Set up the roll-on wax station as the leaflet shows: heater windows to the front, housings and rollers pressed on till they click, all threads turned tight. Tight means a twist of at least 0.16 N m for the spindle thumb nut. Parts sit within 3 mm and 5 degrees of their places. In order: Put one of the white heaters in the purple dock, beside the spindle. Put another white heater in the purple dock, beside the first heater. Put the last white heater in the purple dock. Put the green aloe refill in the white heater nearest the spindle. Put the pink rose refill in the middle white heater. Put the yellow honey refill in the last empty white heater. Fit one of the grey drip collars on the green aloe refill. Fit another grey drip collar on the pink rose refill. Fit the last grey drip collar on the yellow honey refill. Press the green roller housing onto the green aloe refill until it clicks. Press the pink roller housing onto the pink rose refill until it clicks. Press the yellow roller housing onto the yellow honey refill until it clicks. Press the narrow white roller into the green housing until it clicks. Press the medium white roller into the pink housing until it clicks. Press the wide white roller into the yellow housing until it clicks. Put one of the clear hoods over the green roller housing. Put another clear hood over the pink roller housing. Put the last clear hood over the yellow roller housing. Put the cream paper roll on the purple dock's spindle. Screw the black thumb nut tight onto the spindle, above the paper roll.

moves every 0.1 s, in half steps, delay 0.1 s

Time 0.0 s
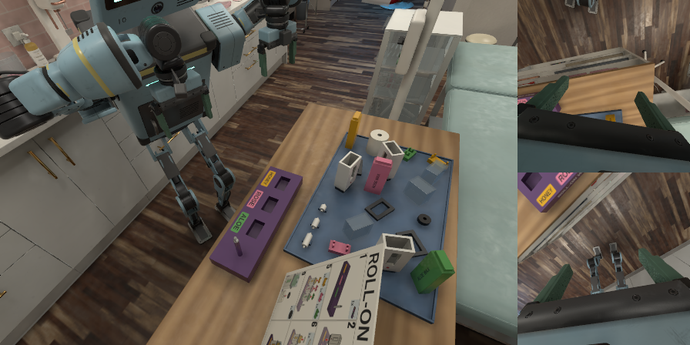C546 R447600389500600500421500438110e378559357 L509597458500600499579501562110e526554533

hold
R500494500e503506497 L500494500e496490502
R500480500e511514494 L499482501e489470506
R499466501499500499500e514508494 L499466501499500499500e484448509
R499454501e511494499 L499452501e481434510
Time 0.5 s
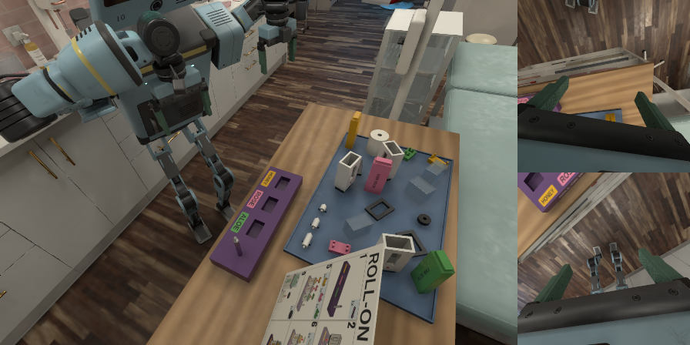C546 R447596389501600500421500438110e379560356 L508593459500600499579501562110e524547534

R499442501e512482505 L499442501499500499500e479430508
R499446499e507478507 L500446500e481434507
R500456500497500500500e505474507 L500456500e485442505
R500462500e502472510 L500462500e488446505
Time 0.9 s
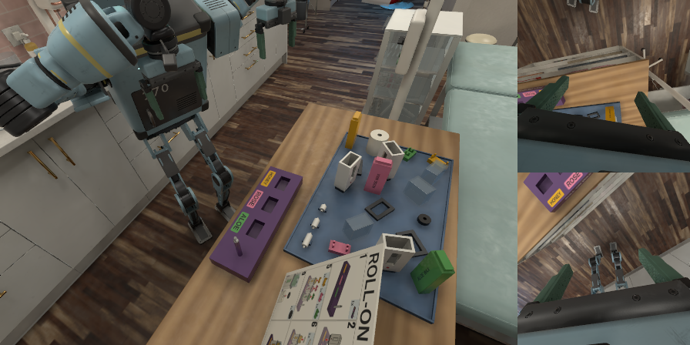C546 R447584389501600499421500438110e381555357 L508581459501600498579501561110e520533535

R499460501e499470510 L501460501e486444506
R500462500e498470511 L501460501e485442505
R500464500e496472513 L500464500e483440504
R501468499e495474514 L500468500e483440501
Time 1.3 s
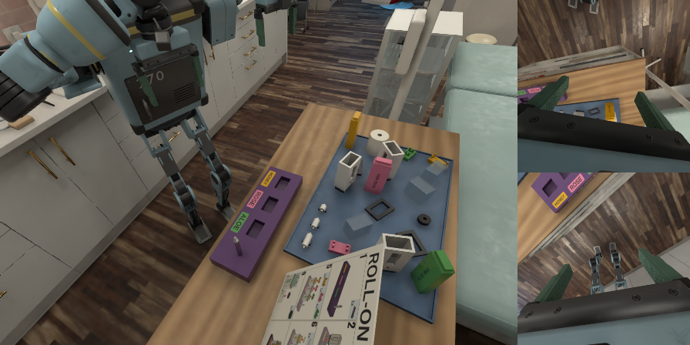C546 R447575390501600498421500438110e381548360 L508572459501600498579501562110e516520536

R501480499501500501500e494478516 L501480499e484442497
R503498497503500503500e496498510 L503496497501500501500e490464493
R503508497e501510501 L503506497
R500508497501500501500 L501506499501500501500
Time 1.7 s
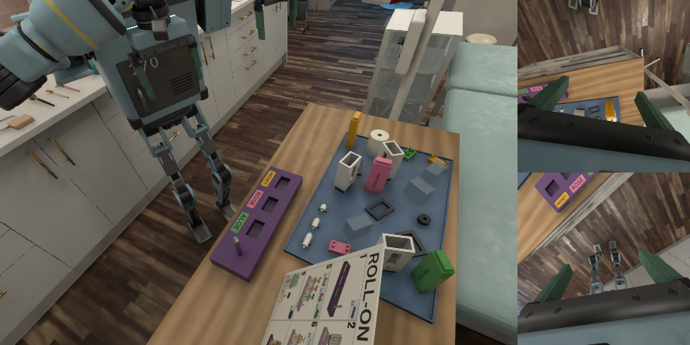C546 R447574389500600500421500438110e380547362 L509571458500600499579501561110e514512535

hold
hold
hold
B504501495
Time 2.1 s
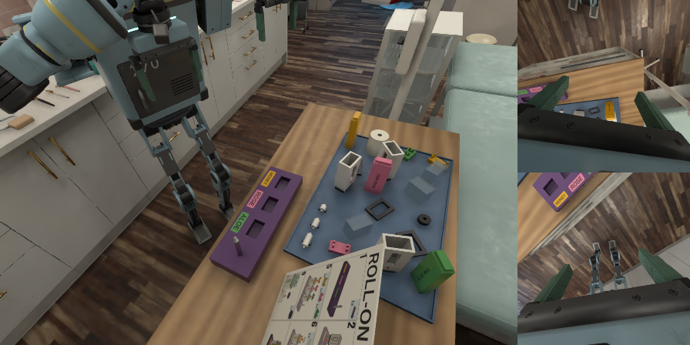C546 R447573389500600500421500438110e380547362 L508570458500600499579501561110e514512535

B513505483
B524509468
B535513454
B544515443
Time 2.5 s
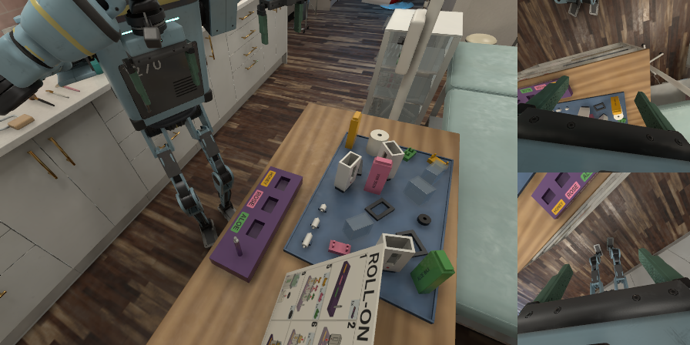C546 R446573380500600500416500446110e378547358 L514570443500600499584501554110e527512519

B550517435
R500500497 B553517431
B554517430
B552517432
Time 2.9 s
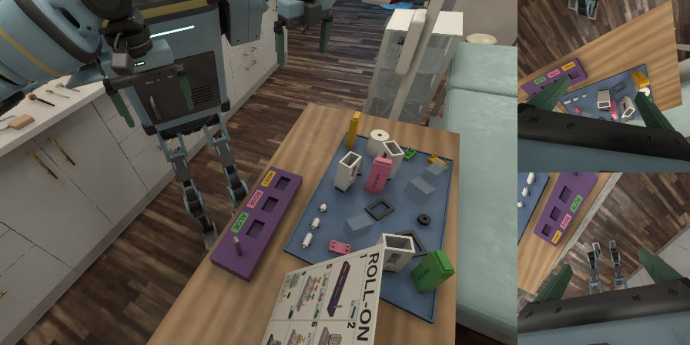C546 R444573357500600500407500464110e372547350 L523570405500600499593501536110e551512476

B548516438
B541514447
B531511458
B520507472
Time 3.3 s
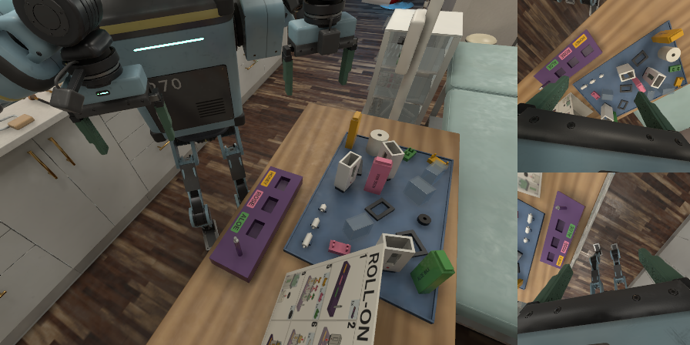C546 R438573338500600500402500480110e366547345 L524571372499600500598501519110e563512439

B509503488
hold
hold
hold
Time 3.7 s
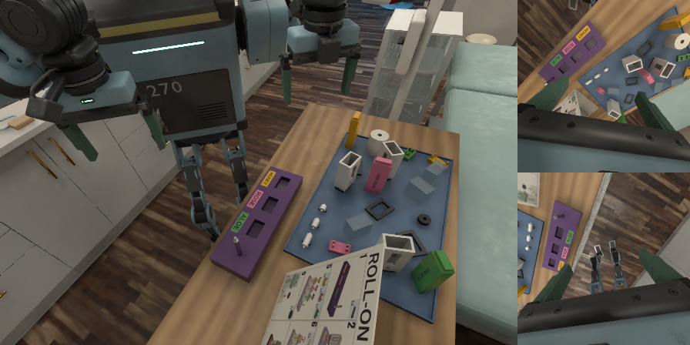C546 R437573337500600500402500482110e365547344 L523570369499600499598501517110e564512434

hold
hold
hold
hold
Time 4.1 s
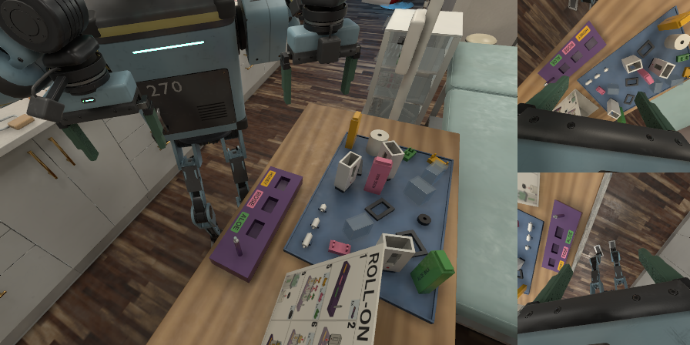C546 R437573337500600500402500482110e365547344 L524570369499600499598501517110e565512434

L516514506500488500500
L534530507500476500500
L546538509500468500500
L549540511500464500500
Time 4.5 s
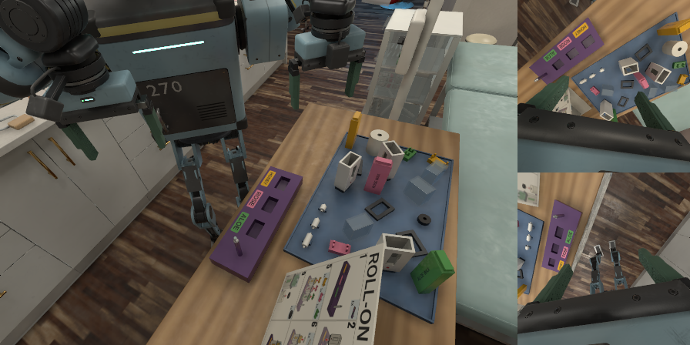C546 R437573337500600500402500482110e365547344 L530576370499600499594501533110e568516437

L549540511500464500500
L549540511500464500464
L549542511501464499500
L549540511501464499500
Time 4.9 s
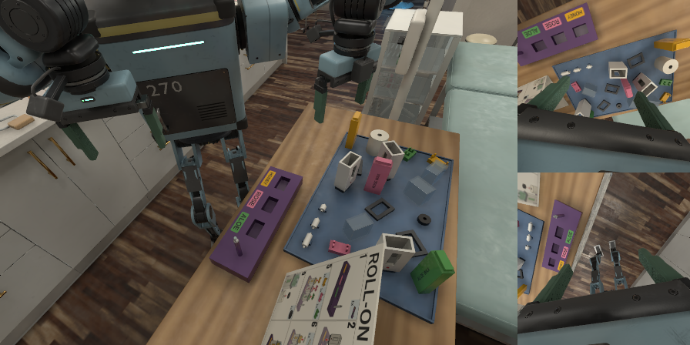C546 R437573337500600500402500482110e365547344 L541585373499600500582501558093e573524442

L549538511499464499500
L549540511499464499500
L549538511501464499500
L550536510501464499500
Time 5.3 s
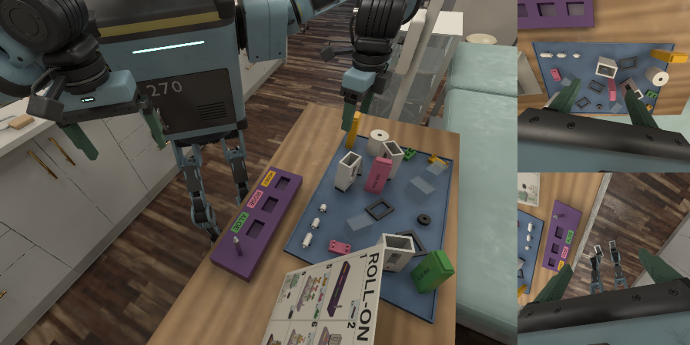C546 R437573337500600500402500482110e365547344 L551594375499600499563501578074e577532448

L550536510500464500500
L549538511500464500500
L549538511500464497500
L550536510500464497500e511556521
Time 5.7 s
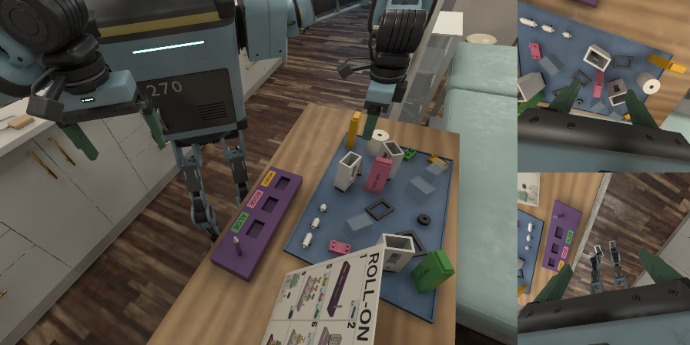C546 R437573337500600500402500482110e365547344 L562602377499600499538501592074e580543453

L550534510500464500500e508556518
L549534511500464500500e504538517
L550534513500464497500e498500517
L550534513500464497500
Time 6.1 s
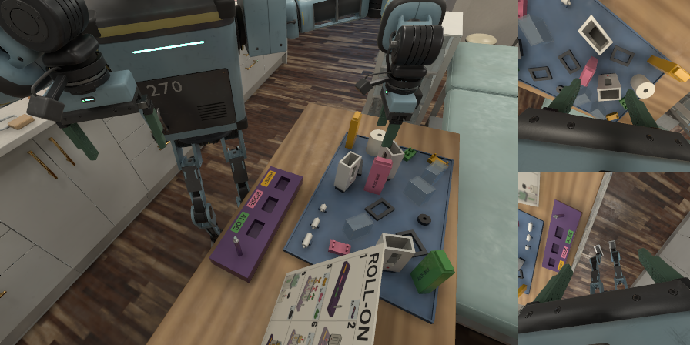C546 R437573337500600500402500482110e365547344 L573610380500600499511501599074e581550457

L547538513501464499500
L547534510500466500500
L533538508500478500500
L514536505500490500500
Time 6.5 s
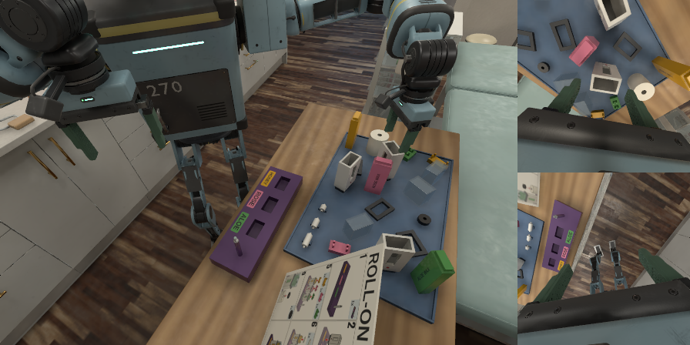C546 R437573337500600500402500482110e365547344 L583618382499600500488500599074e580548458

L504522501
L500506500
L499500499499500499500
hold
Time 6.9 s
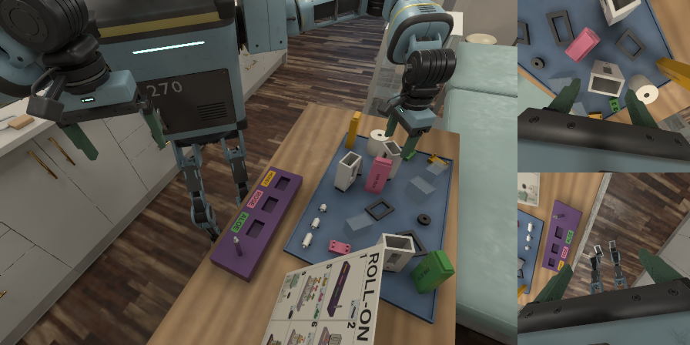C546 R437573337500600500402500482110e365547344 L583621382500600500486500599074e580549457

hold
L499516504
L497534506500502500500
L499544504
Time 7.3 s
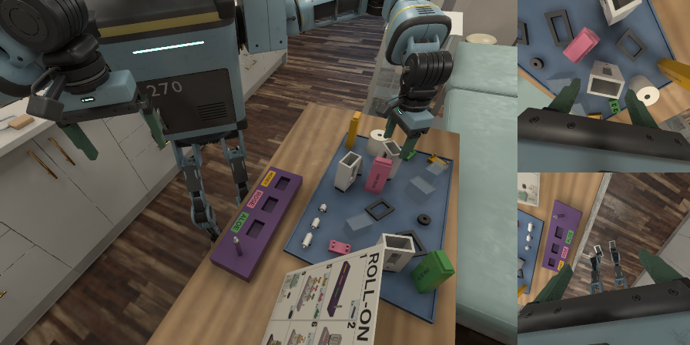C546 R437573337500600500402500482110e365547344 L583625383500600499487501599074e581550457

L501546501
L500536500
L500520500
L500508500
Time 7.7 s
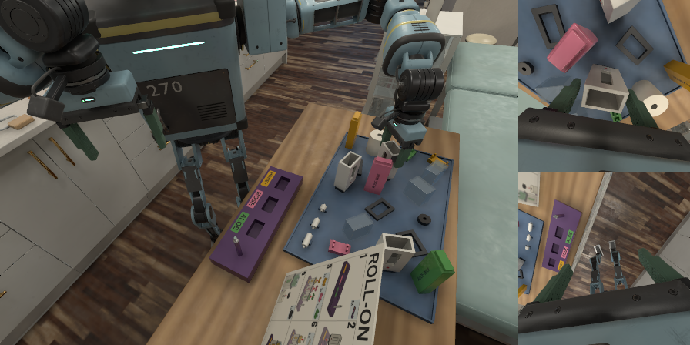C546 R437573337500600500402500482110e365547344 L583632383500600499487501599074e581554457

hold
L500500500
L500500500500500500460
L500500500500500500460
L500500500500500500460
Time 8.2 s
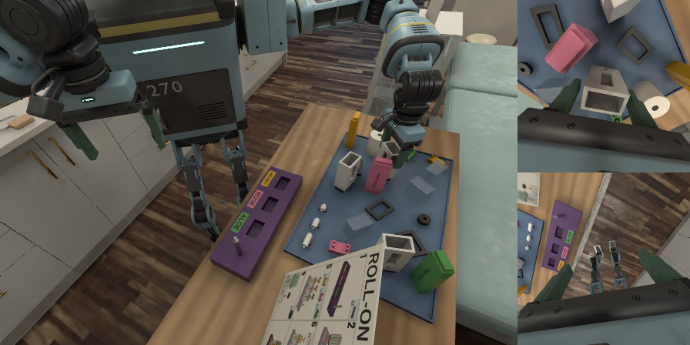C546 R437573337500600500402500482110e365547344 L583633383500600499487501599058e581554457

L500500500500500500460
L500500500500500500490
L500500500500500500490
L500500500500500500490
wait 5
Le497514503
hold
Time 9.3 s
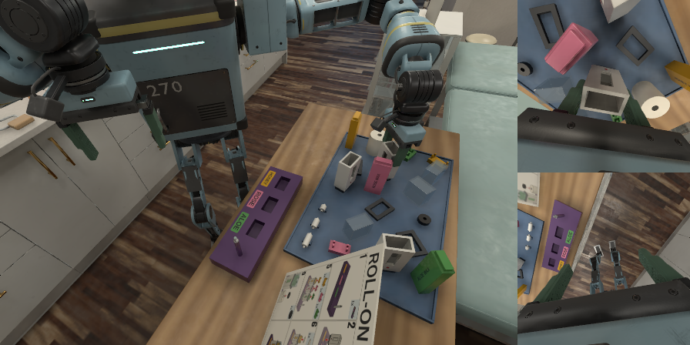C546 R437573337500600500402500482110e365547344 L583633383500600499487501599057e581555457

Re500500500 L500500500e502516504
Le502514504
hold
Re497498500 Le500510503
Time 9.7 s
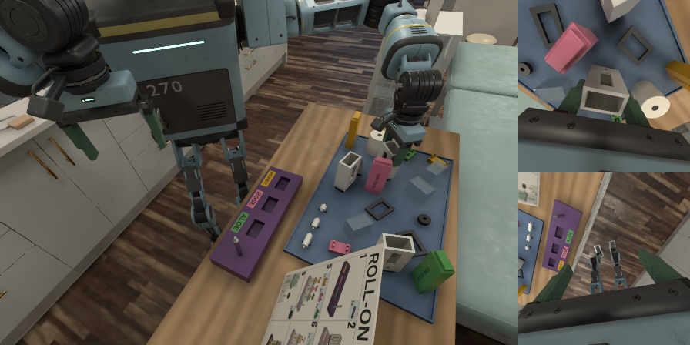C546 R437573337500600500402500482110e365546345 L583633383500600499487501599057e581557458

hold
R500500500 L500500500
Le500506503
hold
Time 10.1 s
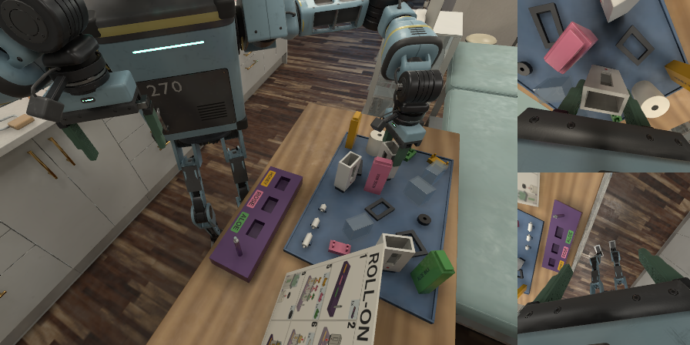C546 R437573337500600500402500482110e365547344 L583633383500600499487501599057e581559458

hold
hold
Re500498500 L499502501500498500500e500508503
Le500508503
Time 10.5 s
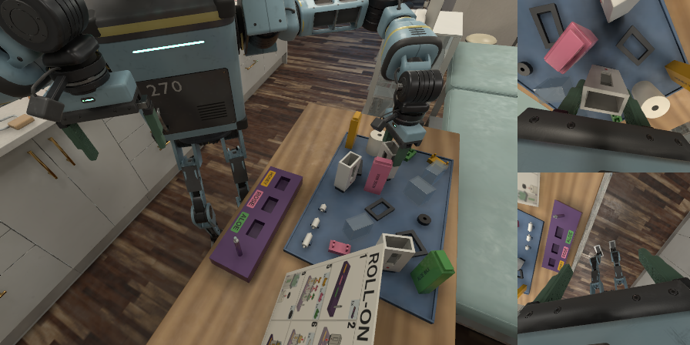C546 R437573337500600500402500482110e365546344 L583633383500600499487501599057e581560459

hold
L499502501501500501500
hold
Re500502500 Le500510500
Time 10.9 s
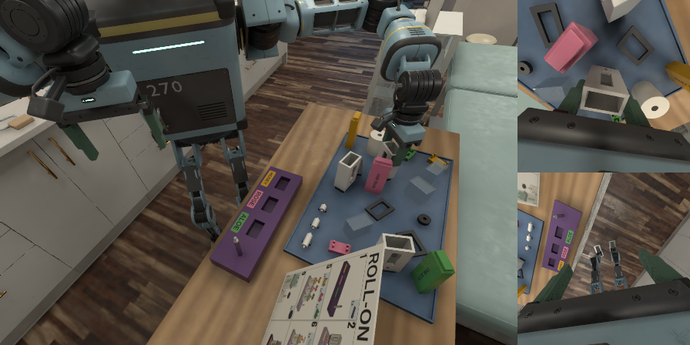C546 R437573337500600500402500482110e365546344 L583633382500600499486501599057e581560459

hold
hold
hold
hold
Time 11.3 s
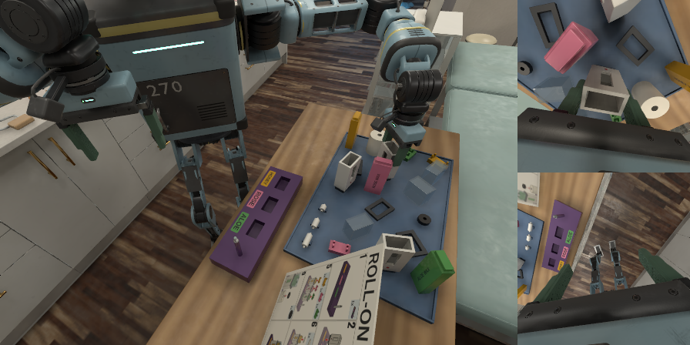C546 R437573337500600500402500482110e365547344 L583633382500600499487501599057e581561459

hold
L499476501
L500446500
L501418499
L499400499
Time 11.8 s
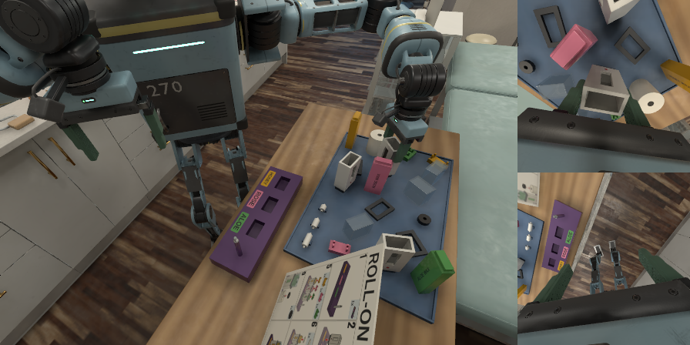C546 R437573337500600500402500482110e365547344 L583625383500600500487500599057e581560460

L500392497
L497394495
L484398488500502500500
L464406481500506500500
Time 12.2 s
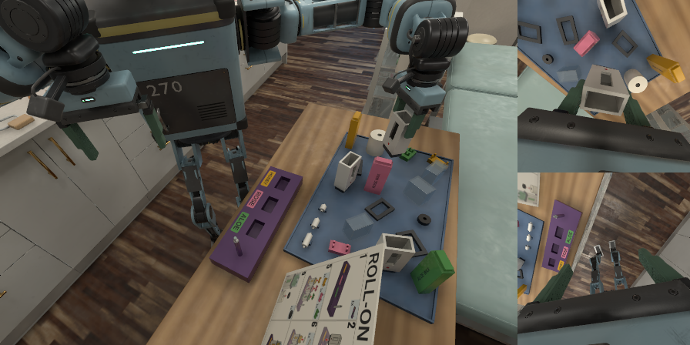C546 R437573337500600500402500482110e365547344 L582601382500600499487500599057e581559458

L439430469500512500500
L420458461500516500500
L408482456500518500500
L404498454500518500500e497502431
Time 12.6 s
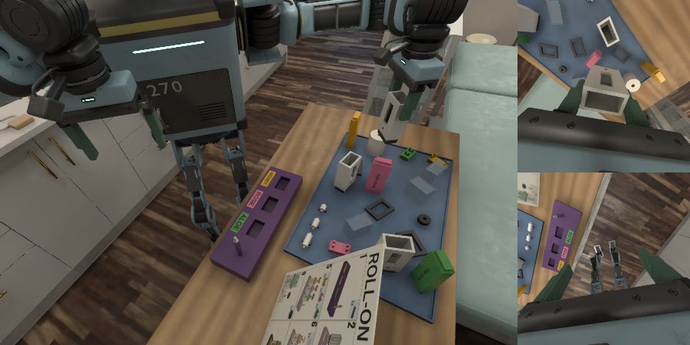C546 R437573337500600500402500482110e365547344 L568588376500600499497501600057e582560445

L403512456500518500500
L403518456500518500500
L404522457500518500500
L405524456499518501500
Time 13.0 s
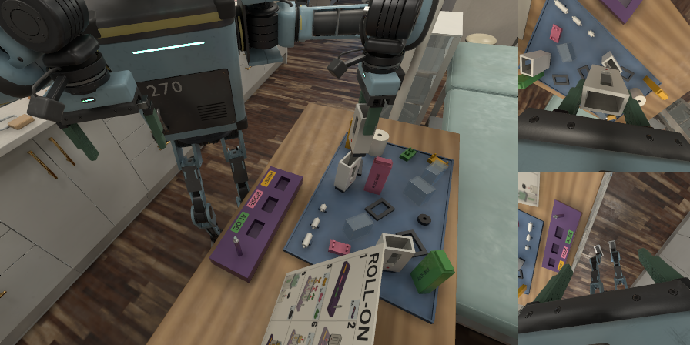C546 R437573337500600500402500482110e365547344 L546591366501600500511500599057e580562428

L404522454499520501500
L405522456500520500500e467500417
L405522456500518500500e464490420
L405520456500518500500e457496419
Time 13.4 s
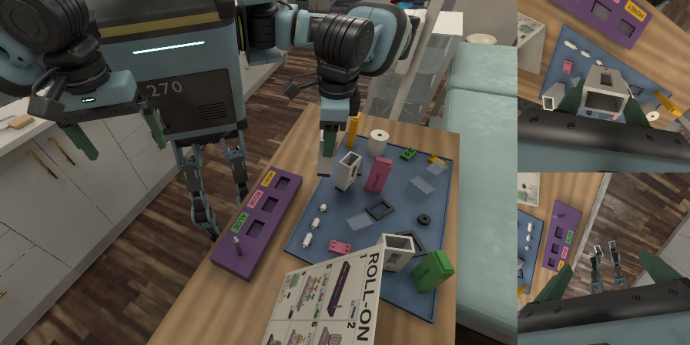C546 R437573337500600500402500482110e365546344 L525596356501600500525500597057e573562410

L406524459500518500500e450508418
L407522457500518500500
L407530457500518500500
L408536458499518501500
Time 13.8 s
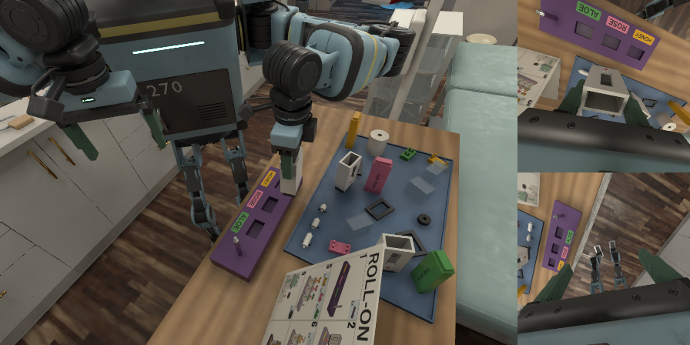C546 R437573337500600500402500482110e365547344 L504601346502600500539499592057e560565392

L416548462497516500500
L427556467499514499500
L451556477500510500500
L475548489
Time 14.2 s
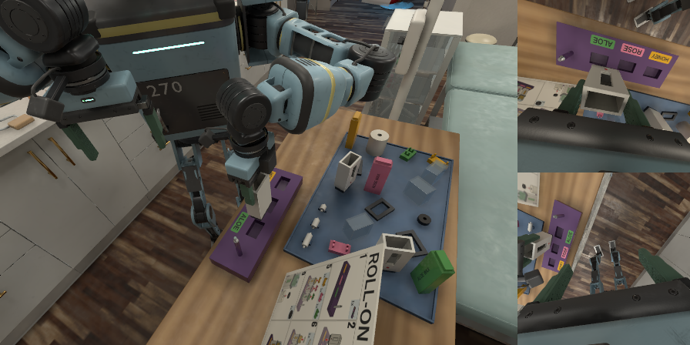C546 R437573337500600500402500482110e365547344 L487612338502600500549499587057e548570381

L494528497
L500508500
L500500500500502500500
hold
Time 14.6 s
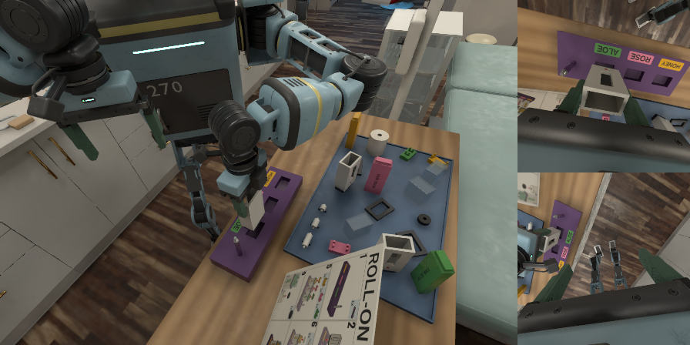C546 R437573337500600500402500482110e365547344 L485617337502600499550500587057e547572381

L500498500500500500500
L501500501
L503516500499498501500
L503532500500496503500
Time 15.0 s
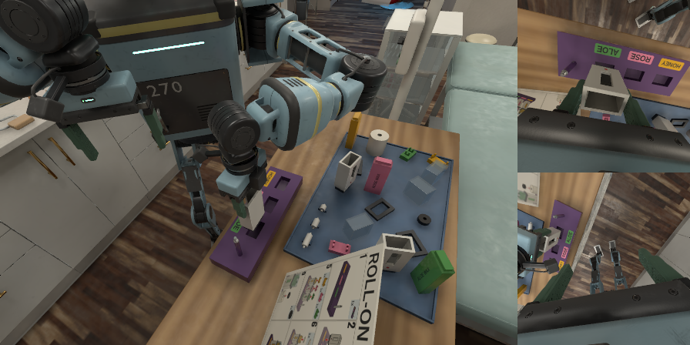C546 R437573337500600500402500482110e365547344 L485618337502600499550500587057e548573382

L504534501
L503528500499498501500
L501524501
L500522500
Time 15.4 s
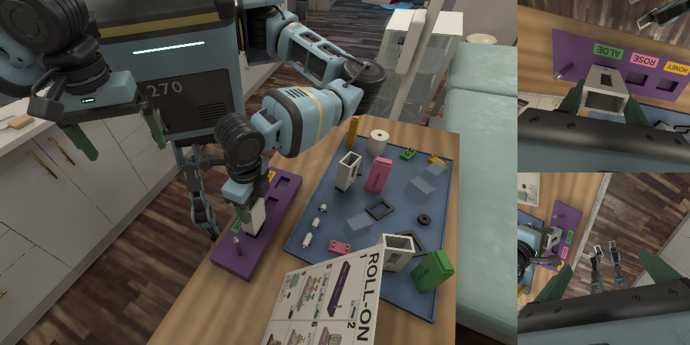C546 R437573337500600500402500482110e365547344 L486625337500600499548501588057e549577383

L500520500
L500518500
L500510500
hold
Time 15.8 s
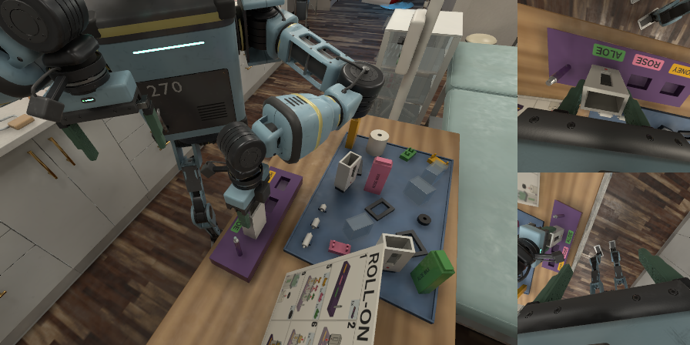C546 R437573337500600500402500482110e365547344 L486629337500600499548501588057e548578383

hold
L500502500500500500514
hold
hold
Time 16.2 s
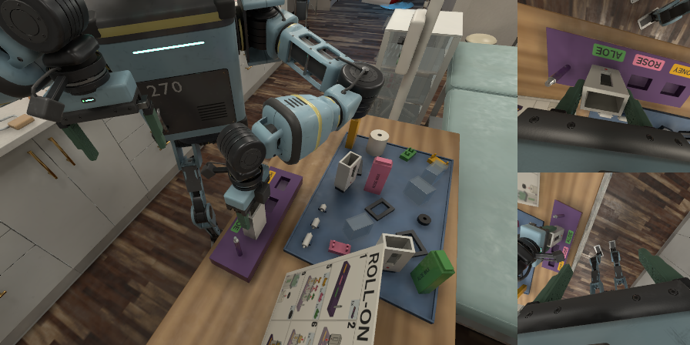C546 R437573337500600500402500482110e365547344 L486629337501600499548500588071e548578383

hold
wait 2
L500476500
L505452497
L529438488500496500500
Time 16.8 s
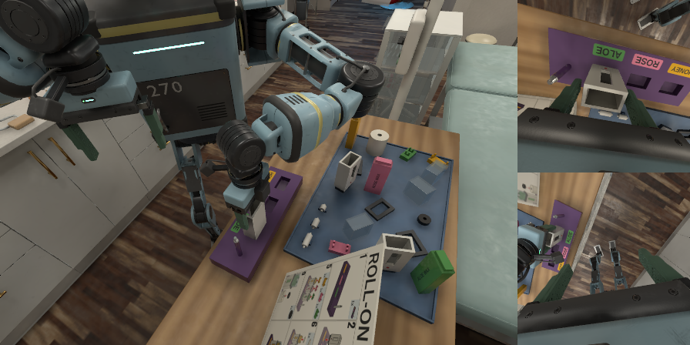C546 R437573337500600500402500482110e365547344 L486624337500600499548501588071e549576383

L557442481501492501500
L581456473500490500500
L593476468500490500500
L596488468500488500500
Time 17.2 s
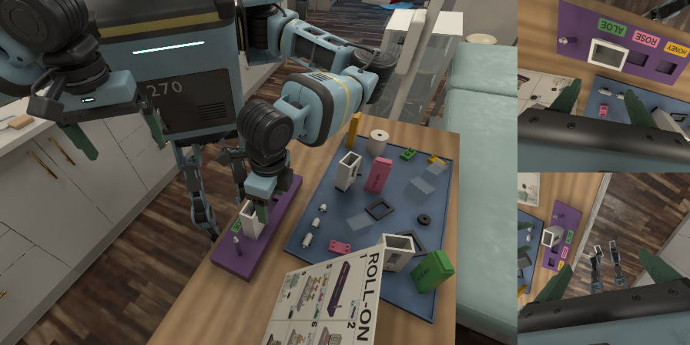C546 R437573337500600500402500482110e365547344 L502614331500600499542501591071e556571388

L599492467500488500480
L599496467500488500500
L599498467500488497500
L599498467500488497500
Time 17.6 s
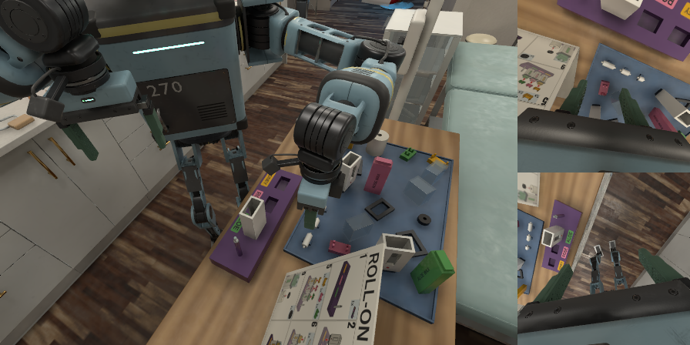C546 R437573337500600500402500482110e365547344 L524613324500600499533501594051e561569393

L599498467500488500500
L597502466500488500500
L597506466499488499500
L595512469499490499500
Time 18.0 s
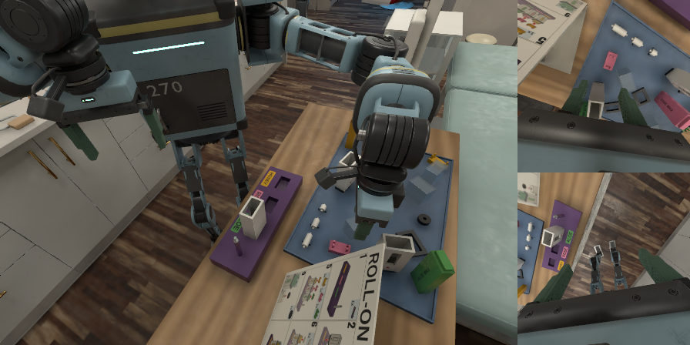C546 R437573337500600500402500482110e365547344 L546613317499600499524501597051e561568393

L588518471500490497500
L562526478500492497500
L538528488
L517520493499498499500
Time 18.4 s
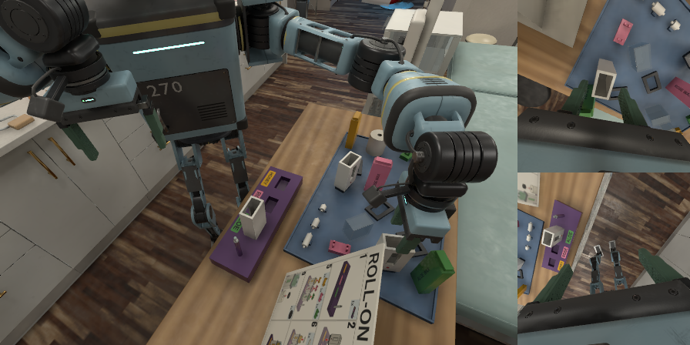C546 R437573337500600500402500482110e365547344 L560618312500600500519500598051e558569390

hold
hold
hold
L499518501500502500500
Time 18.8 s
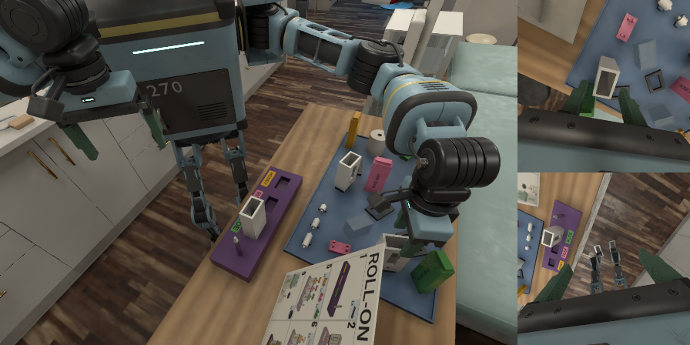C546 R437573337500600500402500482110e365547344 L561619312500600499518501598051e558569390

L499538504501504501500
L500548503
L500546500
L499536499
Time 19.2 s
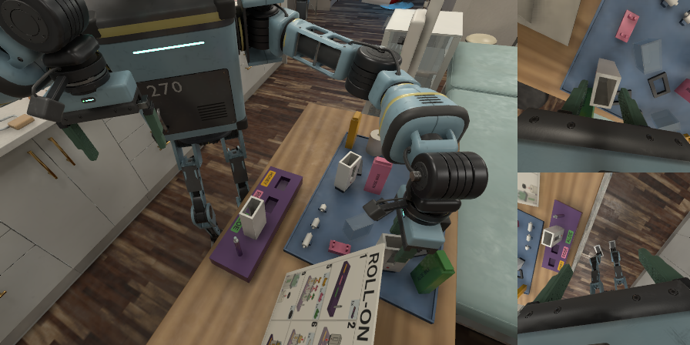C546 R437573337500600500402500482110e365547344 L561628312500600500520500598051e558573390

L499524501
L500512500
hold
hold
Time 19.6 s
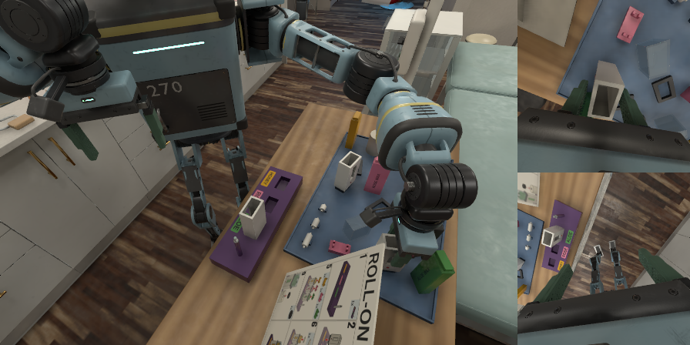C546 R437573337500600500402500482110e365547344 L561632312500600500520500598051e557574390

L497500500500500500460
L499500501500500500460
L500500500500500500460
L500500500500500500490
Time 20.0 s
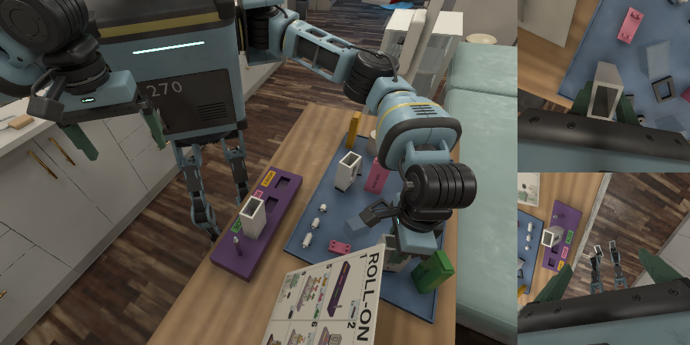C546 R437573337500600500402500482110e365547344 L560632312500600500520500598036e557574390

L500500500500500500490
L500500500500500500490
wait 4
L501476499
L501448499
L497422500500502500500
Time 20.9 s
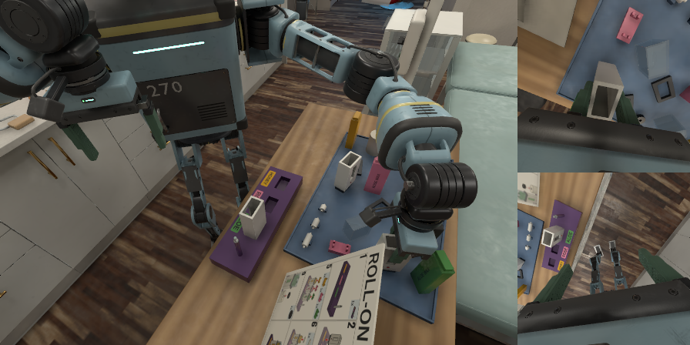C546 R437573337500600500402500482110e365547344 L561628312500600500520500598036e558572390

L495410506500506500500
L485412516500516500500
L473426527500526500500
L465450536500532500500e526476528
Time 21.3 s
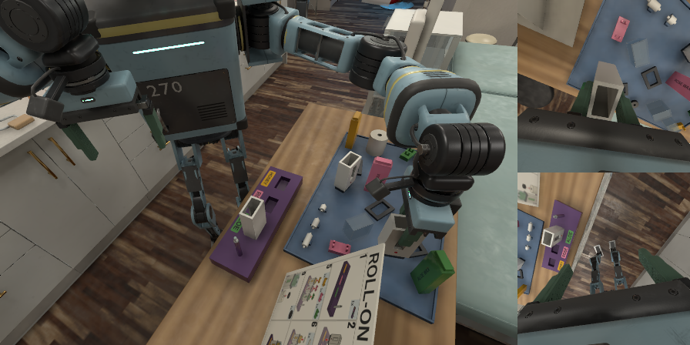C546 R437573337500600500402500482110e365547344 L558610315500600499529501596036e561565393

L461468538501534501500
L461482538501536501500
L462490536501536501500
L460494536501536501500
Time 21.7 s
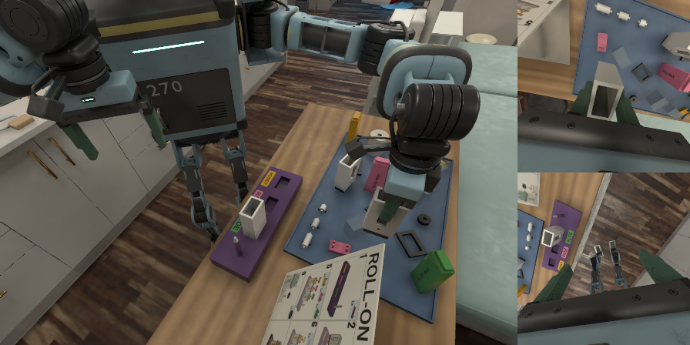C546 R437573337500600500402500482110e365547344 L550603323500600499553500585036e566563399

L458496535500536500500
L459500533500536500500
L458502532501536501500
L458504532501536501500
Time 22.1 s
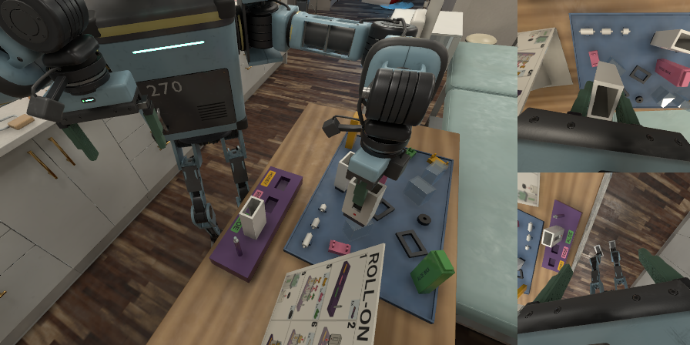C546 R437573337500600500402500482110e365547344 L541603331500600499574500567036e569564403

L458506532500536500500
L456506531500536500500
L456506531500536500500
L456506528501536501500
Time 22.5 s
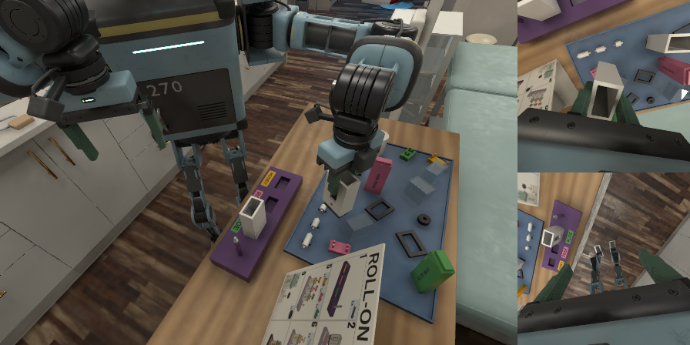C546 R437573337500600500402500482110e365547344 L531604338501600499590500544036e570565405

L455506527501536501500
L455506527500536500500
L455508527500536500500
L453508525500536500500
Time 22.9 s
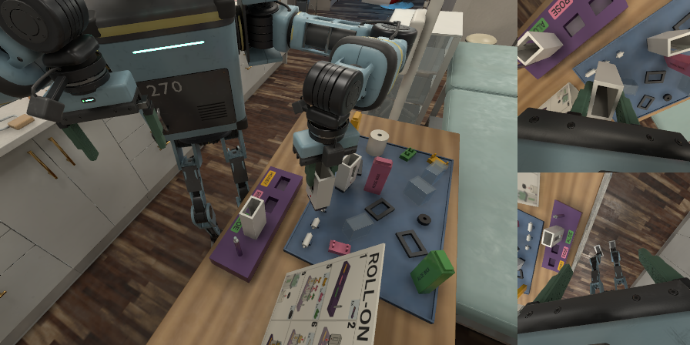C546 R437573337500600500402500482110e365547344 L522606344501600499599500517036e569566404

L453508525500534500500
L452508524501536501500
L452510524501536501500
L453512522500536500500
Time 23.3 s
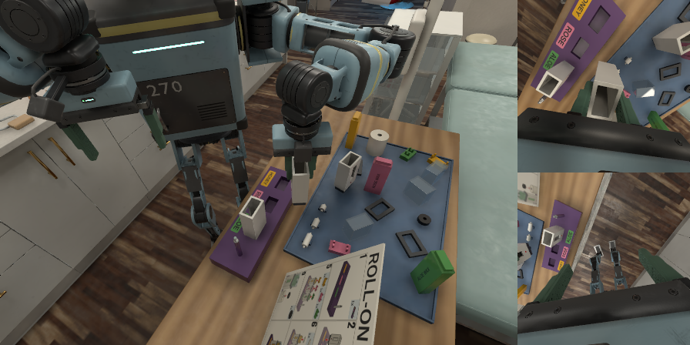C546 R437573337500600500402500482110e365547344 L511608349500600499599500489036e567567401

L452514521500536500500e486502480
L450518520500536500500e483502477
L453522520500534500500
L463528515500528500500
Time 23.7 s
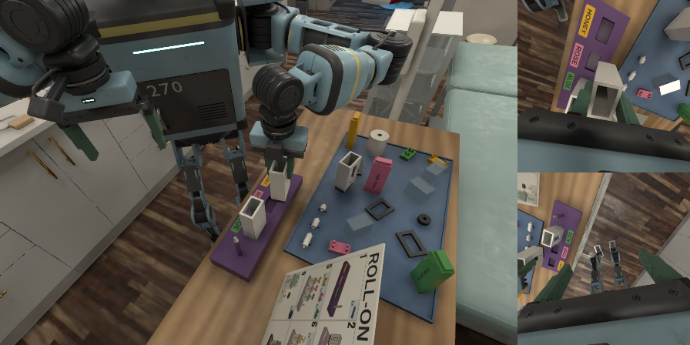C546 R437573337500600500402500482110e365547344 L500612354501600499593499462036e564569397

L475530510500518500500
L488518505500510500500
hold
hold
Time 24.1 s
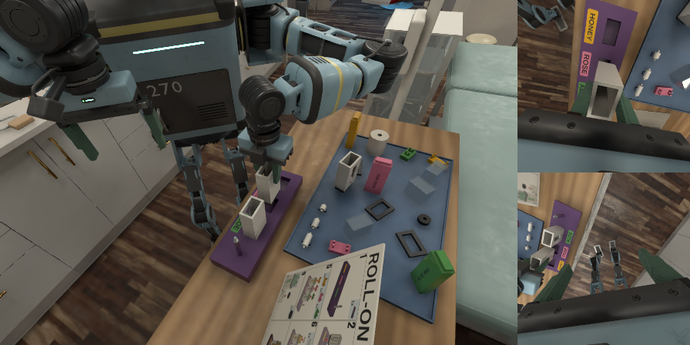C546 R437573337500600500402500482110e365547344 L496617356501600499587499451036e562571395

L499512501
L499526501501498501500
L500532500
L500530500
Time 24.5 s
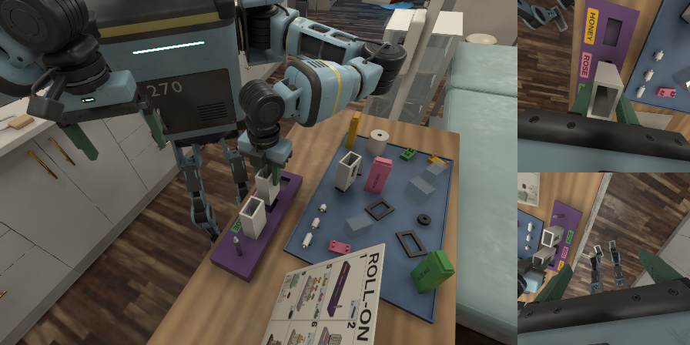C546 R437573337500600500402500482110e365547344 L496621356500600499588500452036e562573396

L499524501
L499518499
L500516500
L500516500
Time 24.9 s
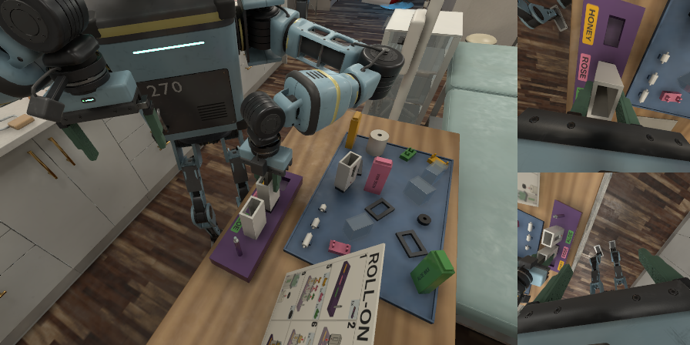C546 R437573337500600500402500482110e365547344 L496626356500600499588500452036e562576396

L500514500
L500514500
hold
L500502500
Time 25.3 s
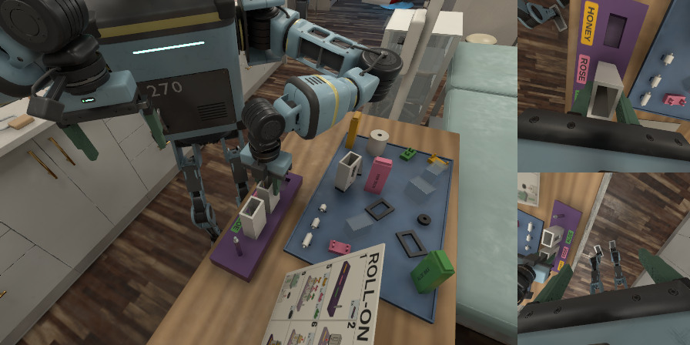C546 R437573337500600500402500482110e365547344 L496629356500600499588500452036e562577396

hold
hold
L500502500500500500514
hold
hold
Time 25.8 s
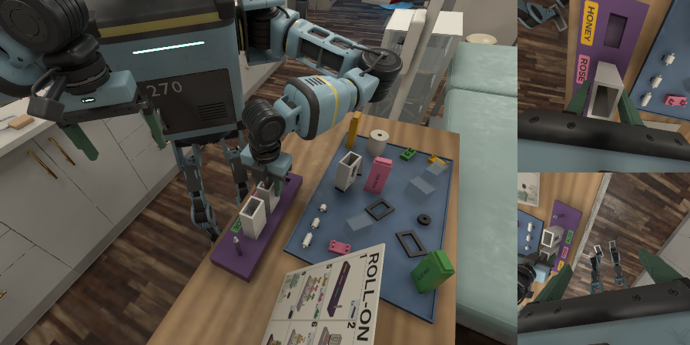C546 R437573337500600500402500482110e365547344 L496630356500600499588500452050e562577396

hold
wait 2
L500474500
L501450499500496500500
L509446502500486500500
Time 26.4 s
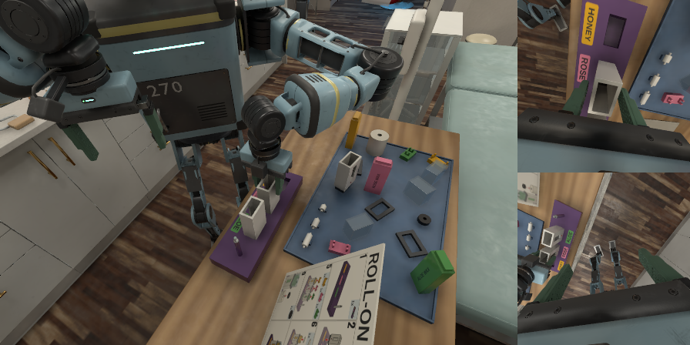C546 R437573337500600500402500482110e365547344 L496624356500600499588500453050e562575396

L516454506500474500500
L523468507500466500500
L529480507500462500500
L527488508501462501500
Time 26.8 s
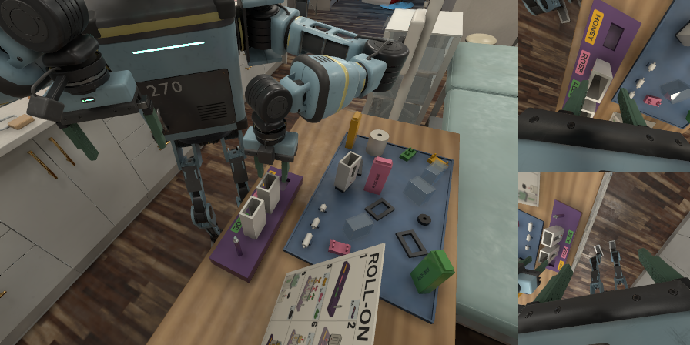C546 R437573337500600500402500482110e365547344 L500617357500600499597500475050e566571399

L525490509500462500500
L525492509501462499500
L526494507501464499503
L527496508500464500500e516490525
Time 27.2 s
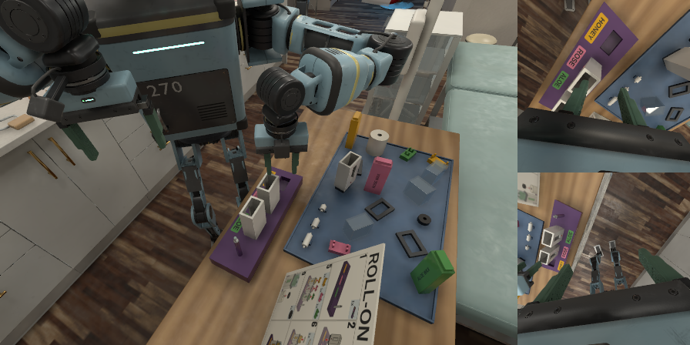C546 R437573337500600500402500482110e365547344 L506615359500600499600500504053e569570404

L526496510500462500500e517490526
L527496508500462500500e516494525
L526498507500462500500e514496523
L526498507500462500500
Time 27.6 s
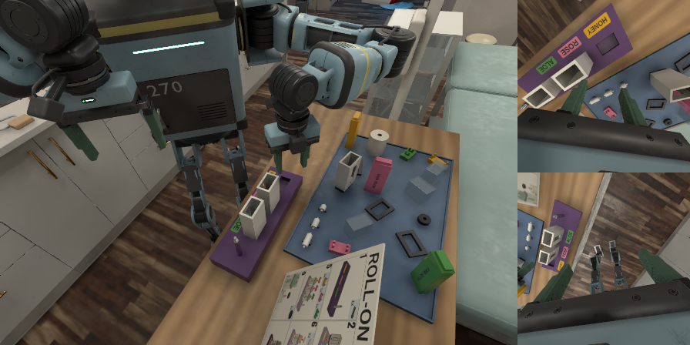C546 R437573337500600500402500482110e365547344 L512614361500600499594500533053e572569409

L526498510500462500500
L526500510500462500500
L526500507500464500500
L526500507500464500500
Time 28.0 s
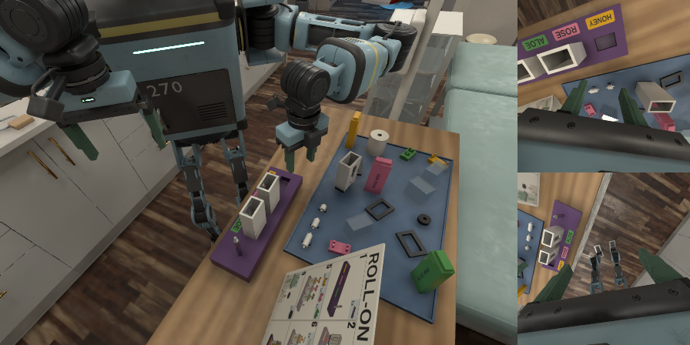C546 R437573337500600500402500482110e365547344 L518614363500600499581500559053e575568415

L525500509500462500500
L526500510500462500500
L526500510500462500500
L527500508500462500500
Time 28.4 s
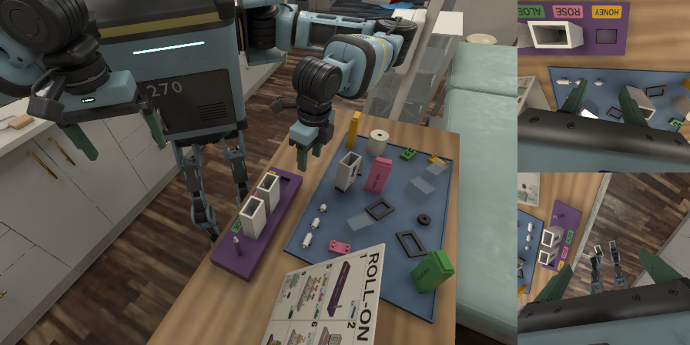C546 R437573337500600500402500482110e365547344 L524614365500600499560501580053e577568421

L526500507500462500500
L526500507500462500500
L527498508500464500500
L526498510500464500500
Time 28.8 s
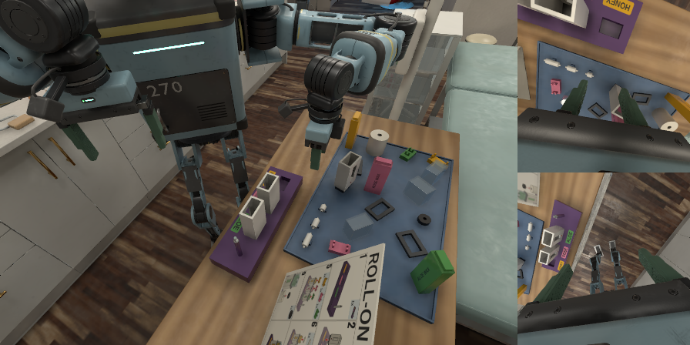C546 R437573337500600500402500482110e365547344 L529614366500600499535501594053e579567426

L526500510501462499500
L525502509501462499500
L526502507500462500500
L527502508500462500500
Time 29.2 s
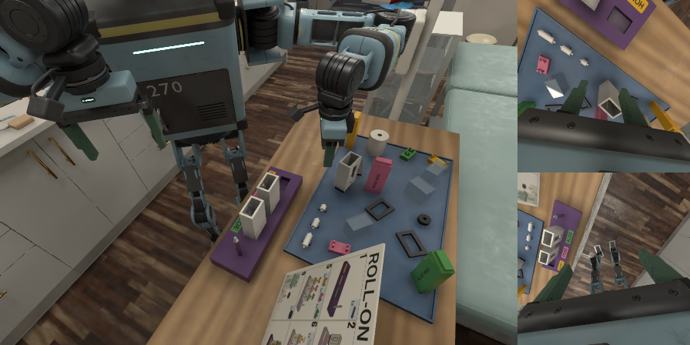C546 R437573337500600500402500482110e365547344 L535614368500600499506501600053e580567431

L527500508500462500500
L525500509500462500500
L525502509500464500500
L526504507500464500500
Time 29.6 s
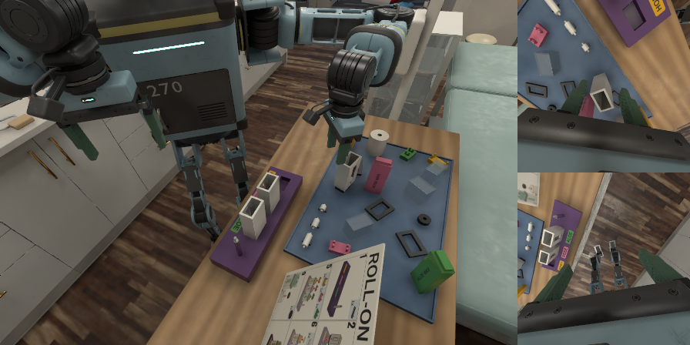C546 R437573337500600500402500482110e365547344 L541614370500600500477500597053e581566437

L527504508500462500500
L526506510500462500500
L526508510500462500500
L527510508500462500500
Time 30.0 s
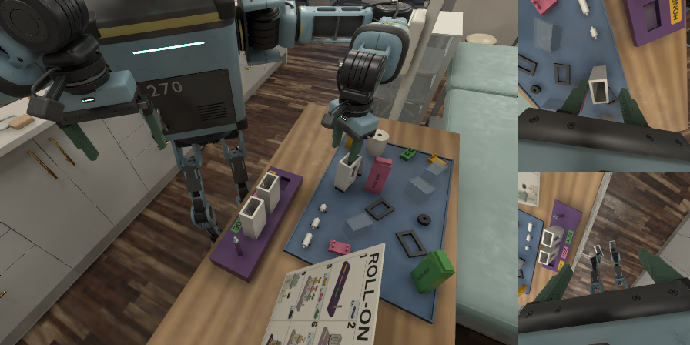C546 R437573337500600500402500482110e365547344 L547616372500600500450500587053e582565442

L526512507500464500500
L520520507500470500500
L516524506500476497500
L510516504500486497500
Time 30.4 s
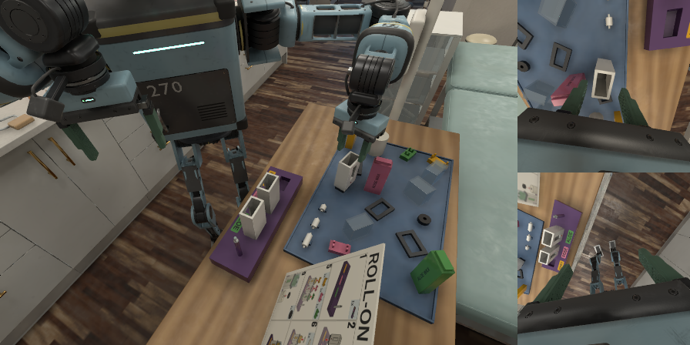C546 R437573337500600500402500482110e365547344 L551620374500600500431500572053e582565445

L504506501500496500500
L500500500
hold
hold
hold
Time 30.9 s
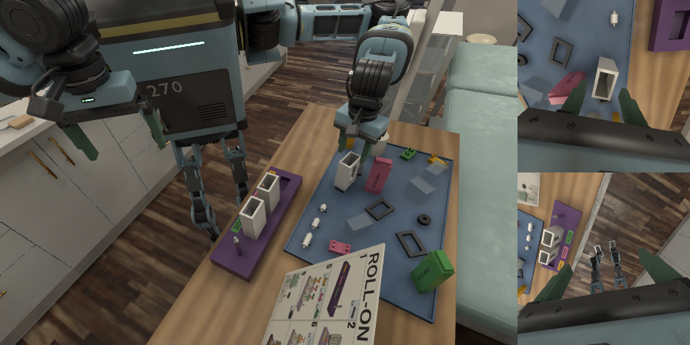C546 R437573337500600500402500482110e365547344 L552620374500600500429500571053e582565446

L500518500
L500536500
L500546500
L499546499
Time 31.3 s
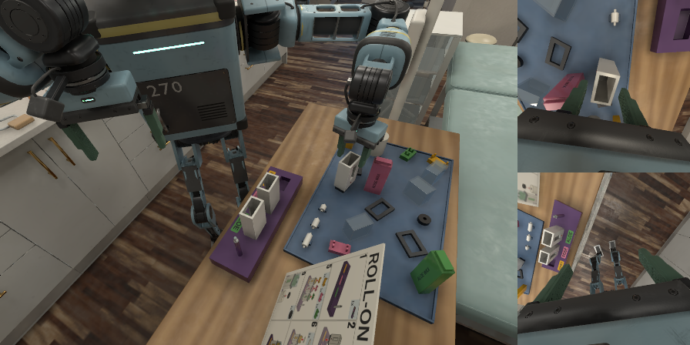C546 R437573337500600500402500482110e365547344 L552627374500600500429500571053e582566445

L497536500
L499522501
L501510501
hold
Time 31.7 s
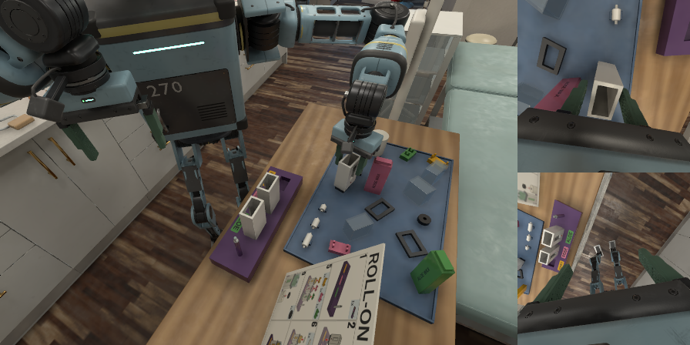C546 R437573337500600500402500482110e365547344 L552632374500600500430500571053e582567445

L500500500
L500500500500500500460
L500500500500500500460
L500500500500500500460
L500500500500500500464
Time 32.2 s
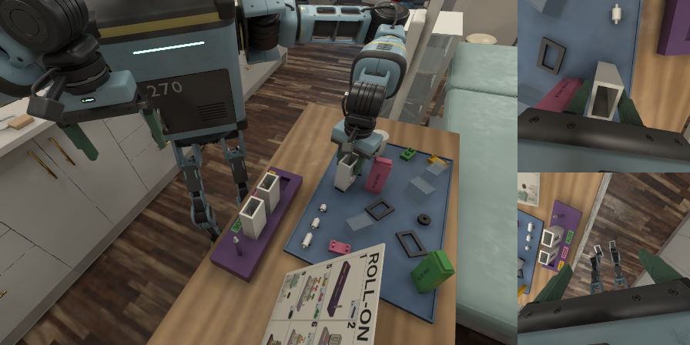C546 R437573337500600500402500482110e365547344 L552633374500600500429500571036e582567445

hold
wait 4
L500474500
L499446499
L497422497499504501500e500478500
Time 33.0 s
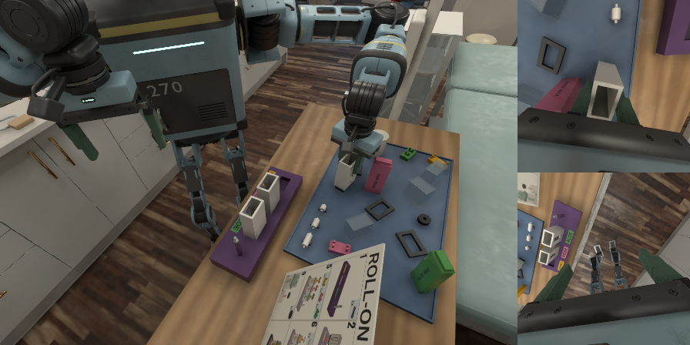C546 R437573337500600500402500482110e365547344 L552629374500600499429500571036e582566445

L494410497500510500500
L489418498500522500500
L482440500500532500500
L479456500500536500500
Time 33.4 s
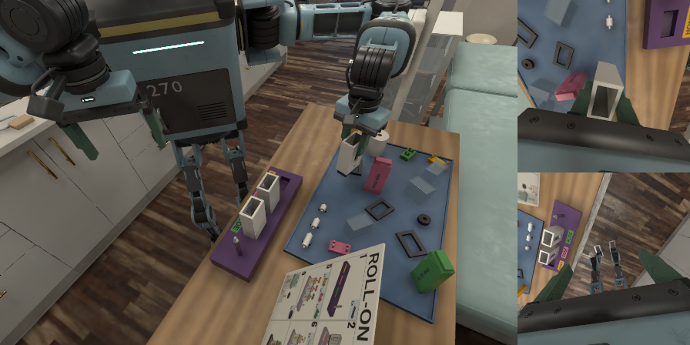C546 R437573337500600500402500482110e365547344 L550611374500600499439501579036e582563444

L479468500500538500500
L479476500500538500500
L480480498500536500500
L480484498500536500500
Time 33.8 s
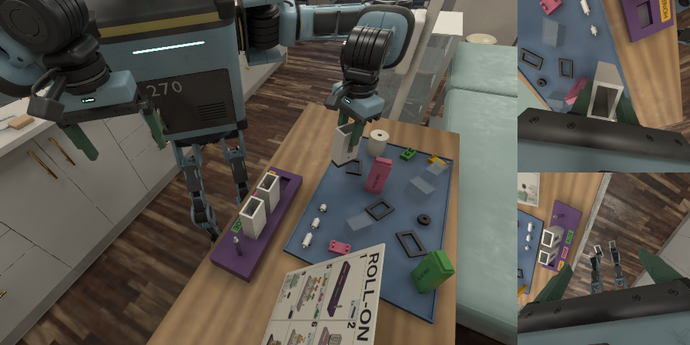C546 R437573337500600500402500482110e365547344 L545604374500600499464501593036e582562441

L479488500500536500500
L479490500500538500500
L479490500501538501500
L479492500501536501500
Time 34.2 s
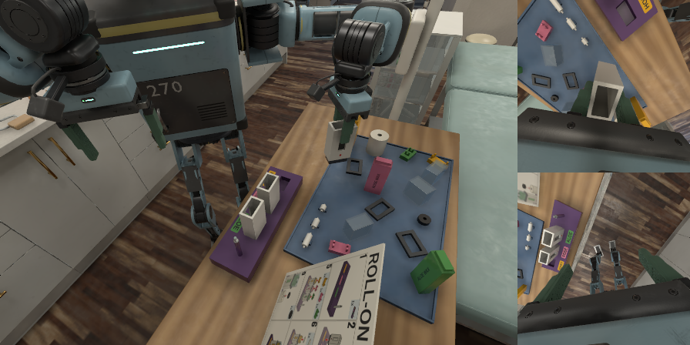C546 R437573337500600500402500482110e365547344 L541602374500600499492501600036e581563438

L480494501500536500500
L480494501500538500500
L479496500500538500500
L479496500500536500500e498494487
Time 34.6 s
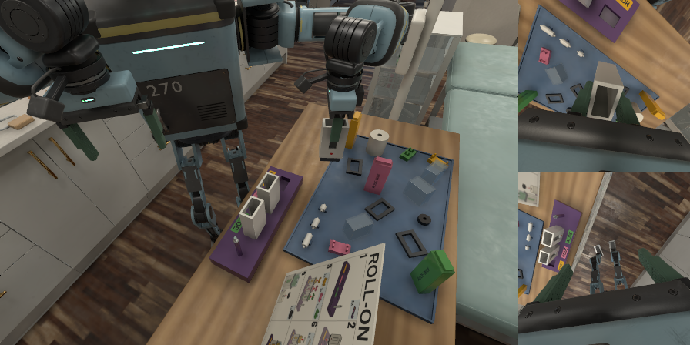C546 R437573337500600500402500482110e365547344 L536600374500600499521501598036e581563435

L479496500500536500500
L479496500500536500500
L479500503500536500500
L479498500500538500500
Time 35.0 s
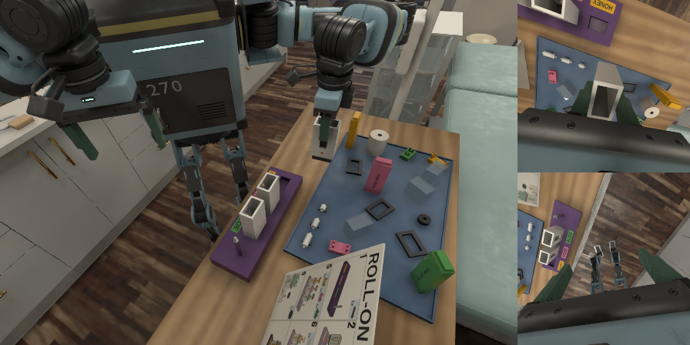C546 R437573337500600500402500482110e365546344 L531600374500600499547500588036e580562432

L479496500500538500500
L479496500500536500500
L479498500500536500500
L480498501500536500500
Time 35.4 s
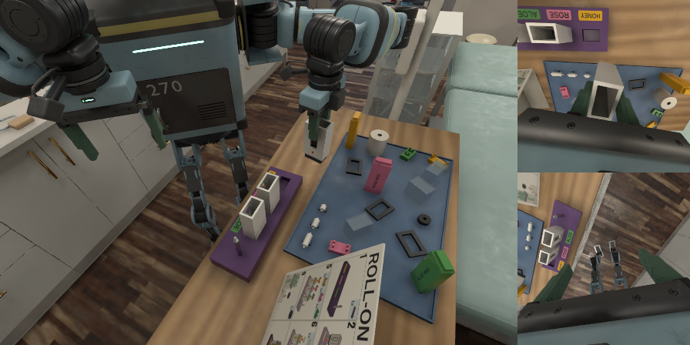C546 R437573337500600500402500482110e365546344 L527599374500600499570500571036e579563428

L480498501500538500500
L479498500500538500500
L479498500500536500500
L479498500500536500500e495494482
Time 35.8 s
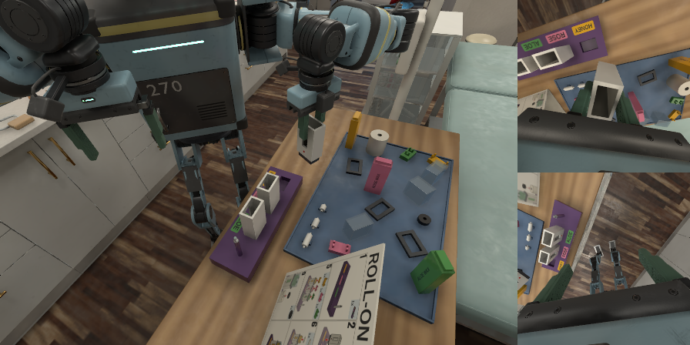C546 R437573337500600500402500482110e365546344 L522599374500600499588500548036e578564424

L479498500500538500500
L480500501500538500500
L480500501500536500500
L479502500500536500500
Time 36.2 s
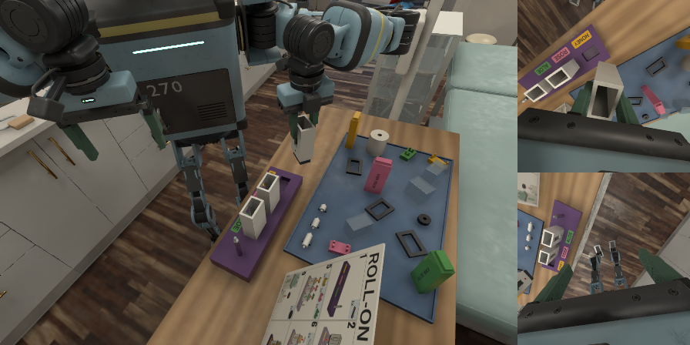C546 R437573337500600500402500482110e365546344 L518599374500600499598500521036e577563420

L479502500500538500500
L479504500500538500500
L480506501500536500500
L480508501500536500500
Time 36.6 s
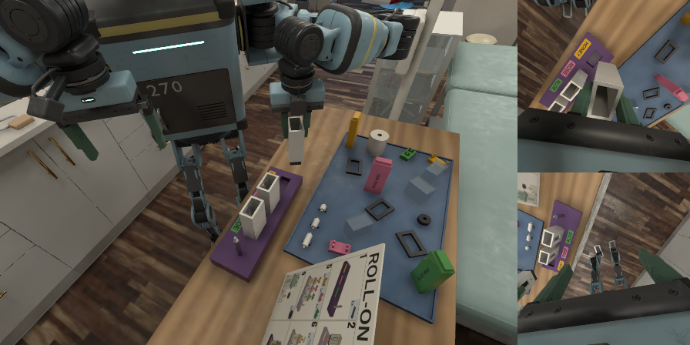C546 R437573337500600500402500482110e365547344 L513600374500600499600499492036e575564416

L477512501500536500500
L477516501500538500500
L480524501500536500500
L483542501500530500500e495514493
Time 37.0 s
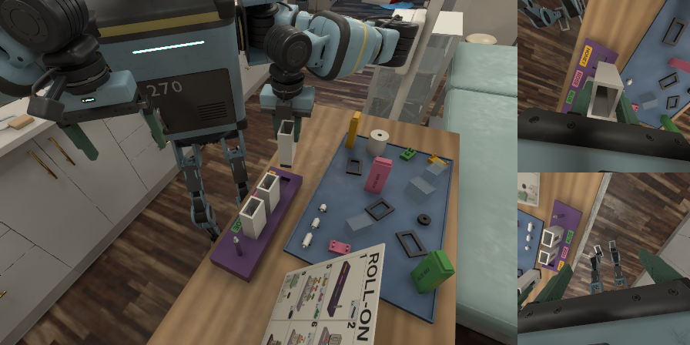C546 R437573337500600500402500482110e365547344 L508603374500600499593499464036e573567412

L489560501500522500500
L494558500500512500500
L499546501
L499524501
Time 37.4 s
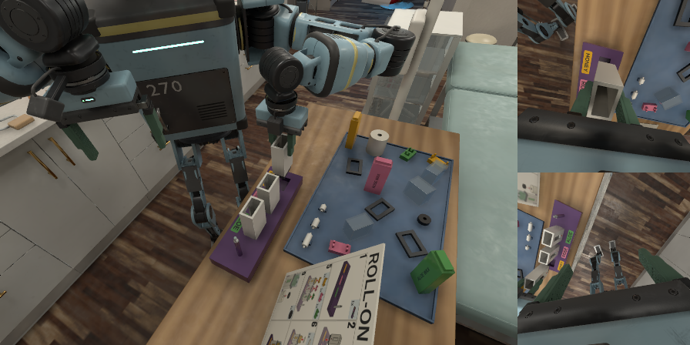C546 R437573337500600500402500482110e365546344 L506615374501600499588499452036e573572412

hold
hold
hold
L501512499
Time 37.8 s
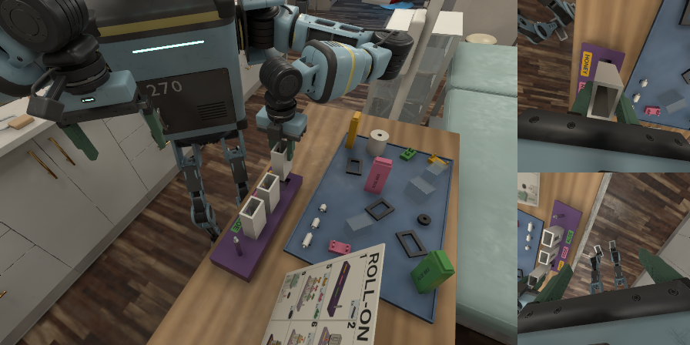C546 R437573337500600500402500482110e365546344 L506617374500600499588499452036e573572412

L500526500499500501500
L501532501
L500530500
L500524500
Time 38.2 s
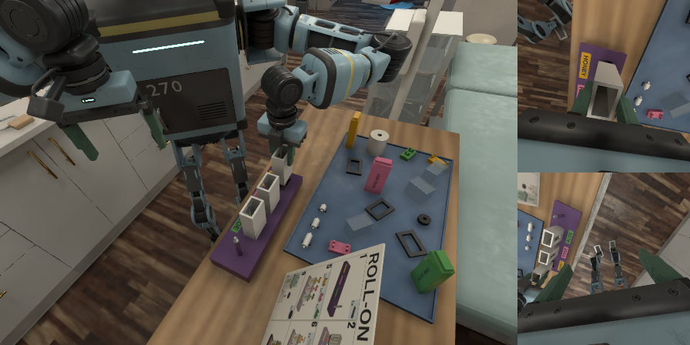C546 R437573337500600500402500482110e365546344 L506624374500600498588499452036e573575414

L499518501
L500516500
L500516500
L500516500
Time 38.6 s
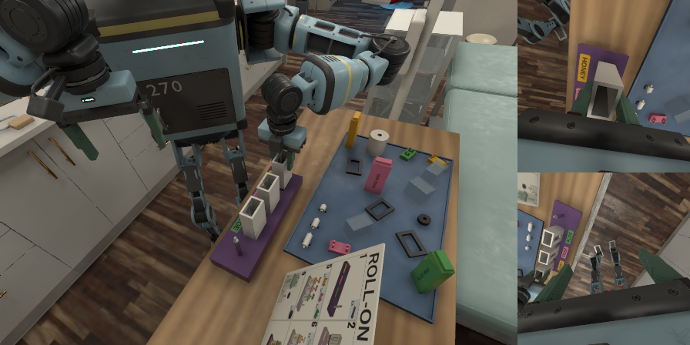C546 R437573337500600500402500482110e365546344 L506628374500600499588500452036e573577414

L500514500
hold
hold
hold
L500502500500500500514
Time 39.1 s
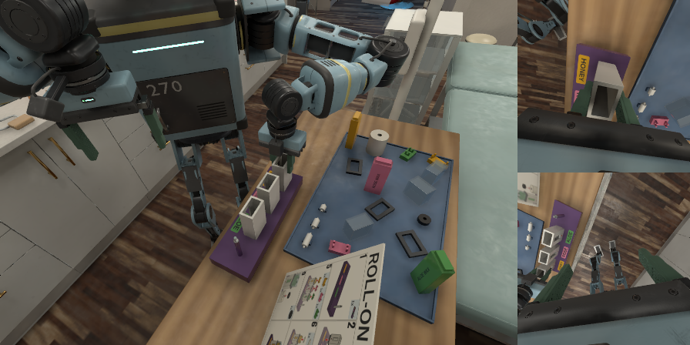C546 R437573337500600500402500482110e365546344 L506630374500600499588500452036e573578414

hold
hold
hold
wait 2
L499474499
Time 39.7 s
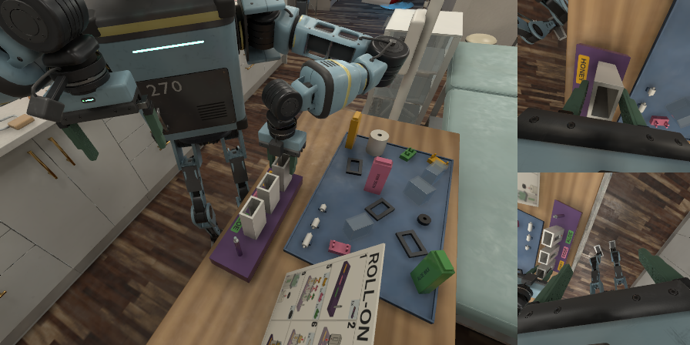C546 R437573337500600500402500482110e365546344 L506630374500600499588500452050e573578415

L501450499500498500500
L511442494500488500500
L522448490500476500500
L529462488500468500500
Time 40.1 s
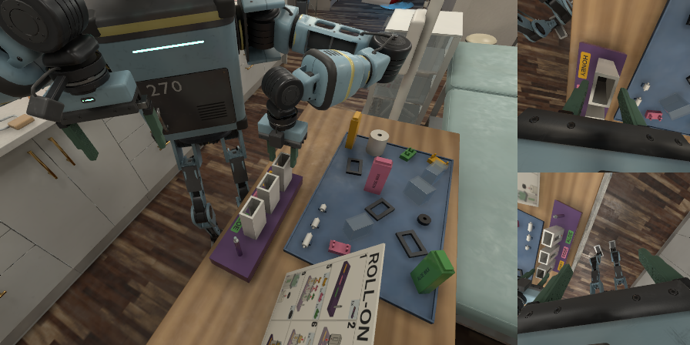C546 R437573337500600500402500482110e365546344 L507620373500600498591500458050e574573415

L532476488501464501500
L533484487501462501500
L533488487500462500500e508484518
L533490487500464500500
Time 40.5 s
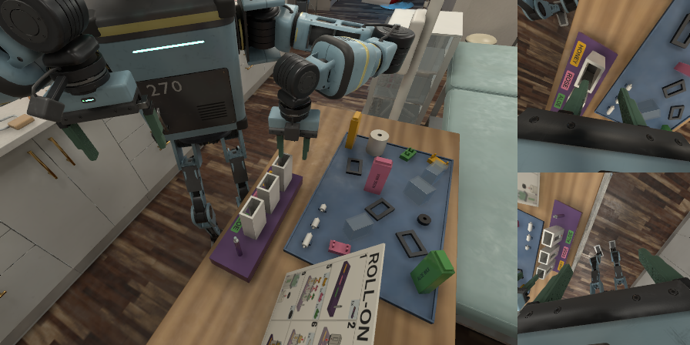C546 R437573337500600500402500482110e365546344 L514614371499600499599501484050e576570419

L532492488500464500500
L532494488500462500500
L532496488500462500490
L532498488500464500500
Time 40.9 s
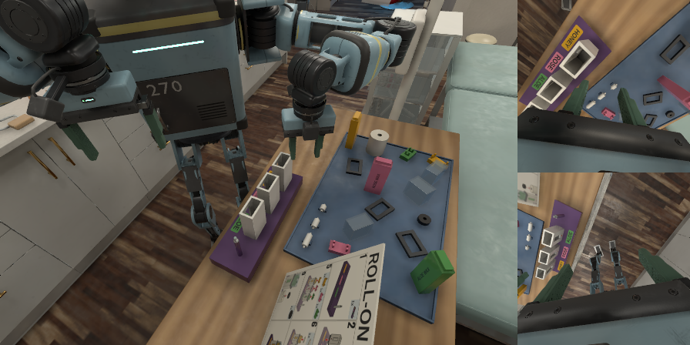C546 R437573337500600500402500482110e365546344 L522613368499600498599501513050e578569423

L532498485500464500500
L532496485500464500500
L533498487501462499500
L532498488501462499500
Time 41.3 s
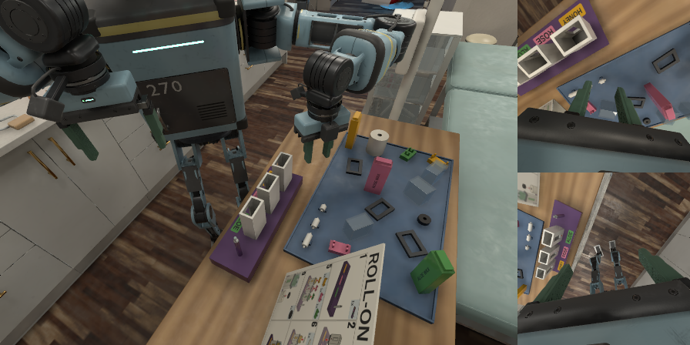C546 R437573337500600500402500482110e365546344 L529612365499600499592501540040e578568425

L532498488500464500500
L532500488500464500500
L532500488500462500500
L533500487500462500500
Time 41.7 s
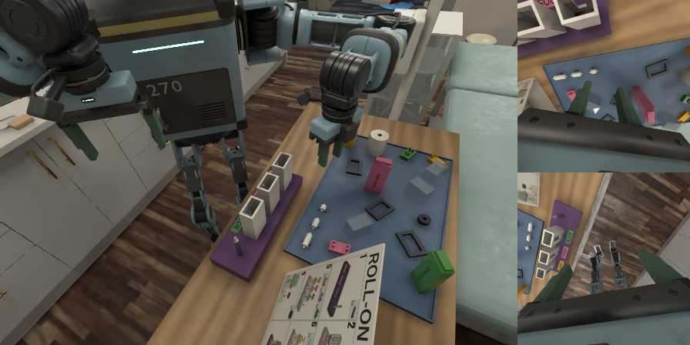C546 R437573337500600500402500482110e365546344 L536612363499600499576501565040e579568427

L533500487500464500500
L532500488500464500500
L532498488499464499500
L533500487499464499500
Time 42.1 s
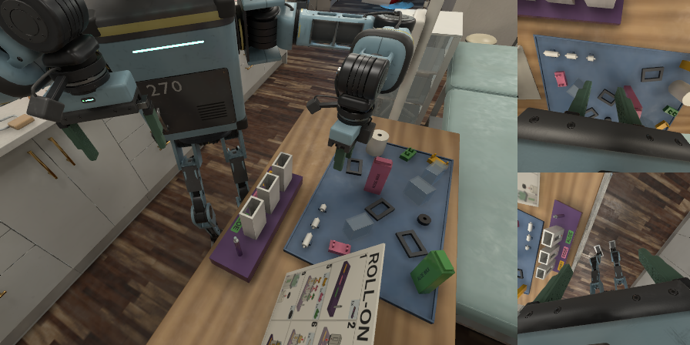C546 R437573337500600500402500482110e365546344 L543612360499600499555501584040e579568429

L533500487500462500500
L532500488500462500500e501492501
L532500488500464500500
L533498487500464500500
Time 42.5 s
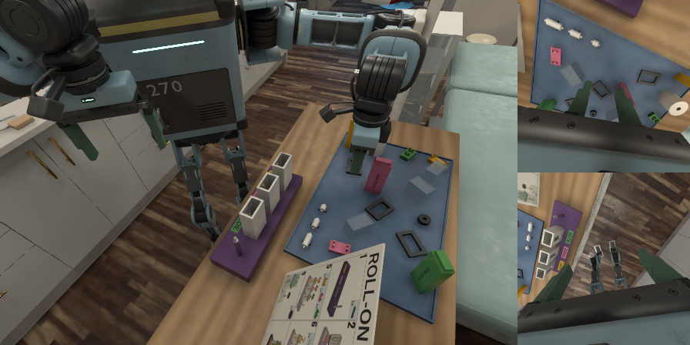C546 R437573337500600500402500482110e365547344 L550612357499600499529501596040e580567429

L530498487500464500500
L530500487500464500500
L533500487500462500500
L533500487500462500500
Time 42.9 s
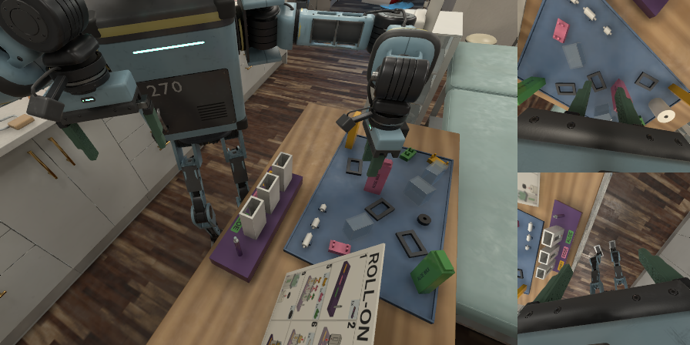C546 R437573337500600500402500482110e365547344 L557611354499600499501501600040e579567429

L532500488500464500500
L532500488499464499500
L532500488499464499500
L532500488500464500500
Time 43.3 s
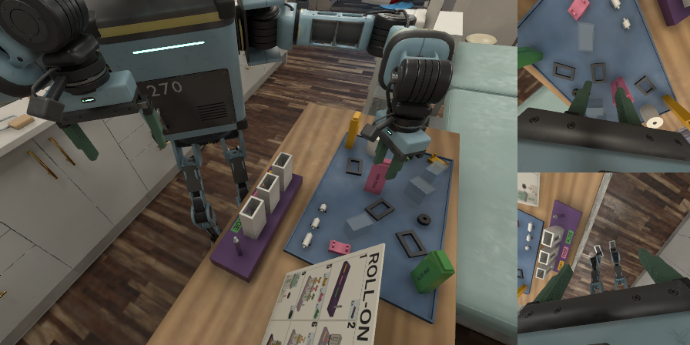C546 R437573337500600500402500482110e365547344 L565611351499600498472501596040e579567428

L530500487500462500500
L532500485500462500500
L533500487500464500500
L532498488500464500500
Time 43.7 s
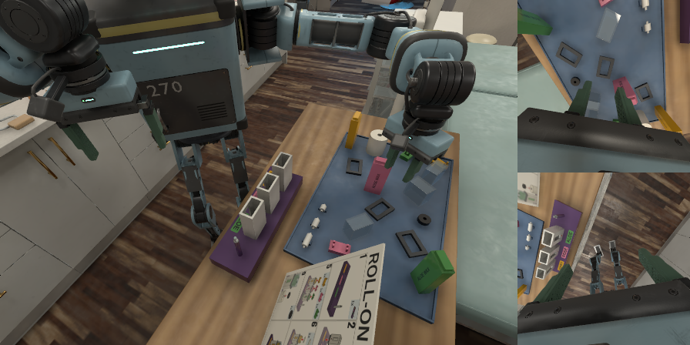C546 R437573337500600500402500482110e365547344 L572611348499600499446500584040e579567426

L532498488500464500500
L532500488501464499500
L532502488501464499500
L533500487499462499500
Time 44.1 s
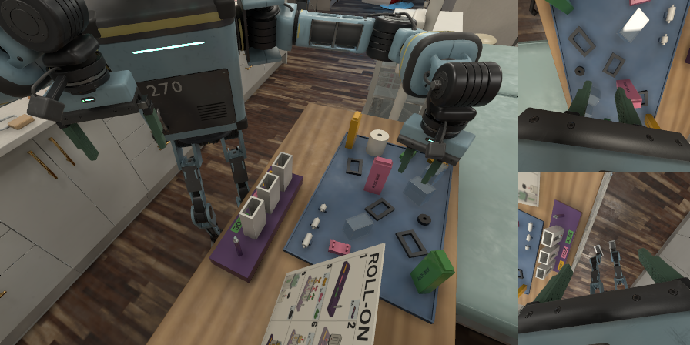C546 R437573337500600500402500482110e365547344 L579611346499600499425500566040e578568423

L533500487499462499500
L532502488500464500500
L532502488500464500500e495492485
L533502487500462500500
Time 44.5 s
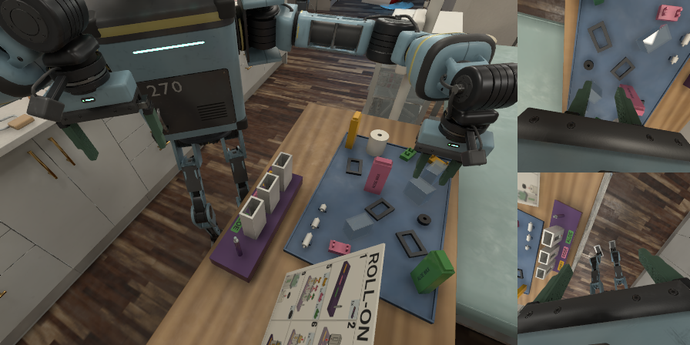C546 R437573337500600500402500482110e365547344 L586611343499600499409499542040e577567420

L530500487500464500500
L532504488500464500500
L533502487499464499500
L532504488500462497500
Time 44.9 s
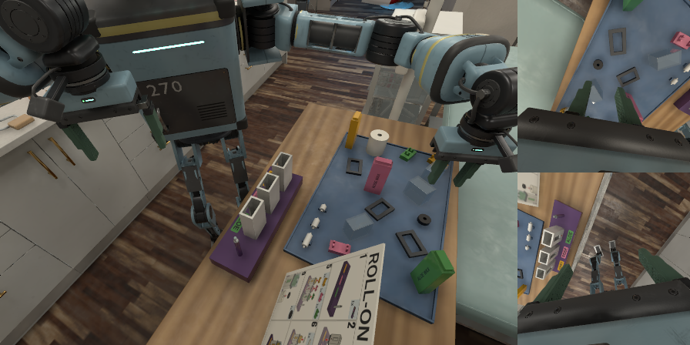C546 R437573337500600500402500482110e365547344 L593612340498600499401499514040e575567415

L530506487501464499500
L528512490500468500500
L522514493500474500500
L514510496500486500500
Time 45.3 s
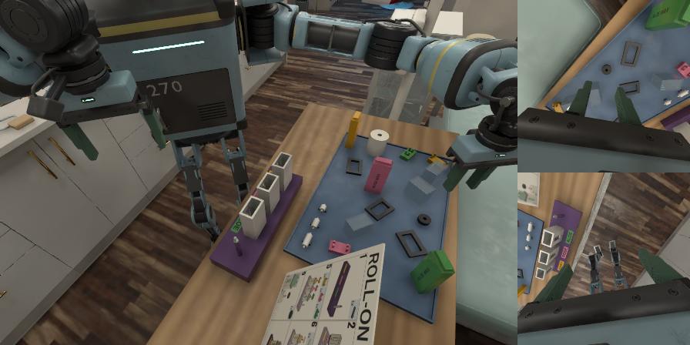C546 R437573337500600500402500482110e365546344 L599614338499600499401499488040e573567410

hold
hold
hold
B503498495
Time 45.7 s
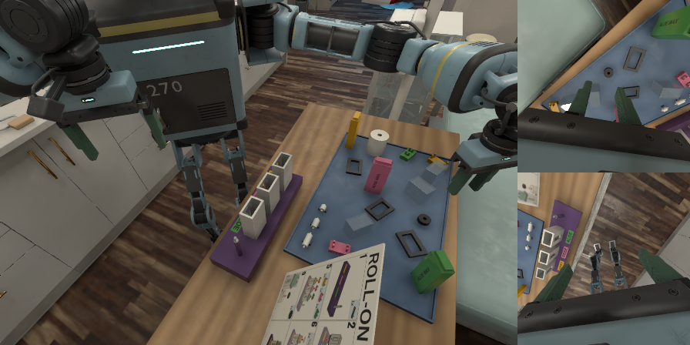C546 R437573337500600500402500482110e365546344 L600614337499600499401498485040e572567410

B513491481
B524483465
L492502488501500499500 B529479456
B527481460
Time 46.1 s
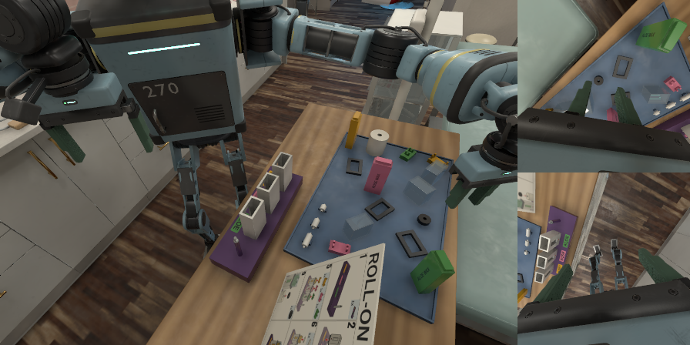C546 R426573330500600500401500489110e351546342 L589614318498600499400498492040e564567388

B518488475
hold
hold
hold
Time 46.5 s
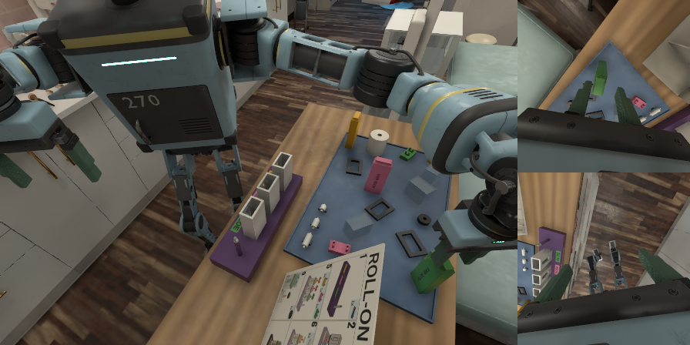C546 R414573322500600500400500496110e345547340 L576615301499600499400499498040e559567377

L499500499
hold
hold
hold
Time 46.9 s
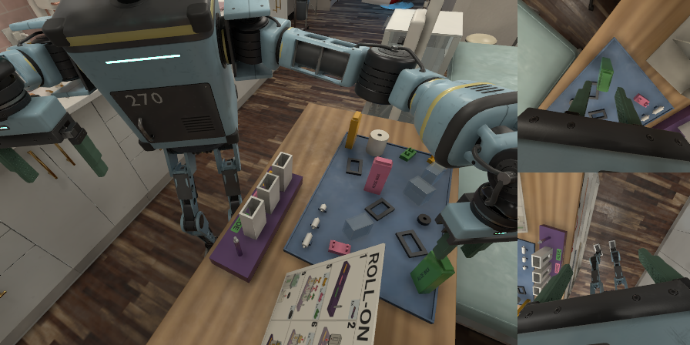C546 R415573323500600500400500496110e345547340 L577615302499600499400499498040e559567377

hold
hold
hold
L499514499
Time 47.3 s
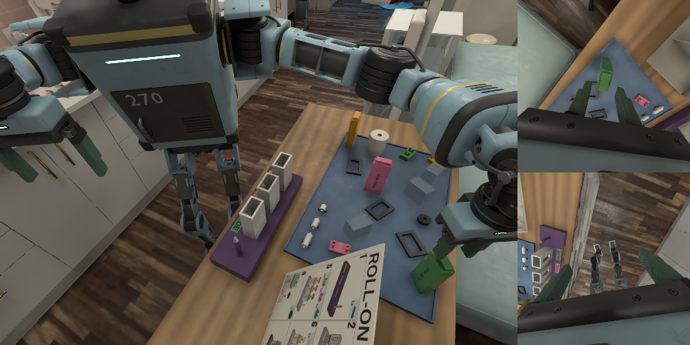C546 R415573323500600500400500496110e345546340 L577614302499600499400499498040e559567377

L500528497
L500538497
L499540499
L499540499
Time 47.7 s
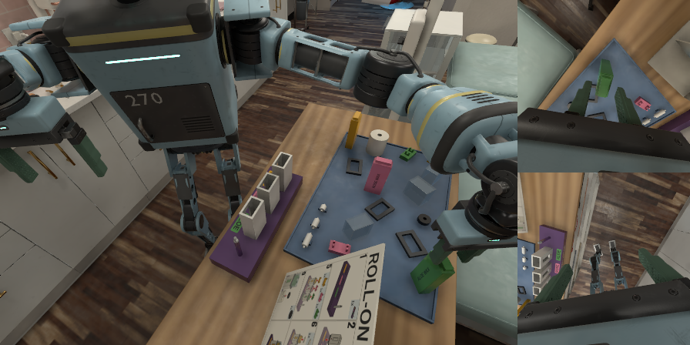C546 R415573323500600500400500496110e345547340 L577621301499600499400499498040e559570377

L499536499
L500528500
L500518500
hold
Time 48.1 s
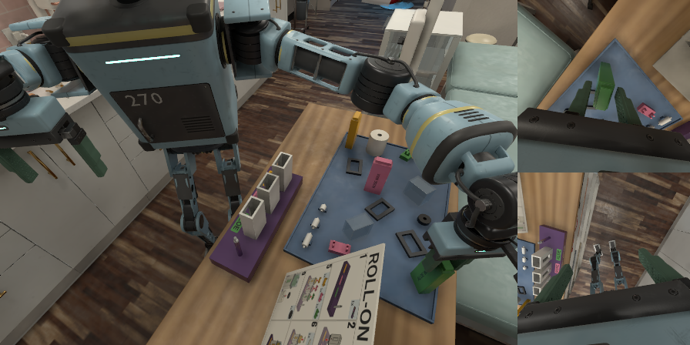C546 R415573323500600500400500496110e345546340 L577628301499600499400499498040e558573377

L500502500
L500500500500500500460
hold
hold
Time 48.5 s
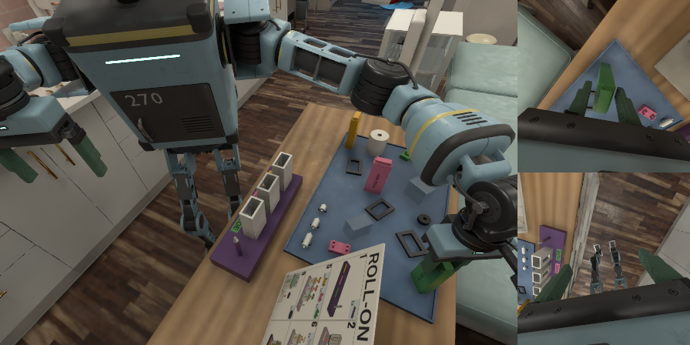C546 R415573323500600500400500496110e345546340 L577629301499600499400499498031e558573377

hold
hold
hold
L500478500
L497452500
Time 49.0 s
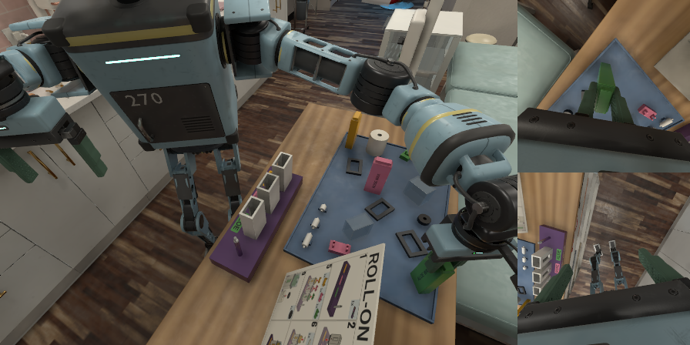C546 R415573323500600500400500496110e345547340 L577628301499600499400499498023e558572377

L483430504500502500500
L465422512500506500500
L446426521500510500500
L429438528500512500500
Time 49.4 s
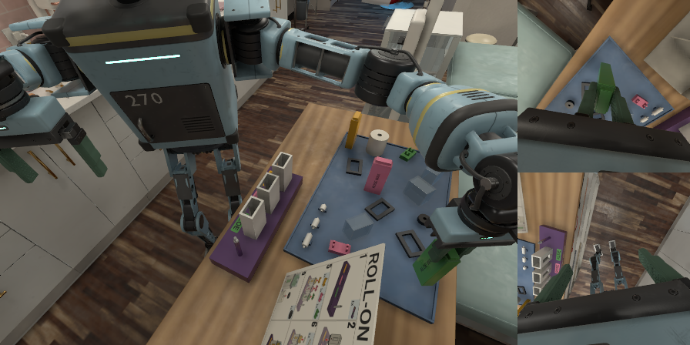C546 R415573323500600500400500496110e345546340 L572613303499600499400499501023e562567381

L420450530501512501500
L415456532501514501500
L414460533501514501500
L411464533501514501500
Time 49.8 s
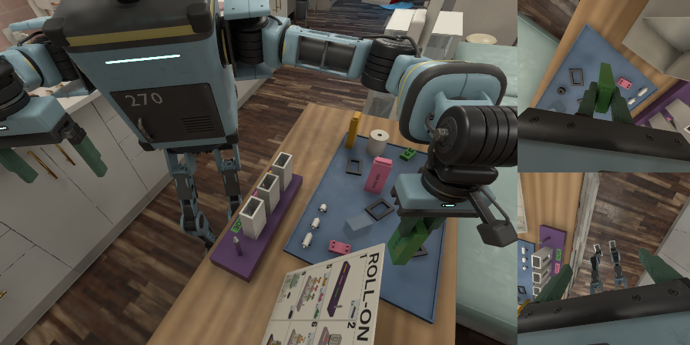C546 R415573323500600500400500496110e345547340 L554602310500600499401500511023e565565386

L411466533501514501500
L411468533501514501500
L410468532500514500500
L410468532500514500500e494486486
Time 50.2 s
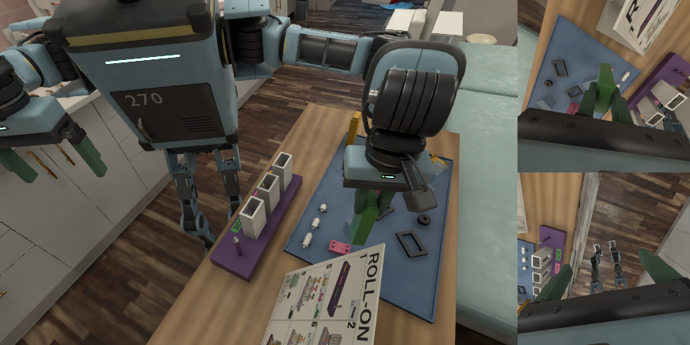C546 R415573323500600500400500496110e345547340 L535595318500600499402500522023e564564385

L410468535501516501500e492472485
L408468534501516501500e489466482
L408468534501514501500e483464474
L410472535501514501500e482460476
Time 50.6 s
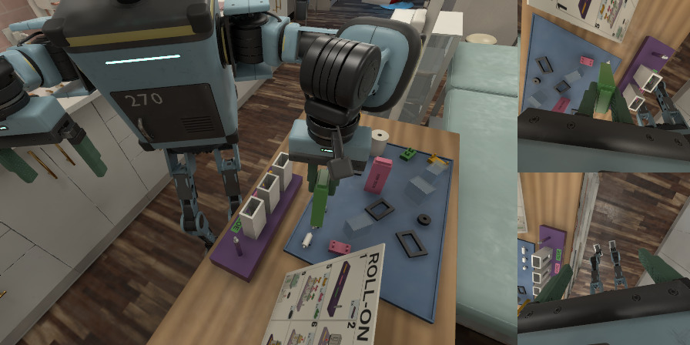C546 R415573323500600500400500496110e345546340 L515588325501600499406501533023e562557381

L408478534501514501500e477468469
L408482534500514503500e470478462
L410504535501516501500e468494458
L420516530500514500500e470498462
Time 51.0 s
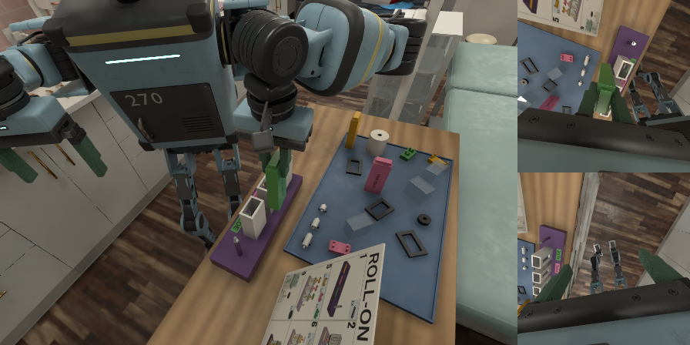C546 R415573323500600500400500496110e345546340 L496584333500600499410501543023e556552373

L446532521500508500500
L475536510500504500500
L492526503
hold
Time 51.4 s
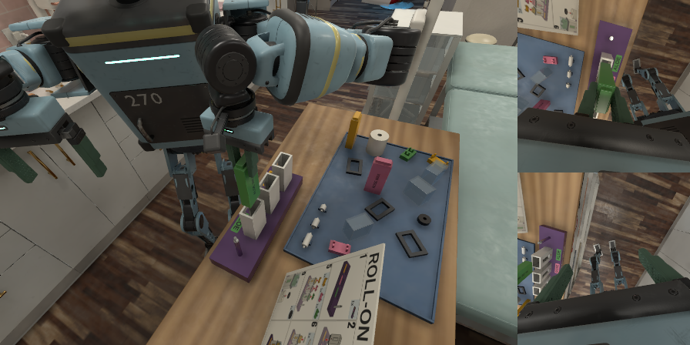C546 R415573323500600500400500496110e345547340 L486591337501600500412501548023e553554370

hold
hold
L500514500
L501528501501500501500
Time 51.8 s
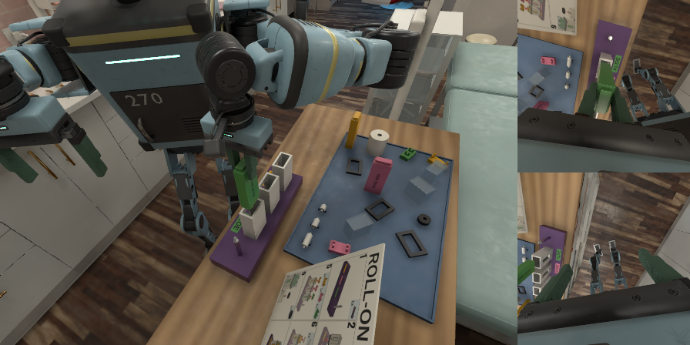C546 R415573323500600500400500496110e345546340 L485591337501600499412501548023e553555370

L501530501
L500526500
L500532500
L500538500
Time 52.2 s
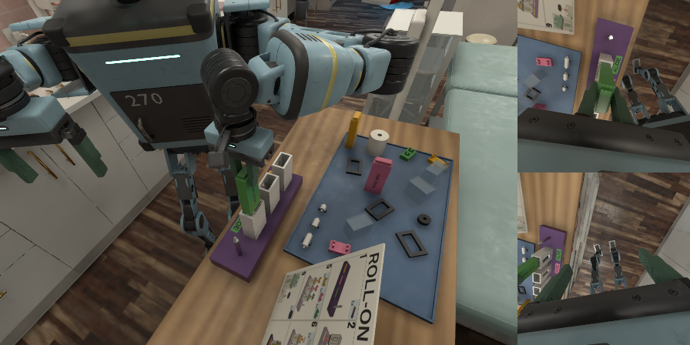C546 R415573323500600500400500496110e345547340 L485598337500600500412500548023e554559370

L500552500
L500564500
L500566500
L500560500499502501500
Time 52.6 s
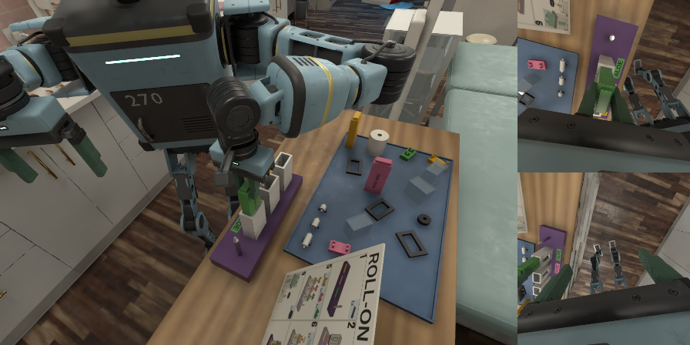C546 R415573323500600500400500496110e345547340 L485611337500600500412500548023e555565371

L499544501
L499528501500500500500
L499512499e500498500
L500504500
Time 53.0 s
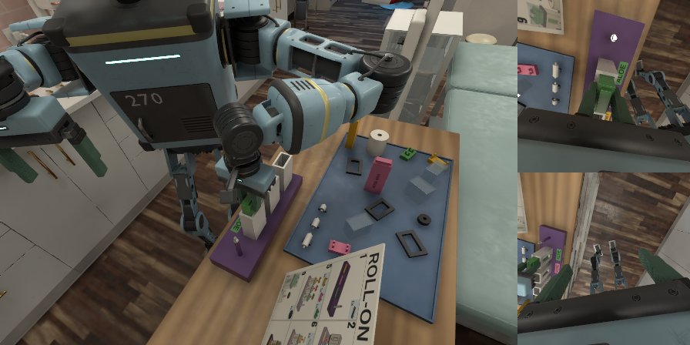C546 R415573323500600500400500496110e345546340 L485619337500600500413500548023e555567371

hold
hold
L500500500500500500515
hold
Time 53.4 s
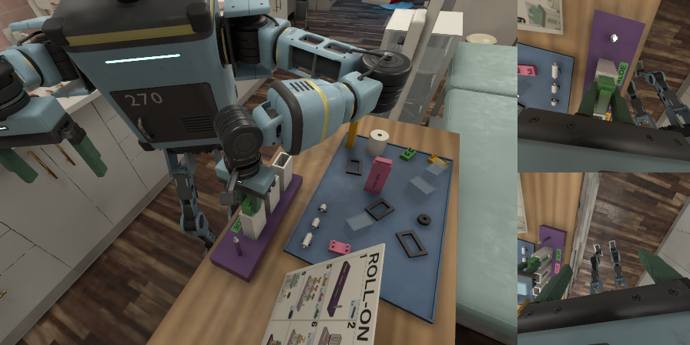C546 R415573323500600500400500496110e345546340 L485619337500600500413500548023e555567372

hold
hold
hold
hold
L500476500
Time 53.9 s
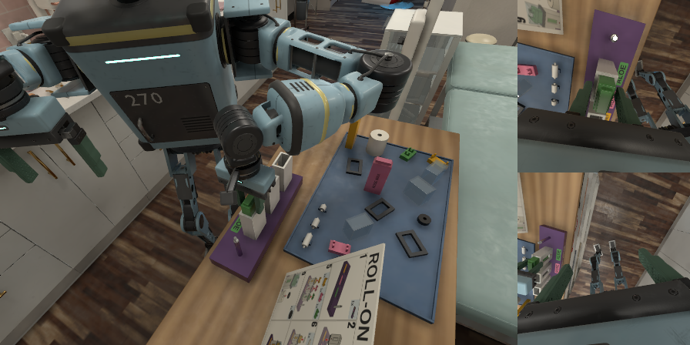C546 R415573323500600500400500496110e345546340 L485619337500600500413500548038e555567372

L503450500
L517432505500508500500
L533428511501518501500
L552444520501526501500
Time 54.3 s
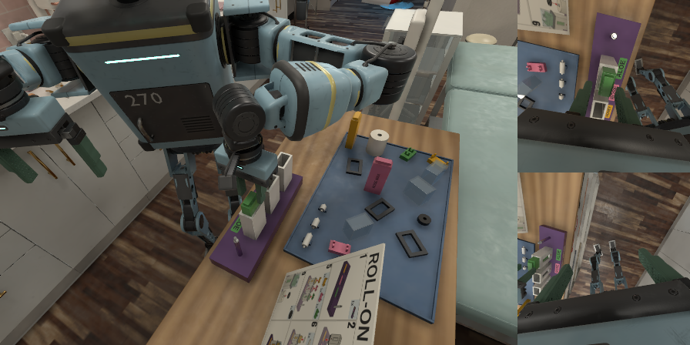C546 R415573323500600500400500496110e345546340 L489606338499600500416500554038e557562374

L567468525500534500500
L572486527500536500500
L571496526500536500500
L571502526501536499500
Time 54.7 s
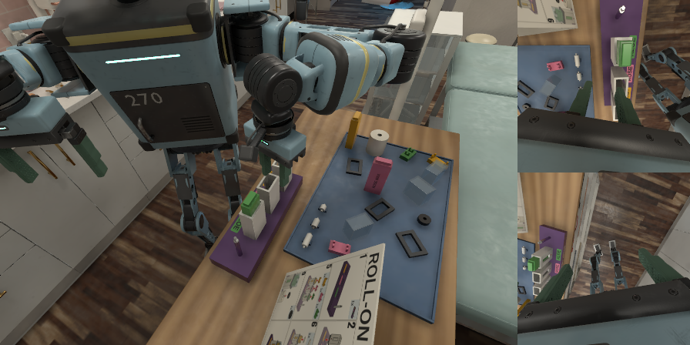C546 R415573323500600500400500496110e345546340 L504602343499600500433500574038e566561389

L571506526501536499500
L572508527500536500500
L572508527499536499500
L572510527499536499500
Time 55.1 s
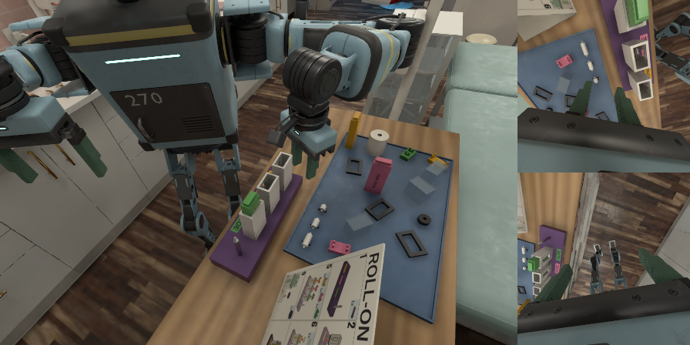C546 R415573323500600500400500496110e345546340 L520603349500600500456500590038e572561406

L570510527500536500500
L570510527500538500500
L571512526500538500500
L572510527500536500500
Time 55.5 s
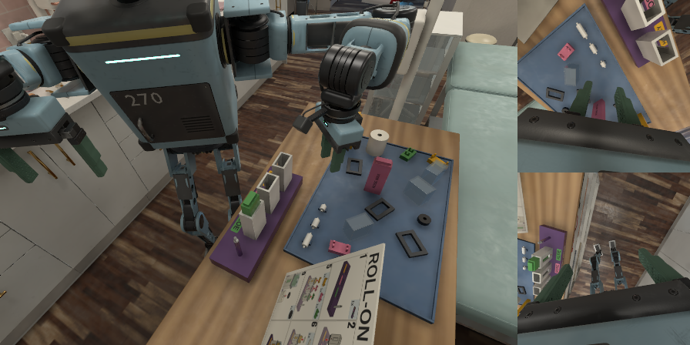C546 R415573323500600500400500496110e345546340 L536606355499600499483501599038e574560423

L572510527501536499500
L571512526501536499500e499500558
L571514526500536500500e496506555
L571514526500536500500e494500551
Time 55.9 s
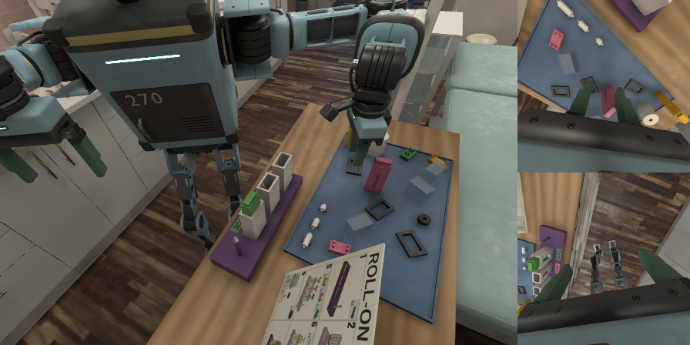C546 R415573323500600500400500496110e345547340 L552608361499600500511500599038e574560436

L571516529500538500500e493494547
L571522529500538500500e492496542
L568528526499534499500
L551532518499526499500
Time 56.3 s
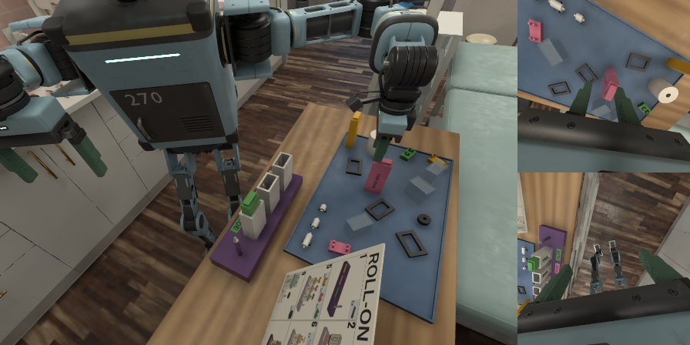C546 R415573323500600500400500496110e345546341 L567613367499600499537501593038e572559445

L532532512501518499500
L516518506
L504506501
hold
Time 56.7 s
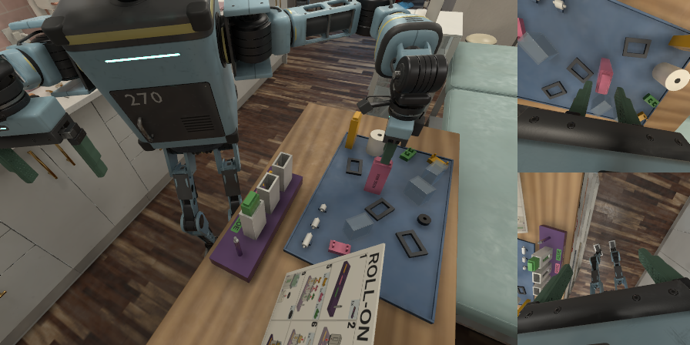C546 R415573323500600500400500496110e345546341 L572618369500600499545501590038e572558447

hold
L499516499500502500500
L497534500
L497544500500502500500
L500544500
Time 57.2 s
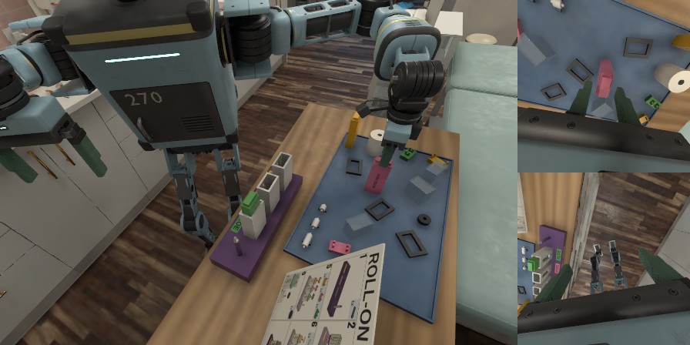C546 R415573323500600500400500496110e345546341 L571623369499600500545501589038e572558446

L500534500
L500520500
L500510500
hold
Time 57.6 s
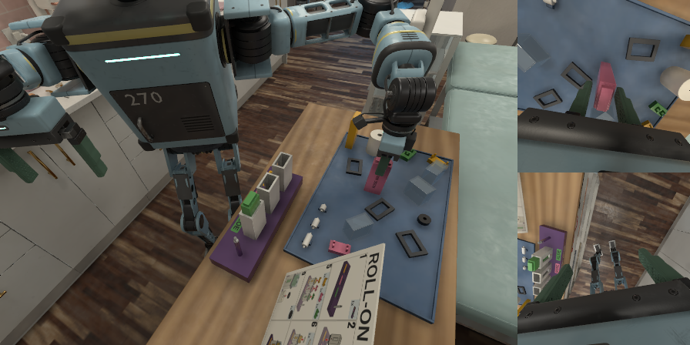C546 R415573323500600500400500496110e345546341 L571629369500600500546501589038e572558445

hold
L500498500500500500462
hold
hold
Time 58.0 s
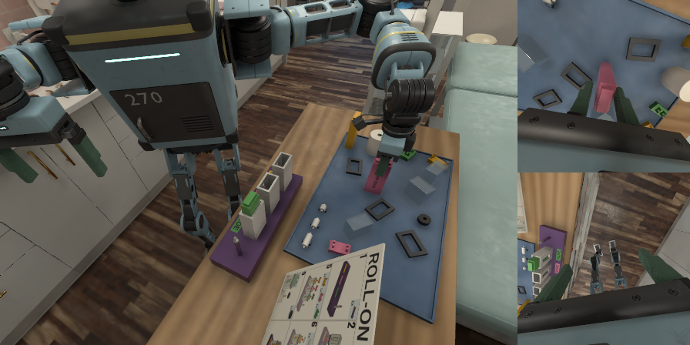C546 R415573323500600500400500496110e345546341 L571629368500600500546501589024e572558445

hold
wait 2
L500478500
L497452497500498500500e498504509
L478436494500488500500e499506504
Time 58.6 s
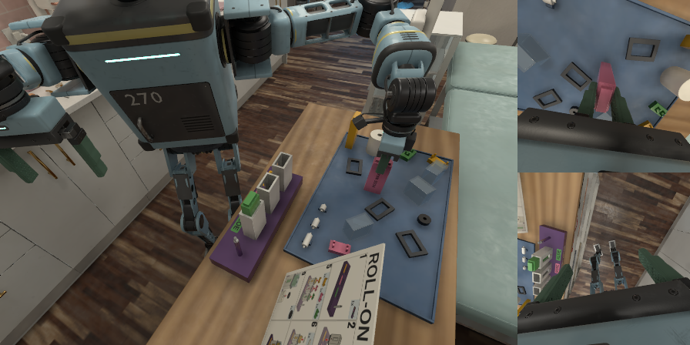C546 R415573323500600500400500496110e345546341 L571626368500600499546501589023e572558446

L458432492500476500500
L447438490500468500500
L440454489500466500500
L438462488500464500500
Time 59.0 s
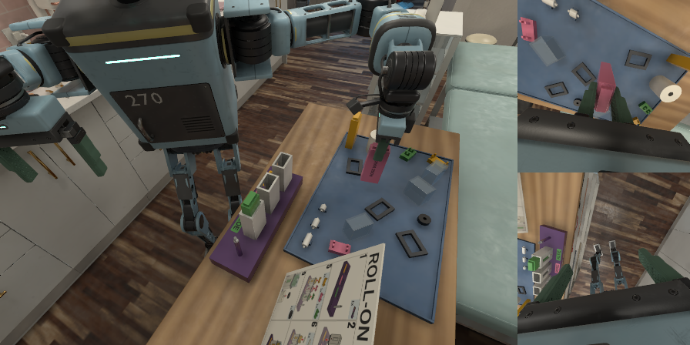C546 R415573323500600500400500496110e345546340 L562612367500600499528501596023e572559444

L438464488499464501500
L440466489499464501500
L439470491500464500500
L438472488500464500500
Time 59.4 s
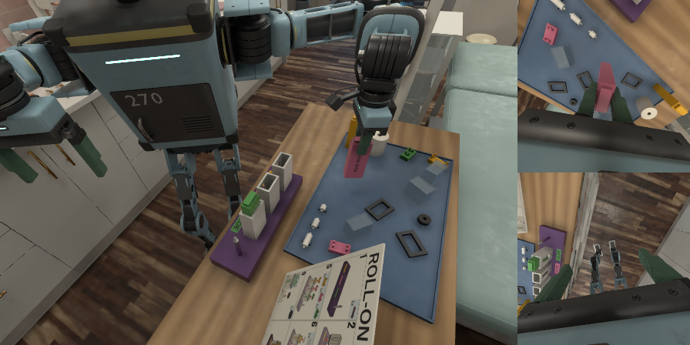C546 R415573323500600500400500496110e345546340 L548604365500600499501501600023e574559437

L438470488501464501500
L440472489501464501500
L440472489499464501500
L439472491499464501500
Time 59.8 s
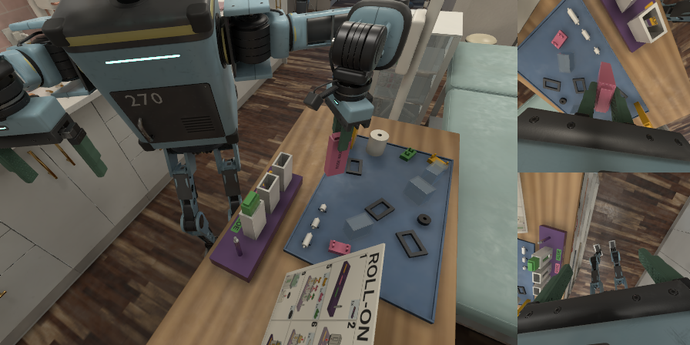C546 R415573323500600500400500496110e345546340 L535598362500600499473501596023e575559426

L440472489500464500500
L440474489500464500500
L440474489500464500500
L437476489500464500500e488488430
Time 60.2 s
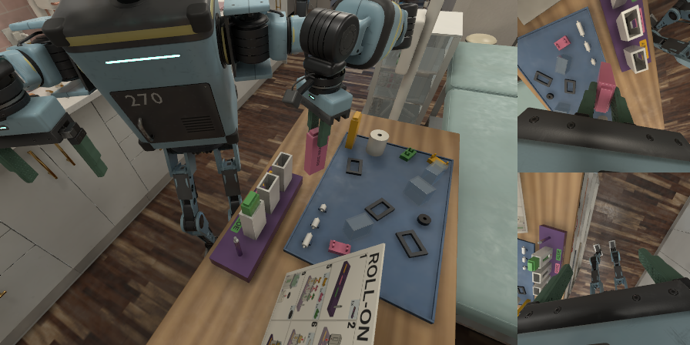C546 R415573323500600500400500496110e345546340 L521592360500600499448501585023e573559412

L439478491500464500500
L440480489499464501500
L440486489500464503500
L437492489501464501500
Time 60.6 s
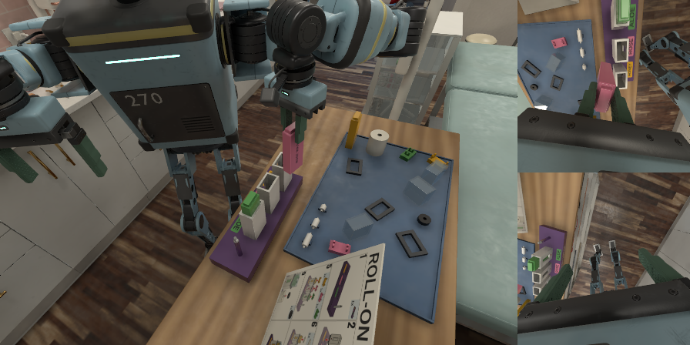C546 R415573323500600500400500496110e345546340 L508587358500600499427501568023e569556397

L441502491500466500500
L456516493500474500500
L471526496500484500500
L487520499499492501500
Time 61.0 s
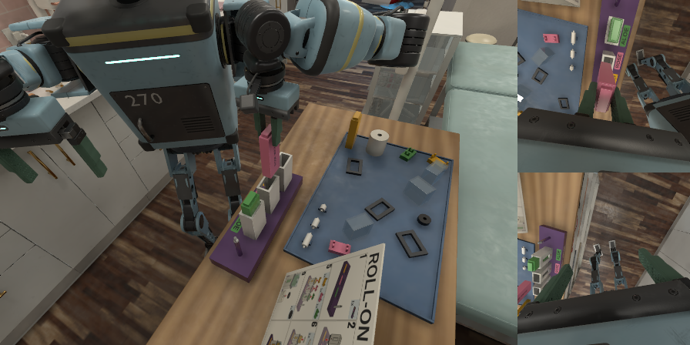C546 R415573323500600500400500496110e345546340 L497589356501600499414501550023e565556386

hold
L501500501500500500500
hold
L500502500
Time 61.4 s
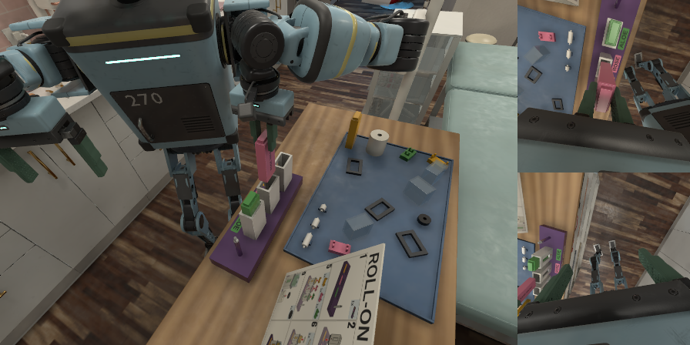C546 R415573323500600500400500496110e345546340 L496591356500600499412501548023e565556386

L501512499
L500526500
L500530500e502506504
L500530500500502500500e502504504
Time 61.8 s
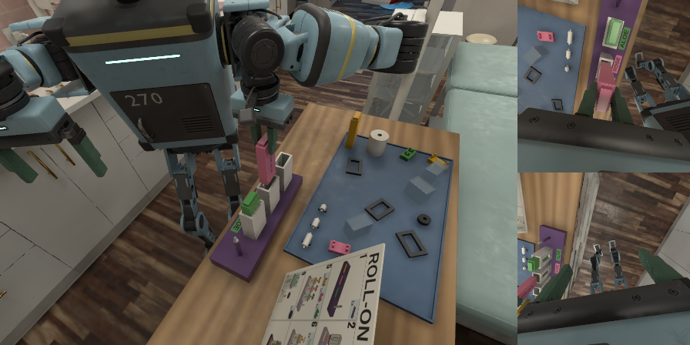C546 R415573323500600500400500496110e345547340 L496595356500600499412501548023e565558387

L500530500
L500536500500500500500
L500550500
L500564500
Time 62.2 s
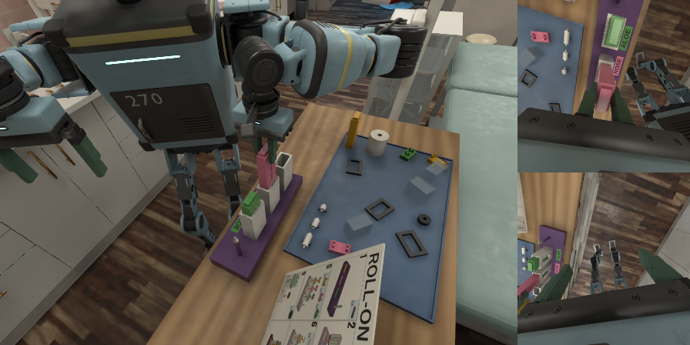C546 R415573323500600500400500496110e345547340 L496603356501600499413501549023e566561388

L500568500
L500562500
L499546501
L499528501
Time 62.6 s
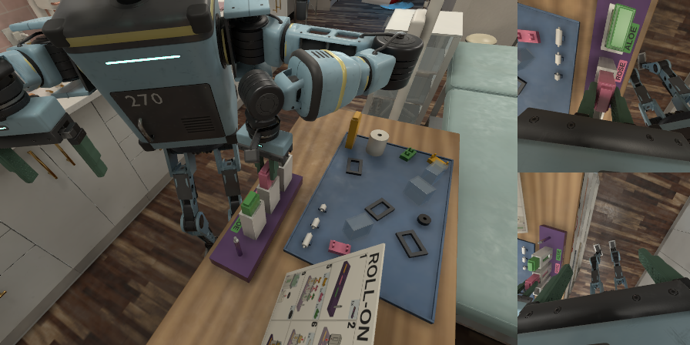C546 R415573323500600500400500496110e345547340 L496617356501600499413501549023e566567388

L500512500
hold
hold
L500502500500500500515
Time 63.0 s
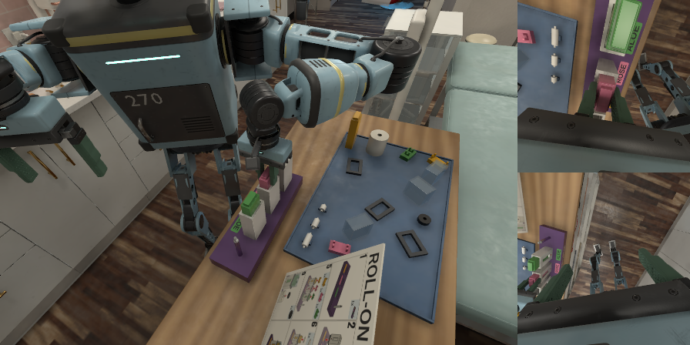C546 R415573323500600500400500496110e345547340 L496620356500600499413501549023e566567389

hold
hold
hold
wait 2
L500478500
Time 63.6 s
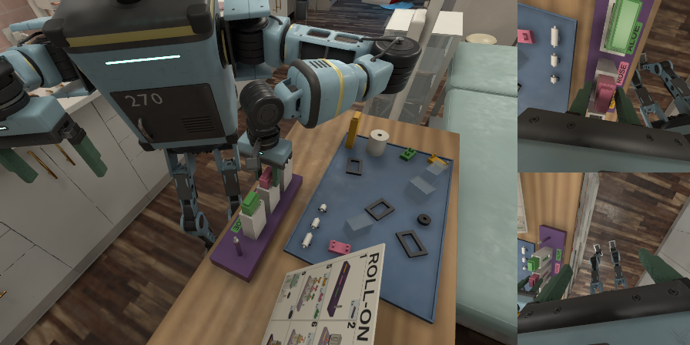C546 R415573323500600500400500496110e345547340 L496620356500600499413501549038e566567389

L504454498
L515434498
L535426497500502500500e512464529
L561440498500504500500
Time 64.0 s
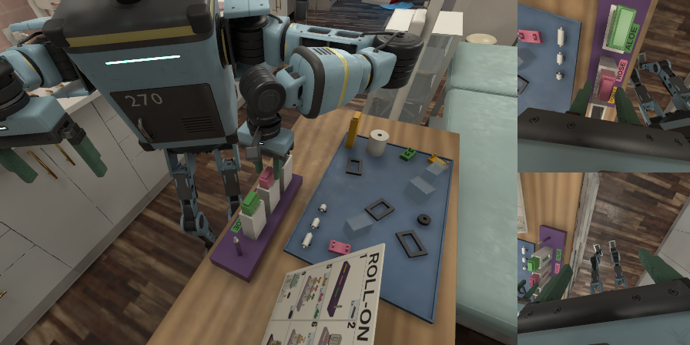C546 R415573323500600500400500496110e345546340 L498609355500600499413501549038e568562392

L585462501500506500500
L597488509503506500500
L597502517501506499500
L594510527500506500500
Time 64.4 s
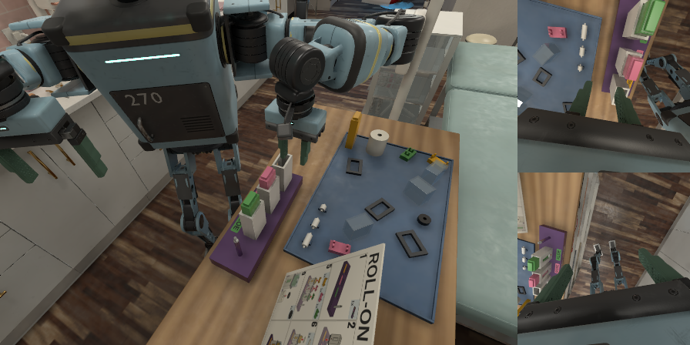C546 R415573323500600500400500496110e345546341 L517602357500600500415500553038e573560412

L588516536500506500500
L585520546501508499500
L579520552501508499500e494498602
L574522561500506500500e486500611
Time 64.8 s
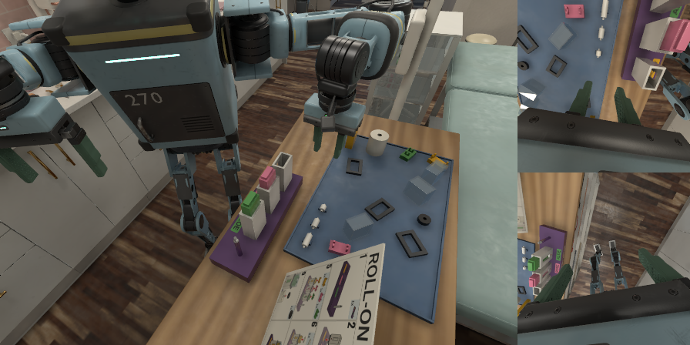C546 R415573323500600500400500496110e345546340 L536606365500600500418500558038e574559435

L566522567499506499500
L556524572500506497500
L547528571501506499500
L533526553
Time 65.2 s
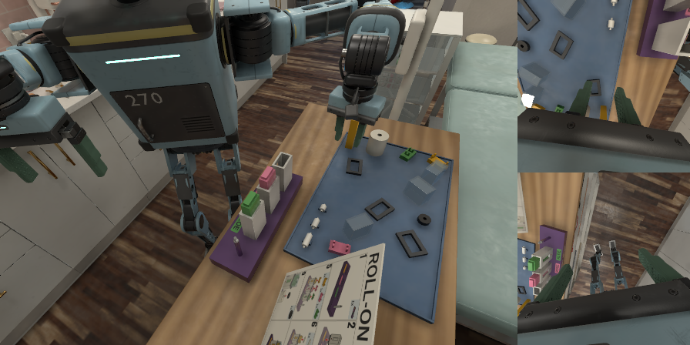C546 R415573323500600500400500496110e345546340 L550611380500600500421501561038e568557458

L520524534500502500500
L509514514
L503504503
hold
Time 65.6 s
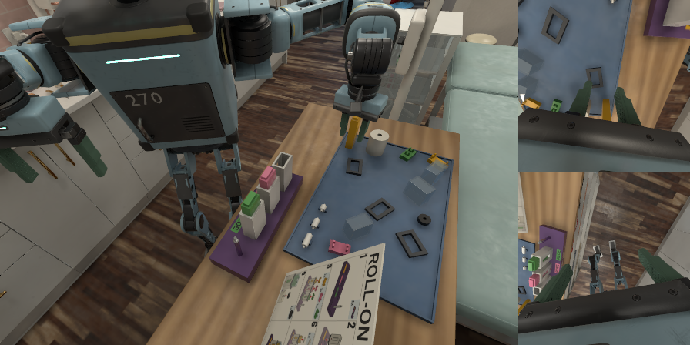C546 R415573323500600500400500496110e345546340 L554615386500600499422501562038e565557463

hold
B497502505
B488509519
B478517535
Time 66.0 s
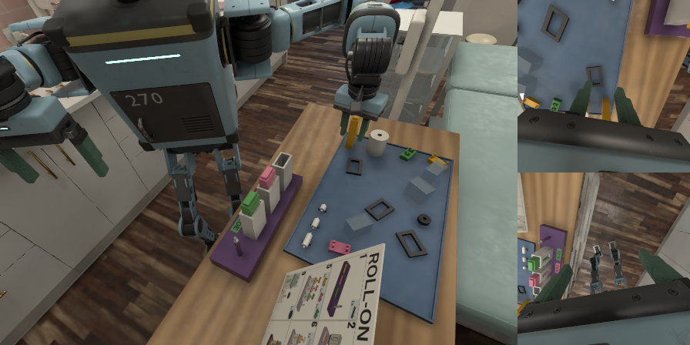C546 R418574324500600500400500493110e348546341 L556615391501600500420500561038e566557469

B472521545
B473520543
B480515531
hold
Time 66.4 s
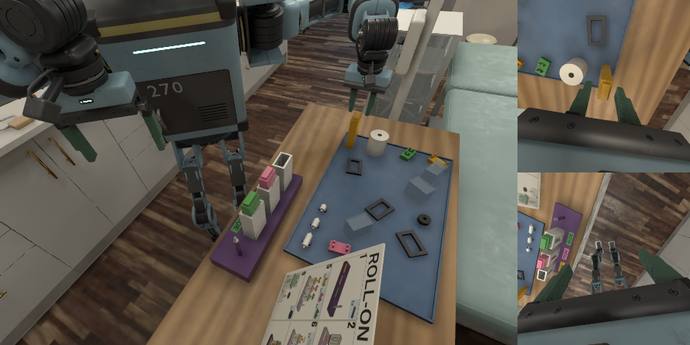C546 R440573338500600499402500481110e368546343 L568616420500600499414501550038e568557497

hold
hold
hold
hold
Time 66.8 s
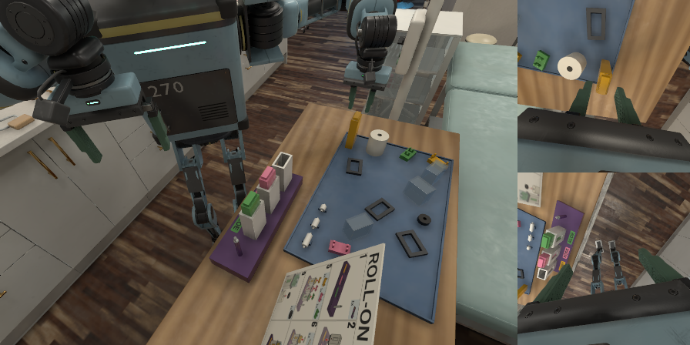C546 R439573335500600500402500481110e367547343 L567615418500600500414501550038e567557497

hold
hold
hold
hold
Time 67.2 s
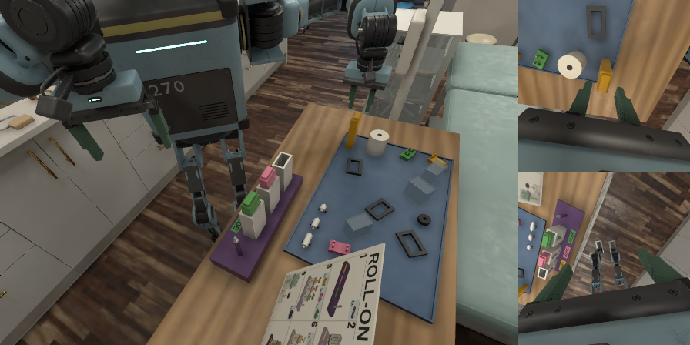C546 R439573336500600500402500481110e367546343 L567615419500600500414501550038e568557497

hold
L502520504
L503540505
L502550504
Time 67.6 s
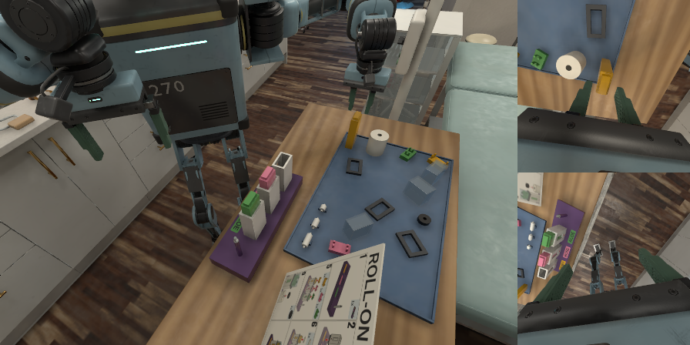C546 R439573336500600500402500481110e367546343 L568620420500600500414500550038e567556497

L500552503
L500542500499500501500
L500526500
L500512500e501508499
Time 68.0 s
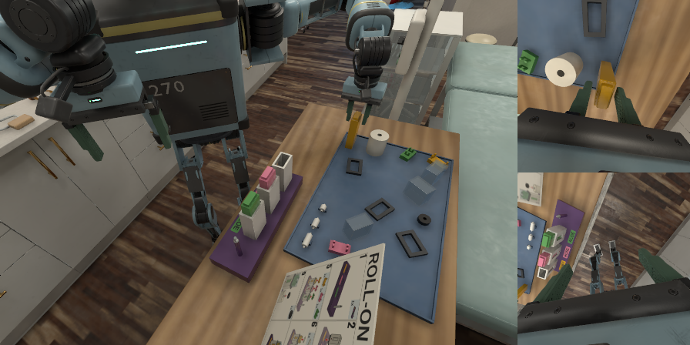C546 R439573336500600500402500481110e367546343 L568629420500600499413500550038e568556496

hold
hold
L500500500500500500462
hold
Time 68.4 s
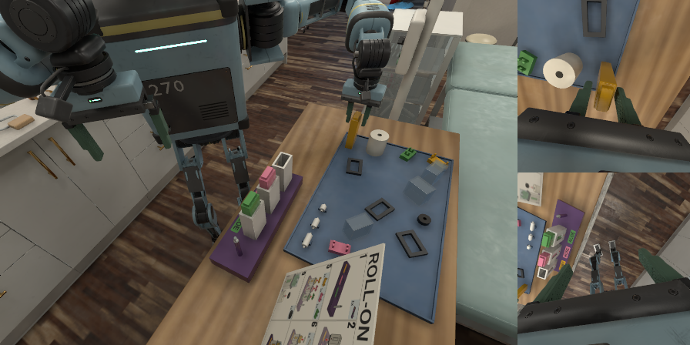C546 R439573336500600500402500481110e367546343 L568629420500600499413500550030e568557496

hold
hold
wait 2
L500478500
L498454496
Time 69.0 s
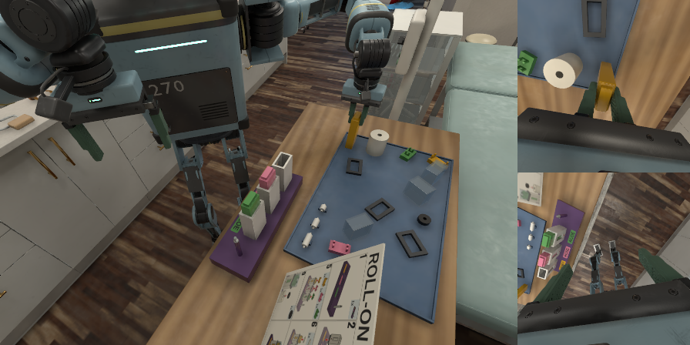C546 R439573336500600500402500481110e367546343 L568629420500600499413500550023e568556496

L492434485
L486422471e514506478
L479422452e529512456
L471432439
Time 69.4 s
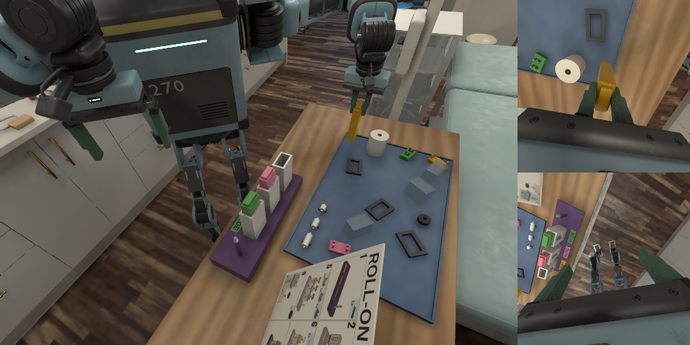C546 R439573336500600500402500481110e367546343 L566613415500600499413500550023e571557492

L462442434500498500500
L454448432
L448452432
L444454434
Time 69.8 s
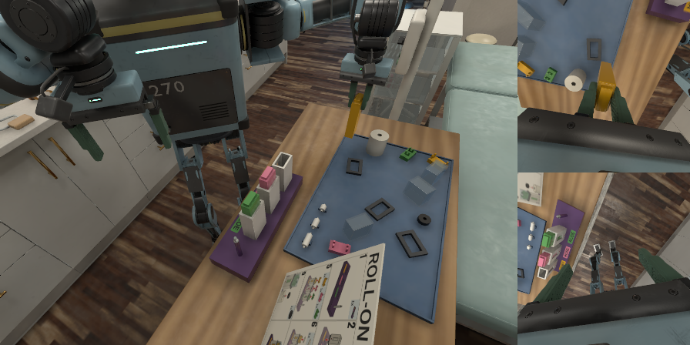C546 R439573336500600500402500481110e367546343 L557601401500600499413501550023e580558472

L438456437
L434458441500498500500
L431460449
L425460452e498492391
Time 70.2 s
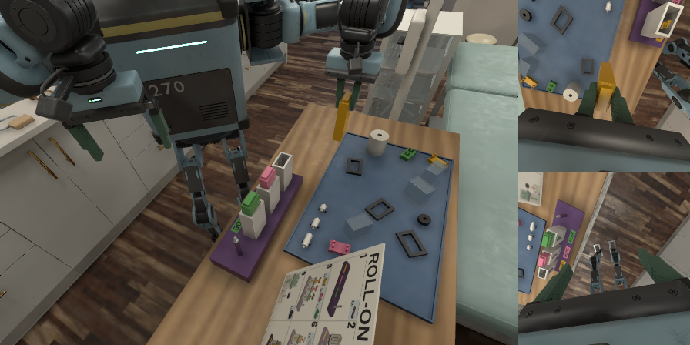C546 R439573336500600500402500481110e367546343 L543591388500600499413501549023e583559447

L420460458e490480394
L416464462e481480395
L412472470e474480399
L411484474499498501500
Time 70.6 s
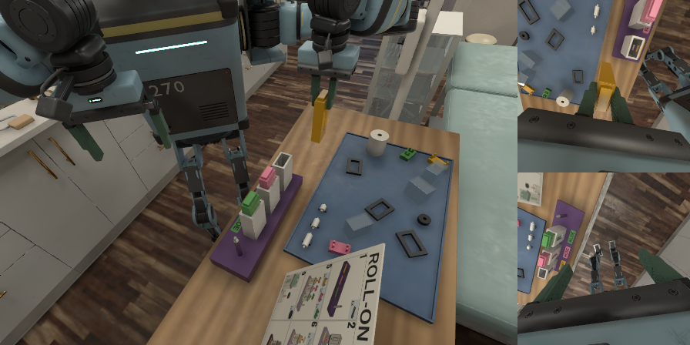C546 R439573336500600500402500481110e367546343 L525582379501600499413501549023e579554424

L415510481
L426534487
L452546494
L482544500
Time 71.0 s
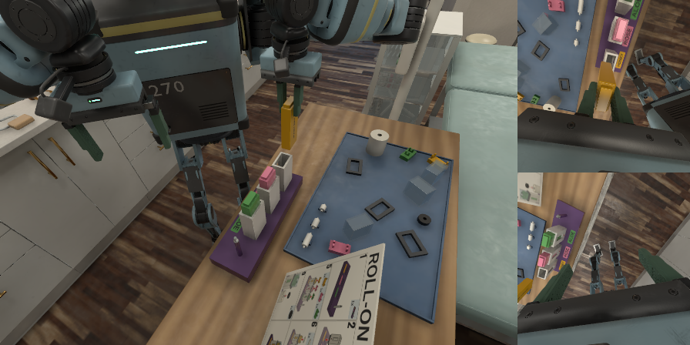C546 R439573336500600500402500481110e367547343 L508586375501600499412501548023e573555409

L497526500
hold
hold
hold
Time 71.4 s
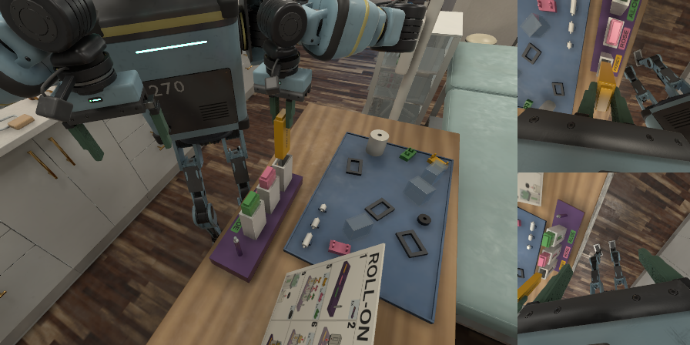C546 R439573336500600500402500481110e367546343 L506591375500600498412501548023e573557409

L500512500501500499500
L499526499501502499500
L497532500
L499528501
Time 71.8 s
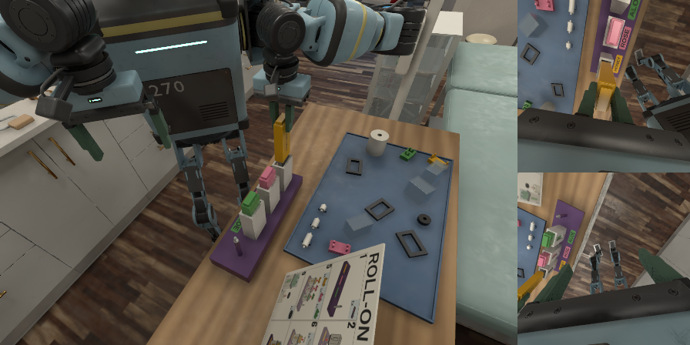C546 R439573336500600500402500481110e367547343 L506596375501600499413501549023e573559409

L500530500
L500538500
L500552500
L500564500
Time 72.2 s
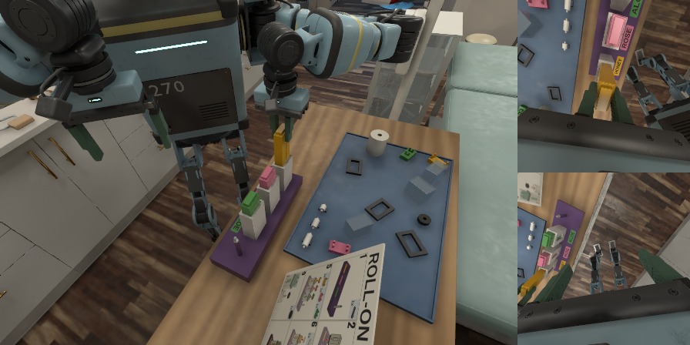C546 R439573336500600500402500481110e367546343 L506605375501600499413501549023e574563410

L500566500e502524507
L500560500
L500544500
L500528500
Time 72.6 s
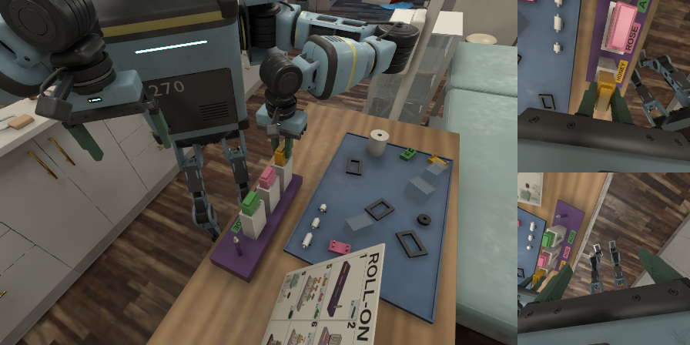C546 R439573336500600500402500481110e367546343 L506618374501600499413501549023e574569411

L500512500
hold
hold
L500500500503500500515
hold
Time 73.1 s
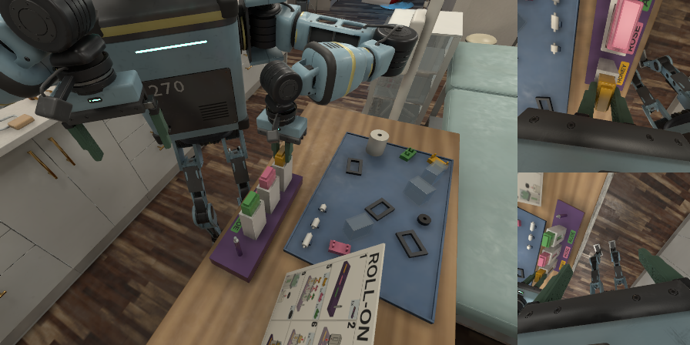C546 R439573336500600500402500481110e367546343 L506619374501600499413501549023e574570411

L500500500500500500500
hold
hold
hold
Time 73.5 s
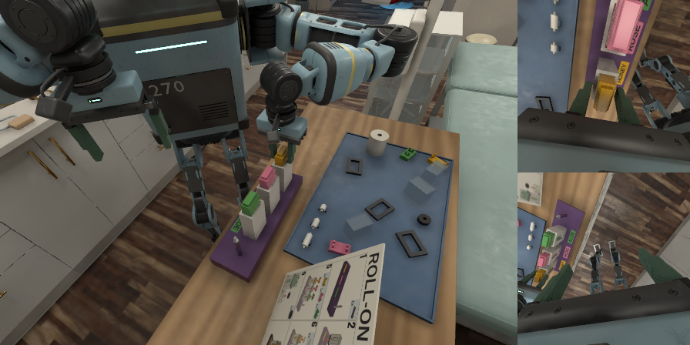C546 R439573336500600500402500481110e367546343 L506619374501600500413501549038e574570411

L500478500
L504452501
L520432505500498500500
L543428512500496500500
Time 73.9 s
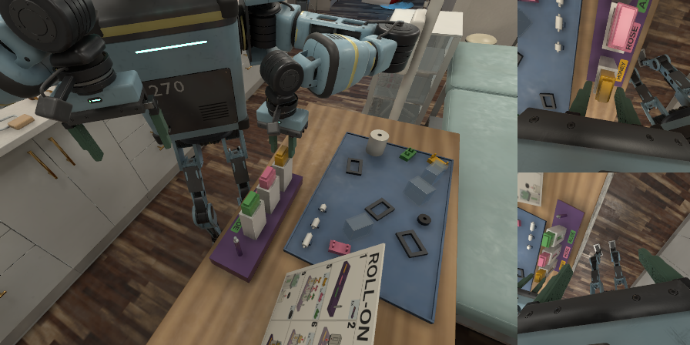C546 R439573336500600500402500481110e367546343 L508610375501600500412501548038e575566412

L568456520500494500500
L586490526500492500500
L594516530501492501500
L592532529500492500524
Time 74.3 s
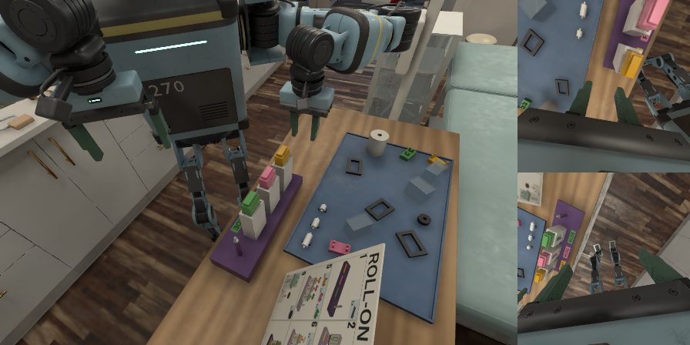C546 R439573336500600500402500481110e367547343 L525606380500600500410500543038e582563433

L588542528500492500500
L584546526500492500500
L584552526501494499500
L582556525500494497500
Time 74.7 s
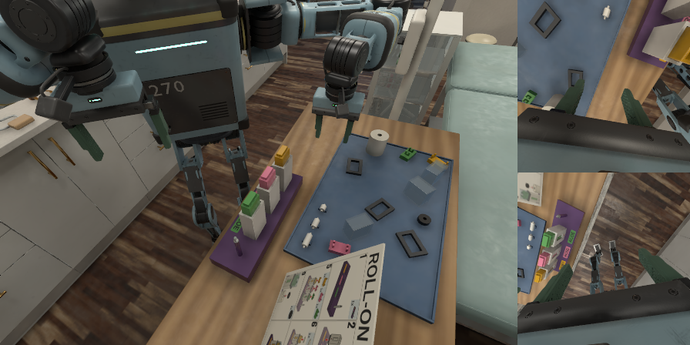C546 R439573336500600500402500481110e367546343 L544616386500600500408500538062e583562454

L578562524499494499500
L571568523500494500500
L561574519500494500500
L548576516
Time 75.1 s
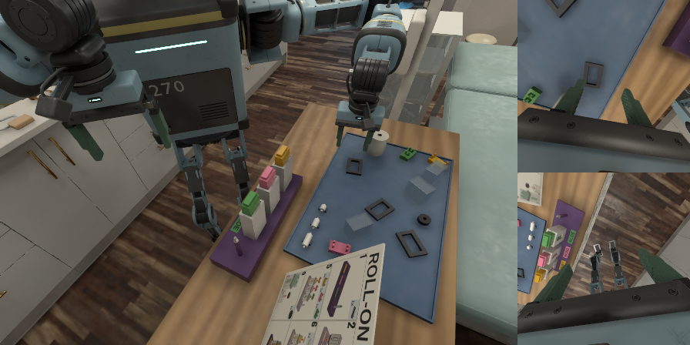C546 R439573336500600500402500481110e367546343 L560632391499600500406500534062e582560464

L530568511499498499500
L514552505
L504526501500498500500
L500506500
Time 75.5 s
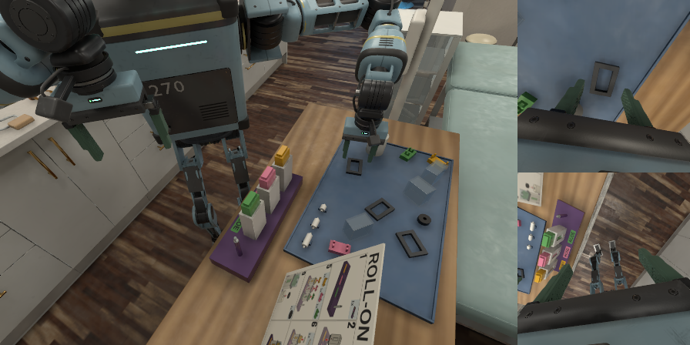C546 R439573336500600500402500481110e367546343 L564643392500600500405500532062e582561463

hold
hold
L500514500
L501530501
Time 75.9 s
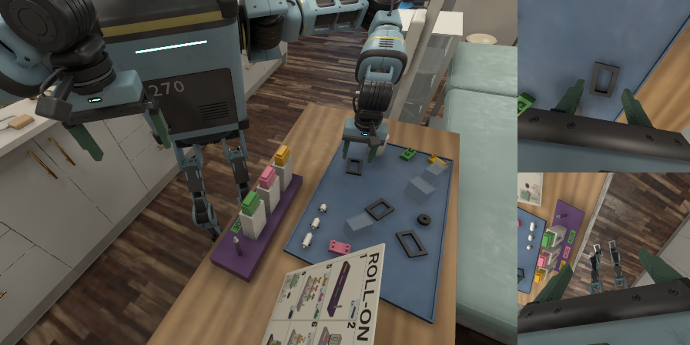C546 R439573336500600500402500481110e367546343 L564644392500600500405500532062e582561463

L501538501
L500534500
L500526500
L500518500
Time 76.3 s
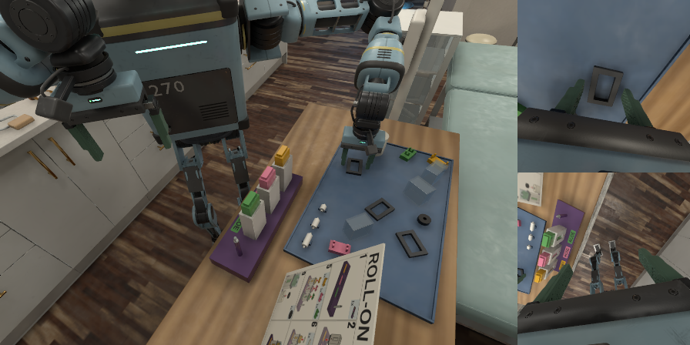C546 R439573336500600500402500481110e367546343 L565651392500600500405500532062e582563460

hold
L500502500500502500500
hold
L500500500500500500460
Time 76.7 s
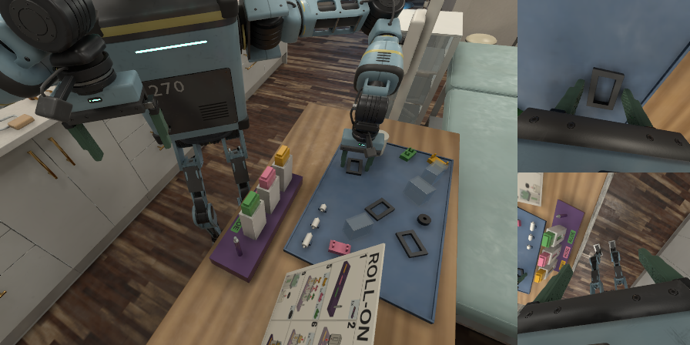C546 R439573336500600500402500481110e367546343 L565653392500600500406500533062e582563460

L500500500500500500460
L500500500500500500460
L500500500500500500490
L500500500500500500490
L500500500500500500490
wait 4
L499478499
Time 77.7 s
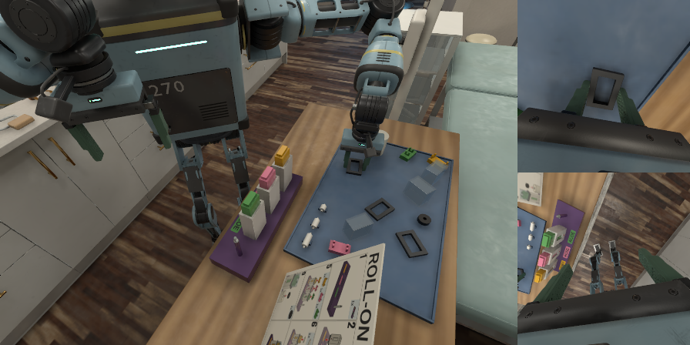C546 R439573336500600500402500481110e367546343 L565653392500600500405500533045e582563460

L496454496
L482432487
L467422476500502500500
L453424466500504500500
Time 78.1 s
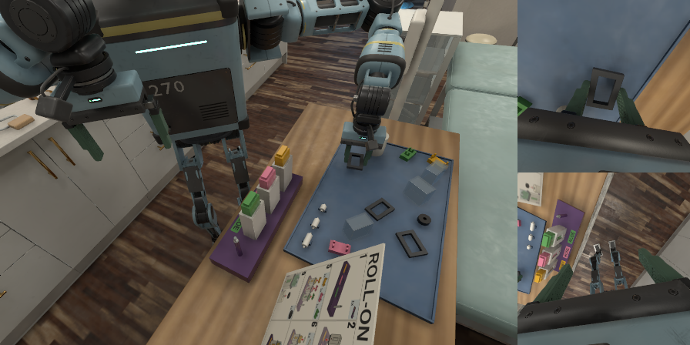C546 R439573336500600500402500481110e367546343 L562641390500600499406500533045e582561461

L441434458500504500500
L435444453500504500500
L431450449500504500500e504510426
L428456449501504501500e498508412
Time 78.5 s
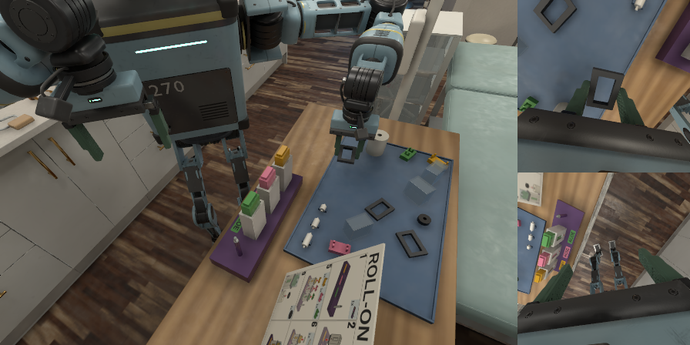C546 R439573336500600500402500481110e367547343 L549627381500600499407500536045e583564449

L423454445500504500500
L423460448500504500500
L425462446500506500500
L425464446
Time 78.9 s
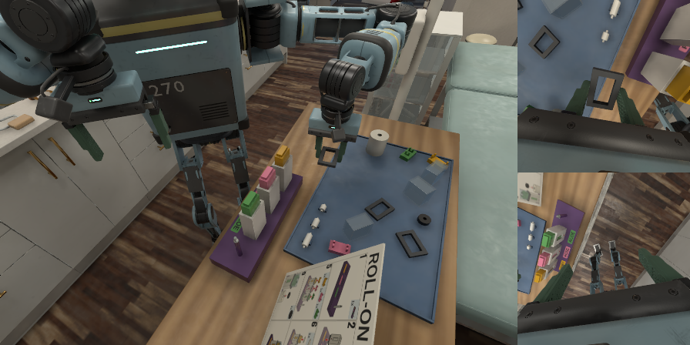C546 R439573336500600500402500481110e367546343 L532617370500600499408501539045e581566427

L425464446500504500500
L425464449500506500500e462488410
L425462446499506501500e457482413
L425462446499504501500
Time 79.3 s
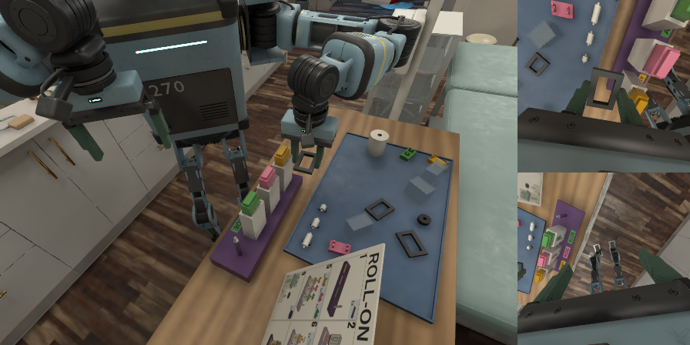C546 R439573336500600500402500481110e367546343 L516609358501600499410501543045e572564407

L425468446500504500500
L423470445500506500500
L422476446
L423492448499504501500
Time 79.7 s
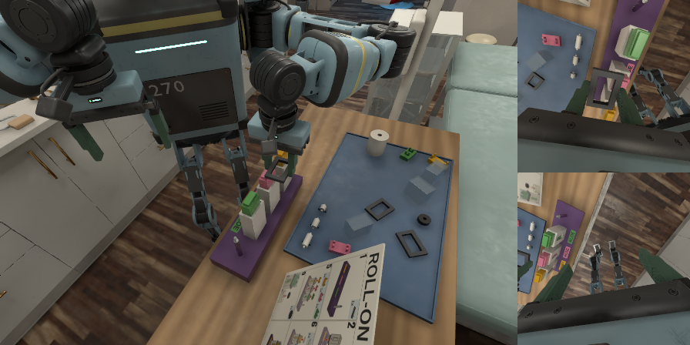C546 R439573336500600500402500481110e367546343 L499602346500600500411500546045e558561389

L431512452499506501500
L454530467
L478536486
L494524495
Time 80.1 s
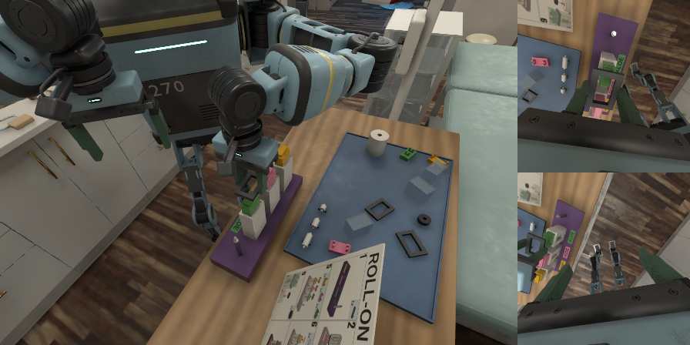C546 R439573336500600500402500481110e367546343 L486605337500600500413500549045e549564381

hold
L500500500
hold
L500502500
L500512500
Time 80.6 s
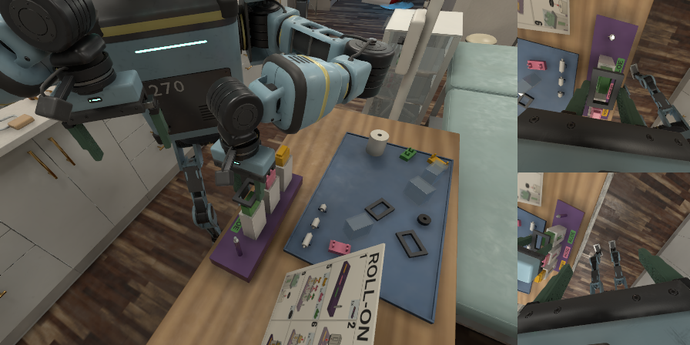C546 R439573336500600500402500481110e367546343 L485607337500600500413500549045e549564381

L500524500
L500528500
L500526500
L500532500
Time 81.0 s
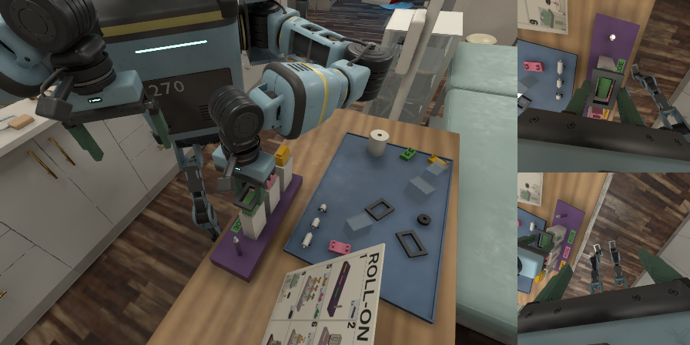C546 R439573336500600500402500481110e367546343 L485612337500600500413500548045e549567381

L499540501
L500540500
L501524499
hold
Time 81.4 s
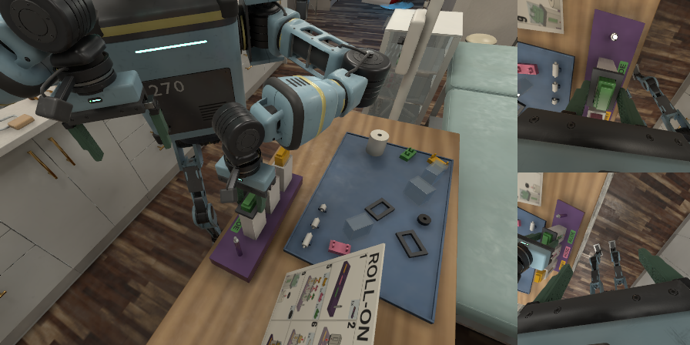C546 R439573336500600500402500481110e367546343 L485619337500600500413500548045e549571382

L500502500
hold
hold
L500502500500500500515
hold
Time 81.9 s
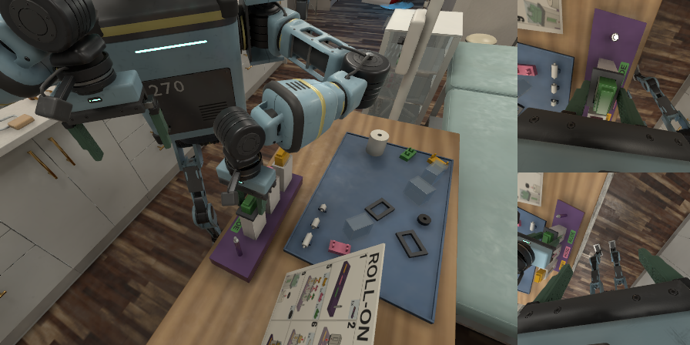C546 R439573336500600500402500481110e367546343 L485620337500600500412500548045e549571382

hold
hold
hold
hold
L503474500e503480500
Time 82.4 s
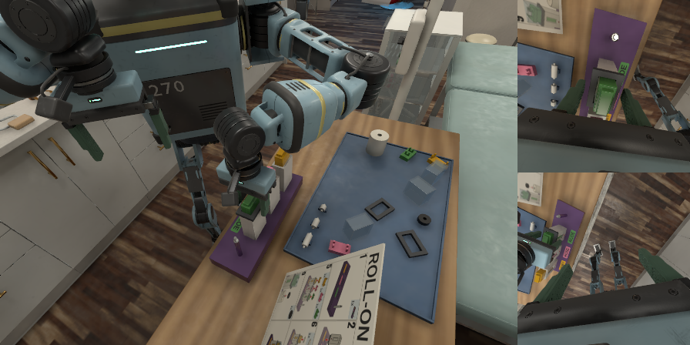C546 R439573336500600500402500481110e367546343 L485620337500600500413500548060e549571382

L510448501500502500500
L533436505500506500500
L563444511500512500500
L587468513500516500500
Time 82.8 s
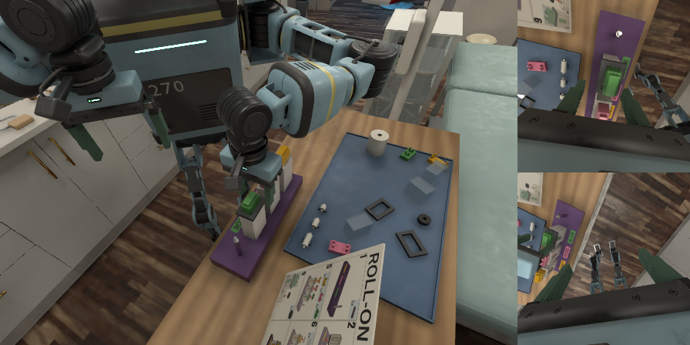C546 R439573336500600500402500481110e367546343 L493608338500600499415500553060e554564385

L600496517500518500500
L603518517500520500500
L601528516500520500503
L600534517501518499500
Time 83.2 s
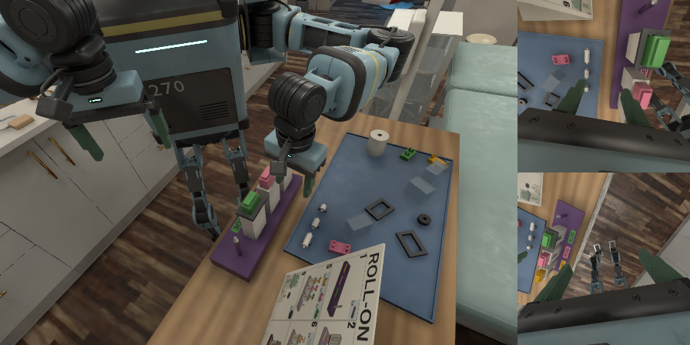C546 R439573336500600500402500481110e367546343 L515610342499600499424500565063e567566399

L600538517501518499500
L600540517500518500500
L600538517500518500500
L599538516499518499500
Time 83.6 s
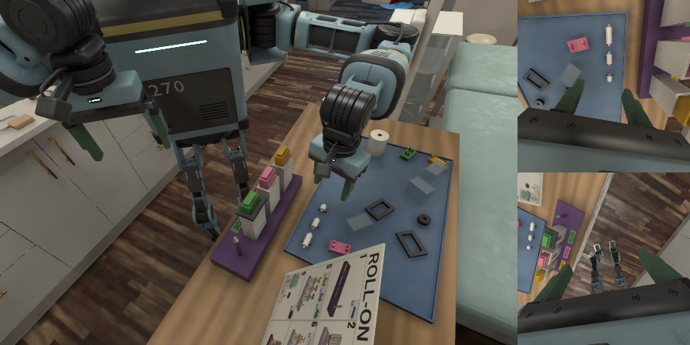C546 R439573336500600500402500481110e367546343 L537619345499600500433500575063e575568414

L596542516499518499500e521500551
L594546517501518499500
L593548516500518500500
L589558515500516500500
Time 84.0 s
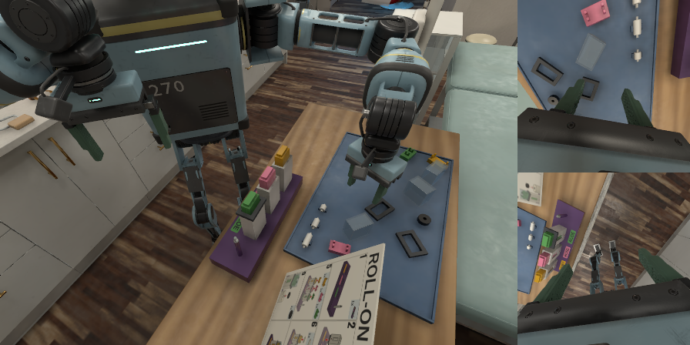C546 R439573336500600500402500481110e367546343 L558629349499600499444500583063e579569424

L577562513500514500500
L550558510499510499500
L527546506
L510526501501502499500
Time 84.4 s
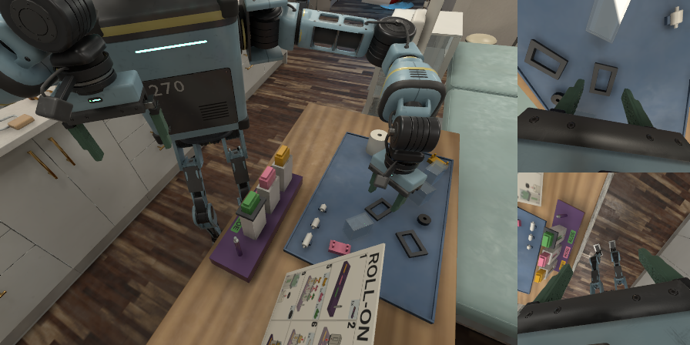C546 R439573336500600500402500481110e367546343 L571641351499600499451501587063e580572427

hold
hold
hold
L501514501
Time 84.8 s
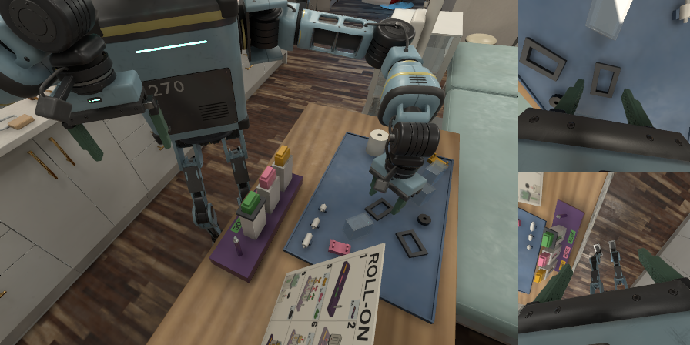C546 R439573336500600500402500481110e367546343 L571642351500600500451500587063e580572427

L501530501497500500500
L499536501
L499534501
L500526500
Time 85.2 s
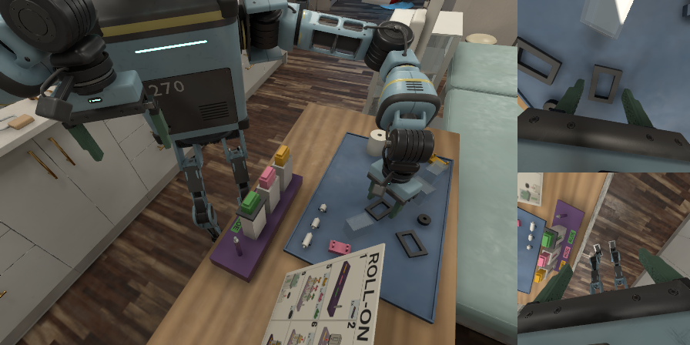C546 R439573336500600500402500481110e367546343 L571650351500600499451501587063e579575426

L500518500
L500508500
L500502500
L500500500500500500460
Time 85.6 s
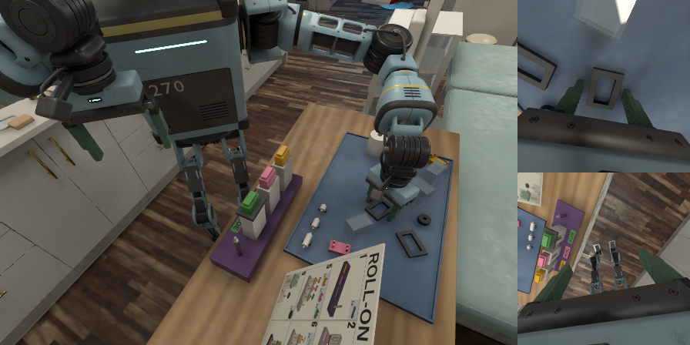C546 R439573336500600500402500481110e367546343 L571652351500600499451501587063e579576426

L500500500500500500460
L500500500500500500460
L501500499500500500490
L500500500500500500490
L500500500500500500490
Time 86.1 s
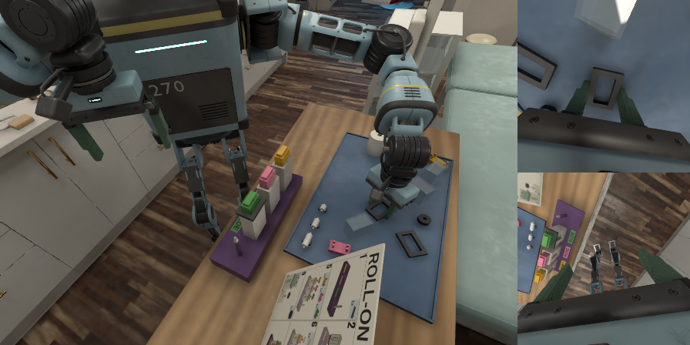C546 R439573336500600500402500481110e367546343 L571652351500600499451501587045e579576426

hold
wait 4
L499478499
L496452499500498500500
L482432500500496500500
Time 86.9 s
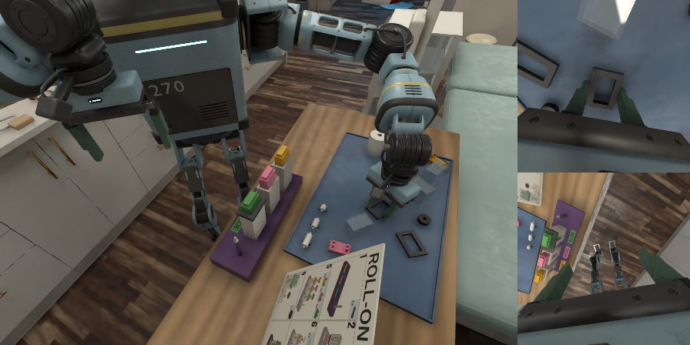C546 R439573336500600500402500481110e367546343 L570647351500600498450501587045e579574427

L463422502500492500500e506472505
L444422503500488500500e504470501
L431430505501486501500e500482492
L424440504501484501500e496488486
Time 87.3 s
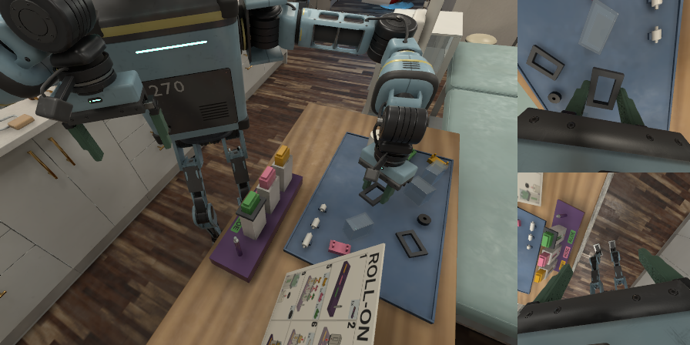C546 R439573336500600500402500481110e367546343 L559630352500600498444501583045e580569427

L418446505501482501500
L412450505500482500500
L412454505500482500500
L412454505501482501500
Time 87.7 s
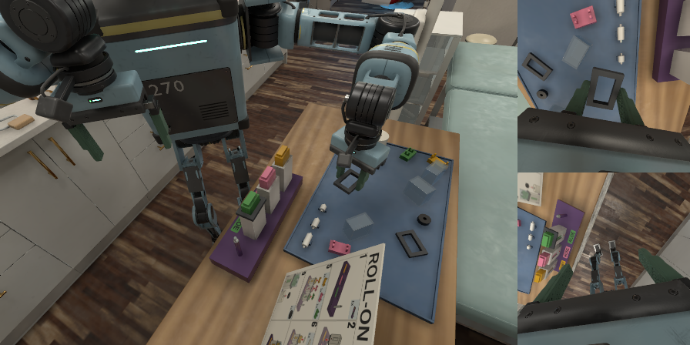C546 R439573336500600500402500481110e367546343 L540619353500600498433502574045e579567422

L411456504501482501500
L410458505500482500500
L410460505500482500500e477484447
L408462507500482503500e471480442
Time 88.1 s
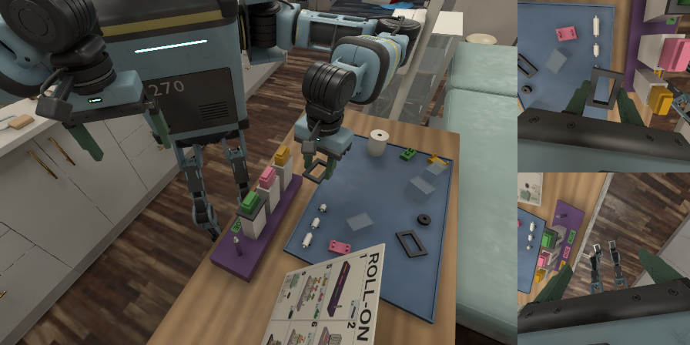C546 R439573336500600500402500481110e367546343 L521609354501600499423501564045e574565410

L408466507501482501500
L408476507500480500500
L412486505500482500500
L438508504500488500500
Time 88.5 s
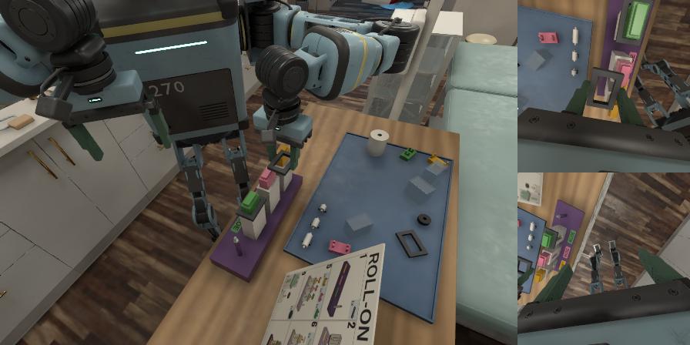C546 R439573336500600500402500481110e368547343 L501604356501600499415501553045e566562397

L465524503500492500500
L486520501
L497506500
hold
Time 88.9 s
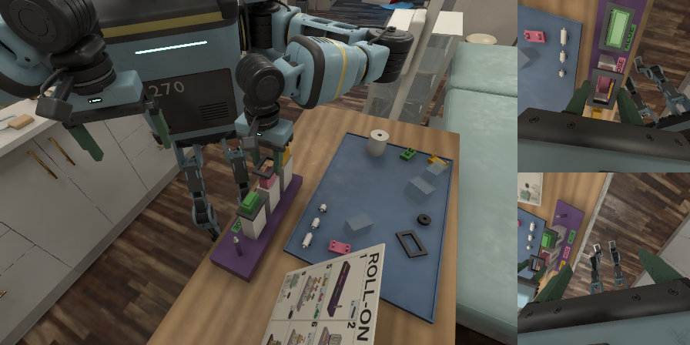C546 R439573336500600500402500481110e368547343 L496607356501600499413501549045e563564394

hold
L499512499500500503500
L500524497
L501528499
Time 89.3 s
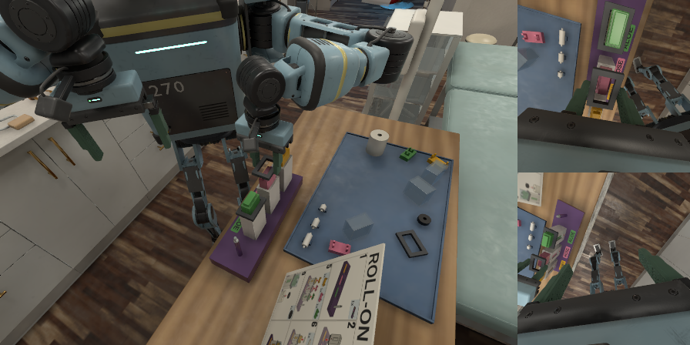C546 R439573336500600500402500481110e367547343 L496610356500600499413500549045e563565394

L500526500
L500534500
L500540500
L500534500
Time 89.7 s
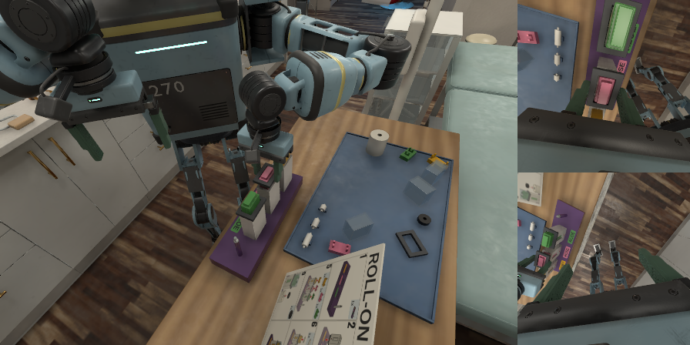C546 R439573336500600500402500481110e367547343 L496617356500600499413500549045e563569395

L500524500
L500512500
hold
hold
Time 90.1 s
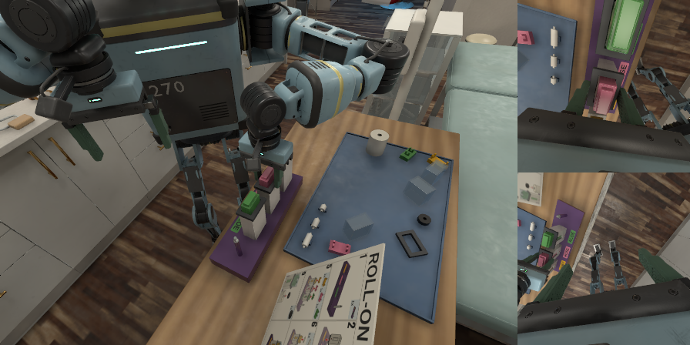C546 R439573336500600500402500481110e367547343 L496620356500600499413500549045e563571395

L500502500500502500515
hold
hold
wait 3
L501476499
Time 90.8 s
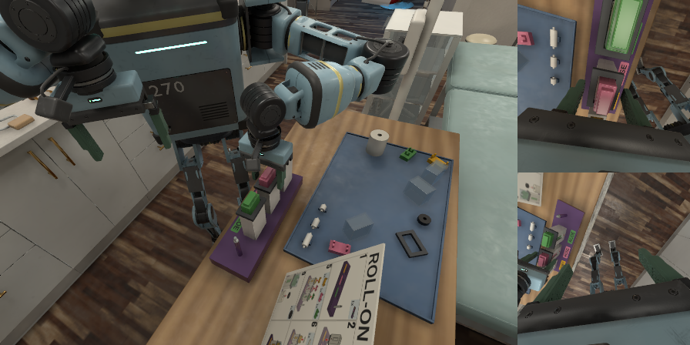C546 R439573336500600500402500481110e367547343 L496620356500600499414500550060e563571395

L505452497500498500500e504470501
L525436490500494500500
L549434482500488500500
L572458473501484501500
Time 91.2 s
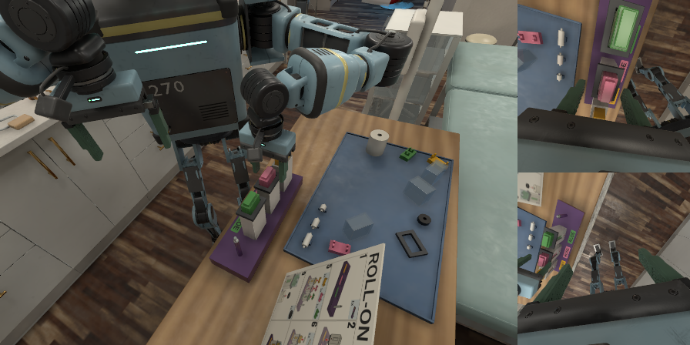C546 R439573336500600500402500481110e367546343 L500610354500600499412500547060e566564397

L587488468501480501500
L593512468500480500500
L593526468499480499503
L590534468500480500500
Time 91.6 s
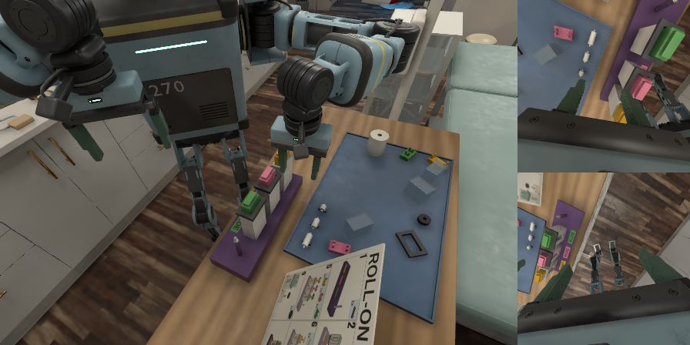C546 R439573336500600500402500481110e367547343 L519608347499600499406499534060e572565406

L590538468500480500500
L587540468500480497500
L587540468500482497500
L586540470500482500500e505504510
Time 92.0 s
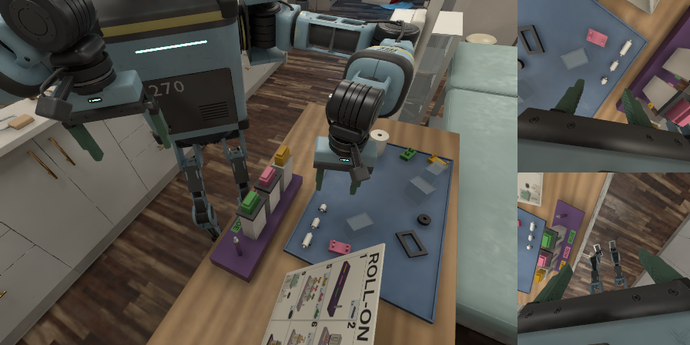C546 R439573336500600500402500481110e367546343 L538616340499600499402499519063e574568410

L589538469500480500500
L589538469499480499500
L586542470499480499500
L585544468499482499500
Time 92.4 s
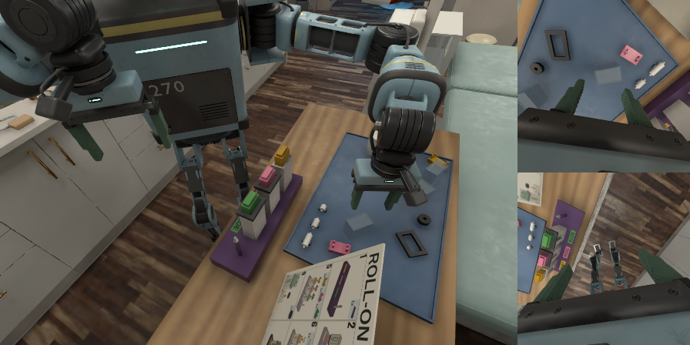C546 R439573336500600500402500481110e367546343 L558625333499600499400499504063e573570410

L583546470499482499500
L579550471500482500500
L572552473500484500500
L550548480499490499500
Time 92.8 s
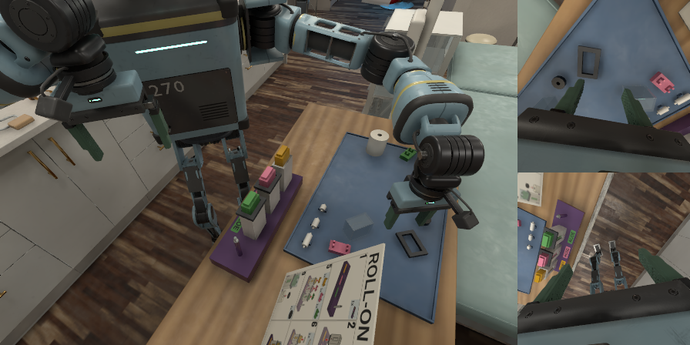C546 R439573336500600500402500481110e367546343 L576635327498600500401498490063e569574403

L526538489499494499500
L511520494
hold
L499500499
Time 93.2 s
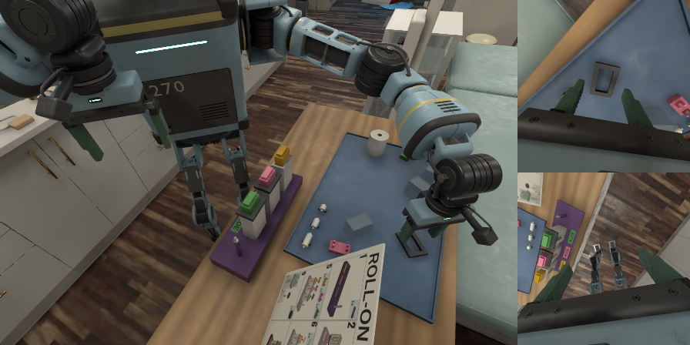C546 R439573336500600500402500481110e367546343 L582642325498600499401498486063e566576400

hold
hold
hold
L500514500
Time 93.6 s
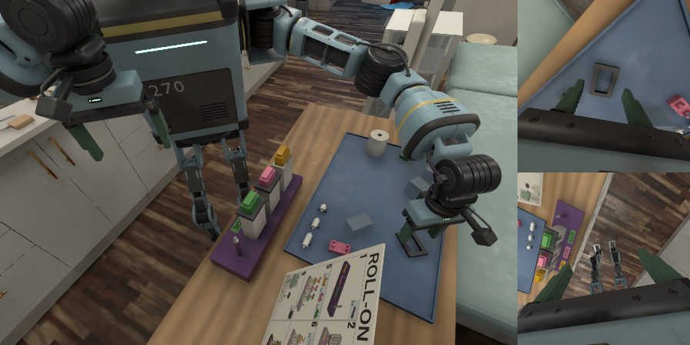C546 R439573336500600500402500481110e367546343 L581642324498600499401498486063e566576400

L500530500500500497500
L500536500
L500534500
L500528500
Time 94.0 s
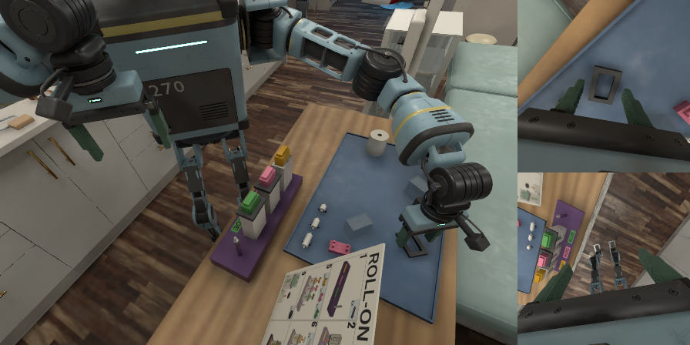C546 R439573336500600500402500481110e367547343 L582649325499600499401499486063e565579399

L500518500
hold
hold
L500500500500500500460
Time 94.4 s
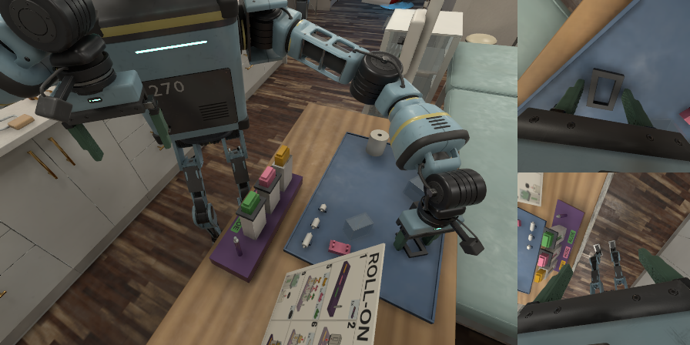C546 R439573336500600500402500481110e367546343 L581652324499600499401499486063e564580399

L500500500500500500460
L500500500500500500460
L500500500500500500460
L500500500500500500490
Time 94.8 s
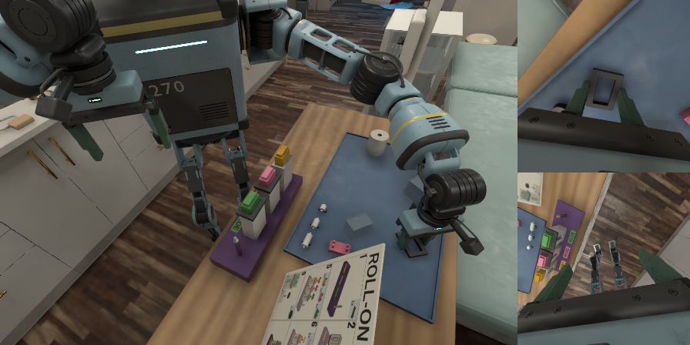C546 R439573336500600500402500481110e367546343 L581652324499600499401499486045e564580399

L500500500500500500490
L500500500500500500490
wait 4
L499478501
L493456505500502500500
L474440517500506500500
L452434530500512500500
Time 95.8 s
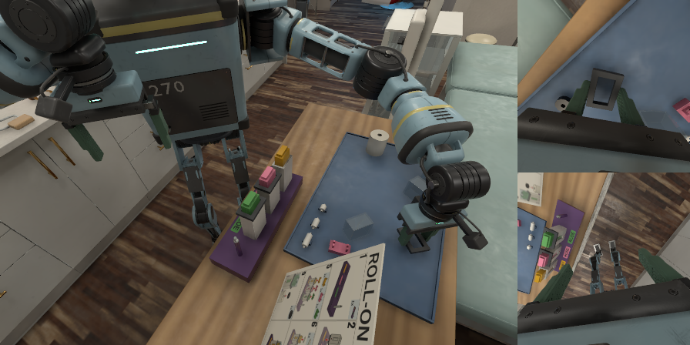C546 R439573336500600500402500481110e367546343 L579643326500600499401500488045e568577403

L438436539501514501500
L432444544501516501500
L427450545501518501500
L423452547501518501500
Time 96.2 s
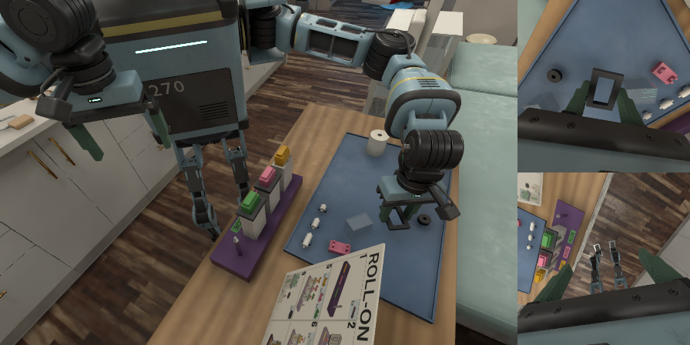C546 R439573336500600500402500481110e367547343 L565631336501600499400501501045e575571413

L425456548501518501500
L423458550501518501500e513480525
L422458548501518501500e510480519
L422460548501518501500e505486512
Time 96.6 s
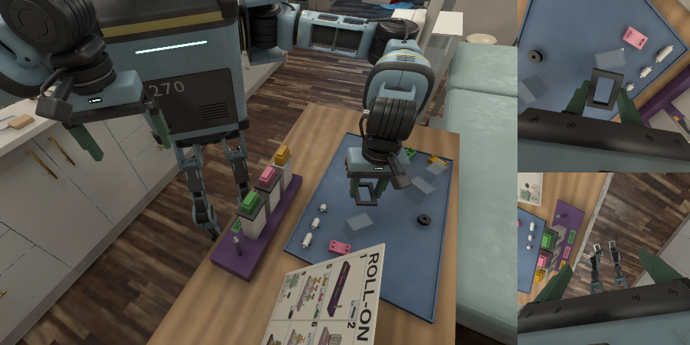C546 R439573336500600500402500481110e367547343 L548621346501600498401501514045e578567419

L422460548501518501500e503488508
L423460550501520501500
L422460551501520501500
L421460550501518501500
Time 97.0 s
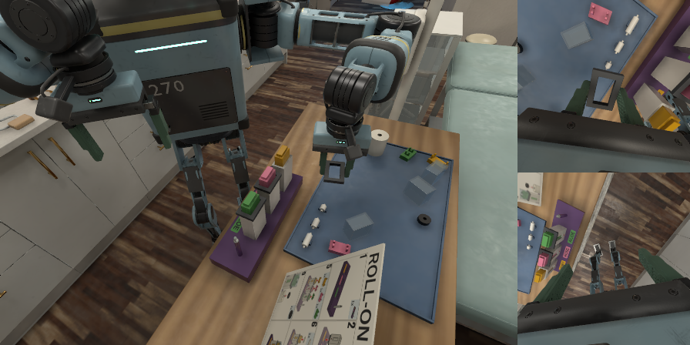C546 R439573336500600500402500481110e367546343 L532612358501600498404501529045e578565420

L421462550501518501500
L421466550501520501500
L421474550501520501500
L425486548501518501500e484490464
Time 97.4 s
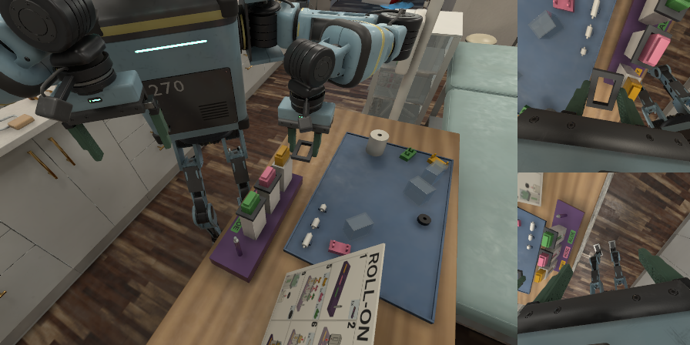C546 R439573336500600500402500481110e367546343 L514605369501600498409501542045e576563415

L444504536501512501500
L466518520501508501500
L485516508
hold
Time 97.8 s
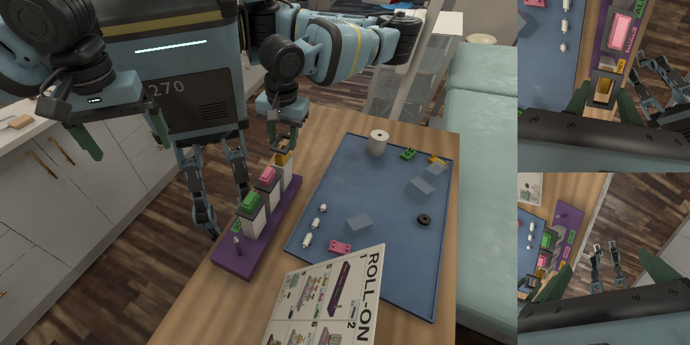C546 R439573336500600500402500481110e367546343 L506607374501600499412501548045e574563410

hold
hold
L500512500
L500524500
L500528500
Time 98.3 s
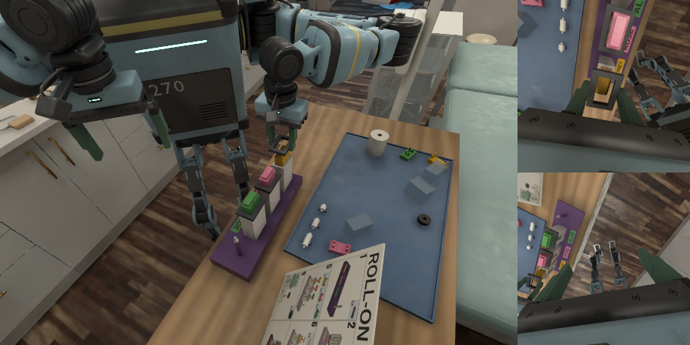C546 R439573336500600500402500481110e367546343 L506609374500600499412501548045e574565410

L500526500
L501532499
L500540500
L500536500
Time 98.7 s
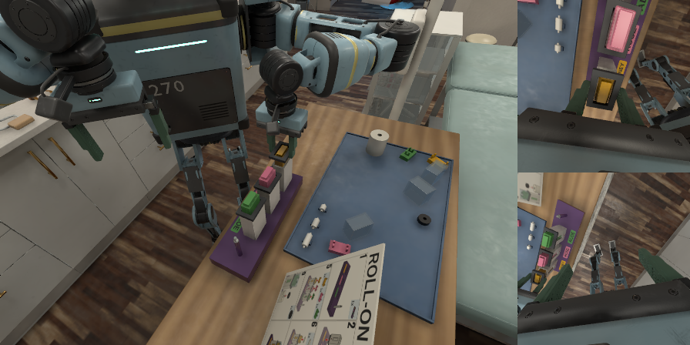C546 R439573336500600500402500481110e367546343 L506616374500600499412501548045e574568411

L500524500
L500510500
hold
hold
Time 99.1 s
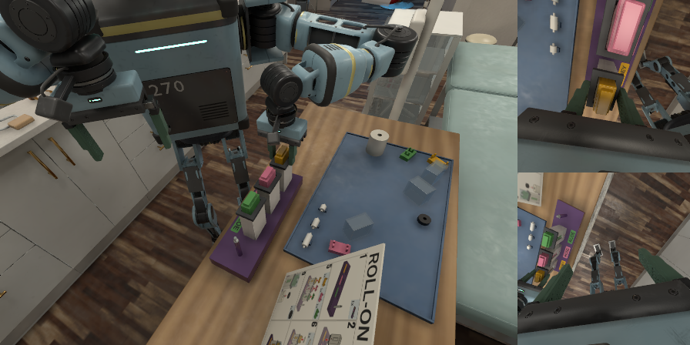C546 R439573336500600500402500481110e367546343 L506620374500600499412501548045e574570411

L500502500500502500515
hold
hold
hold
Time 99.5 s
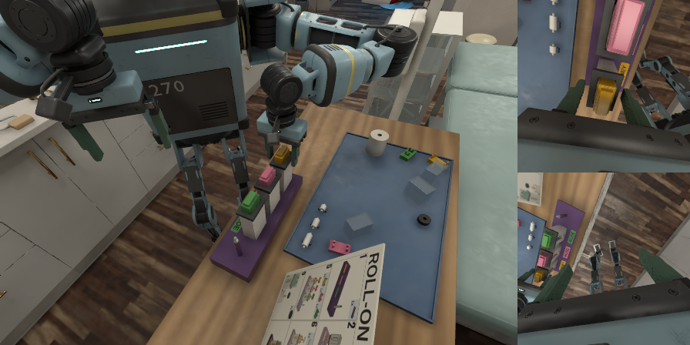C546 R439573336500600500402500481110e367546343 L506621374500600499413501549060e574570411

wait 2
L500474500
L507450501
L532436507500502500500
L557438514500506500500
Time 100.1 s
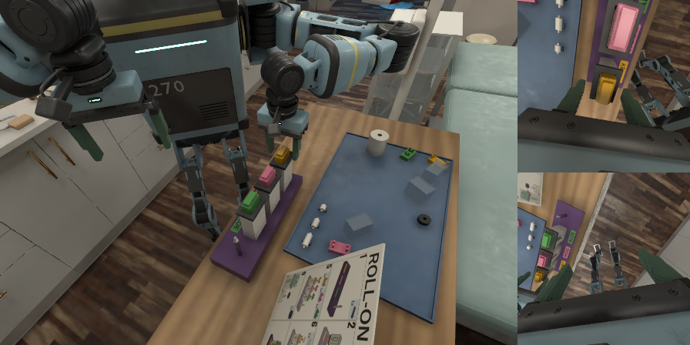C546 R439573336500600500402500481110e367546343 L509612375500600499413501550060e576566414

L581460521500510500500
L595488526500510500500
L602508527500510500500
L601518525500512500484
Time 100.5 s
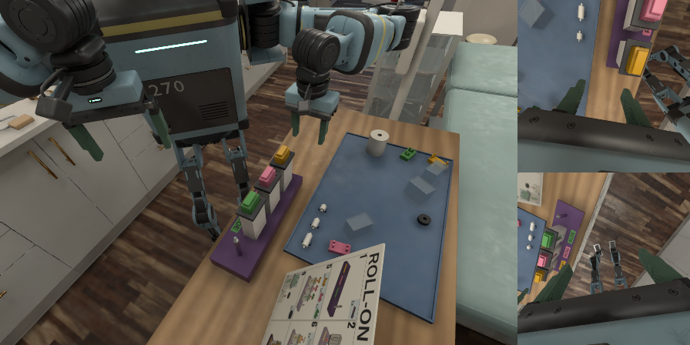C546 R439573336500600500402500481110e367546343 L529607380500600498417501556060e582563436

L598526526501512499500
L598530526501512499500
L598532526500512500500
L598530526499510499500
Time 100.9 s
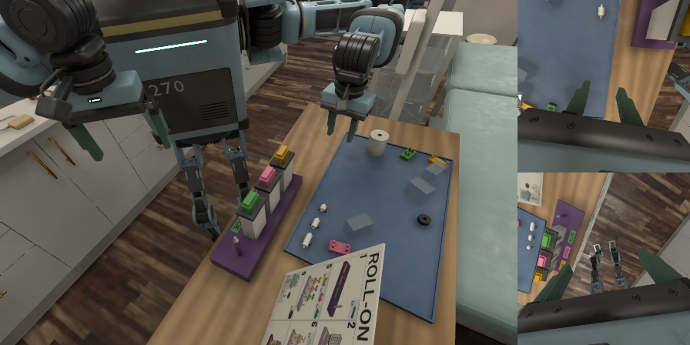C546 R439573336500600500402500481110e367546343 L550614385499600499423500563044e583561457

L598530526500510497500
L596530527501512499500e492494551
L596530527500512500500e491502543
L598532526500512500500e491496537
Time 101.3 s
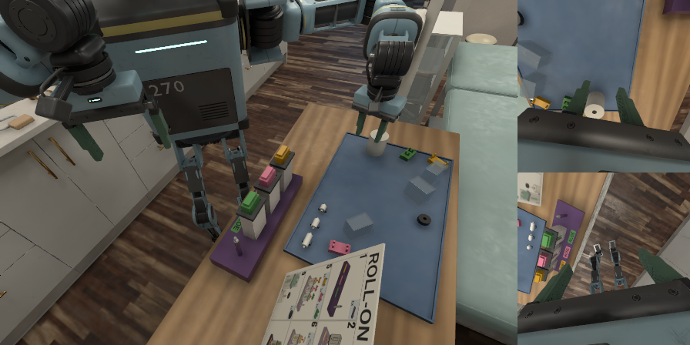C546 R439573336500600500402500481110e367547343 L572620391499600499428500570044e581559469

L598532526499510499500e493496526
L596536527501510499500
L595534523499512499500
L592544526501512499500
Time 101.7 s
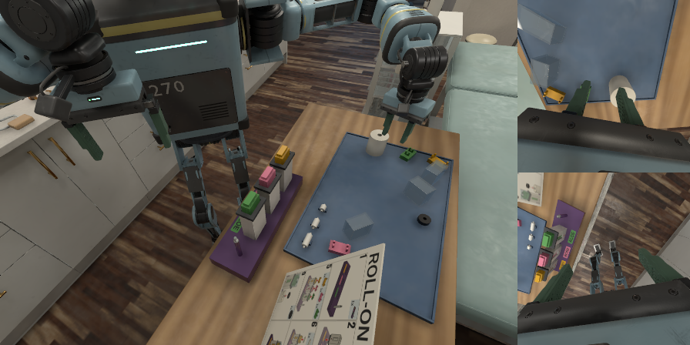C546 R439573336500600500402500481110e367546343 L593628397499600499434500575044e580559472

L586550523501510499500
L573558520500508500500
L545554513
L519542506499502499500
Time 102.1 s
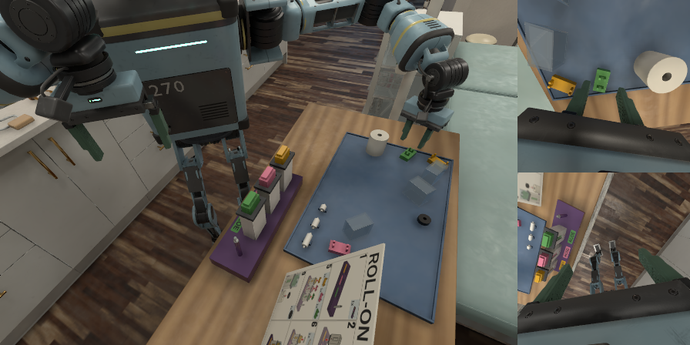C546 R440573336500600500402500481110e367546343 L609640401499600499439500579044e581560469

L503524500
hold
L500500500501500499500
hold
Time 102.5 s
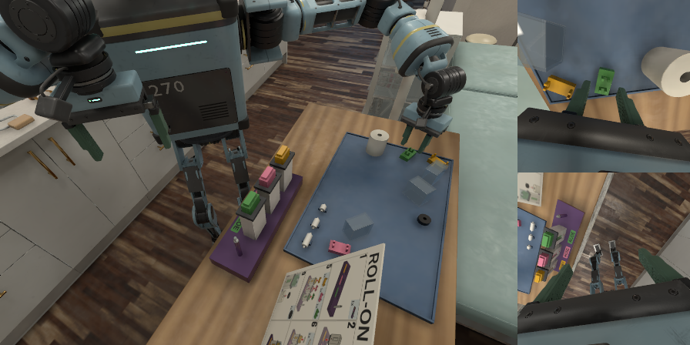C546 R439573336500600500402500481110e367546343 L609643401500600499439501579044e581560468

hold
L499516499
L499530499499498501500
L499536499
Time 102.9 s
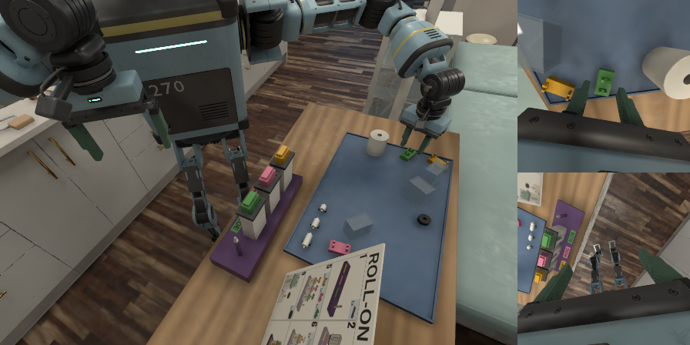C546 R439573336500600500402500481110e367546343 L609646401499600499439501579044e581561467

L501536499
L500528500
L500516500
L500506500
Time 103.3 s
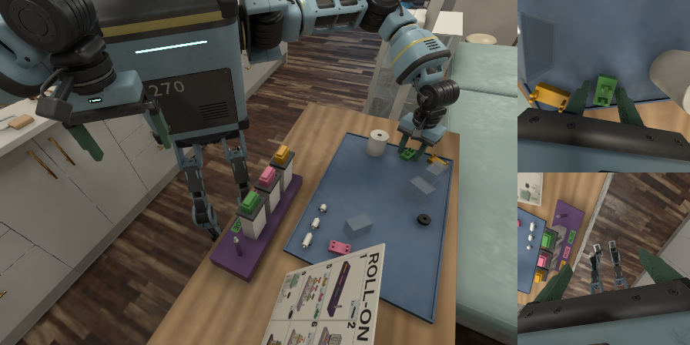C546 R439573336500600500402500481110e367546343 L609652401499600499438501579044e582562465

hold
hold
L500500500500500500460
L500500500500500500460
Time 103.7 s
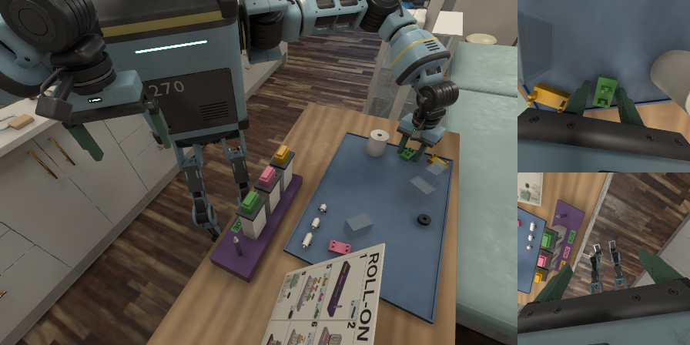C546 R439573336500600500402500481110e367546343 L609652401499600499438501579041e582562465

L500500500500500500460
hold
hold
hold
L499476499
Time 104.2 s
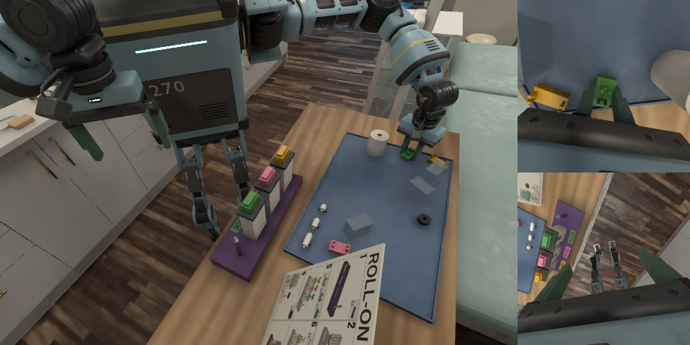C546 R439573336500600500402500481110e367546343 L609652401499600499438501579027e582562465

L496450496
L478432488500498500500
L458424478500496500500
L440430468500494500500
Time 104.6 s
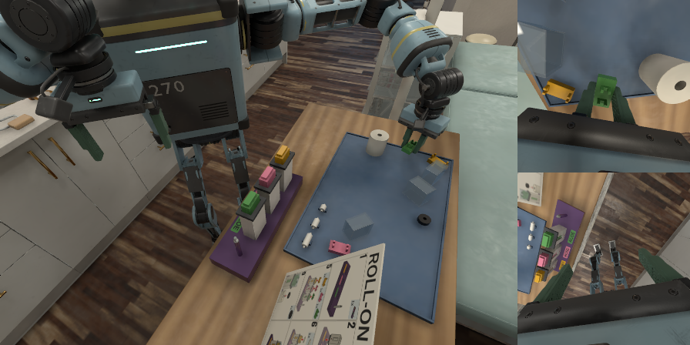C546 R439573336500600500402500481110e367546343 L604639398500600498437501578027e581559469

L428444460500492500500e501506499
L420456455501492501500
L415462454501492501500
L413468457501492501500
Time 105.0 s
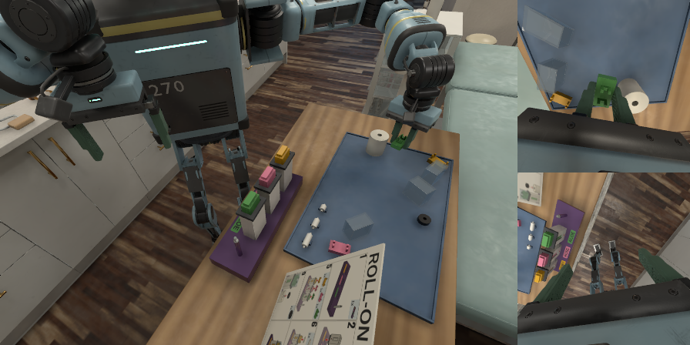C546 R439573336500600500402500481110e367546343 L587628389500600499433501574027e581560466

L412472454499492501500
L411474453499492501500
L412474454500492500500
L412474454500492500500
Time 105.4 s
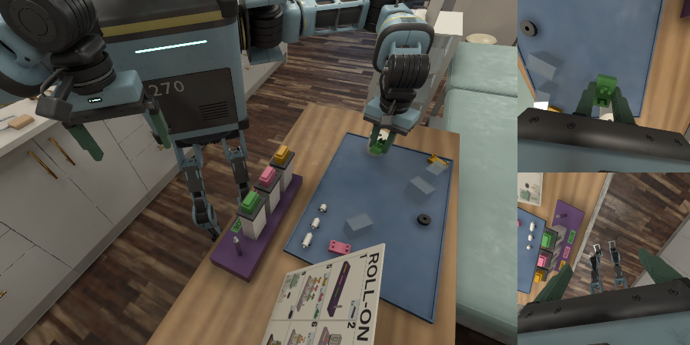C546 R439573336500600500402500481110e367546343 L568621379500600499428501570027e583562456

L411474453500492500500
L411474453499492501500
L412474454499492501500
L411474455501492501500e489500413
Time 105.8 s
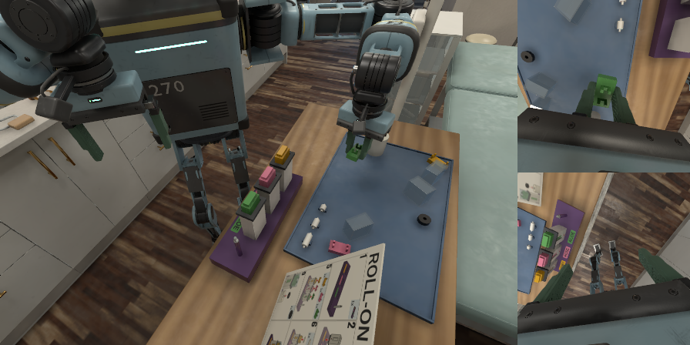C546 R439573336500600500402500481110e367546343 L548615369500600498424501565027e583564440

L410472454501492501500e485496409
L412472454500492500500e478496408
L412476454500492500500e471498407
L411474453499492501500e465494410
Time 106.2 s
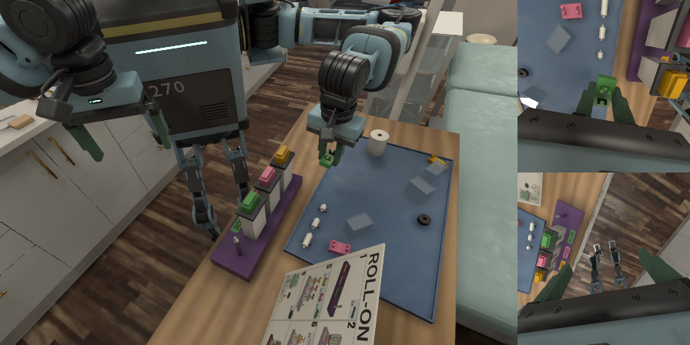C546 R439573336500600500402500481110e368547343 L528609359500600499420501560027e578563419

L412474454499492501500
L412474454500492500500
L412476454500492500500
L410478454500492500500
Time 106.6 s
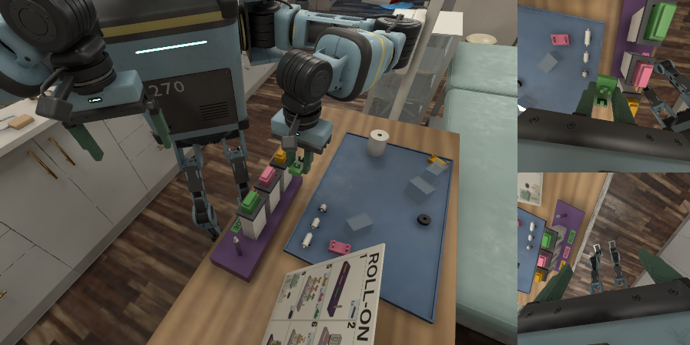C546 R439573336500600500402500481110e368547343 L509603349500600499417501555027e567562399

L410484454499492501500
L412494454499492501500
L418506456500492500500e434494441
L443522471
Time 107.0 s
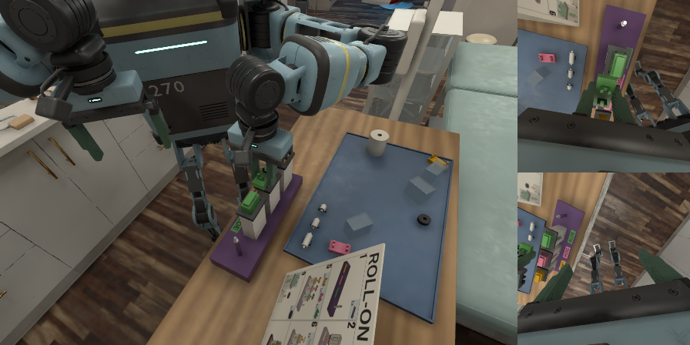C546 R439573336500600500402500481110e367546343 L490602339500600500413500550027e552560383

L468530485497498500500
L488524495
hold
L500500500
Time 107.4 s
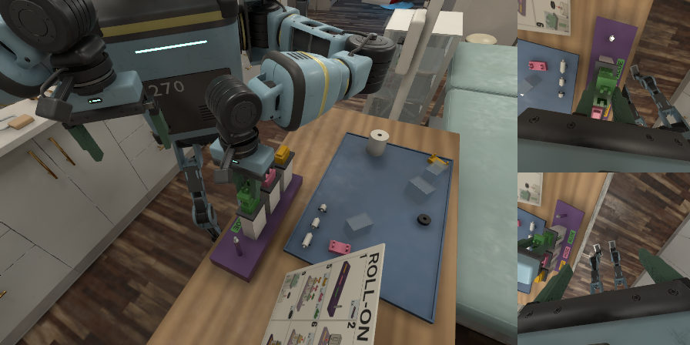C546 R440573336500600500402500481110e367546343 L485606337500600498413501549027e549562381

hold
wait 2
L500514500
L500526500
L501526501
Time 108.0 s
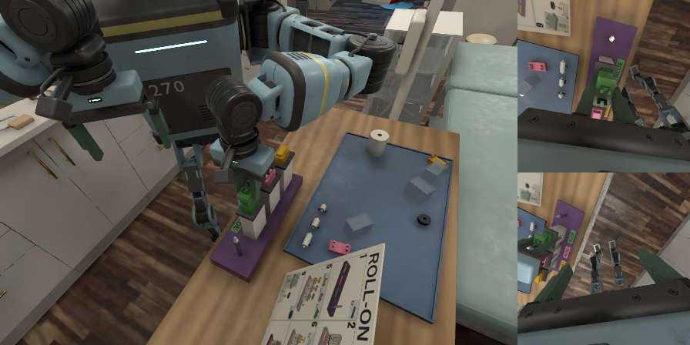C546 R439573336500600500402500481110e367546343 L485608337500600498413501549027e549563381

L501520501
L500518500
L500522500
L500530500501500501500
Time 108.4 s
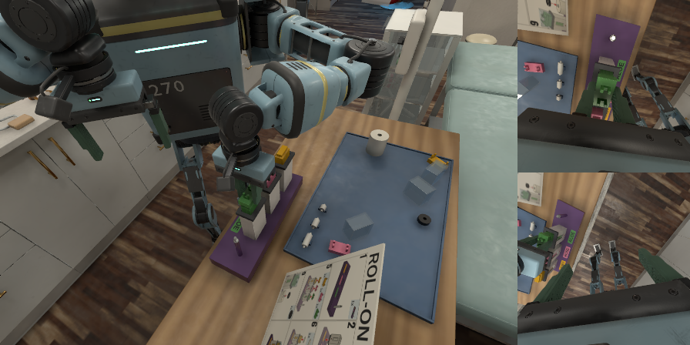C546 R439573337500600500402500481110e367546343 L485611337500600498413501549027e549565381

L501524499
L500524500
hold
hold
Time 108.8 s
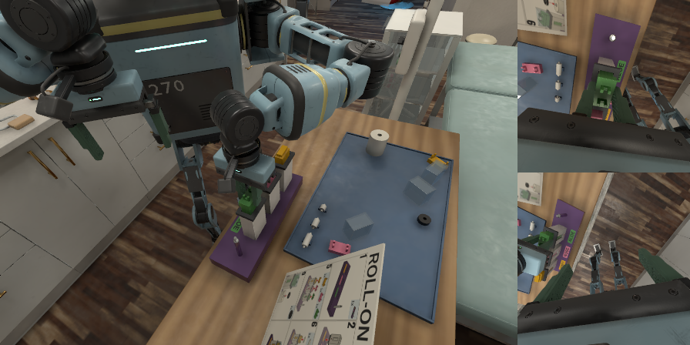C546 R439573337500600500402500481110e367547343 L485613337500600498413501549027e549566381

hold
L501512499
L501500499500500500500
L500490500
L500480500499500501500
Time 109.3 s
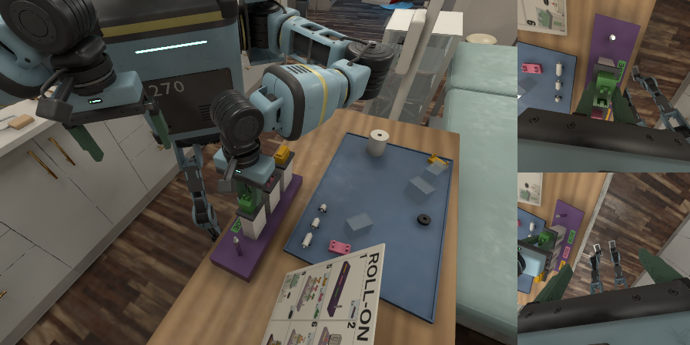C546 R439573336500600500402500481110e367547343 L485612337500600498413500549027e550565381

L500482500
hold
hold
hold
hold
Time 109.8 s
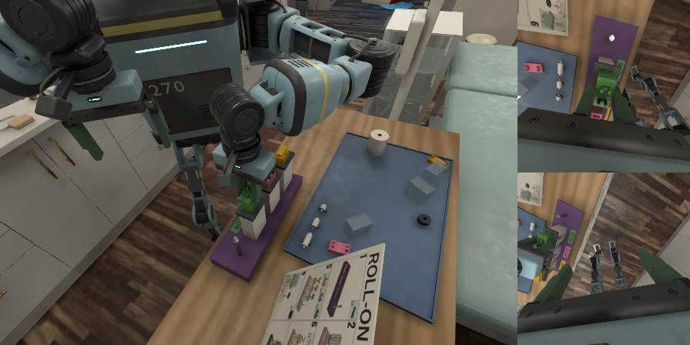C546 R439573336500600500402500481110e367546343 L485610337499600498413500549027e550564382

hold
L499510499
L499520499
hold
L500504500
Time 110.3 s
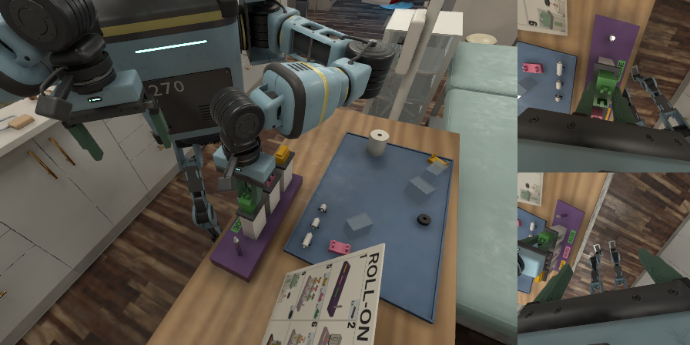C546 R439573336500600500402500481110e367546343 L485613337499600498413500549027e550566382

hold
hold
L500500500500500500515
hold
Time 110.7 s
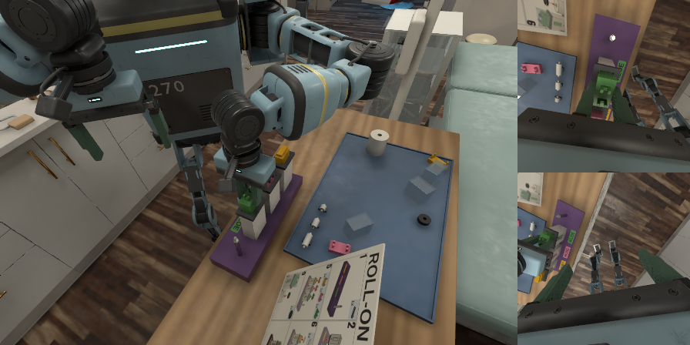C546 R439573336500600500402500481110e367546343 L485613337499600498413500549028e550566382

hold
hold
hold
hold
L501478499
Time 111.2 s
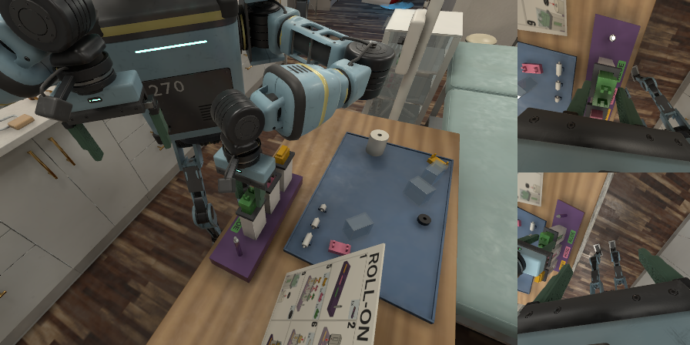C546 R439573336500600500402500481110e367546343 L485613337499600498413500549042e550566382

L505454497500504500500
L519444493500514500500
L534452492500526500500
L542474489500534500500
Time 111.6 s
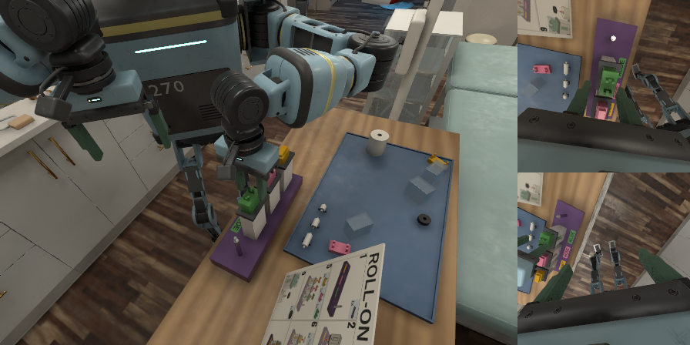C546 R439573336500600500402500481110e367546343 L489602336499600498419500558042e552561383

L545496486501536499500
L546510487501536499500
L546516487499536499503
L546522487499536499500
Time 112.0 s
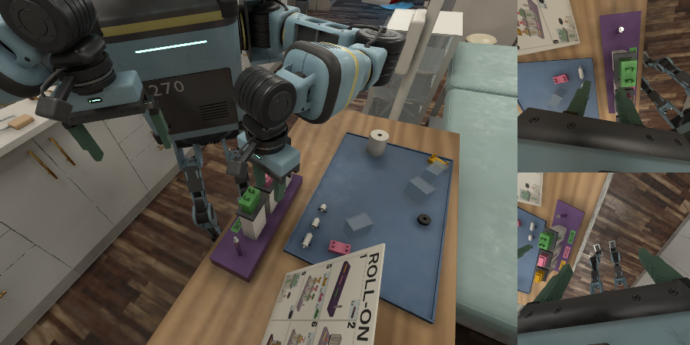C546 R439573336500600500402500481110e367546343 L499603333499600498438501578045e556561387

L545526489501538499500
L545530489501538499500
L546532487500536500500
L548532489500536500500
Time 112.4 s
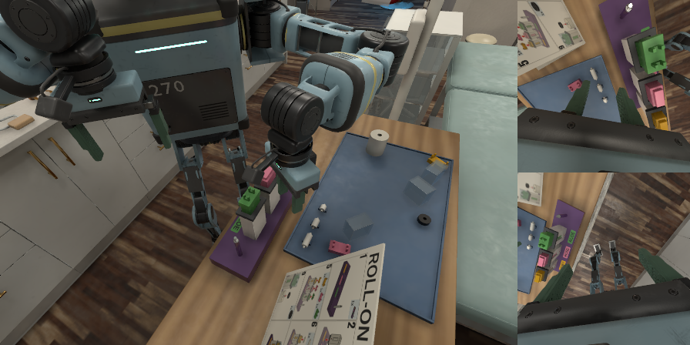C546 R439573336500600500402500481110e367546343 L509609330499600499462501593045e560564390

L546534490499536499500
L545536489499536499500
L545538486500536500500
L546540487501538499500
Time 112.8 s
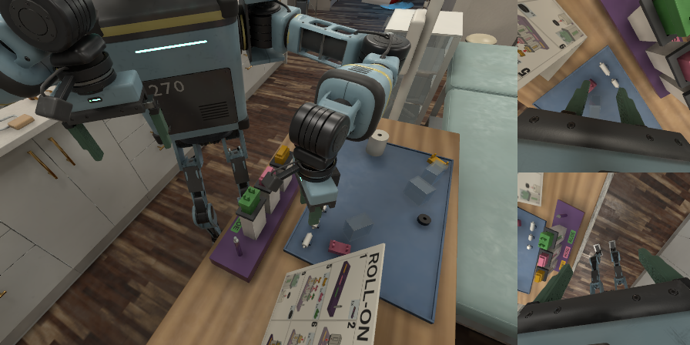C546 R439573336500600500402500481110e367546343 L520617328499600499489501599045e562567393

L548542489501538499500
L546546490500536500500
L545552489500536500500
L545562489499536499500
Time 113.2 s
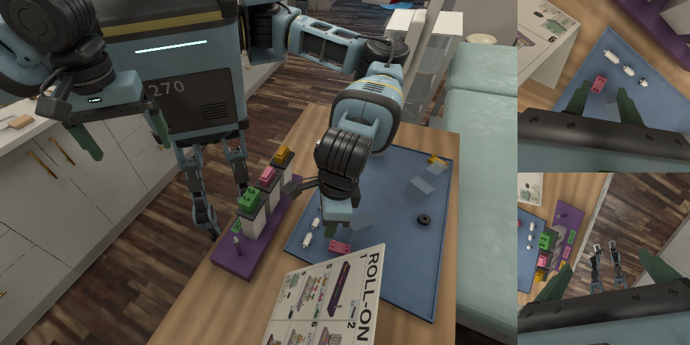C546 R439573336500600500402500481110e367546343 L530627325499600500518500598045e564571395

L541570491500532500500
L527564494500522500500
L514548496499512499500
L506526500
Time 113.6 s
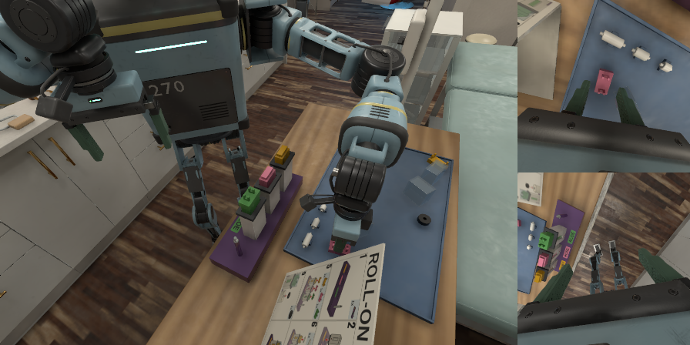C546 R439573336500600500402500481110e367546343 L536641323499600499535501594045e563577396

L500508500500502500500
hold
L500500500
L500502500
L500514500e499498499
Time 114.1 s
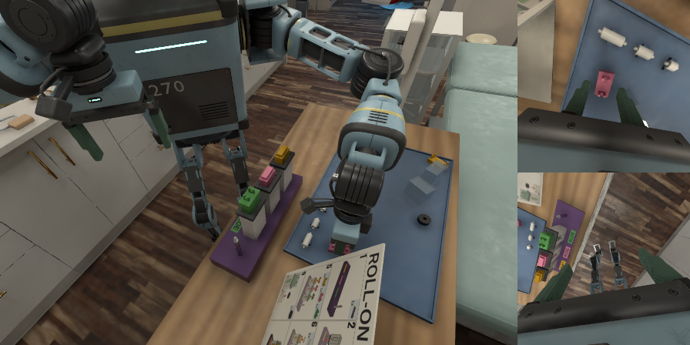C546 R439573336500600500402500481110e367546343 L536642323499600500536501593045e563577396

L500528500
L500536500500498500500
L500538500
L500526500
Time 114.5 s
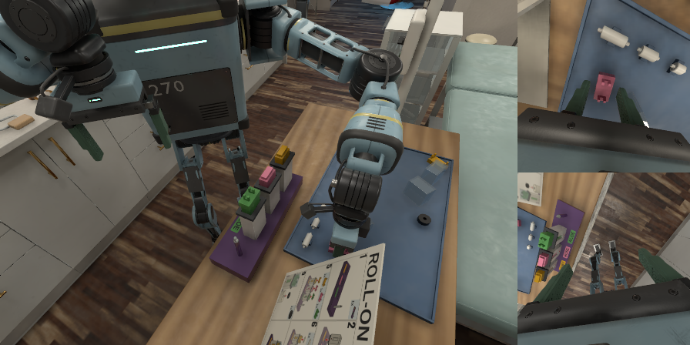C546 R439573336500600500402500481110e367546343 L536648323499600500535501594045e562579395

L500516500
hold
hold
L500500500500500500460
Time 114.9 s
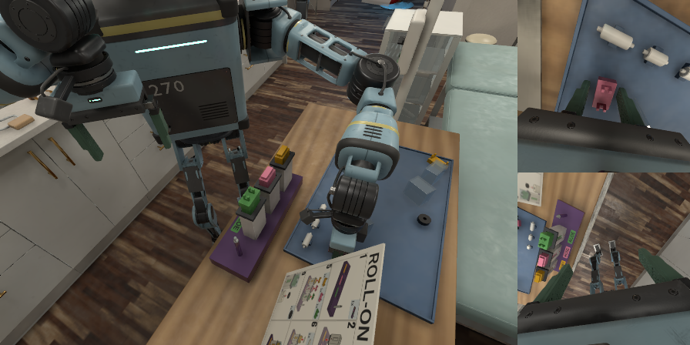C546 R439573336500600500402500481110e367546343 L536651323499600500535501594045e561580395

L500500500500500500460
L500500500500500500460
L500500500500500500469
hold
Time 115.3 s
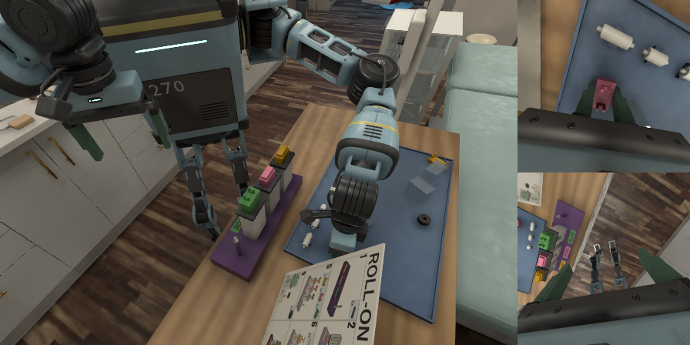C546 R439573336500600500402500481110e367546343 L536651323499600500535501594027e561580395

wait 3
L500478500
L497452503500498500500
L486430509500486500500
L474422517500476500500
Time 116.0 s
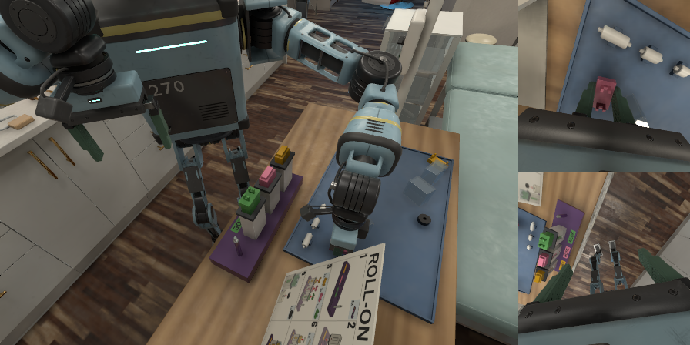C546 R439573336500600500402500481110e367546343 L536644324500600499533501595027e563576396

L469426523500468500500
L465438527500466500500
L463448526500464500500
L463452526501464501500
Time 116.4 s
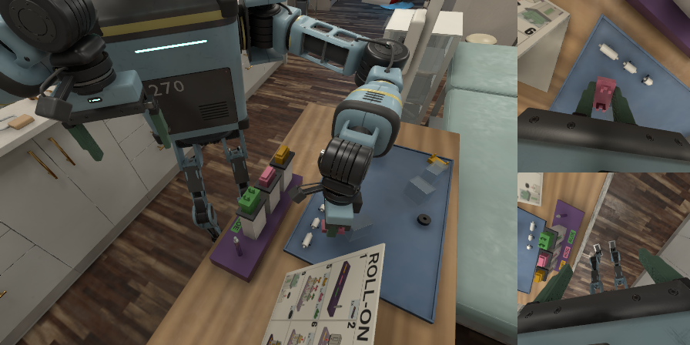C546 R439573336500600500402500481110e367546343 L529629329500600498509502600027e566571398

L463456526501464501500
L463458526500464500500
L463460529500464500500
L465462527501464501500
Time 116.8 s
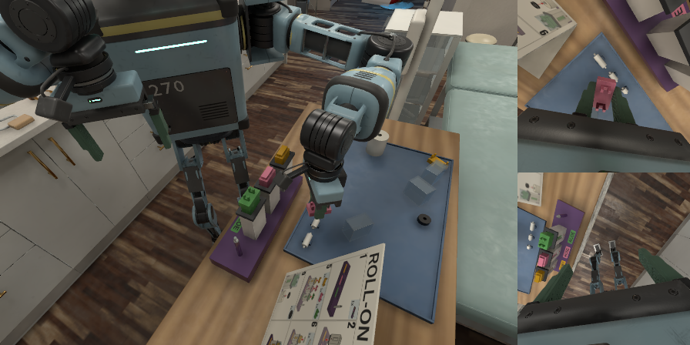C546 R439573336500600500402500481110e367546343 L520620335500600499481501598027e567568399

L463462526501464501500e498480496
L463464526500466500500
L463466526500466500500
L462468528501464501500
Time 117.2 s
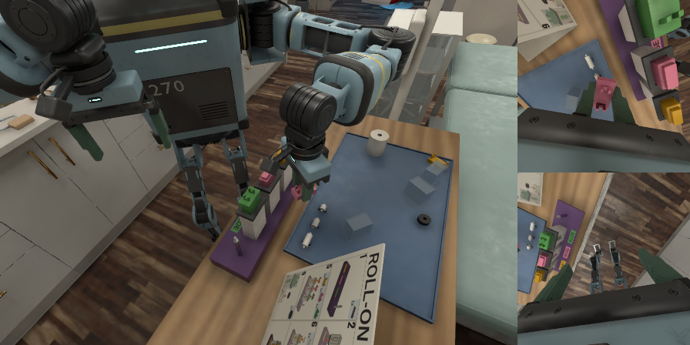C546 R439573336500600500402500481110e367546343 L513611342500600499456501590027e566565398

L465468527501464501500
L465472527500464500500
L465476527500464500500
L463478526500464500500
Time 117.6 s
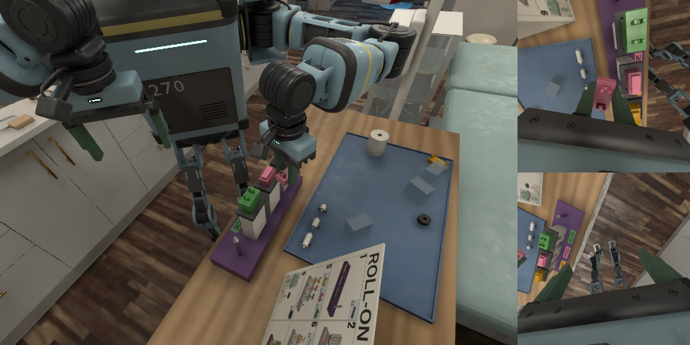C546 R439573336500600500402500481110e367546343 L505605348500600499433501574027e565562396

L463486526500464500500
L465496527501466501500
L473514521501474501500
L484528512500484500500
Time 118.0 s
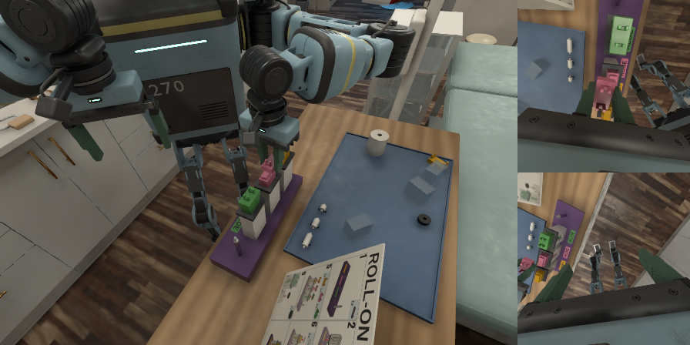C546 R439573336500600500402500481110e367546343 L497603354500600499416501554027e562562393

L493522505
L499506501500498500500e501496499
L500500500e500492500
hold
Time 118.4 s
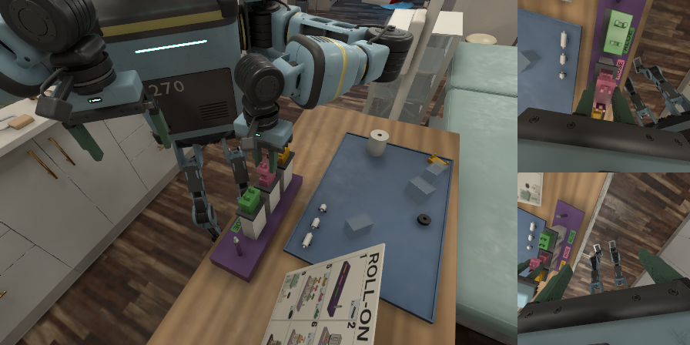C546 R439573336500600500402500481110e367547343 L495607355500600499413501550027e562563393

hold
hold
hold
L500512500
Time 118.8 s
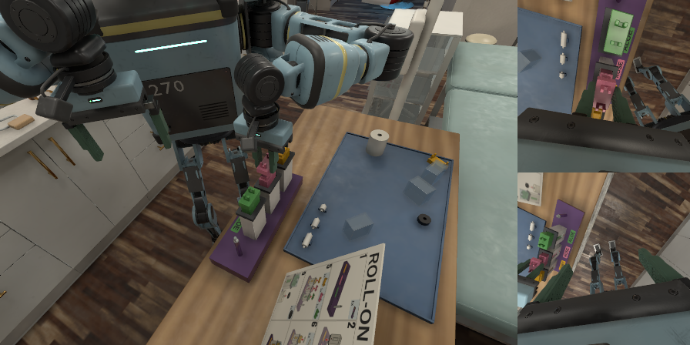C546 R439573336500600500402500481110e367546343 L495606355500600499413501550027e562562393

L499526501499502501500
L500528500
L500522500
L500518500
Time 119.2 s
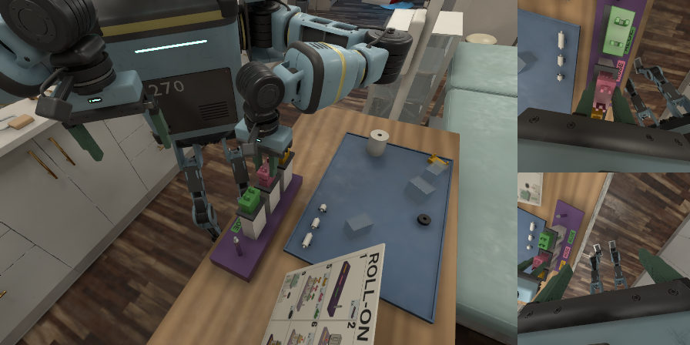C546 R439573336500600500402500481110e367546343 L495611355500600498414501550027e563565394

L500520500
L500518500
L501526499
L501526499
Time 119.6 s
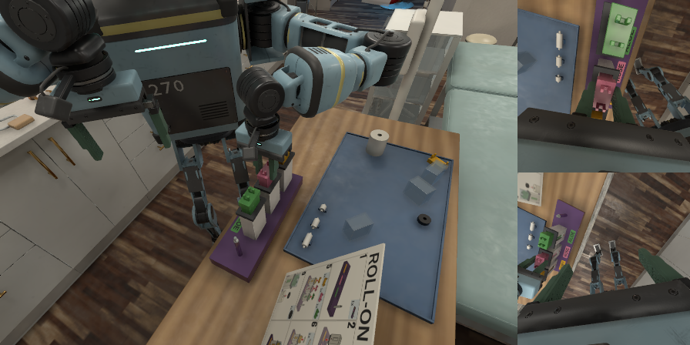C546 R439573337500600500402500481110e367546343 L495613355500600498414501550027e563566394

hold
hold
hold
L501512499
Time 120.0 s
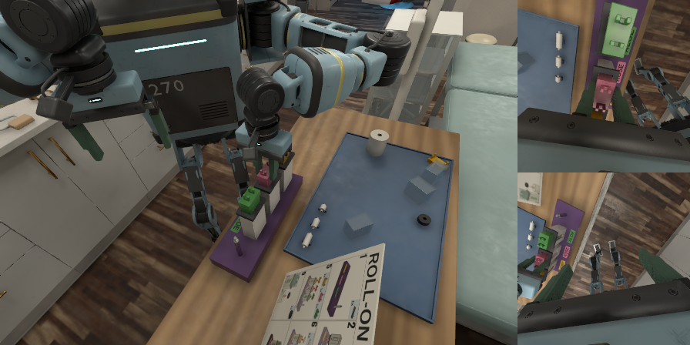C546 R439573337500600500402500481110e367547343 L495613355500600498414501550027e563566394

L501502499500500500500
L501490499
L501482499499498501500
L500482500
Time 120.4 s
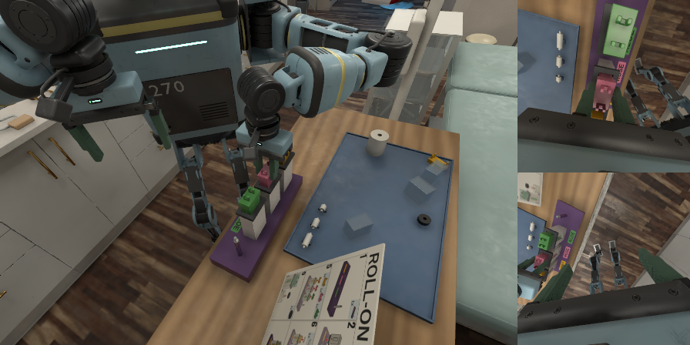C546 R439573336500600500402500481110e367546343 L495611355499600498413500550027e563566394

hold
hold
hold
hold
hold
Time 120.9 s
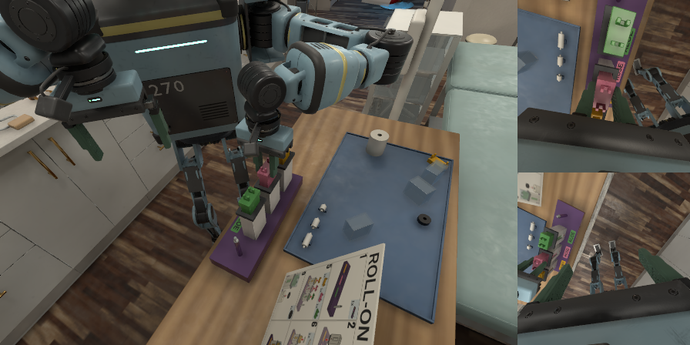C546 R439573336500600500402500481110e367546343 L495610355499600498413500550027e563565394

L500510500
L500520500
L500516500
hold
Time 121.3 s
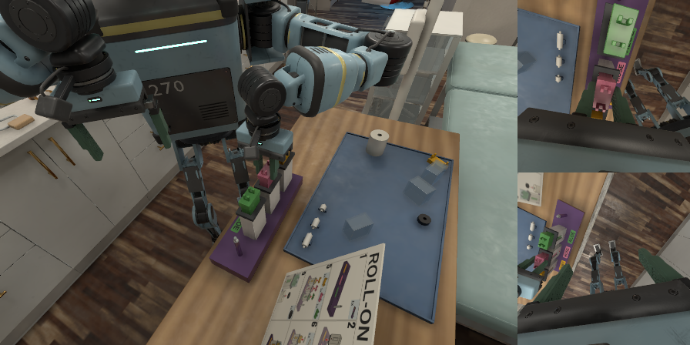C546 R439573336500600500402500481110e367546343 L495613355499600498413500550027e563566394

hold
hold
L500500500500500500515
hold
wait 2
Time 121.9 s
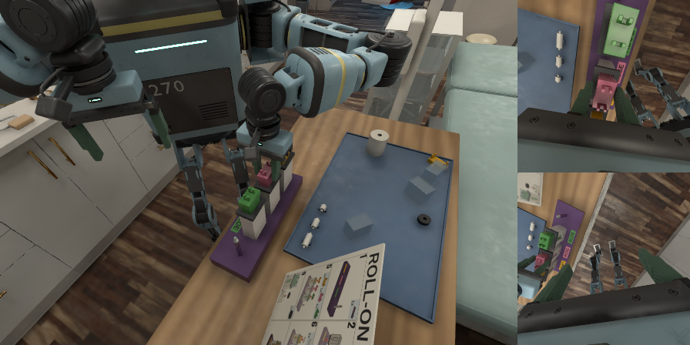C546 R439573336500600500402500481110e367546343 L495613355499600498413500550042e563566394

hold
hold
L503476500
L511452502500498500500
L542444510500492500500
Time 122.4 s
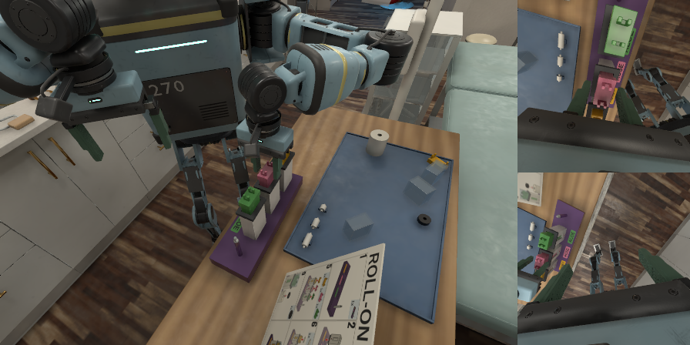C546 R439573336500600500402500481110e367546343 L496608355499600497413500549042e564564395

L573454520500484500500
L595476526500480500500
L602498527500478500500e552494586
L604516528503478500500e546498592
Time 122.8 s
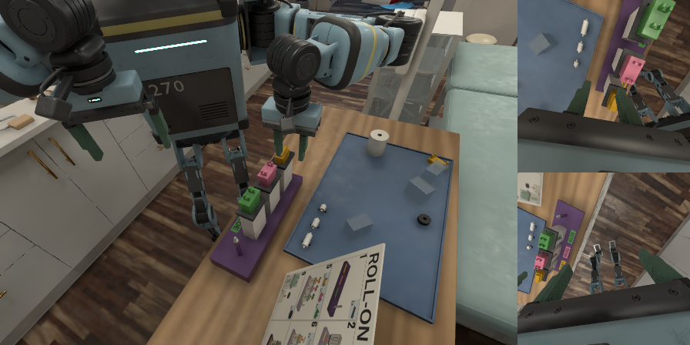C546 R440573336500600500402500481110e367547343 L516602360499600497407500536042e574561411

L601522528503480500492
L602524527500478500500
L599528527500478500500
L602526527501478499500
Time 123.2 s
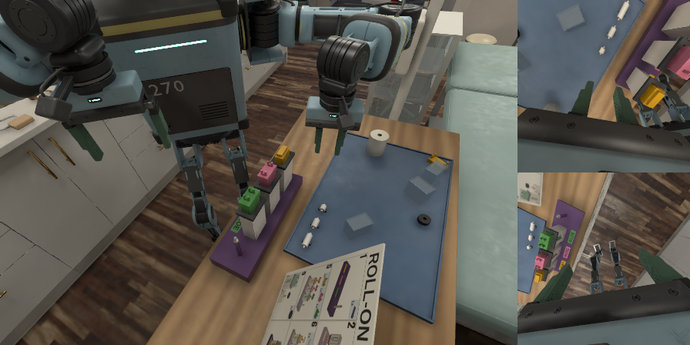C546 R439573336500600500402500481110e367546343 L538607366499600497402499520034e581562431

L602526527501480499500
L601528528500480500500
L601528528500478500500
L601528525501478499500
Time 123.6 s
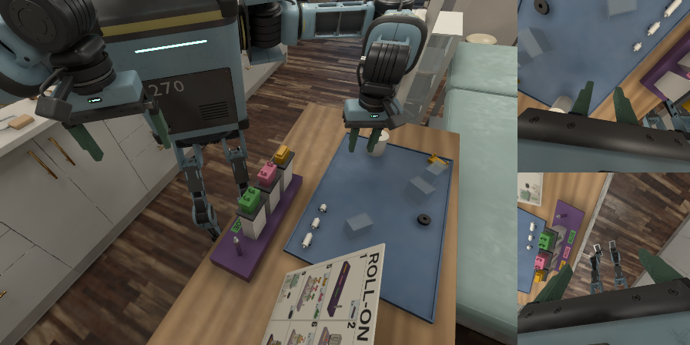C546 R439573336500600500402500481110e367546343 L560613372499600498400499504034e583562448

L599528527501478499500
L601526528501478499500
L602526527500480500500
L601528528500480500500
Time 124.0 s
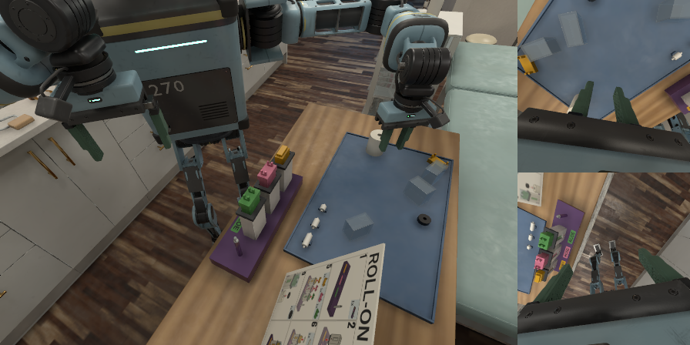C546 R439573336500600500402500481110e367546343 L583619378498600498401498488034e583561456

L599528527500478497500
L599528527500478497500
L599530527500480500500
L598534526500480500500
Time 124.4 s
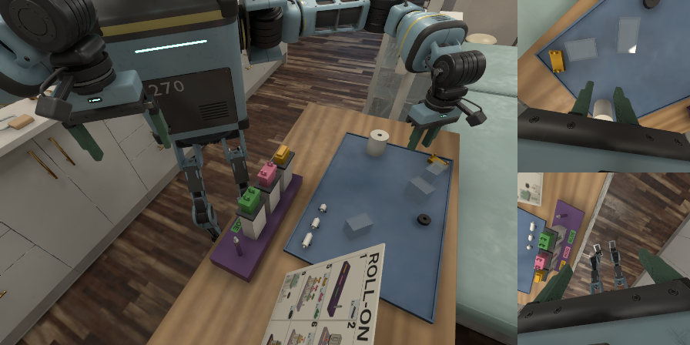C546 R439573336500600500402500481110e367546343 L605626384498600498404498472034e583561458

L595540526501480499500
L588550525501482499500
L576558520501484499500
L550554513500490497500
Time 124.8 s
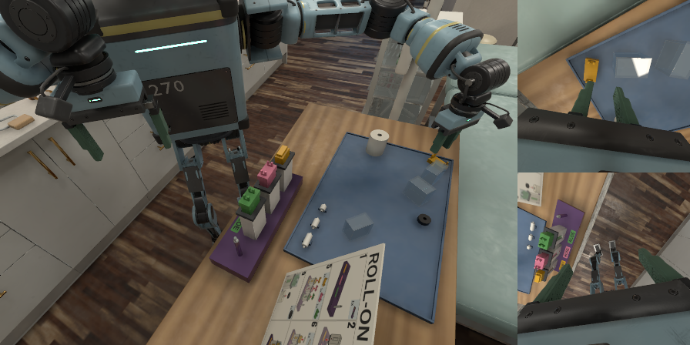C546 R439573336500600500402500481110e367546343 L624637389498600499409498458034e583565453

L523544504499494499500
L507526501
hold
hold
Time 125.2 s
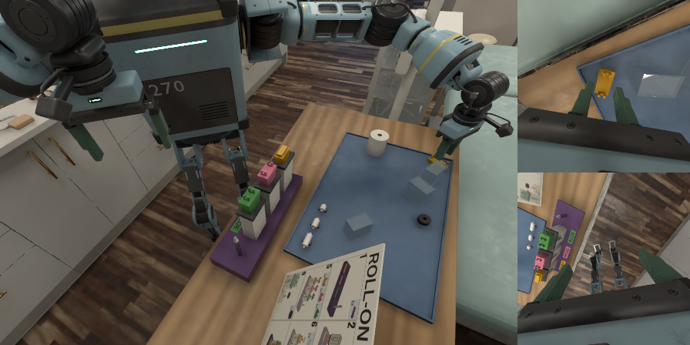C546 R439573336500600500402500481110e367546343 L627643390499600498410498456034e583567450

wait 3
L499500499
hold
L499498499
hold
hold
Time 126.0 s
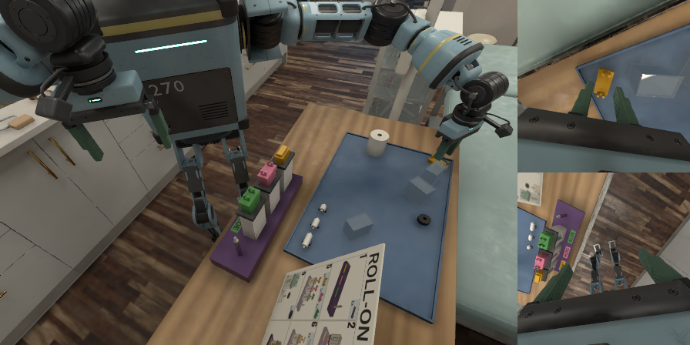C546 R439573336500600500402500481110e367546343 L627643390499600498410498456034e583566450

hold
L504516496500500500510
L504530493
L503538494
L501536499
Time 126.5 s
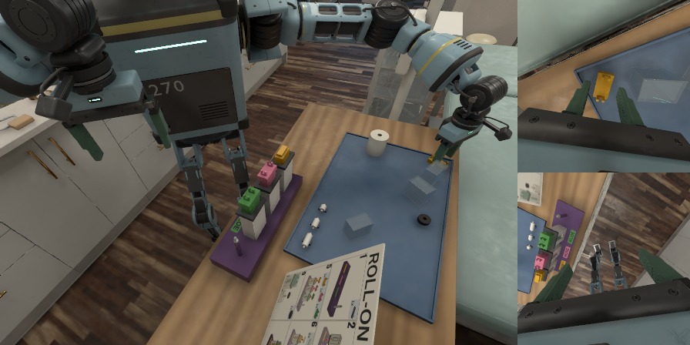C546 R439573336500600500402500481110e367546343 L628647388499600498410498456044e583569447

L500528500
L501518501
hold
hold
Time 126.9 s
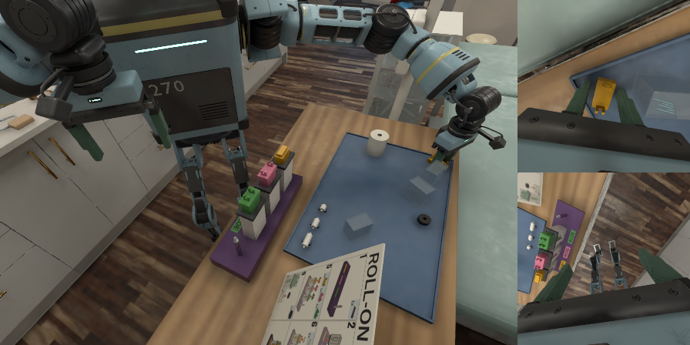C546 R439573336500600500402500481110e367546343 L628653389499600498410498456044e583570446

L500500500500502500460
L500500500500502500460
L500500500500500500463
hold
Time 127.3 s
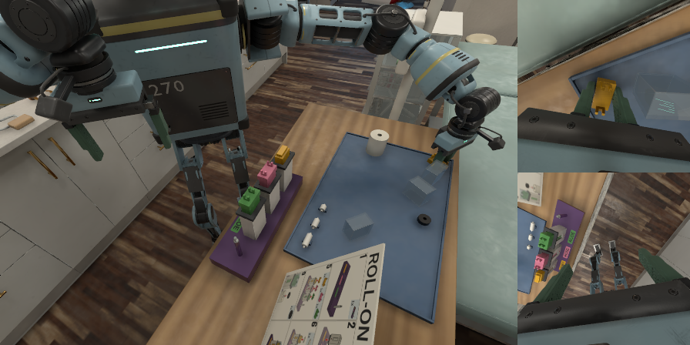C546 R439573336500600500402500481110e367546343 L628653389499600498410498457027e583570446

hold
hold
L499478499
L497452497
L489428498500502500500
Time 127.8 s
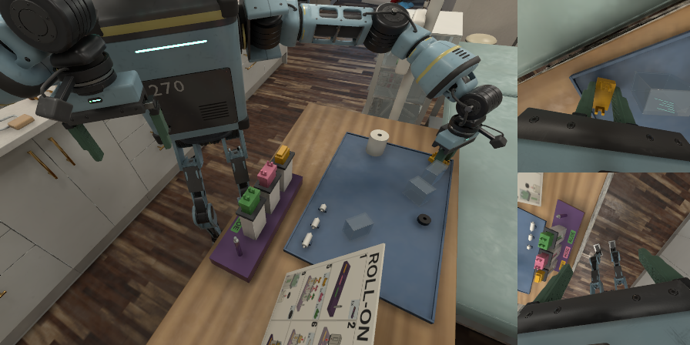C546 R439573336500600500402500481110e367546343 L628647388499600498410498456027e583568448

L473416497500506500500
L452418494500510500500
L433428491501514501500
L420442488501518501500
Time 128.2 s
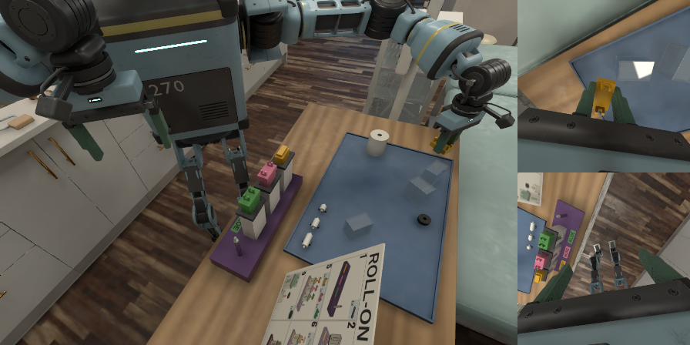C546 R439573336500600500402500481110e367546343 L618630387500600498407499463027e583562456

L411456488501520501500
L407466487501522501500
L403470486500522503500
L400474486499522501500
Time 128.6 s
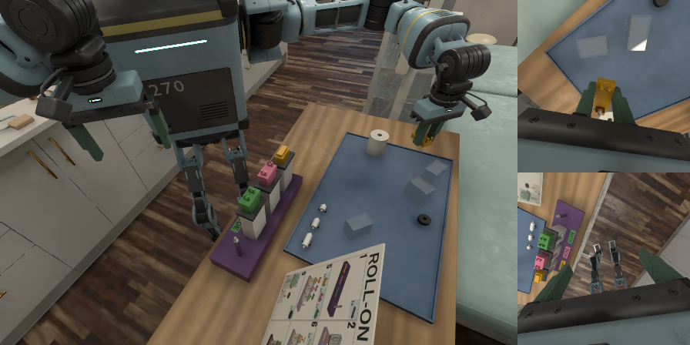C546 R439573336500600500402500481110e367546343 L598621385500600499402500479027e582560461

L402478487499522501500
L400480486501522501500
L400480486501522501500
L400480486501522501500
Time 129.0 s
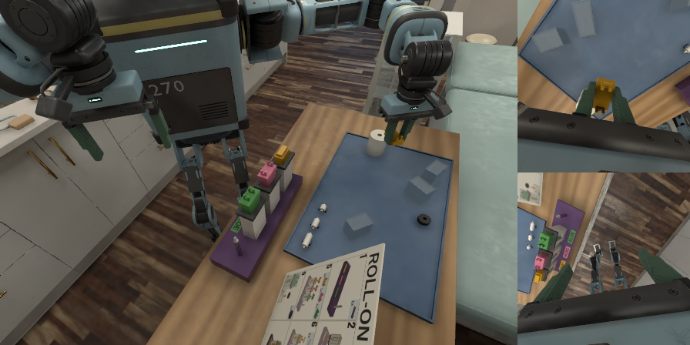C546 R439573336500600500402500481110e367546343 L576616382501600499400500496027e582560460

L402478487500522503500
L402478487500522503500
L402478487501522501500
L402480487500522500500e501508442
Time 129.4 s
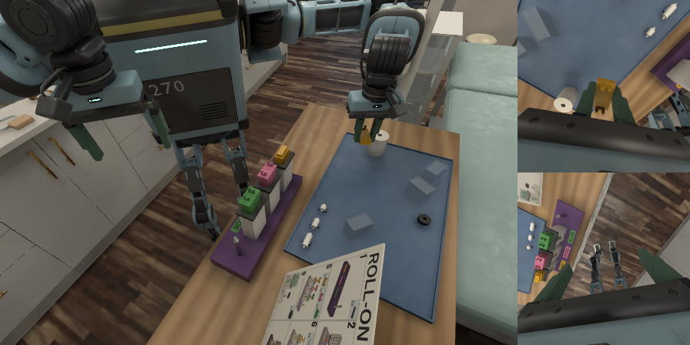C546 R439573336500600500402500481110e367546343 L554611379500600499401500513027e583562451

L401478484500522500500
L403478486500522500500
L402480487501522501500
L400480489501522501500
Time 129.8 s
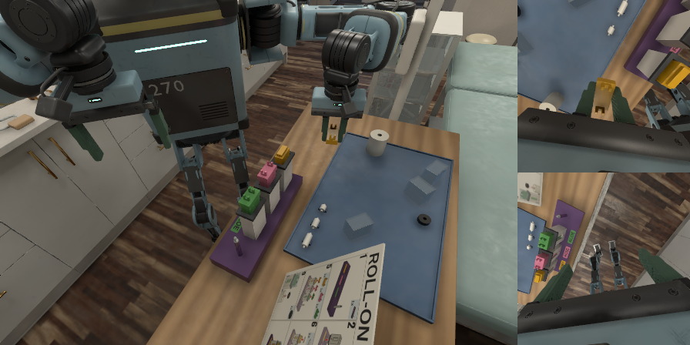C546 R439573336500600500402500481110e367546343 L532606376501600499404501529027e582564435

L400484489501522501500
L402490487499522501500e469502405
L409498488499522501500
L433510491500516500500
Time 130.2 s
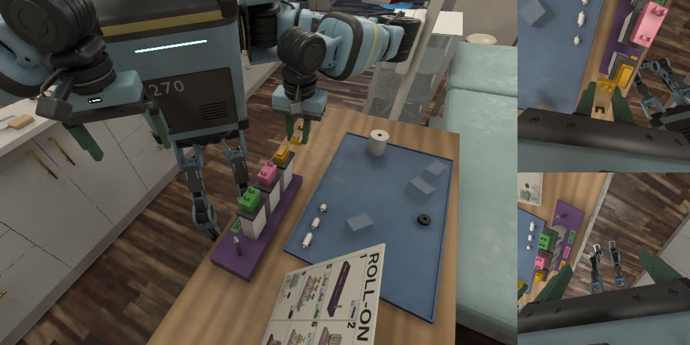C546 R439573336500600500402500481110e367546343 L511604374501600499411501545027e576566414

L459520495501508501500
L483516498
hold
L500500500
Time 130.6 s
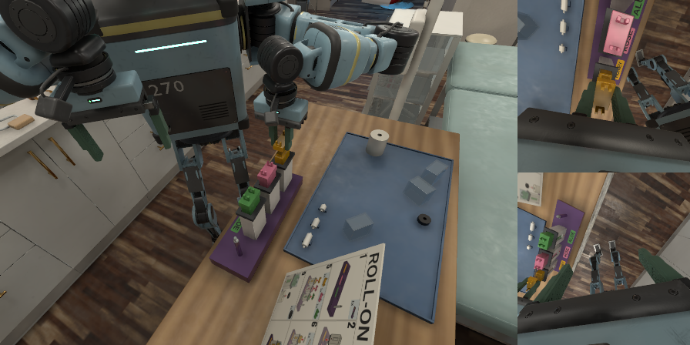C546 R439573336500600500402500481110e367546343 L506607373500600500412500548027e573568409

L500498500500502500500
hold
hold
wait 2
L500502500
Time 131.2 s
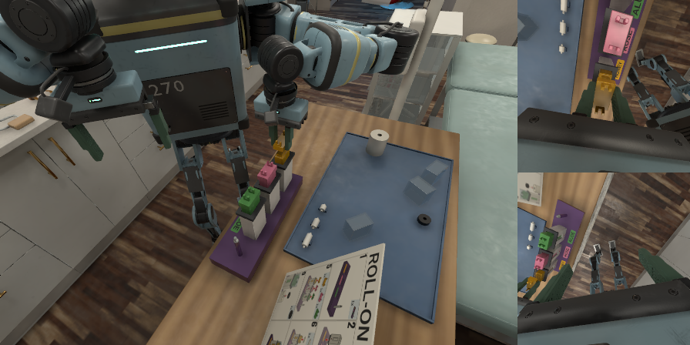C546 R439573336500600500402500481110e367546343 L506607373500600500413500549027e573568409

hold
hold
L501500501
hold
hold
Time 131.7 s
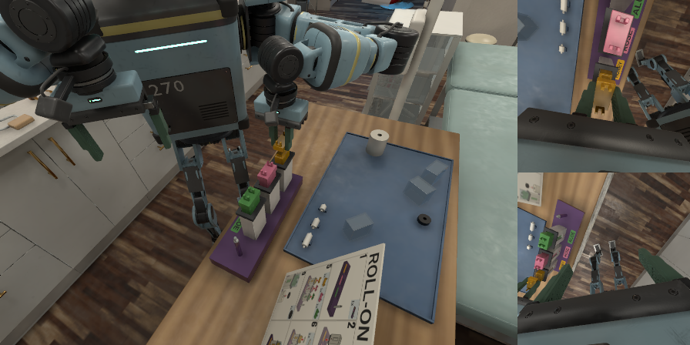C546 R439573336500600500402500481110e367546343 L506607373500600500413500549027e573568409

L497512500499498501500
L497526500
L500526500
L500520500
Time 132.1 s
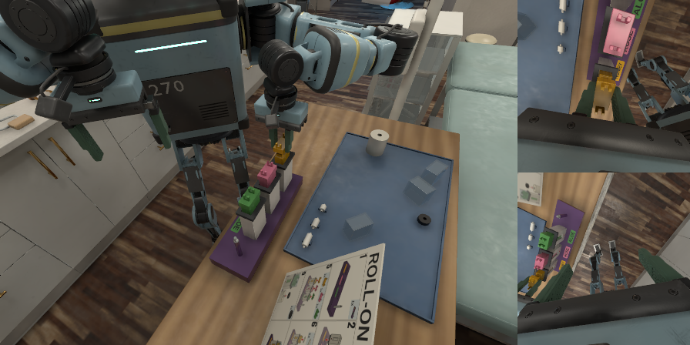C546 R439573336500600500402500481110e367546343 L505611373500600499412500548027e573570410

L500518500
L500518500
L500518500
L500524500
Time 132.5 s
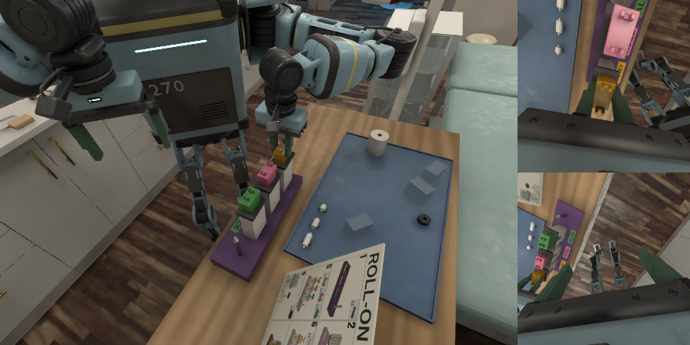C546 R439573337500600500402500481110e367546343 L505613373500600499412500548027e573571410

L500524500500500500500
hold
hold
hold
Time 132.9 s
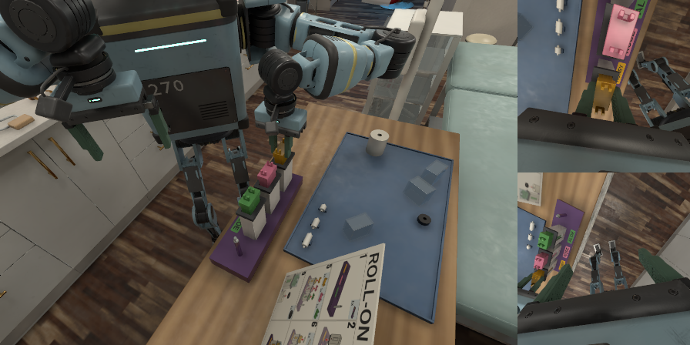C546 R439573337500600500402500481110e367547343 L505613373500600498412501548027e573571410

L501512501500500500500
L501500501
L500490500
L500482500499500501500
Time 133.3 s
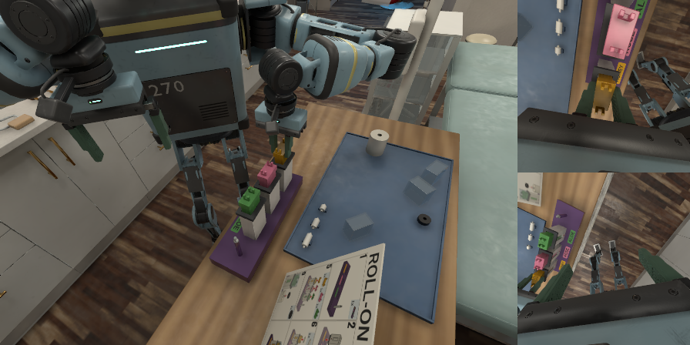C546 R439573336500600500402500481110e367547343 L505613373500600498412500548027e573571410

L500484500
L500492500500500500500
hold
L500500500
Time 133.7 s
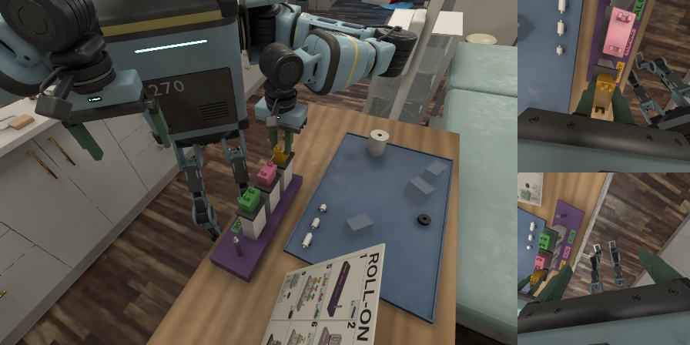C546 R439573336500600500402500481110e367546343 L505611373499600498412500548027e573570410

hold
hold
L500510500
L500518500
L500514500
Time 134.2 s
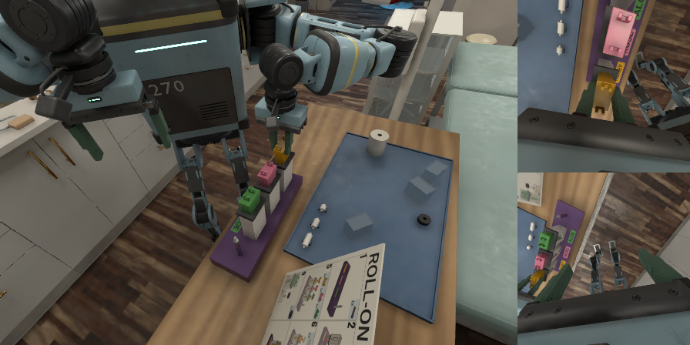C546 R439573336500600500402500481110e367546343 L505612373499600498412500548027e573571410

hold
hold
L500502500500500500515
hold
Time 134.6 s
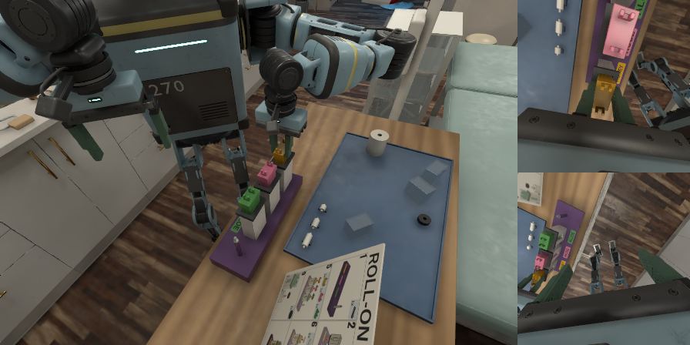C546 R439573336500600500402500481110e367546343 L505613373499600498412500548030e573571410

L500500500
hold
hold
hold
L501476499499500501500
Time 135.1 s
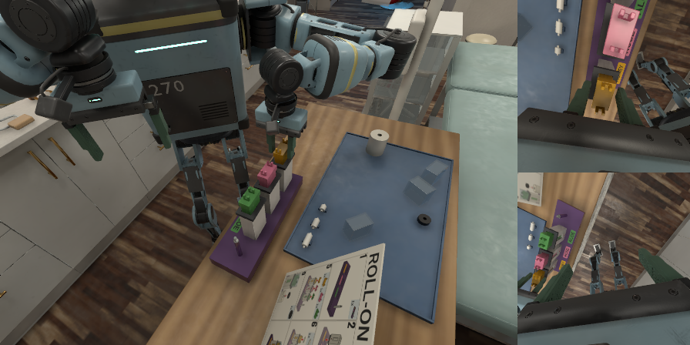C546 R439573336500600500402500481110e367546343 L505613373499600498412500548042e573571410

L507452493496500502500e504472504
L523446480486500506500e520468531
L539456468477500514500
L547480462470502519500
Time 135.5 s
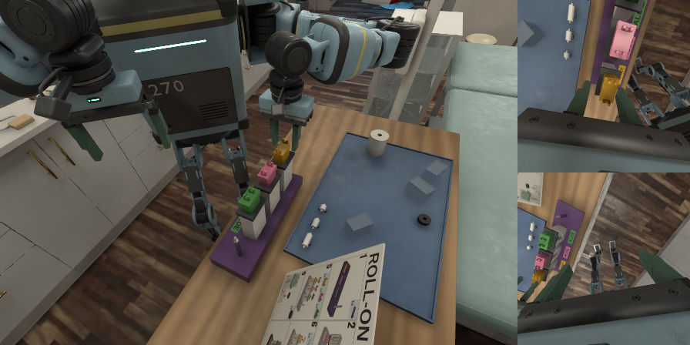C546 R439574336500600500402500481110e367547343 L510603369493599488412500548042e577566417

L552500460467502519477
L552514460467502519500
L552522460466502518500
L552538460466502518500
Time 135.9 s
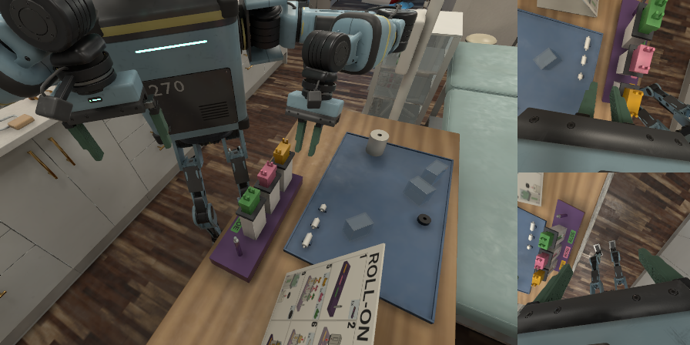C546 R439573336500600500402500481110e367546343 L521605360479591464413500550019e583566438

L550554462467502519500
L544574469473500516500
L534590477478500513500
L520600486485500508500
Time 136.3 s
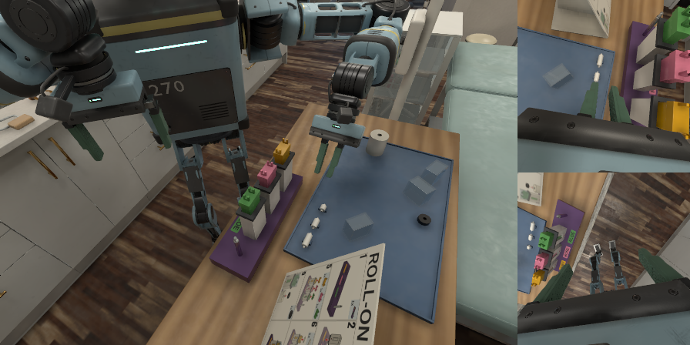C546 R439573336500600500402500481110e367546343 L531620353469578446414500551019e583566451

L510600495
L500582500499500501500
L499556501
L499528501
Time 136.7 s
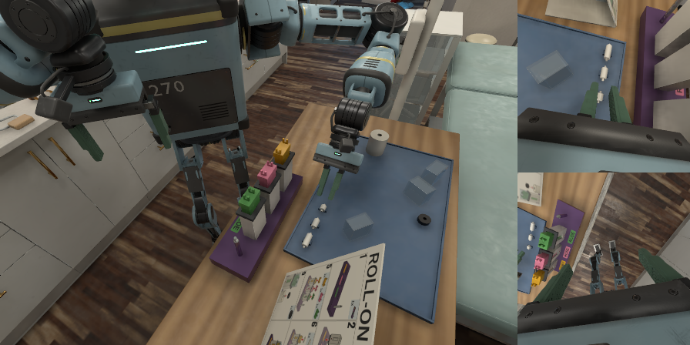C546 R439573336500600500402500481110e367546343 L532638352467576444414500551019e583571449

L499510501
hold
hold
L501514499
L501530499
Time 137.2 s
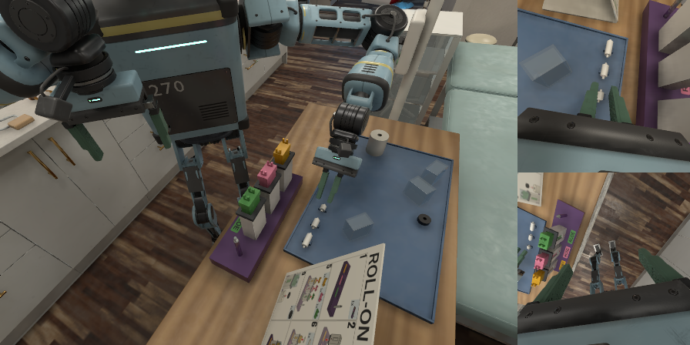C546 R439573336500600500402500481110e367546343 L532639352468576444414500550019e583572448

L500538500
L500536500
L500528500
L501518501
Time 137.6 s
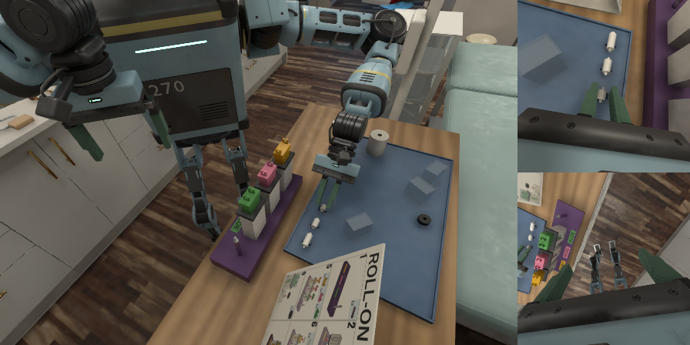C546 R439573336500600500402500481110e367546343 L532647352467576444414500550019e582575446

L500508500
hold
hold
L500500500500502500481
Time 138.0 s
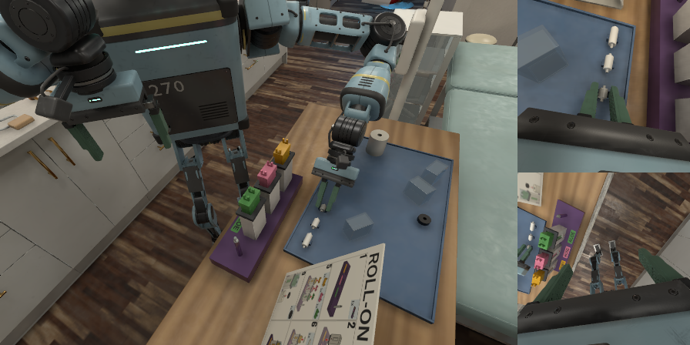C546 R439573336500600500402500481110e367546343 L532648352468576444414500550019e582575446

hold
L500500500500500500500
hold
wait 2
L500478497
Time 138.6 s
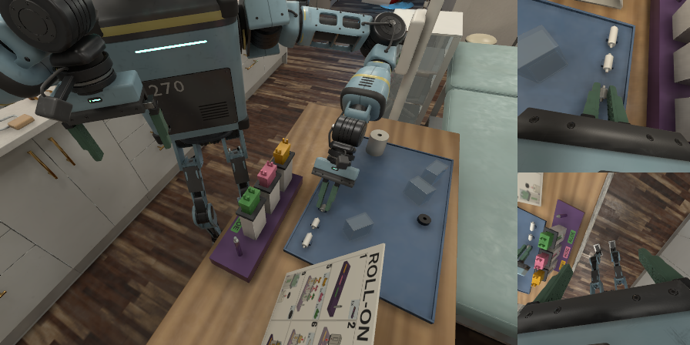C546 R439573336500600500402500481110e367546343 L532648352467576444414500551013e582575446

L497454497
L488432495
L480418493
L467412486
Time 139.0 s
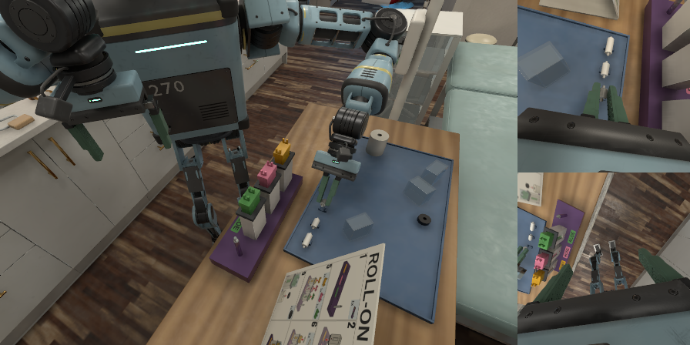C546 R439573336500600500402500481110e367546343 L530637351467576444414500551013e583571448

L454416483500498500500e500490476
L445422480e499496465
L442426478e496502451
L438432477
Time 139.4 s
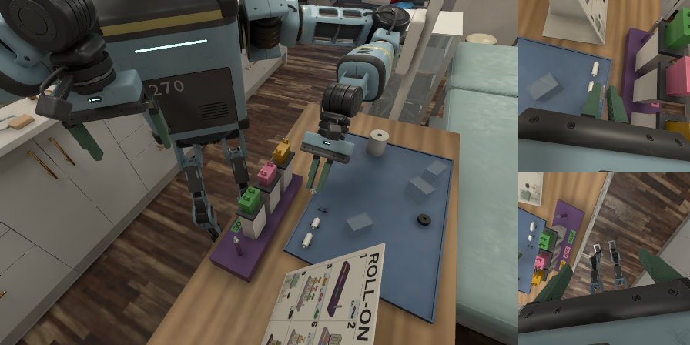C546 R439573336500600500402500481110e367547343 L520619348468576444413501550013e582570440

L433432475500498500500
L429436474
L426440474
L425444473
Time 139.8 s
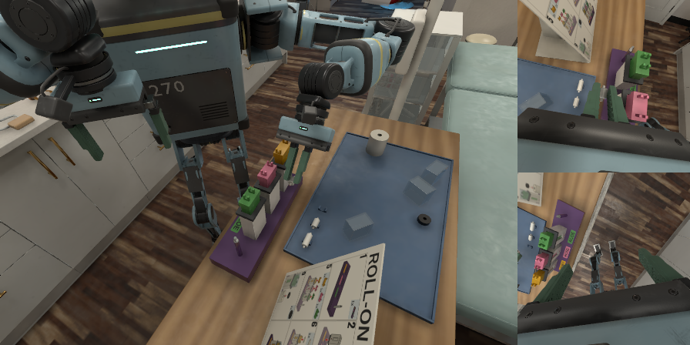C546 R439573336500600500402500481110e367546343 L505604342469576444413501549013e579572423

L425452473500498500500
L426474474e458498417
L432502477e461504433
L458522487
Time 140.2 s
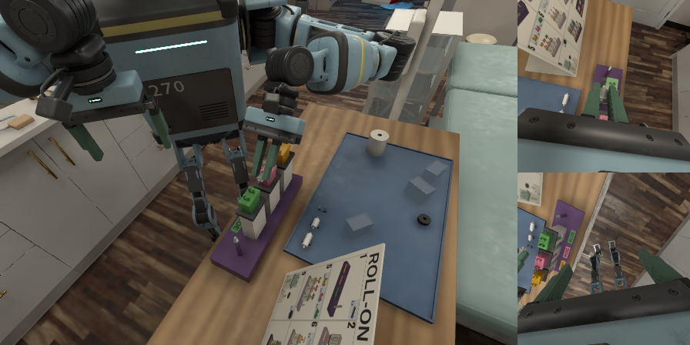C546 R439573336500600500402500481110e367546343 L488596337469576443413501549013e570572404

L484534497
L499522501499500501500
hold
L500500500
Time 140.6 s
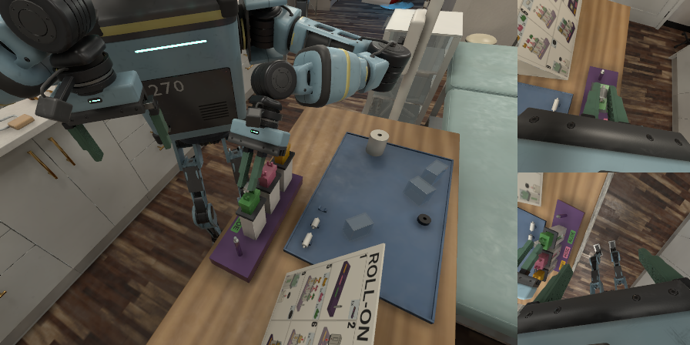C546 R440573336500600500402500481110e367546343 L485601336469576443412501548013e569575404

hold
hold
hold
L501510499
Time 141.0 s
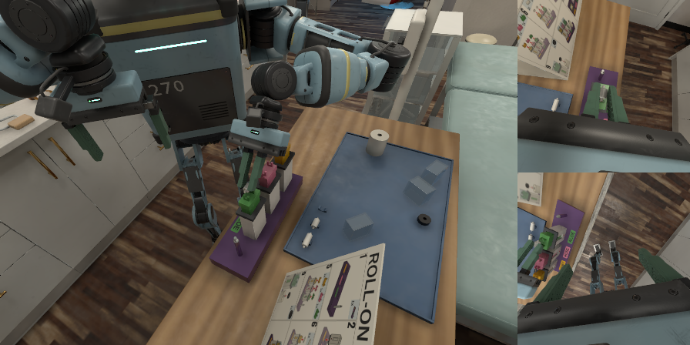C546 R439573336500600500402500481110e367546343 L485601336469576443413501548013e569575403

L501520499501500499500
L500520500
L500516500
L501518501
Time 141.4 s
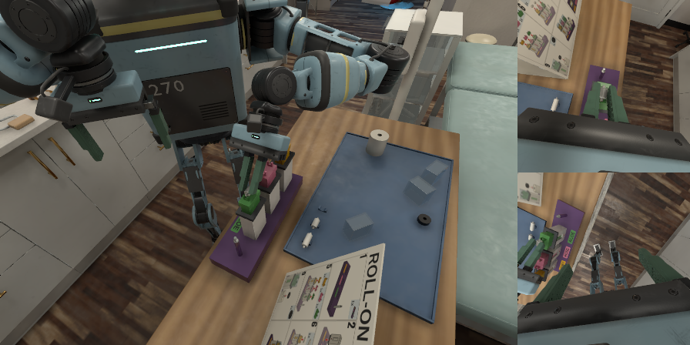C546 R439573336500600500402500481110e367546343 L485604335469576443413501548013e569577404

L500520500
hold
L500518500
hold
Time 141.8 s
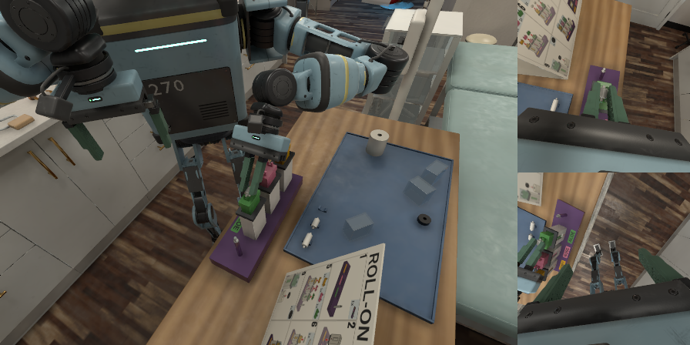C546 R439573337500600500402500481110e367546343 L485604335469575442413502548013e569577404

hold
L501506499503500500500
L501492499
L501482499
L499474499497500500500
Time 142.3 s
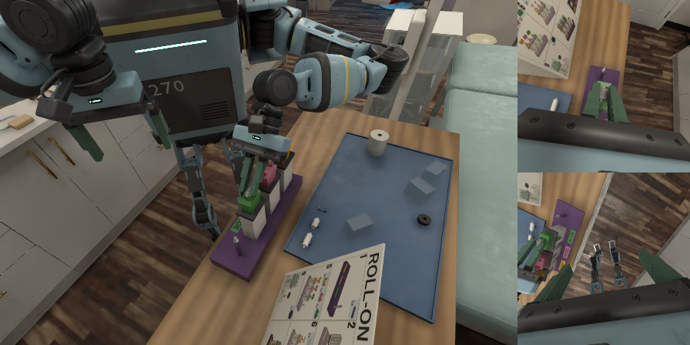C546 R439573336500600500402500481110e367546343 L485603335469576443413501548013e569576404

L499484501
hold
hold
hold
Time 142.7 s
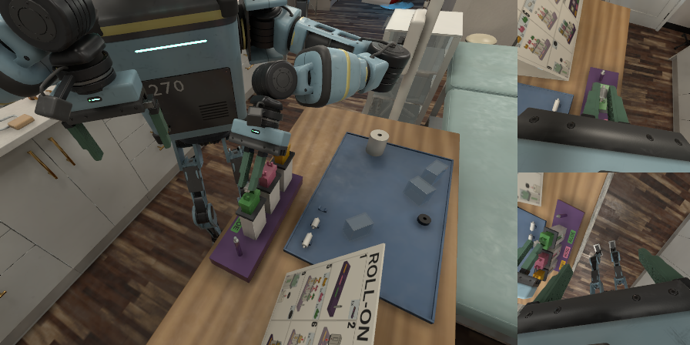C546 R439573336500600500402500481110e367546343 L485601335469575442412501548013e569576404

L500512500504500498500
L499522501507500498500
L497522500
L501518499
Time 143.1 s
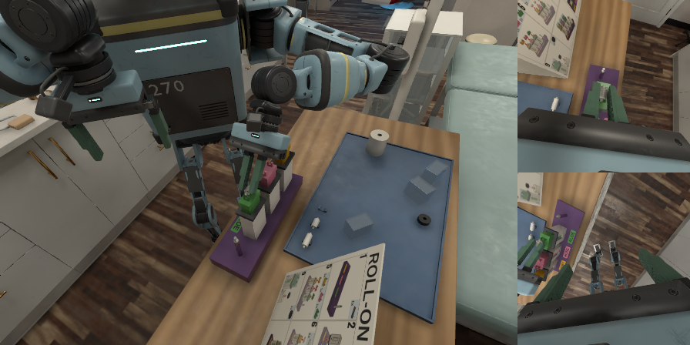C546 R439573336500600500402500481110e367546343 L485604335470577444413501549013e568577403

L501516499
L500516500
hold
hold
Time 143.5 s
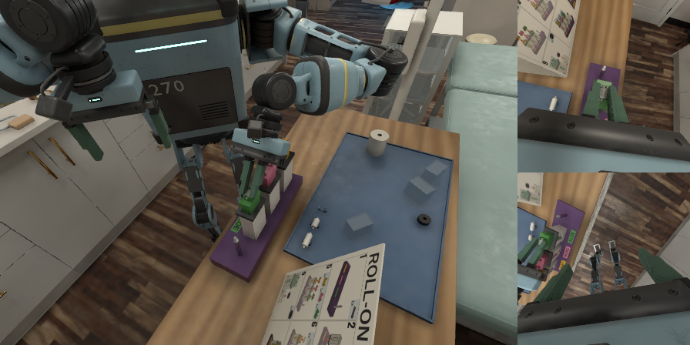C546 R439573336500600500402500481110e367546343 L485606335470577444413501548013e568578404

hold
L501504499501500499510
L501504499501500499508
hold
hold
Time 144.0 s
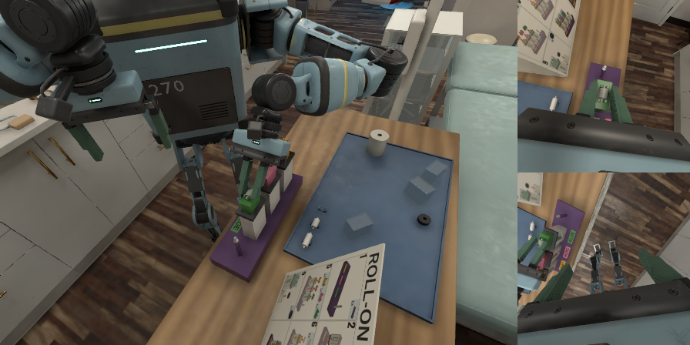C546 R439573336500600500402500481110e367546343 L485607335470578444413501548021e568578404

L500494500
L500482500499500501500e504484498
L500478500e504484498
L500486500
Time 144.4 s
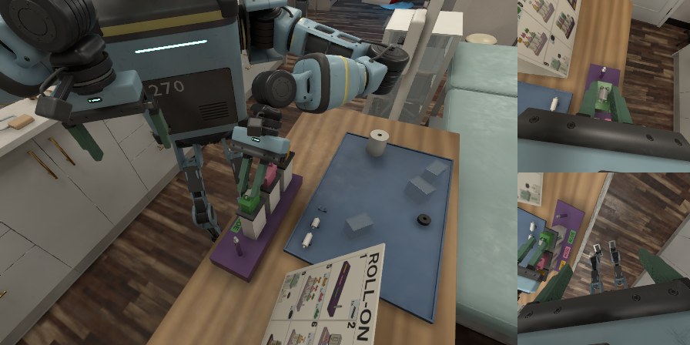C546 R439573336500600500402500481110e367547343 L485604335470577444412501548021e569576403

hold
hold
L501500499500500500479
hold
hold
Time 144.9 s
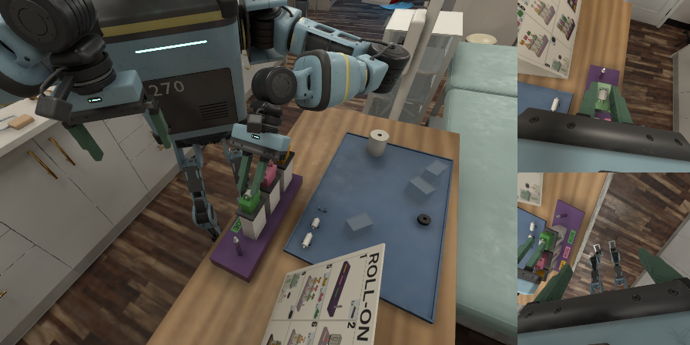C546 R439573336500600500402500481110e367546343 L485603335470577444413501549021e568576403

hold
hold
hold
hold
hold
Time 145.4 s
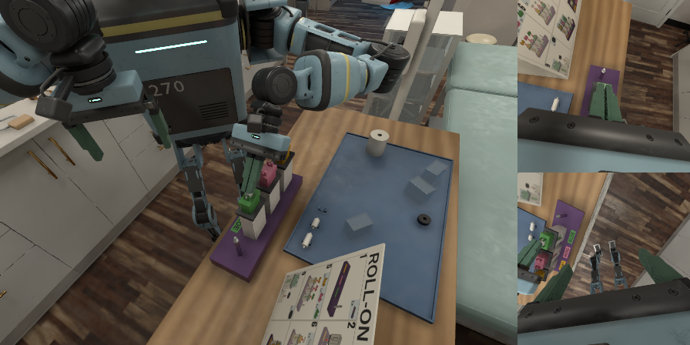C546 R439573336500600500402500481110e367546343 L485603335470577444413501548000e568576403

hold
L500504500
L499510501
L500512500
L499514499
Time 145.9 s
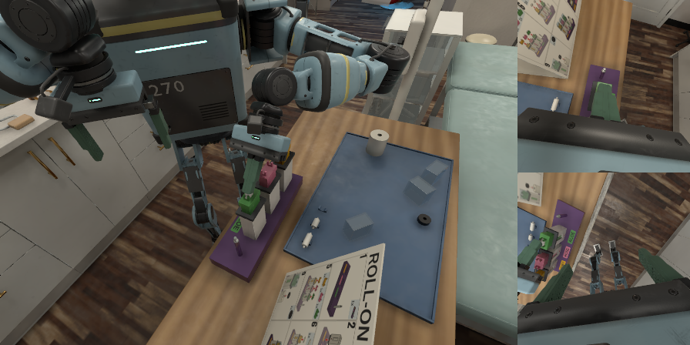C546 R439573336500600500402500481110e367546343 L485604335470577444413501548000e568577403

L499518499
L499522499
hold
hold
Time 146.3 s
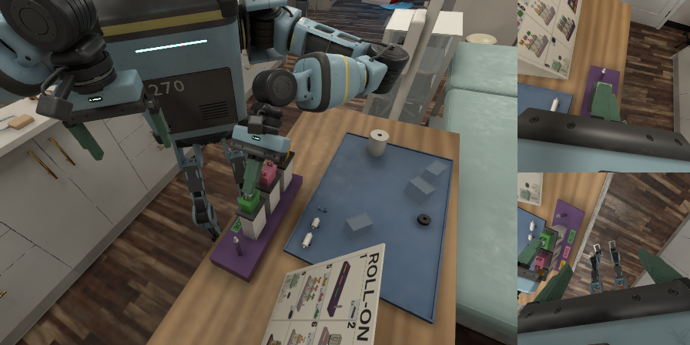C546 R439573337500600500402500481110e367547343 L485604335469576443413501548000e569577404

L500510500
L500500500
L500496500
L500496500501500499521
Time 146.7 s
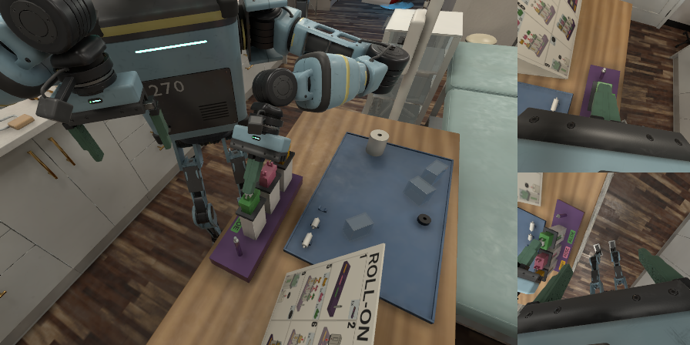C546 R439573336500600500402500481110e367547343 L485604335469577444413501548000e568577403

L499496501
hold
hold
L501502499
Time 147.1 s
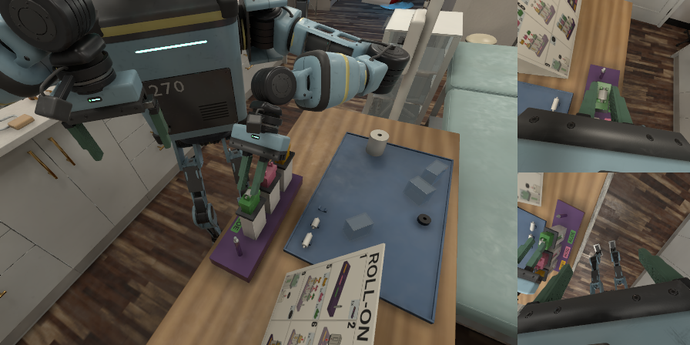C546 R439573336500600500402500481110e367546343 L485603335470577444412501548021e568576403

L500510500
L500520500
L500516500
hold
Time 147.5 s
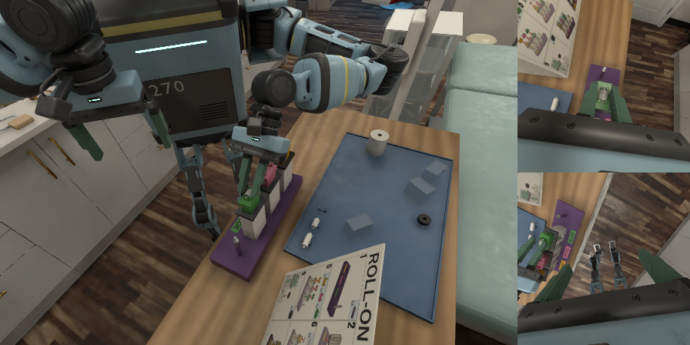C546 R439573336500600500402500481110e367546343 L485606335470577444412501548021e568578403

L500502500
L500502500500500500479
hold
hold
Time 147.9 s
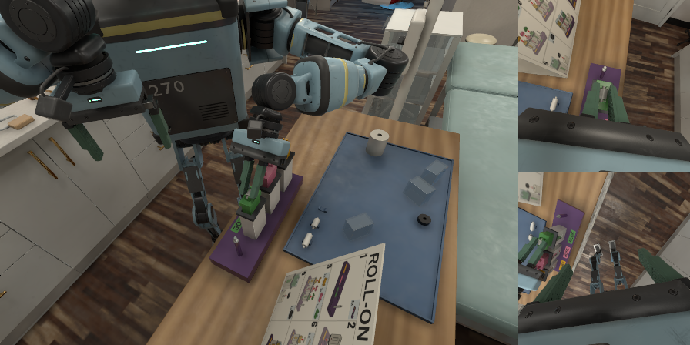C546 R439573336500600500402500481110e367546343 L485606335470577444412501548014e568578403

hold
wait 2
L500494500503500500500
L500488500504500498500
hold
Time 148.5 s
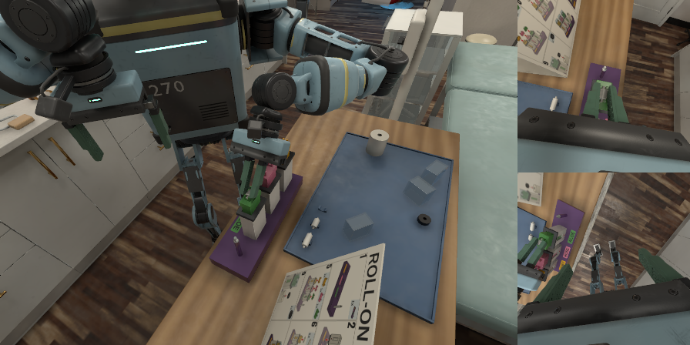C546 R439573336500600500402500481110e367546343 L485606335470578445412501548013e568577403

L500496500
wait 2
L500498500
L500502500
L500510500
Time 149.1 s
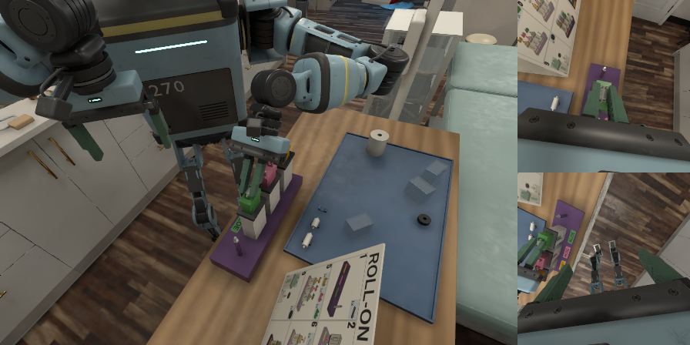C546 R439573336500600500402500481110e367546343 L485605335470578445413501548013e568577403

L500512500
hold
hold
L501502501500500500515
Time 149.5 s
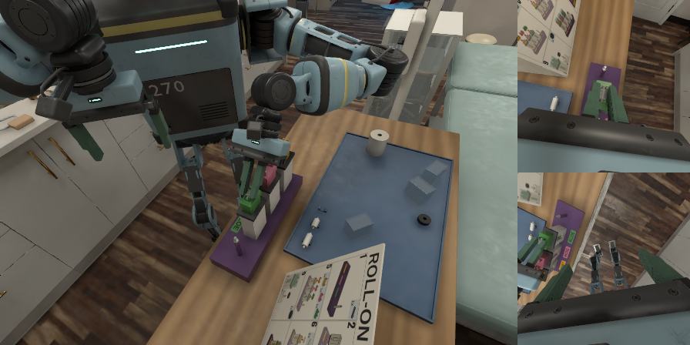C546 R439573336500600500402500481110e367546343 L485606335470578445413501548013e568578403

hold
hold
hold
hold
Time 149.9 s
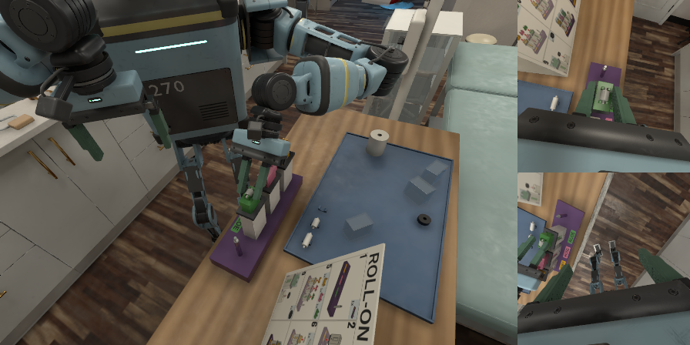C546 R439573336500600500402500481110e367546343 L485607335470578445413501548028e568578403

hold
L500478500501500499500
L508458500504500498500
L533460502512502492500
L558476507523502486500e510458507
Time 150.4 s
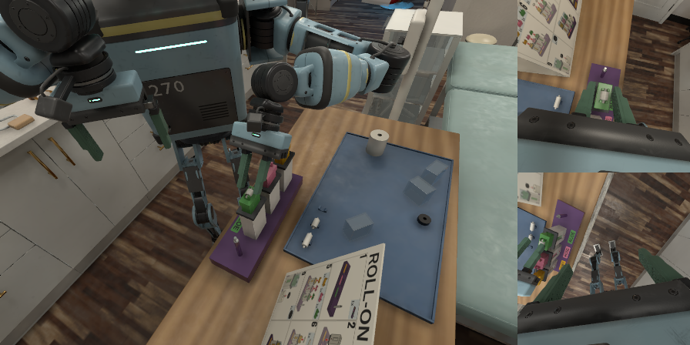C546 R439573336500600500402500481110e367546343 L488600335472582449413501549028e568573402

L570500509529500483500
L574524510532500483491
L576542511532502483500
L576548511532502483500
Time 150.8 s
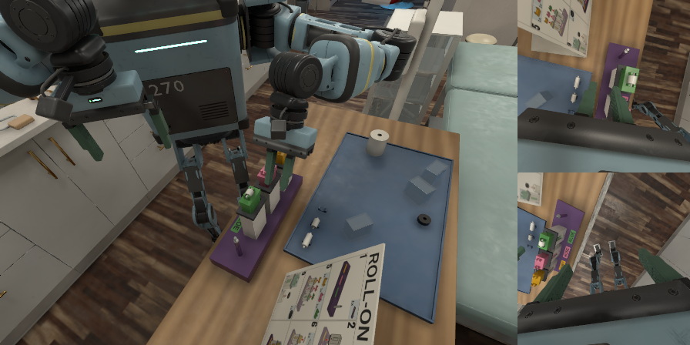C546 R439573336500600500402500481110e367546343 L504604338483594470413501550019e571569405

L574560513530500481500
L572570513529500483500
L563578511526502486500
L551584508522502487500
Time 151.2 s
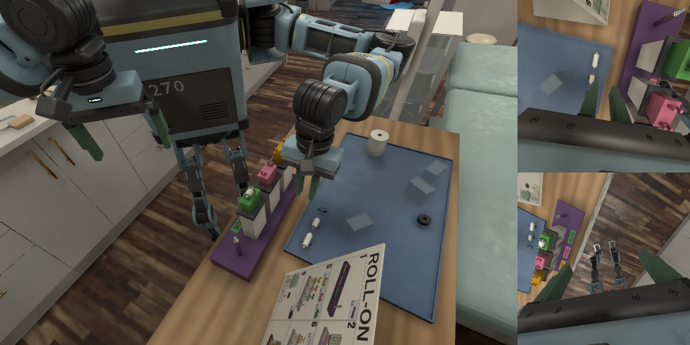C546 R439573336500600500402500481110e367546343 L520619340495599491414500551019e571572406

L536592508515500489500
L523588504508500494500e494524500
L513570504
L504546501501500499500
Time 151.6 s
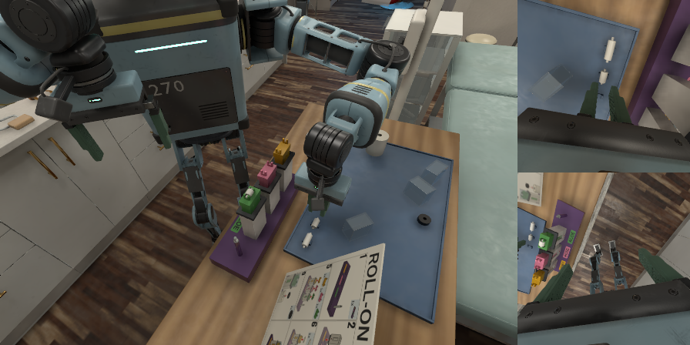C546 R439573336500600500402500481110e367546343 L526637341499600499414500551019e570577406

L501526501
hold
hold
hold
L497514500
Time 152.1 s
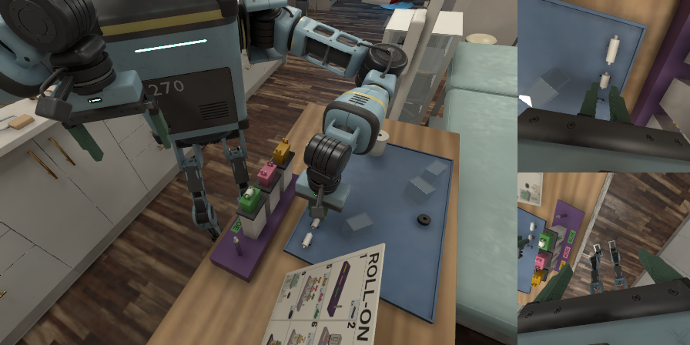C546 R439573336500600500402500481110e367546343 L526640341500600500414500551019e569579406

L497530500497500500500
L499536501
L500534500
L500526500
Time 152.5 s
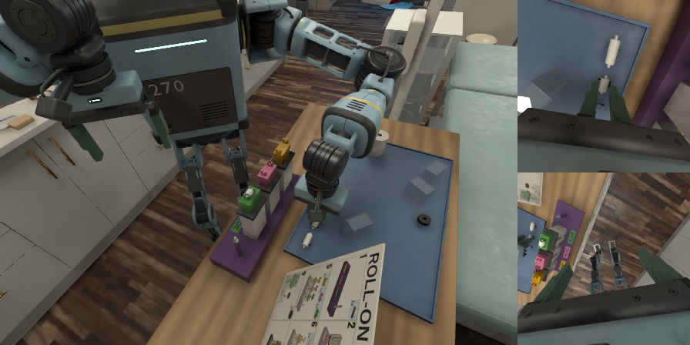C546 R439573336500600500402500481110e367546343 L526646341500600499414500551019e568582406

L500518500
hold
hold
L500502500500500500481
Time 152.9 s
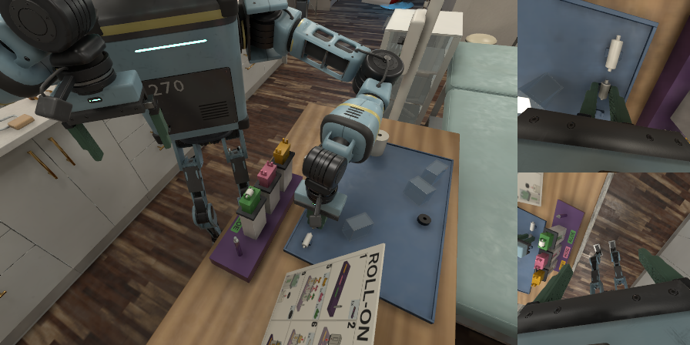C546 R439573336500600500402500481110e367546343 L526650341500600499414501551019e568583406

hold
L500502500
hold
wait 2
L500478500
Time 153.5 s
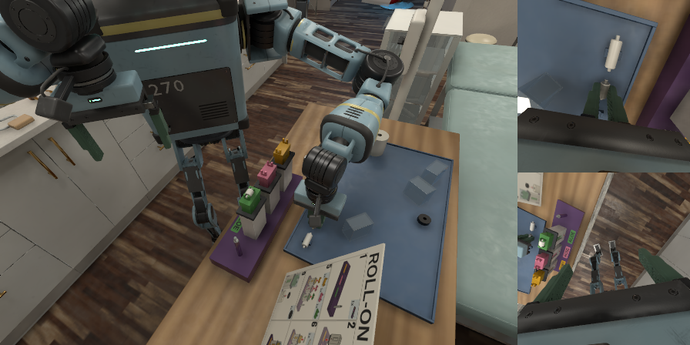C546 R439573336500600500402500481110e367546343 L525650341500600499414500551013e568583406

L500450500
L494422500
L488406505
L478400510
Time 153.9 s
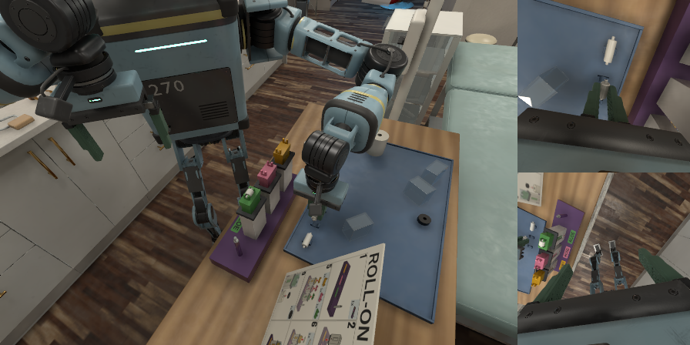C546 R439573336500600500402500481110e367546343 L524634342500600498414501551013e570577406

L468404515501498501500e501460487
L457408518
L447412523500498500500
L438420528
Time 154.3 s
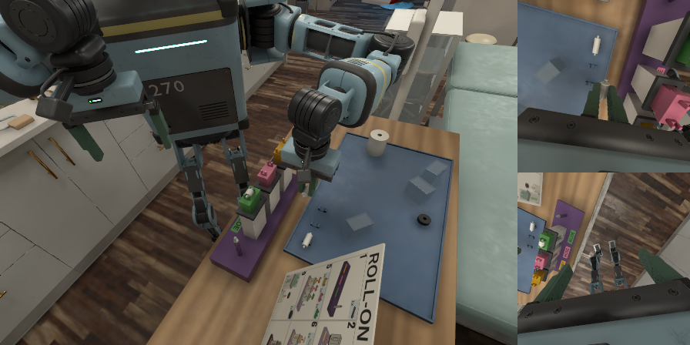C546 R439573336500600500402500481110e367546343 L515613346500600498414501550013e569569402

L432428531
L428438532503498500500
L427452534e474464463
L448488526500498500500e483466480
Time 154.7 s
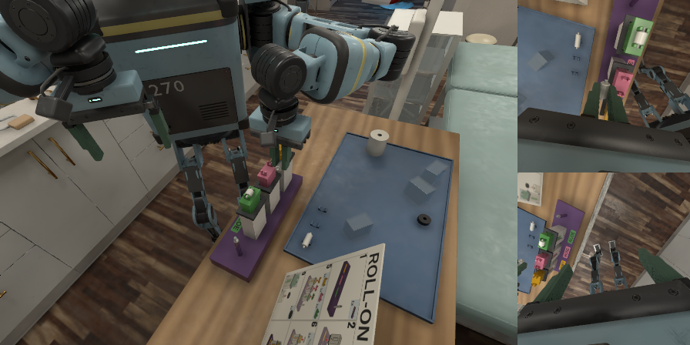C546 R439573336500600500402500481110e367546343 L500600354500600499413501549013e564562394

L470518516e494490492
L488520508
hold
hold
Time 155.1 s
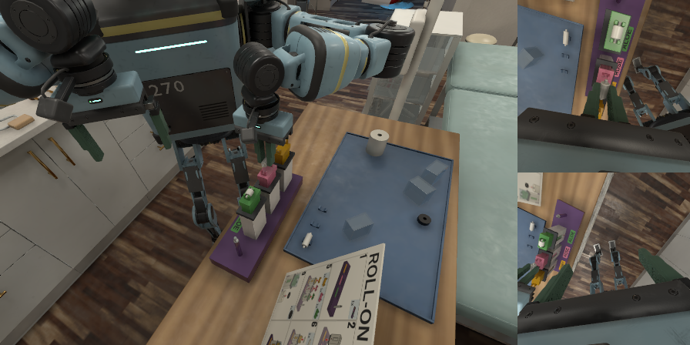C546 R439573336500600500402500481110e367546343 L496602356500600498413501549013e563561393

hold
L500512500
L501522499
L501524499
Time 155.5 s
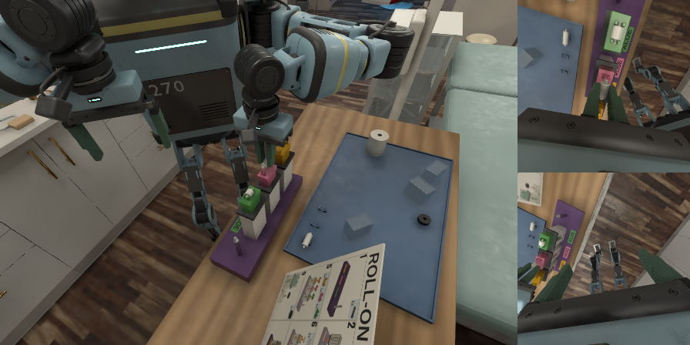C546 R439573336500600500402500481110e367546343 L496605356500600499413501549013e563563393

L500520500
L500518500
L500526500501500501500
L500534500
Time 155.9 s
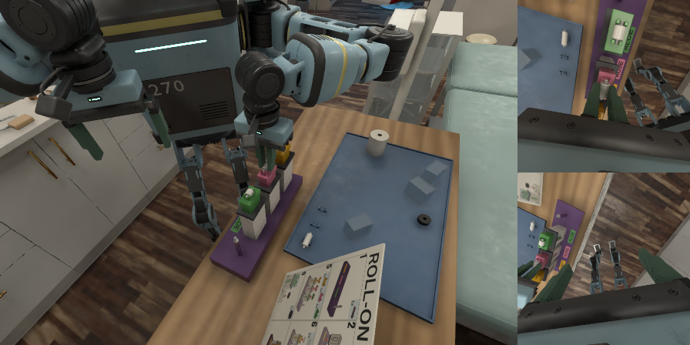C546 R439573337500600500402500481110e367546343 L496606355500600498413501549014e563563394

L500538500
L501520499
hold
hold
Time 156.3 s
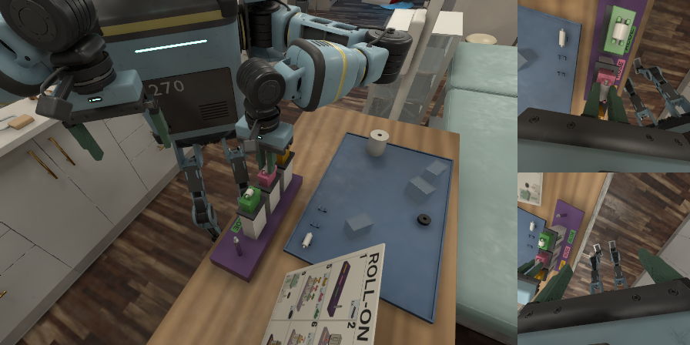C546 R439573337500600500402500481110e367547343 L496609356500600499413501549013e563565394

hold
L501522499
L501524499
hold
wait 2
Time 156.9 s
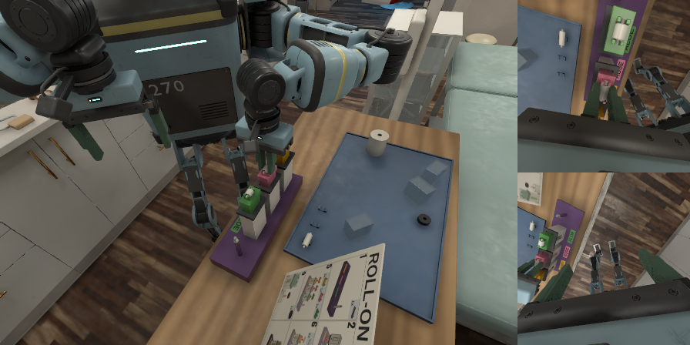C546 R439573337500600500402500481110e367547343 L496609355500600498413501549013e563565394

L501512499
L501502499
L500494500
L500486500
hold
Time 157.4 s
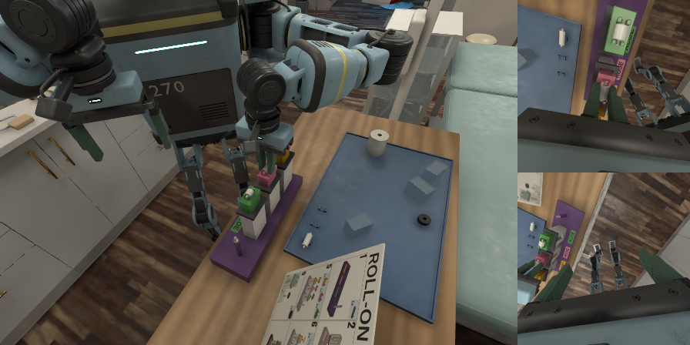C546 R439573336500600500402500481110e367546343 L496608355500600499413500549013e563565394

L500494500
hold
hold
L500508500
L500514500
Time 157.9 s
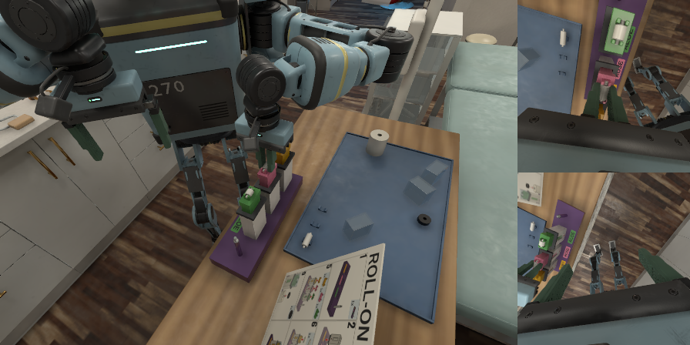C546 R439573336500600500402500481110e367546343 L496608355500600499413500549013e563564394

hold
hold
hold
L500500500500500500515
hold
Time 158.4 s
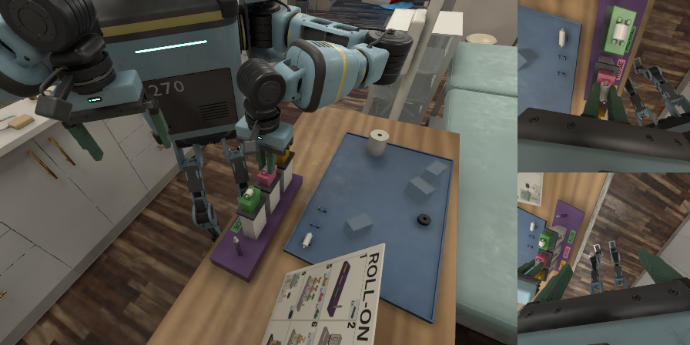C546 R439573336500600500402500481110e367546343 L496609355500600499413500549013e563565394

hold
hold
L500502500
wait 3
L501478499
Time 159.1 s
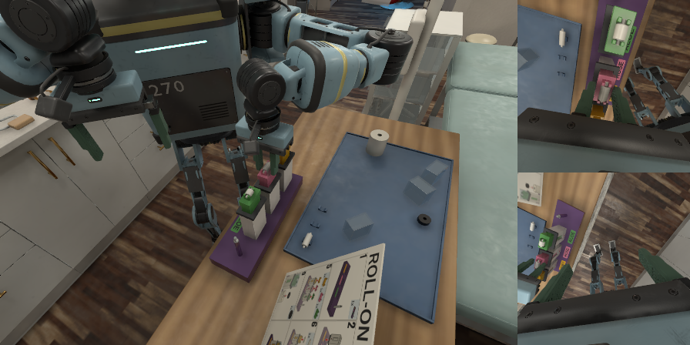C546 R439573336500600500402500481110e367546343 L496609355500600499413500549028e563565394

L507456493
L526458467
L546480445500502500500
L557512433
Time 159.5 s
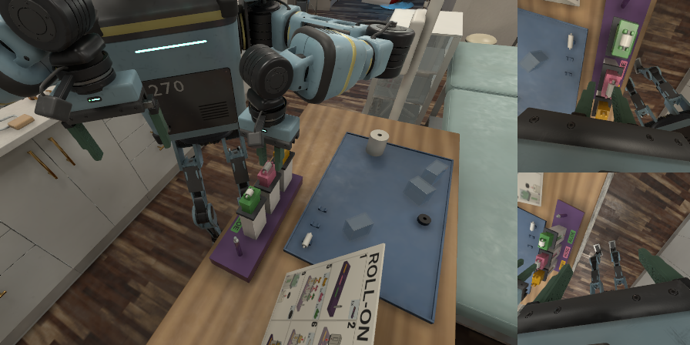C546 R439573336500600500402500481110e367546343 L501601349500600499413500549028e563562394

L560542433500502500491e502512504
L555562439
L549572445500502500500
L539584457
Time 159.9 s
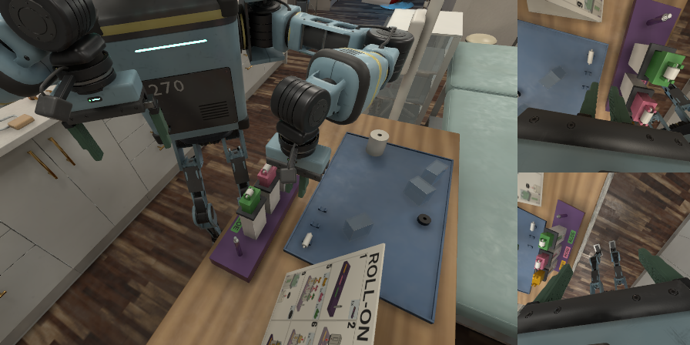C546 R439573336500600500402500481110e367546343 L513613335499600500414499550019e563566395

L531592466499502499500
L521596476
L512596487
L504576496
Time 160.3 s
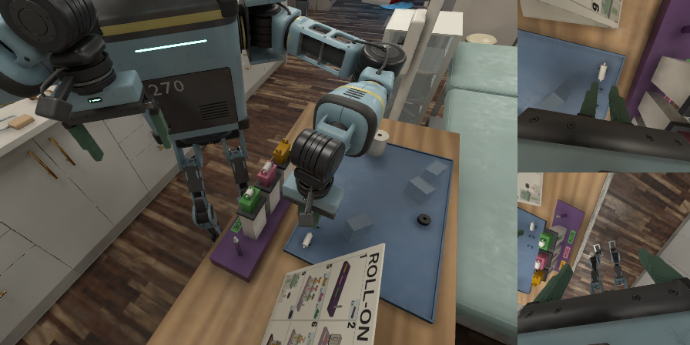C546 R439573336500600500402500481110e367546343 L518633329499600500414500551019e561575394

L503552500
L500526500
hold
hold
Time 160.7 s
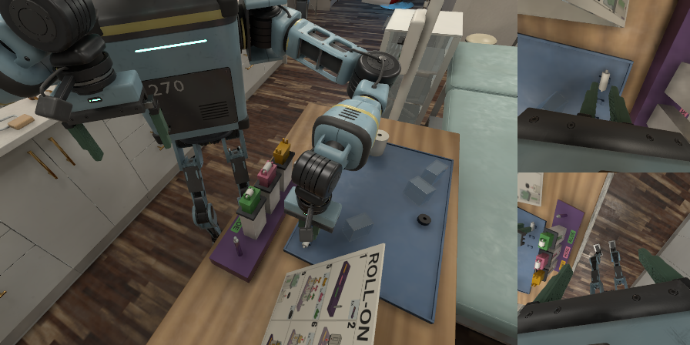C546 R439573336500600500402500481110e367546343 L518640329499600499414500551019e561578394

hold
L501514501
L501528501
L499536501
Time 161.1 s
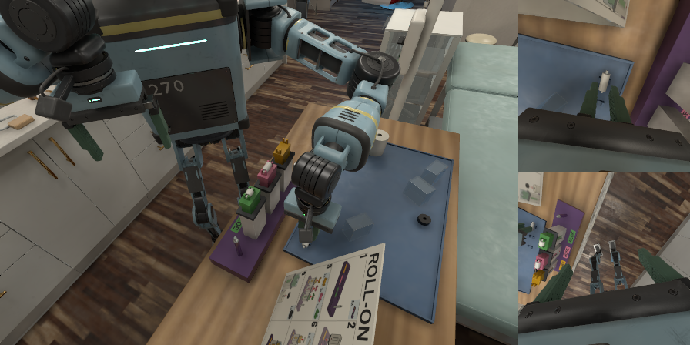C546 R439573336500600500402500481110e367546343 L519643329499600499414500551019e561579394

L499536501
L500528500
L500518500
L500508500
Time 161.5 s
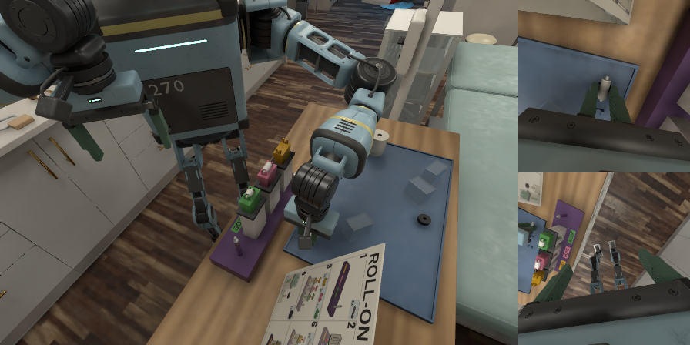C546 R439573336500600500402500481110e367546343 L518649329499600499414500551019e560582394

hold
L500502500501500499481
hold
L500502500500500500500
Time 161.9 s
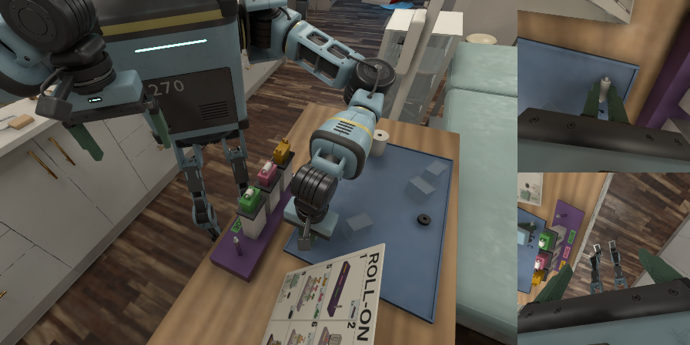C546 R439573336500600500402500481110e367546343 L518649329500600500414500551013e559582394

hold
hold
hold
L501478501
L500452503
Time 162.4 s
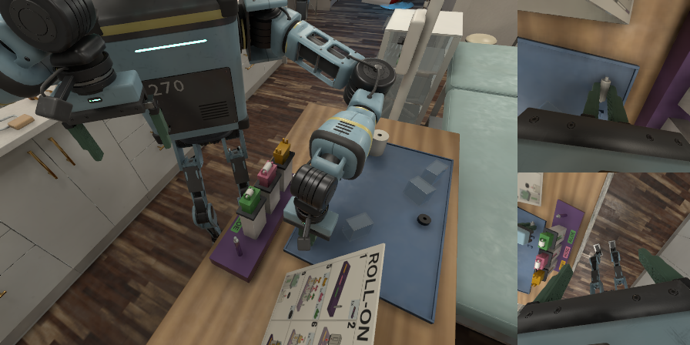C546 R439573336500600500402500481110e367546343 L518648329500600500414500551013e560582394

L496426513e517462505
L492414527e522456512
L488410540
L486412549
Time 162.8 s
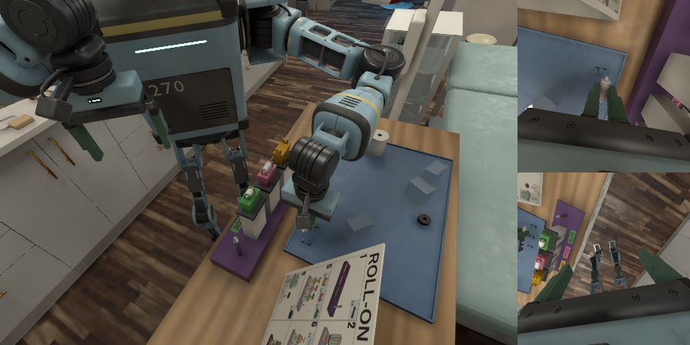C546 R439573336500600500402500481110e367546343 L517630335500600499414501551013e564573397

L485420559501498501500
L482424565
L480426568501498499500
L479428572
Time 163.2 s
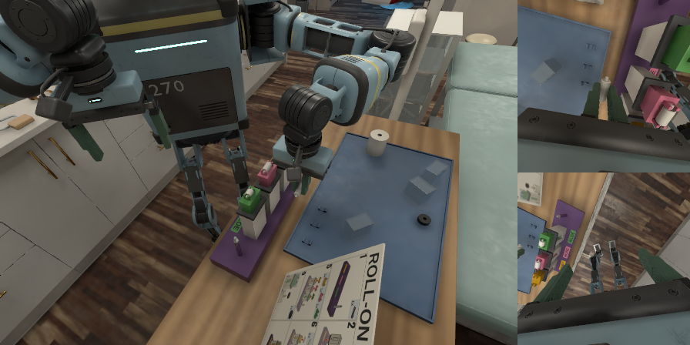C546 R439573336500600500402500481110e367546343 L513613349500600498414501550013e569566402

L477432576
L479438578501498501500
L476452581e513472522
L476472581503498500500e512478519
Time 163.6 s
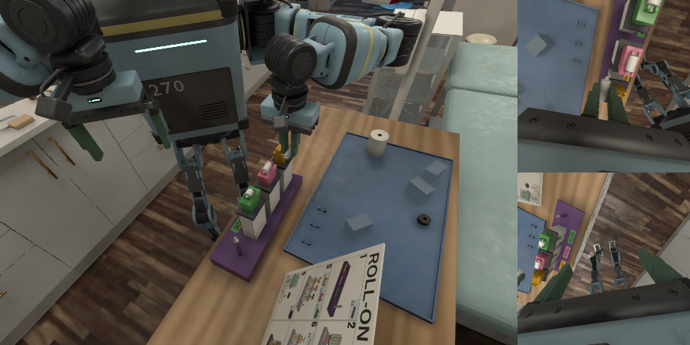C546 R439573336500600500402500481110e367546343 L508600366501600498413501550013e573560408

L483504558
L492528527
L498524509
hold
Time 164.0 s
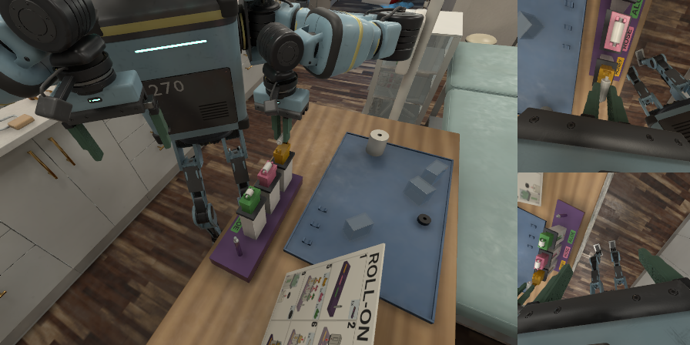C546 R439573336500600500402500481110e367546343 L506603374501600499413501549013e574561409

hold
L499500501
L499502501
L500512500
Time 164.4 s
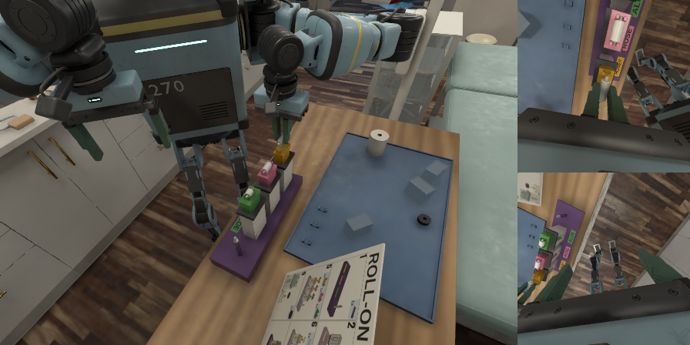C546 R439573336500600500402500481110e367546343 L506603374501600499413501549013e574561410

L500520500
L500522500
L499520499499500501500
L499518499
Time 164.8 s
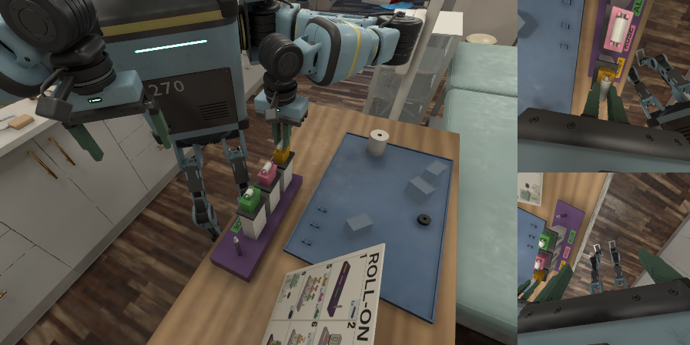C546 R439573336500600500402500481110e367546343 L506607374501600499413501549013e574563410

L500516500
L500518500
L500524500
L501524501
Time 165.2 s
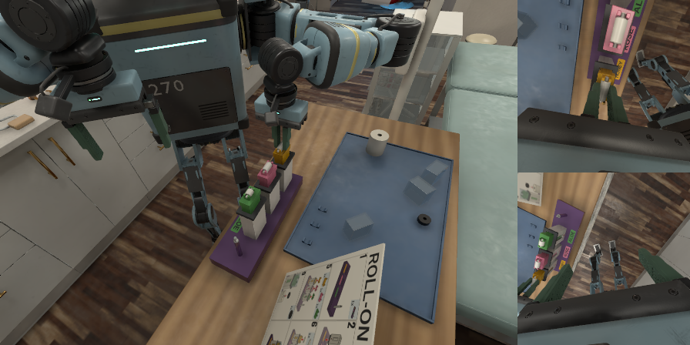C546 R439573337500600500402500481110e367546343 L506609374501600498413501549014e574564410

L501524501
hold
hold
L501510501
L501502501503500500500
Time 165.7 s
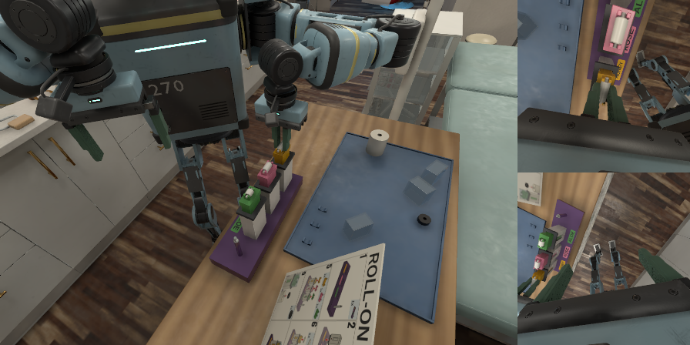C546 R439573337500600500402500481110e367547343 L506609374500600498413501549013e574564410

L501494501
L500486500
hold
L500494500
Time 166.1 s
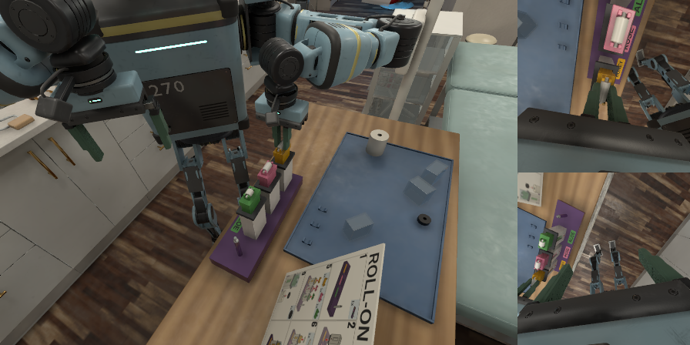C546 R439573336500600500402500481110e367546343 L506607374500600499413501549013e574564410

hold
hold
hold
L499506501
L499512501
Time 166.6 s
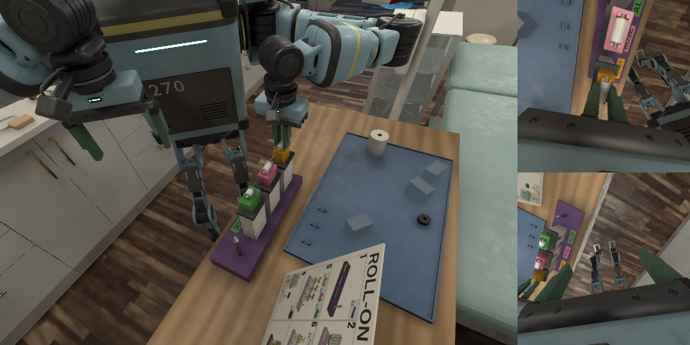C546 R439573336500600500402500481110e367546343 L506607374500600499413501549013e574564410

L500510500
hold
hold
hold
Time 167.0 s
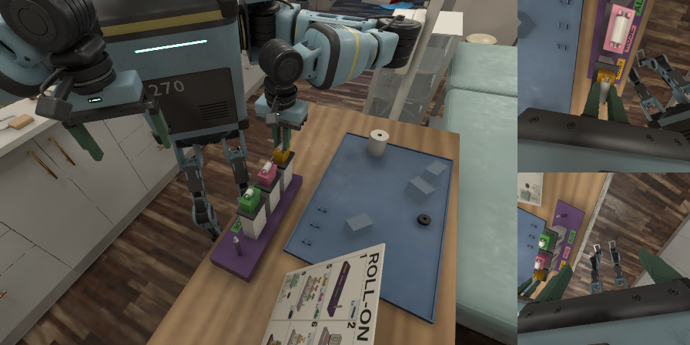C546 R439573336500600500402500481110e367546343 L506609374500600499413501549013e574564410

L500500500500500500515
hold
hold
hold
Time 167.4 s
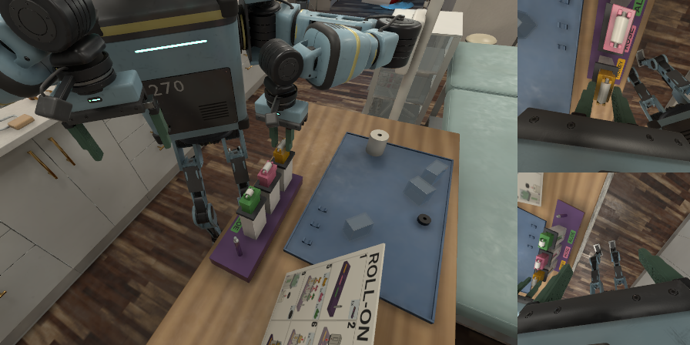C546 R439573336500600500402500481110e367546343 L506609374500600499413501549028e574564410

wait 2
L503478497
L509458490500504500500
L532464470500516500500
L557484449500526500500
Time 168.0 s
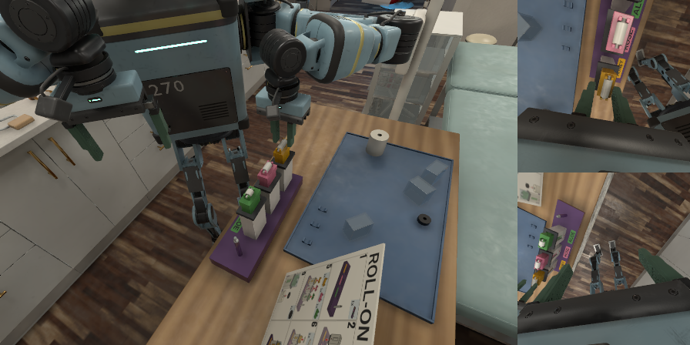C546 R439573336500600500402500481110e367546343 L509602371500600499416501554028e574562411

L570508439500532500500e510500522
L572528438500534500523
L570540439500532500500
L569546441500532500500
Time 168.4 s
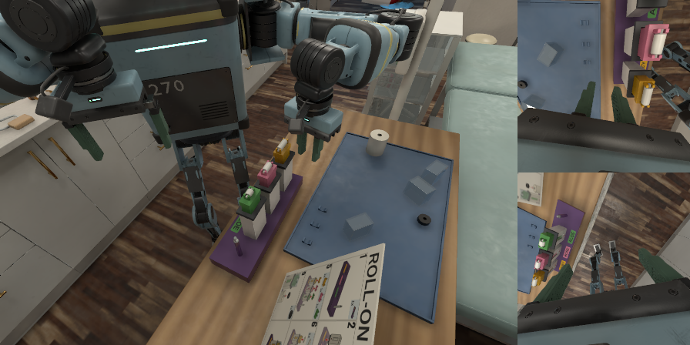C546 R439573336500600500402500481110e367546343 L524607358499600500431500572028e576564415

L566548441499532499500
L566552441499530499500
L565556443499530499500
L562558445499530499500
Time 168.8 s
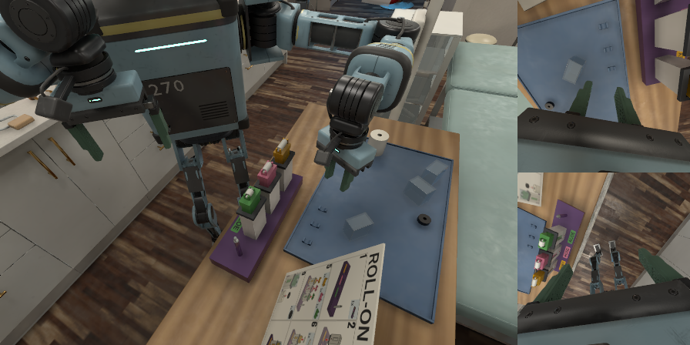C546 R439573336500600500402500481110e367546343 L539618345499600500450500587051e575568414

L557562449499528499500
L550564456499524499500
L532558470499516499500
L516546485499508499500
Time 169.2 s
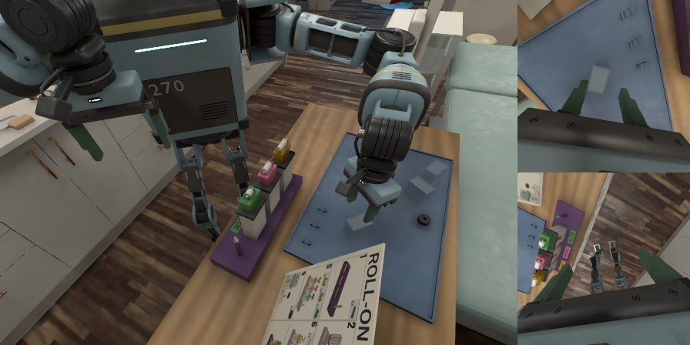C546 R439573336500600500402500481110e367546343 L550631335499600500466500594051e573572410

L507524493
L501508499
L499500499499500501500
hold
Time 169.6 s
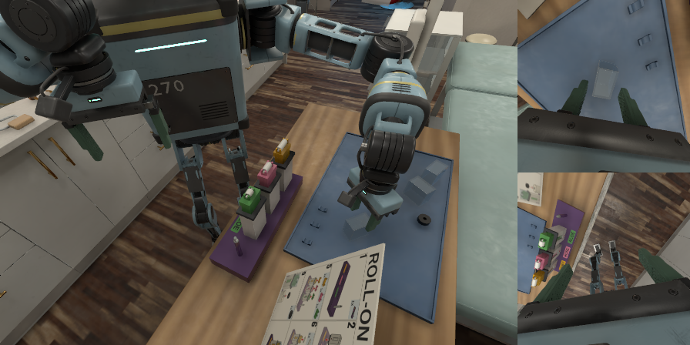C546 R439573336500600500402500481110e367546343 L550634334499600499467501594051e572574409

hold
L499516499
L499532499
L499542501501500499500e497508495
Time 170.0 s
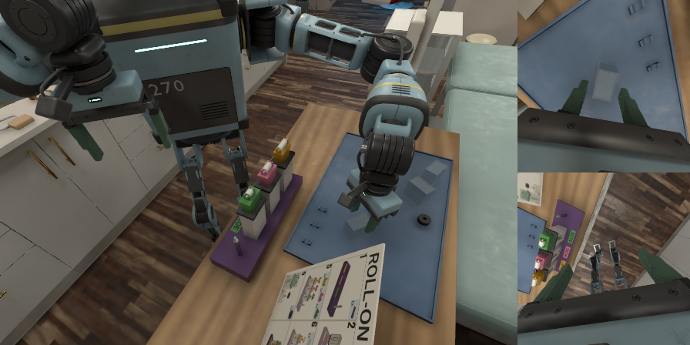C546 R439573336500600500402500481110e367546343 L550638334499600499467501594051e572575409

L499540501
L500530500
L500518500
L500508500
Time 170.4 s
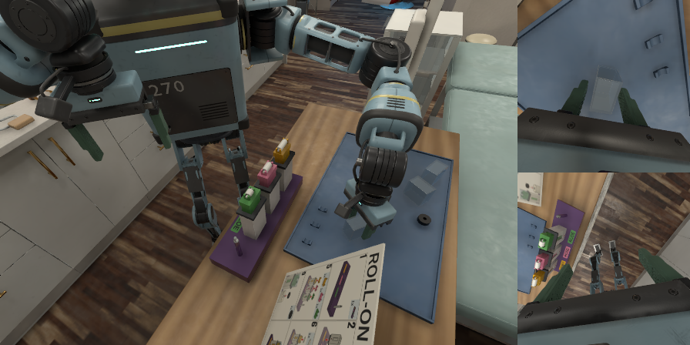C546 R439573336500600500402500481110e367546343 L550644334500600500467500594051e571577408

hold
hold
L500500500500500500460
L500500500500500500460
L500500500500500500460
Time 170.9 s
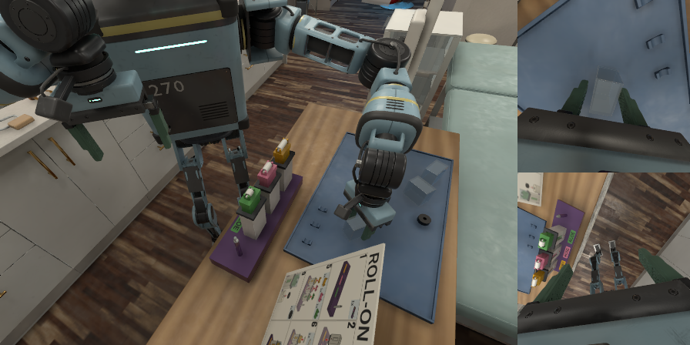C546 R439573336500600500402500481110e367546343 L550645334500600500467500594037e571577408

L500500500500500500463
hold
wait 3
L500478500
L499454499
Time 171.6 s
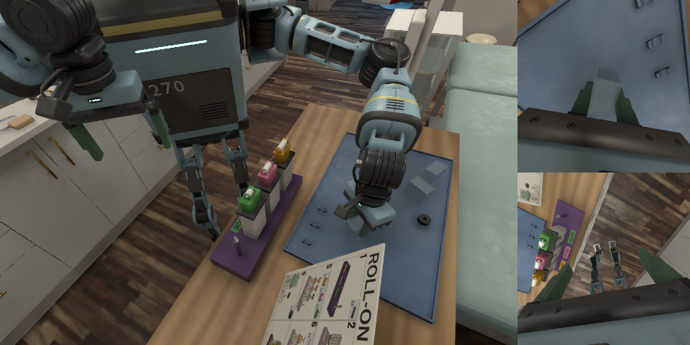C546 R439573336500600500402500481110e367546343 L550643334500600500467500594035e571576408

L491430498500498500500
L480416501500494500500
L467412500500488500500
L453418501500484500500
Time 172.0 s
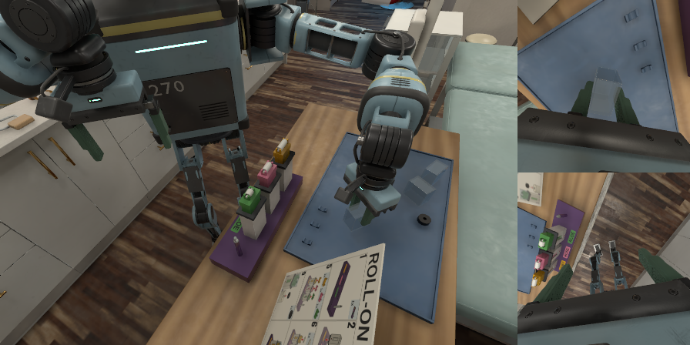C546 R439573336500600500402500481110e367546343 L546626334500600499462501593035e572570408

L439424502500482500500
L431430503501478501500
L425434503501476501500
L425440503500476500500e480472469
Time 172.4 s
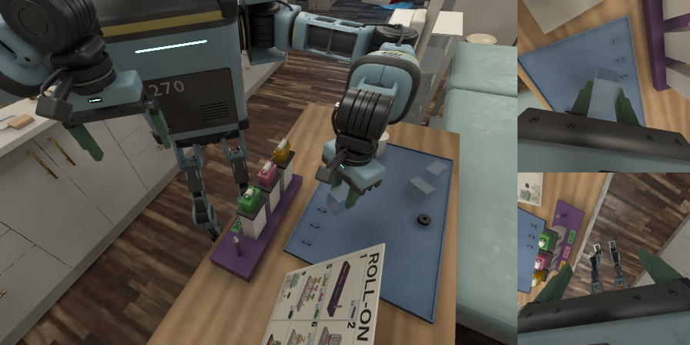C546 R439573336500600500402500481110e367546343 L532610335500600499448501585035e570565403

L422444503500474500500
L419446503500474500500
L417450503501474501500
L414450503501472501500
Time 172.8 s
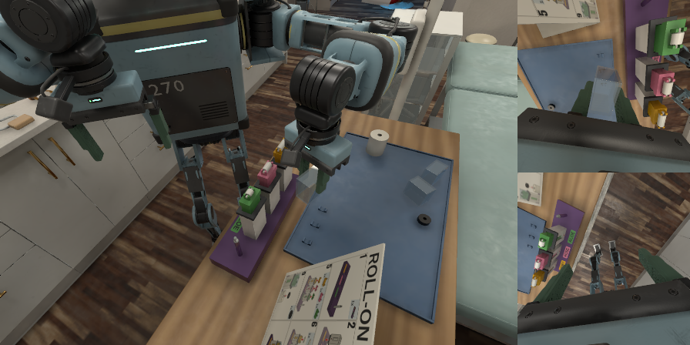C546 R439573336500600500402500481110e367546343 L514598336500600499432501573035e563560394

L414452503500472500500e459454458
L414458503500472500500e457450461
L412468505500470500500e450466460
L415484505500472500500
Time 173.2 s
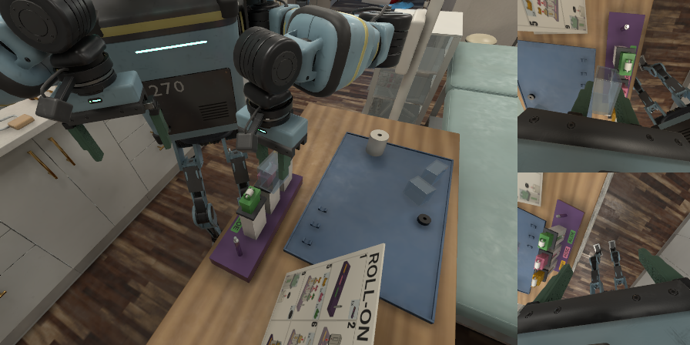C546 R439573336500600500402500481110e367546343 L494588337501600500418501557035e553551385

L441508503500482500500
L469526502500490500500
L489520501
hold
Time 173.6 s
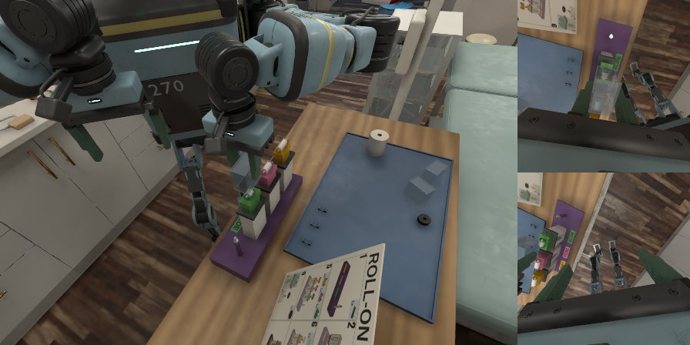C546 R439573336500600500402500481110e367546343 L486592338501600500413501548035e548552381

hold
hold
L500514500
L500528500501500501500
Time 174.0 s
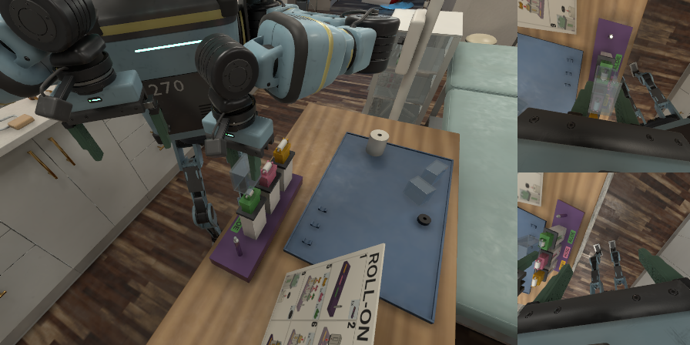C546 R439573336500600500402500481110e367546343 L486593338501600500413501549035e548553381

L500532500
L500530500499502501500
L500530500
L500532500500500500500
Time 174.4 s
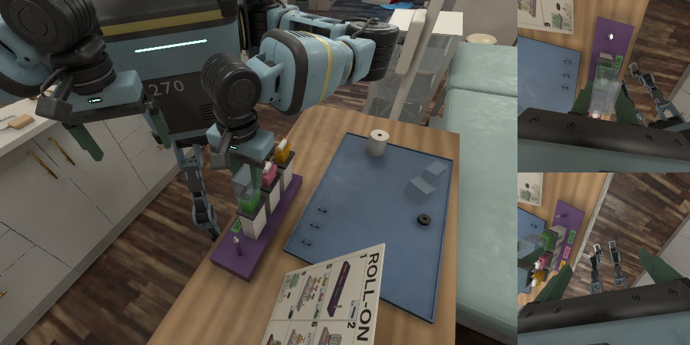C546 R439573336500600500402500481110e367546343 L486600338500600500413500549035e549557381

L500542500
L500552500
L499544499
L500528500
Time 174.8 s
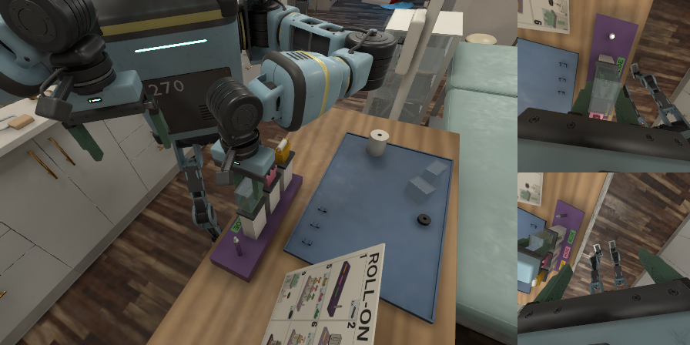C546 R439573336500600500402500481110e367546343 L486609337500600500413500549035e549562381

L500512500
hold
L500502500
hold
L500502500500500500514
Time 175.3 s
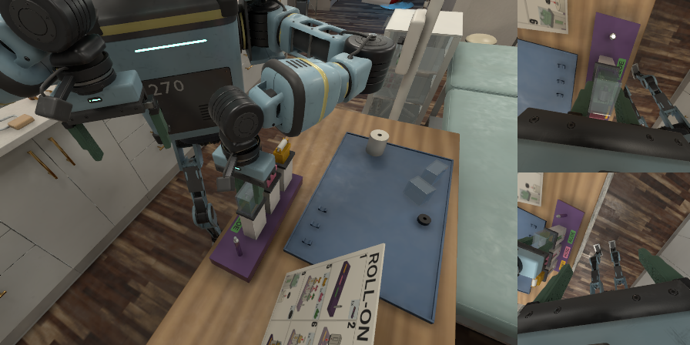C546 R439573336500600500402500481110e367546343 L486611337500600500413500549035e549562381

hold
hold
hold
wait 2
L500476500
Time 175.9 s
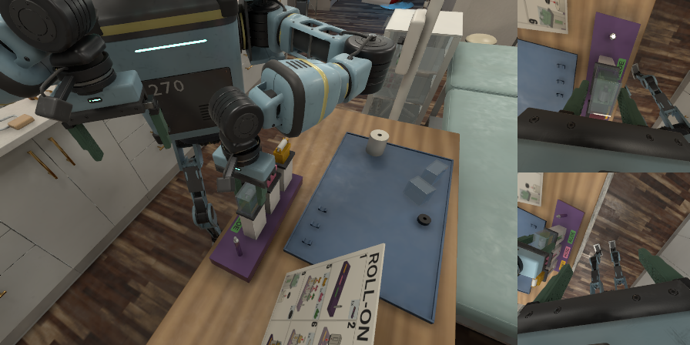C546 R439573336500600500402500481110e367546343 L486611337500600500413500549049e549562381

L504450501500498500500
L521428503500494500500
L544424507500490500500
L570444512500484500500
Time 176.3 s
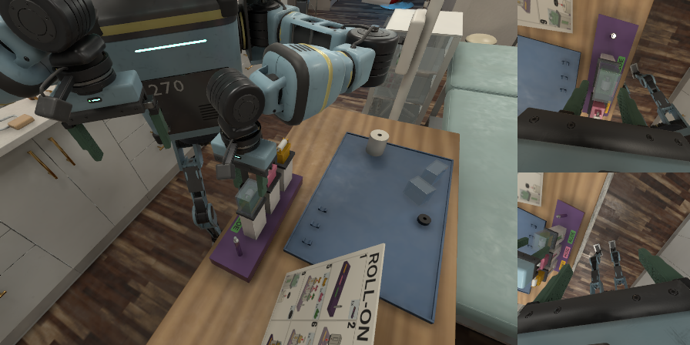C546 R439573336500600500402500481110e367546343 L489599338500600500411500546049e552556384

L589474518500478500500e558486552
L599500521500474500500e563498562
L600516520500474500503e557510565
L597526520500476500500e552514565
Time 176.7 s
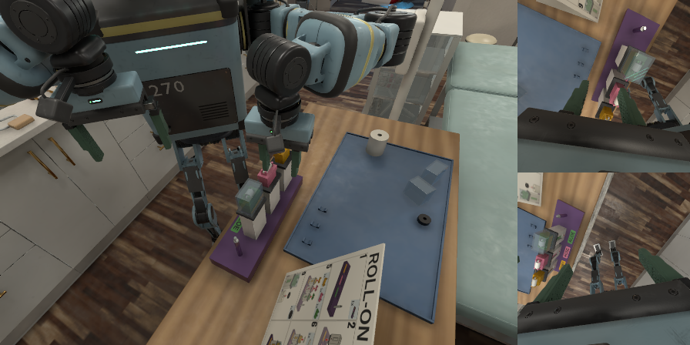C546 R439573336500600500402500481110e367546343 L509595342500600499405500530049e565555397

L595534520501476499500
L595538520501476499500
L596534519500476500500
L597536520500476500500
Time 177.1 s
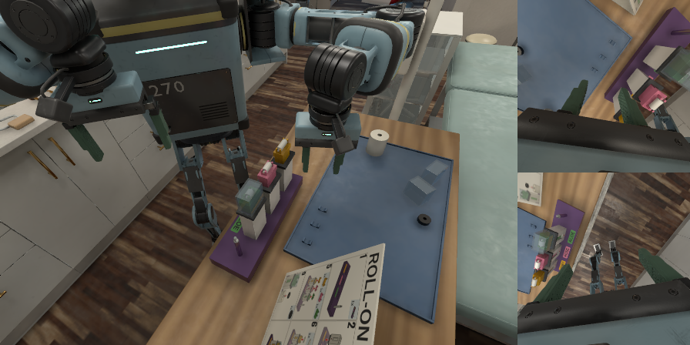C546 R439573336500600500402500481110e367546343 L530602346500600499401500512052e575559411

L597536520500476500500
L595534520500476500500
L595534520500476500500
L593536519500476500500
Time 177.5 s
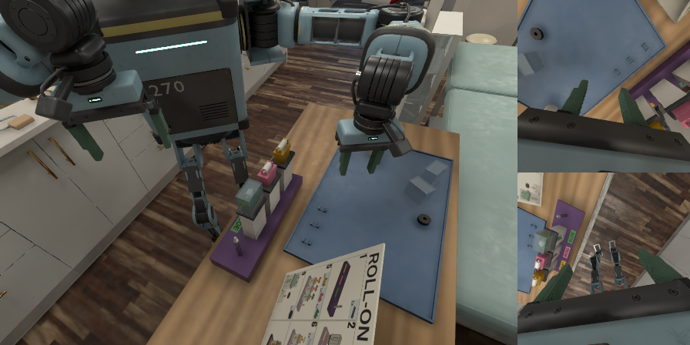C546 R439573336500600500402500481110e367547343 L551610350499600499400499493052e580562425

L595536520501476499500e511500542
L595536520500478497500
L596534519499476499500
L595540520500476500500
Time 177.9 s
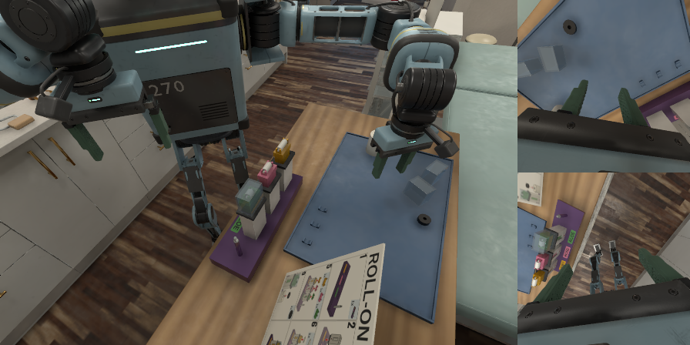C546 R439573336500600500402500481110e367546343 L572618355499600499403499476052e582563433

L593542519500478500500
L587546519500478500500
L579548517499480499500
L557546511500486497500
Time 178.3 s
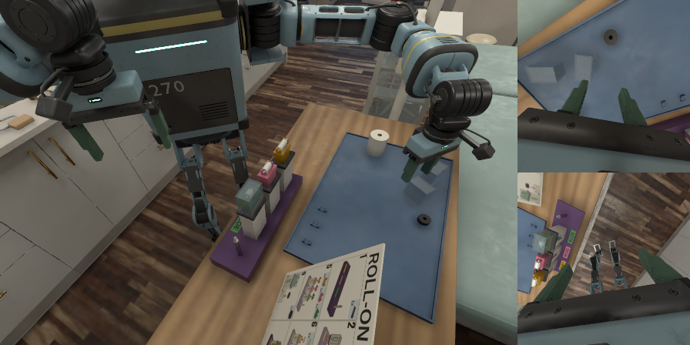C546 R439573336500600500402500481110e367546343 L592628359498600499409498459052e582566436

L533538508501492499500
L513522504
L503506500499498499500
hold
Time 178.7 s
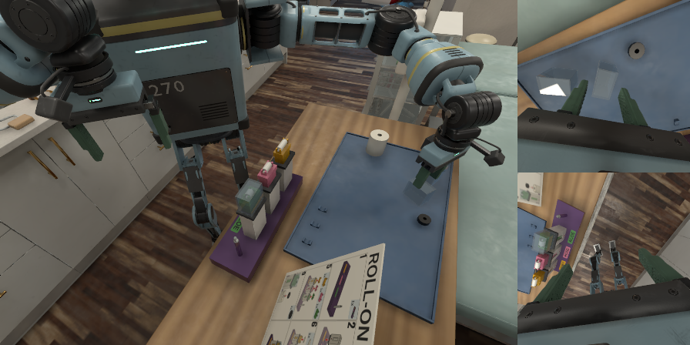C546 R439573336500600500402500481110e367546343 L599635360499600499411499454052e582567435

hold
L500516500500502500500
L500532500500504500500
L500540500
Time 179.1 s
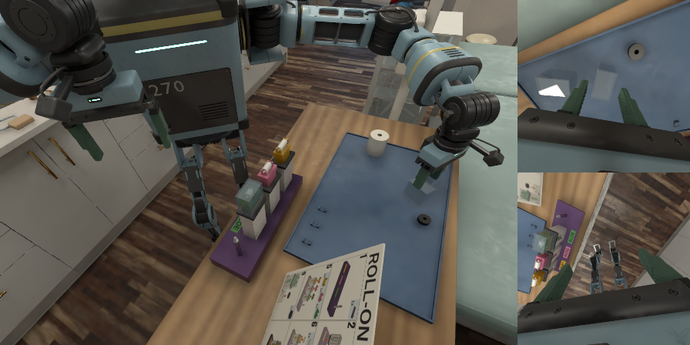C546 R439573336500600500402500481110e367546343 L599637360499600499411499454052e582568435

L500538500
L499530501
L500520500
L500510500
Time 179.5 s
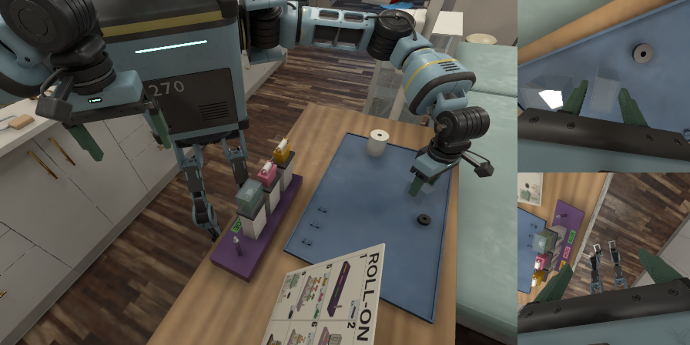C546 R439573336500600500402500481110e367546343 L599644360499600499411499455052e581570433

hold
hold
L500500500500500500460
L500500500500500500460
L500500500500500500460
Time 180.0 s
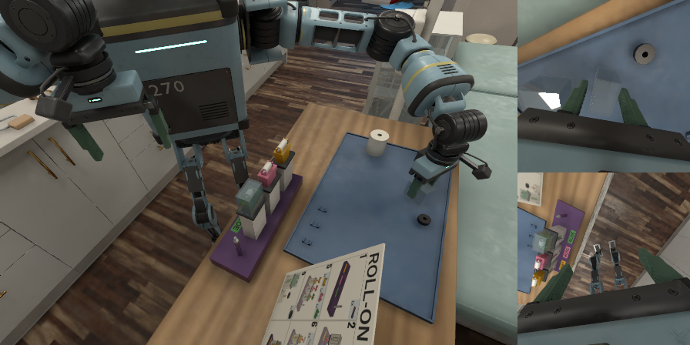C546 R439573336500600500402500481110e367546343 L599645360499600499411499455045e581570433

L500500500500500500462
hold
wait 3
L500476500
L499448499
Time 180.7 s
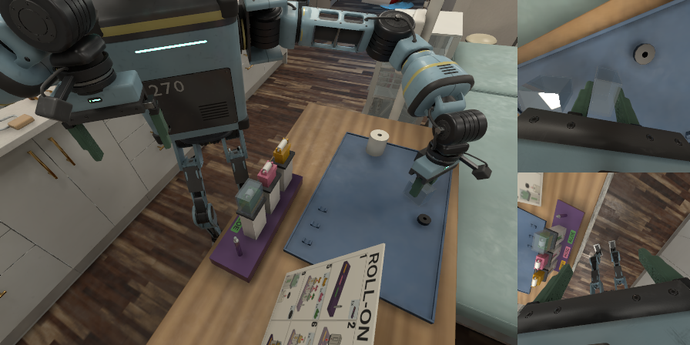C546 R439573336500600500402500481110e367547343 L599645360499600499411499455035e582570434

L491422498500502500500
L483408498500506500500
L467406498500510500500e503470511
L450412496501514501500
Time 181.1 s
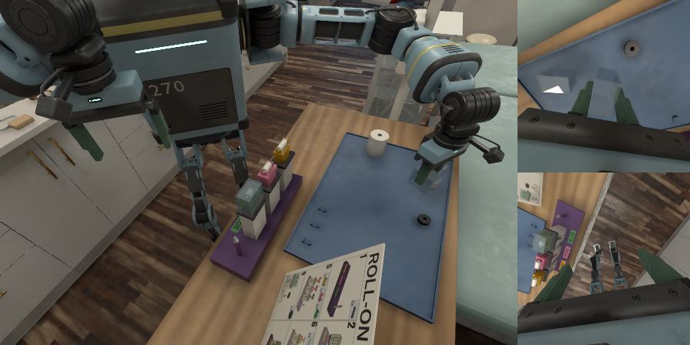C546 R439573336500600500402500481110e367546343 L596626360500600498409499458035e582564437

L436420497501516501500
L426428496501518501500
L419434495500522500500
L413440495500524500500
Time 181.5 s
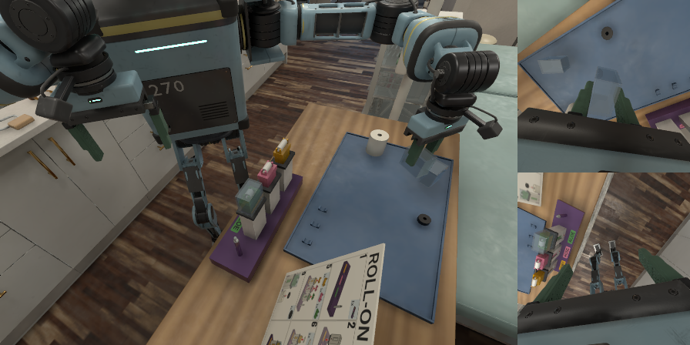C546 R439573336500600500402500481110e367546343 L581609359500600499405499470035e583561437

L410446495501524501500
L408452495501524501500
L406454494500526500500
L406452494500526500500e491482462
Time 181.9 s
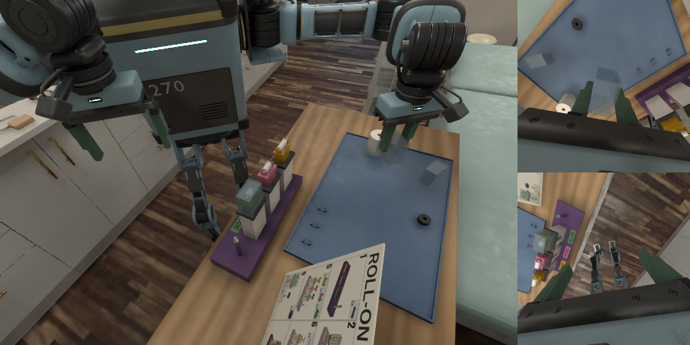C546 R439573336500600500402500481110e367546343 L561598359500600499401500489035e581559431

L408452495501524501500e489480458
L408454495501524501500e484478451
L408456495501526501500
L408452495499526501500
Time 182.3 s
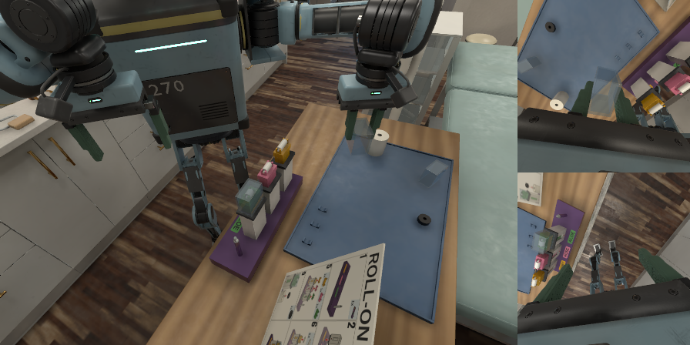C546 R439573336500600500402500481110e367546343 L541587358500600499400501508035e578554420

L405454495499526501500
L405456495501526501500e467458441
L403462494501526501500e461448444
L402470496500526500500e459446450
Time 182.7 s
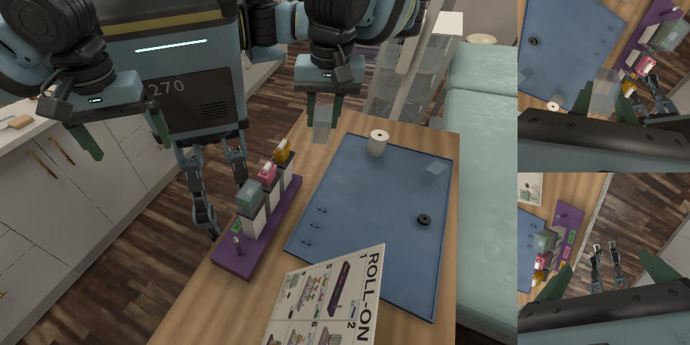C546 R439573336500600500402500481110e367546343 L520577357500600499404500528035e571546407

L401490497500526500500e454460446
L406520497500526500500e456486444
L433554497499518501500
L462576498500510503500
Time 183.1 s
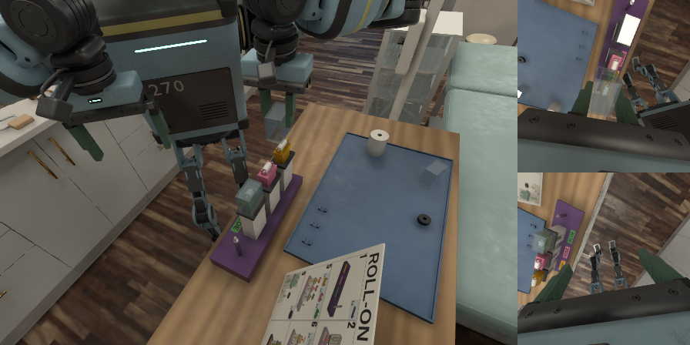C546 R439573336500600500402500481110e367546343 L499578356501600499411502546035e562542396

L485572502
L496550502500502500500
L501524501
L500508500
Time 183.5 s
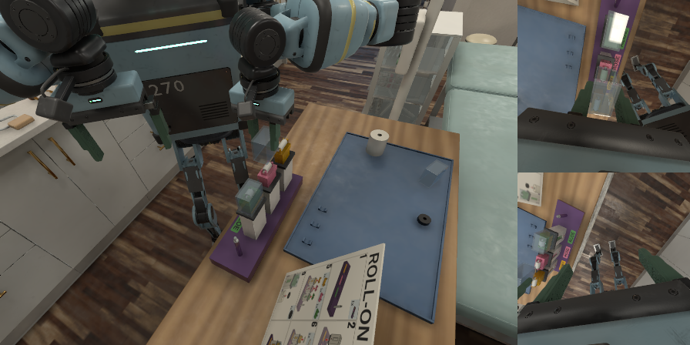C546 R440573336500600500402500481110e367546343 L496592356501600500413501549035e562547395

hold
hold
L500514500
L500526500
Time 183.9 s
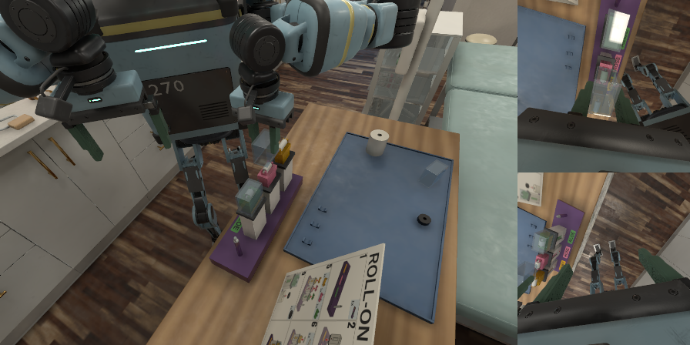C546 R439573336500600500402500481110e367546343 L496593356501600500413501549035e562548395

L501532499
L500530500
L500530500
L500532500
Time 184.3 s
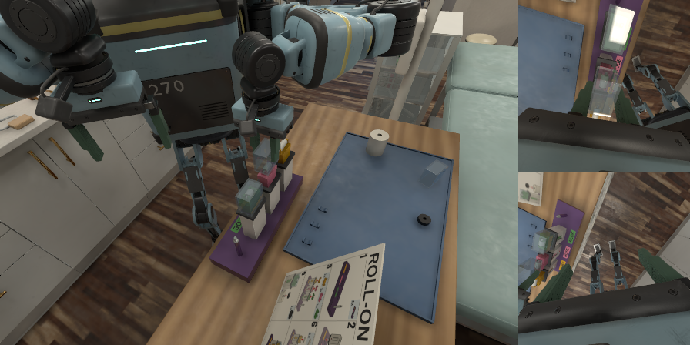C546 R439573336500600500402500481110e367546343 L496600356501600500413501549035e563551394

L500542500
L500552500e504518501
L501544501
L500526500
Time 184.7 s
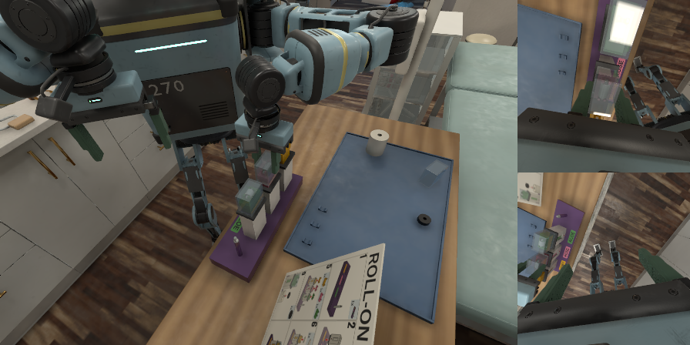C546 R439573336500600500402500481110e367546343 L496610356501600500413501549035e563555394

L500512500
hold
hold
L500502500500500500514
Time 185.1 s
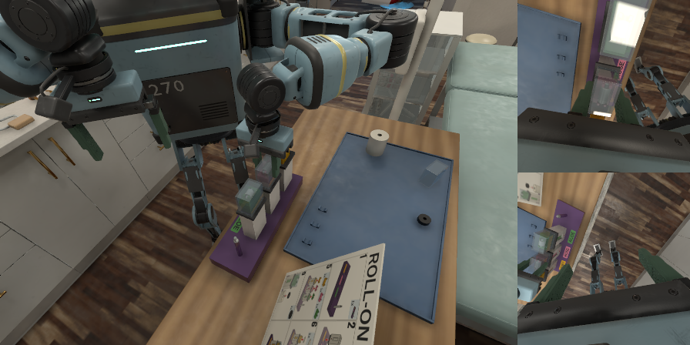C546 R439573336500600500402500481110e367546343 L496611356500600499413501549035e563556394

hold
hold
hold
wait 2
L501474499
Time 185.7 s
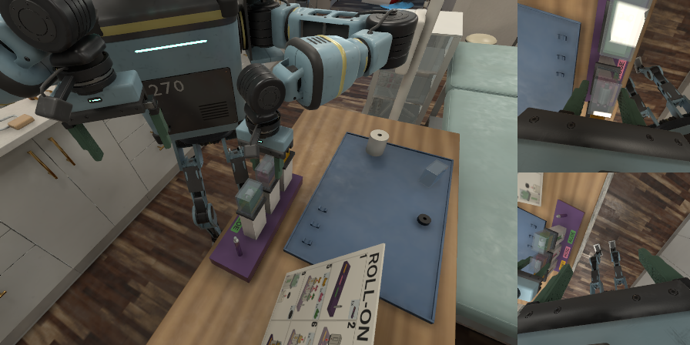C546 R439573336500600500402500481110e367546343 L496611356500600499413501549049e563556394

L506446500
L526430504500502500500
L550428507500504500500
L577450513500508500500
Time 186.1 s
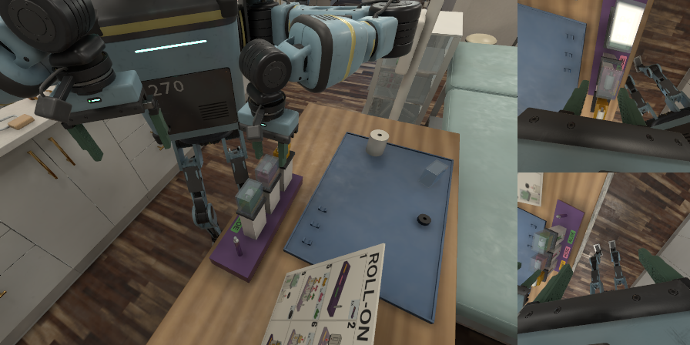C546 R439573336500600500402500481110e367546343 L501597356500600499414501550049e566551399

L596480516501510501500
L606504517500512500500
L606518517500512500503e542514583
L603526517501510499500
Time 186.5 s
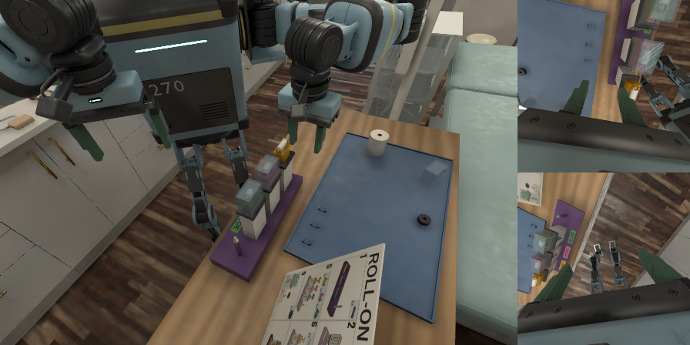C546 R439573336500600500402500481110e367546343 L524597360500600499418500558052e577553417

L600528517501510499500
L600532517500512500500
L600532517499512499500
L602532518499510499500
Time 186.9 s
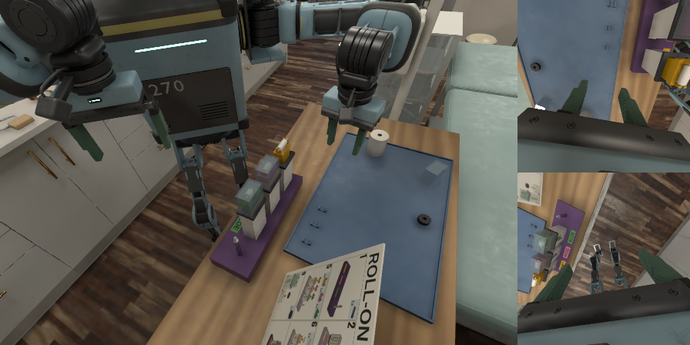C546 R439573336500600500402500481110e367546343 L546603364499600499424500564052e582558433

L600530517500510500500
L601530516501510499500
L601532516500510497500
L600532517500512500500
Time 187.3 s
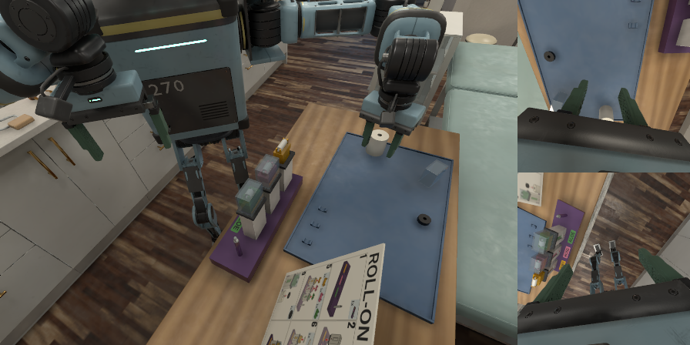C546 R439573336500600500402500481110e367546343 L569610367500600499429500570052e583560444

L600530517500512500500
L602532518499510499500
L600534517499510499500
L599536516501512499500
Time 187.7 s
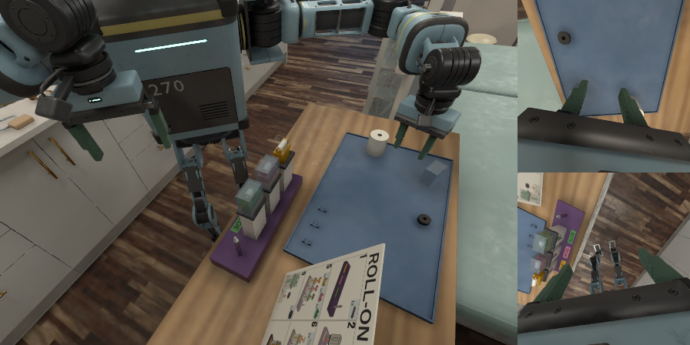C546 R439573336500600500402500481110e367546343 L591618371499600499435500576052e583561449

L597540514501512499500
L590548513499510499500
L580556515499508499500
L556554510
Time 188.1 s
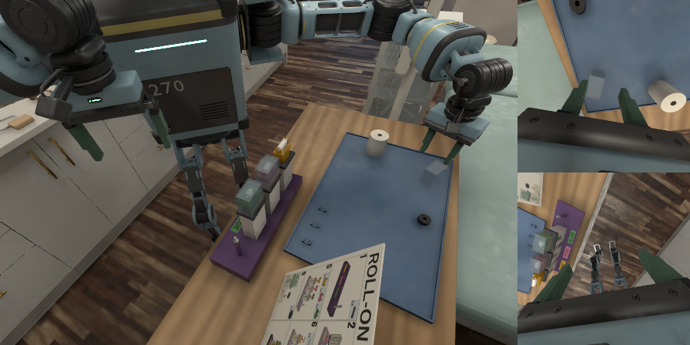C546 R439573336500600500402500481110e367546343 L611628374499600499441500581052e583563447

L529546504500504500500e499502483
L510526501
hold
hold
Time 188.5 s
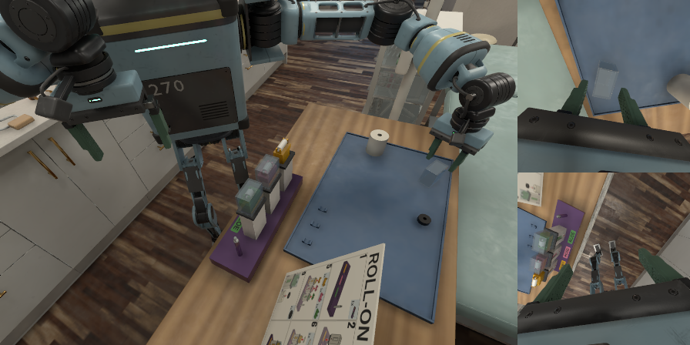C546 R439573336500600500402500481110e367546343 L615634375499600499442500582052e583564444

L500500500
L501504499
L499516499500500497500
L499530499
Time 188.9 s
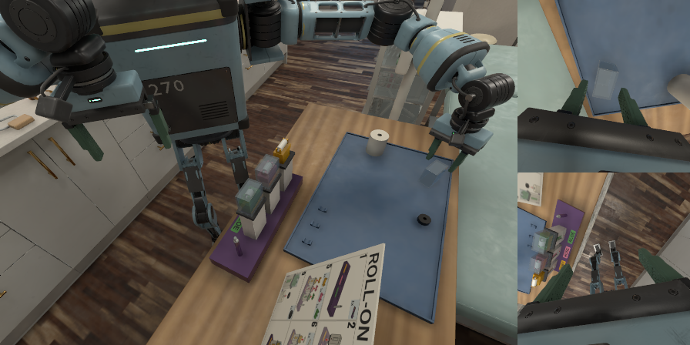C546 R439573336500600500402500481110e367546343 L615636375500600499442501582052e583564444

L500540500
L500540500
L500530500
L500518500
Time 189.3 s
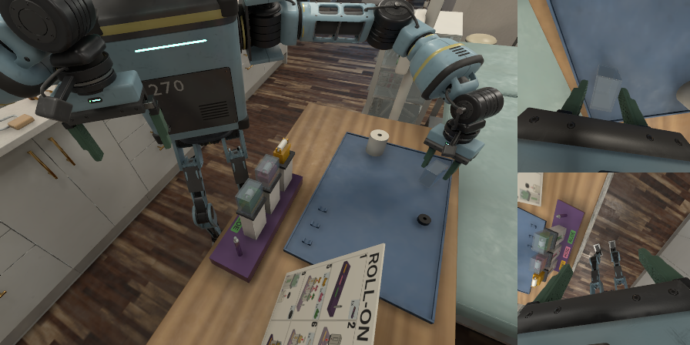C546 R439573336500600500402500481110e367546343 L615644375500600499442501582052e583566442

L500510500
hold
hold
L500498500500500500460
L500498500500500500460
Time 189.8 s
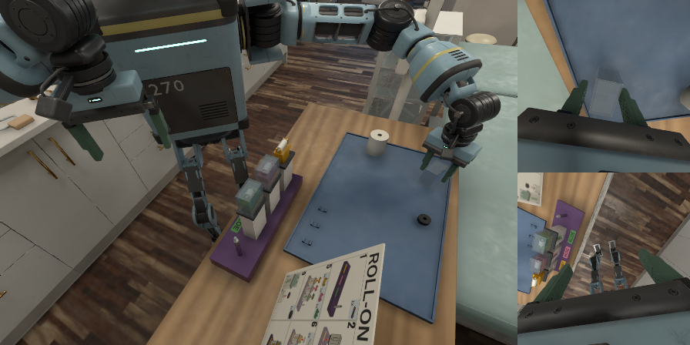C546 R439573336500600500402500481110e367546343 L615645374500600499442501582052e583566442

L500500500500500500460
L500500500500500500464
hold
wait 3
L499476499
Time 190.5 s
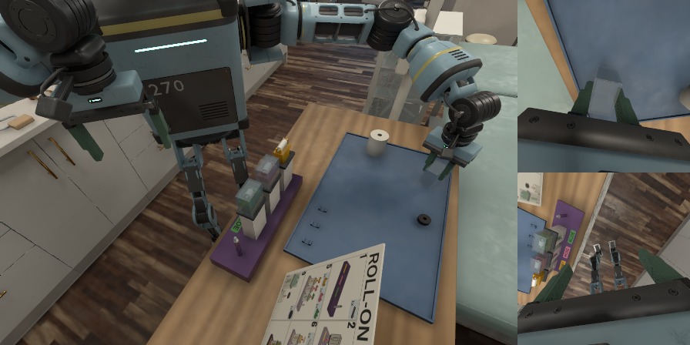C546 R439573336500600500402500481110e367546343 L615645375500600499442501582035e583566442

L499448499
L493422499
L484406499500498500500
L462406498500496500500
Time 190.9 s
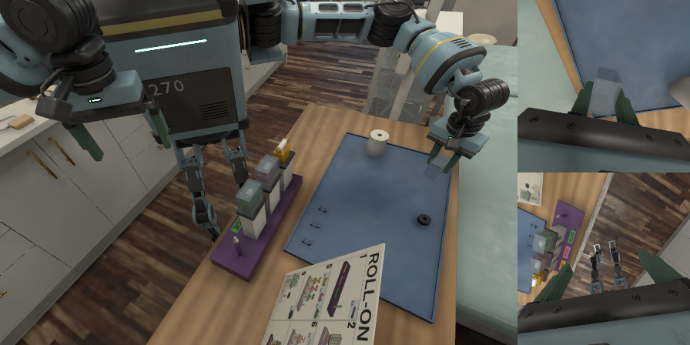C546 R439573336500600500402500481110e367546343 L614632374500600498442501582035e583563446

L442416499501492501500
L428426500501490501500
L419434497500490500500
L412442499500490500500
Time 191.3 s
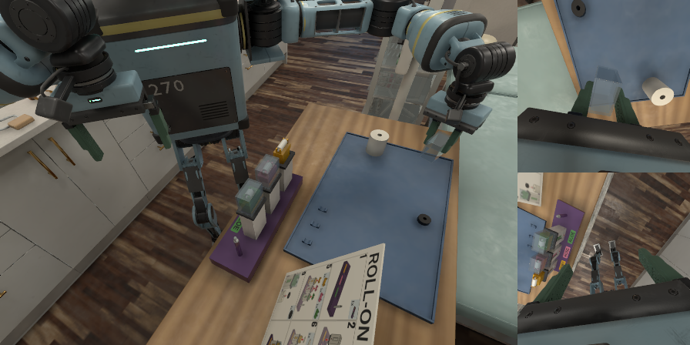C546 R439573336500600500402500481110e367546343 L600614375501600499437502578035e583561452

L408446498501490501500
L405450498501488501500
L402454498500488503500
L402454498500488503500
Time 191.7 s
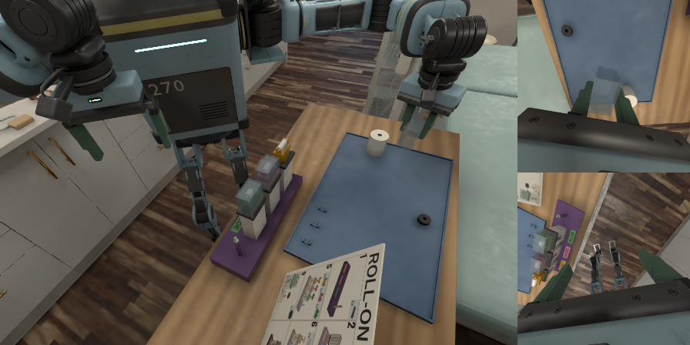C546 R439573336500600500402500481110e367546343 L580602375501600499431502572035e583559452

L401454497501488501500
L401456497501488501500e501486466
L402456498501490501500e499480462
L402454498500490503500e496478453
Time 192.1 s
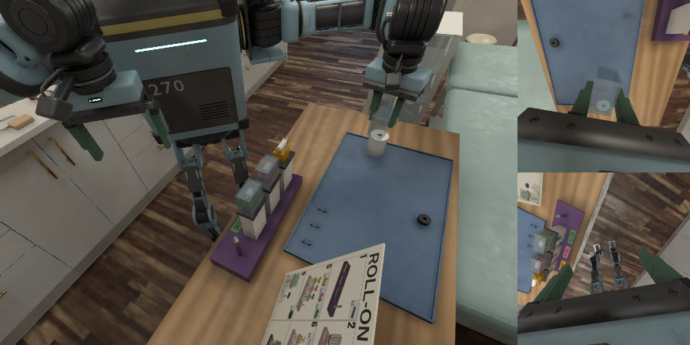C546 R439573336500600500402500481110e367546343 L559592375502600499425502566035e583556445

L402454498500488503500e494476449
L401454500501488501500
L401456500501488501500
L399462499501488501500
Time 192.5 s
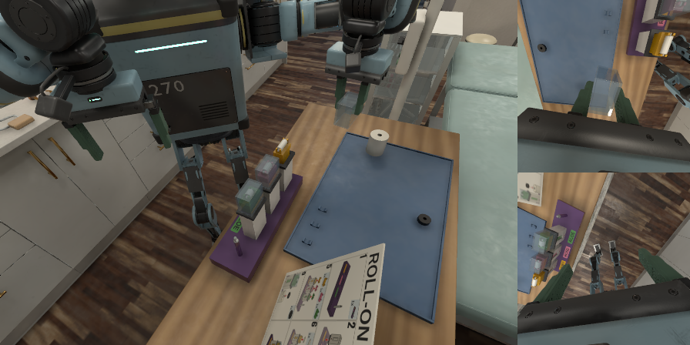C546 R439573336500600500402500481110e367546343 L538581375502600499419502559035e581550432

L398468497500488500500
L397486499500488500500e472464429
L401508500501490501500
L424544501501492501500
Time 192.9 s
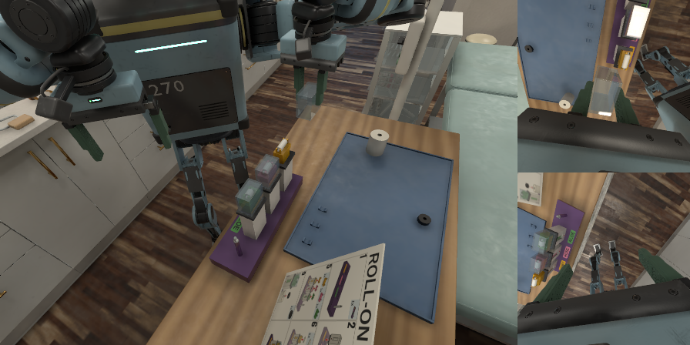C546 R439573336500600500402500481110e367546343 L516577375502600500414502552035e574543416

L451574501500494503500
L477572501
L494550500
L500526500
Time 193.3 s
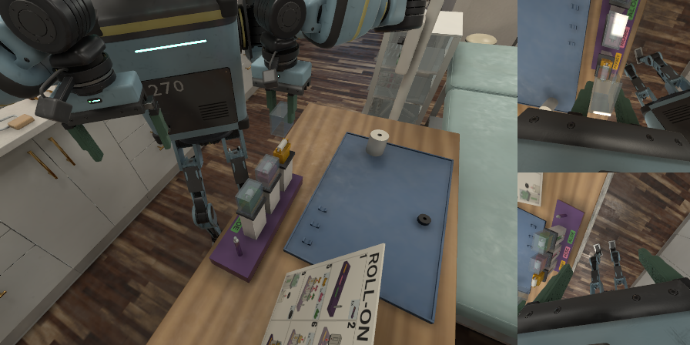C546 R439573336500600500402500481110e367546343 L506590375501600500413501549035e573548411

L500508500
hold
hold
L501514501
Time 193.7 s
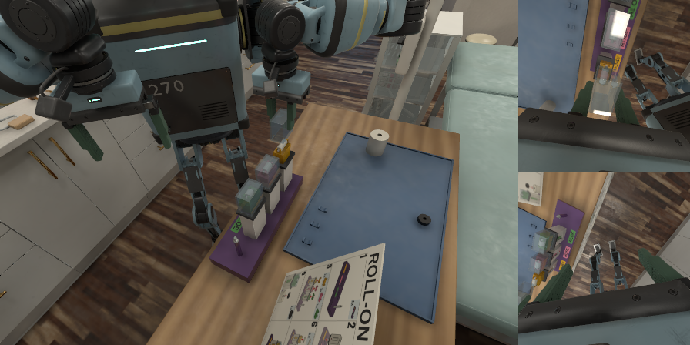C546 R439573336500600500402500481110e367546343 L506592375501600500413501549035e573549411

L501528501
L500532500
L500530500
L500530500e501506501
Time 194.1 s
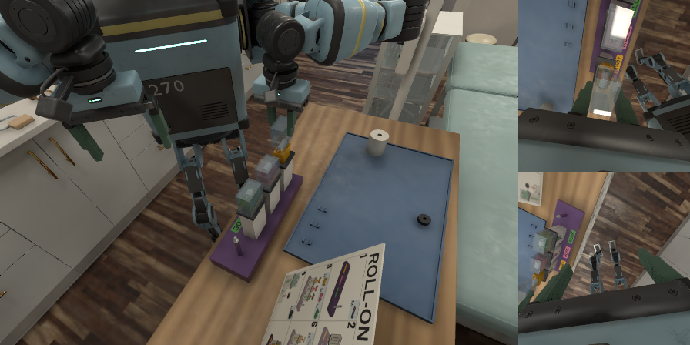C546 R439573336500600500402500481110e367546343 L506599375501600500413501549035e574552411

L500532500
L500542500
L500550500
L500542500
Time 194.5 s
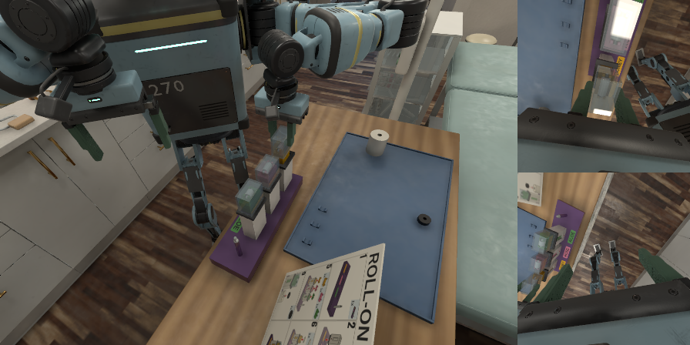C546 R439573336500600500402500481110e367546343 L506608375501600500413501548035e574555411

L500526500
L500512500
hold
L500502500
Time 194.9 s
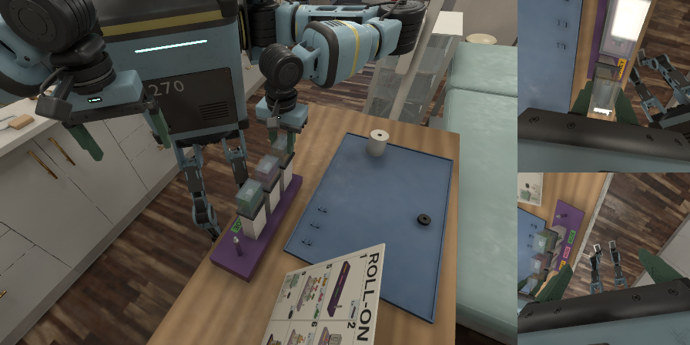C546 R439573336500600500402500481110e367546343 L506611375501600500413501548035e574557411

hold
L500502500500500500514
hold
hold
hold
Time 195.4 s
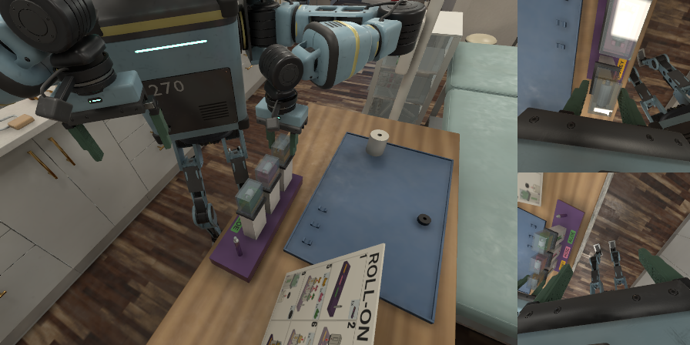C546 R439573336500600500402500481110e367546343 L506611375501600500413501548049e574557411

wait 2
L501476499
L507450501
L529436513500498500500
L555440525
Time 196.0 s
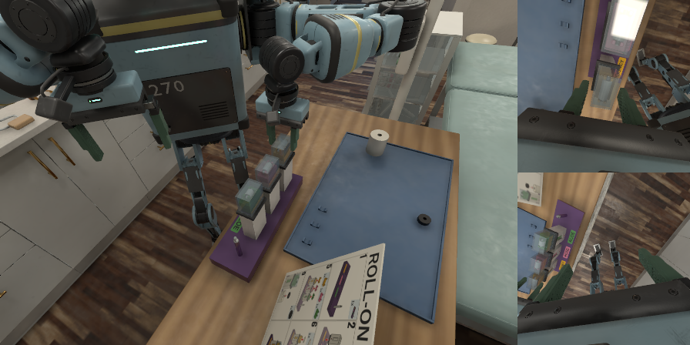C546 R439573336500600500402500481110e367546343 L508604375501600500412501548049e576554415

L578464535500498500500
L592494542500496500500
L593516543500496500500
L594526541501496499523
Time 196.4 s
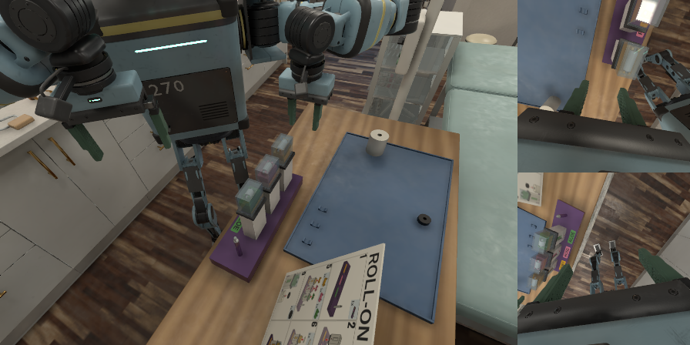C546 R439573336500600500402500481110e367546343 L525599383500600499411501546049e583556438

L592532542501496499500
L590536540500496500500
L590536540500496500500
L592536542e486516594
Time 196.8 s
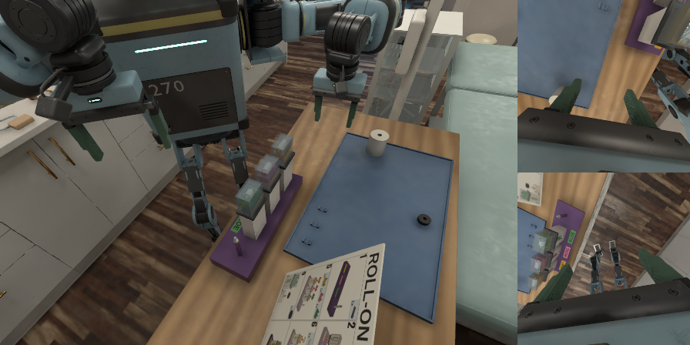C546 R439573336500600500402500481110e367546343 L546606392500600500410500544072e582560463

L592538542500496497500e481518587
L590538540499496499500
L590538540500496500500
L587544540
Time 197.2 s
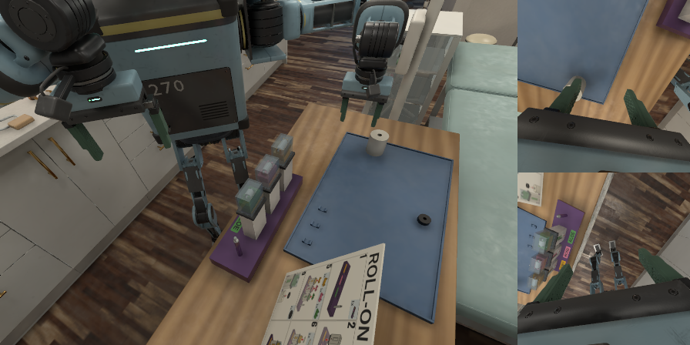C546 R439573336500600500402500481110e367546343 L566614401500600499409500541072e577563480

L584546538500496497500
L577548534e486504528
L555546525500498500500e491504519
L532540515e496502507
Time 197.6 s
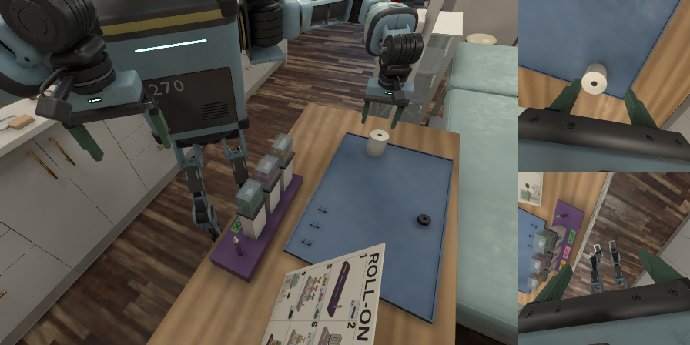C546 R439573336500600500402500481110e367546343 L583625409500600499408500539072e574563486

L515522508
hold
hold
L499500499
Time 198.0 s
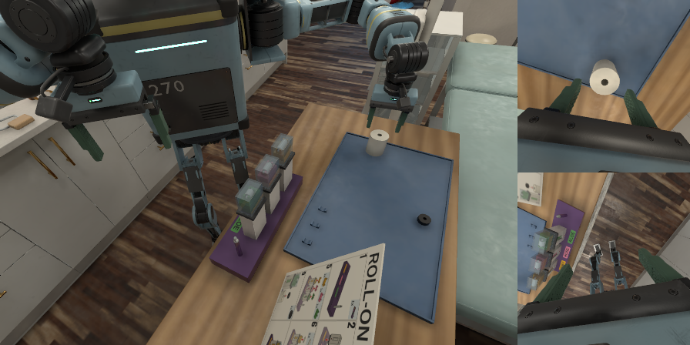C546 R439573336500600500402500481110e367546343 L586629410500600499408500539072e574563487

hold
hold
L499500499
hold
hold
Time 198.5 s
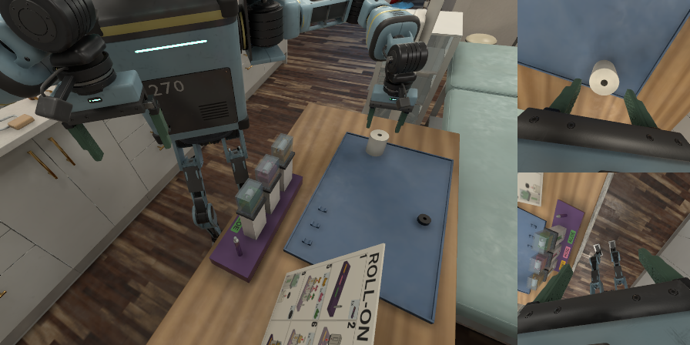C546 R439573336500600500402500481110e367546343 L586629410500600499408500539072e574563487

hold
L500516500
L500530500
L500536500
L500534500
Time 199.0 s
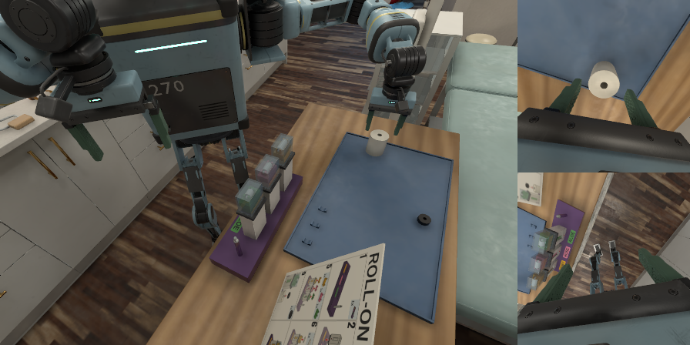C546 R439573336500600500402500481110e367546343 L586633410500600499408500539072e575563485

L500526500
L500518500
hold
hold
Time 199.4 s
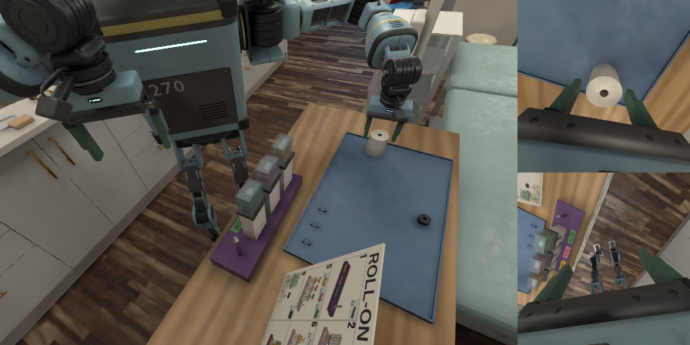C546 R439573336500600500402500481110e367546343 L586639410500600499408500539072e575563484

hold
L500500500500500500460
L500500500500500500460
L500500500500500500460
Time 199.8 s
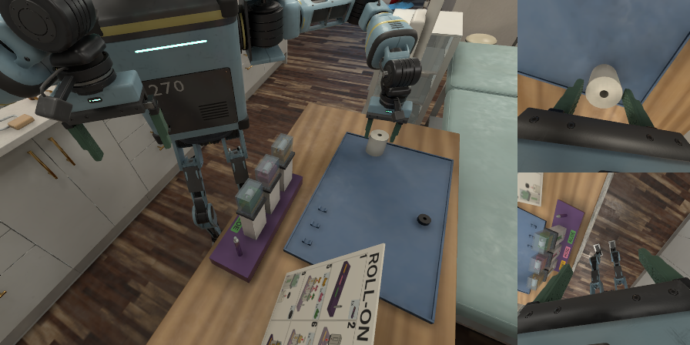C546 R439573336500600500402500481110e367546343 L586639410500600499408500539054e575563484

L501500499500500500490
L501500499500500500490
L500500500500500500490
L500500500500500500490
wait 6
L501500501
hold
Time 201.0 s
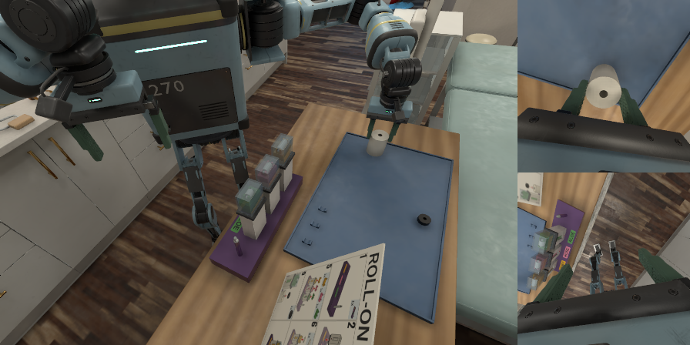C546 R439573336500600500402500481110e367546343 L586639410500600499408500539052e575563484

hold
hold
L500474500
L497448497e494508513
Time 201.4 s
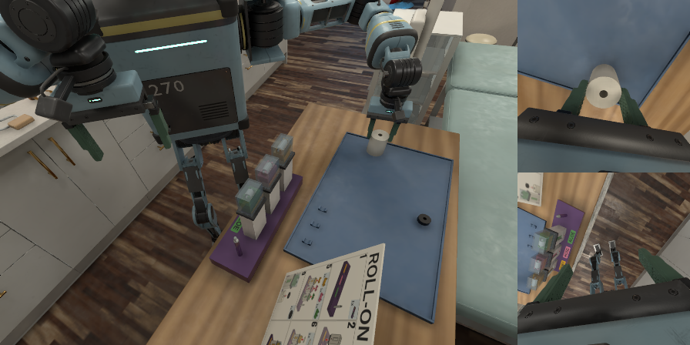C546 R439573336500600500402500481110e367546343 L586637410500600499408500539052e575563485

L487424488
L475412477
L458414466
L445426454500502500500
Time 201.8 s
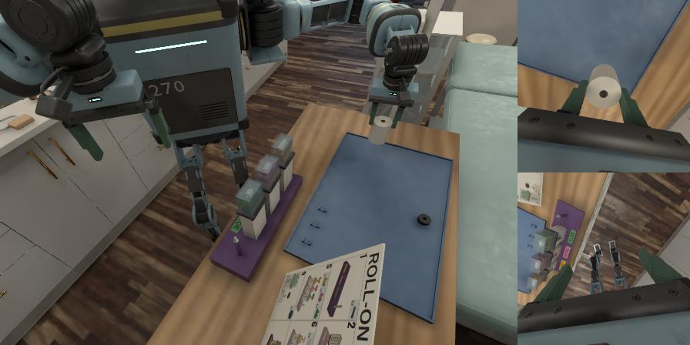C546 R439573336500600500402500481110e367546343 L581618406500600499408501539052e575563484

L436438446
L430448440
L426458439501502501500
L424464438
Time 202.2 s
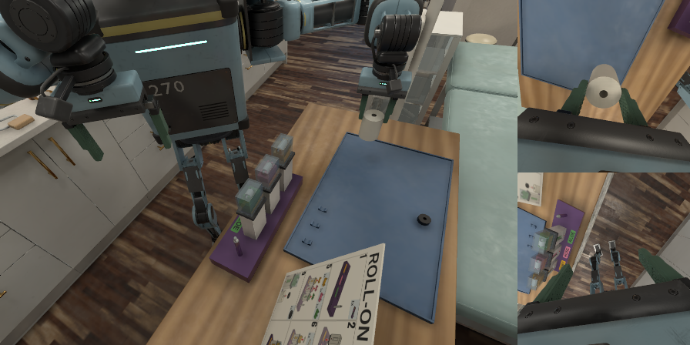C546 R439573336500600500402500481110e367546343 L565606393500600500408501540052e581561469

L424468435499502501500
L421470435
L421470435500502500500e506480401
L423470436500504500500
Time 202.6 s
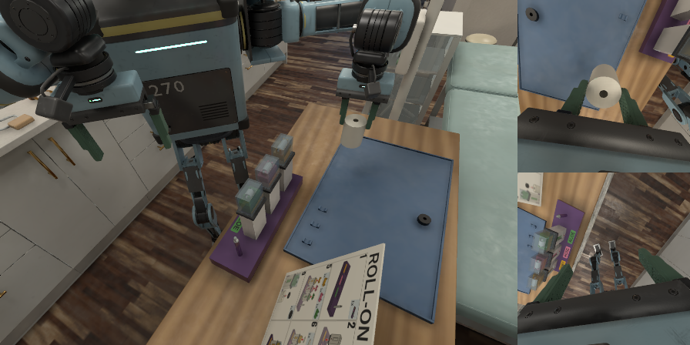C546 R439573336500600500402500481110e367546343 L548599379500600500409501541052e583558447

L423470436
L423474436
L421470435499502501500
L423470434499504501500e466472403
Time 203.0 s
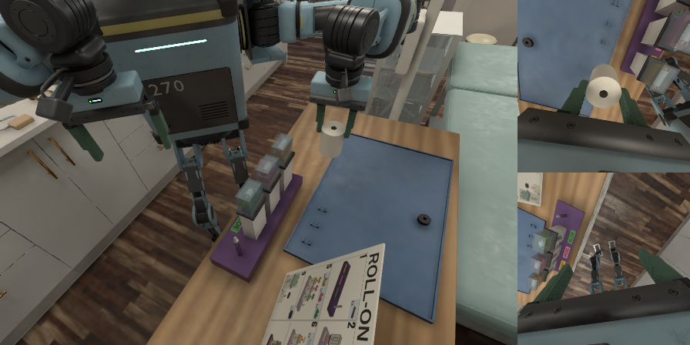C546 R439573336500600500402500481110e367546343 L531593365500600500410500543052e579553424

L423470434e459468407
L423470436500502500500
L423470436
L423472436500502500500
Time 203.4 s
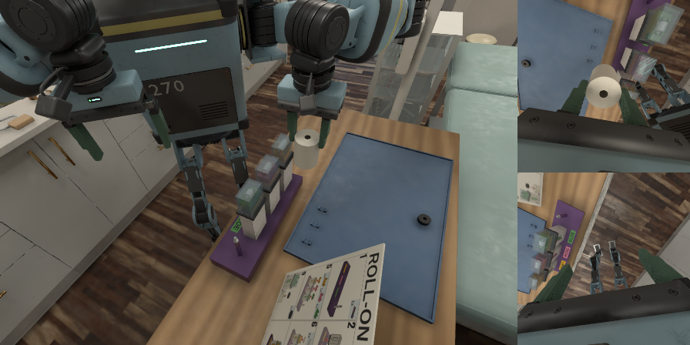C546 R439573336500600500402500481110e367546343 L514586351500600500411500545052e568547403

L421470435
L421470435497502500500
L421474435497504500500
L421482435e420478439
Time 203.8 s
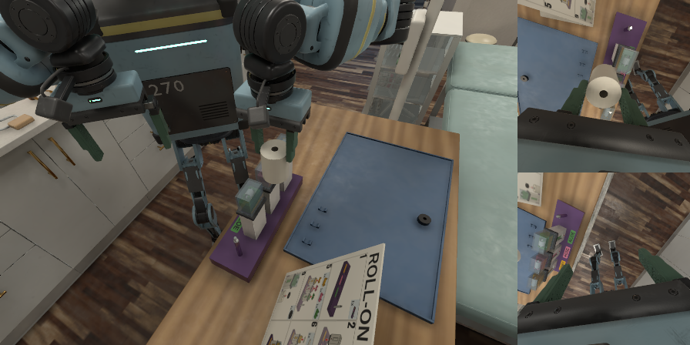C546 R439573336500600500402500481110e367546343 L496580336500600500411500547052e553543386

L421498435
L424516438499502499500
L439548448
L454576462499502501500
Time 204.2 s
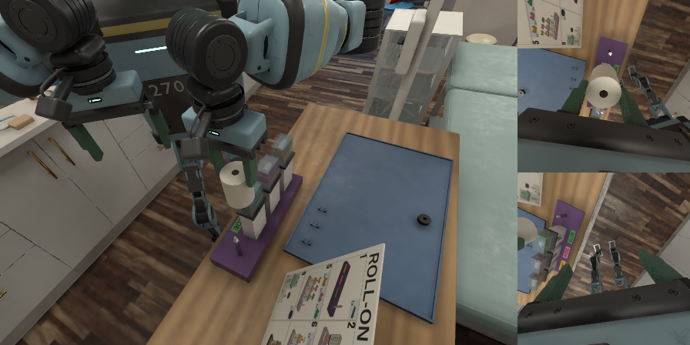C546 R439573336500600500402500481110e367546343 L479584323501600500412501548052e535543375

L478592480
L495596493
L501580499
L501554501
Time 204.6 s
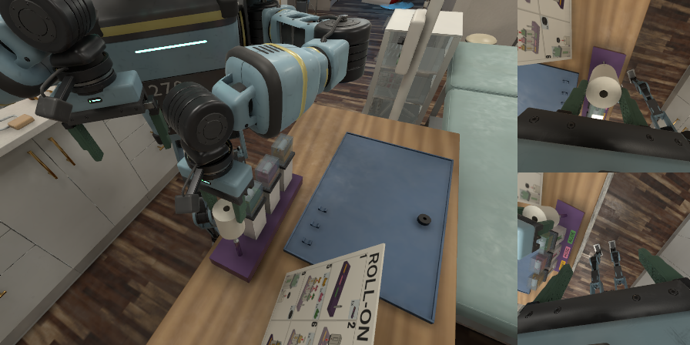C546 R440573336500600500402500481110e367546343 L476603320500600500412500548052e534553372

L500526503
hold
hold
hold
L501514499501500499500
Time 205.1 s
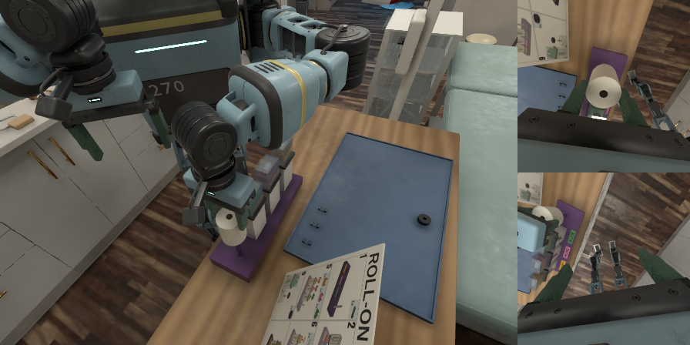C546 R439573336500600500402500481110e367546343 L476606320500600499412500548052e534554372

L500528497
L499532499
L500532500
L500546500
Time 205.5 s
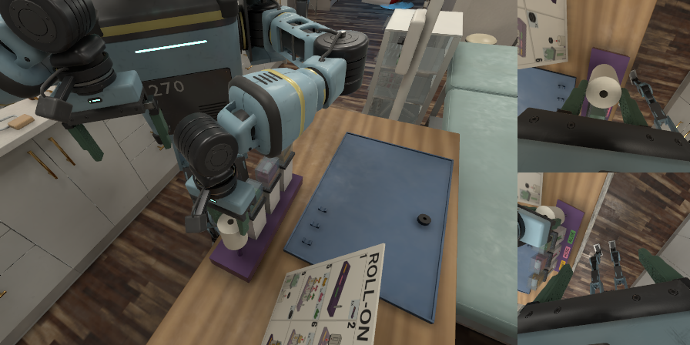C546 R439573336500600500402500481110e367546343 L476612320501600500412500548052e533558372

L500560500
L500570500
L500566500
L501548499
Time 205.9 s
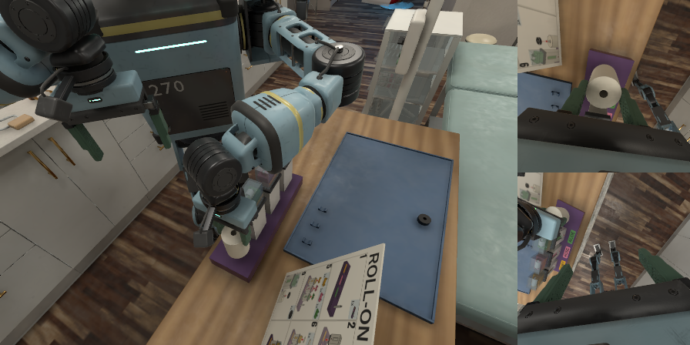C546 R439573336500600500402500481110e367546343 L476625320501600500412500548052e533565372

L501530499
L501514499
hold
hold
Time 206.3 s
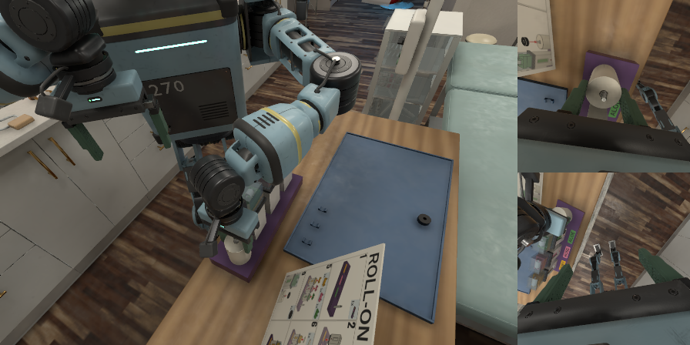C546 R439573336500600500402500481110e367546343 L476631320500600500412500548052e533567372

L501502499500500500518
hold
hold
hold
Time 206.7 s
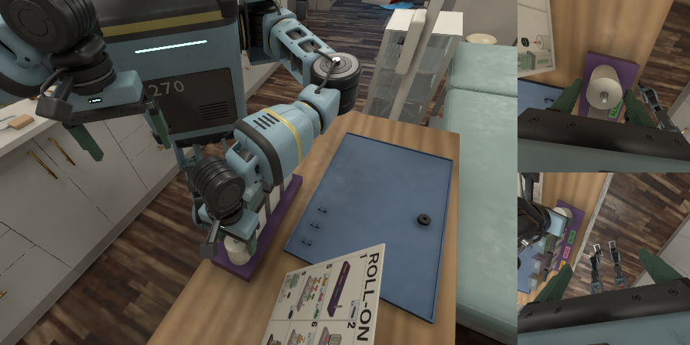C546 R439573336500600500402500481110e367546343 L476631319500600500412500548070e533567372

hold
hold
L500474500
L500446500e503464500
L499420499
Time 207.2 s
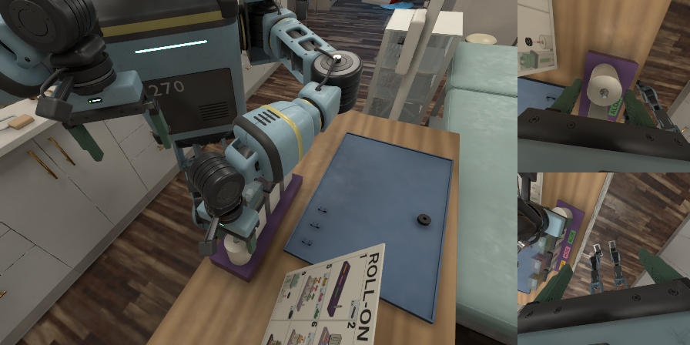C546 R439573336500600500402500481110e367546343 L476625319500600500412500548070e533564372

L501404499
L514398502500494500500
L533406505500486500500
L560434508500476500500
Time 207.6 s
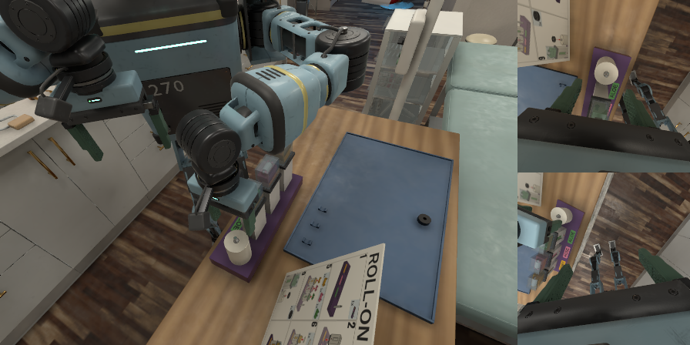C546 R439573336500600500402500481110e367546343 L480604320501600499410501544070e536553374

L582464514500468500500
L592490517501464501500
L593506516500462500500
L593520516500462500500
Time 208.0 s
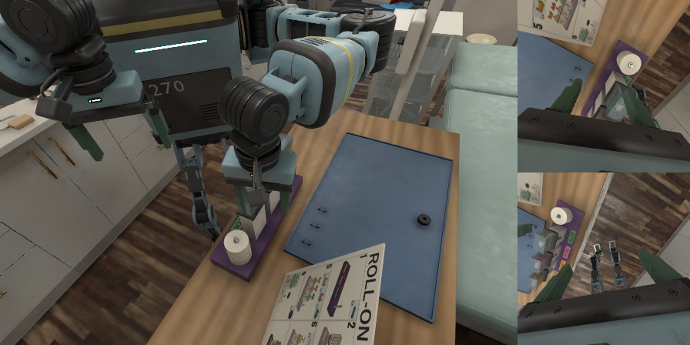C546 R439573336500600500402500481110e367546343 L499600324500600499402500518070e550551382

L591528515500464500476
L593532516501464499500
L593532516501462499500e547510547
L593532516500462500500e544510547
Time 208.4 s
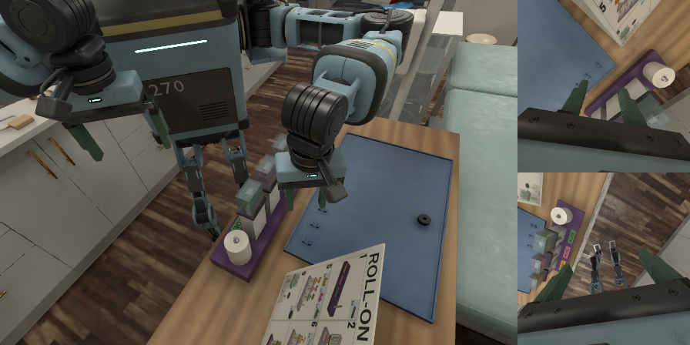C546 R439573336500600500402500481110e367546343 L519607327500600500401500489046e561555392

L593532516500462500500e541512547
L593536519500464500500
L592532517500464500500
L593530516500462500500
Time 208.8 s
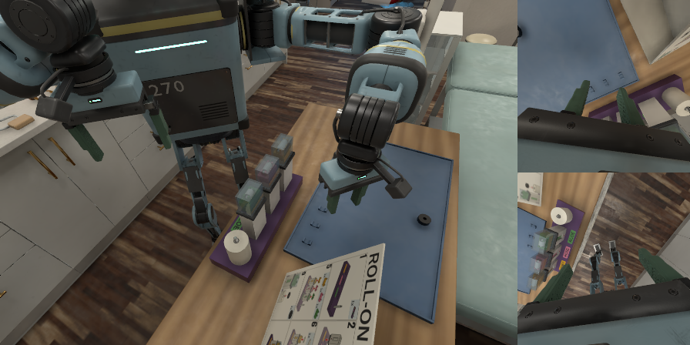C546 R439573336500600500402500481110e367546343 L540614331500600500408499462046e570558403

L593532516500462500500
L593532516499464499500
L593532516499464499500
L593534516500462500500
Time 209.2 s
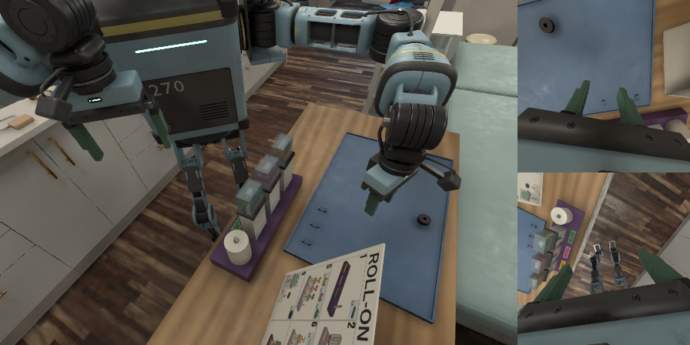C546 R439573336500600500402500481110e367546343 L561621334500600499422499437046e574561411

L593534516501462499500
L592536517501462499500e507506517
L592538517499464499500
L590544516499464499500
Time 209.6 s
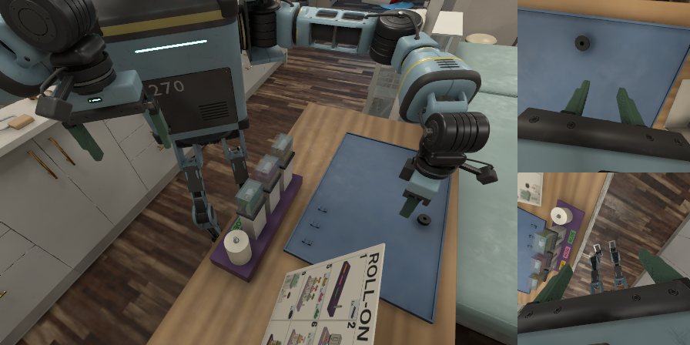C546 R439573336500600500402500481110e367546343 L581629337500600499444499417046e576564415

L585550516500466500500
L561546509500476500500
L536538505499486499500
L514522502
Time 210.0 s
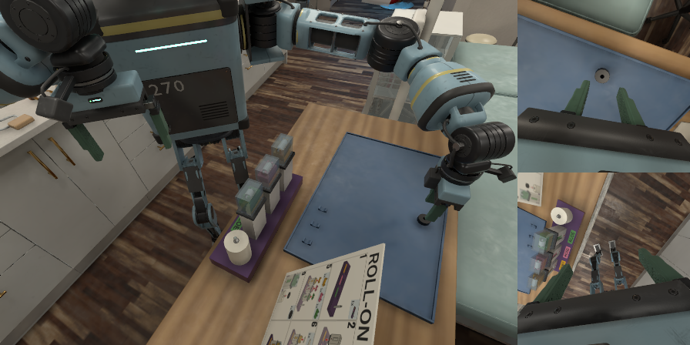C546 R439573336500600500402500481110e367546343 L595639340499600499461499408046e575568414

hold
hold
hold
L500514500
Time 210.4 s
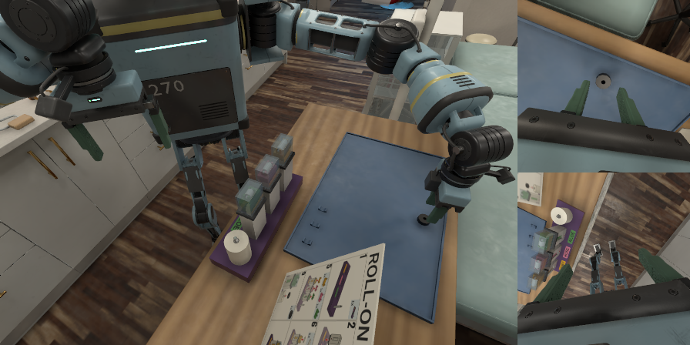C546 R439573336500600500402500481110e367546343 L595640340500600498461498408046e575569414

L500530500501500501500
L499536501
L499534499
L499528499
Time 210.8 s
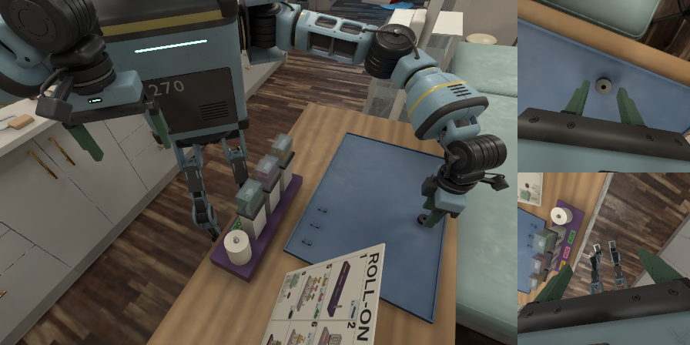C546 R439573336500600500402500481110e367546343 L595647340499600499461499408046e574572412

L500518500
L501508501
hold
hold
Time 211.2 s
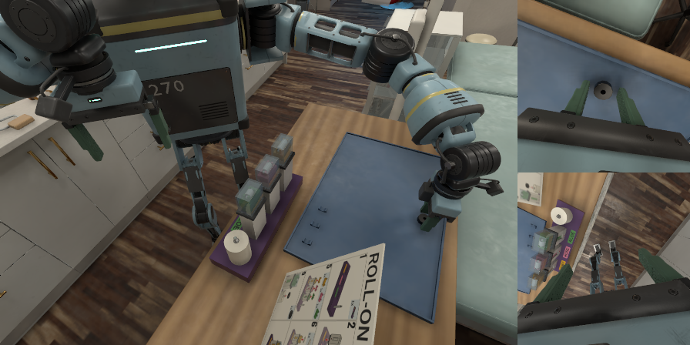C546 R439573336500600500402500481110e367546343 L595650340499600499461499408046e574573411

L500500500500500500460
L500500500500500500460
L500500500500500500464
hold
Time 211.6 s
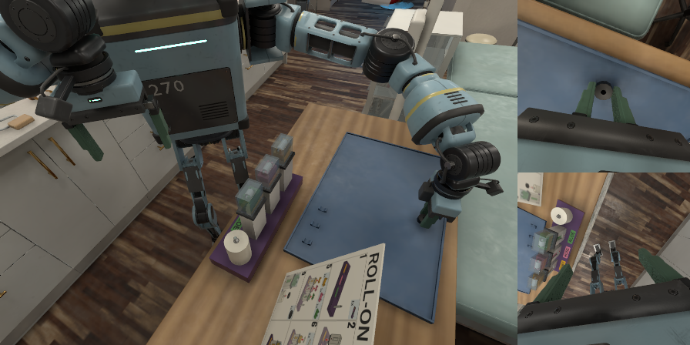C546 R439573336500600500402500481110e367546343 L595650340499600499461499408027e574573411

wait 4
L496474499
L487450496500498500500
L461434492500496500500
L433432488500492500500
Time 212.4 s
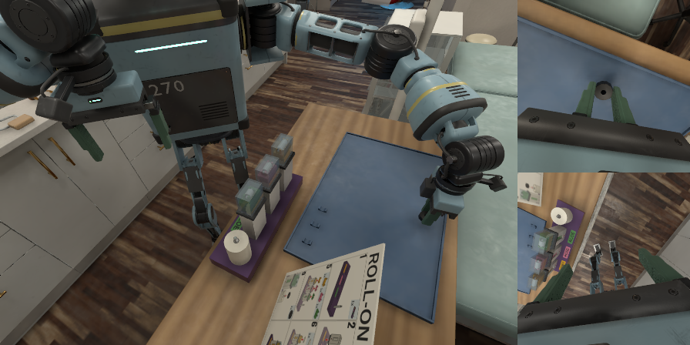C546 R439573336500600500402500481110e367546343 L593642339499600499462499407027e575569414

L417438485500490500500
L408446483501490501500e498472493
L404452481501490501500
L403456483501490501500
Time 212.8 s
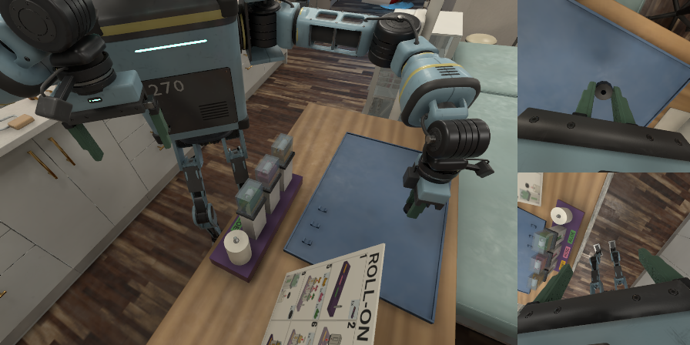C546 R439573336500600500402500481110e367546343 L574629336500600499469499405027e575563413

L401460484501490501500
L401460482500490500500
L401460482500490500500
L400460483501490501500
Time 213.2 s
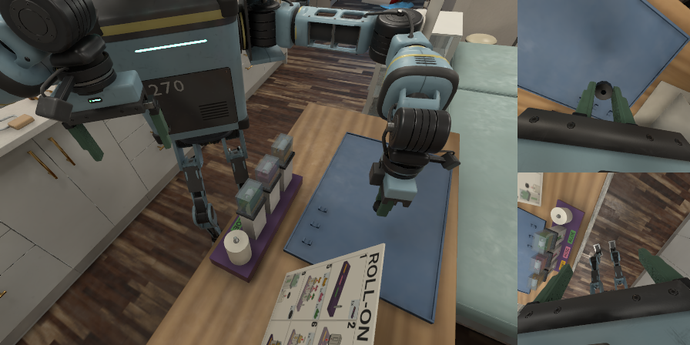C546 R439573336500600500402500481110e367546343 L553620333500600499477499403027e572560407

L400462483500490503500e474478458
L401462482499490501500
L403460483500490500500
L400458483500490500500
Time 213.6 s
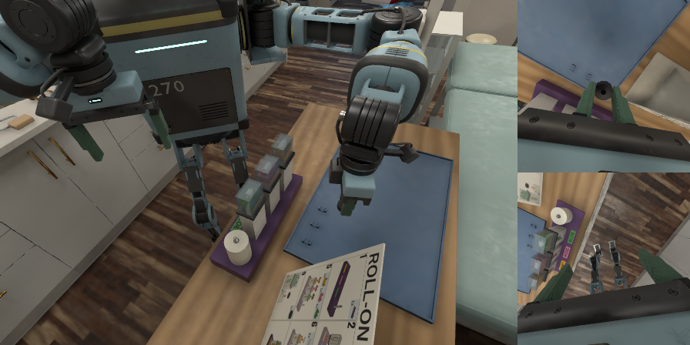C546 R439573336500600500402500481110e367546343 L531611329500600499484499401027e565556397

L400460483501490501500
L403460483501490501500
L403462483500490500500
L400466483500490500500
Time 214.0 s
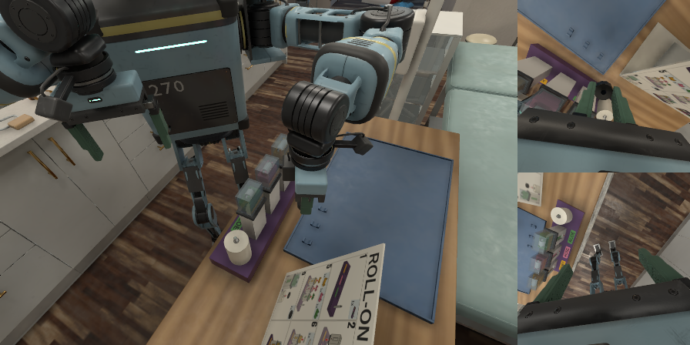C546 R439573336500600500402500481110e367546343 L509602325499600500492500400027e554552386

L398472482500490500500e434476454
L398482482499490501500
L403510483499490501500
L414540485500490500500
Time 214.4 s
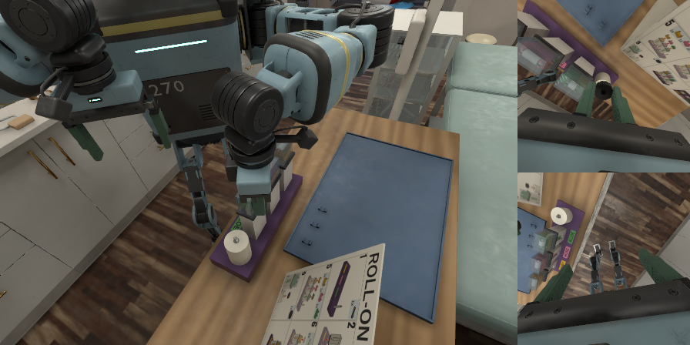C546 R439573336500600500402500481110e367546343 L486597322499600500500500400027e539549376

L449570492
L479588497
L497580500
L501556501
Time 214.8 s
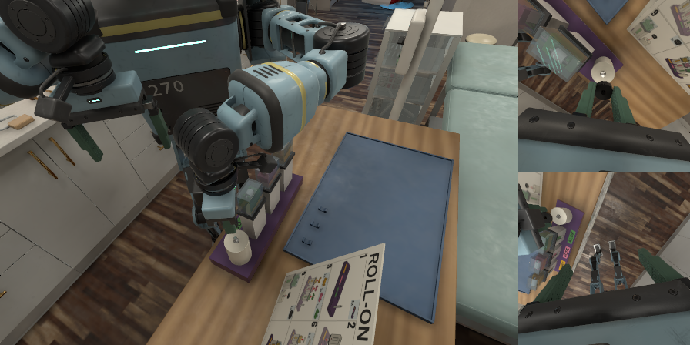C546 R439573336500600500402500481110e367546343 L476613320500600500504500400027e534557372

L501528501
hold
hold
hold
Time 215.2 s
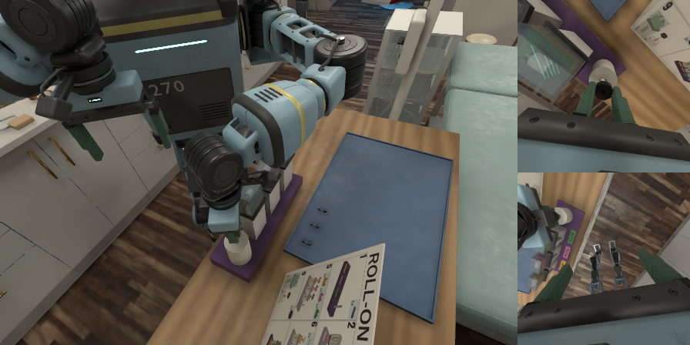C546 R439573336500600500402500481110e367546343 L476618320500600500503500400027e534559372

L500504500500488500500
L500508500500478500500
L501510501499474501500
L501508501499472501500
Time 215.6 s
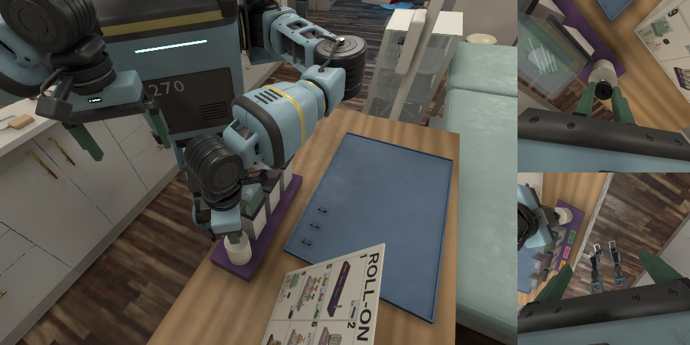C546 R439573336500600500402500481110e367546343 L477620320499600499517499401027e534559372

L500510503500480500500
L499512501500492500500
L499516499
L500514500
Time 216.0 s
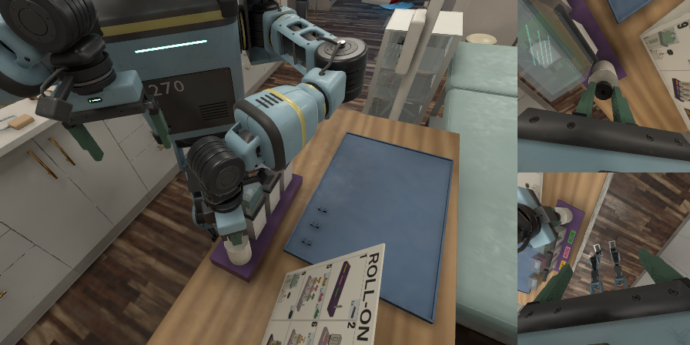C546 R439573336500600500402500481110e367546343 L477623320499600499526499403027e534561372

L500508500
L501502499499498499500
hold
hold
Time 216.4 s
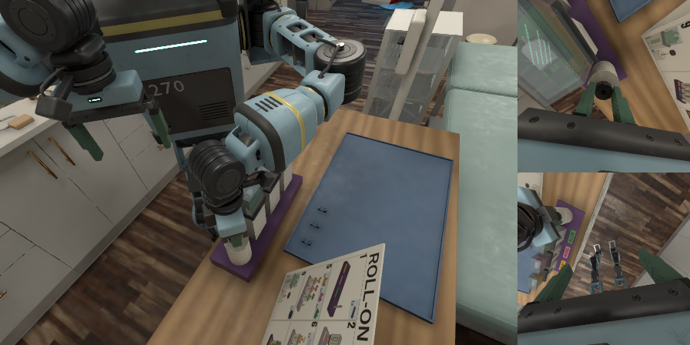C546 R439573336500600500402500481110e367546343 L476624320499600499527500404027e534561372

L501502499499546499500
L501502499499590499500
L501502499499604499500
L501502501499606499500
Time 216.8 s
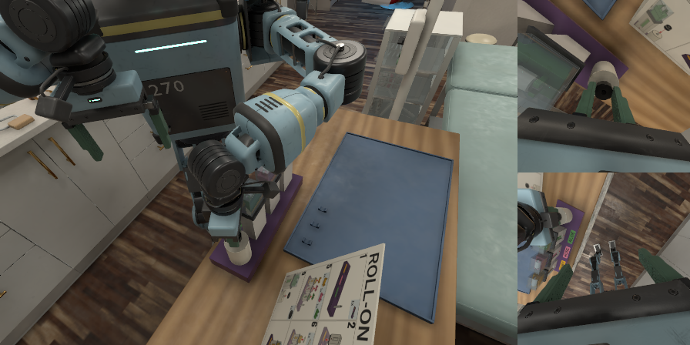C546 R439573336500600500402500481110e367546343 L476624320499600499473499404027e534562372

L501502501497606500500e501496501
L501502501499606499500
L501502501499606499500
L501502501499606499500
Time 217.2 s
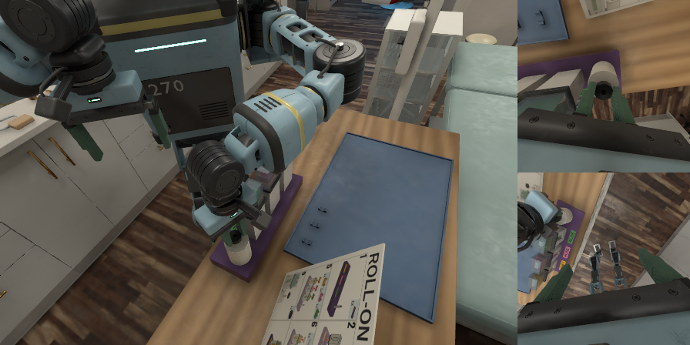C546 R439573336500600500402500481110e367546343 L476624320499600499412499453027e534561372

L503502503499606499500
L503502503499606499500
L503502503500606497500
L503502503500606497500
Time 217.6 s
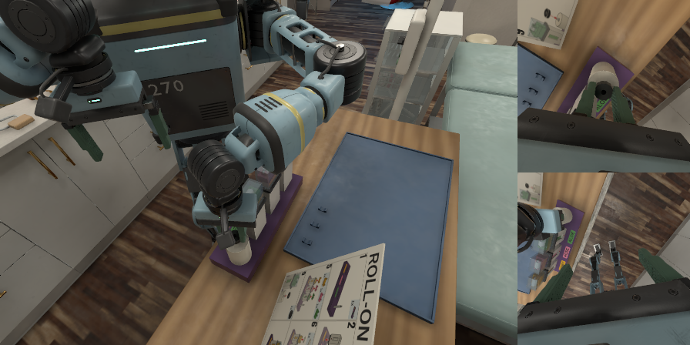C546 R439573336500600500402500481110e367546343 L476624320499600498405499532027e534562372

L506502503500604497500
L506502503500606497500
L506500503500606497500
L506500503497606497500
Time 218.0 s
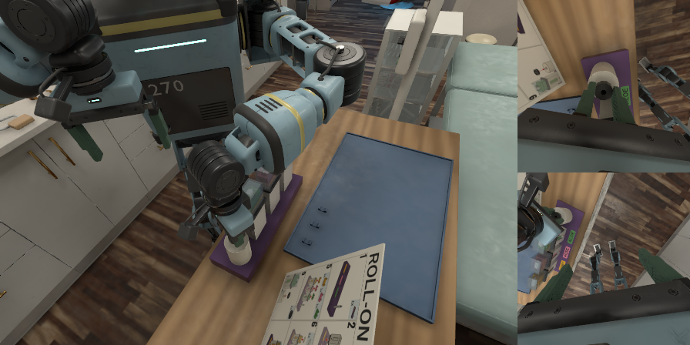C546 R439573336500600500402500481110e367546343 L476624320498600499457500590027e534563372

L507500501497606497500
L507500501497606497500
L506500500497606497500
L506500500497606497500e501492499
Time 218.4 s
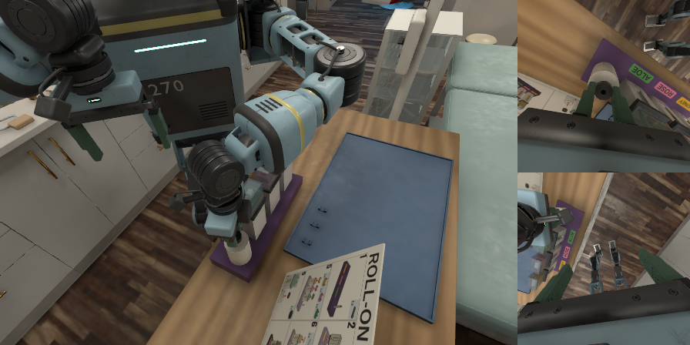C546 R439573336500600500402500481110e367546343 L476624320499600499536501593027e534563373

L506500500499606499500
L507500498499606499500
L507500498497604497500
L505500497497606497500
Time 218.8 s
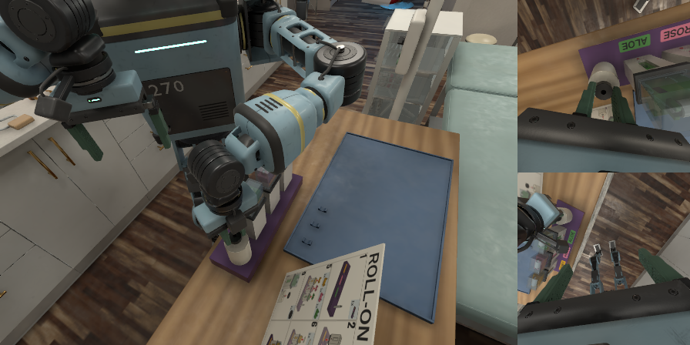C546 R439573336500600500402500481110e367546343 L476624320499600499592501538027e534562372

L505500497499606499500
L504500498499606499500
L504500498497604497500
L504500498497598497500
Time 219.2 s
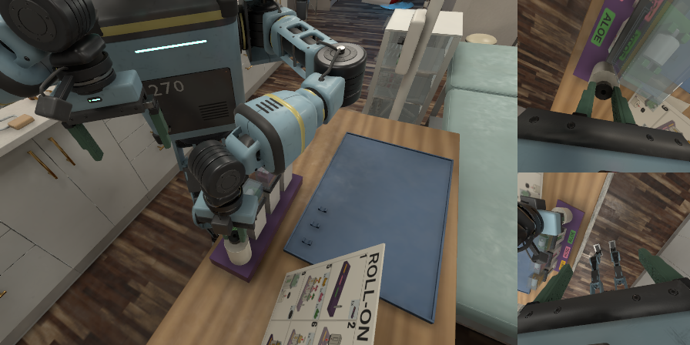C546 R439573336500600500402500481110e367546343 L476624320499600499591501459027e535563372

L503500497499562499500
hold
hold
hold
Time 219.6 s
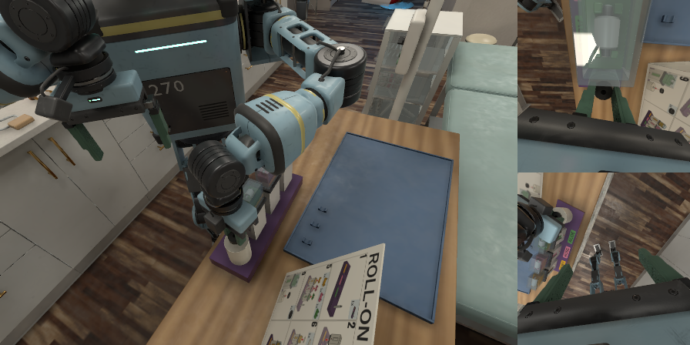C546 R439573336500600500402500481110e367546343 L476624320499600499577500436027e534563372

L503500497499500499512
hold
hold
hold
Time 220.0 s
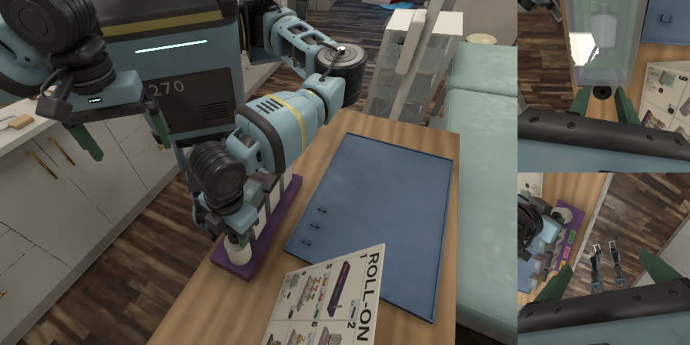C546 R439573336500600500402500481110e367546343 L477624320499600499577500436039e534563372

L499500501500476500500
L499500501500434500500
L500502500501406501500e500494500
L500502500500398503500
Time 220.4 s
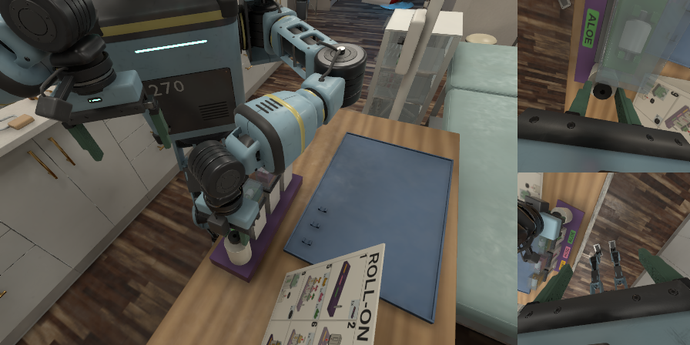C546 R439573336500600500402500481110e367546343 L477624320499600499596500473039e534563372

L500500500500396500500
L500500500501398501500
L500500500501398501500
L500500500501396501500
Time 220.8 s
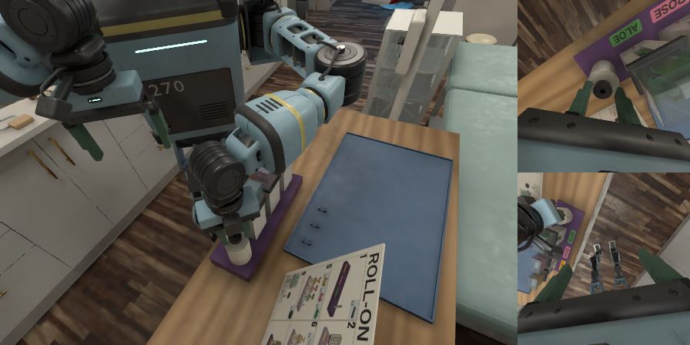C546 R439573336500600500402500481110e367546343 L477624320499600499587501550039e535563372

L500500500500398500500
L500500500500398500500
L500500500500398500500
L500500500501398501500e500494500
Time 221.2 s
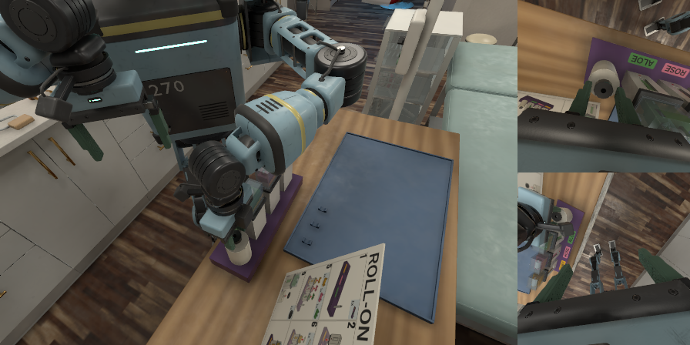C546 R439573336500600500402500481110e367546343 L477624320500600499526501596039e534563372

L500500500501398501500
L500498500500396500500
L500500500500398500500
L500500500499398501500
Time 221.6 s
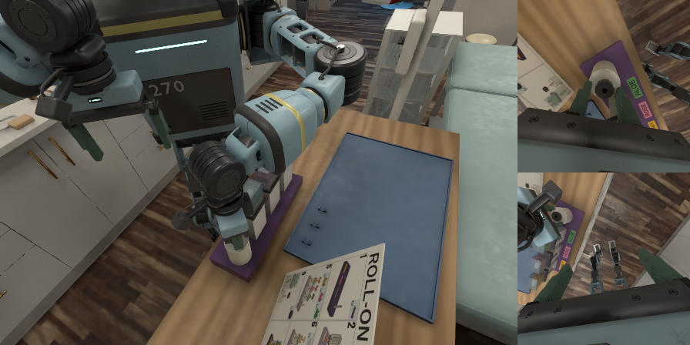C546 R439573336500600500402500481110e367546343 L477624320499600499451501587039e534562372

L500500500501396501500
L500500500501396501500
L500500500500398500500e500494500
L500500500500398500500
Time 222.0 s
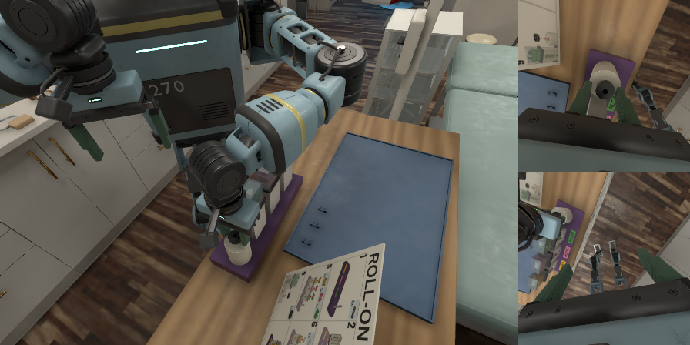C546 R439573336500600500402500481110e367546343 L477624320499600499404500526039e535562372

L499500501501398501500
L499502501501398501500
L500500500500396500500
L500500500500398500500
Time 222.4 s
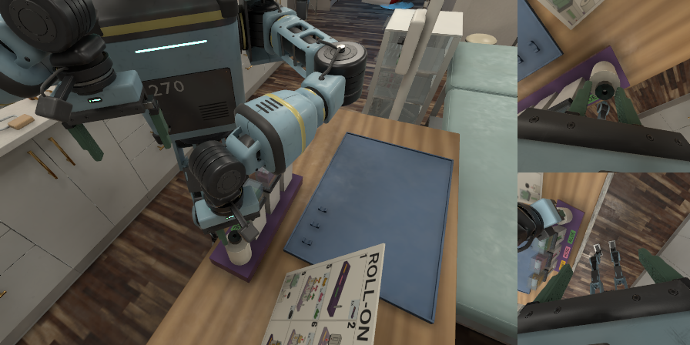C546 R439573336500600500402500481110e367546343 L477624320499600499413499450039e535562372

L500500500501398501500e500492500
L500500500501398501500
L501498499500398500500
L500500500500396500500
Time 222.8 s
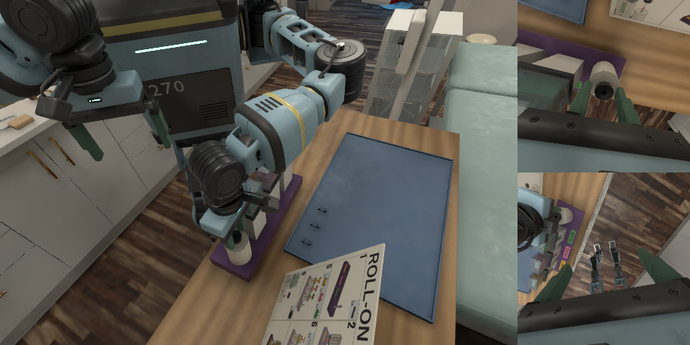C546 R439573336500600500402500481110e367546343 L477624320499600499473499404039e534561372

L500500500501420501500
L500500500501464501500
L500500500500492500500
hold
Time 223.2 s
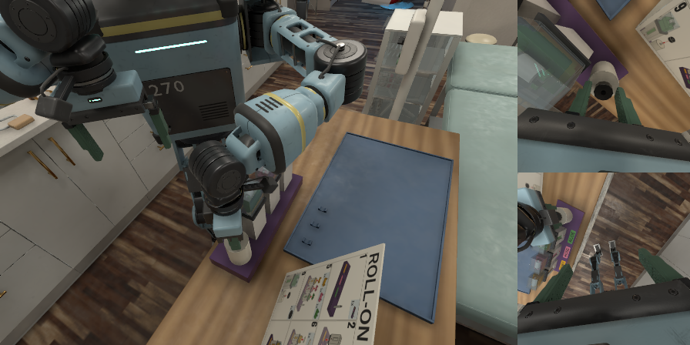C546 R439573336500600500402500481110e367546343 L476624320499600499510499400039e534561372

L500500500500500500461
hold
hold
hold
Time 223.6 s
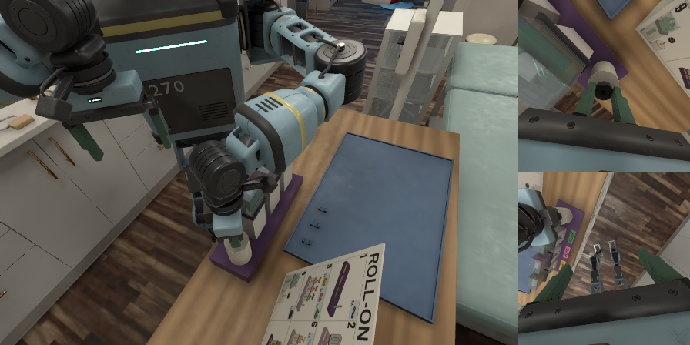C546 R439573336500600500402500481110e367546343 L476624320499600499510499400027e534561372

L500500500500524500500
L500500500499566499500
L500500500499594499500
L501500501499602499500
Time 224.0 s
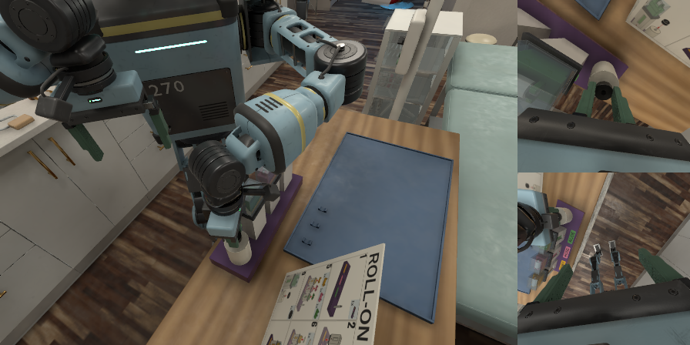C546 R439573336500600500402500481110e367546343 L476624320499600499468499405027e534562372

L501500501499602499500
L501500501499602499500
L501500501499602499500
L501500501499602499500
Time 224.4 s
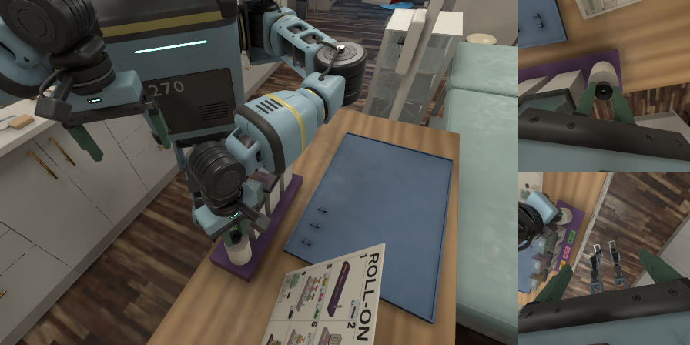C546 R439573336500600500402500481110e367546343 L476624320499600499410499456027e534562372

L503500503499604499500e501494501
L503500503499604499500
L503500503499602499500
L504500504499602499500
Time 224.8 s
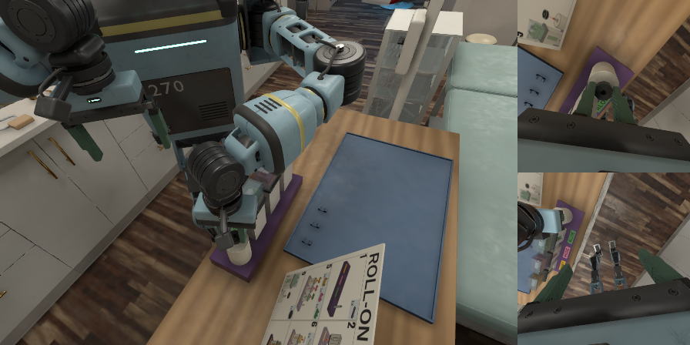C546 R439573336500600500402500481110e367546343 L476624320499600499405499532027e534562372

L506500503499602499500
L506500503500602497500
L506500503500602497500
L506500503499602499500
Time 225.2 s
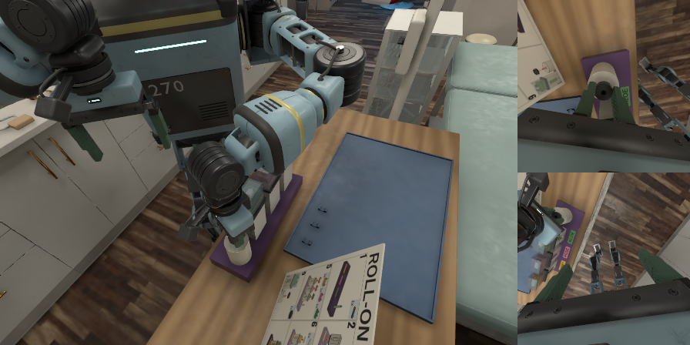C546 R439573336500600500402500481110e367546343 L476624320498600499456500590027e534563372

L507500501497602497500
L507500501497602497500
L507500501497602497500
L508500500497602497500
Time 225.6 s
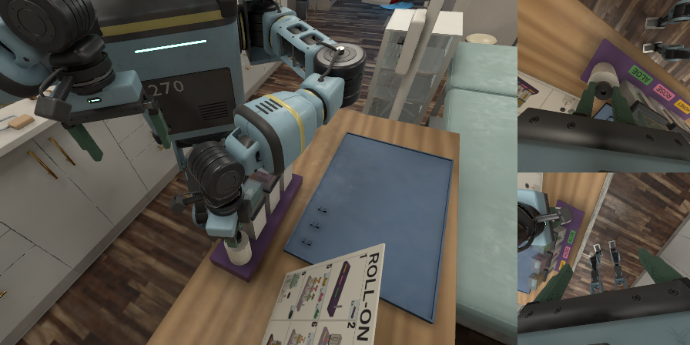C546 R439573336500600500402500481110e367546343 L476624320498600499532501595027e534563372

L507500498497602497500
L507500498497602497500
L507500498499602499500e503492500
L505500497499602499500
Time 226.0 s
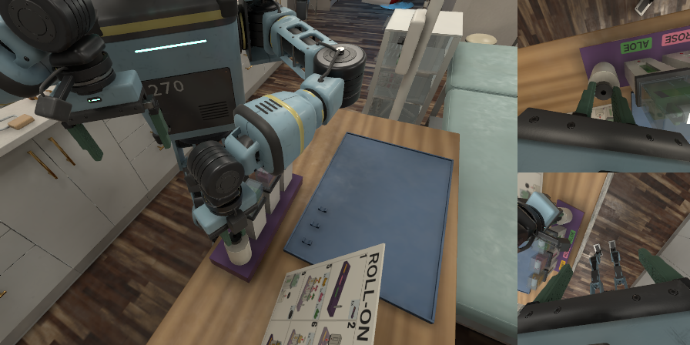C546 R439573336500600500402500481110e367546343 L476624320499600500590501545027e534563372

L505500497496602499500
L505498497497602500500
L505498497499602499500
L503498497497602497500
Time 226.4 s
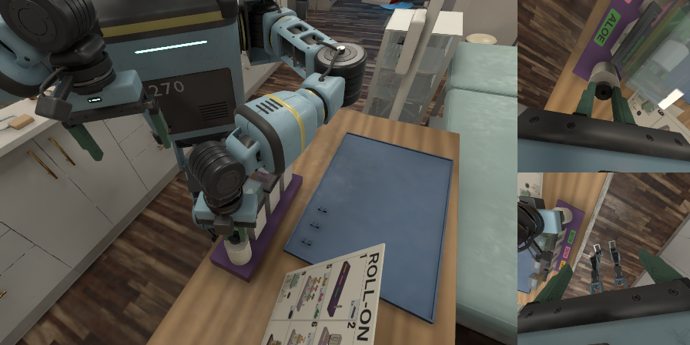C546 R439573336500600500402500481110e367547343 L476624320499600500595501468027e534563372

L503498497497578500500
L503498497497538500500
hold
hold
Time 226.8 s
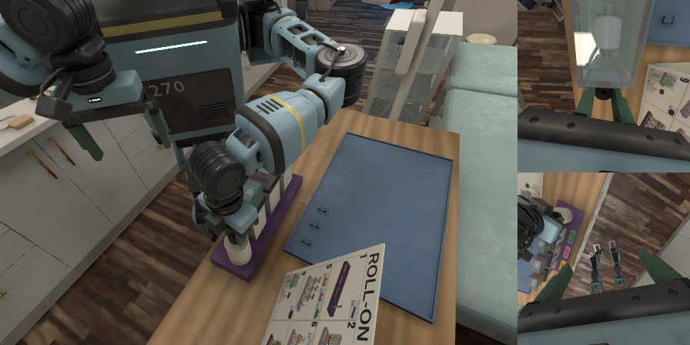C546 R439573336500600500402500481110e367547343 L476624320499600499577500436027e535563372

L503498497499500499512
hold
L500500500
hold
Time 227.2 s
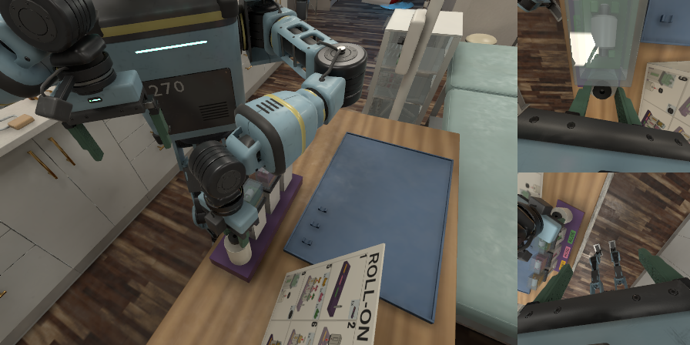C546 R439573336500600500402500481110e367547343 L477624320499600499577500436039e535563372

L500500500500492500500
L500500500500456500500
L500502500501416501500
L500502500501400501500
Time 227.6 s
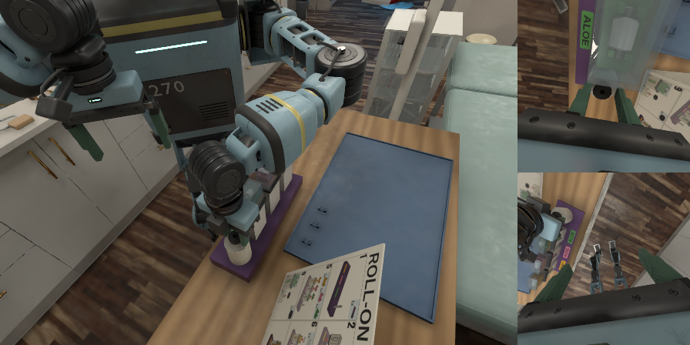C546 R439573336500600500402500481110e367547343 L477624320499600499594500465039e535563372

L500500500500398500500e500494500
L500498500500398500500
L500500500500398500500
L500502500500396503500
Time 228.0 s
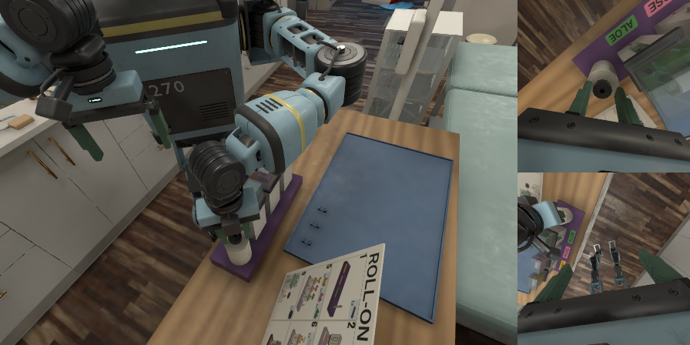C546 R439573336500600500402500481110e367547343 L477624320500600499591501541039e534563372

L500500500500396503500
L500498500501398501500
L500500500500398500500e497494500
L500500500500398500500
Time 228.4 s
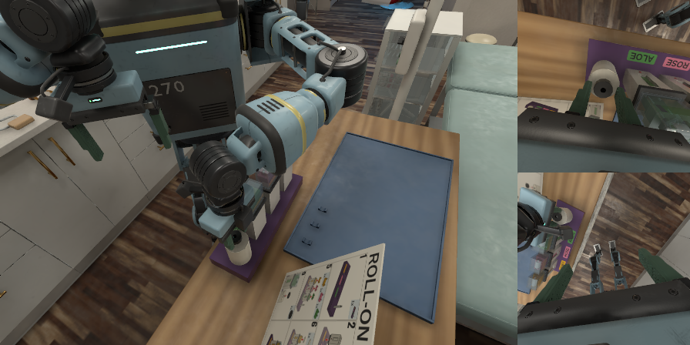C546 R439573336500600500402500481110e367546343 L477624320499600499536502593039e535563372

L500498500501398501500
L499502501501396501500
L500500500500396500500
L500500500500398500500
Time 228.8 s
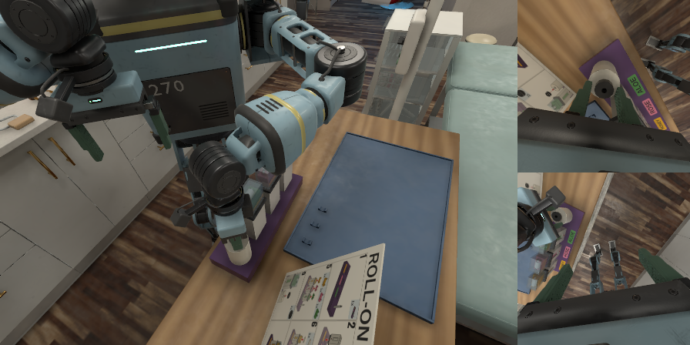C546 R439573336500600500402500481110e367546343 L477624320499600499459501591039e534563373

L500500500501398501500e500494500
L500500500501398501500
L500498500500396500500
L500500500500396500500
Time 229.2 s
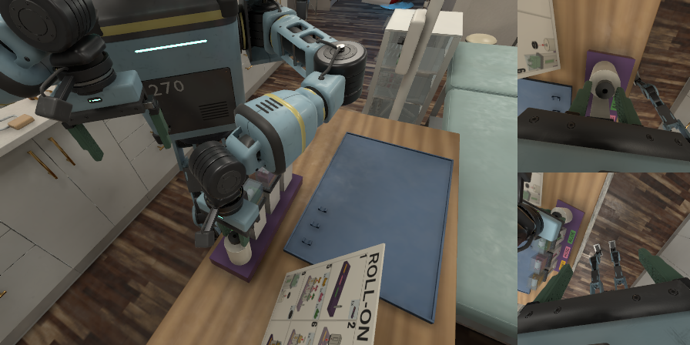C546 R439573336500600500402500481110e367546343 L477624320499600499406500535039e534562372

L500500500500398500500
L500500500501398501500
L500500500501398501500
L500500500500398500500e500494500
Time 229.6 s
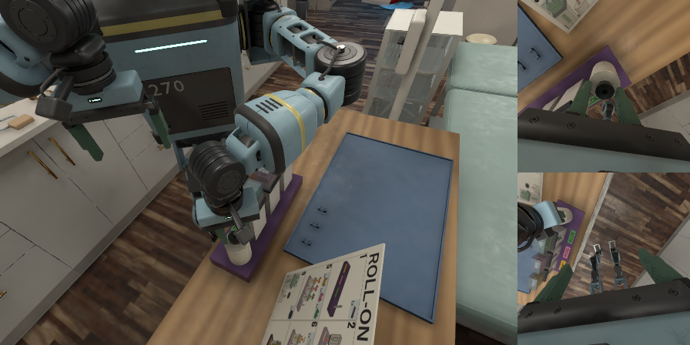C546 R439573336500600500402500481110e367546343 L477624320499600499409499459039e534563372

L500500500500398500500
L500500500501398501500
L500502500501398501500
L500500500500396500500
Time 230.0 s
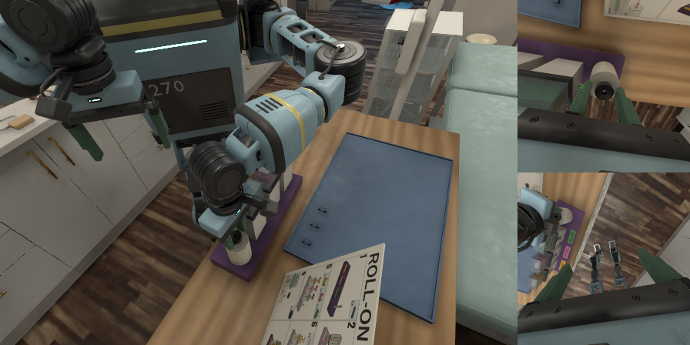C546 R439573336500600500402500481110e367546343 L477624320499600499465499406039e534562372

L500500500500404500500
L500500500500442500500
L500500500500480500500
hold
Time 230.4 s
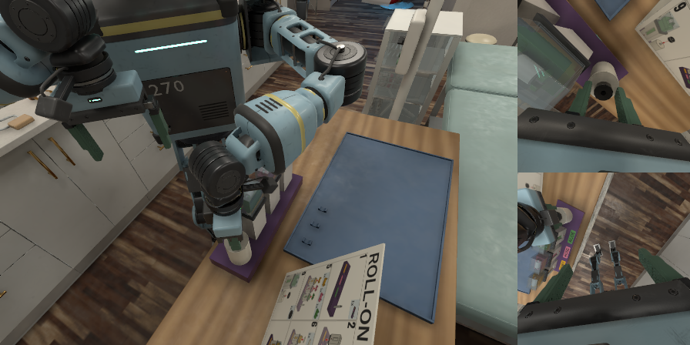C546 R439573336500600500402500481110e367546343 L477624320500600499510499401039e534562372

L500500500500502500461
hold
hold
hold
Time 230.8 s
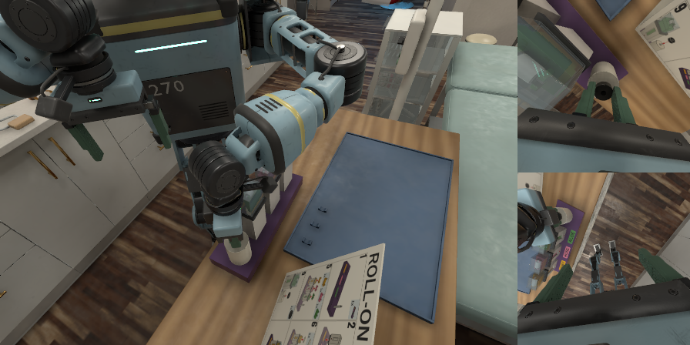C546 R439573336500600500402500481110e367546343 L477624320500600499510499400027e534562372

L500500500500506500500
L500500500500542500500
L500500500500582500500e500494500
L500500500500600500500
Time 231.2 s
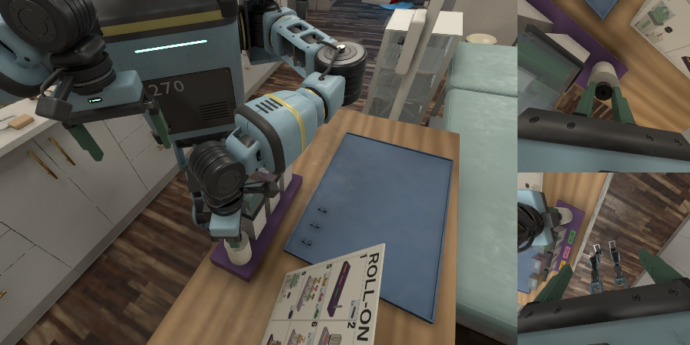C546 R439573336500600500402500481110e367546343 L477624320499600499478498403027e534562372

L500500500499604499500
L501500501499602499500
L500500503499602499500
L500500503499602499500
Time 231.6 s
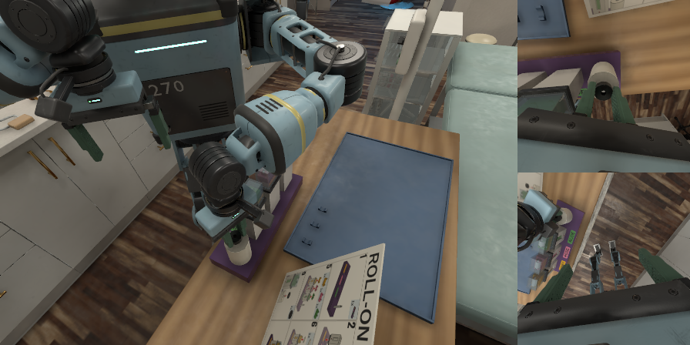C546 R439573336500600500402500481110e367546343 L476624320499600499415498447027e534562372

L502500504499604499500
L502500504499604499500
L503498503500602497500
L504498504500602497500
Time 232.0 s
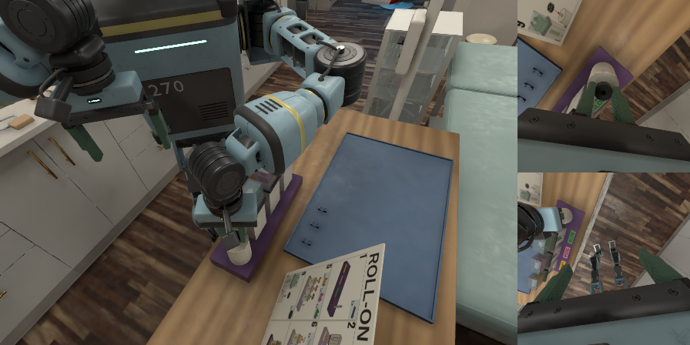C546 R439573336500600500402500481110e367546343 L476624320499600499403499523027e534563372

L504498504499602499500
L504498504500604497500
L506498503500602497500
L506498503499602499500
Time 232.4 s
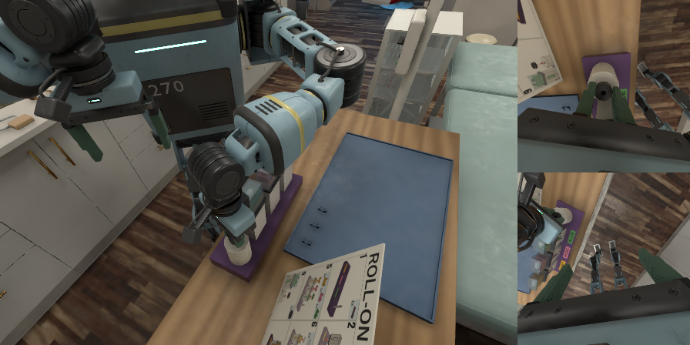C546 R439573336500600500402500481110e367546343 L476624320498600499447500585027e534563372

L507498501497602497500e503492500
L507498501497602497500
L507498501497602497500
L508498500497604497500
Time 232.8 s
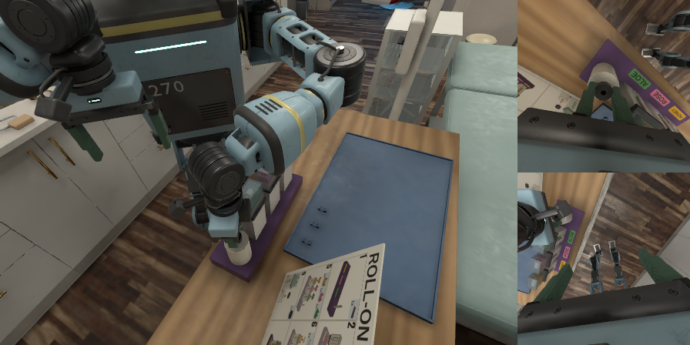C546 R439573336500600500402500481110e367546343 L476624320498600500523501597027e534563372

L508498500497604497500
L507498498497602497500
L507498498497602497500
L507498498496600499500
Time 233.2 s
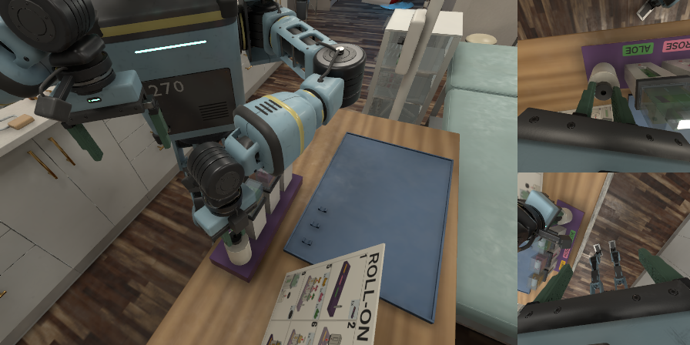C546 R439573336500600500402500481110e367546343 L476624321499600500585501552027e534563372

L505498497496602499500
L505498497499602499500
L505498497499602499500
L504498496497602500500
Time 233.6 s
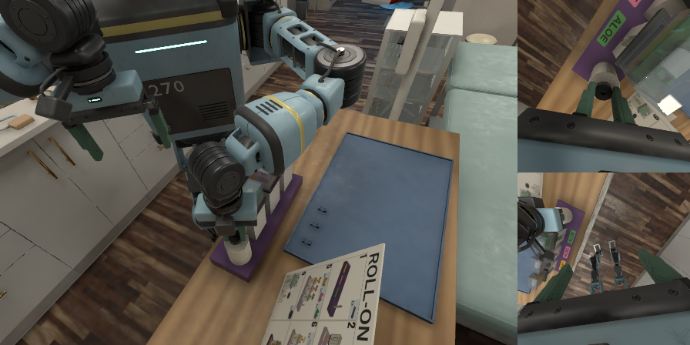C546 R439573336500600500402500481110e367546343 L476624321499600500597501477027e534564372

L504498496497594500500e501492501
L503498497497560500500
hold
hold
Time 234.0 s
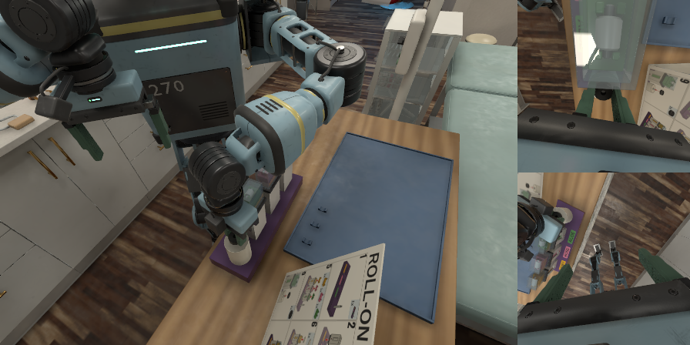C546 R439573336500600500402500481110e367546343 L476624320499600500577501436027e534563372

hold
L503498497497500500512
hold
hold
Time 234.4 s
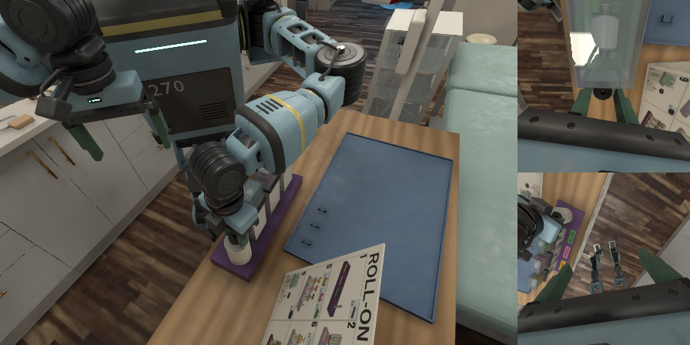C546 R439573336500600500402500481110e367546343 L477624320499600499577500436039e535563373

hold
L497500500500492500500
L499500501500456500500
L500500500500418500500
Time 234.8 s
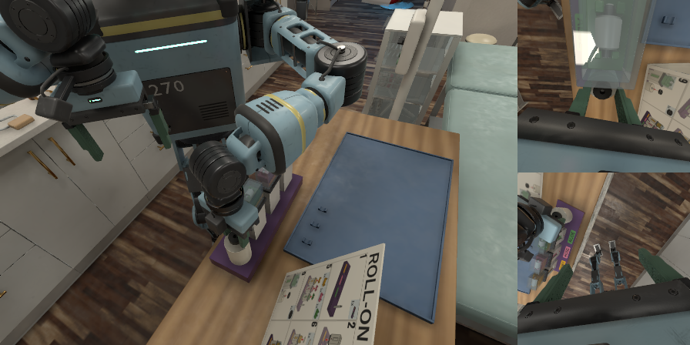C546 R439573336500600500402500481110e367546343 L476624320499600499585500448039e535563373

L501500499501402501500
L500500500501398501500
L500500500501396501500
L500500500500398500500
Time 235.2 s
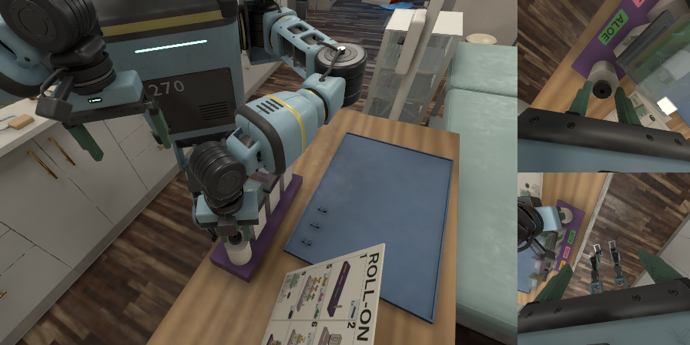C546 R439573336500600500402500481110e367546343 L477624320499600499597501522039e535563373

L500500500500398500500e500494500
L500500500501396501500
L500498500501398501500
L500500500501398501500
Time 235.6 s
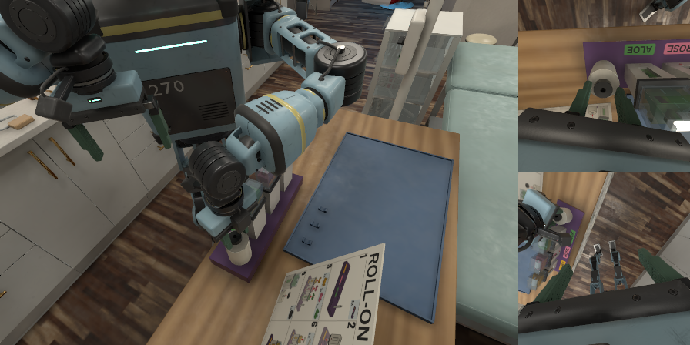C546 R439573336500600500402500481110e367546343 L477624320499600499553501585039e534563372

L500500500500398500500
L500500500500396500500
L500500500500396500500e500494500
L500500500500398500500
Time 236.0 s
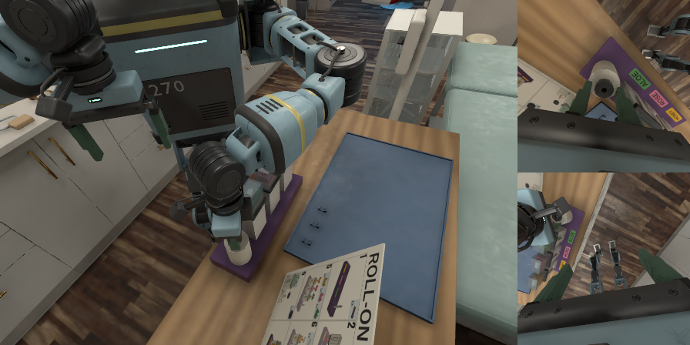C546 R439573336500600500402500481110e367546343 L477624320500600499477501597039e534562372

L500498500500398503500
L499500501500398503500
L500500500501398501500
L500500500500398500500
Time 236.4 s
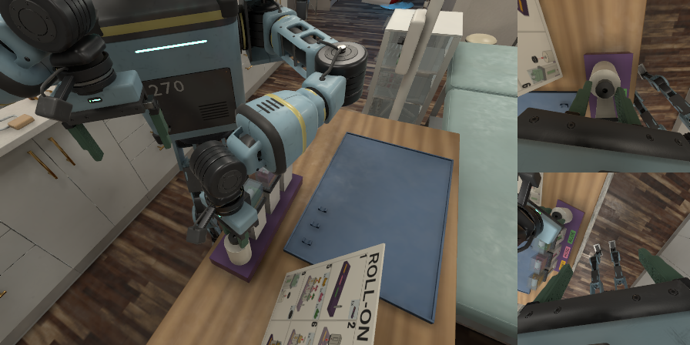C546 R439573336500600500402500481110e367546343 L477624320499600499415500553039e535563373

L500500500500398500500
L500500500501398501500e499494499
L500500500501396501500
L500500500501398501500
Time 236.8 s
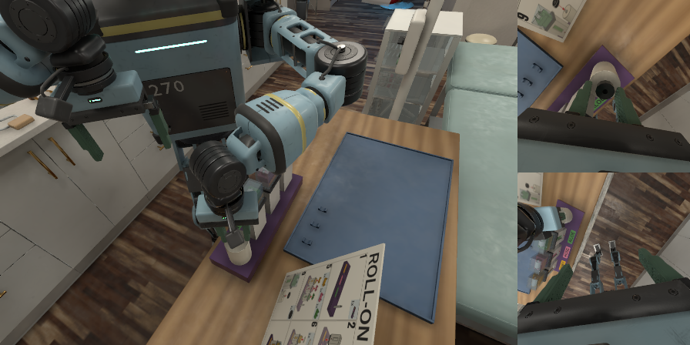C546 R439573336500600500402500481110e367546343 L477624320499600499403499478039e535562372

L500500500501398501500
L500500500500398500500
L500500500500398500500
L500500500501396501500e497494500
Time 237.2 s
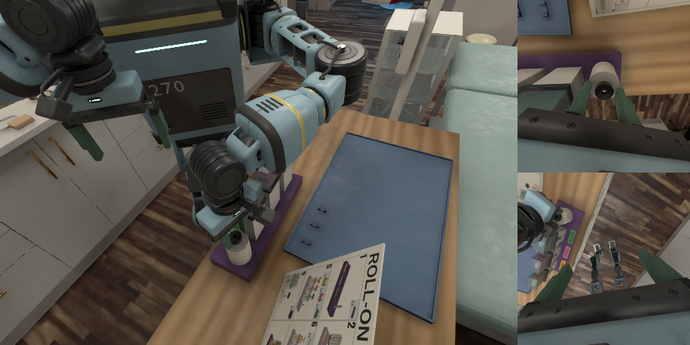C546 R439573336500600500402500481110e367546343 L477624320499600498447498415039e535562373

L500500500501398501500
L500500500501406501500
L500504500501440501500
hold
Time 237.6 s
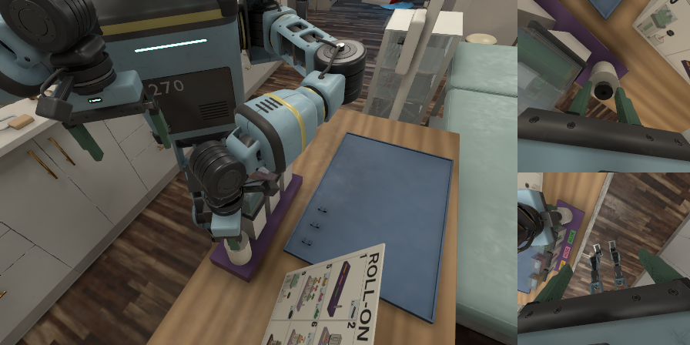C546 R439573336500600500402500481110e367546343 L477624320499600499508499400039e534562373

L500498500
L500498500500500500461
L500500500
hold
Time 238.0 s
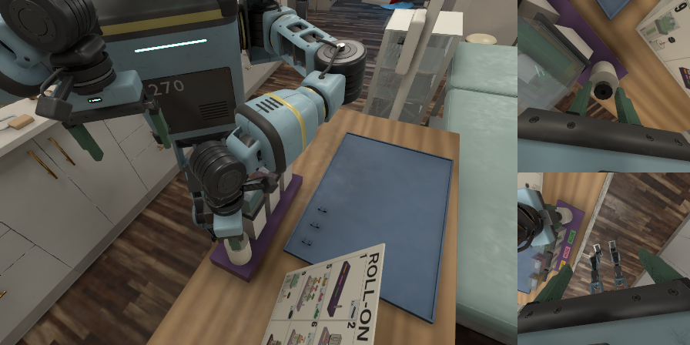C546 R439573336500600500402500481110e367546343 L477624320499600499510499400027e535562373

hold
L500500500500508500500
L500500500499544499500
L500500500499582499500
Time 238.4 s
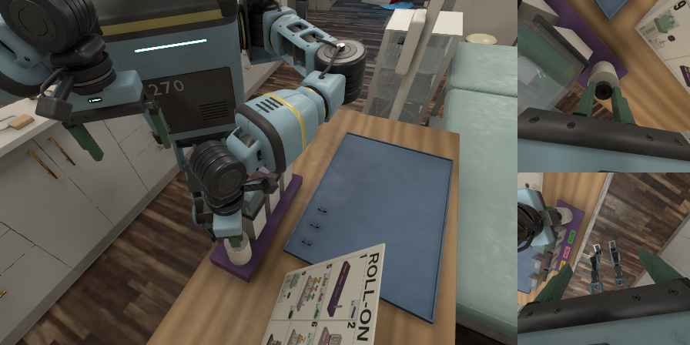C546 R439573336500600500402500481110e367546343 L477624320499600499495499400027e535562373

L500500500499598499500
L500500500499602499500
L501500501499602499500
L500500503499604499500
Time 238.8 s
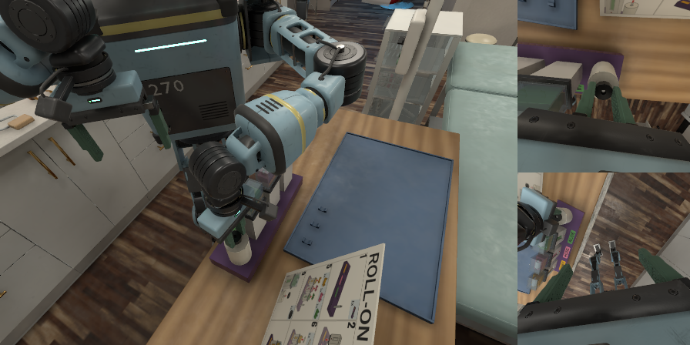C546 R439573336500600500402500481110e367546343 L476624320499600499427498432027e534562373

L500500503499604499500
L502500504499602499500
L502500504499602499500
L503500503499602499500
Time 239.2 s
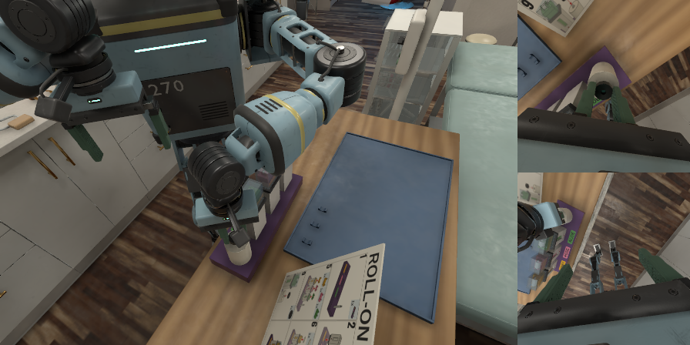C546 R439573336500600500402500481110e367546343 L476624320499600498400499503027e534563372

L504500504500602497500
L504500504500602497500e501492499
L504500504500602497500
L506500503500604497500
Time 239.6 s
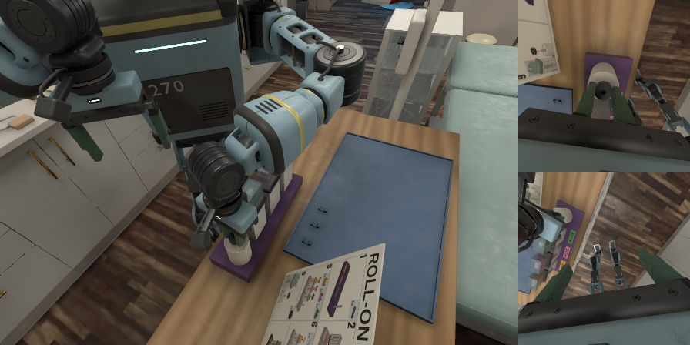C546 R439573336500600500402500481110e367547343 L476624320498600499432500573027e534562372

L506500503500602497500
L507500501497602497500
L507500501497604497500
L507500501497602497500
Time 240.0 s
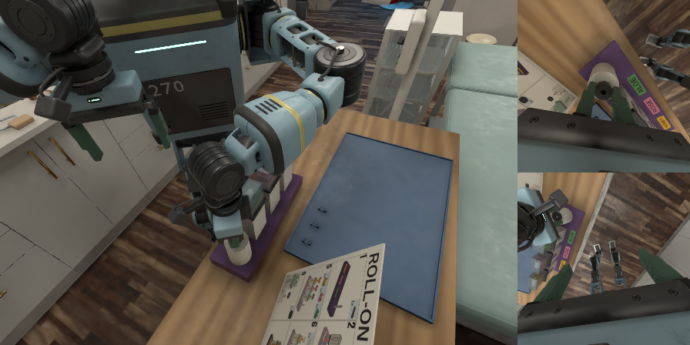C546 R439573336500600500402500481110e367546343 L476624320498600499503501600027e534563372

L508500500497602497500
L508500500497602497500
L507500498497602497500
L507500498497602497500
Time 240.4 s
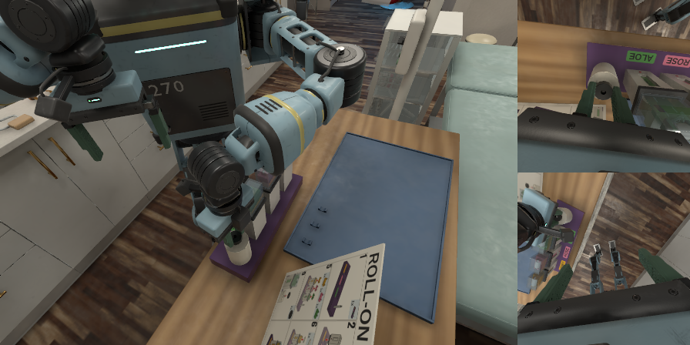C546 R439573336500600500402500481110e367546343 L476624320499600499573501568027e534563372

L507500498497602497500
L505498497499602499500
L505498497499602499500
L505498497496604499500e501492501
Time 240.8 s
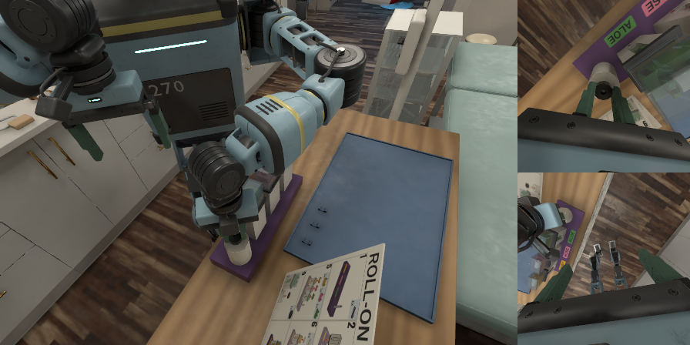C546 R439573336500600500402500481110e367546343 L476624321499600500600501497027e534564372

L504498496497602500500
L503498497499596499500
L503498497499560499500
hold
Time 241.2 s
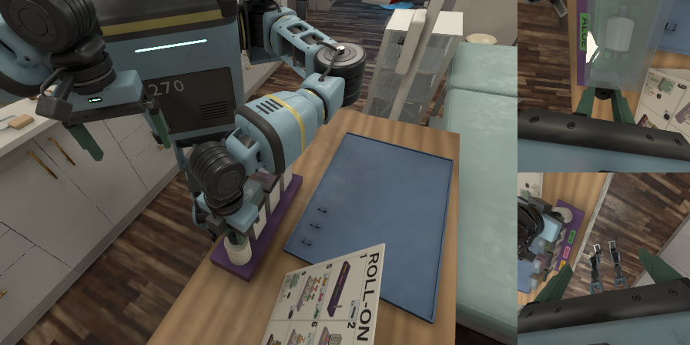C546 R439573336500600500402500481110e367546343 L476624320499600500578501437027e534563373

hold
hold
L503498497499500499512
hold
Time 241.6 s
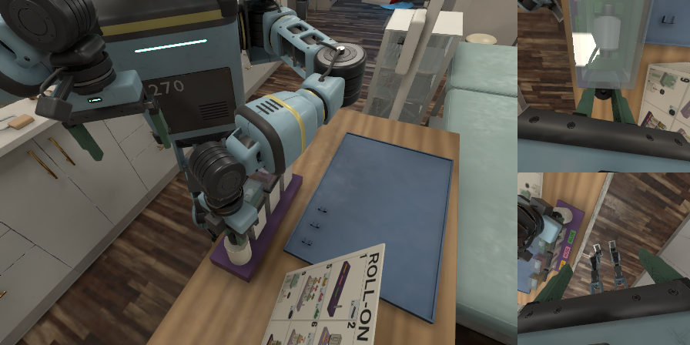C546 R439573336500600500402500481110e367546343 L477624320499600499577500436035e534563373

hold
hold
L499500501499476501500
L500500500499434501500
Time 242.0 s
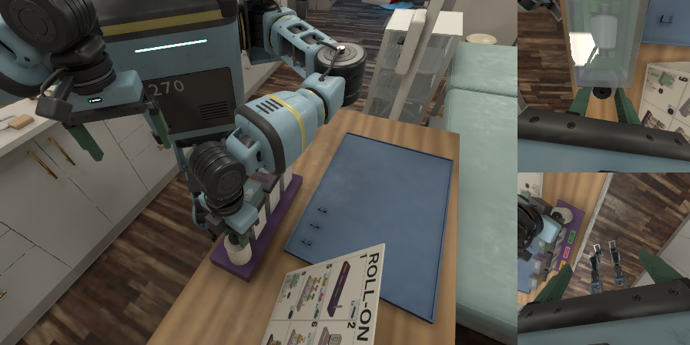C546 R439573336500600500402500481110e367546343 L477624320499600499581500442039e535563373

L500500500500406500500
L500500500501398501500
L499500499501398501500
L500500500501398501500e499494499
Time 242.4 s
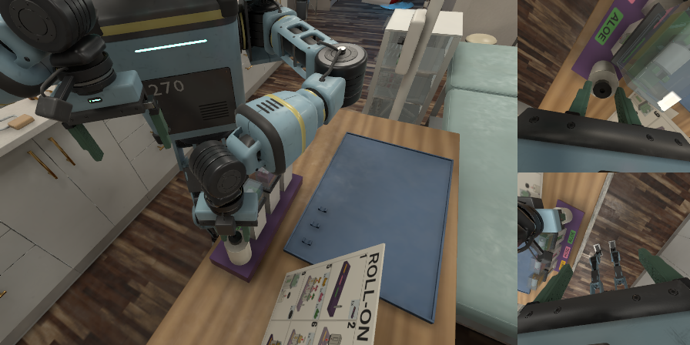C546 R439573336500600500402500481110e367546343 L477624320499600499599501513039e535563373

L500500500501398501500
L500500500500398500500
L500500500500396500500
L500500500501396501500
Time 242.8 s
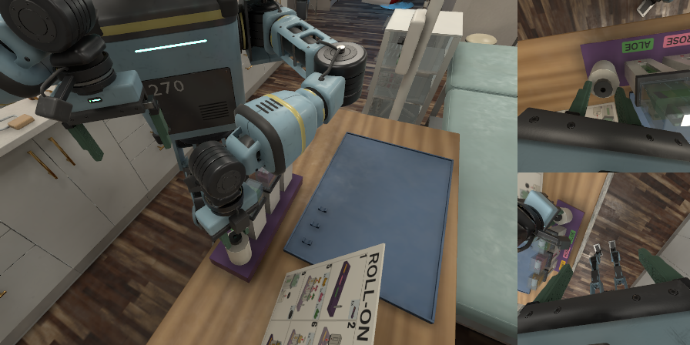C546 R439573336500600500402500481110e367546343 L477624320500600499561501579039e534563372

L500500500501398501500
L500500500500398500500
L500500500500396500500e500494500
L500500500501398501500
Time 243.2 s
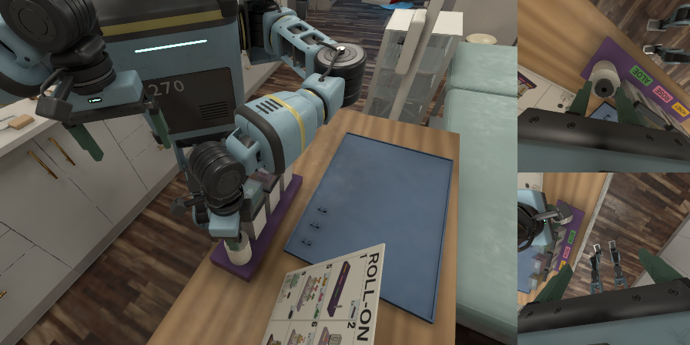C546 R439573336500600500402500481110e367546343 L477624320500600499487501599039e534563372

L500500500500398503500
L500500500500398500500
L500500500500398500500
L500500500500398500500
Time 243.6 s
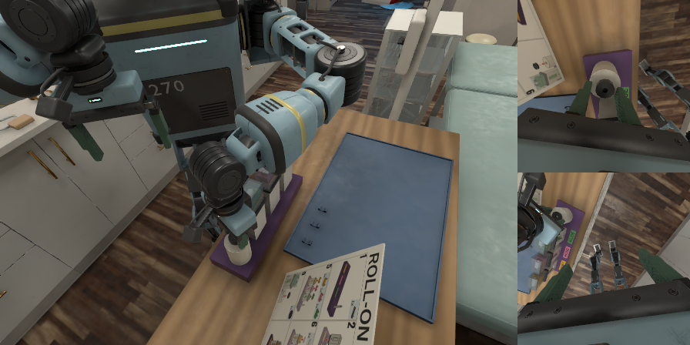C546 R439573336500600500402500481110e367546343 L477624320499600499421500561039e534563372

L500500500501398501500e500494500
L500500500501396501500
L500498500500398500500
L500500500500398500500
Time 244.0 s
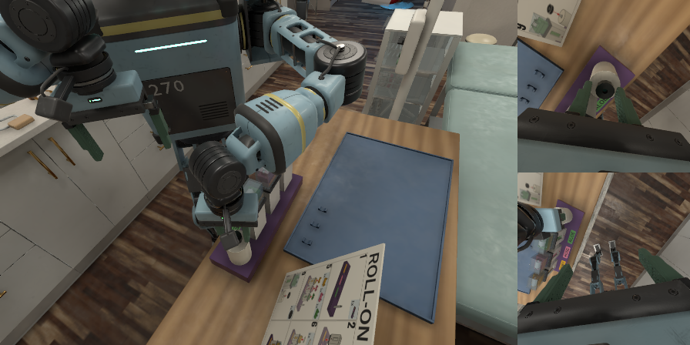C546 R439573336500600500402500481110e367546343 L477624320499600499401499488039e534562372

L500500500501396501500
L500500500501396501500
L500500500500422500500
L499500501500464500500
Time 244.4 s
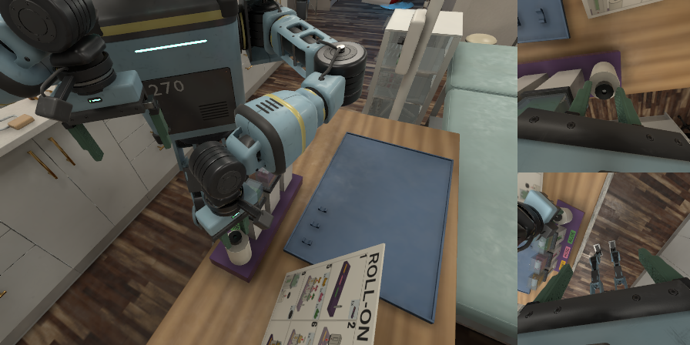C546 R439573336500600500402500481110e367546343 L477624320499600499433499426039e534562372

hold
L500500500
L501500499500500500461
hold
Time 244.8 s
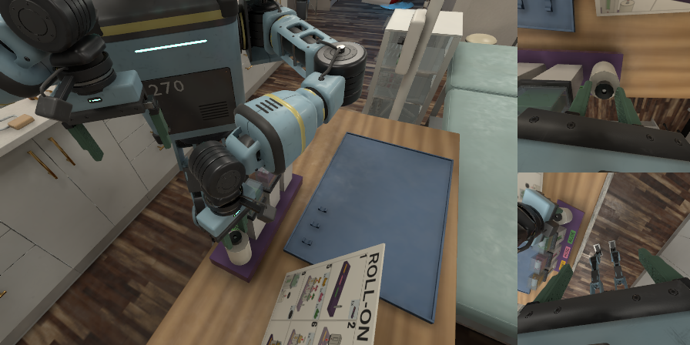C546 R439573336500600500402500481110e367546343 L477624320499600499437499423033e534562372

hold
hold
L500500503500524500500
L500500503500566500500
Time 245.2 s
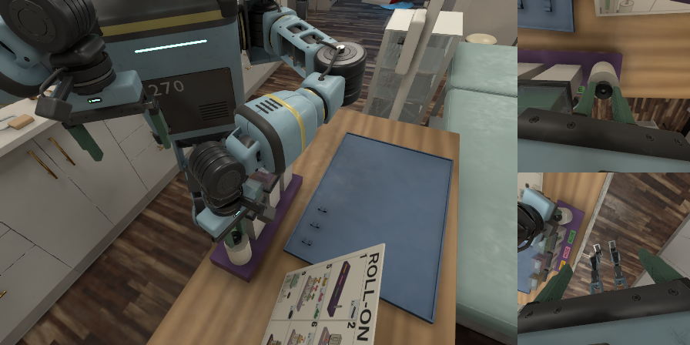C546 R439573336500600500402500481110e367546343 L476624320499600499431498427027e534562372

L500500503499594499500
L502500504499602499500
L503500503500604497500e500494500
L503500503500604497500
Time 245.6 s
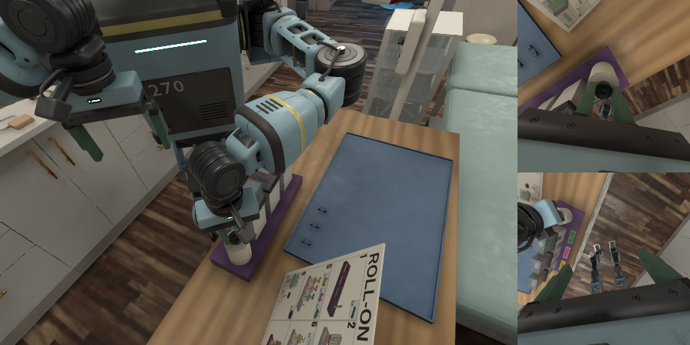C546 R439573336500600500402500481110e367546343 L476624320499600498400499493027e534562372

L503500503500604497500
L504500504500604497500
L504500504500602497500
L506500503500604497500
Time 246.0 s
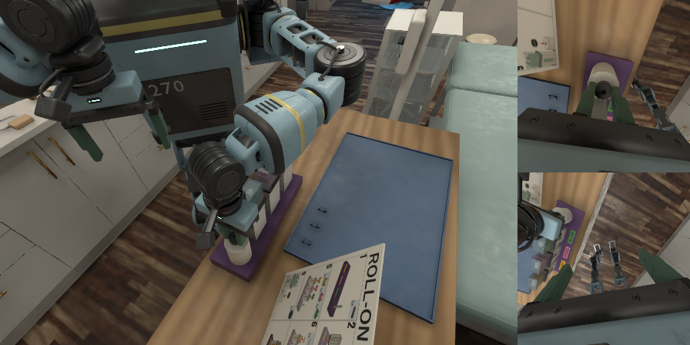C546 R439573336500600500402500481110e367546343 L476624320498600499424500565027e534563372

L506500503500604497500
L506500503498604496500
L507500501497602497500
L507500501497604497500
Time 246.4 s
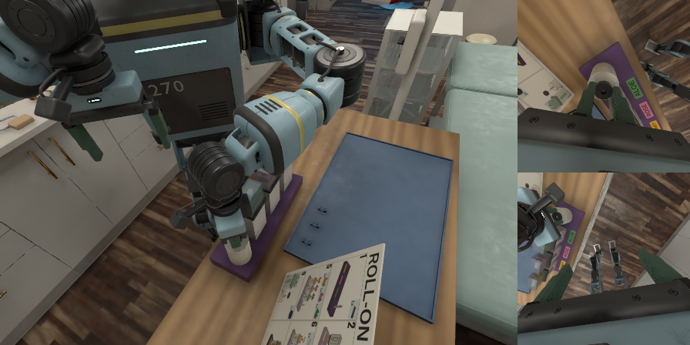C546 R439573336500600500402500481110e367546343 L476624320498600499491501600027e534563372

L507500501497604497500
L508500500498604496500
L507500498500580497500
L507498498499540499500
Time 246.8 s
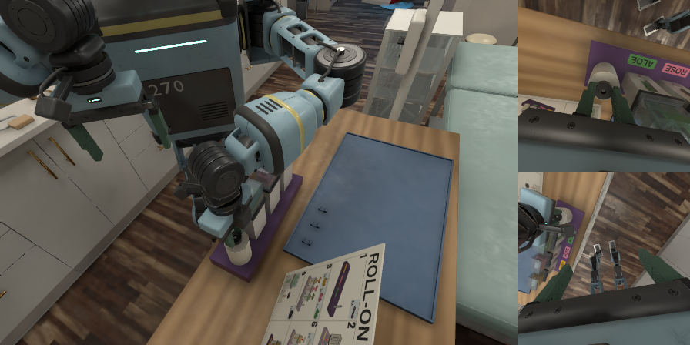C546 R439573336500600500402500481110e367546343 L476624320499600499557501582028e534563372

hold
hold
hold
L503498500500504497512
hold
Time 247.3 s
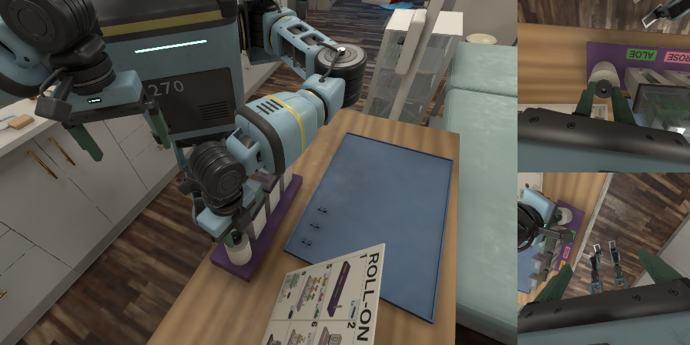C546 R439573336500600500402500481110e367546343 L476624320499600499561502579028e534563372

hold
hold
hold
L500500500
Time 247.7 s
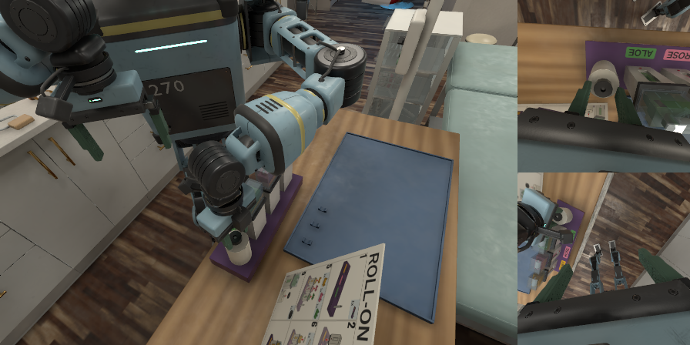C546 R439573336500600500402500481110e367546343 L477624320500600499562501578040e534563372

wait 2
L500478500
L500450500e504468501
L501424499e503454503
L503412500501496501500
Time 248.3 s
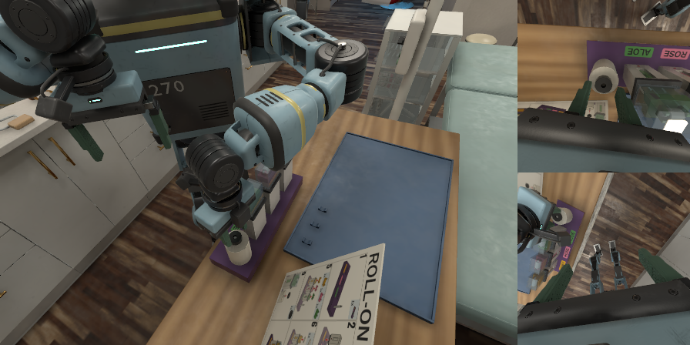C546 R439573336500600500402500481110e367547343 L477617320500600499563501578040e535557373

L511414502501486501500
L523430510500474500500
L529448513500468500500
L533462514500466500540
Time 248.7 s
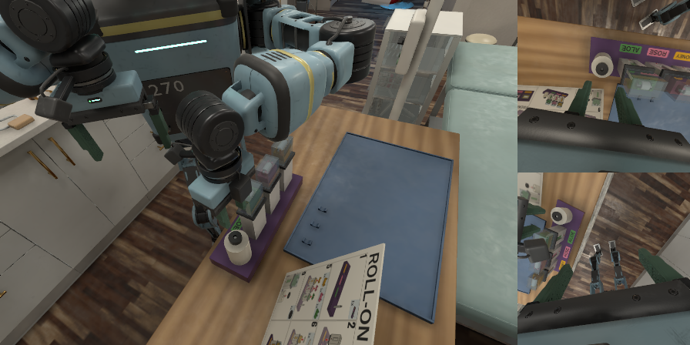C546 R439573336500600500402500481110e367546343 L480599322499600498551502586040e538549375

L533472514501464499500
L533476514503464500500
L533480514501464501500
L531486514500466500500
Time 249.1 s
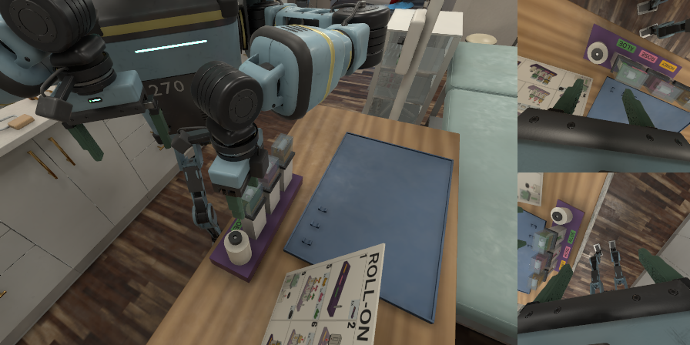C546 R439573336500600500402500481110e367546343 L488593325499600499526501597079e544547379

L525500511501472499500
L519510509501480499500
L510510504500488500500
L504504501500496500500
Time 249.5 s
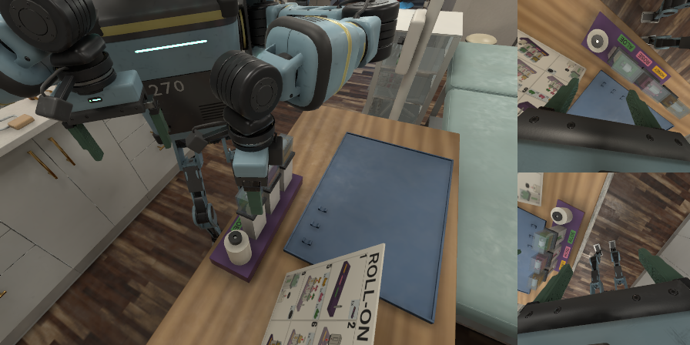C546 R439573336500600500402500481110e367546343 L493593327500600499507501600080e548547382

hold
hold
hold
hold
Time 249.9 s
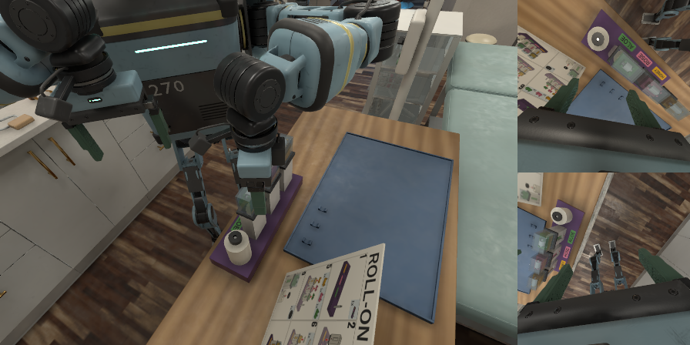C546 R439573336500600500402500481110e367546343 L493594327500600499506501600080e548547382

hold
hold
hold
hold
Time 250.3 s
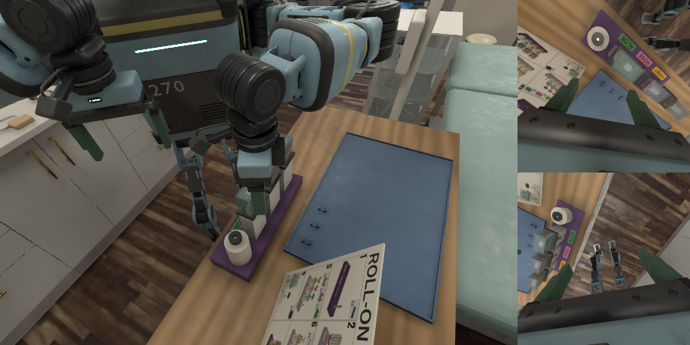C546 R439573336500600500402500481110e367546343 L493594327500600499506501600080e548547382

done
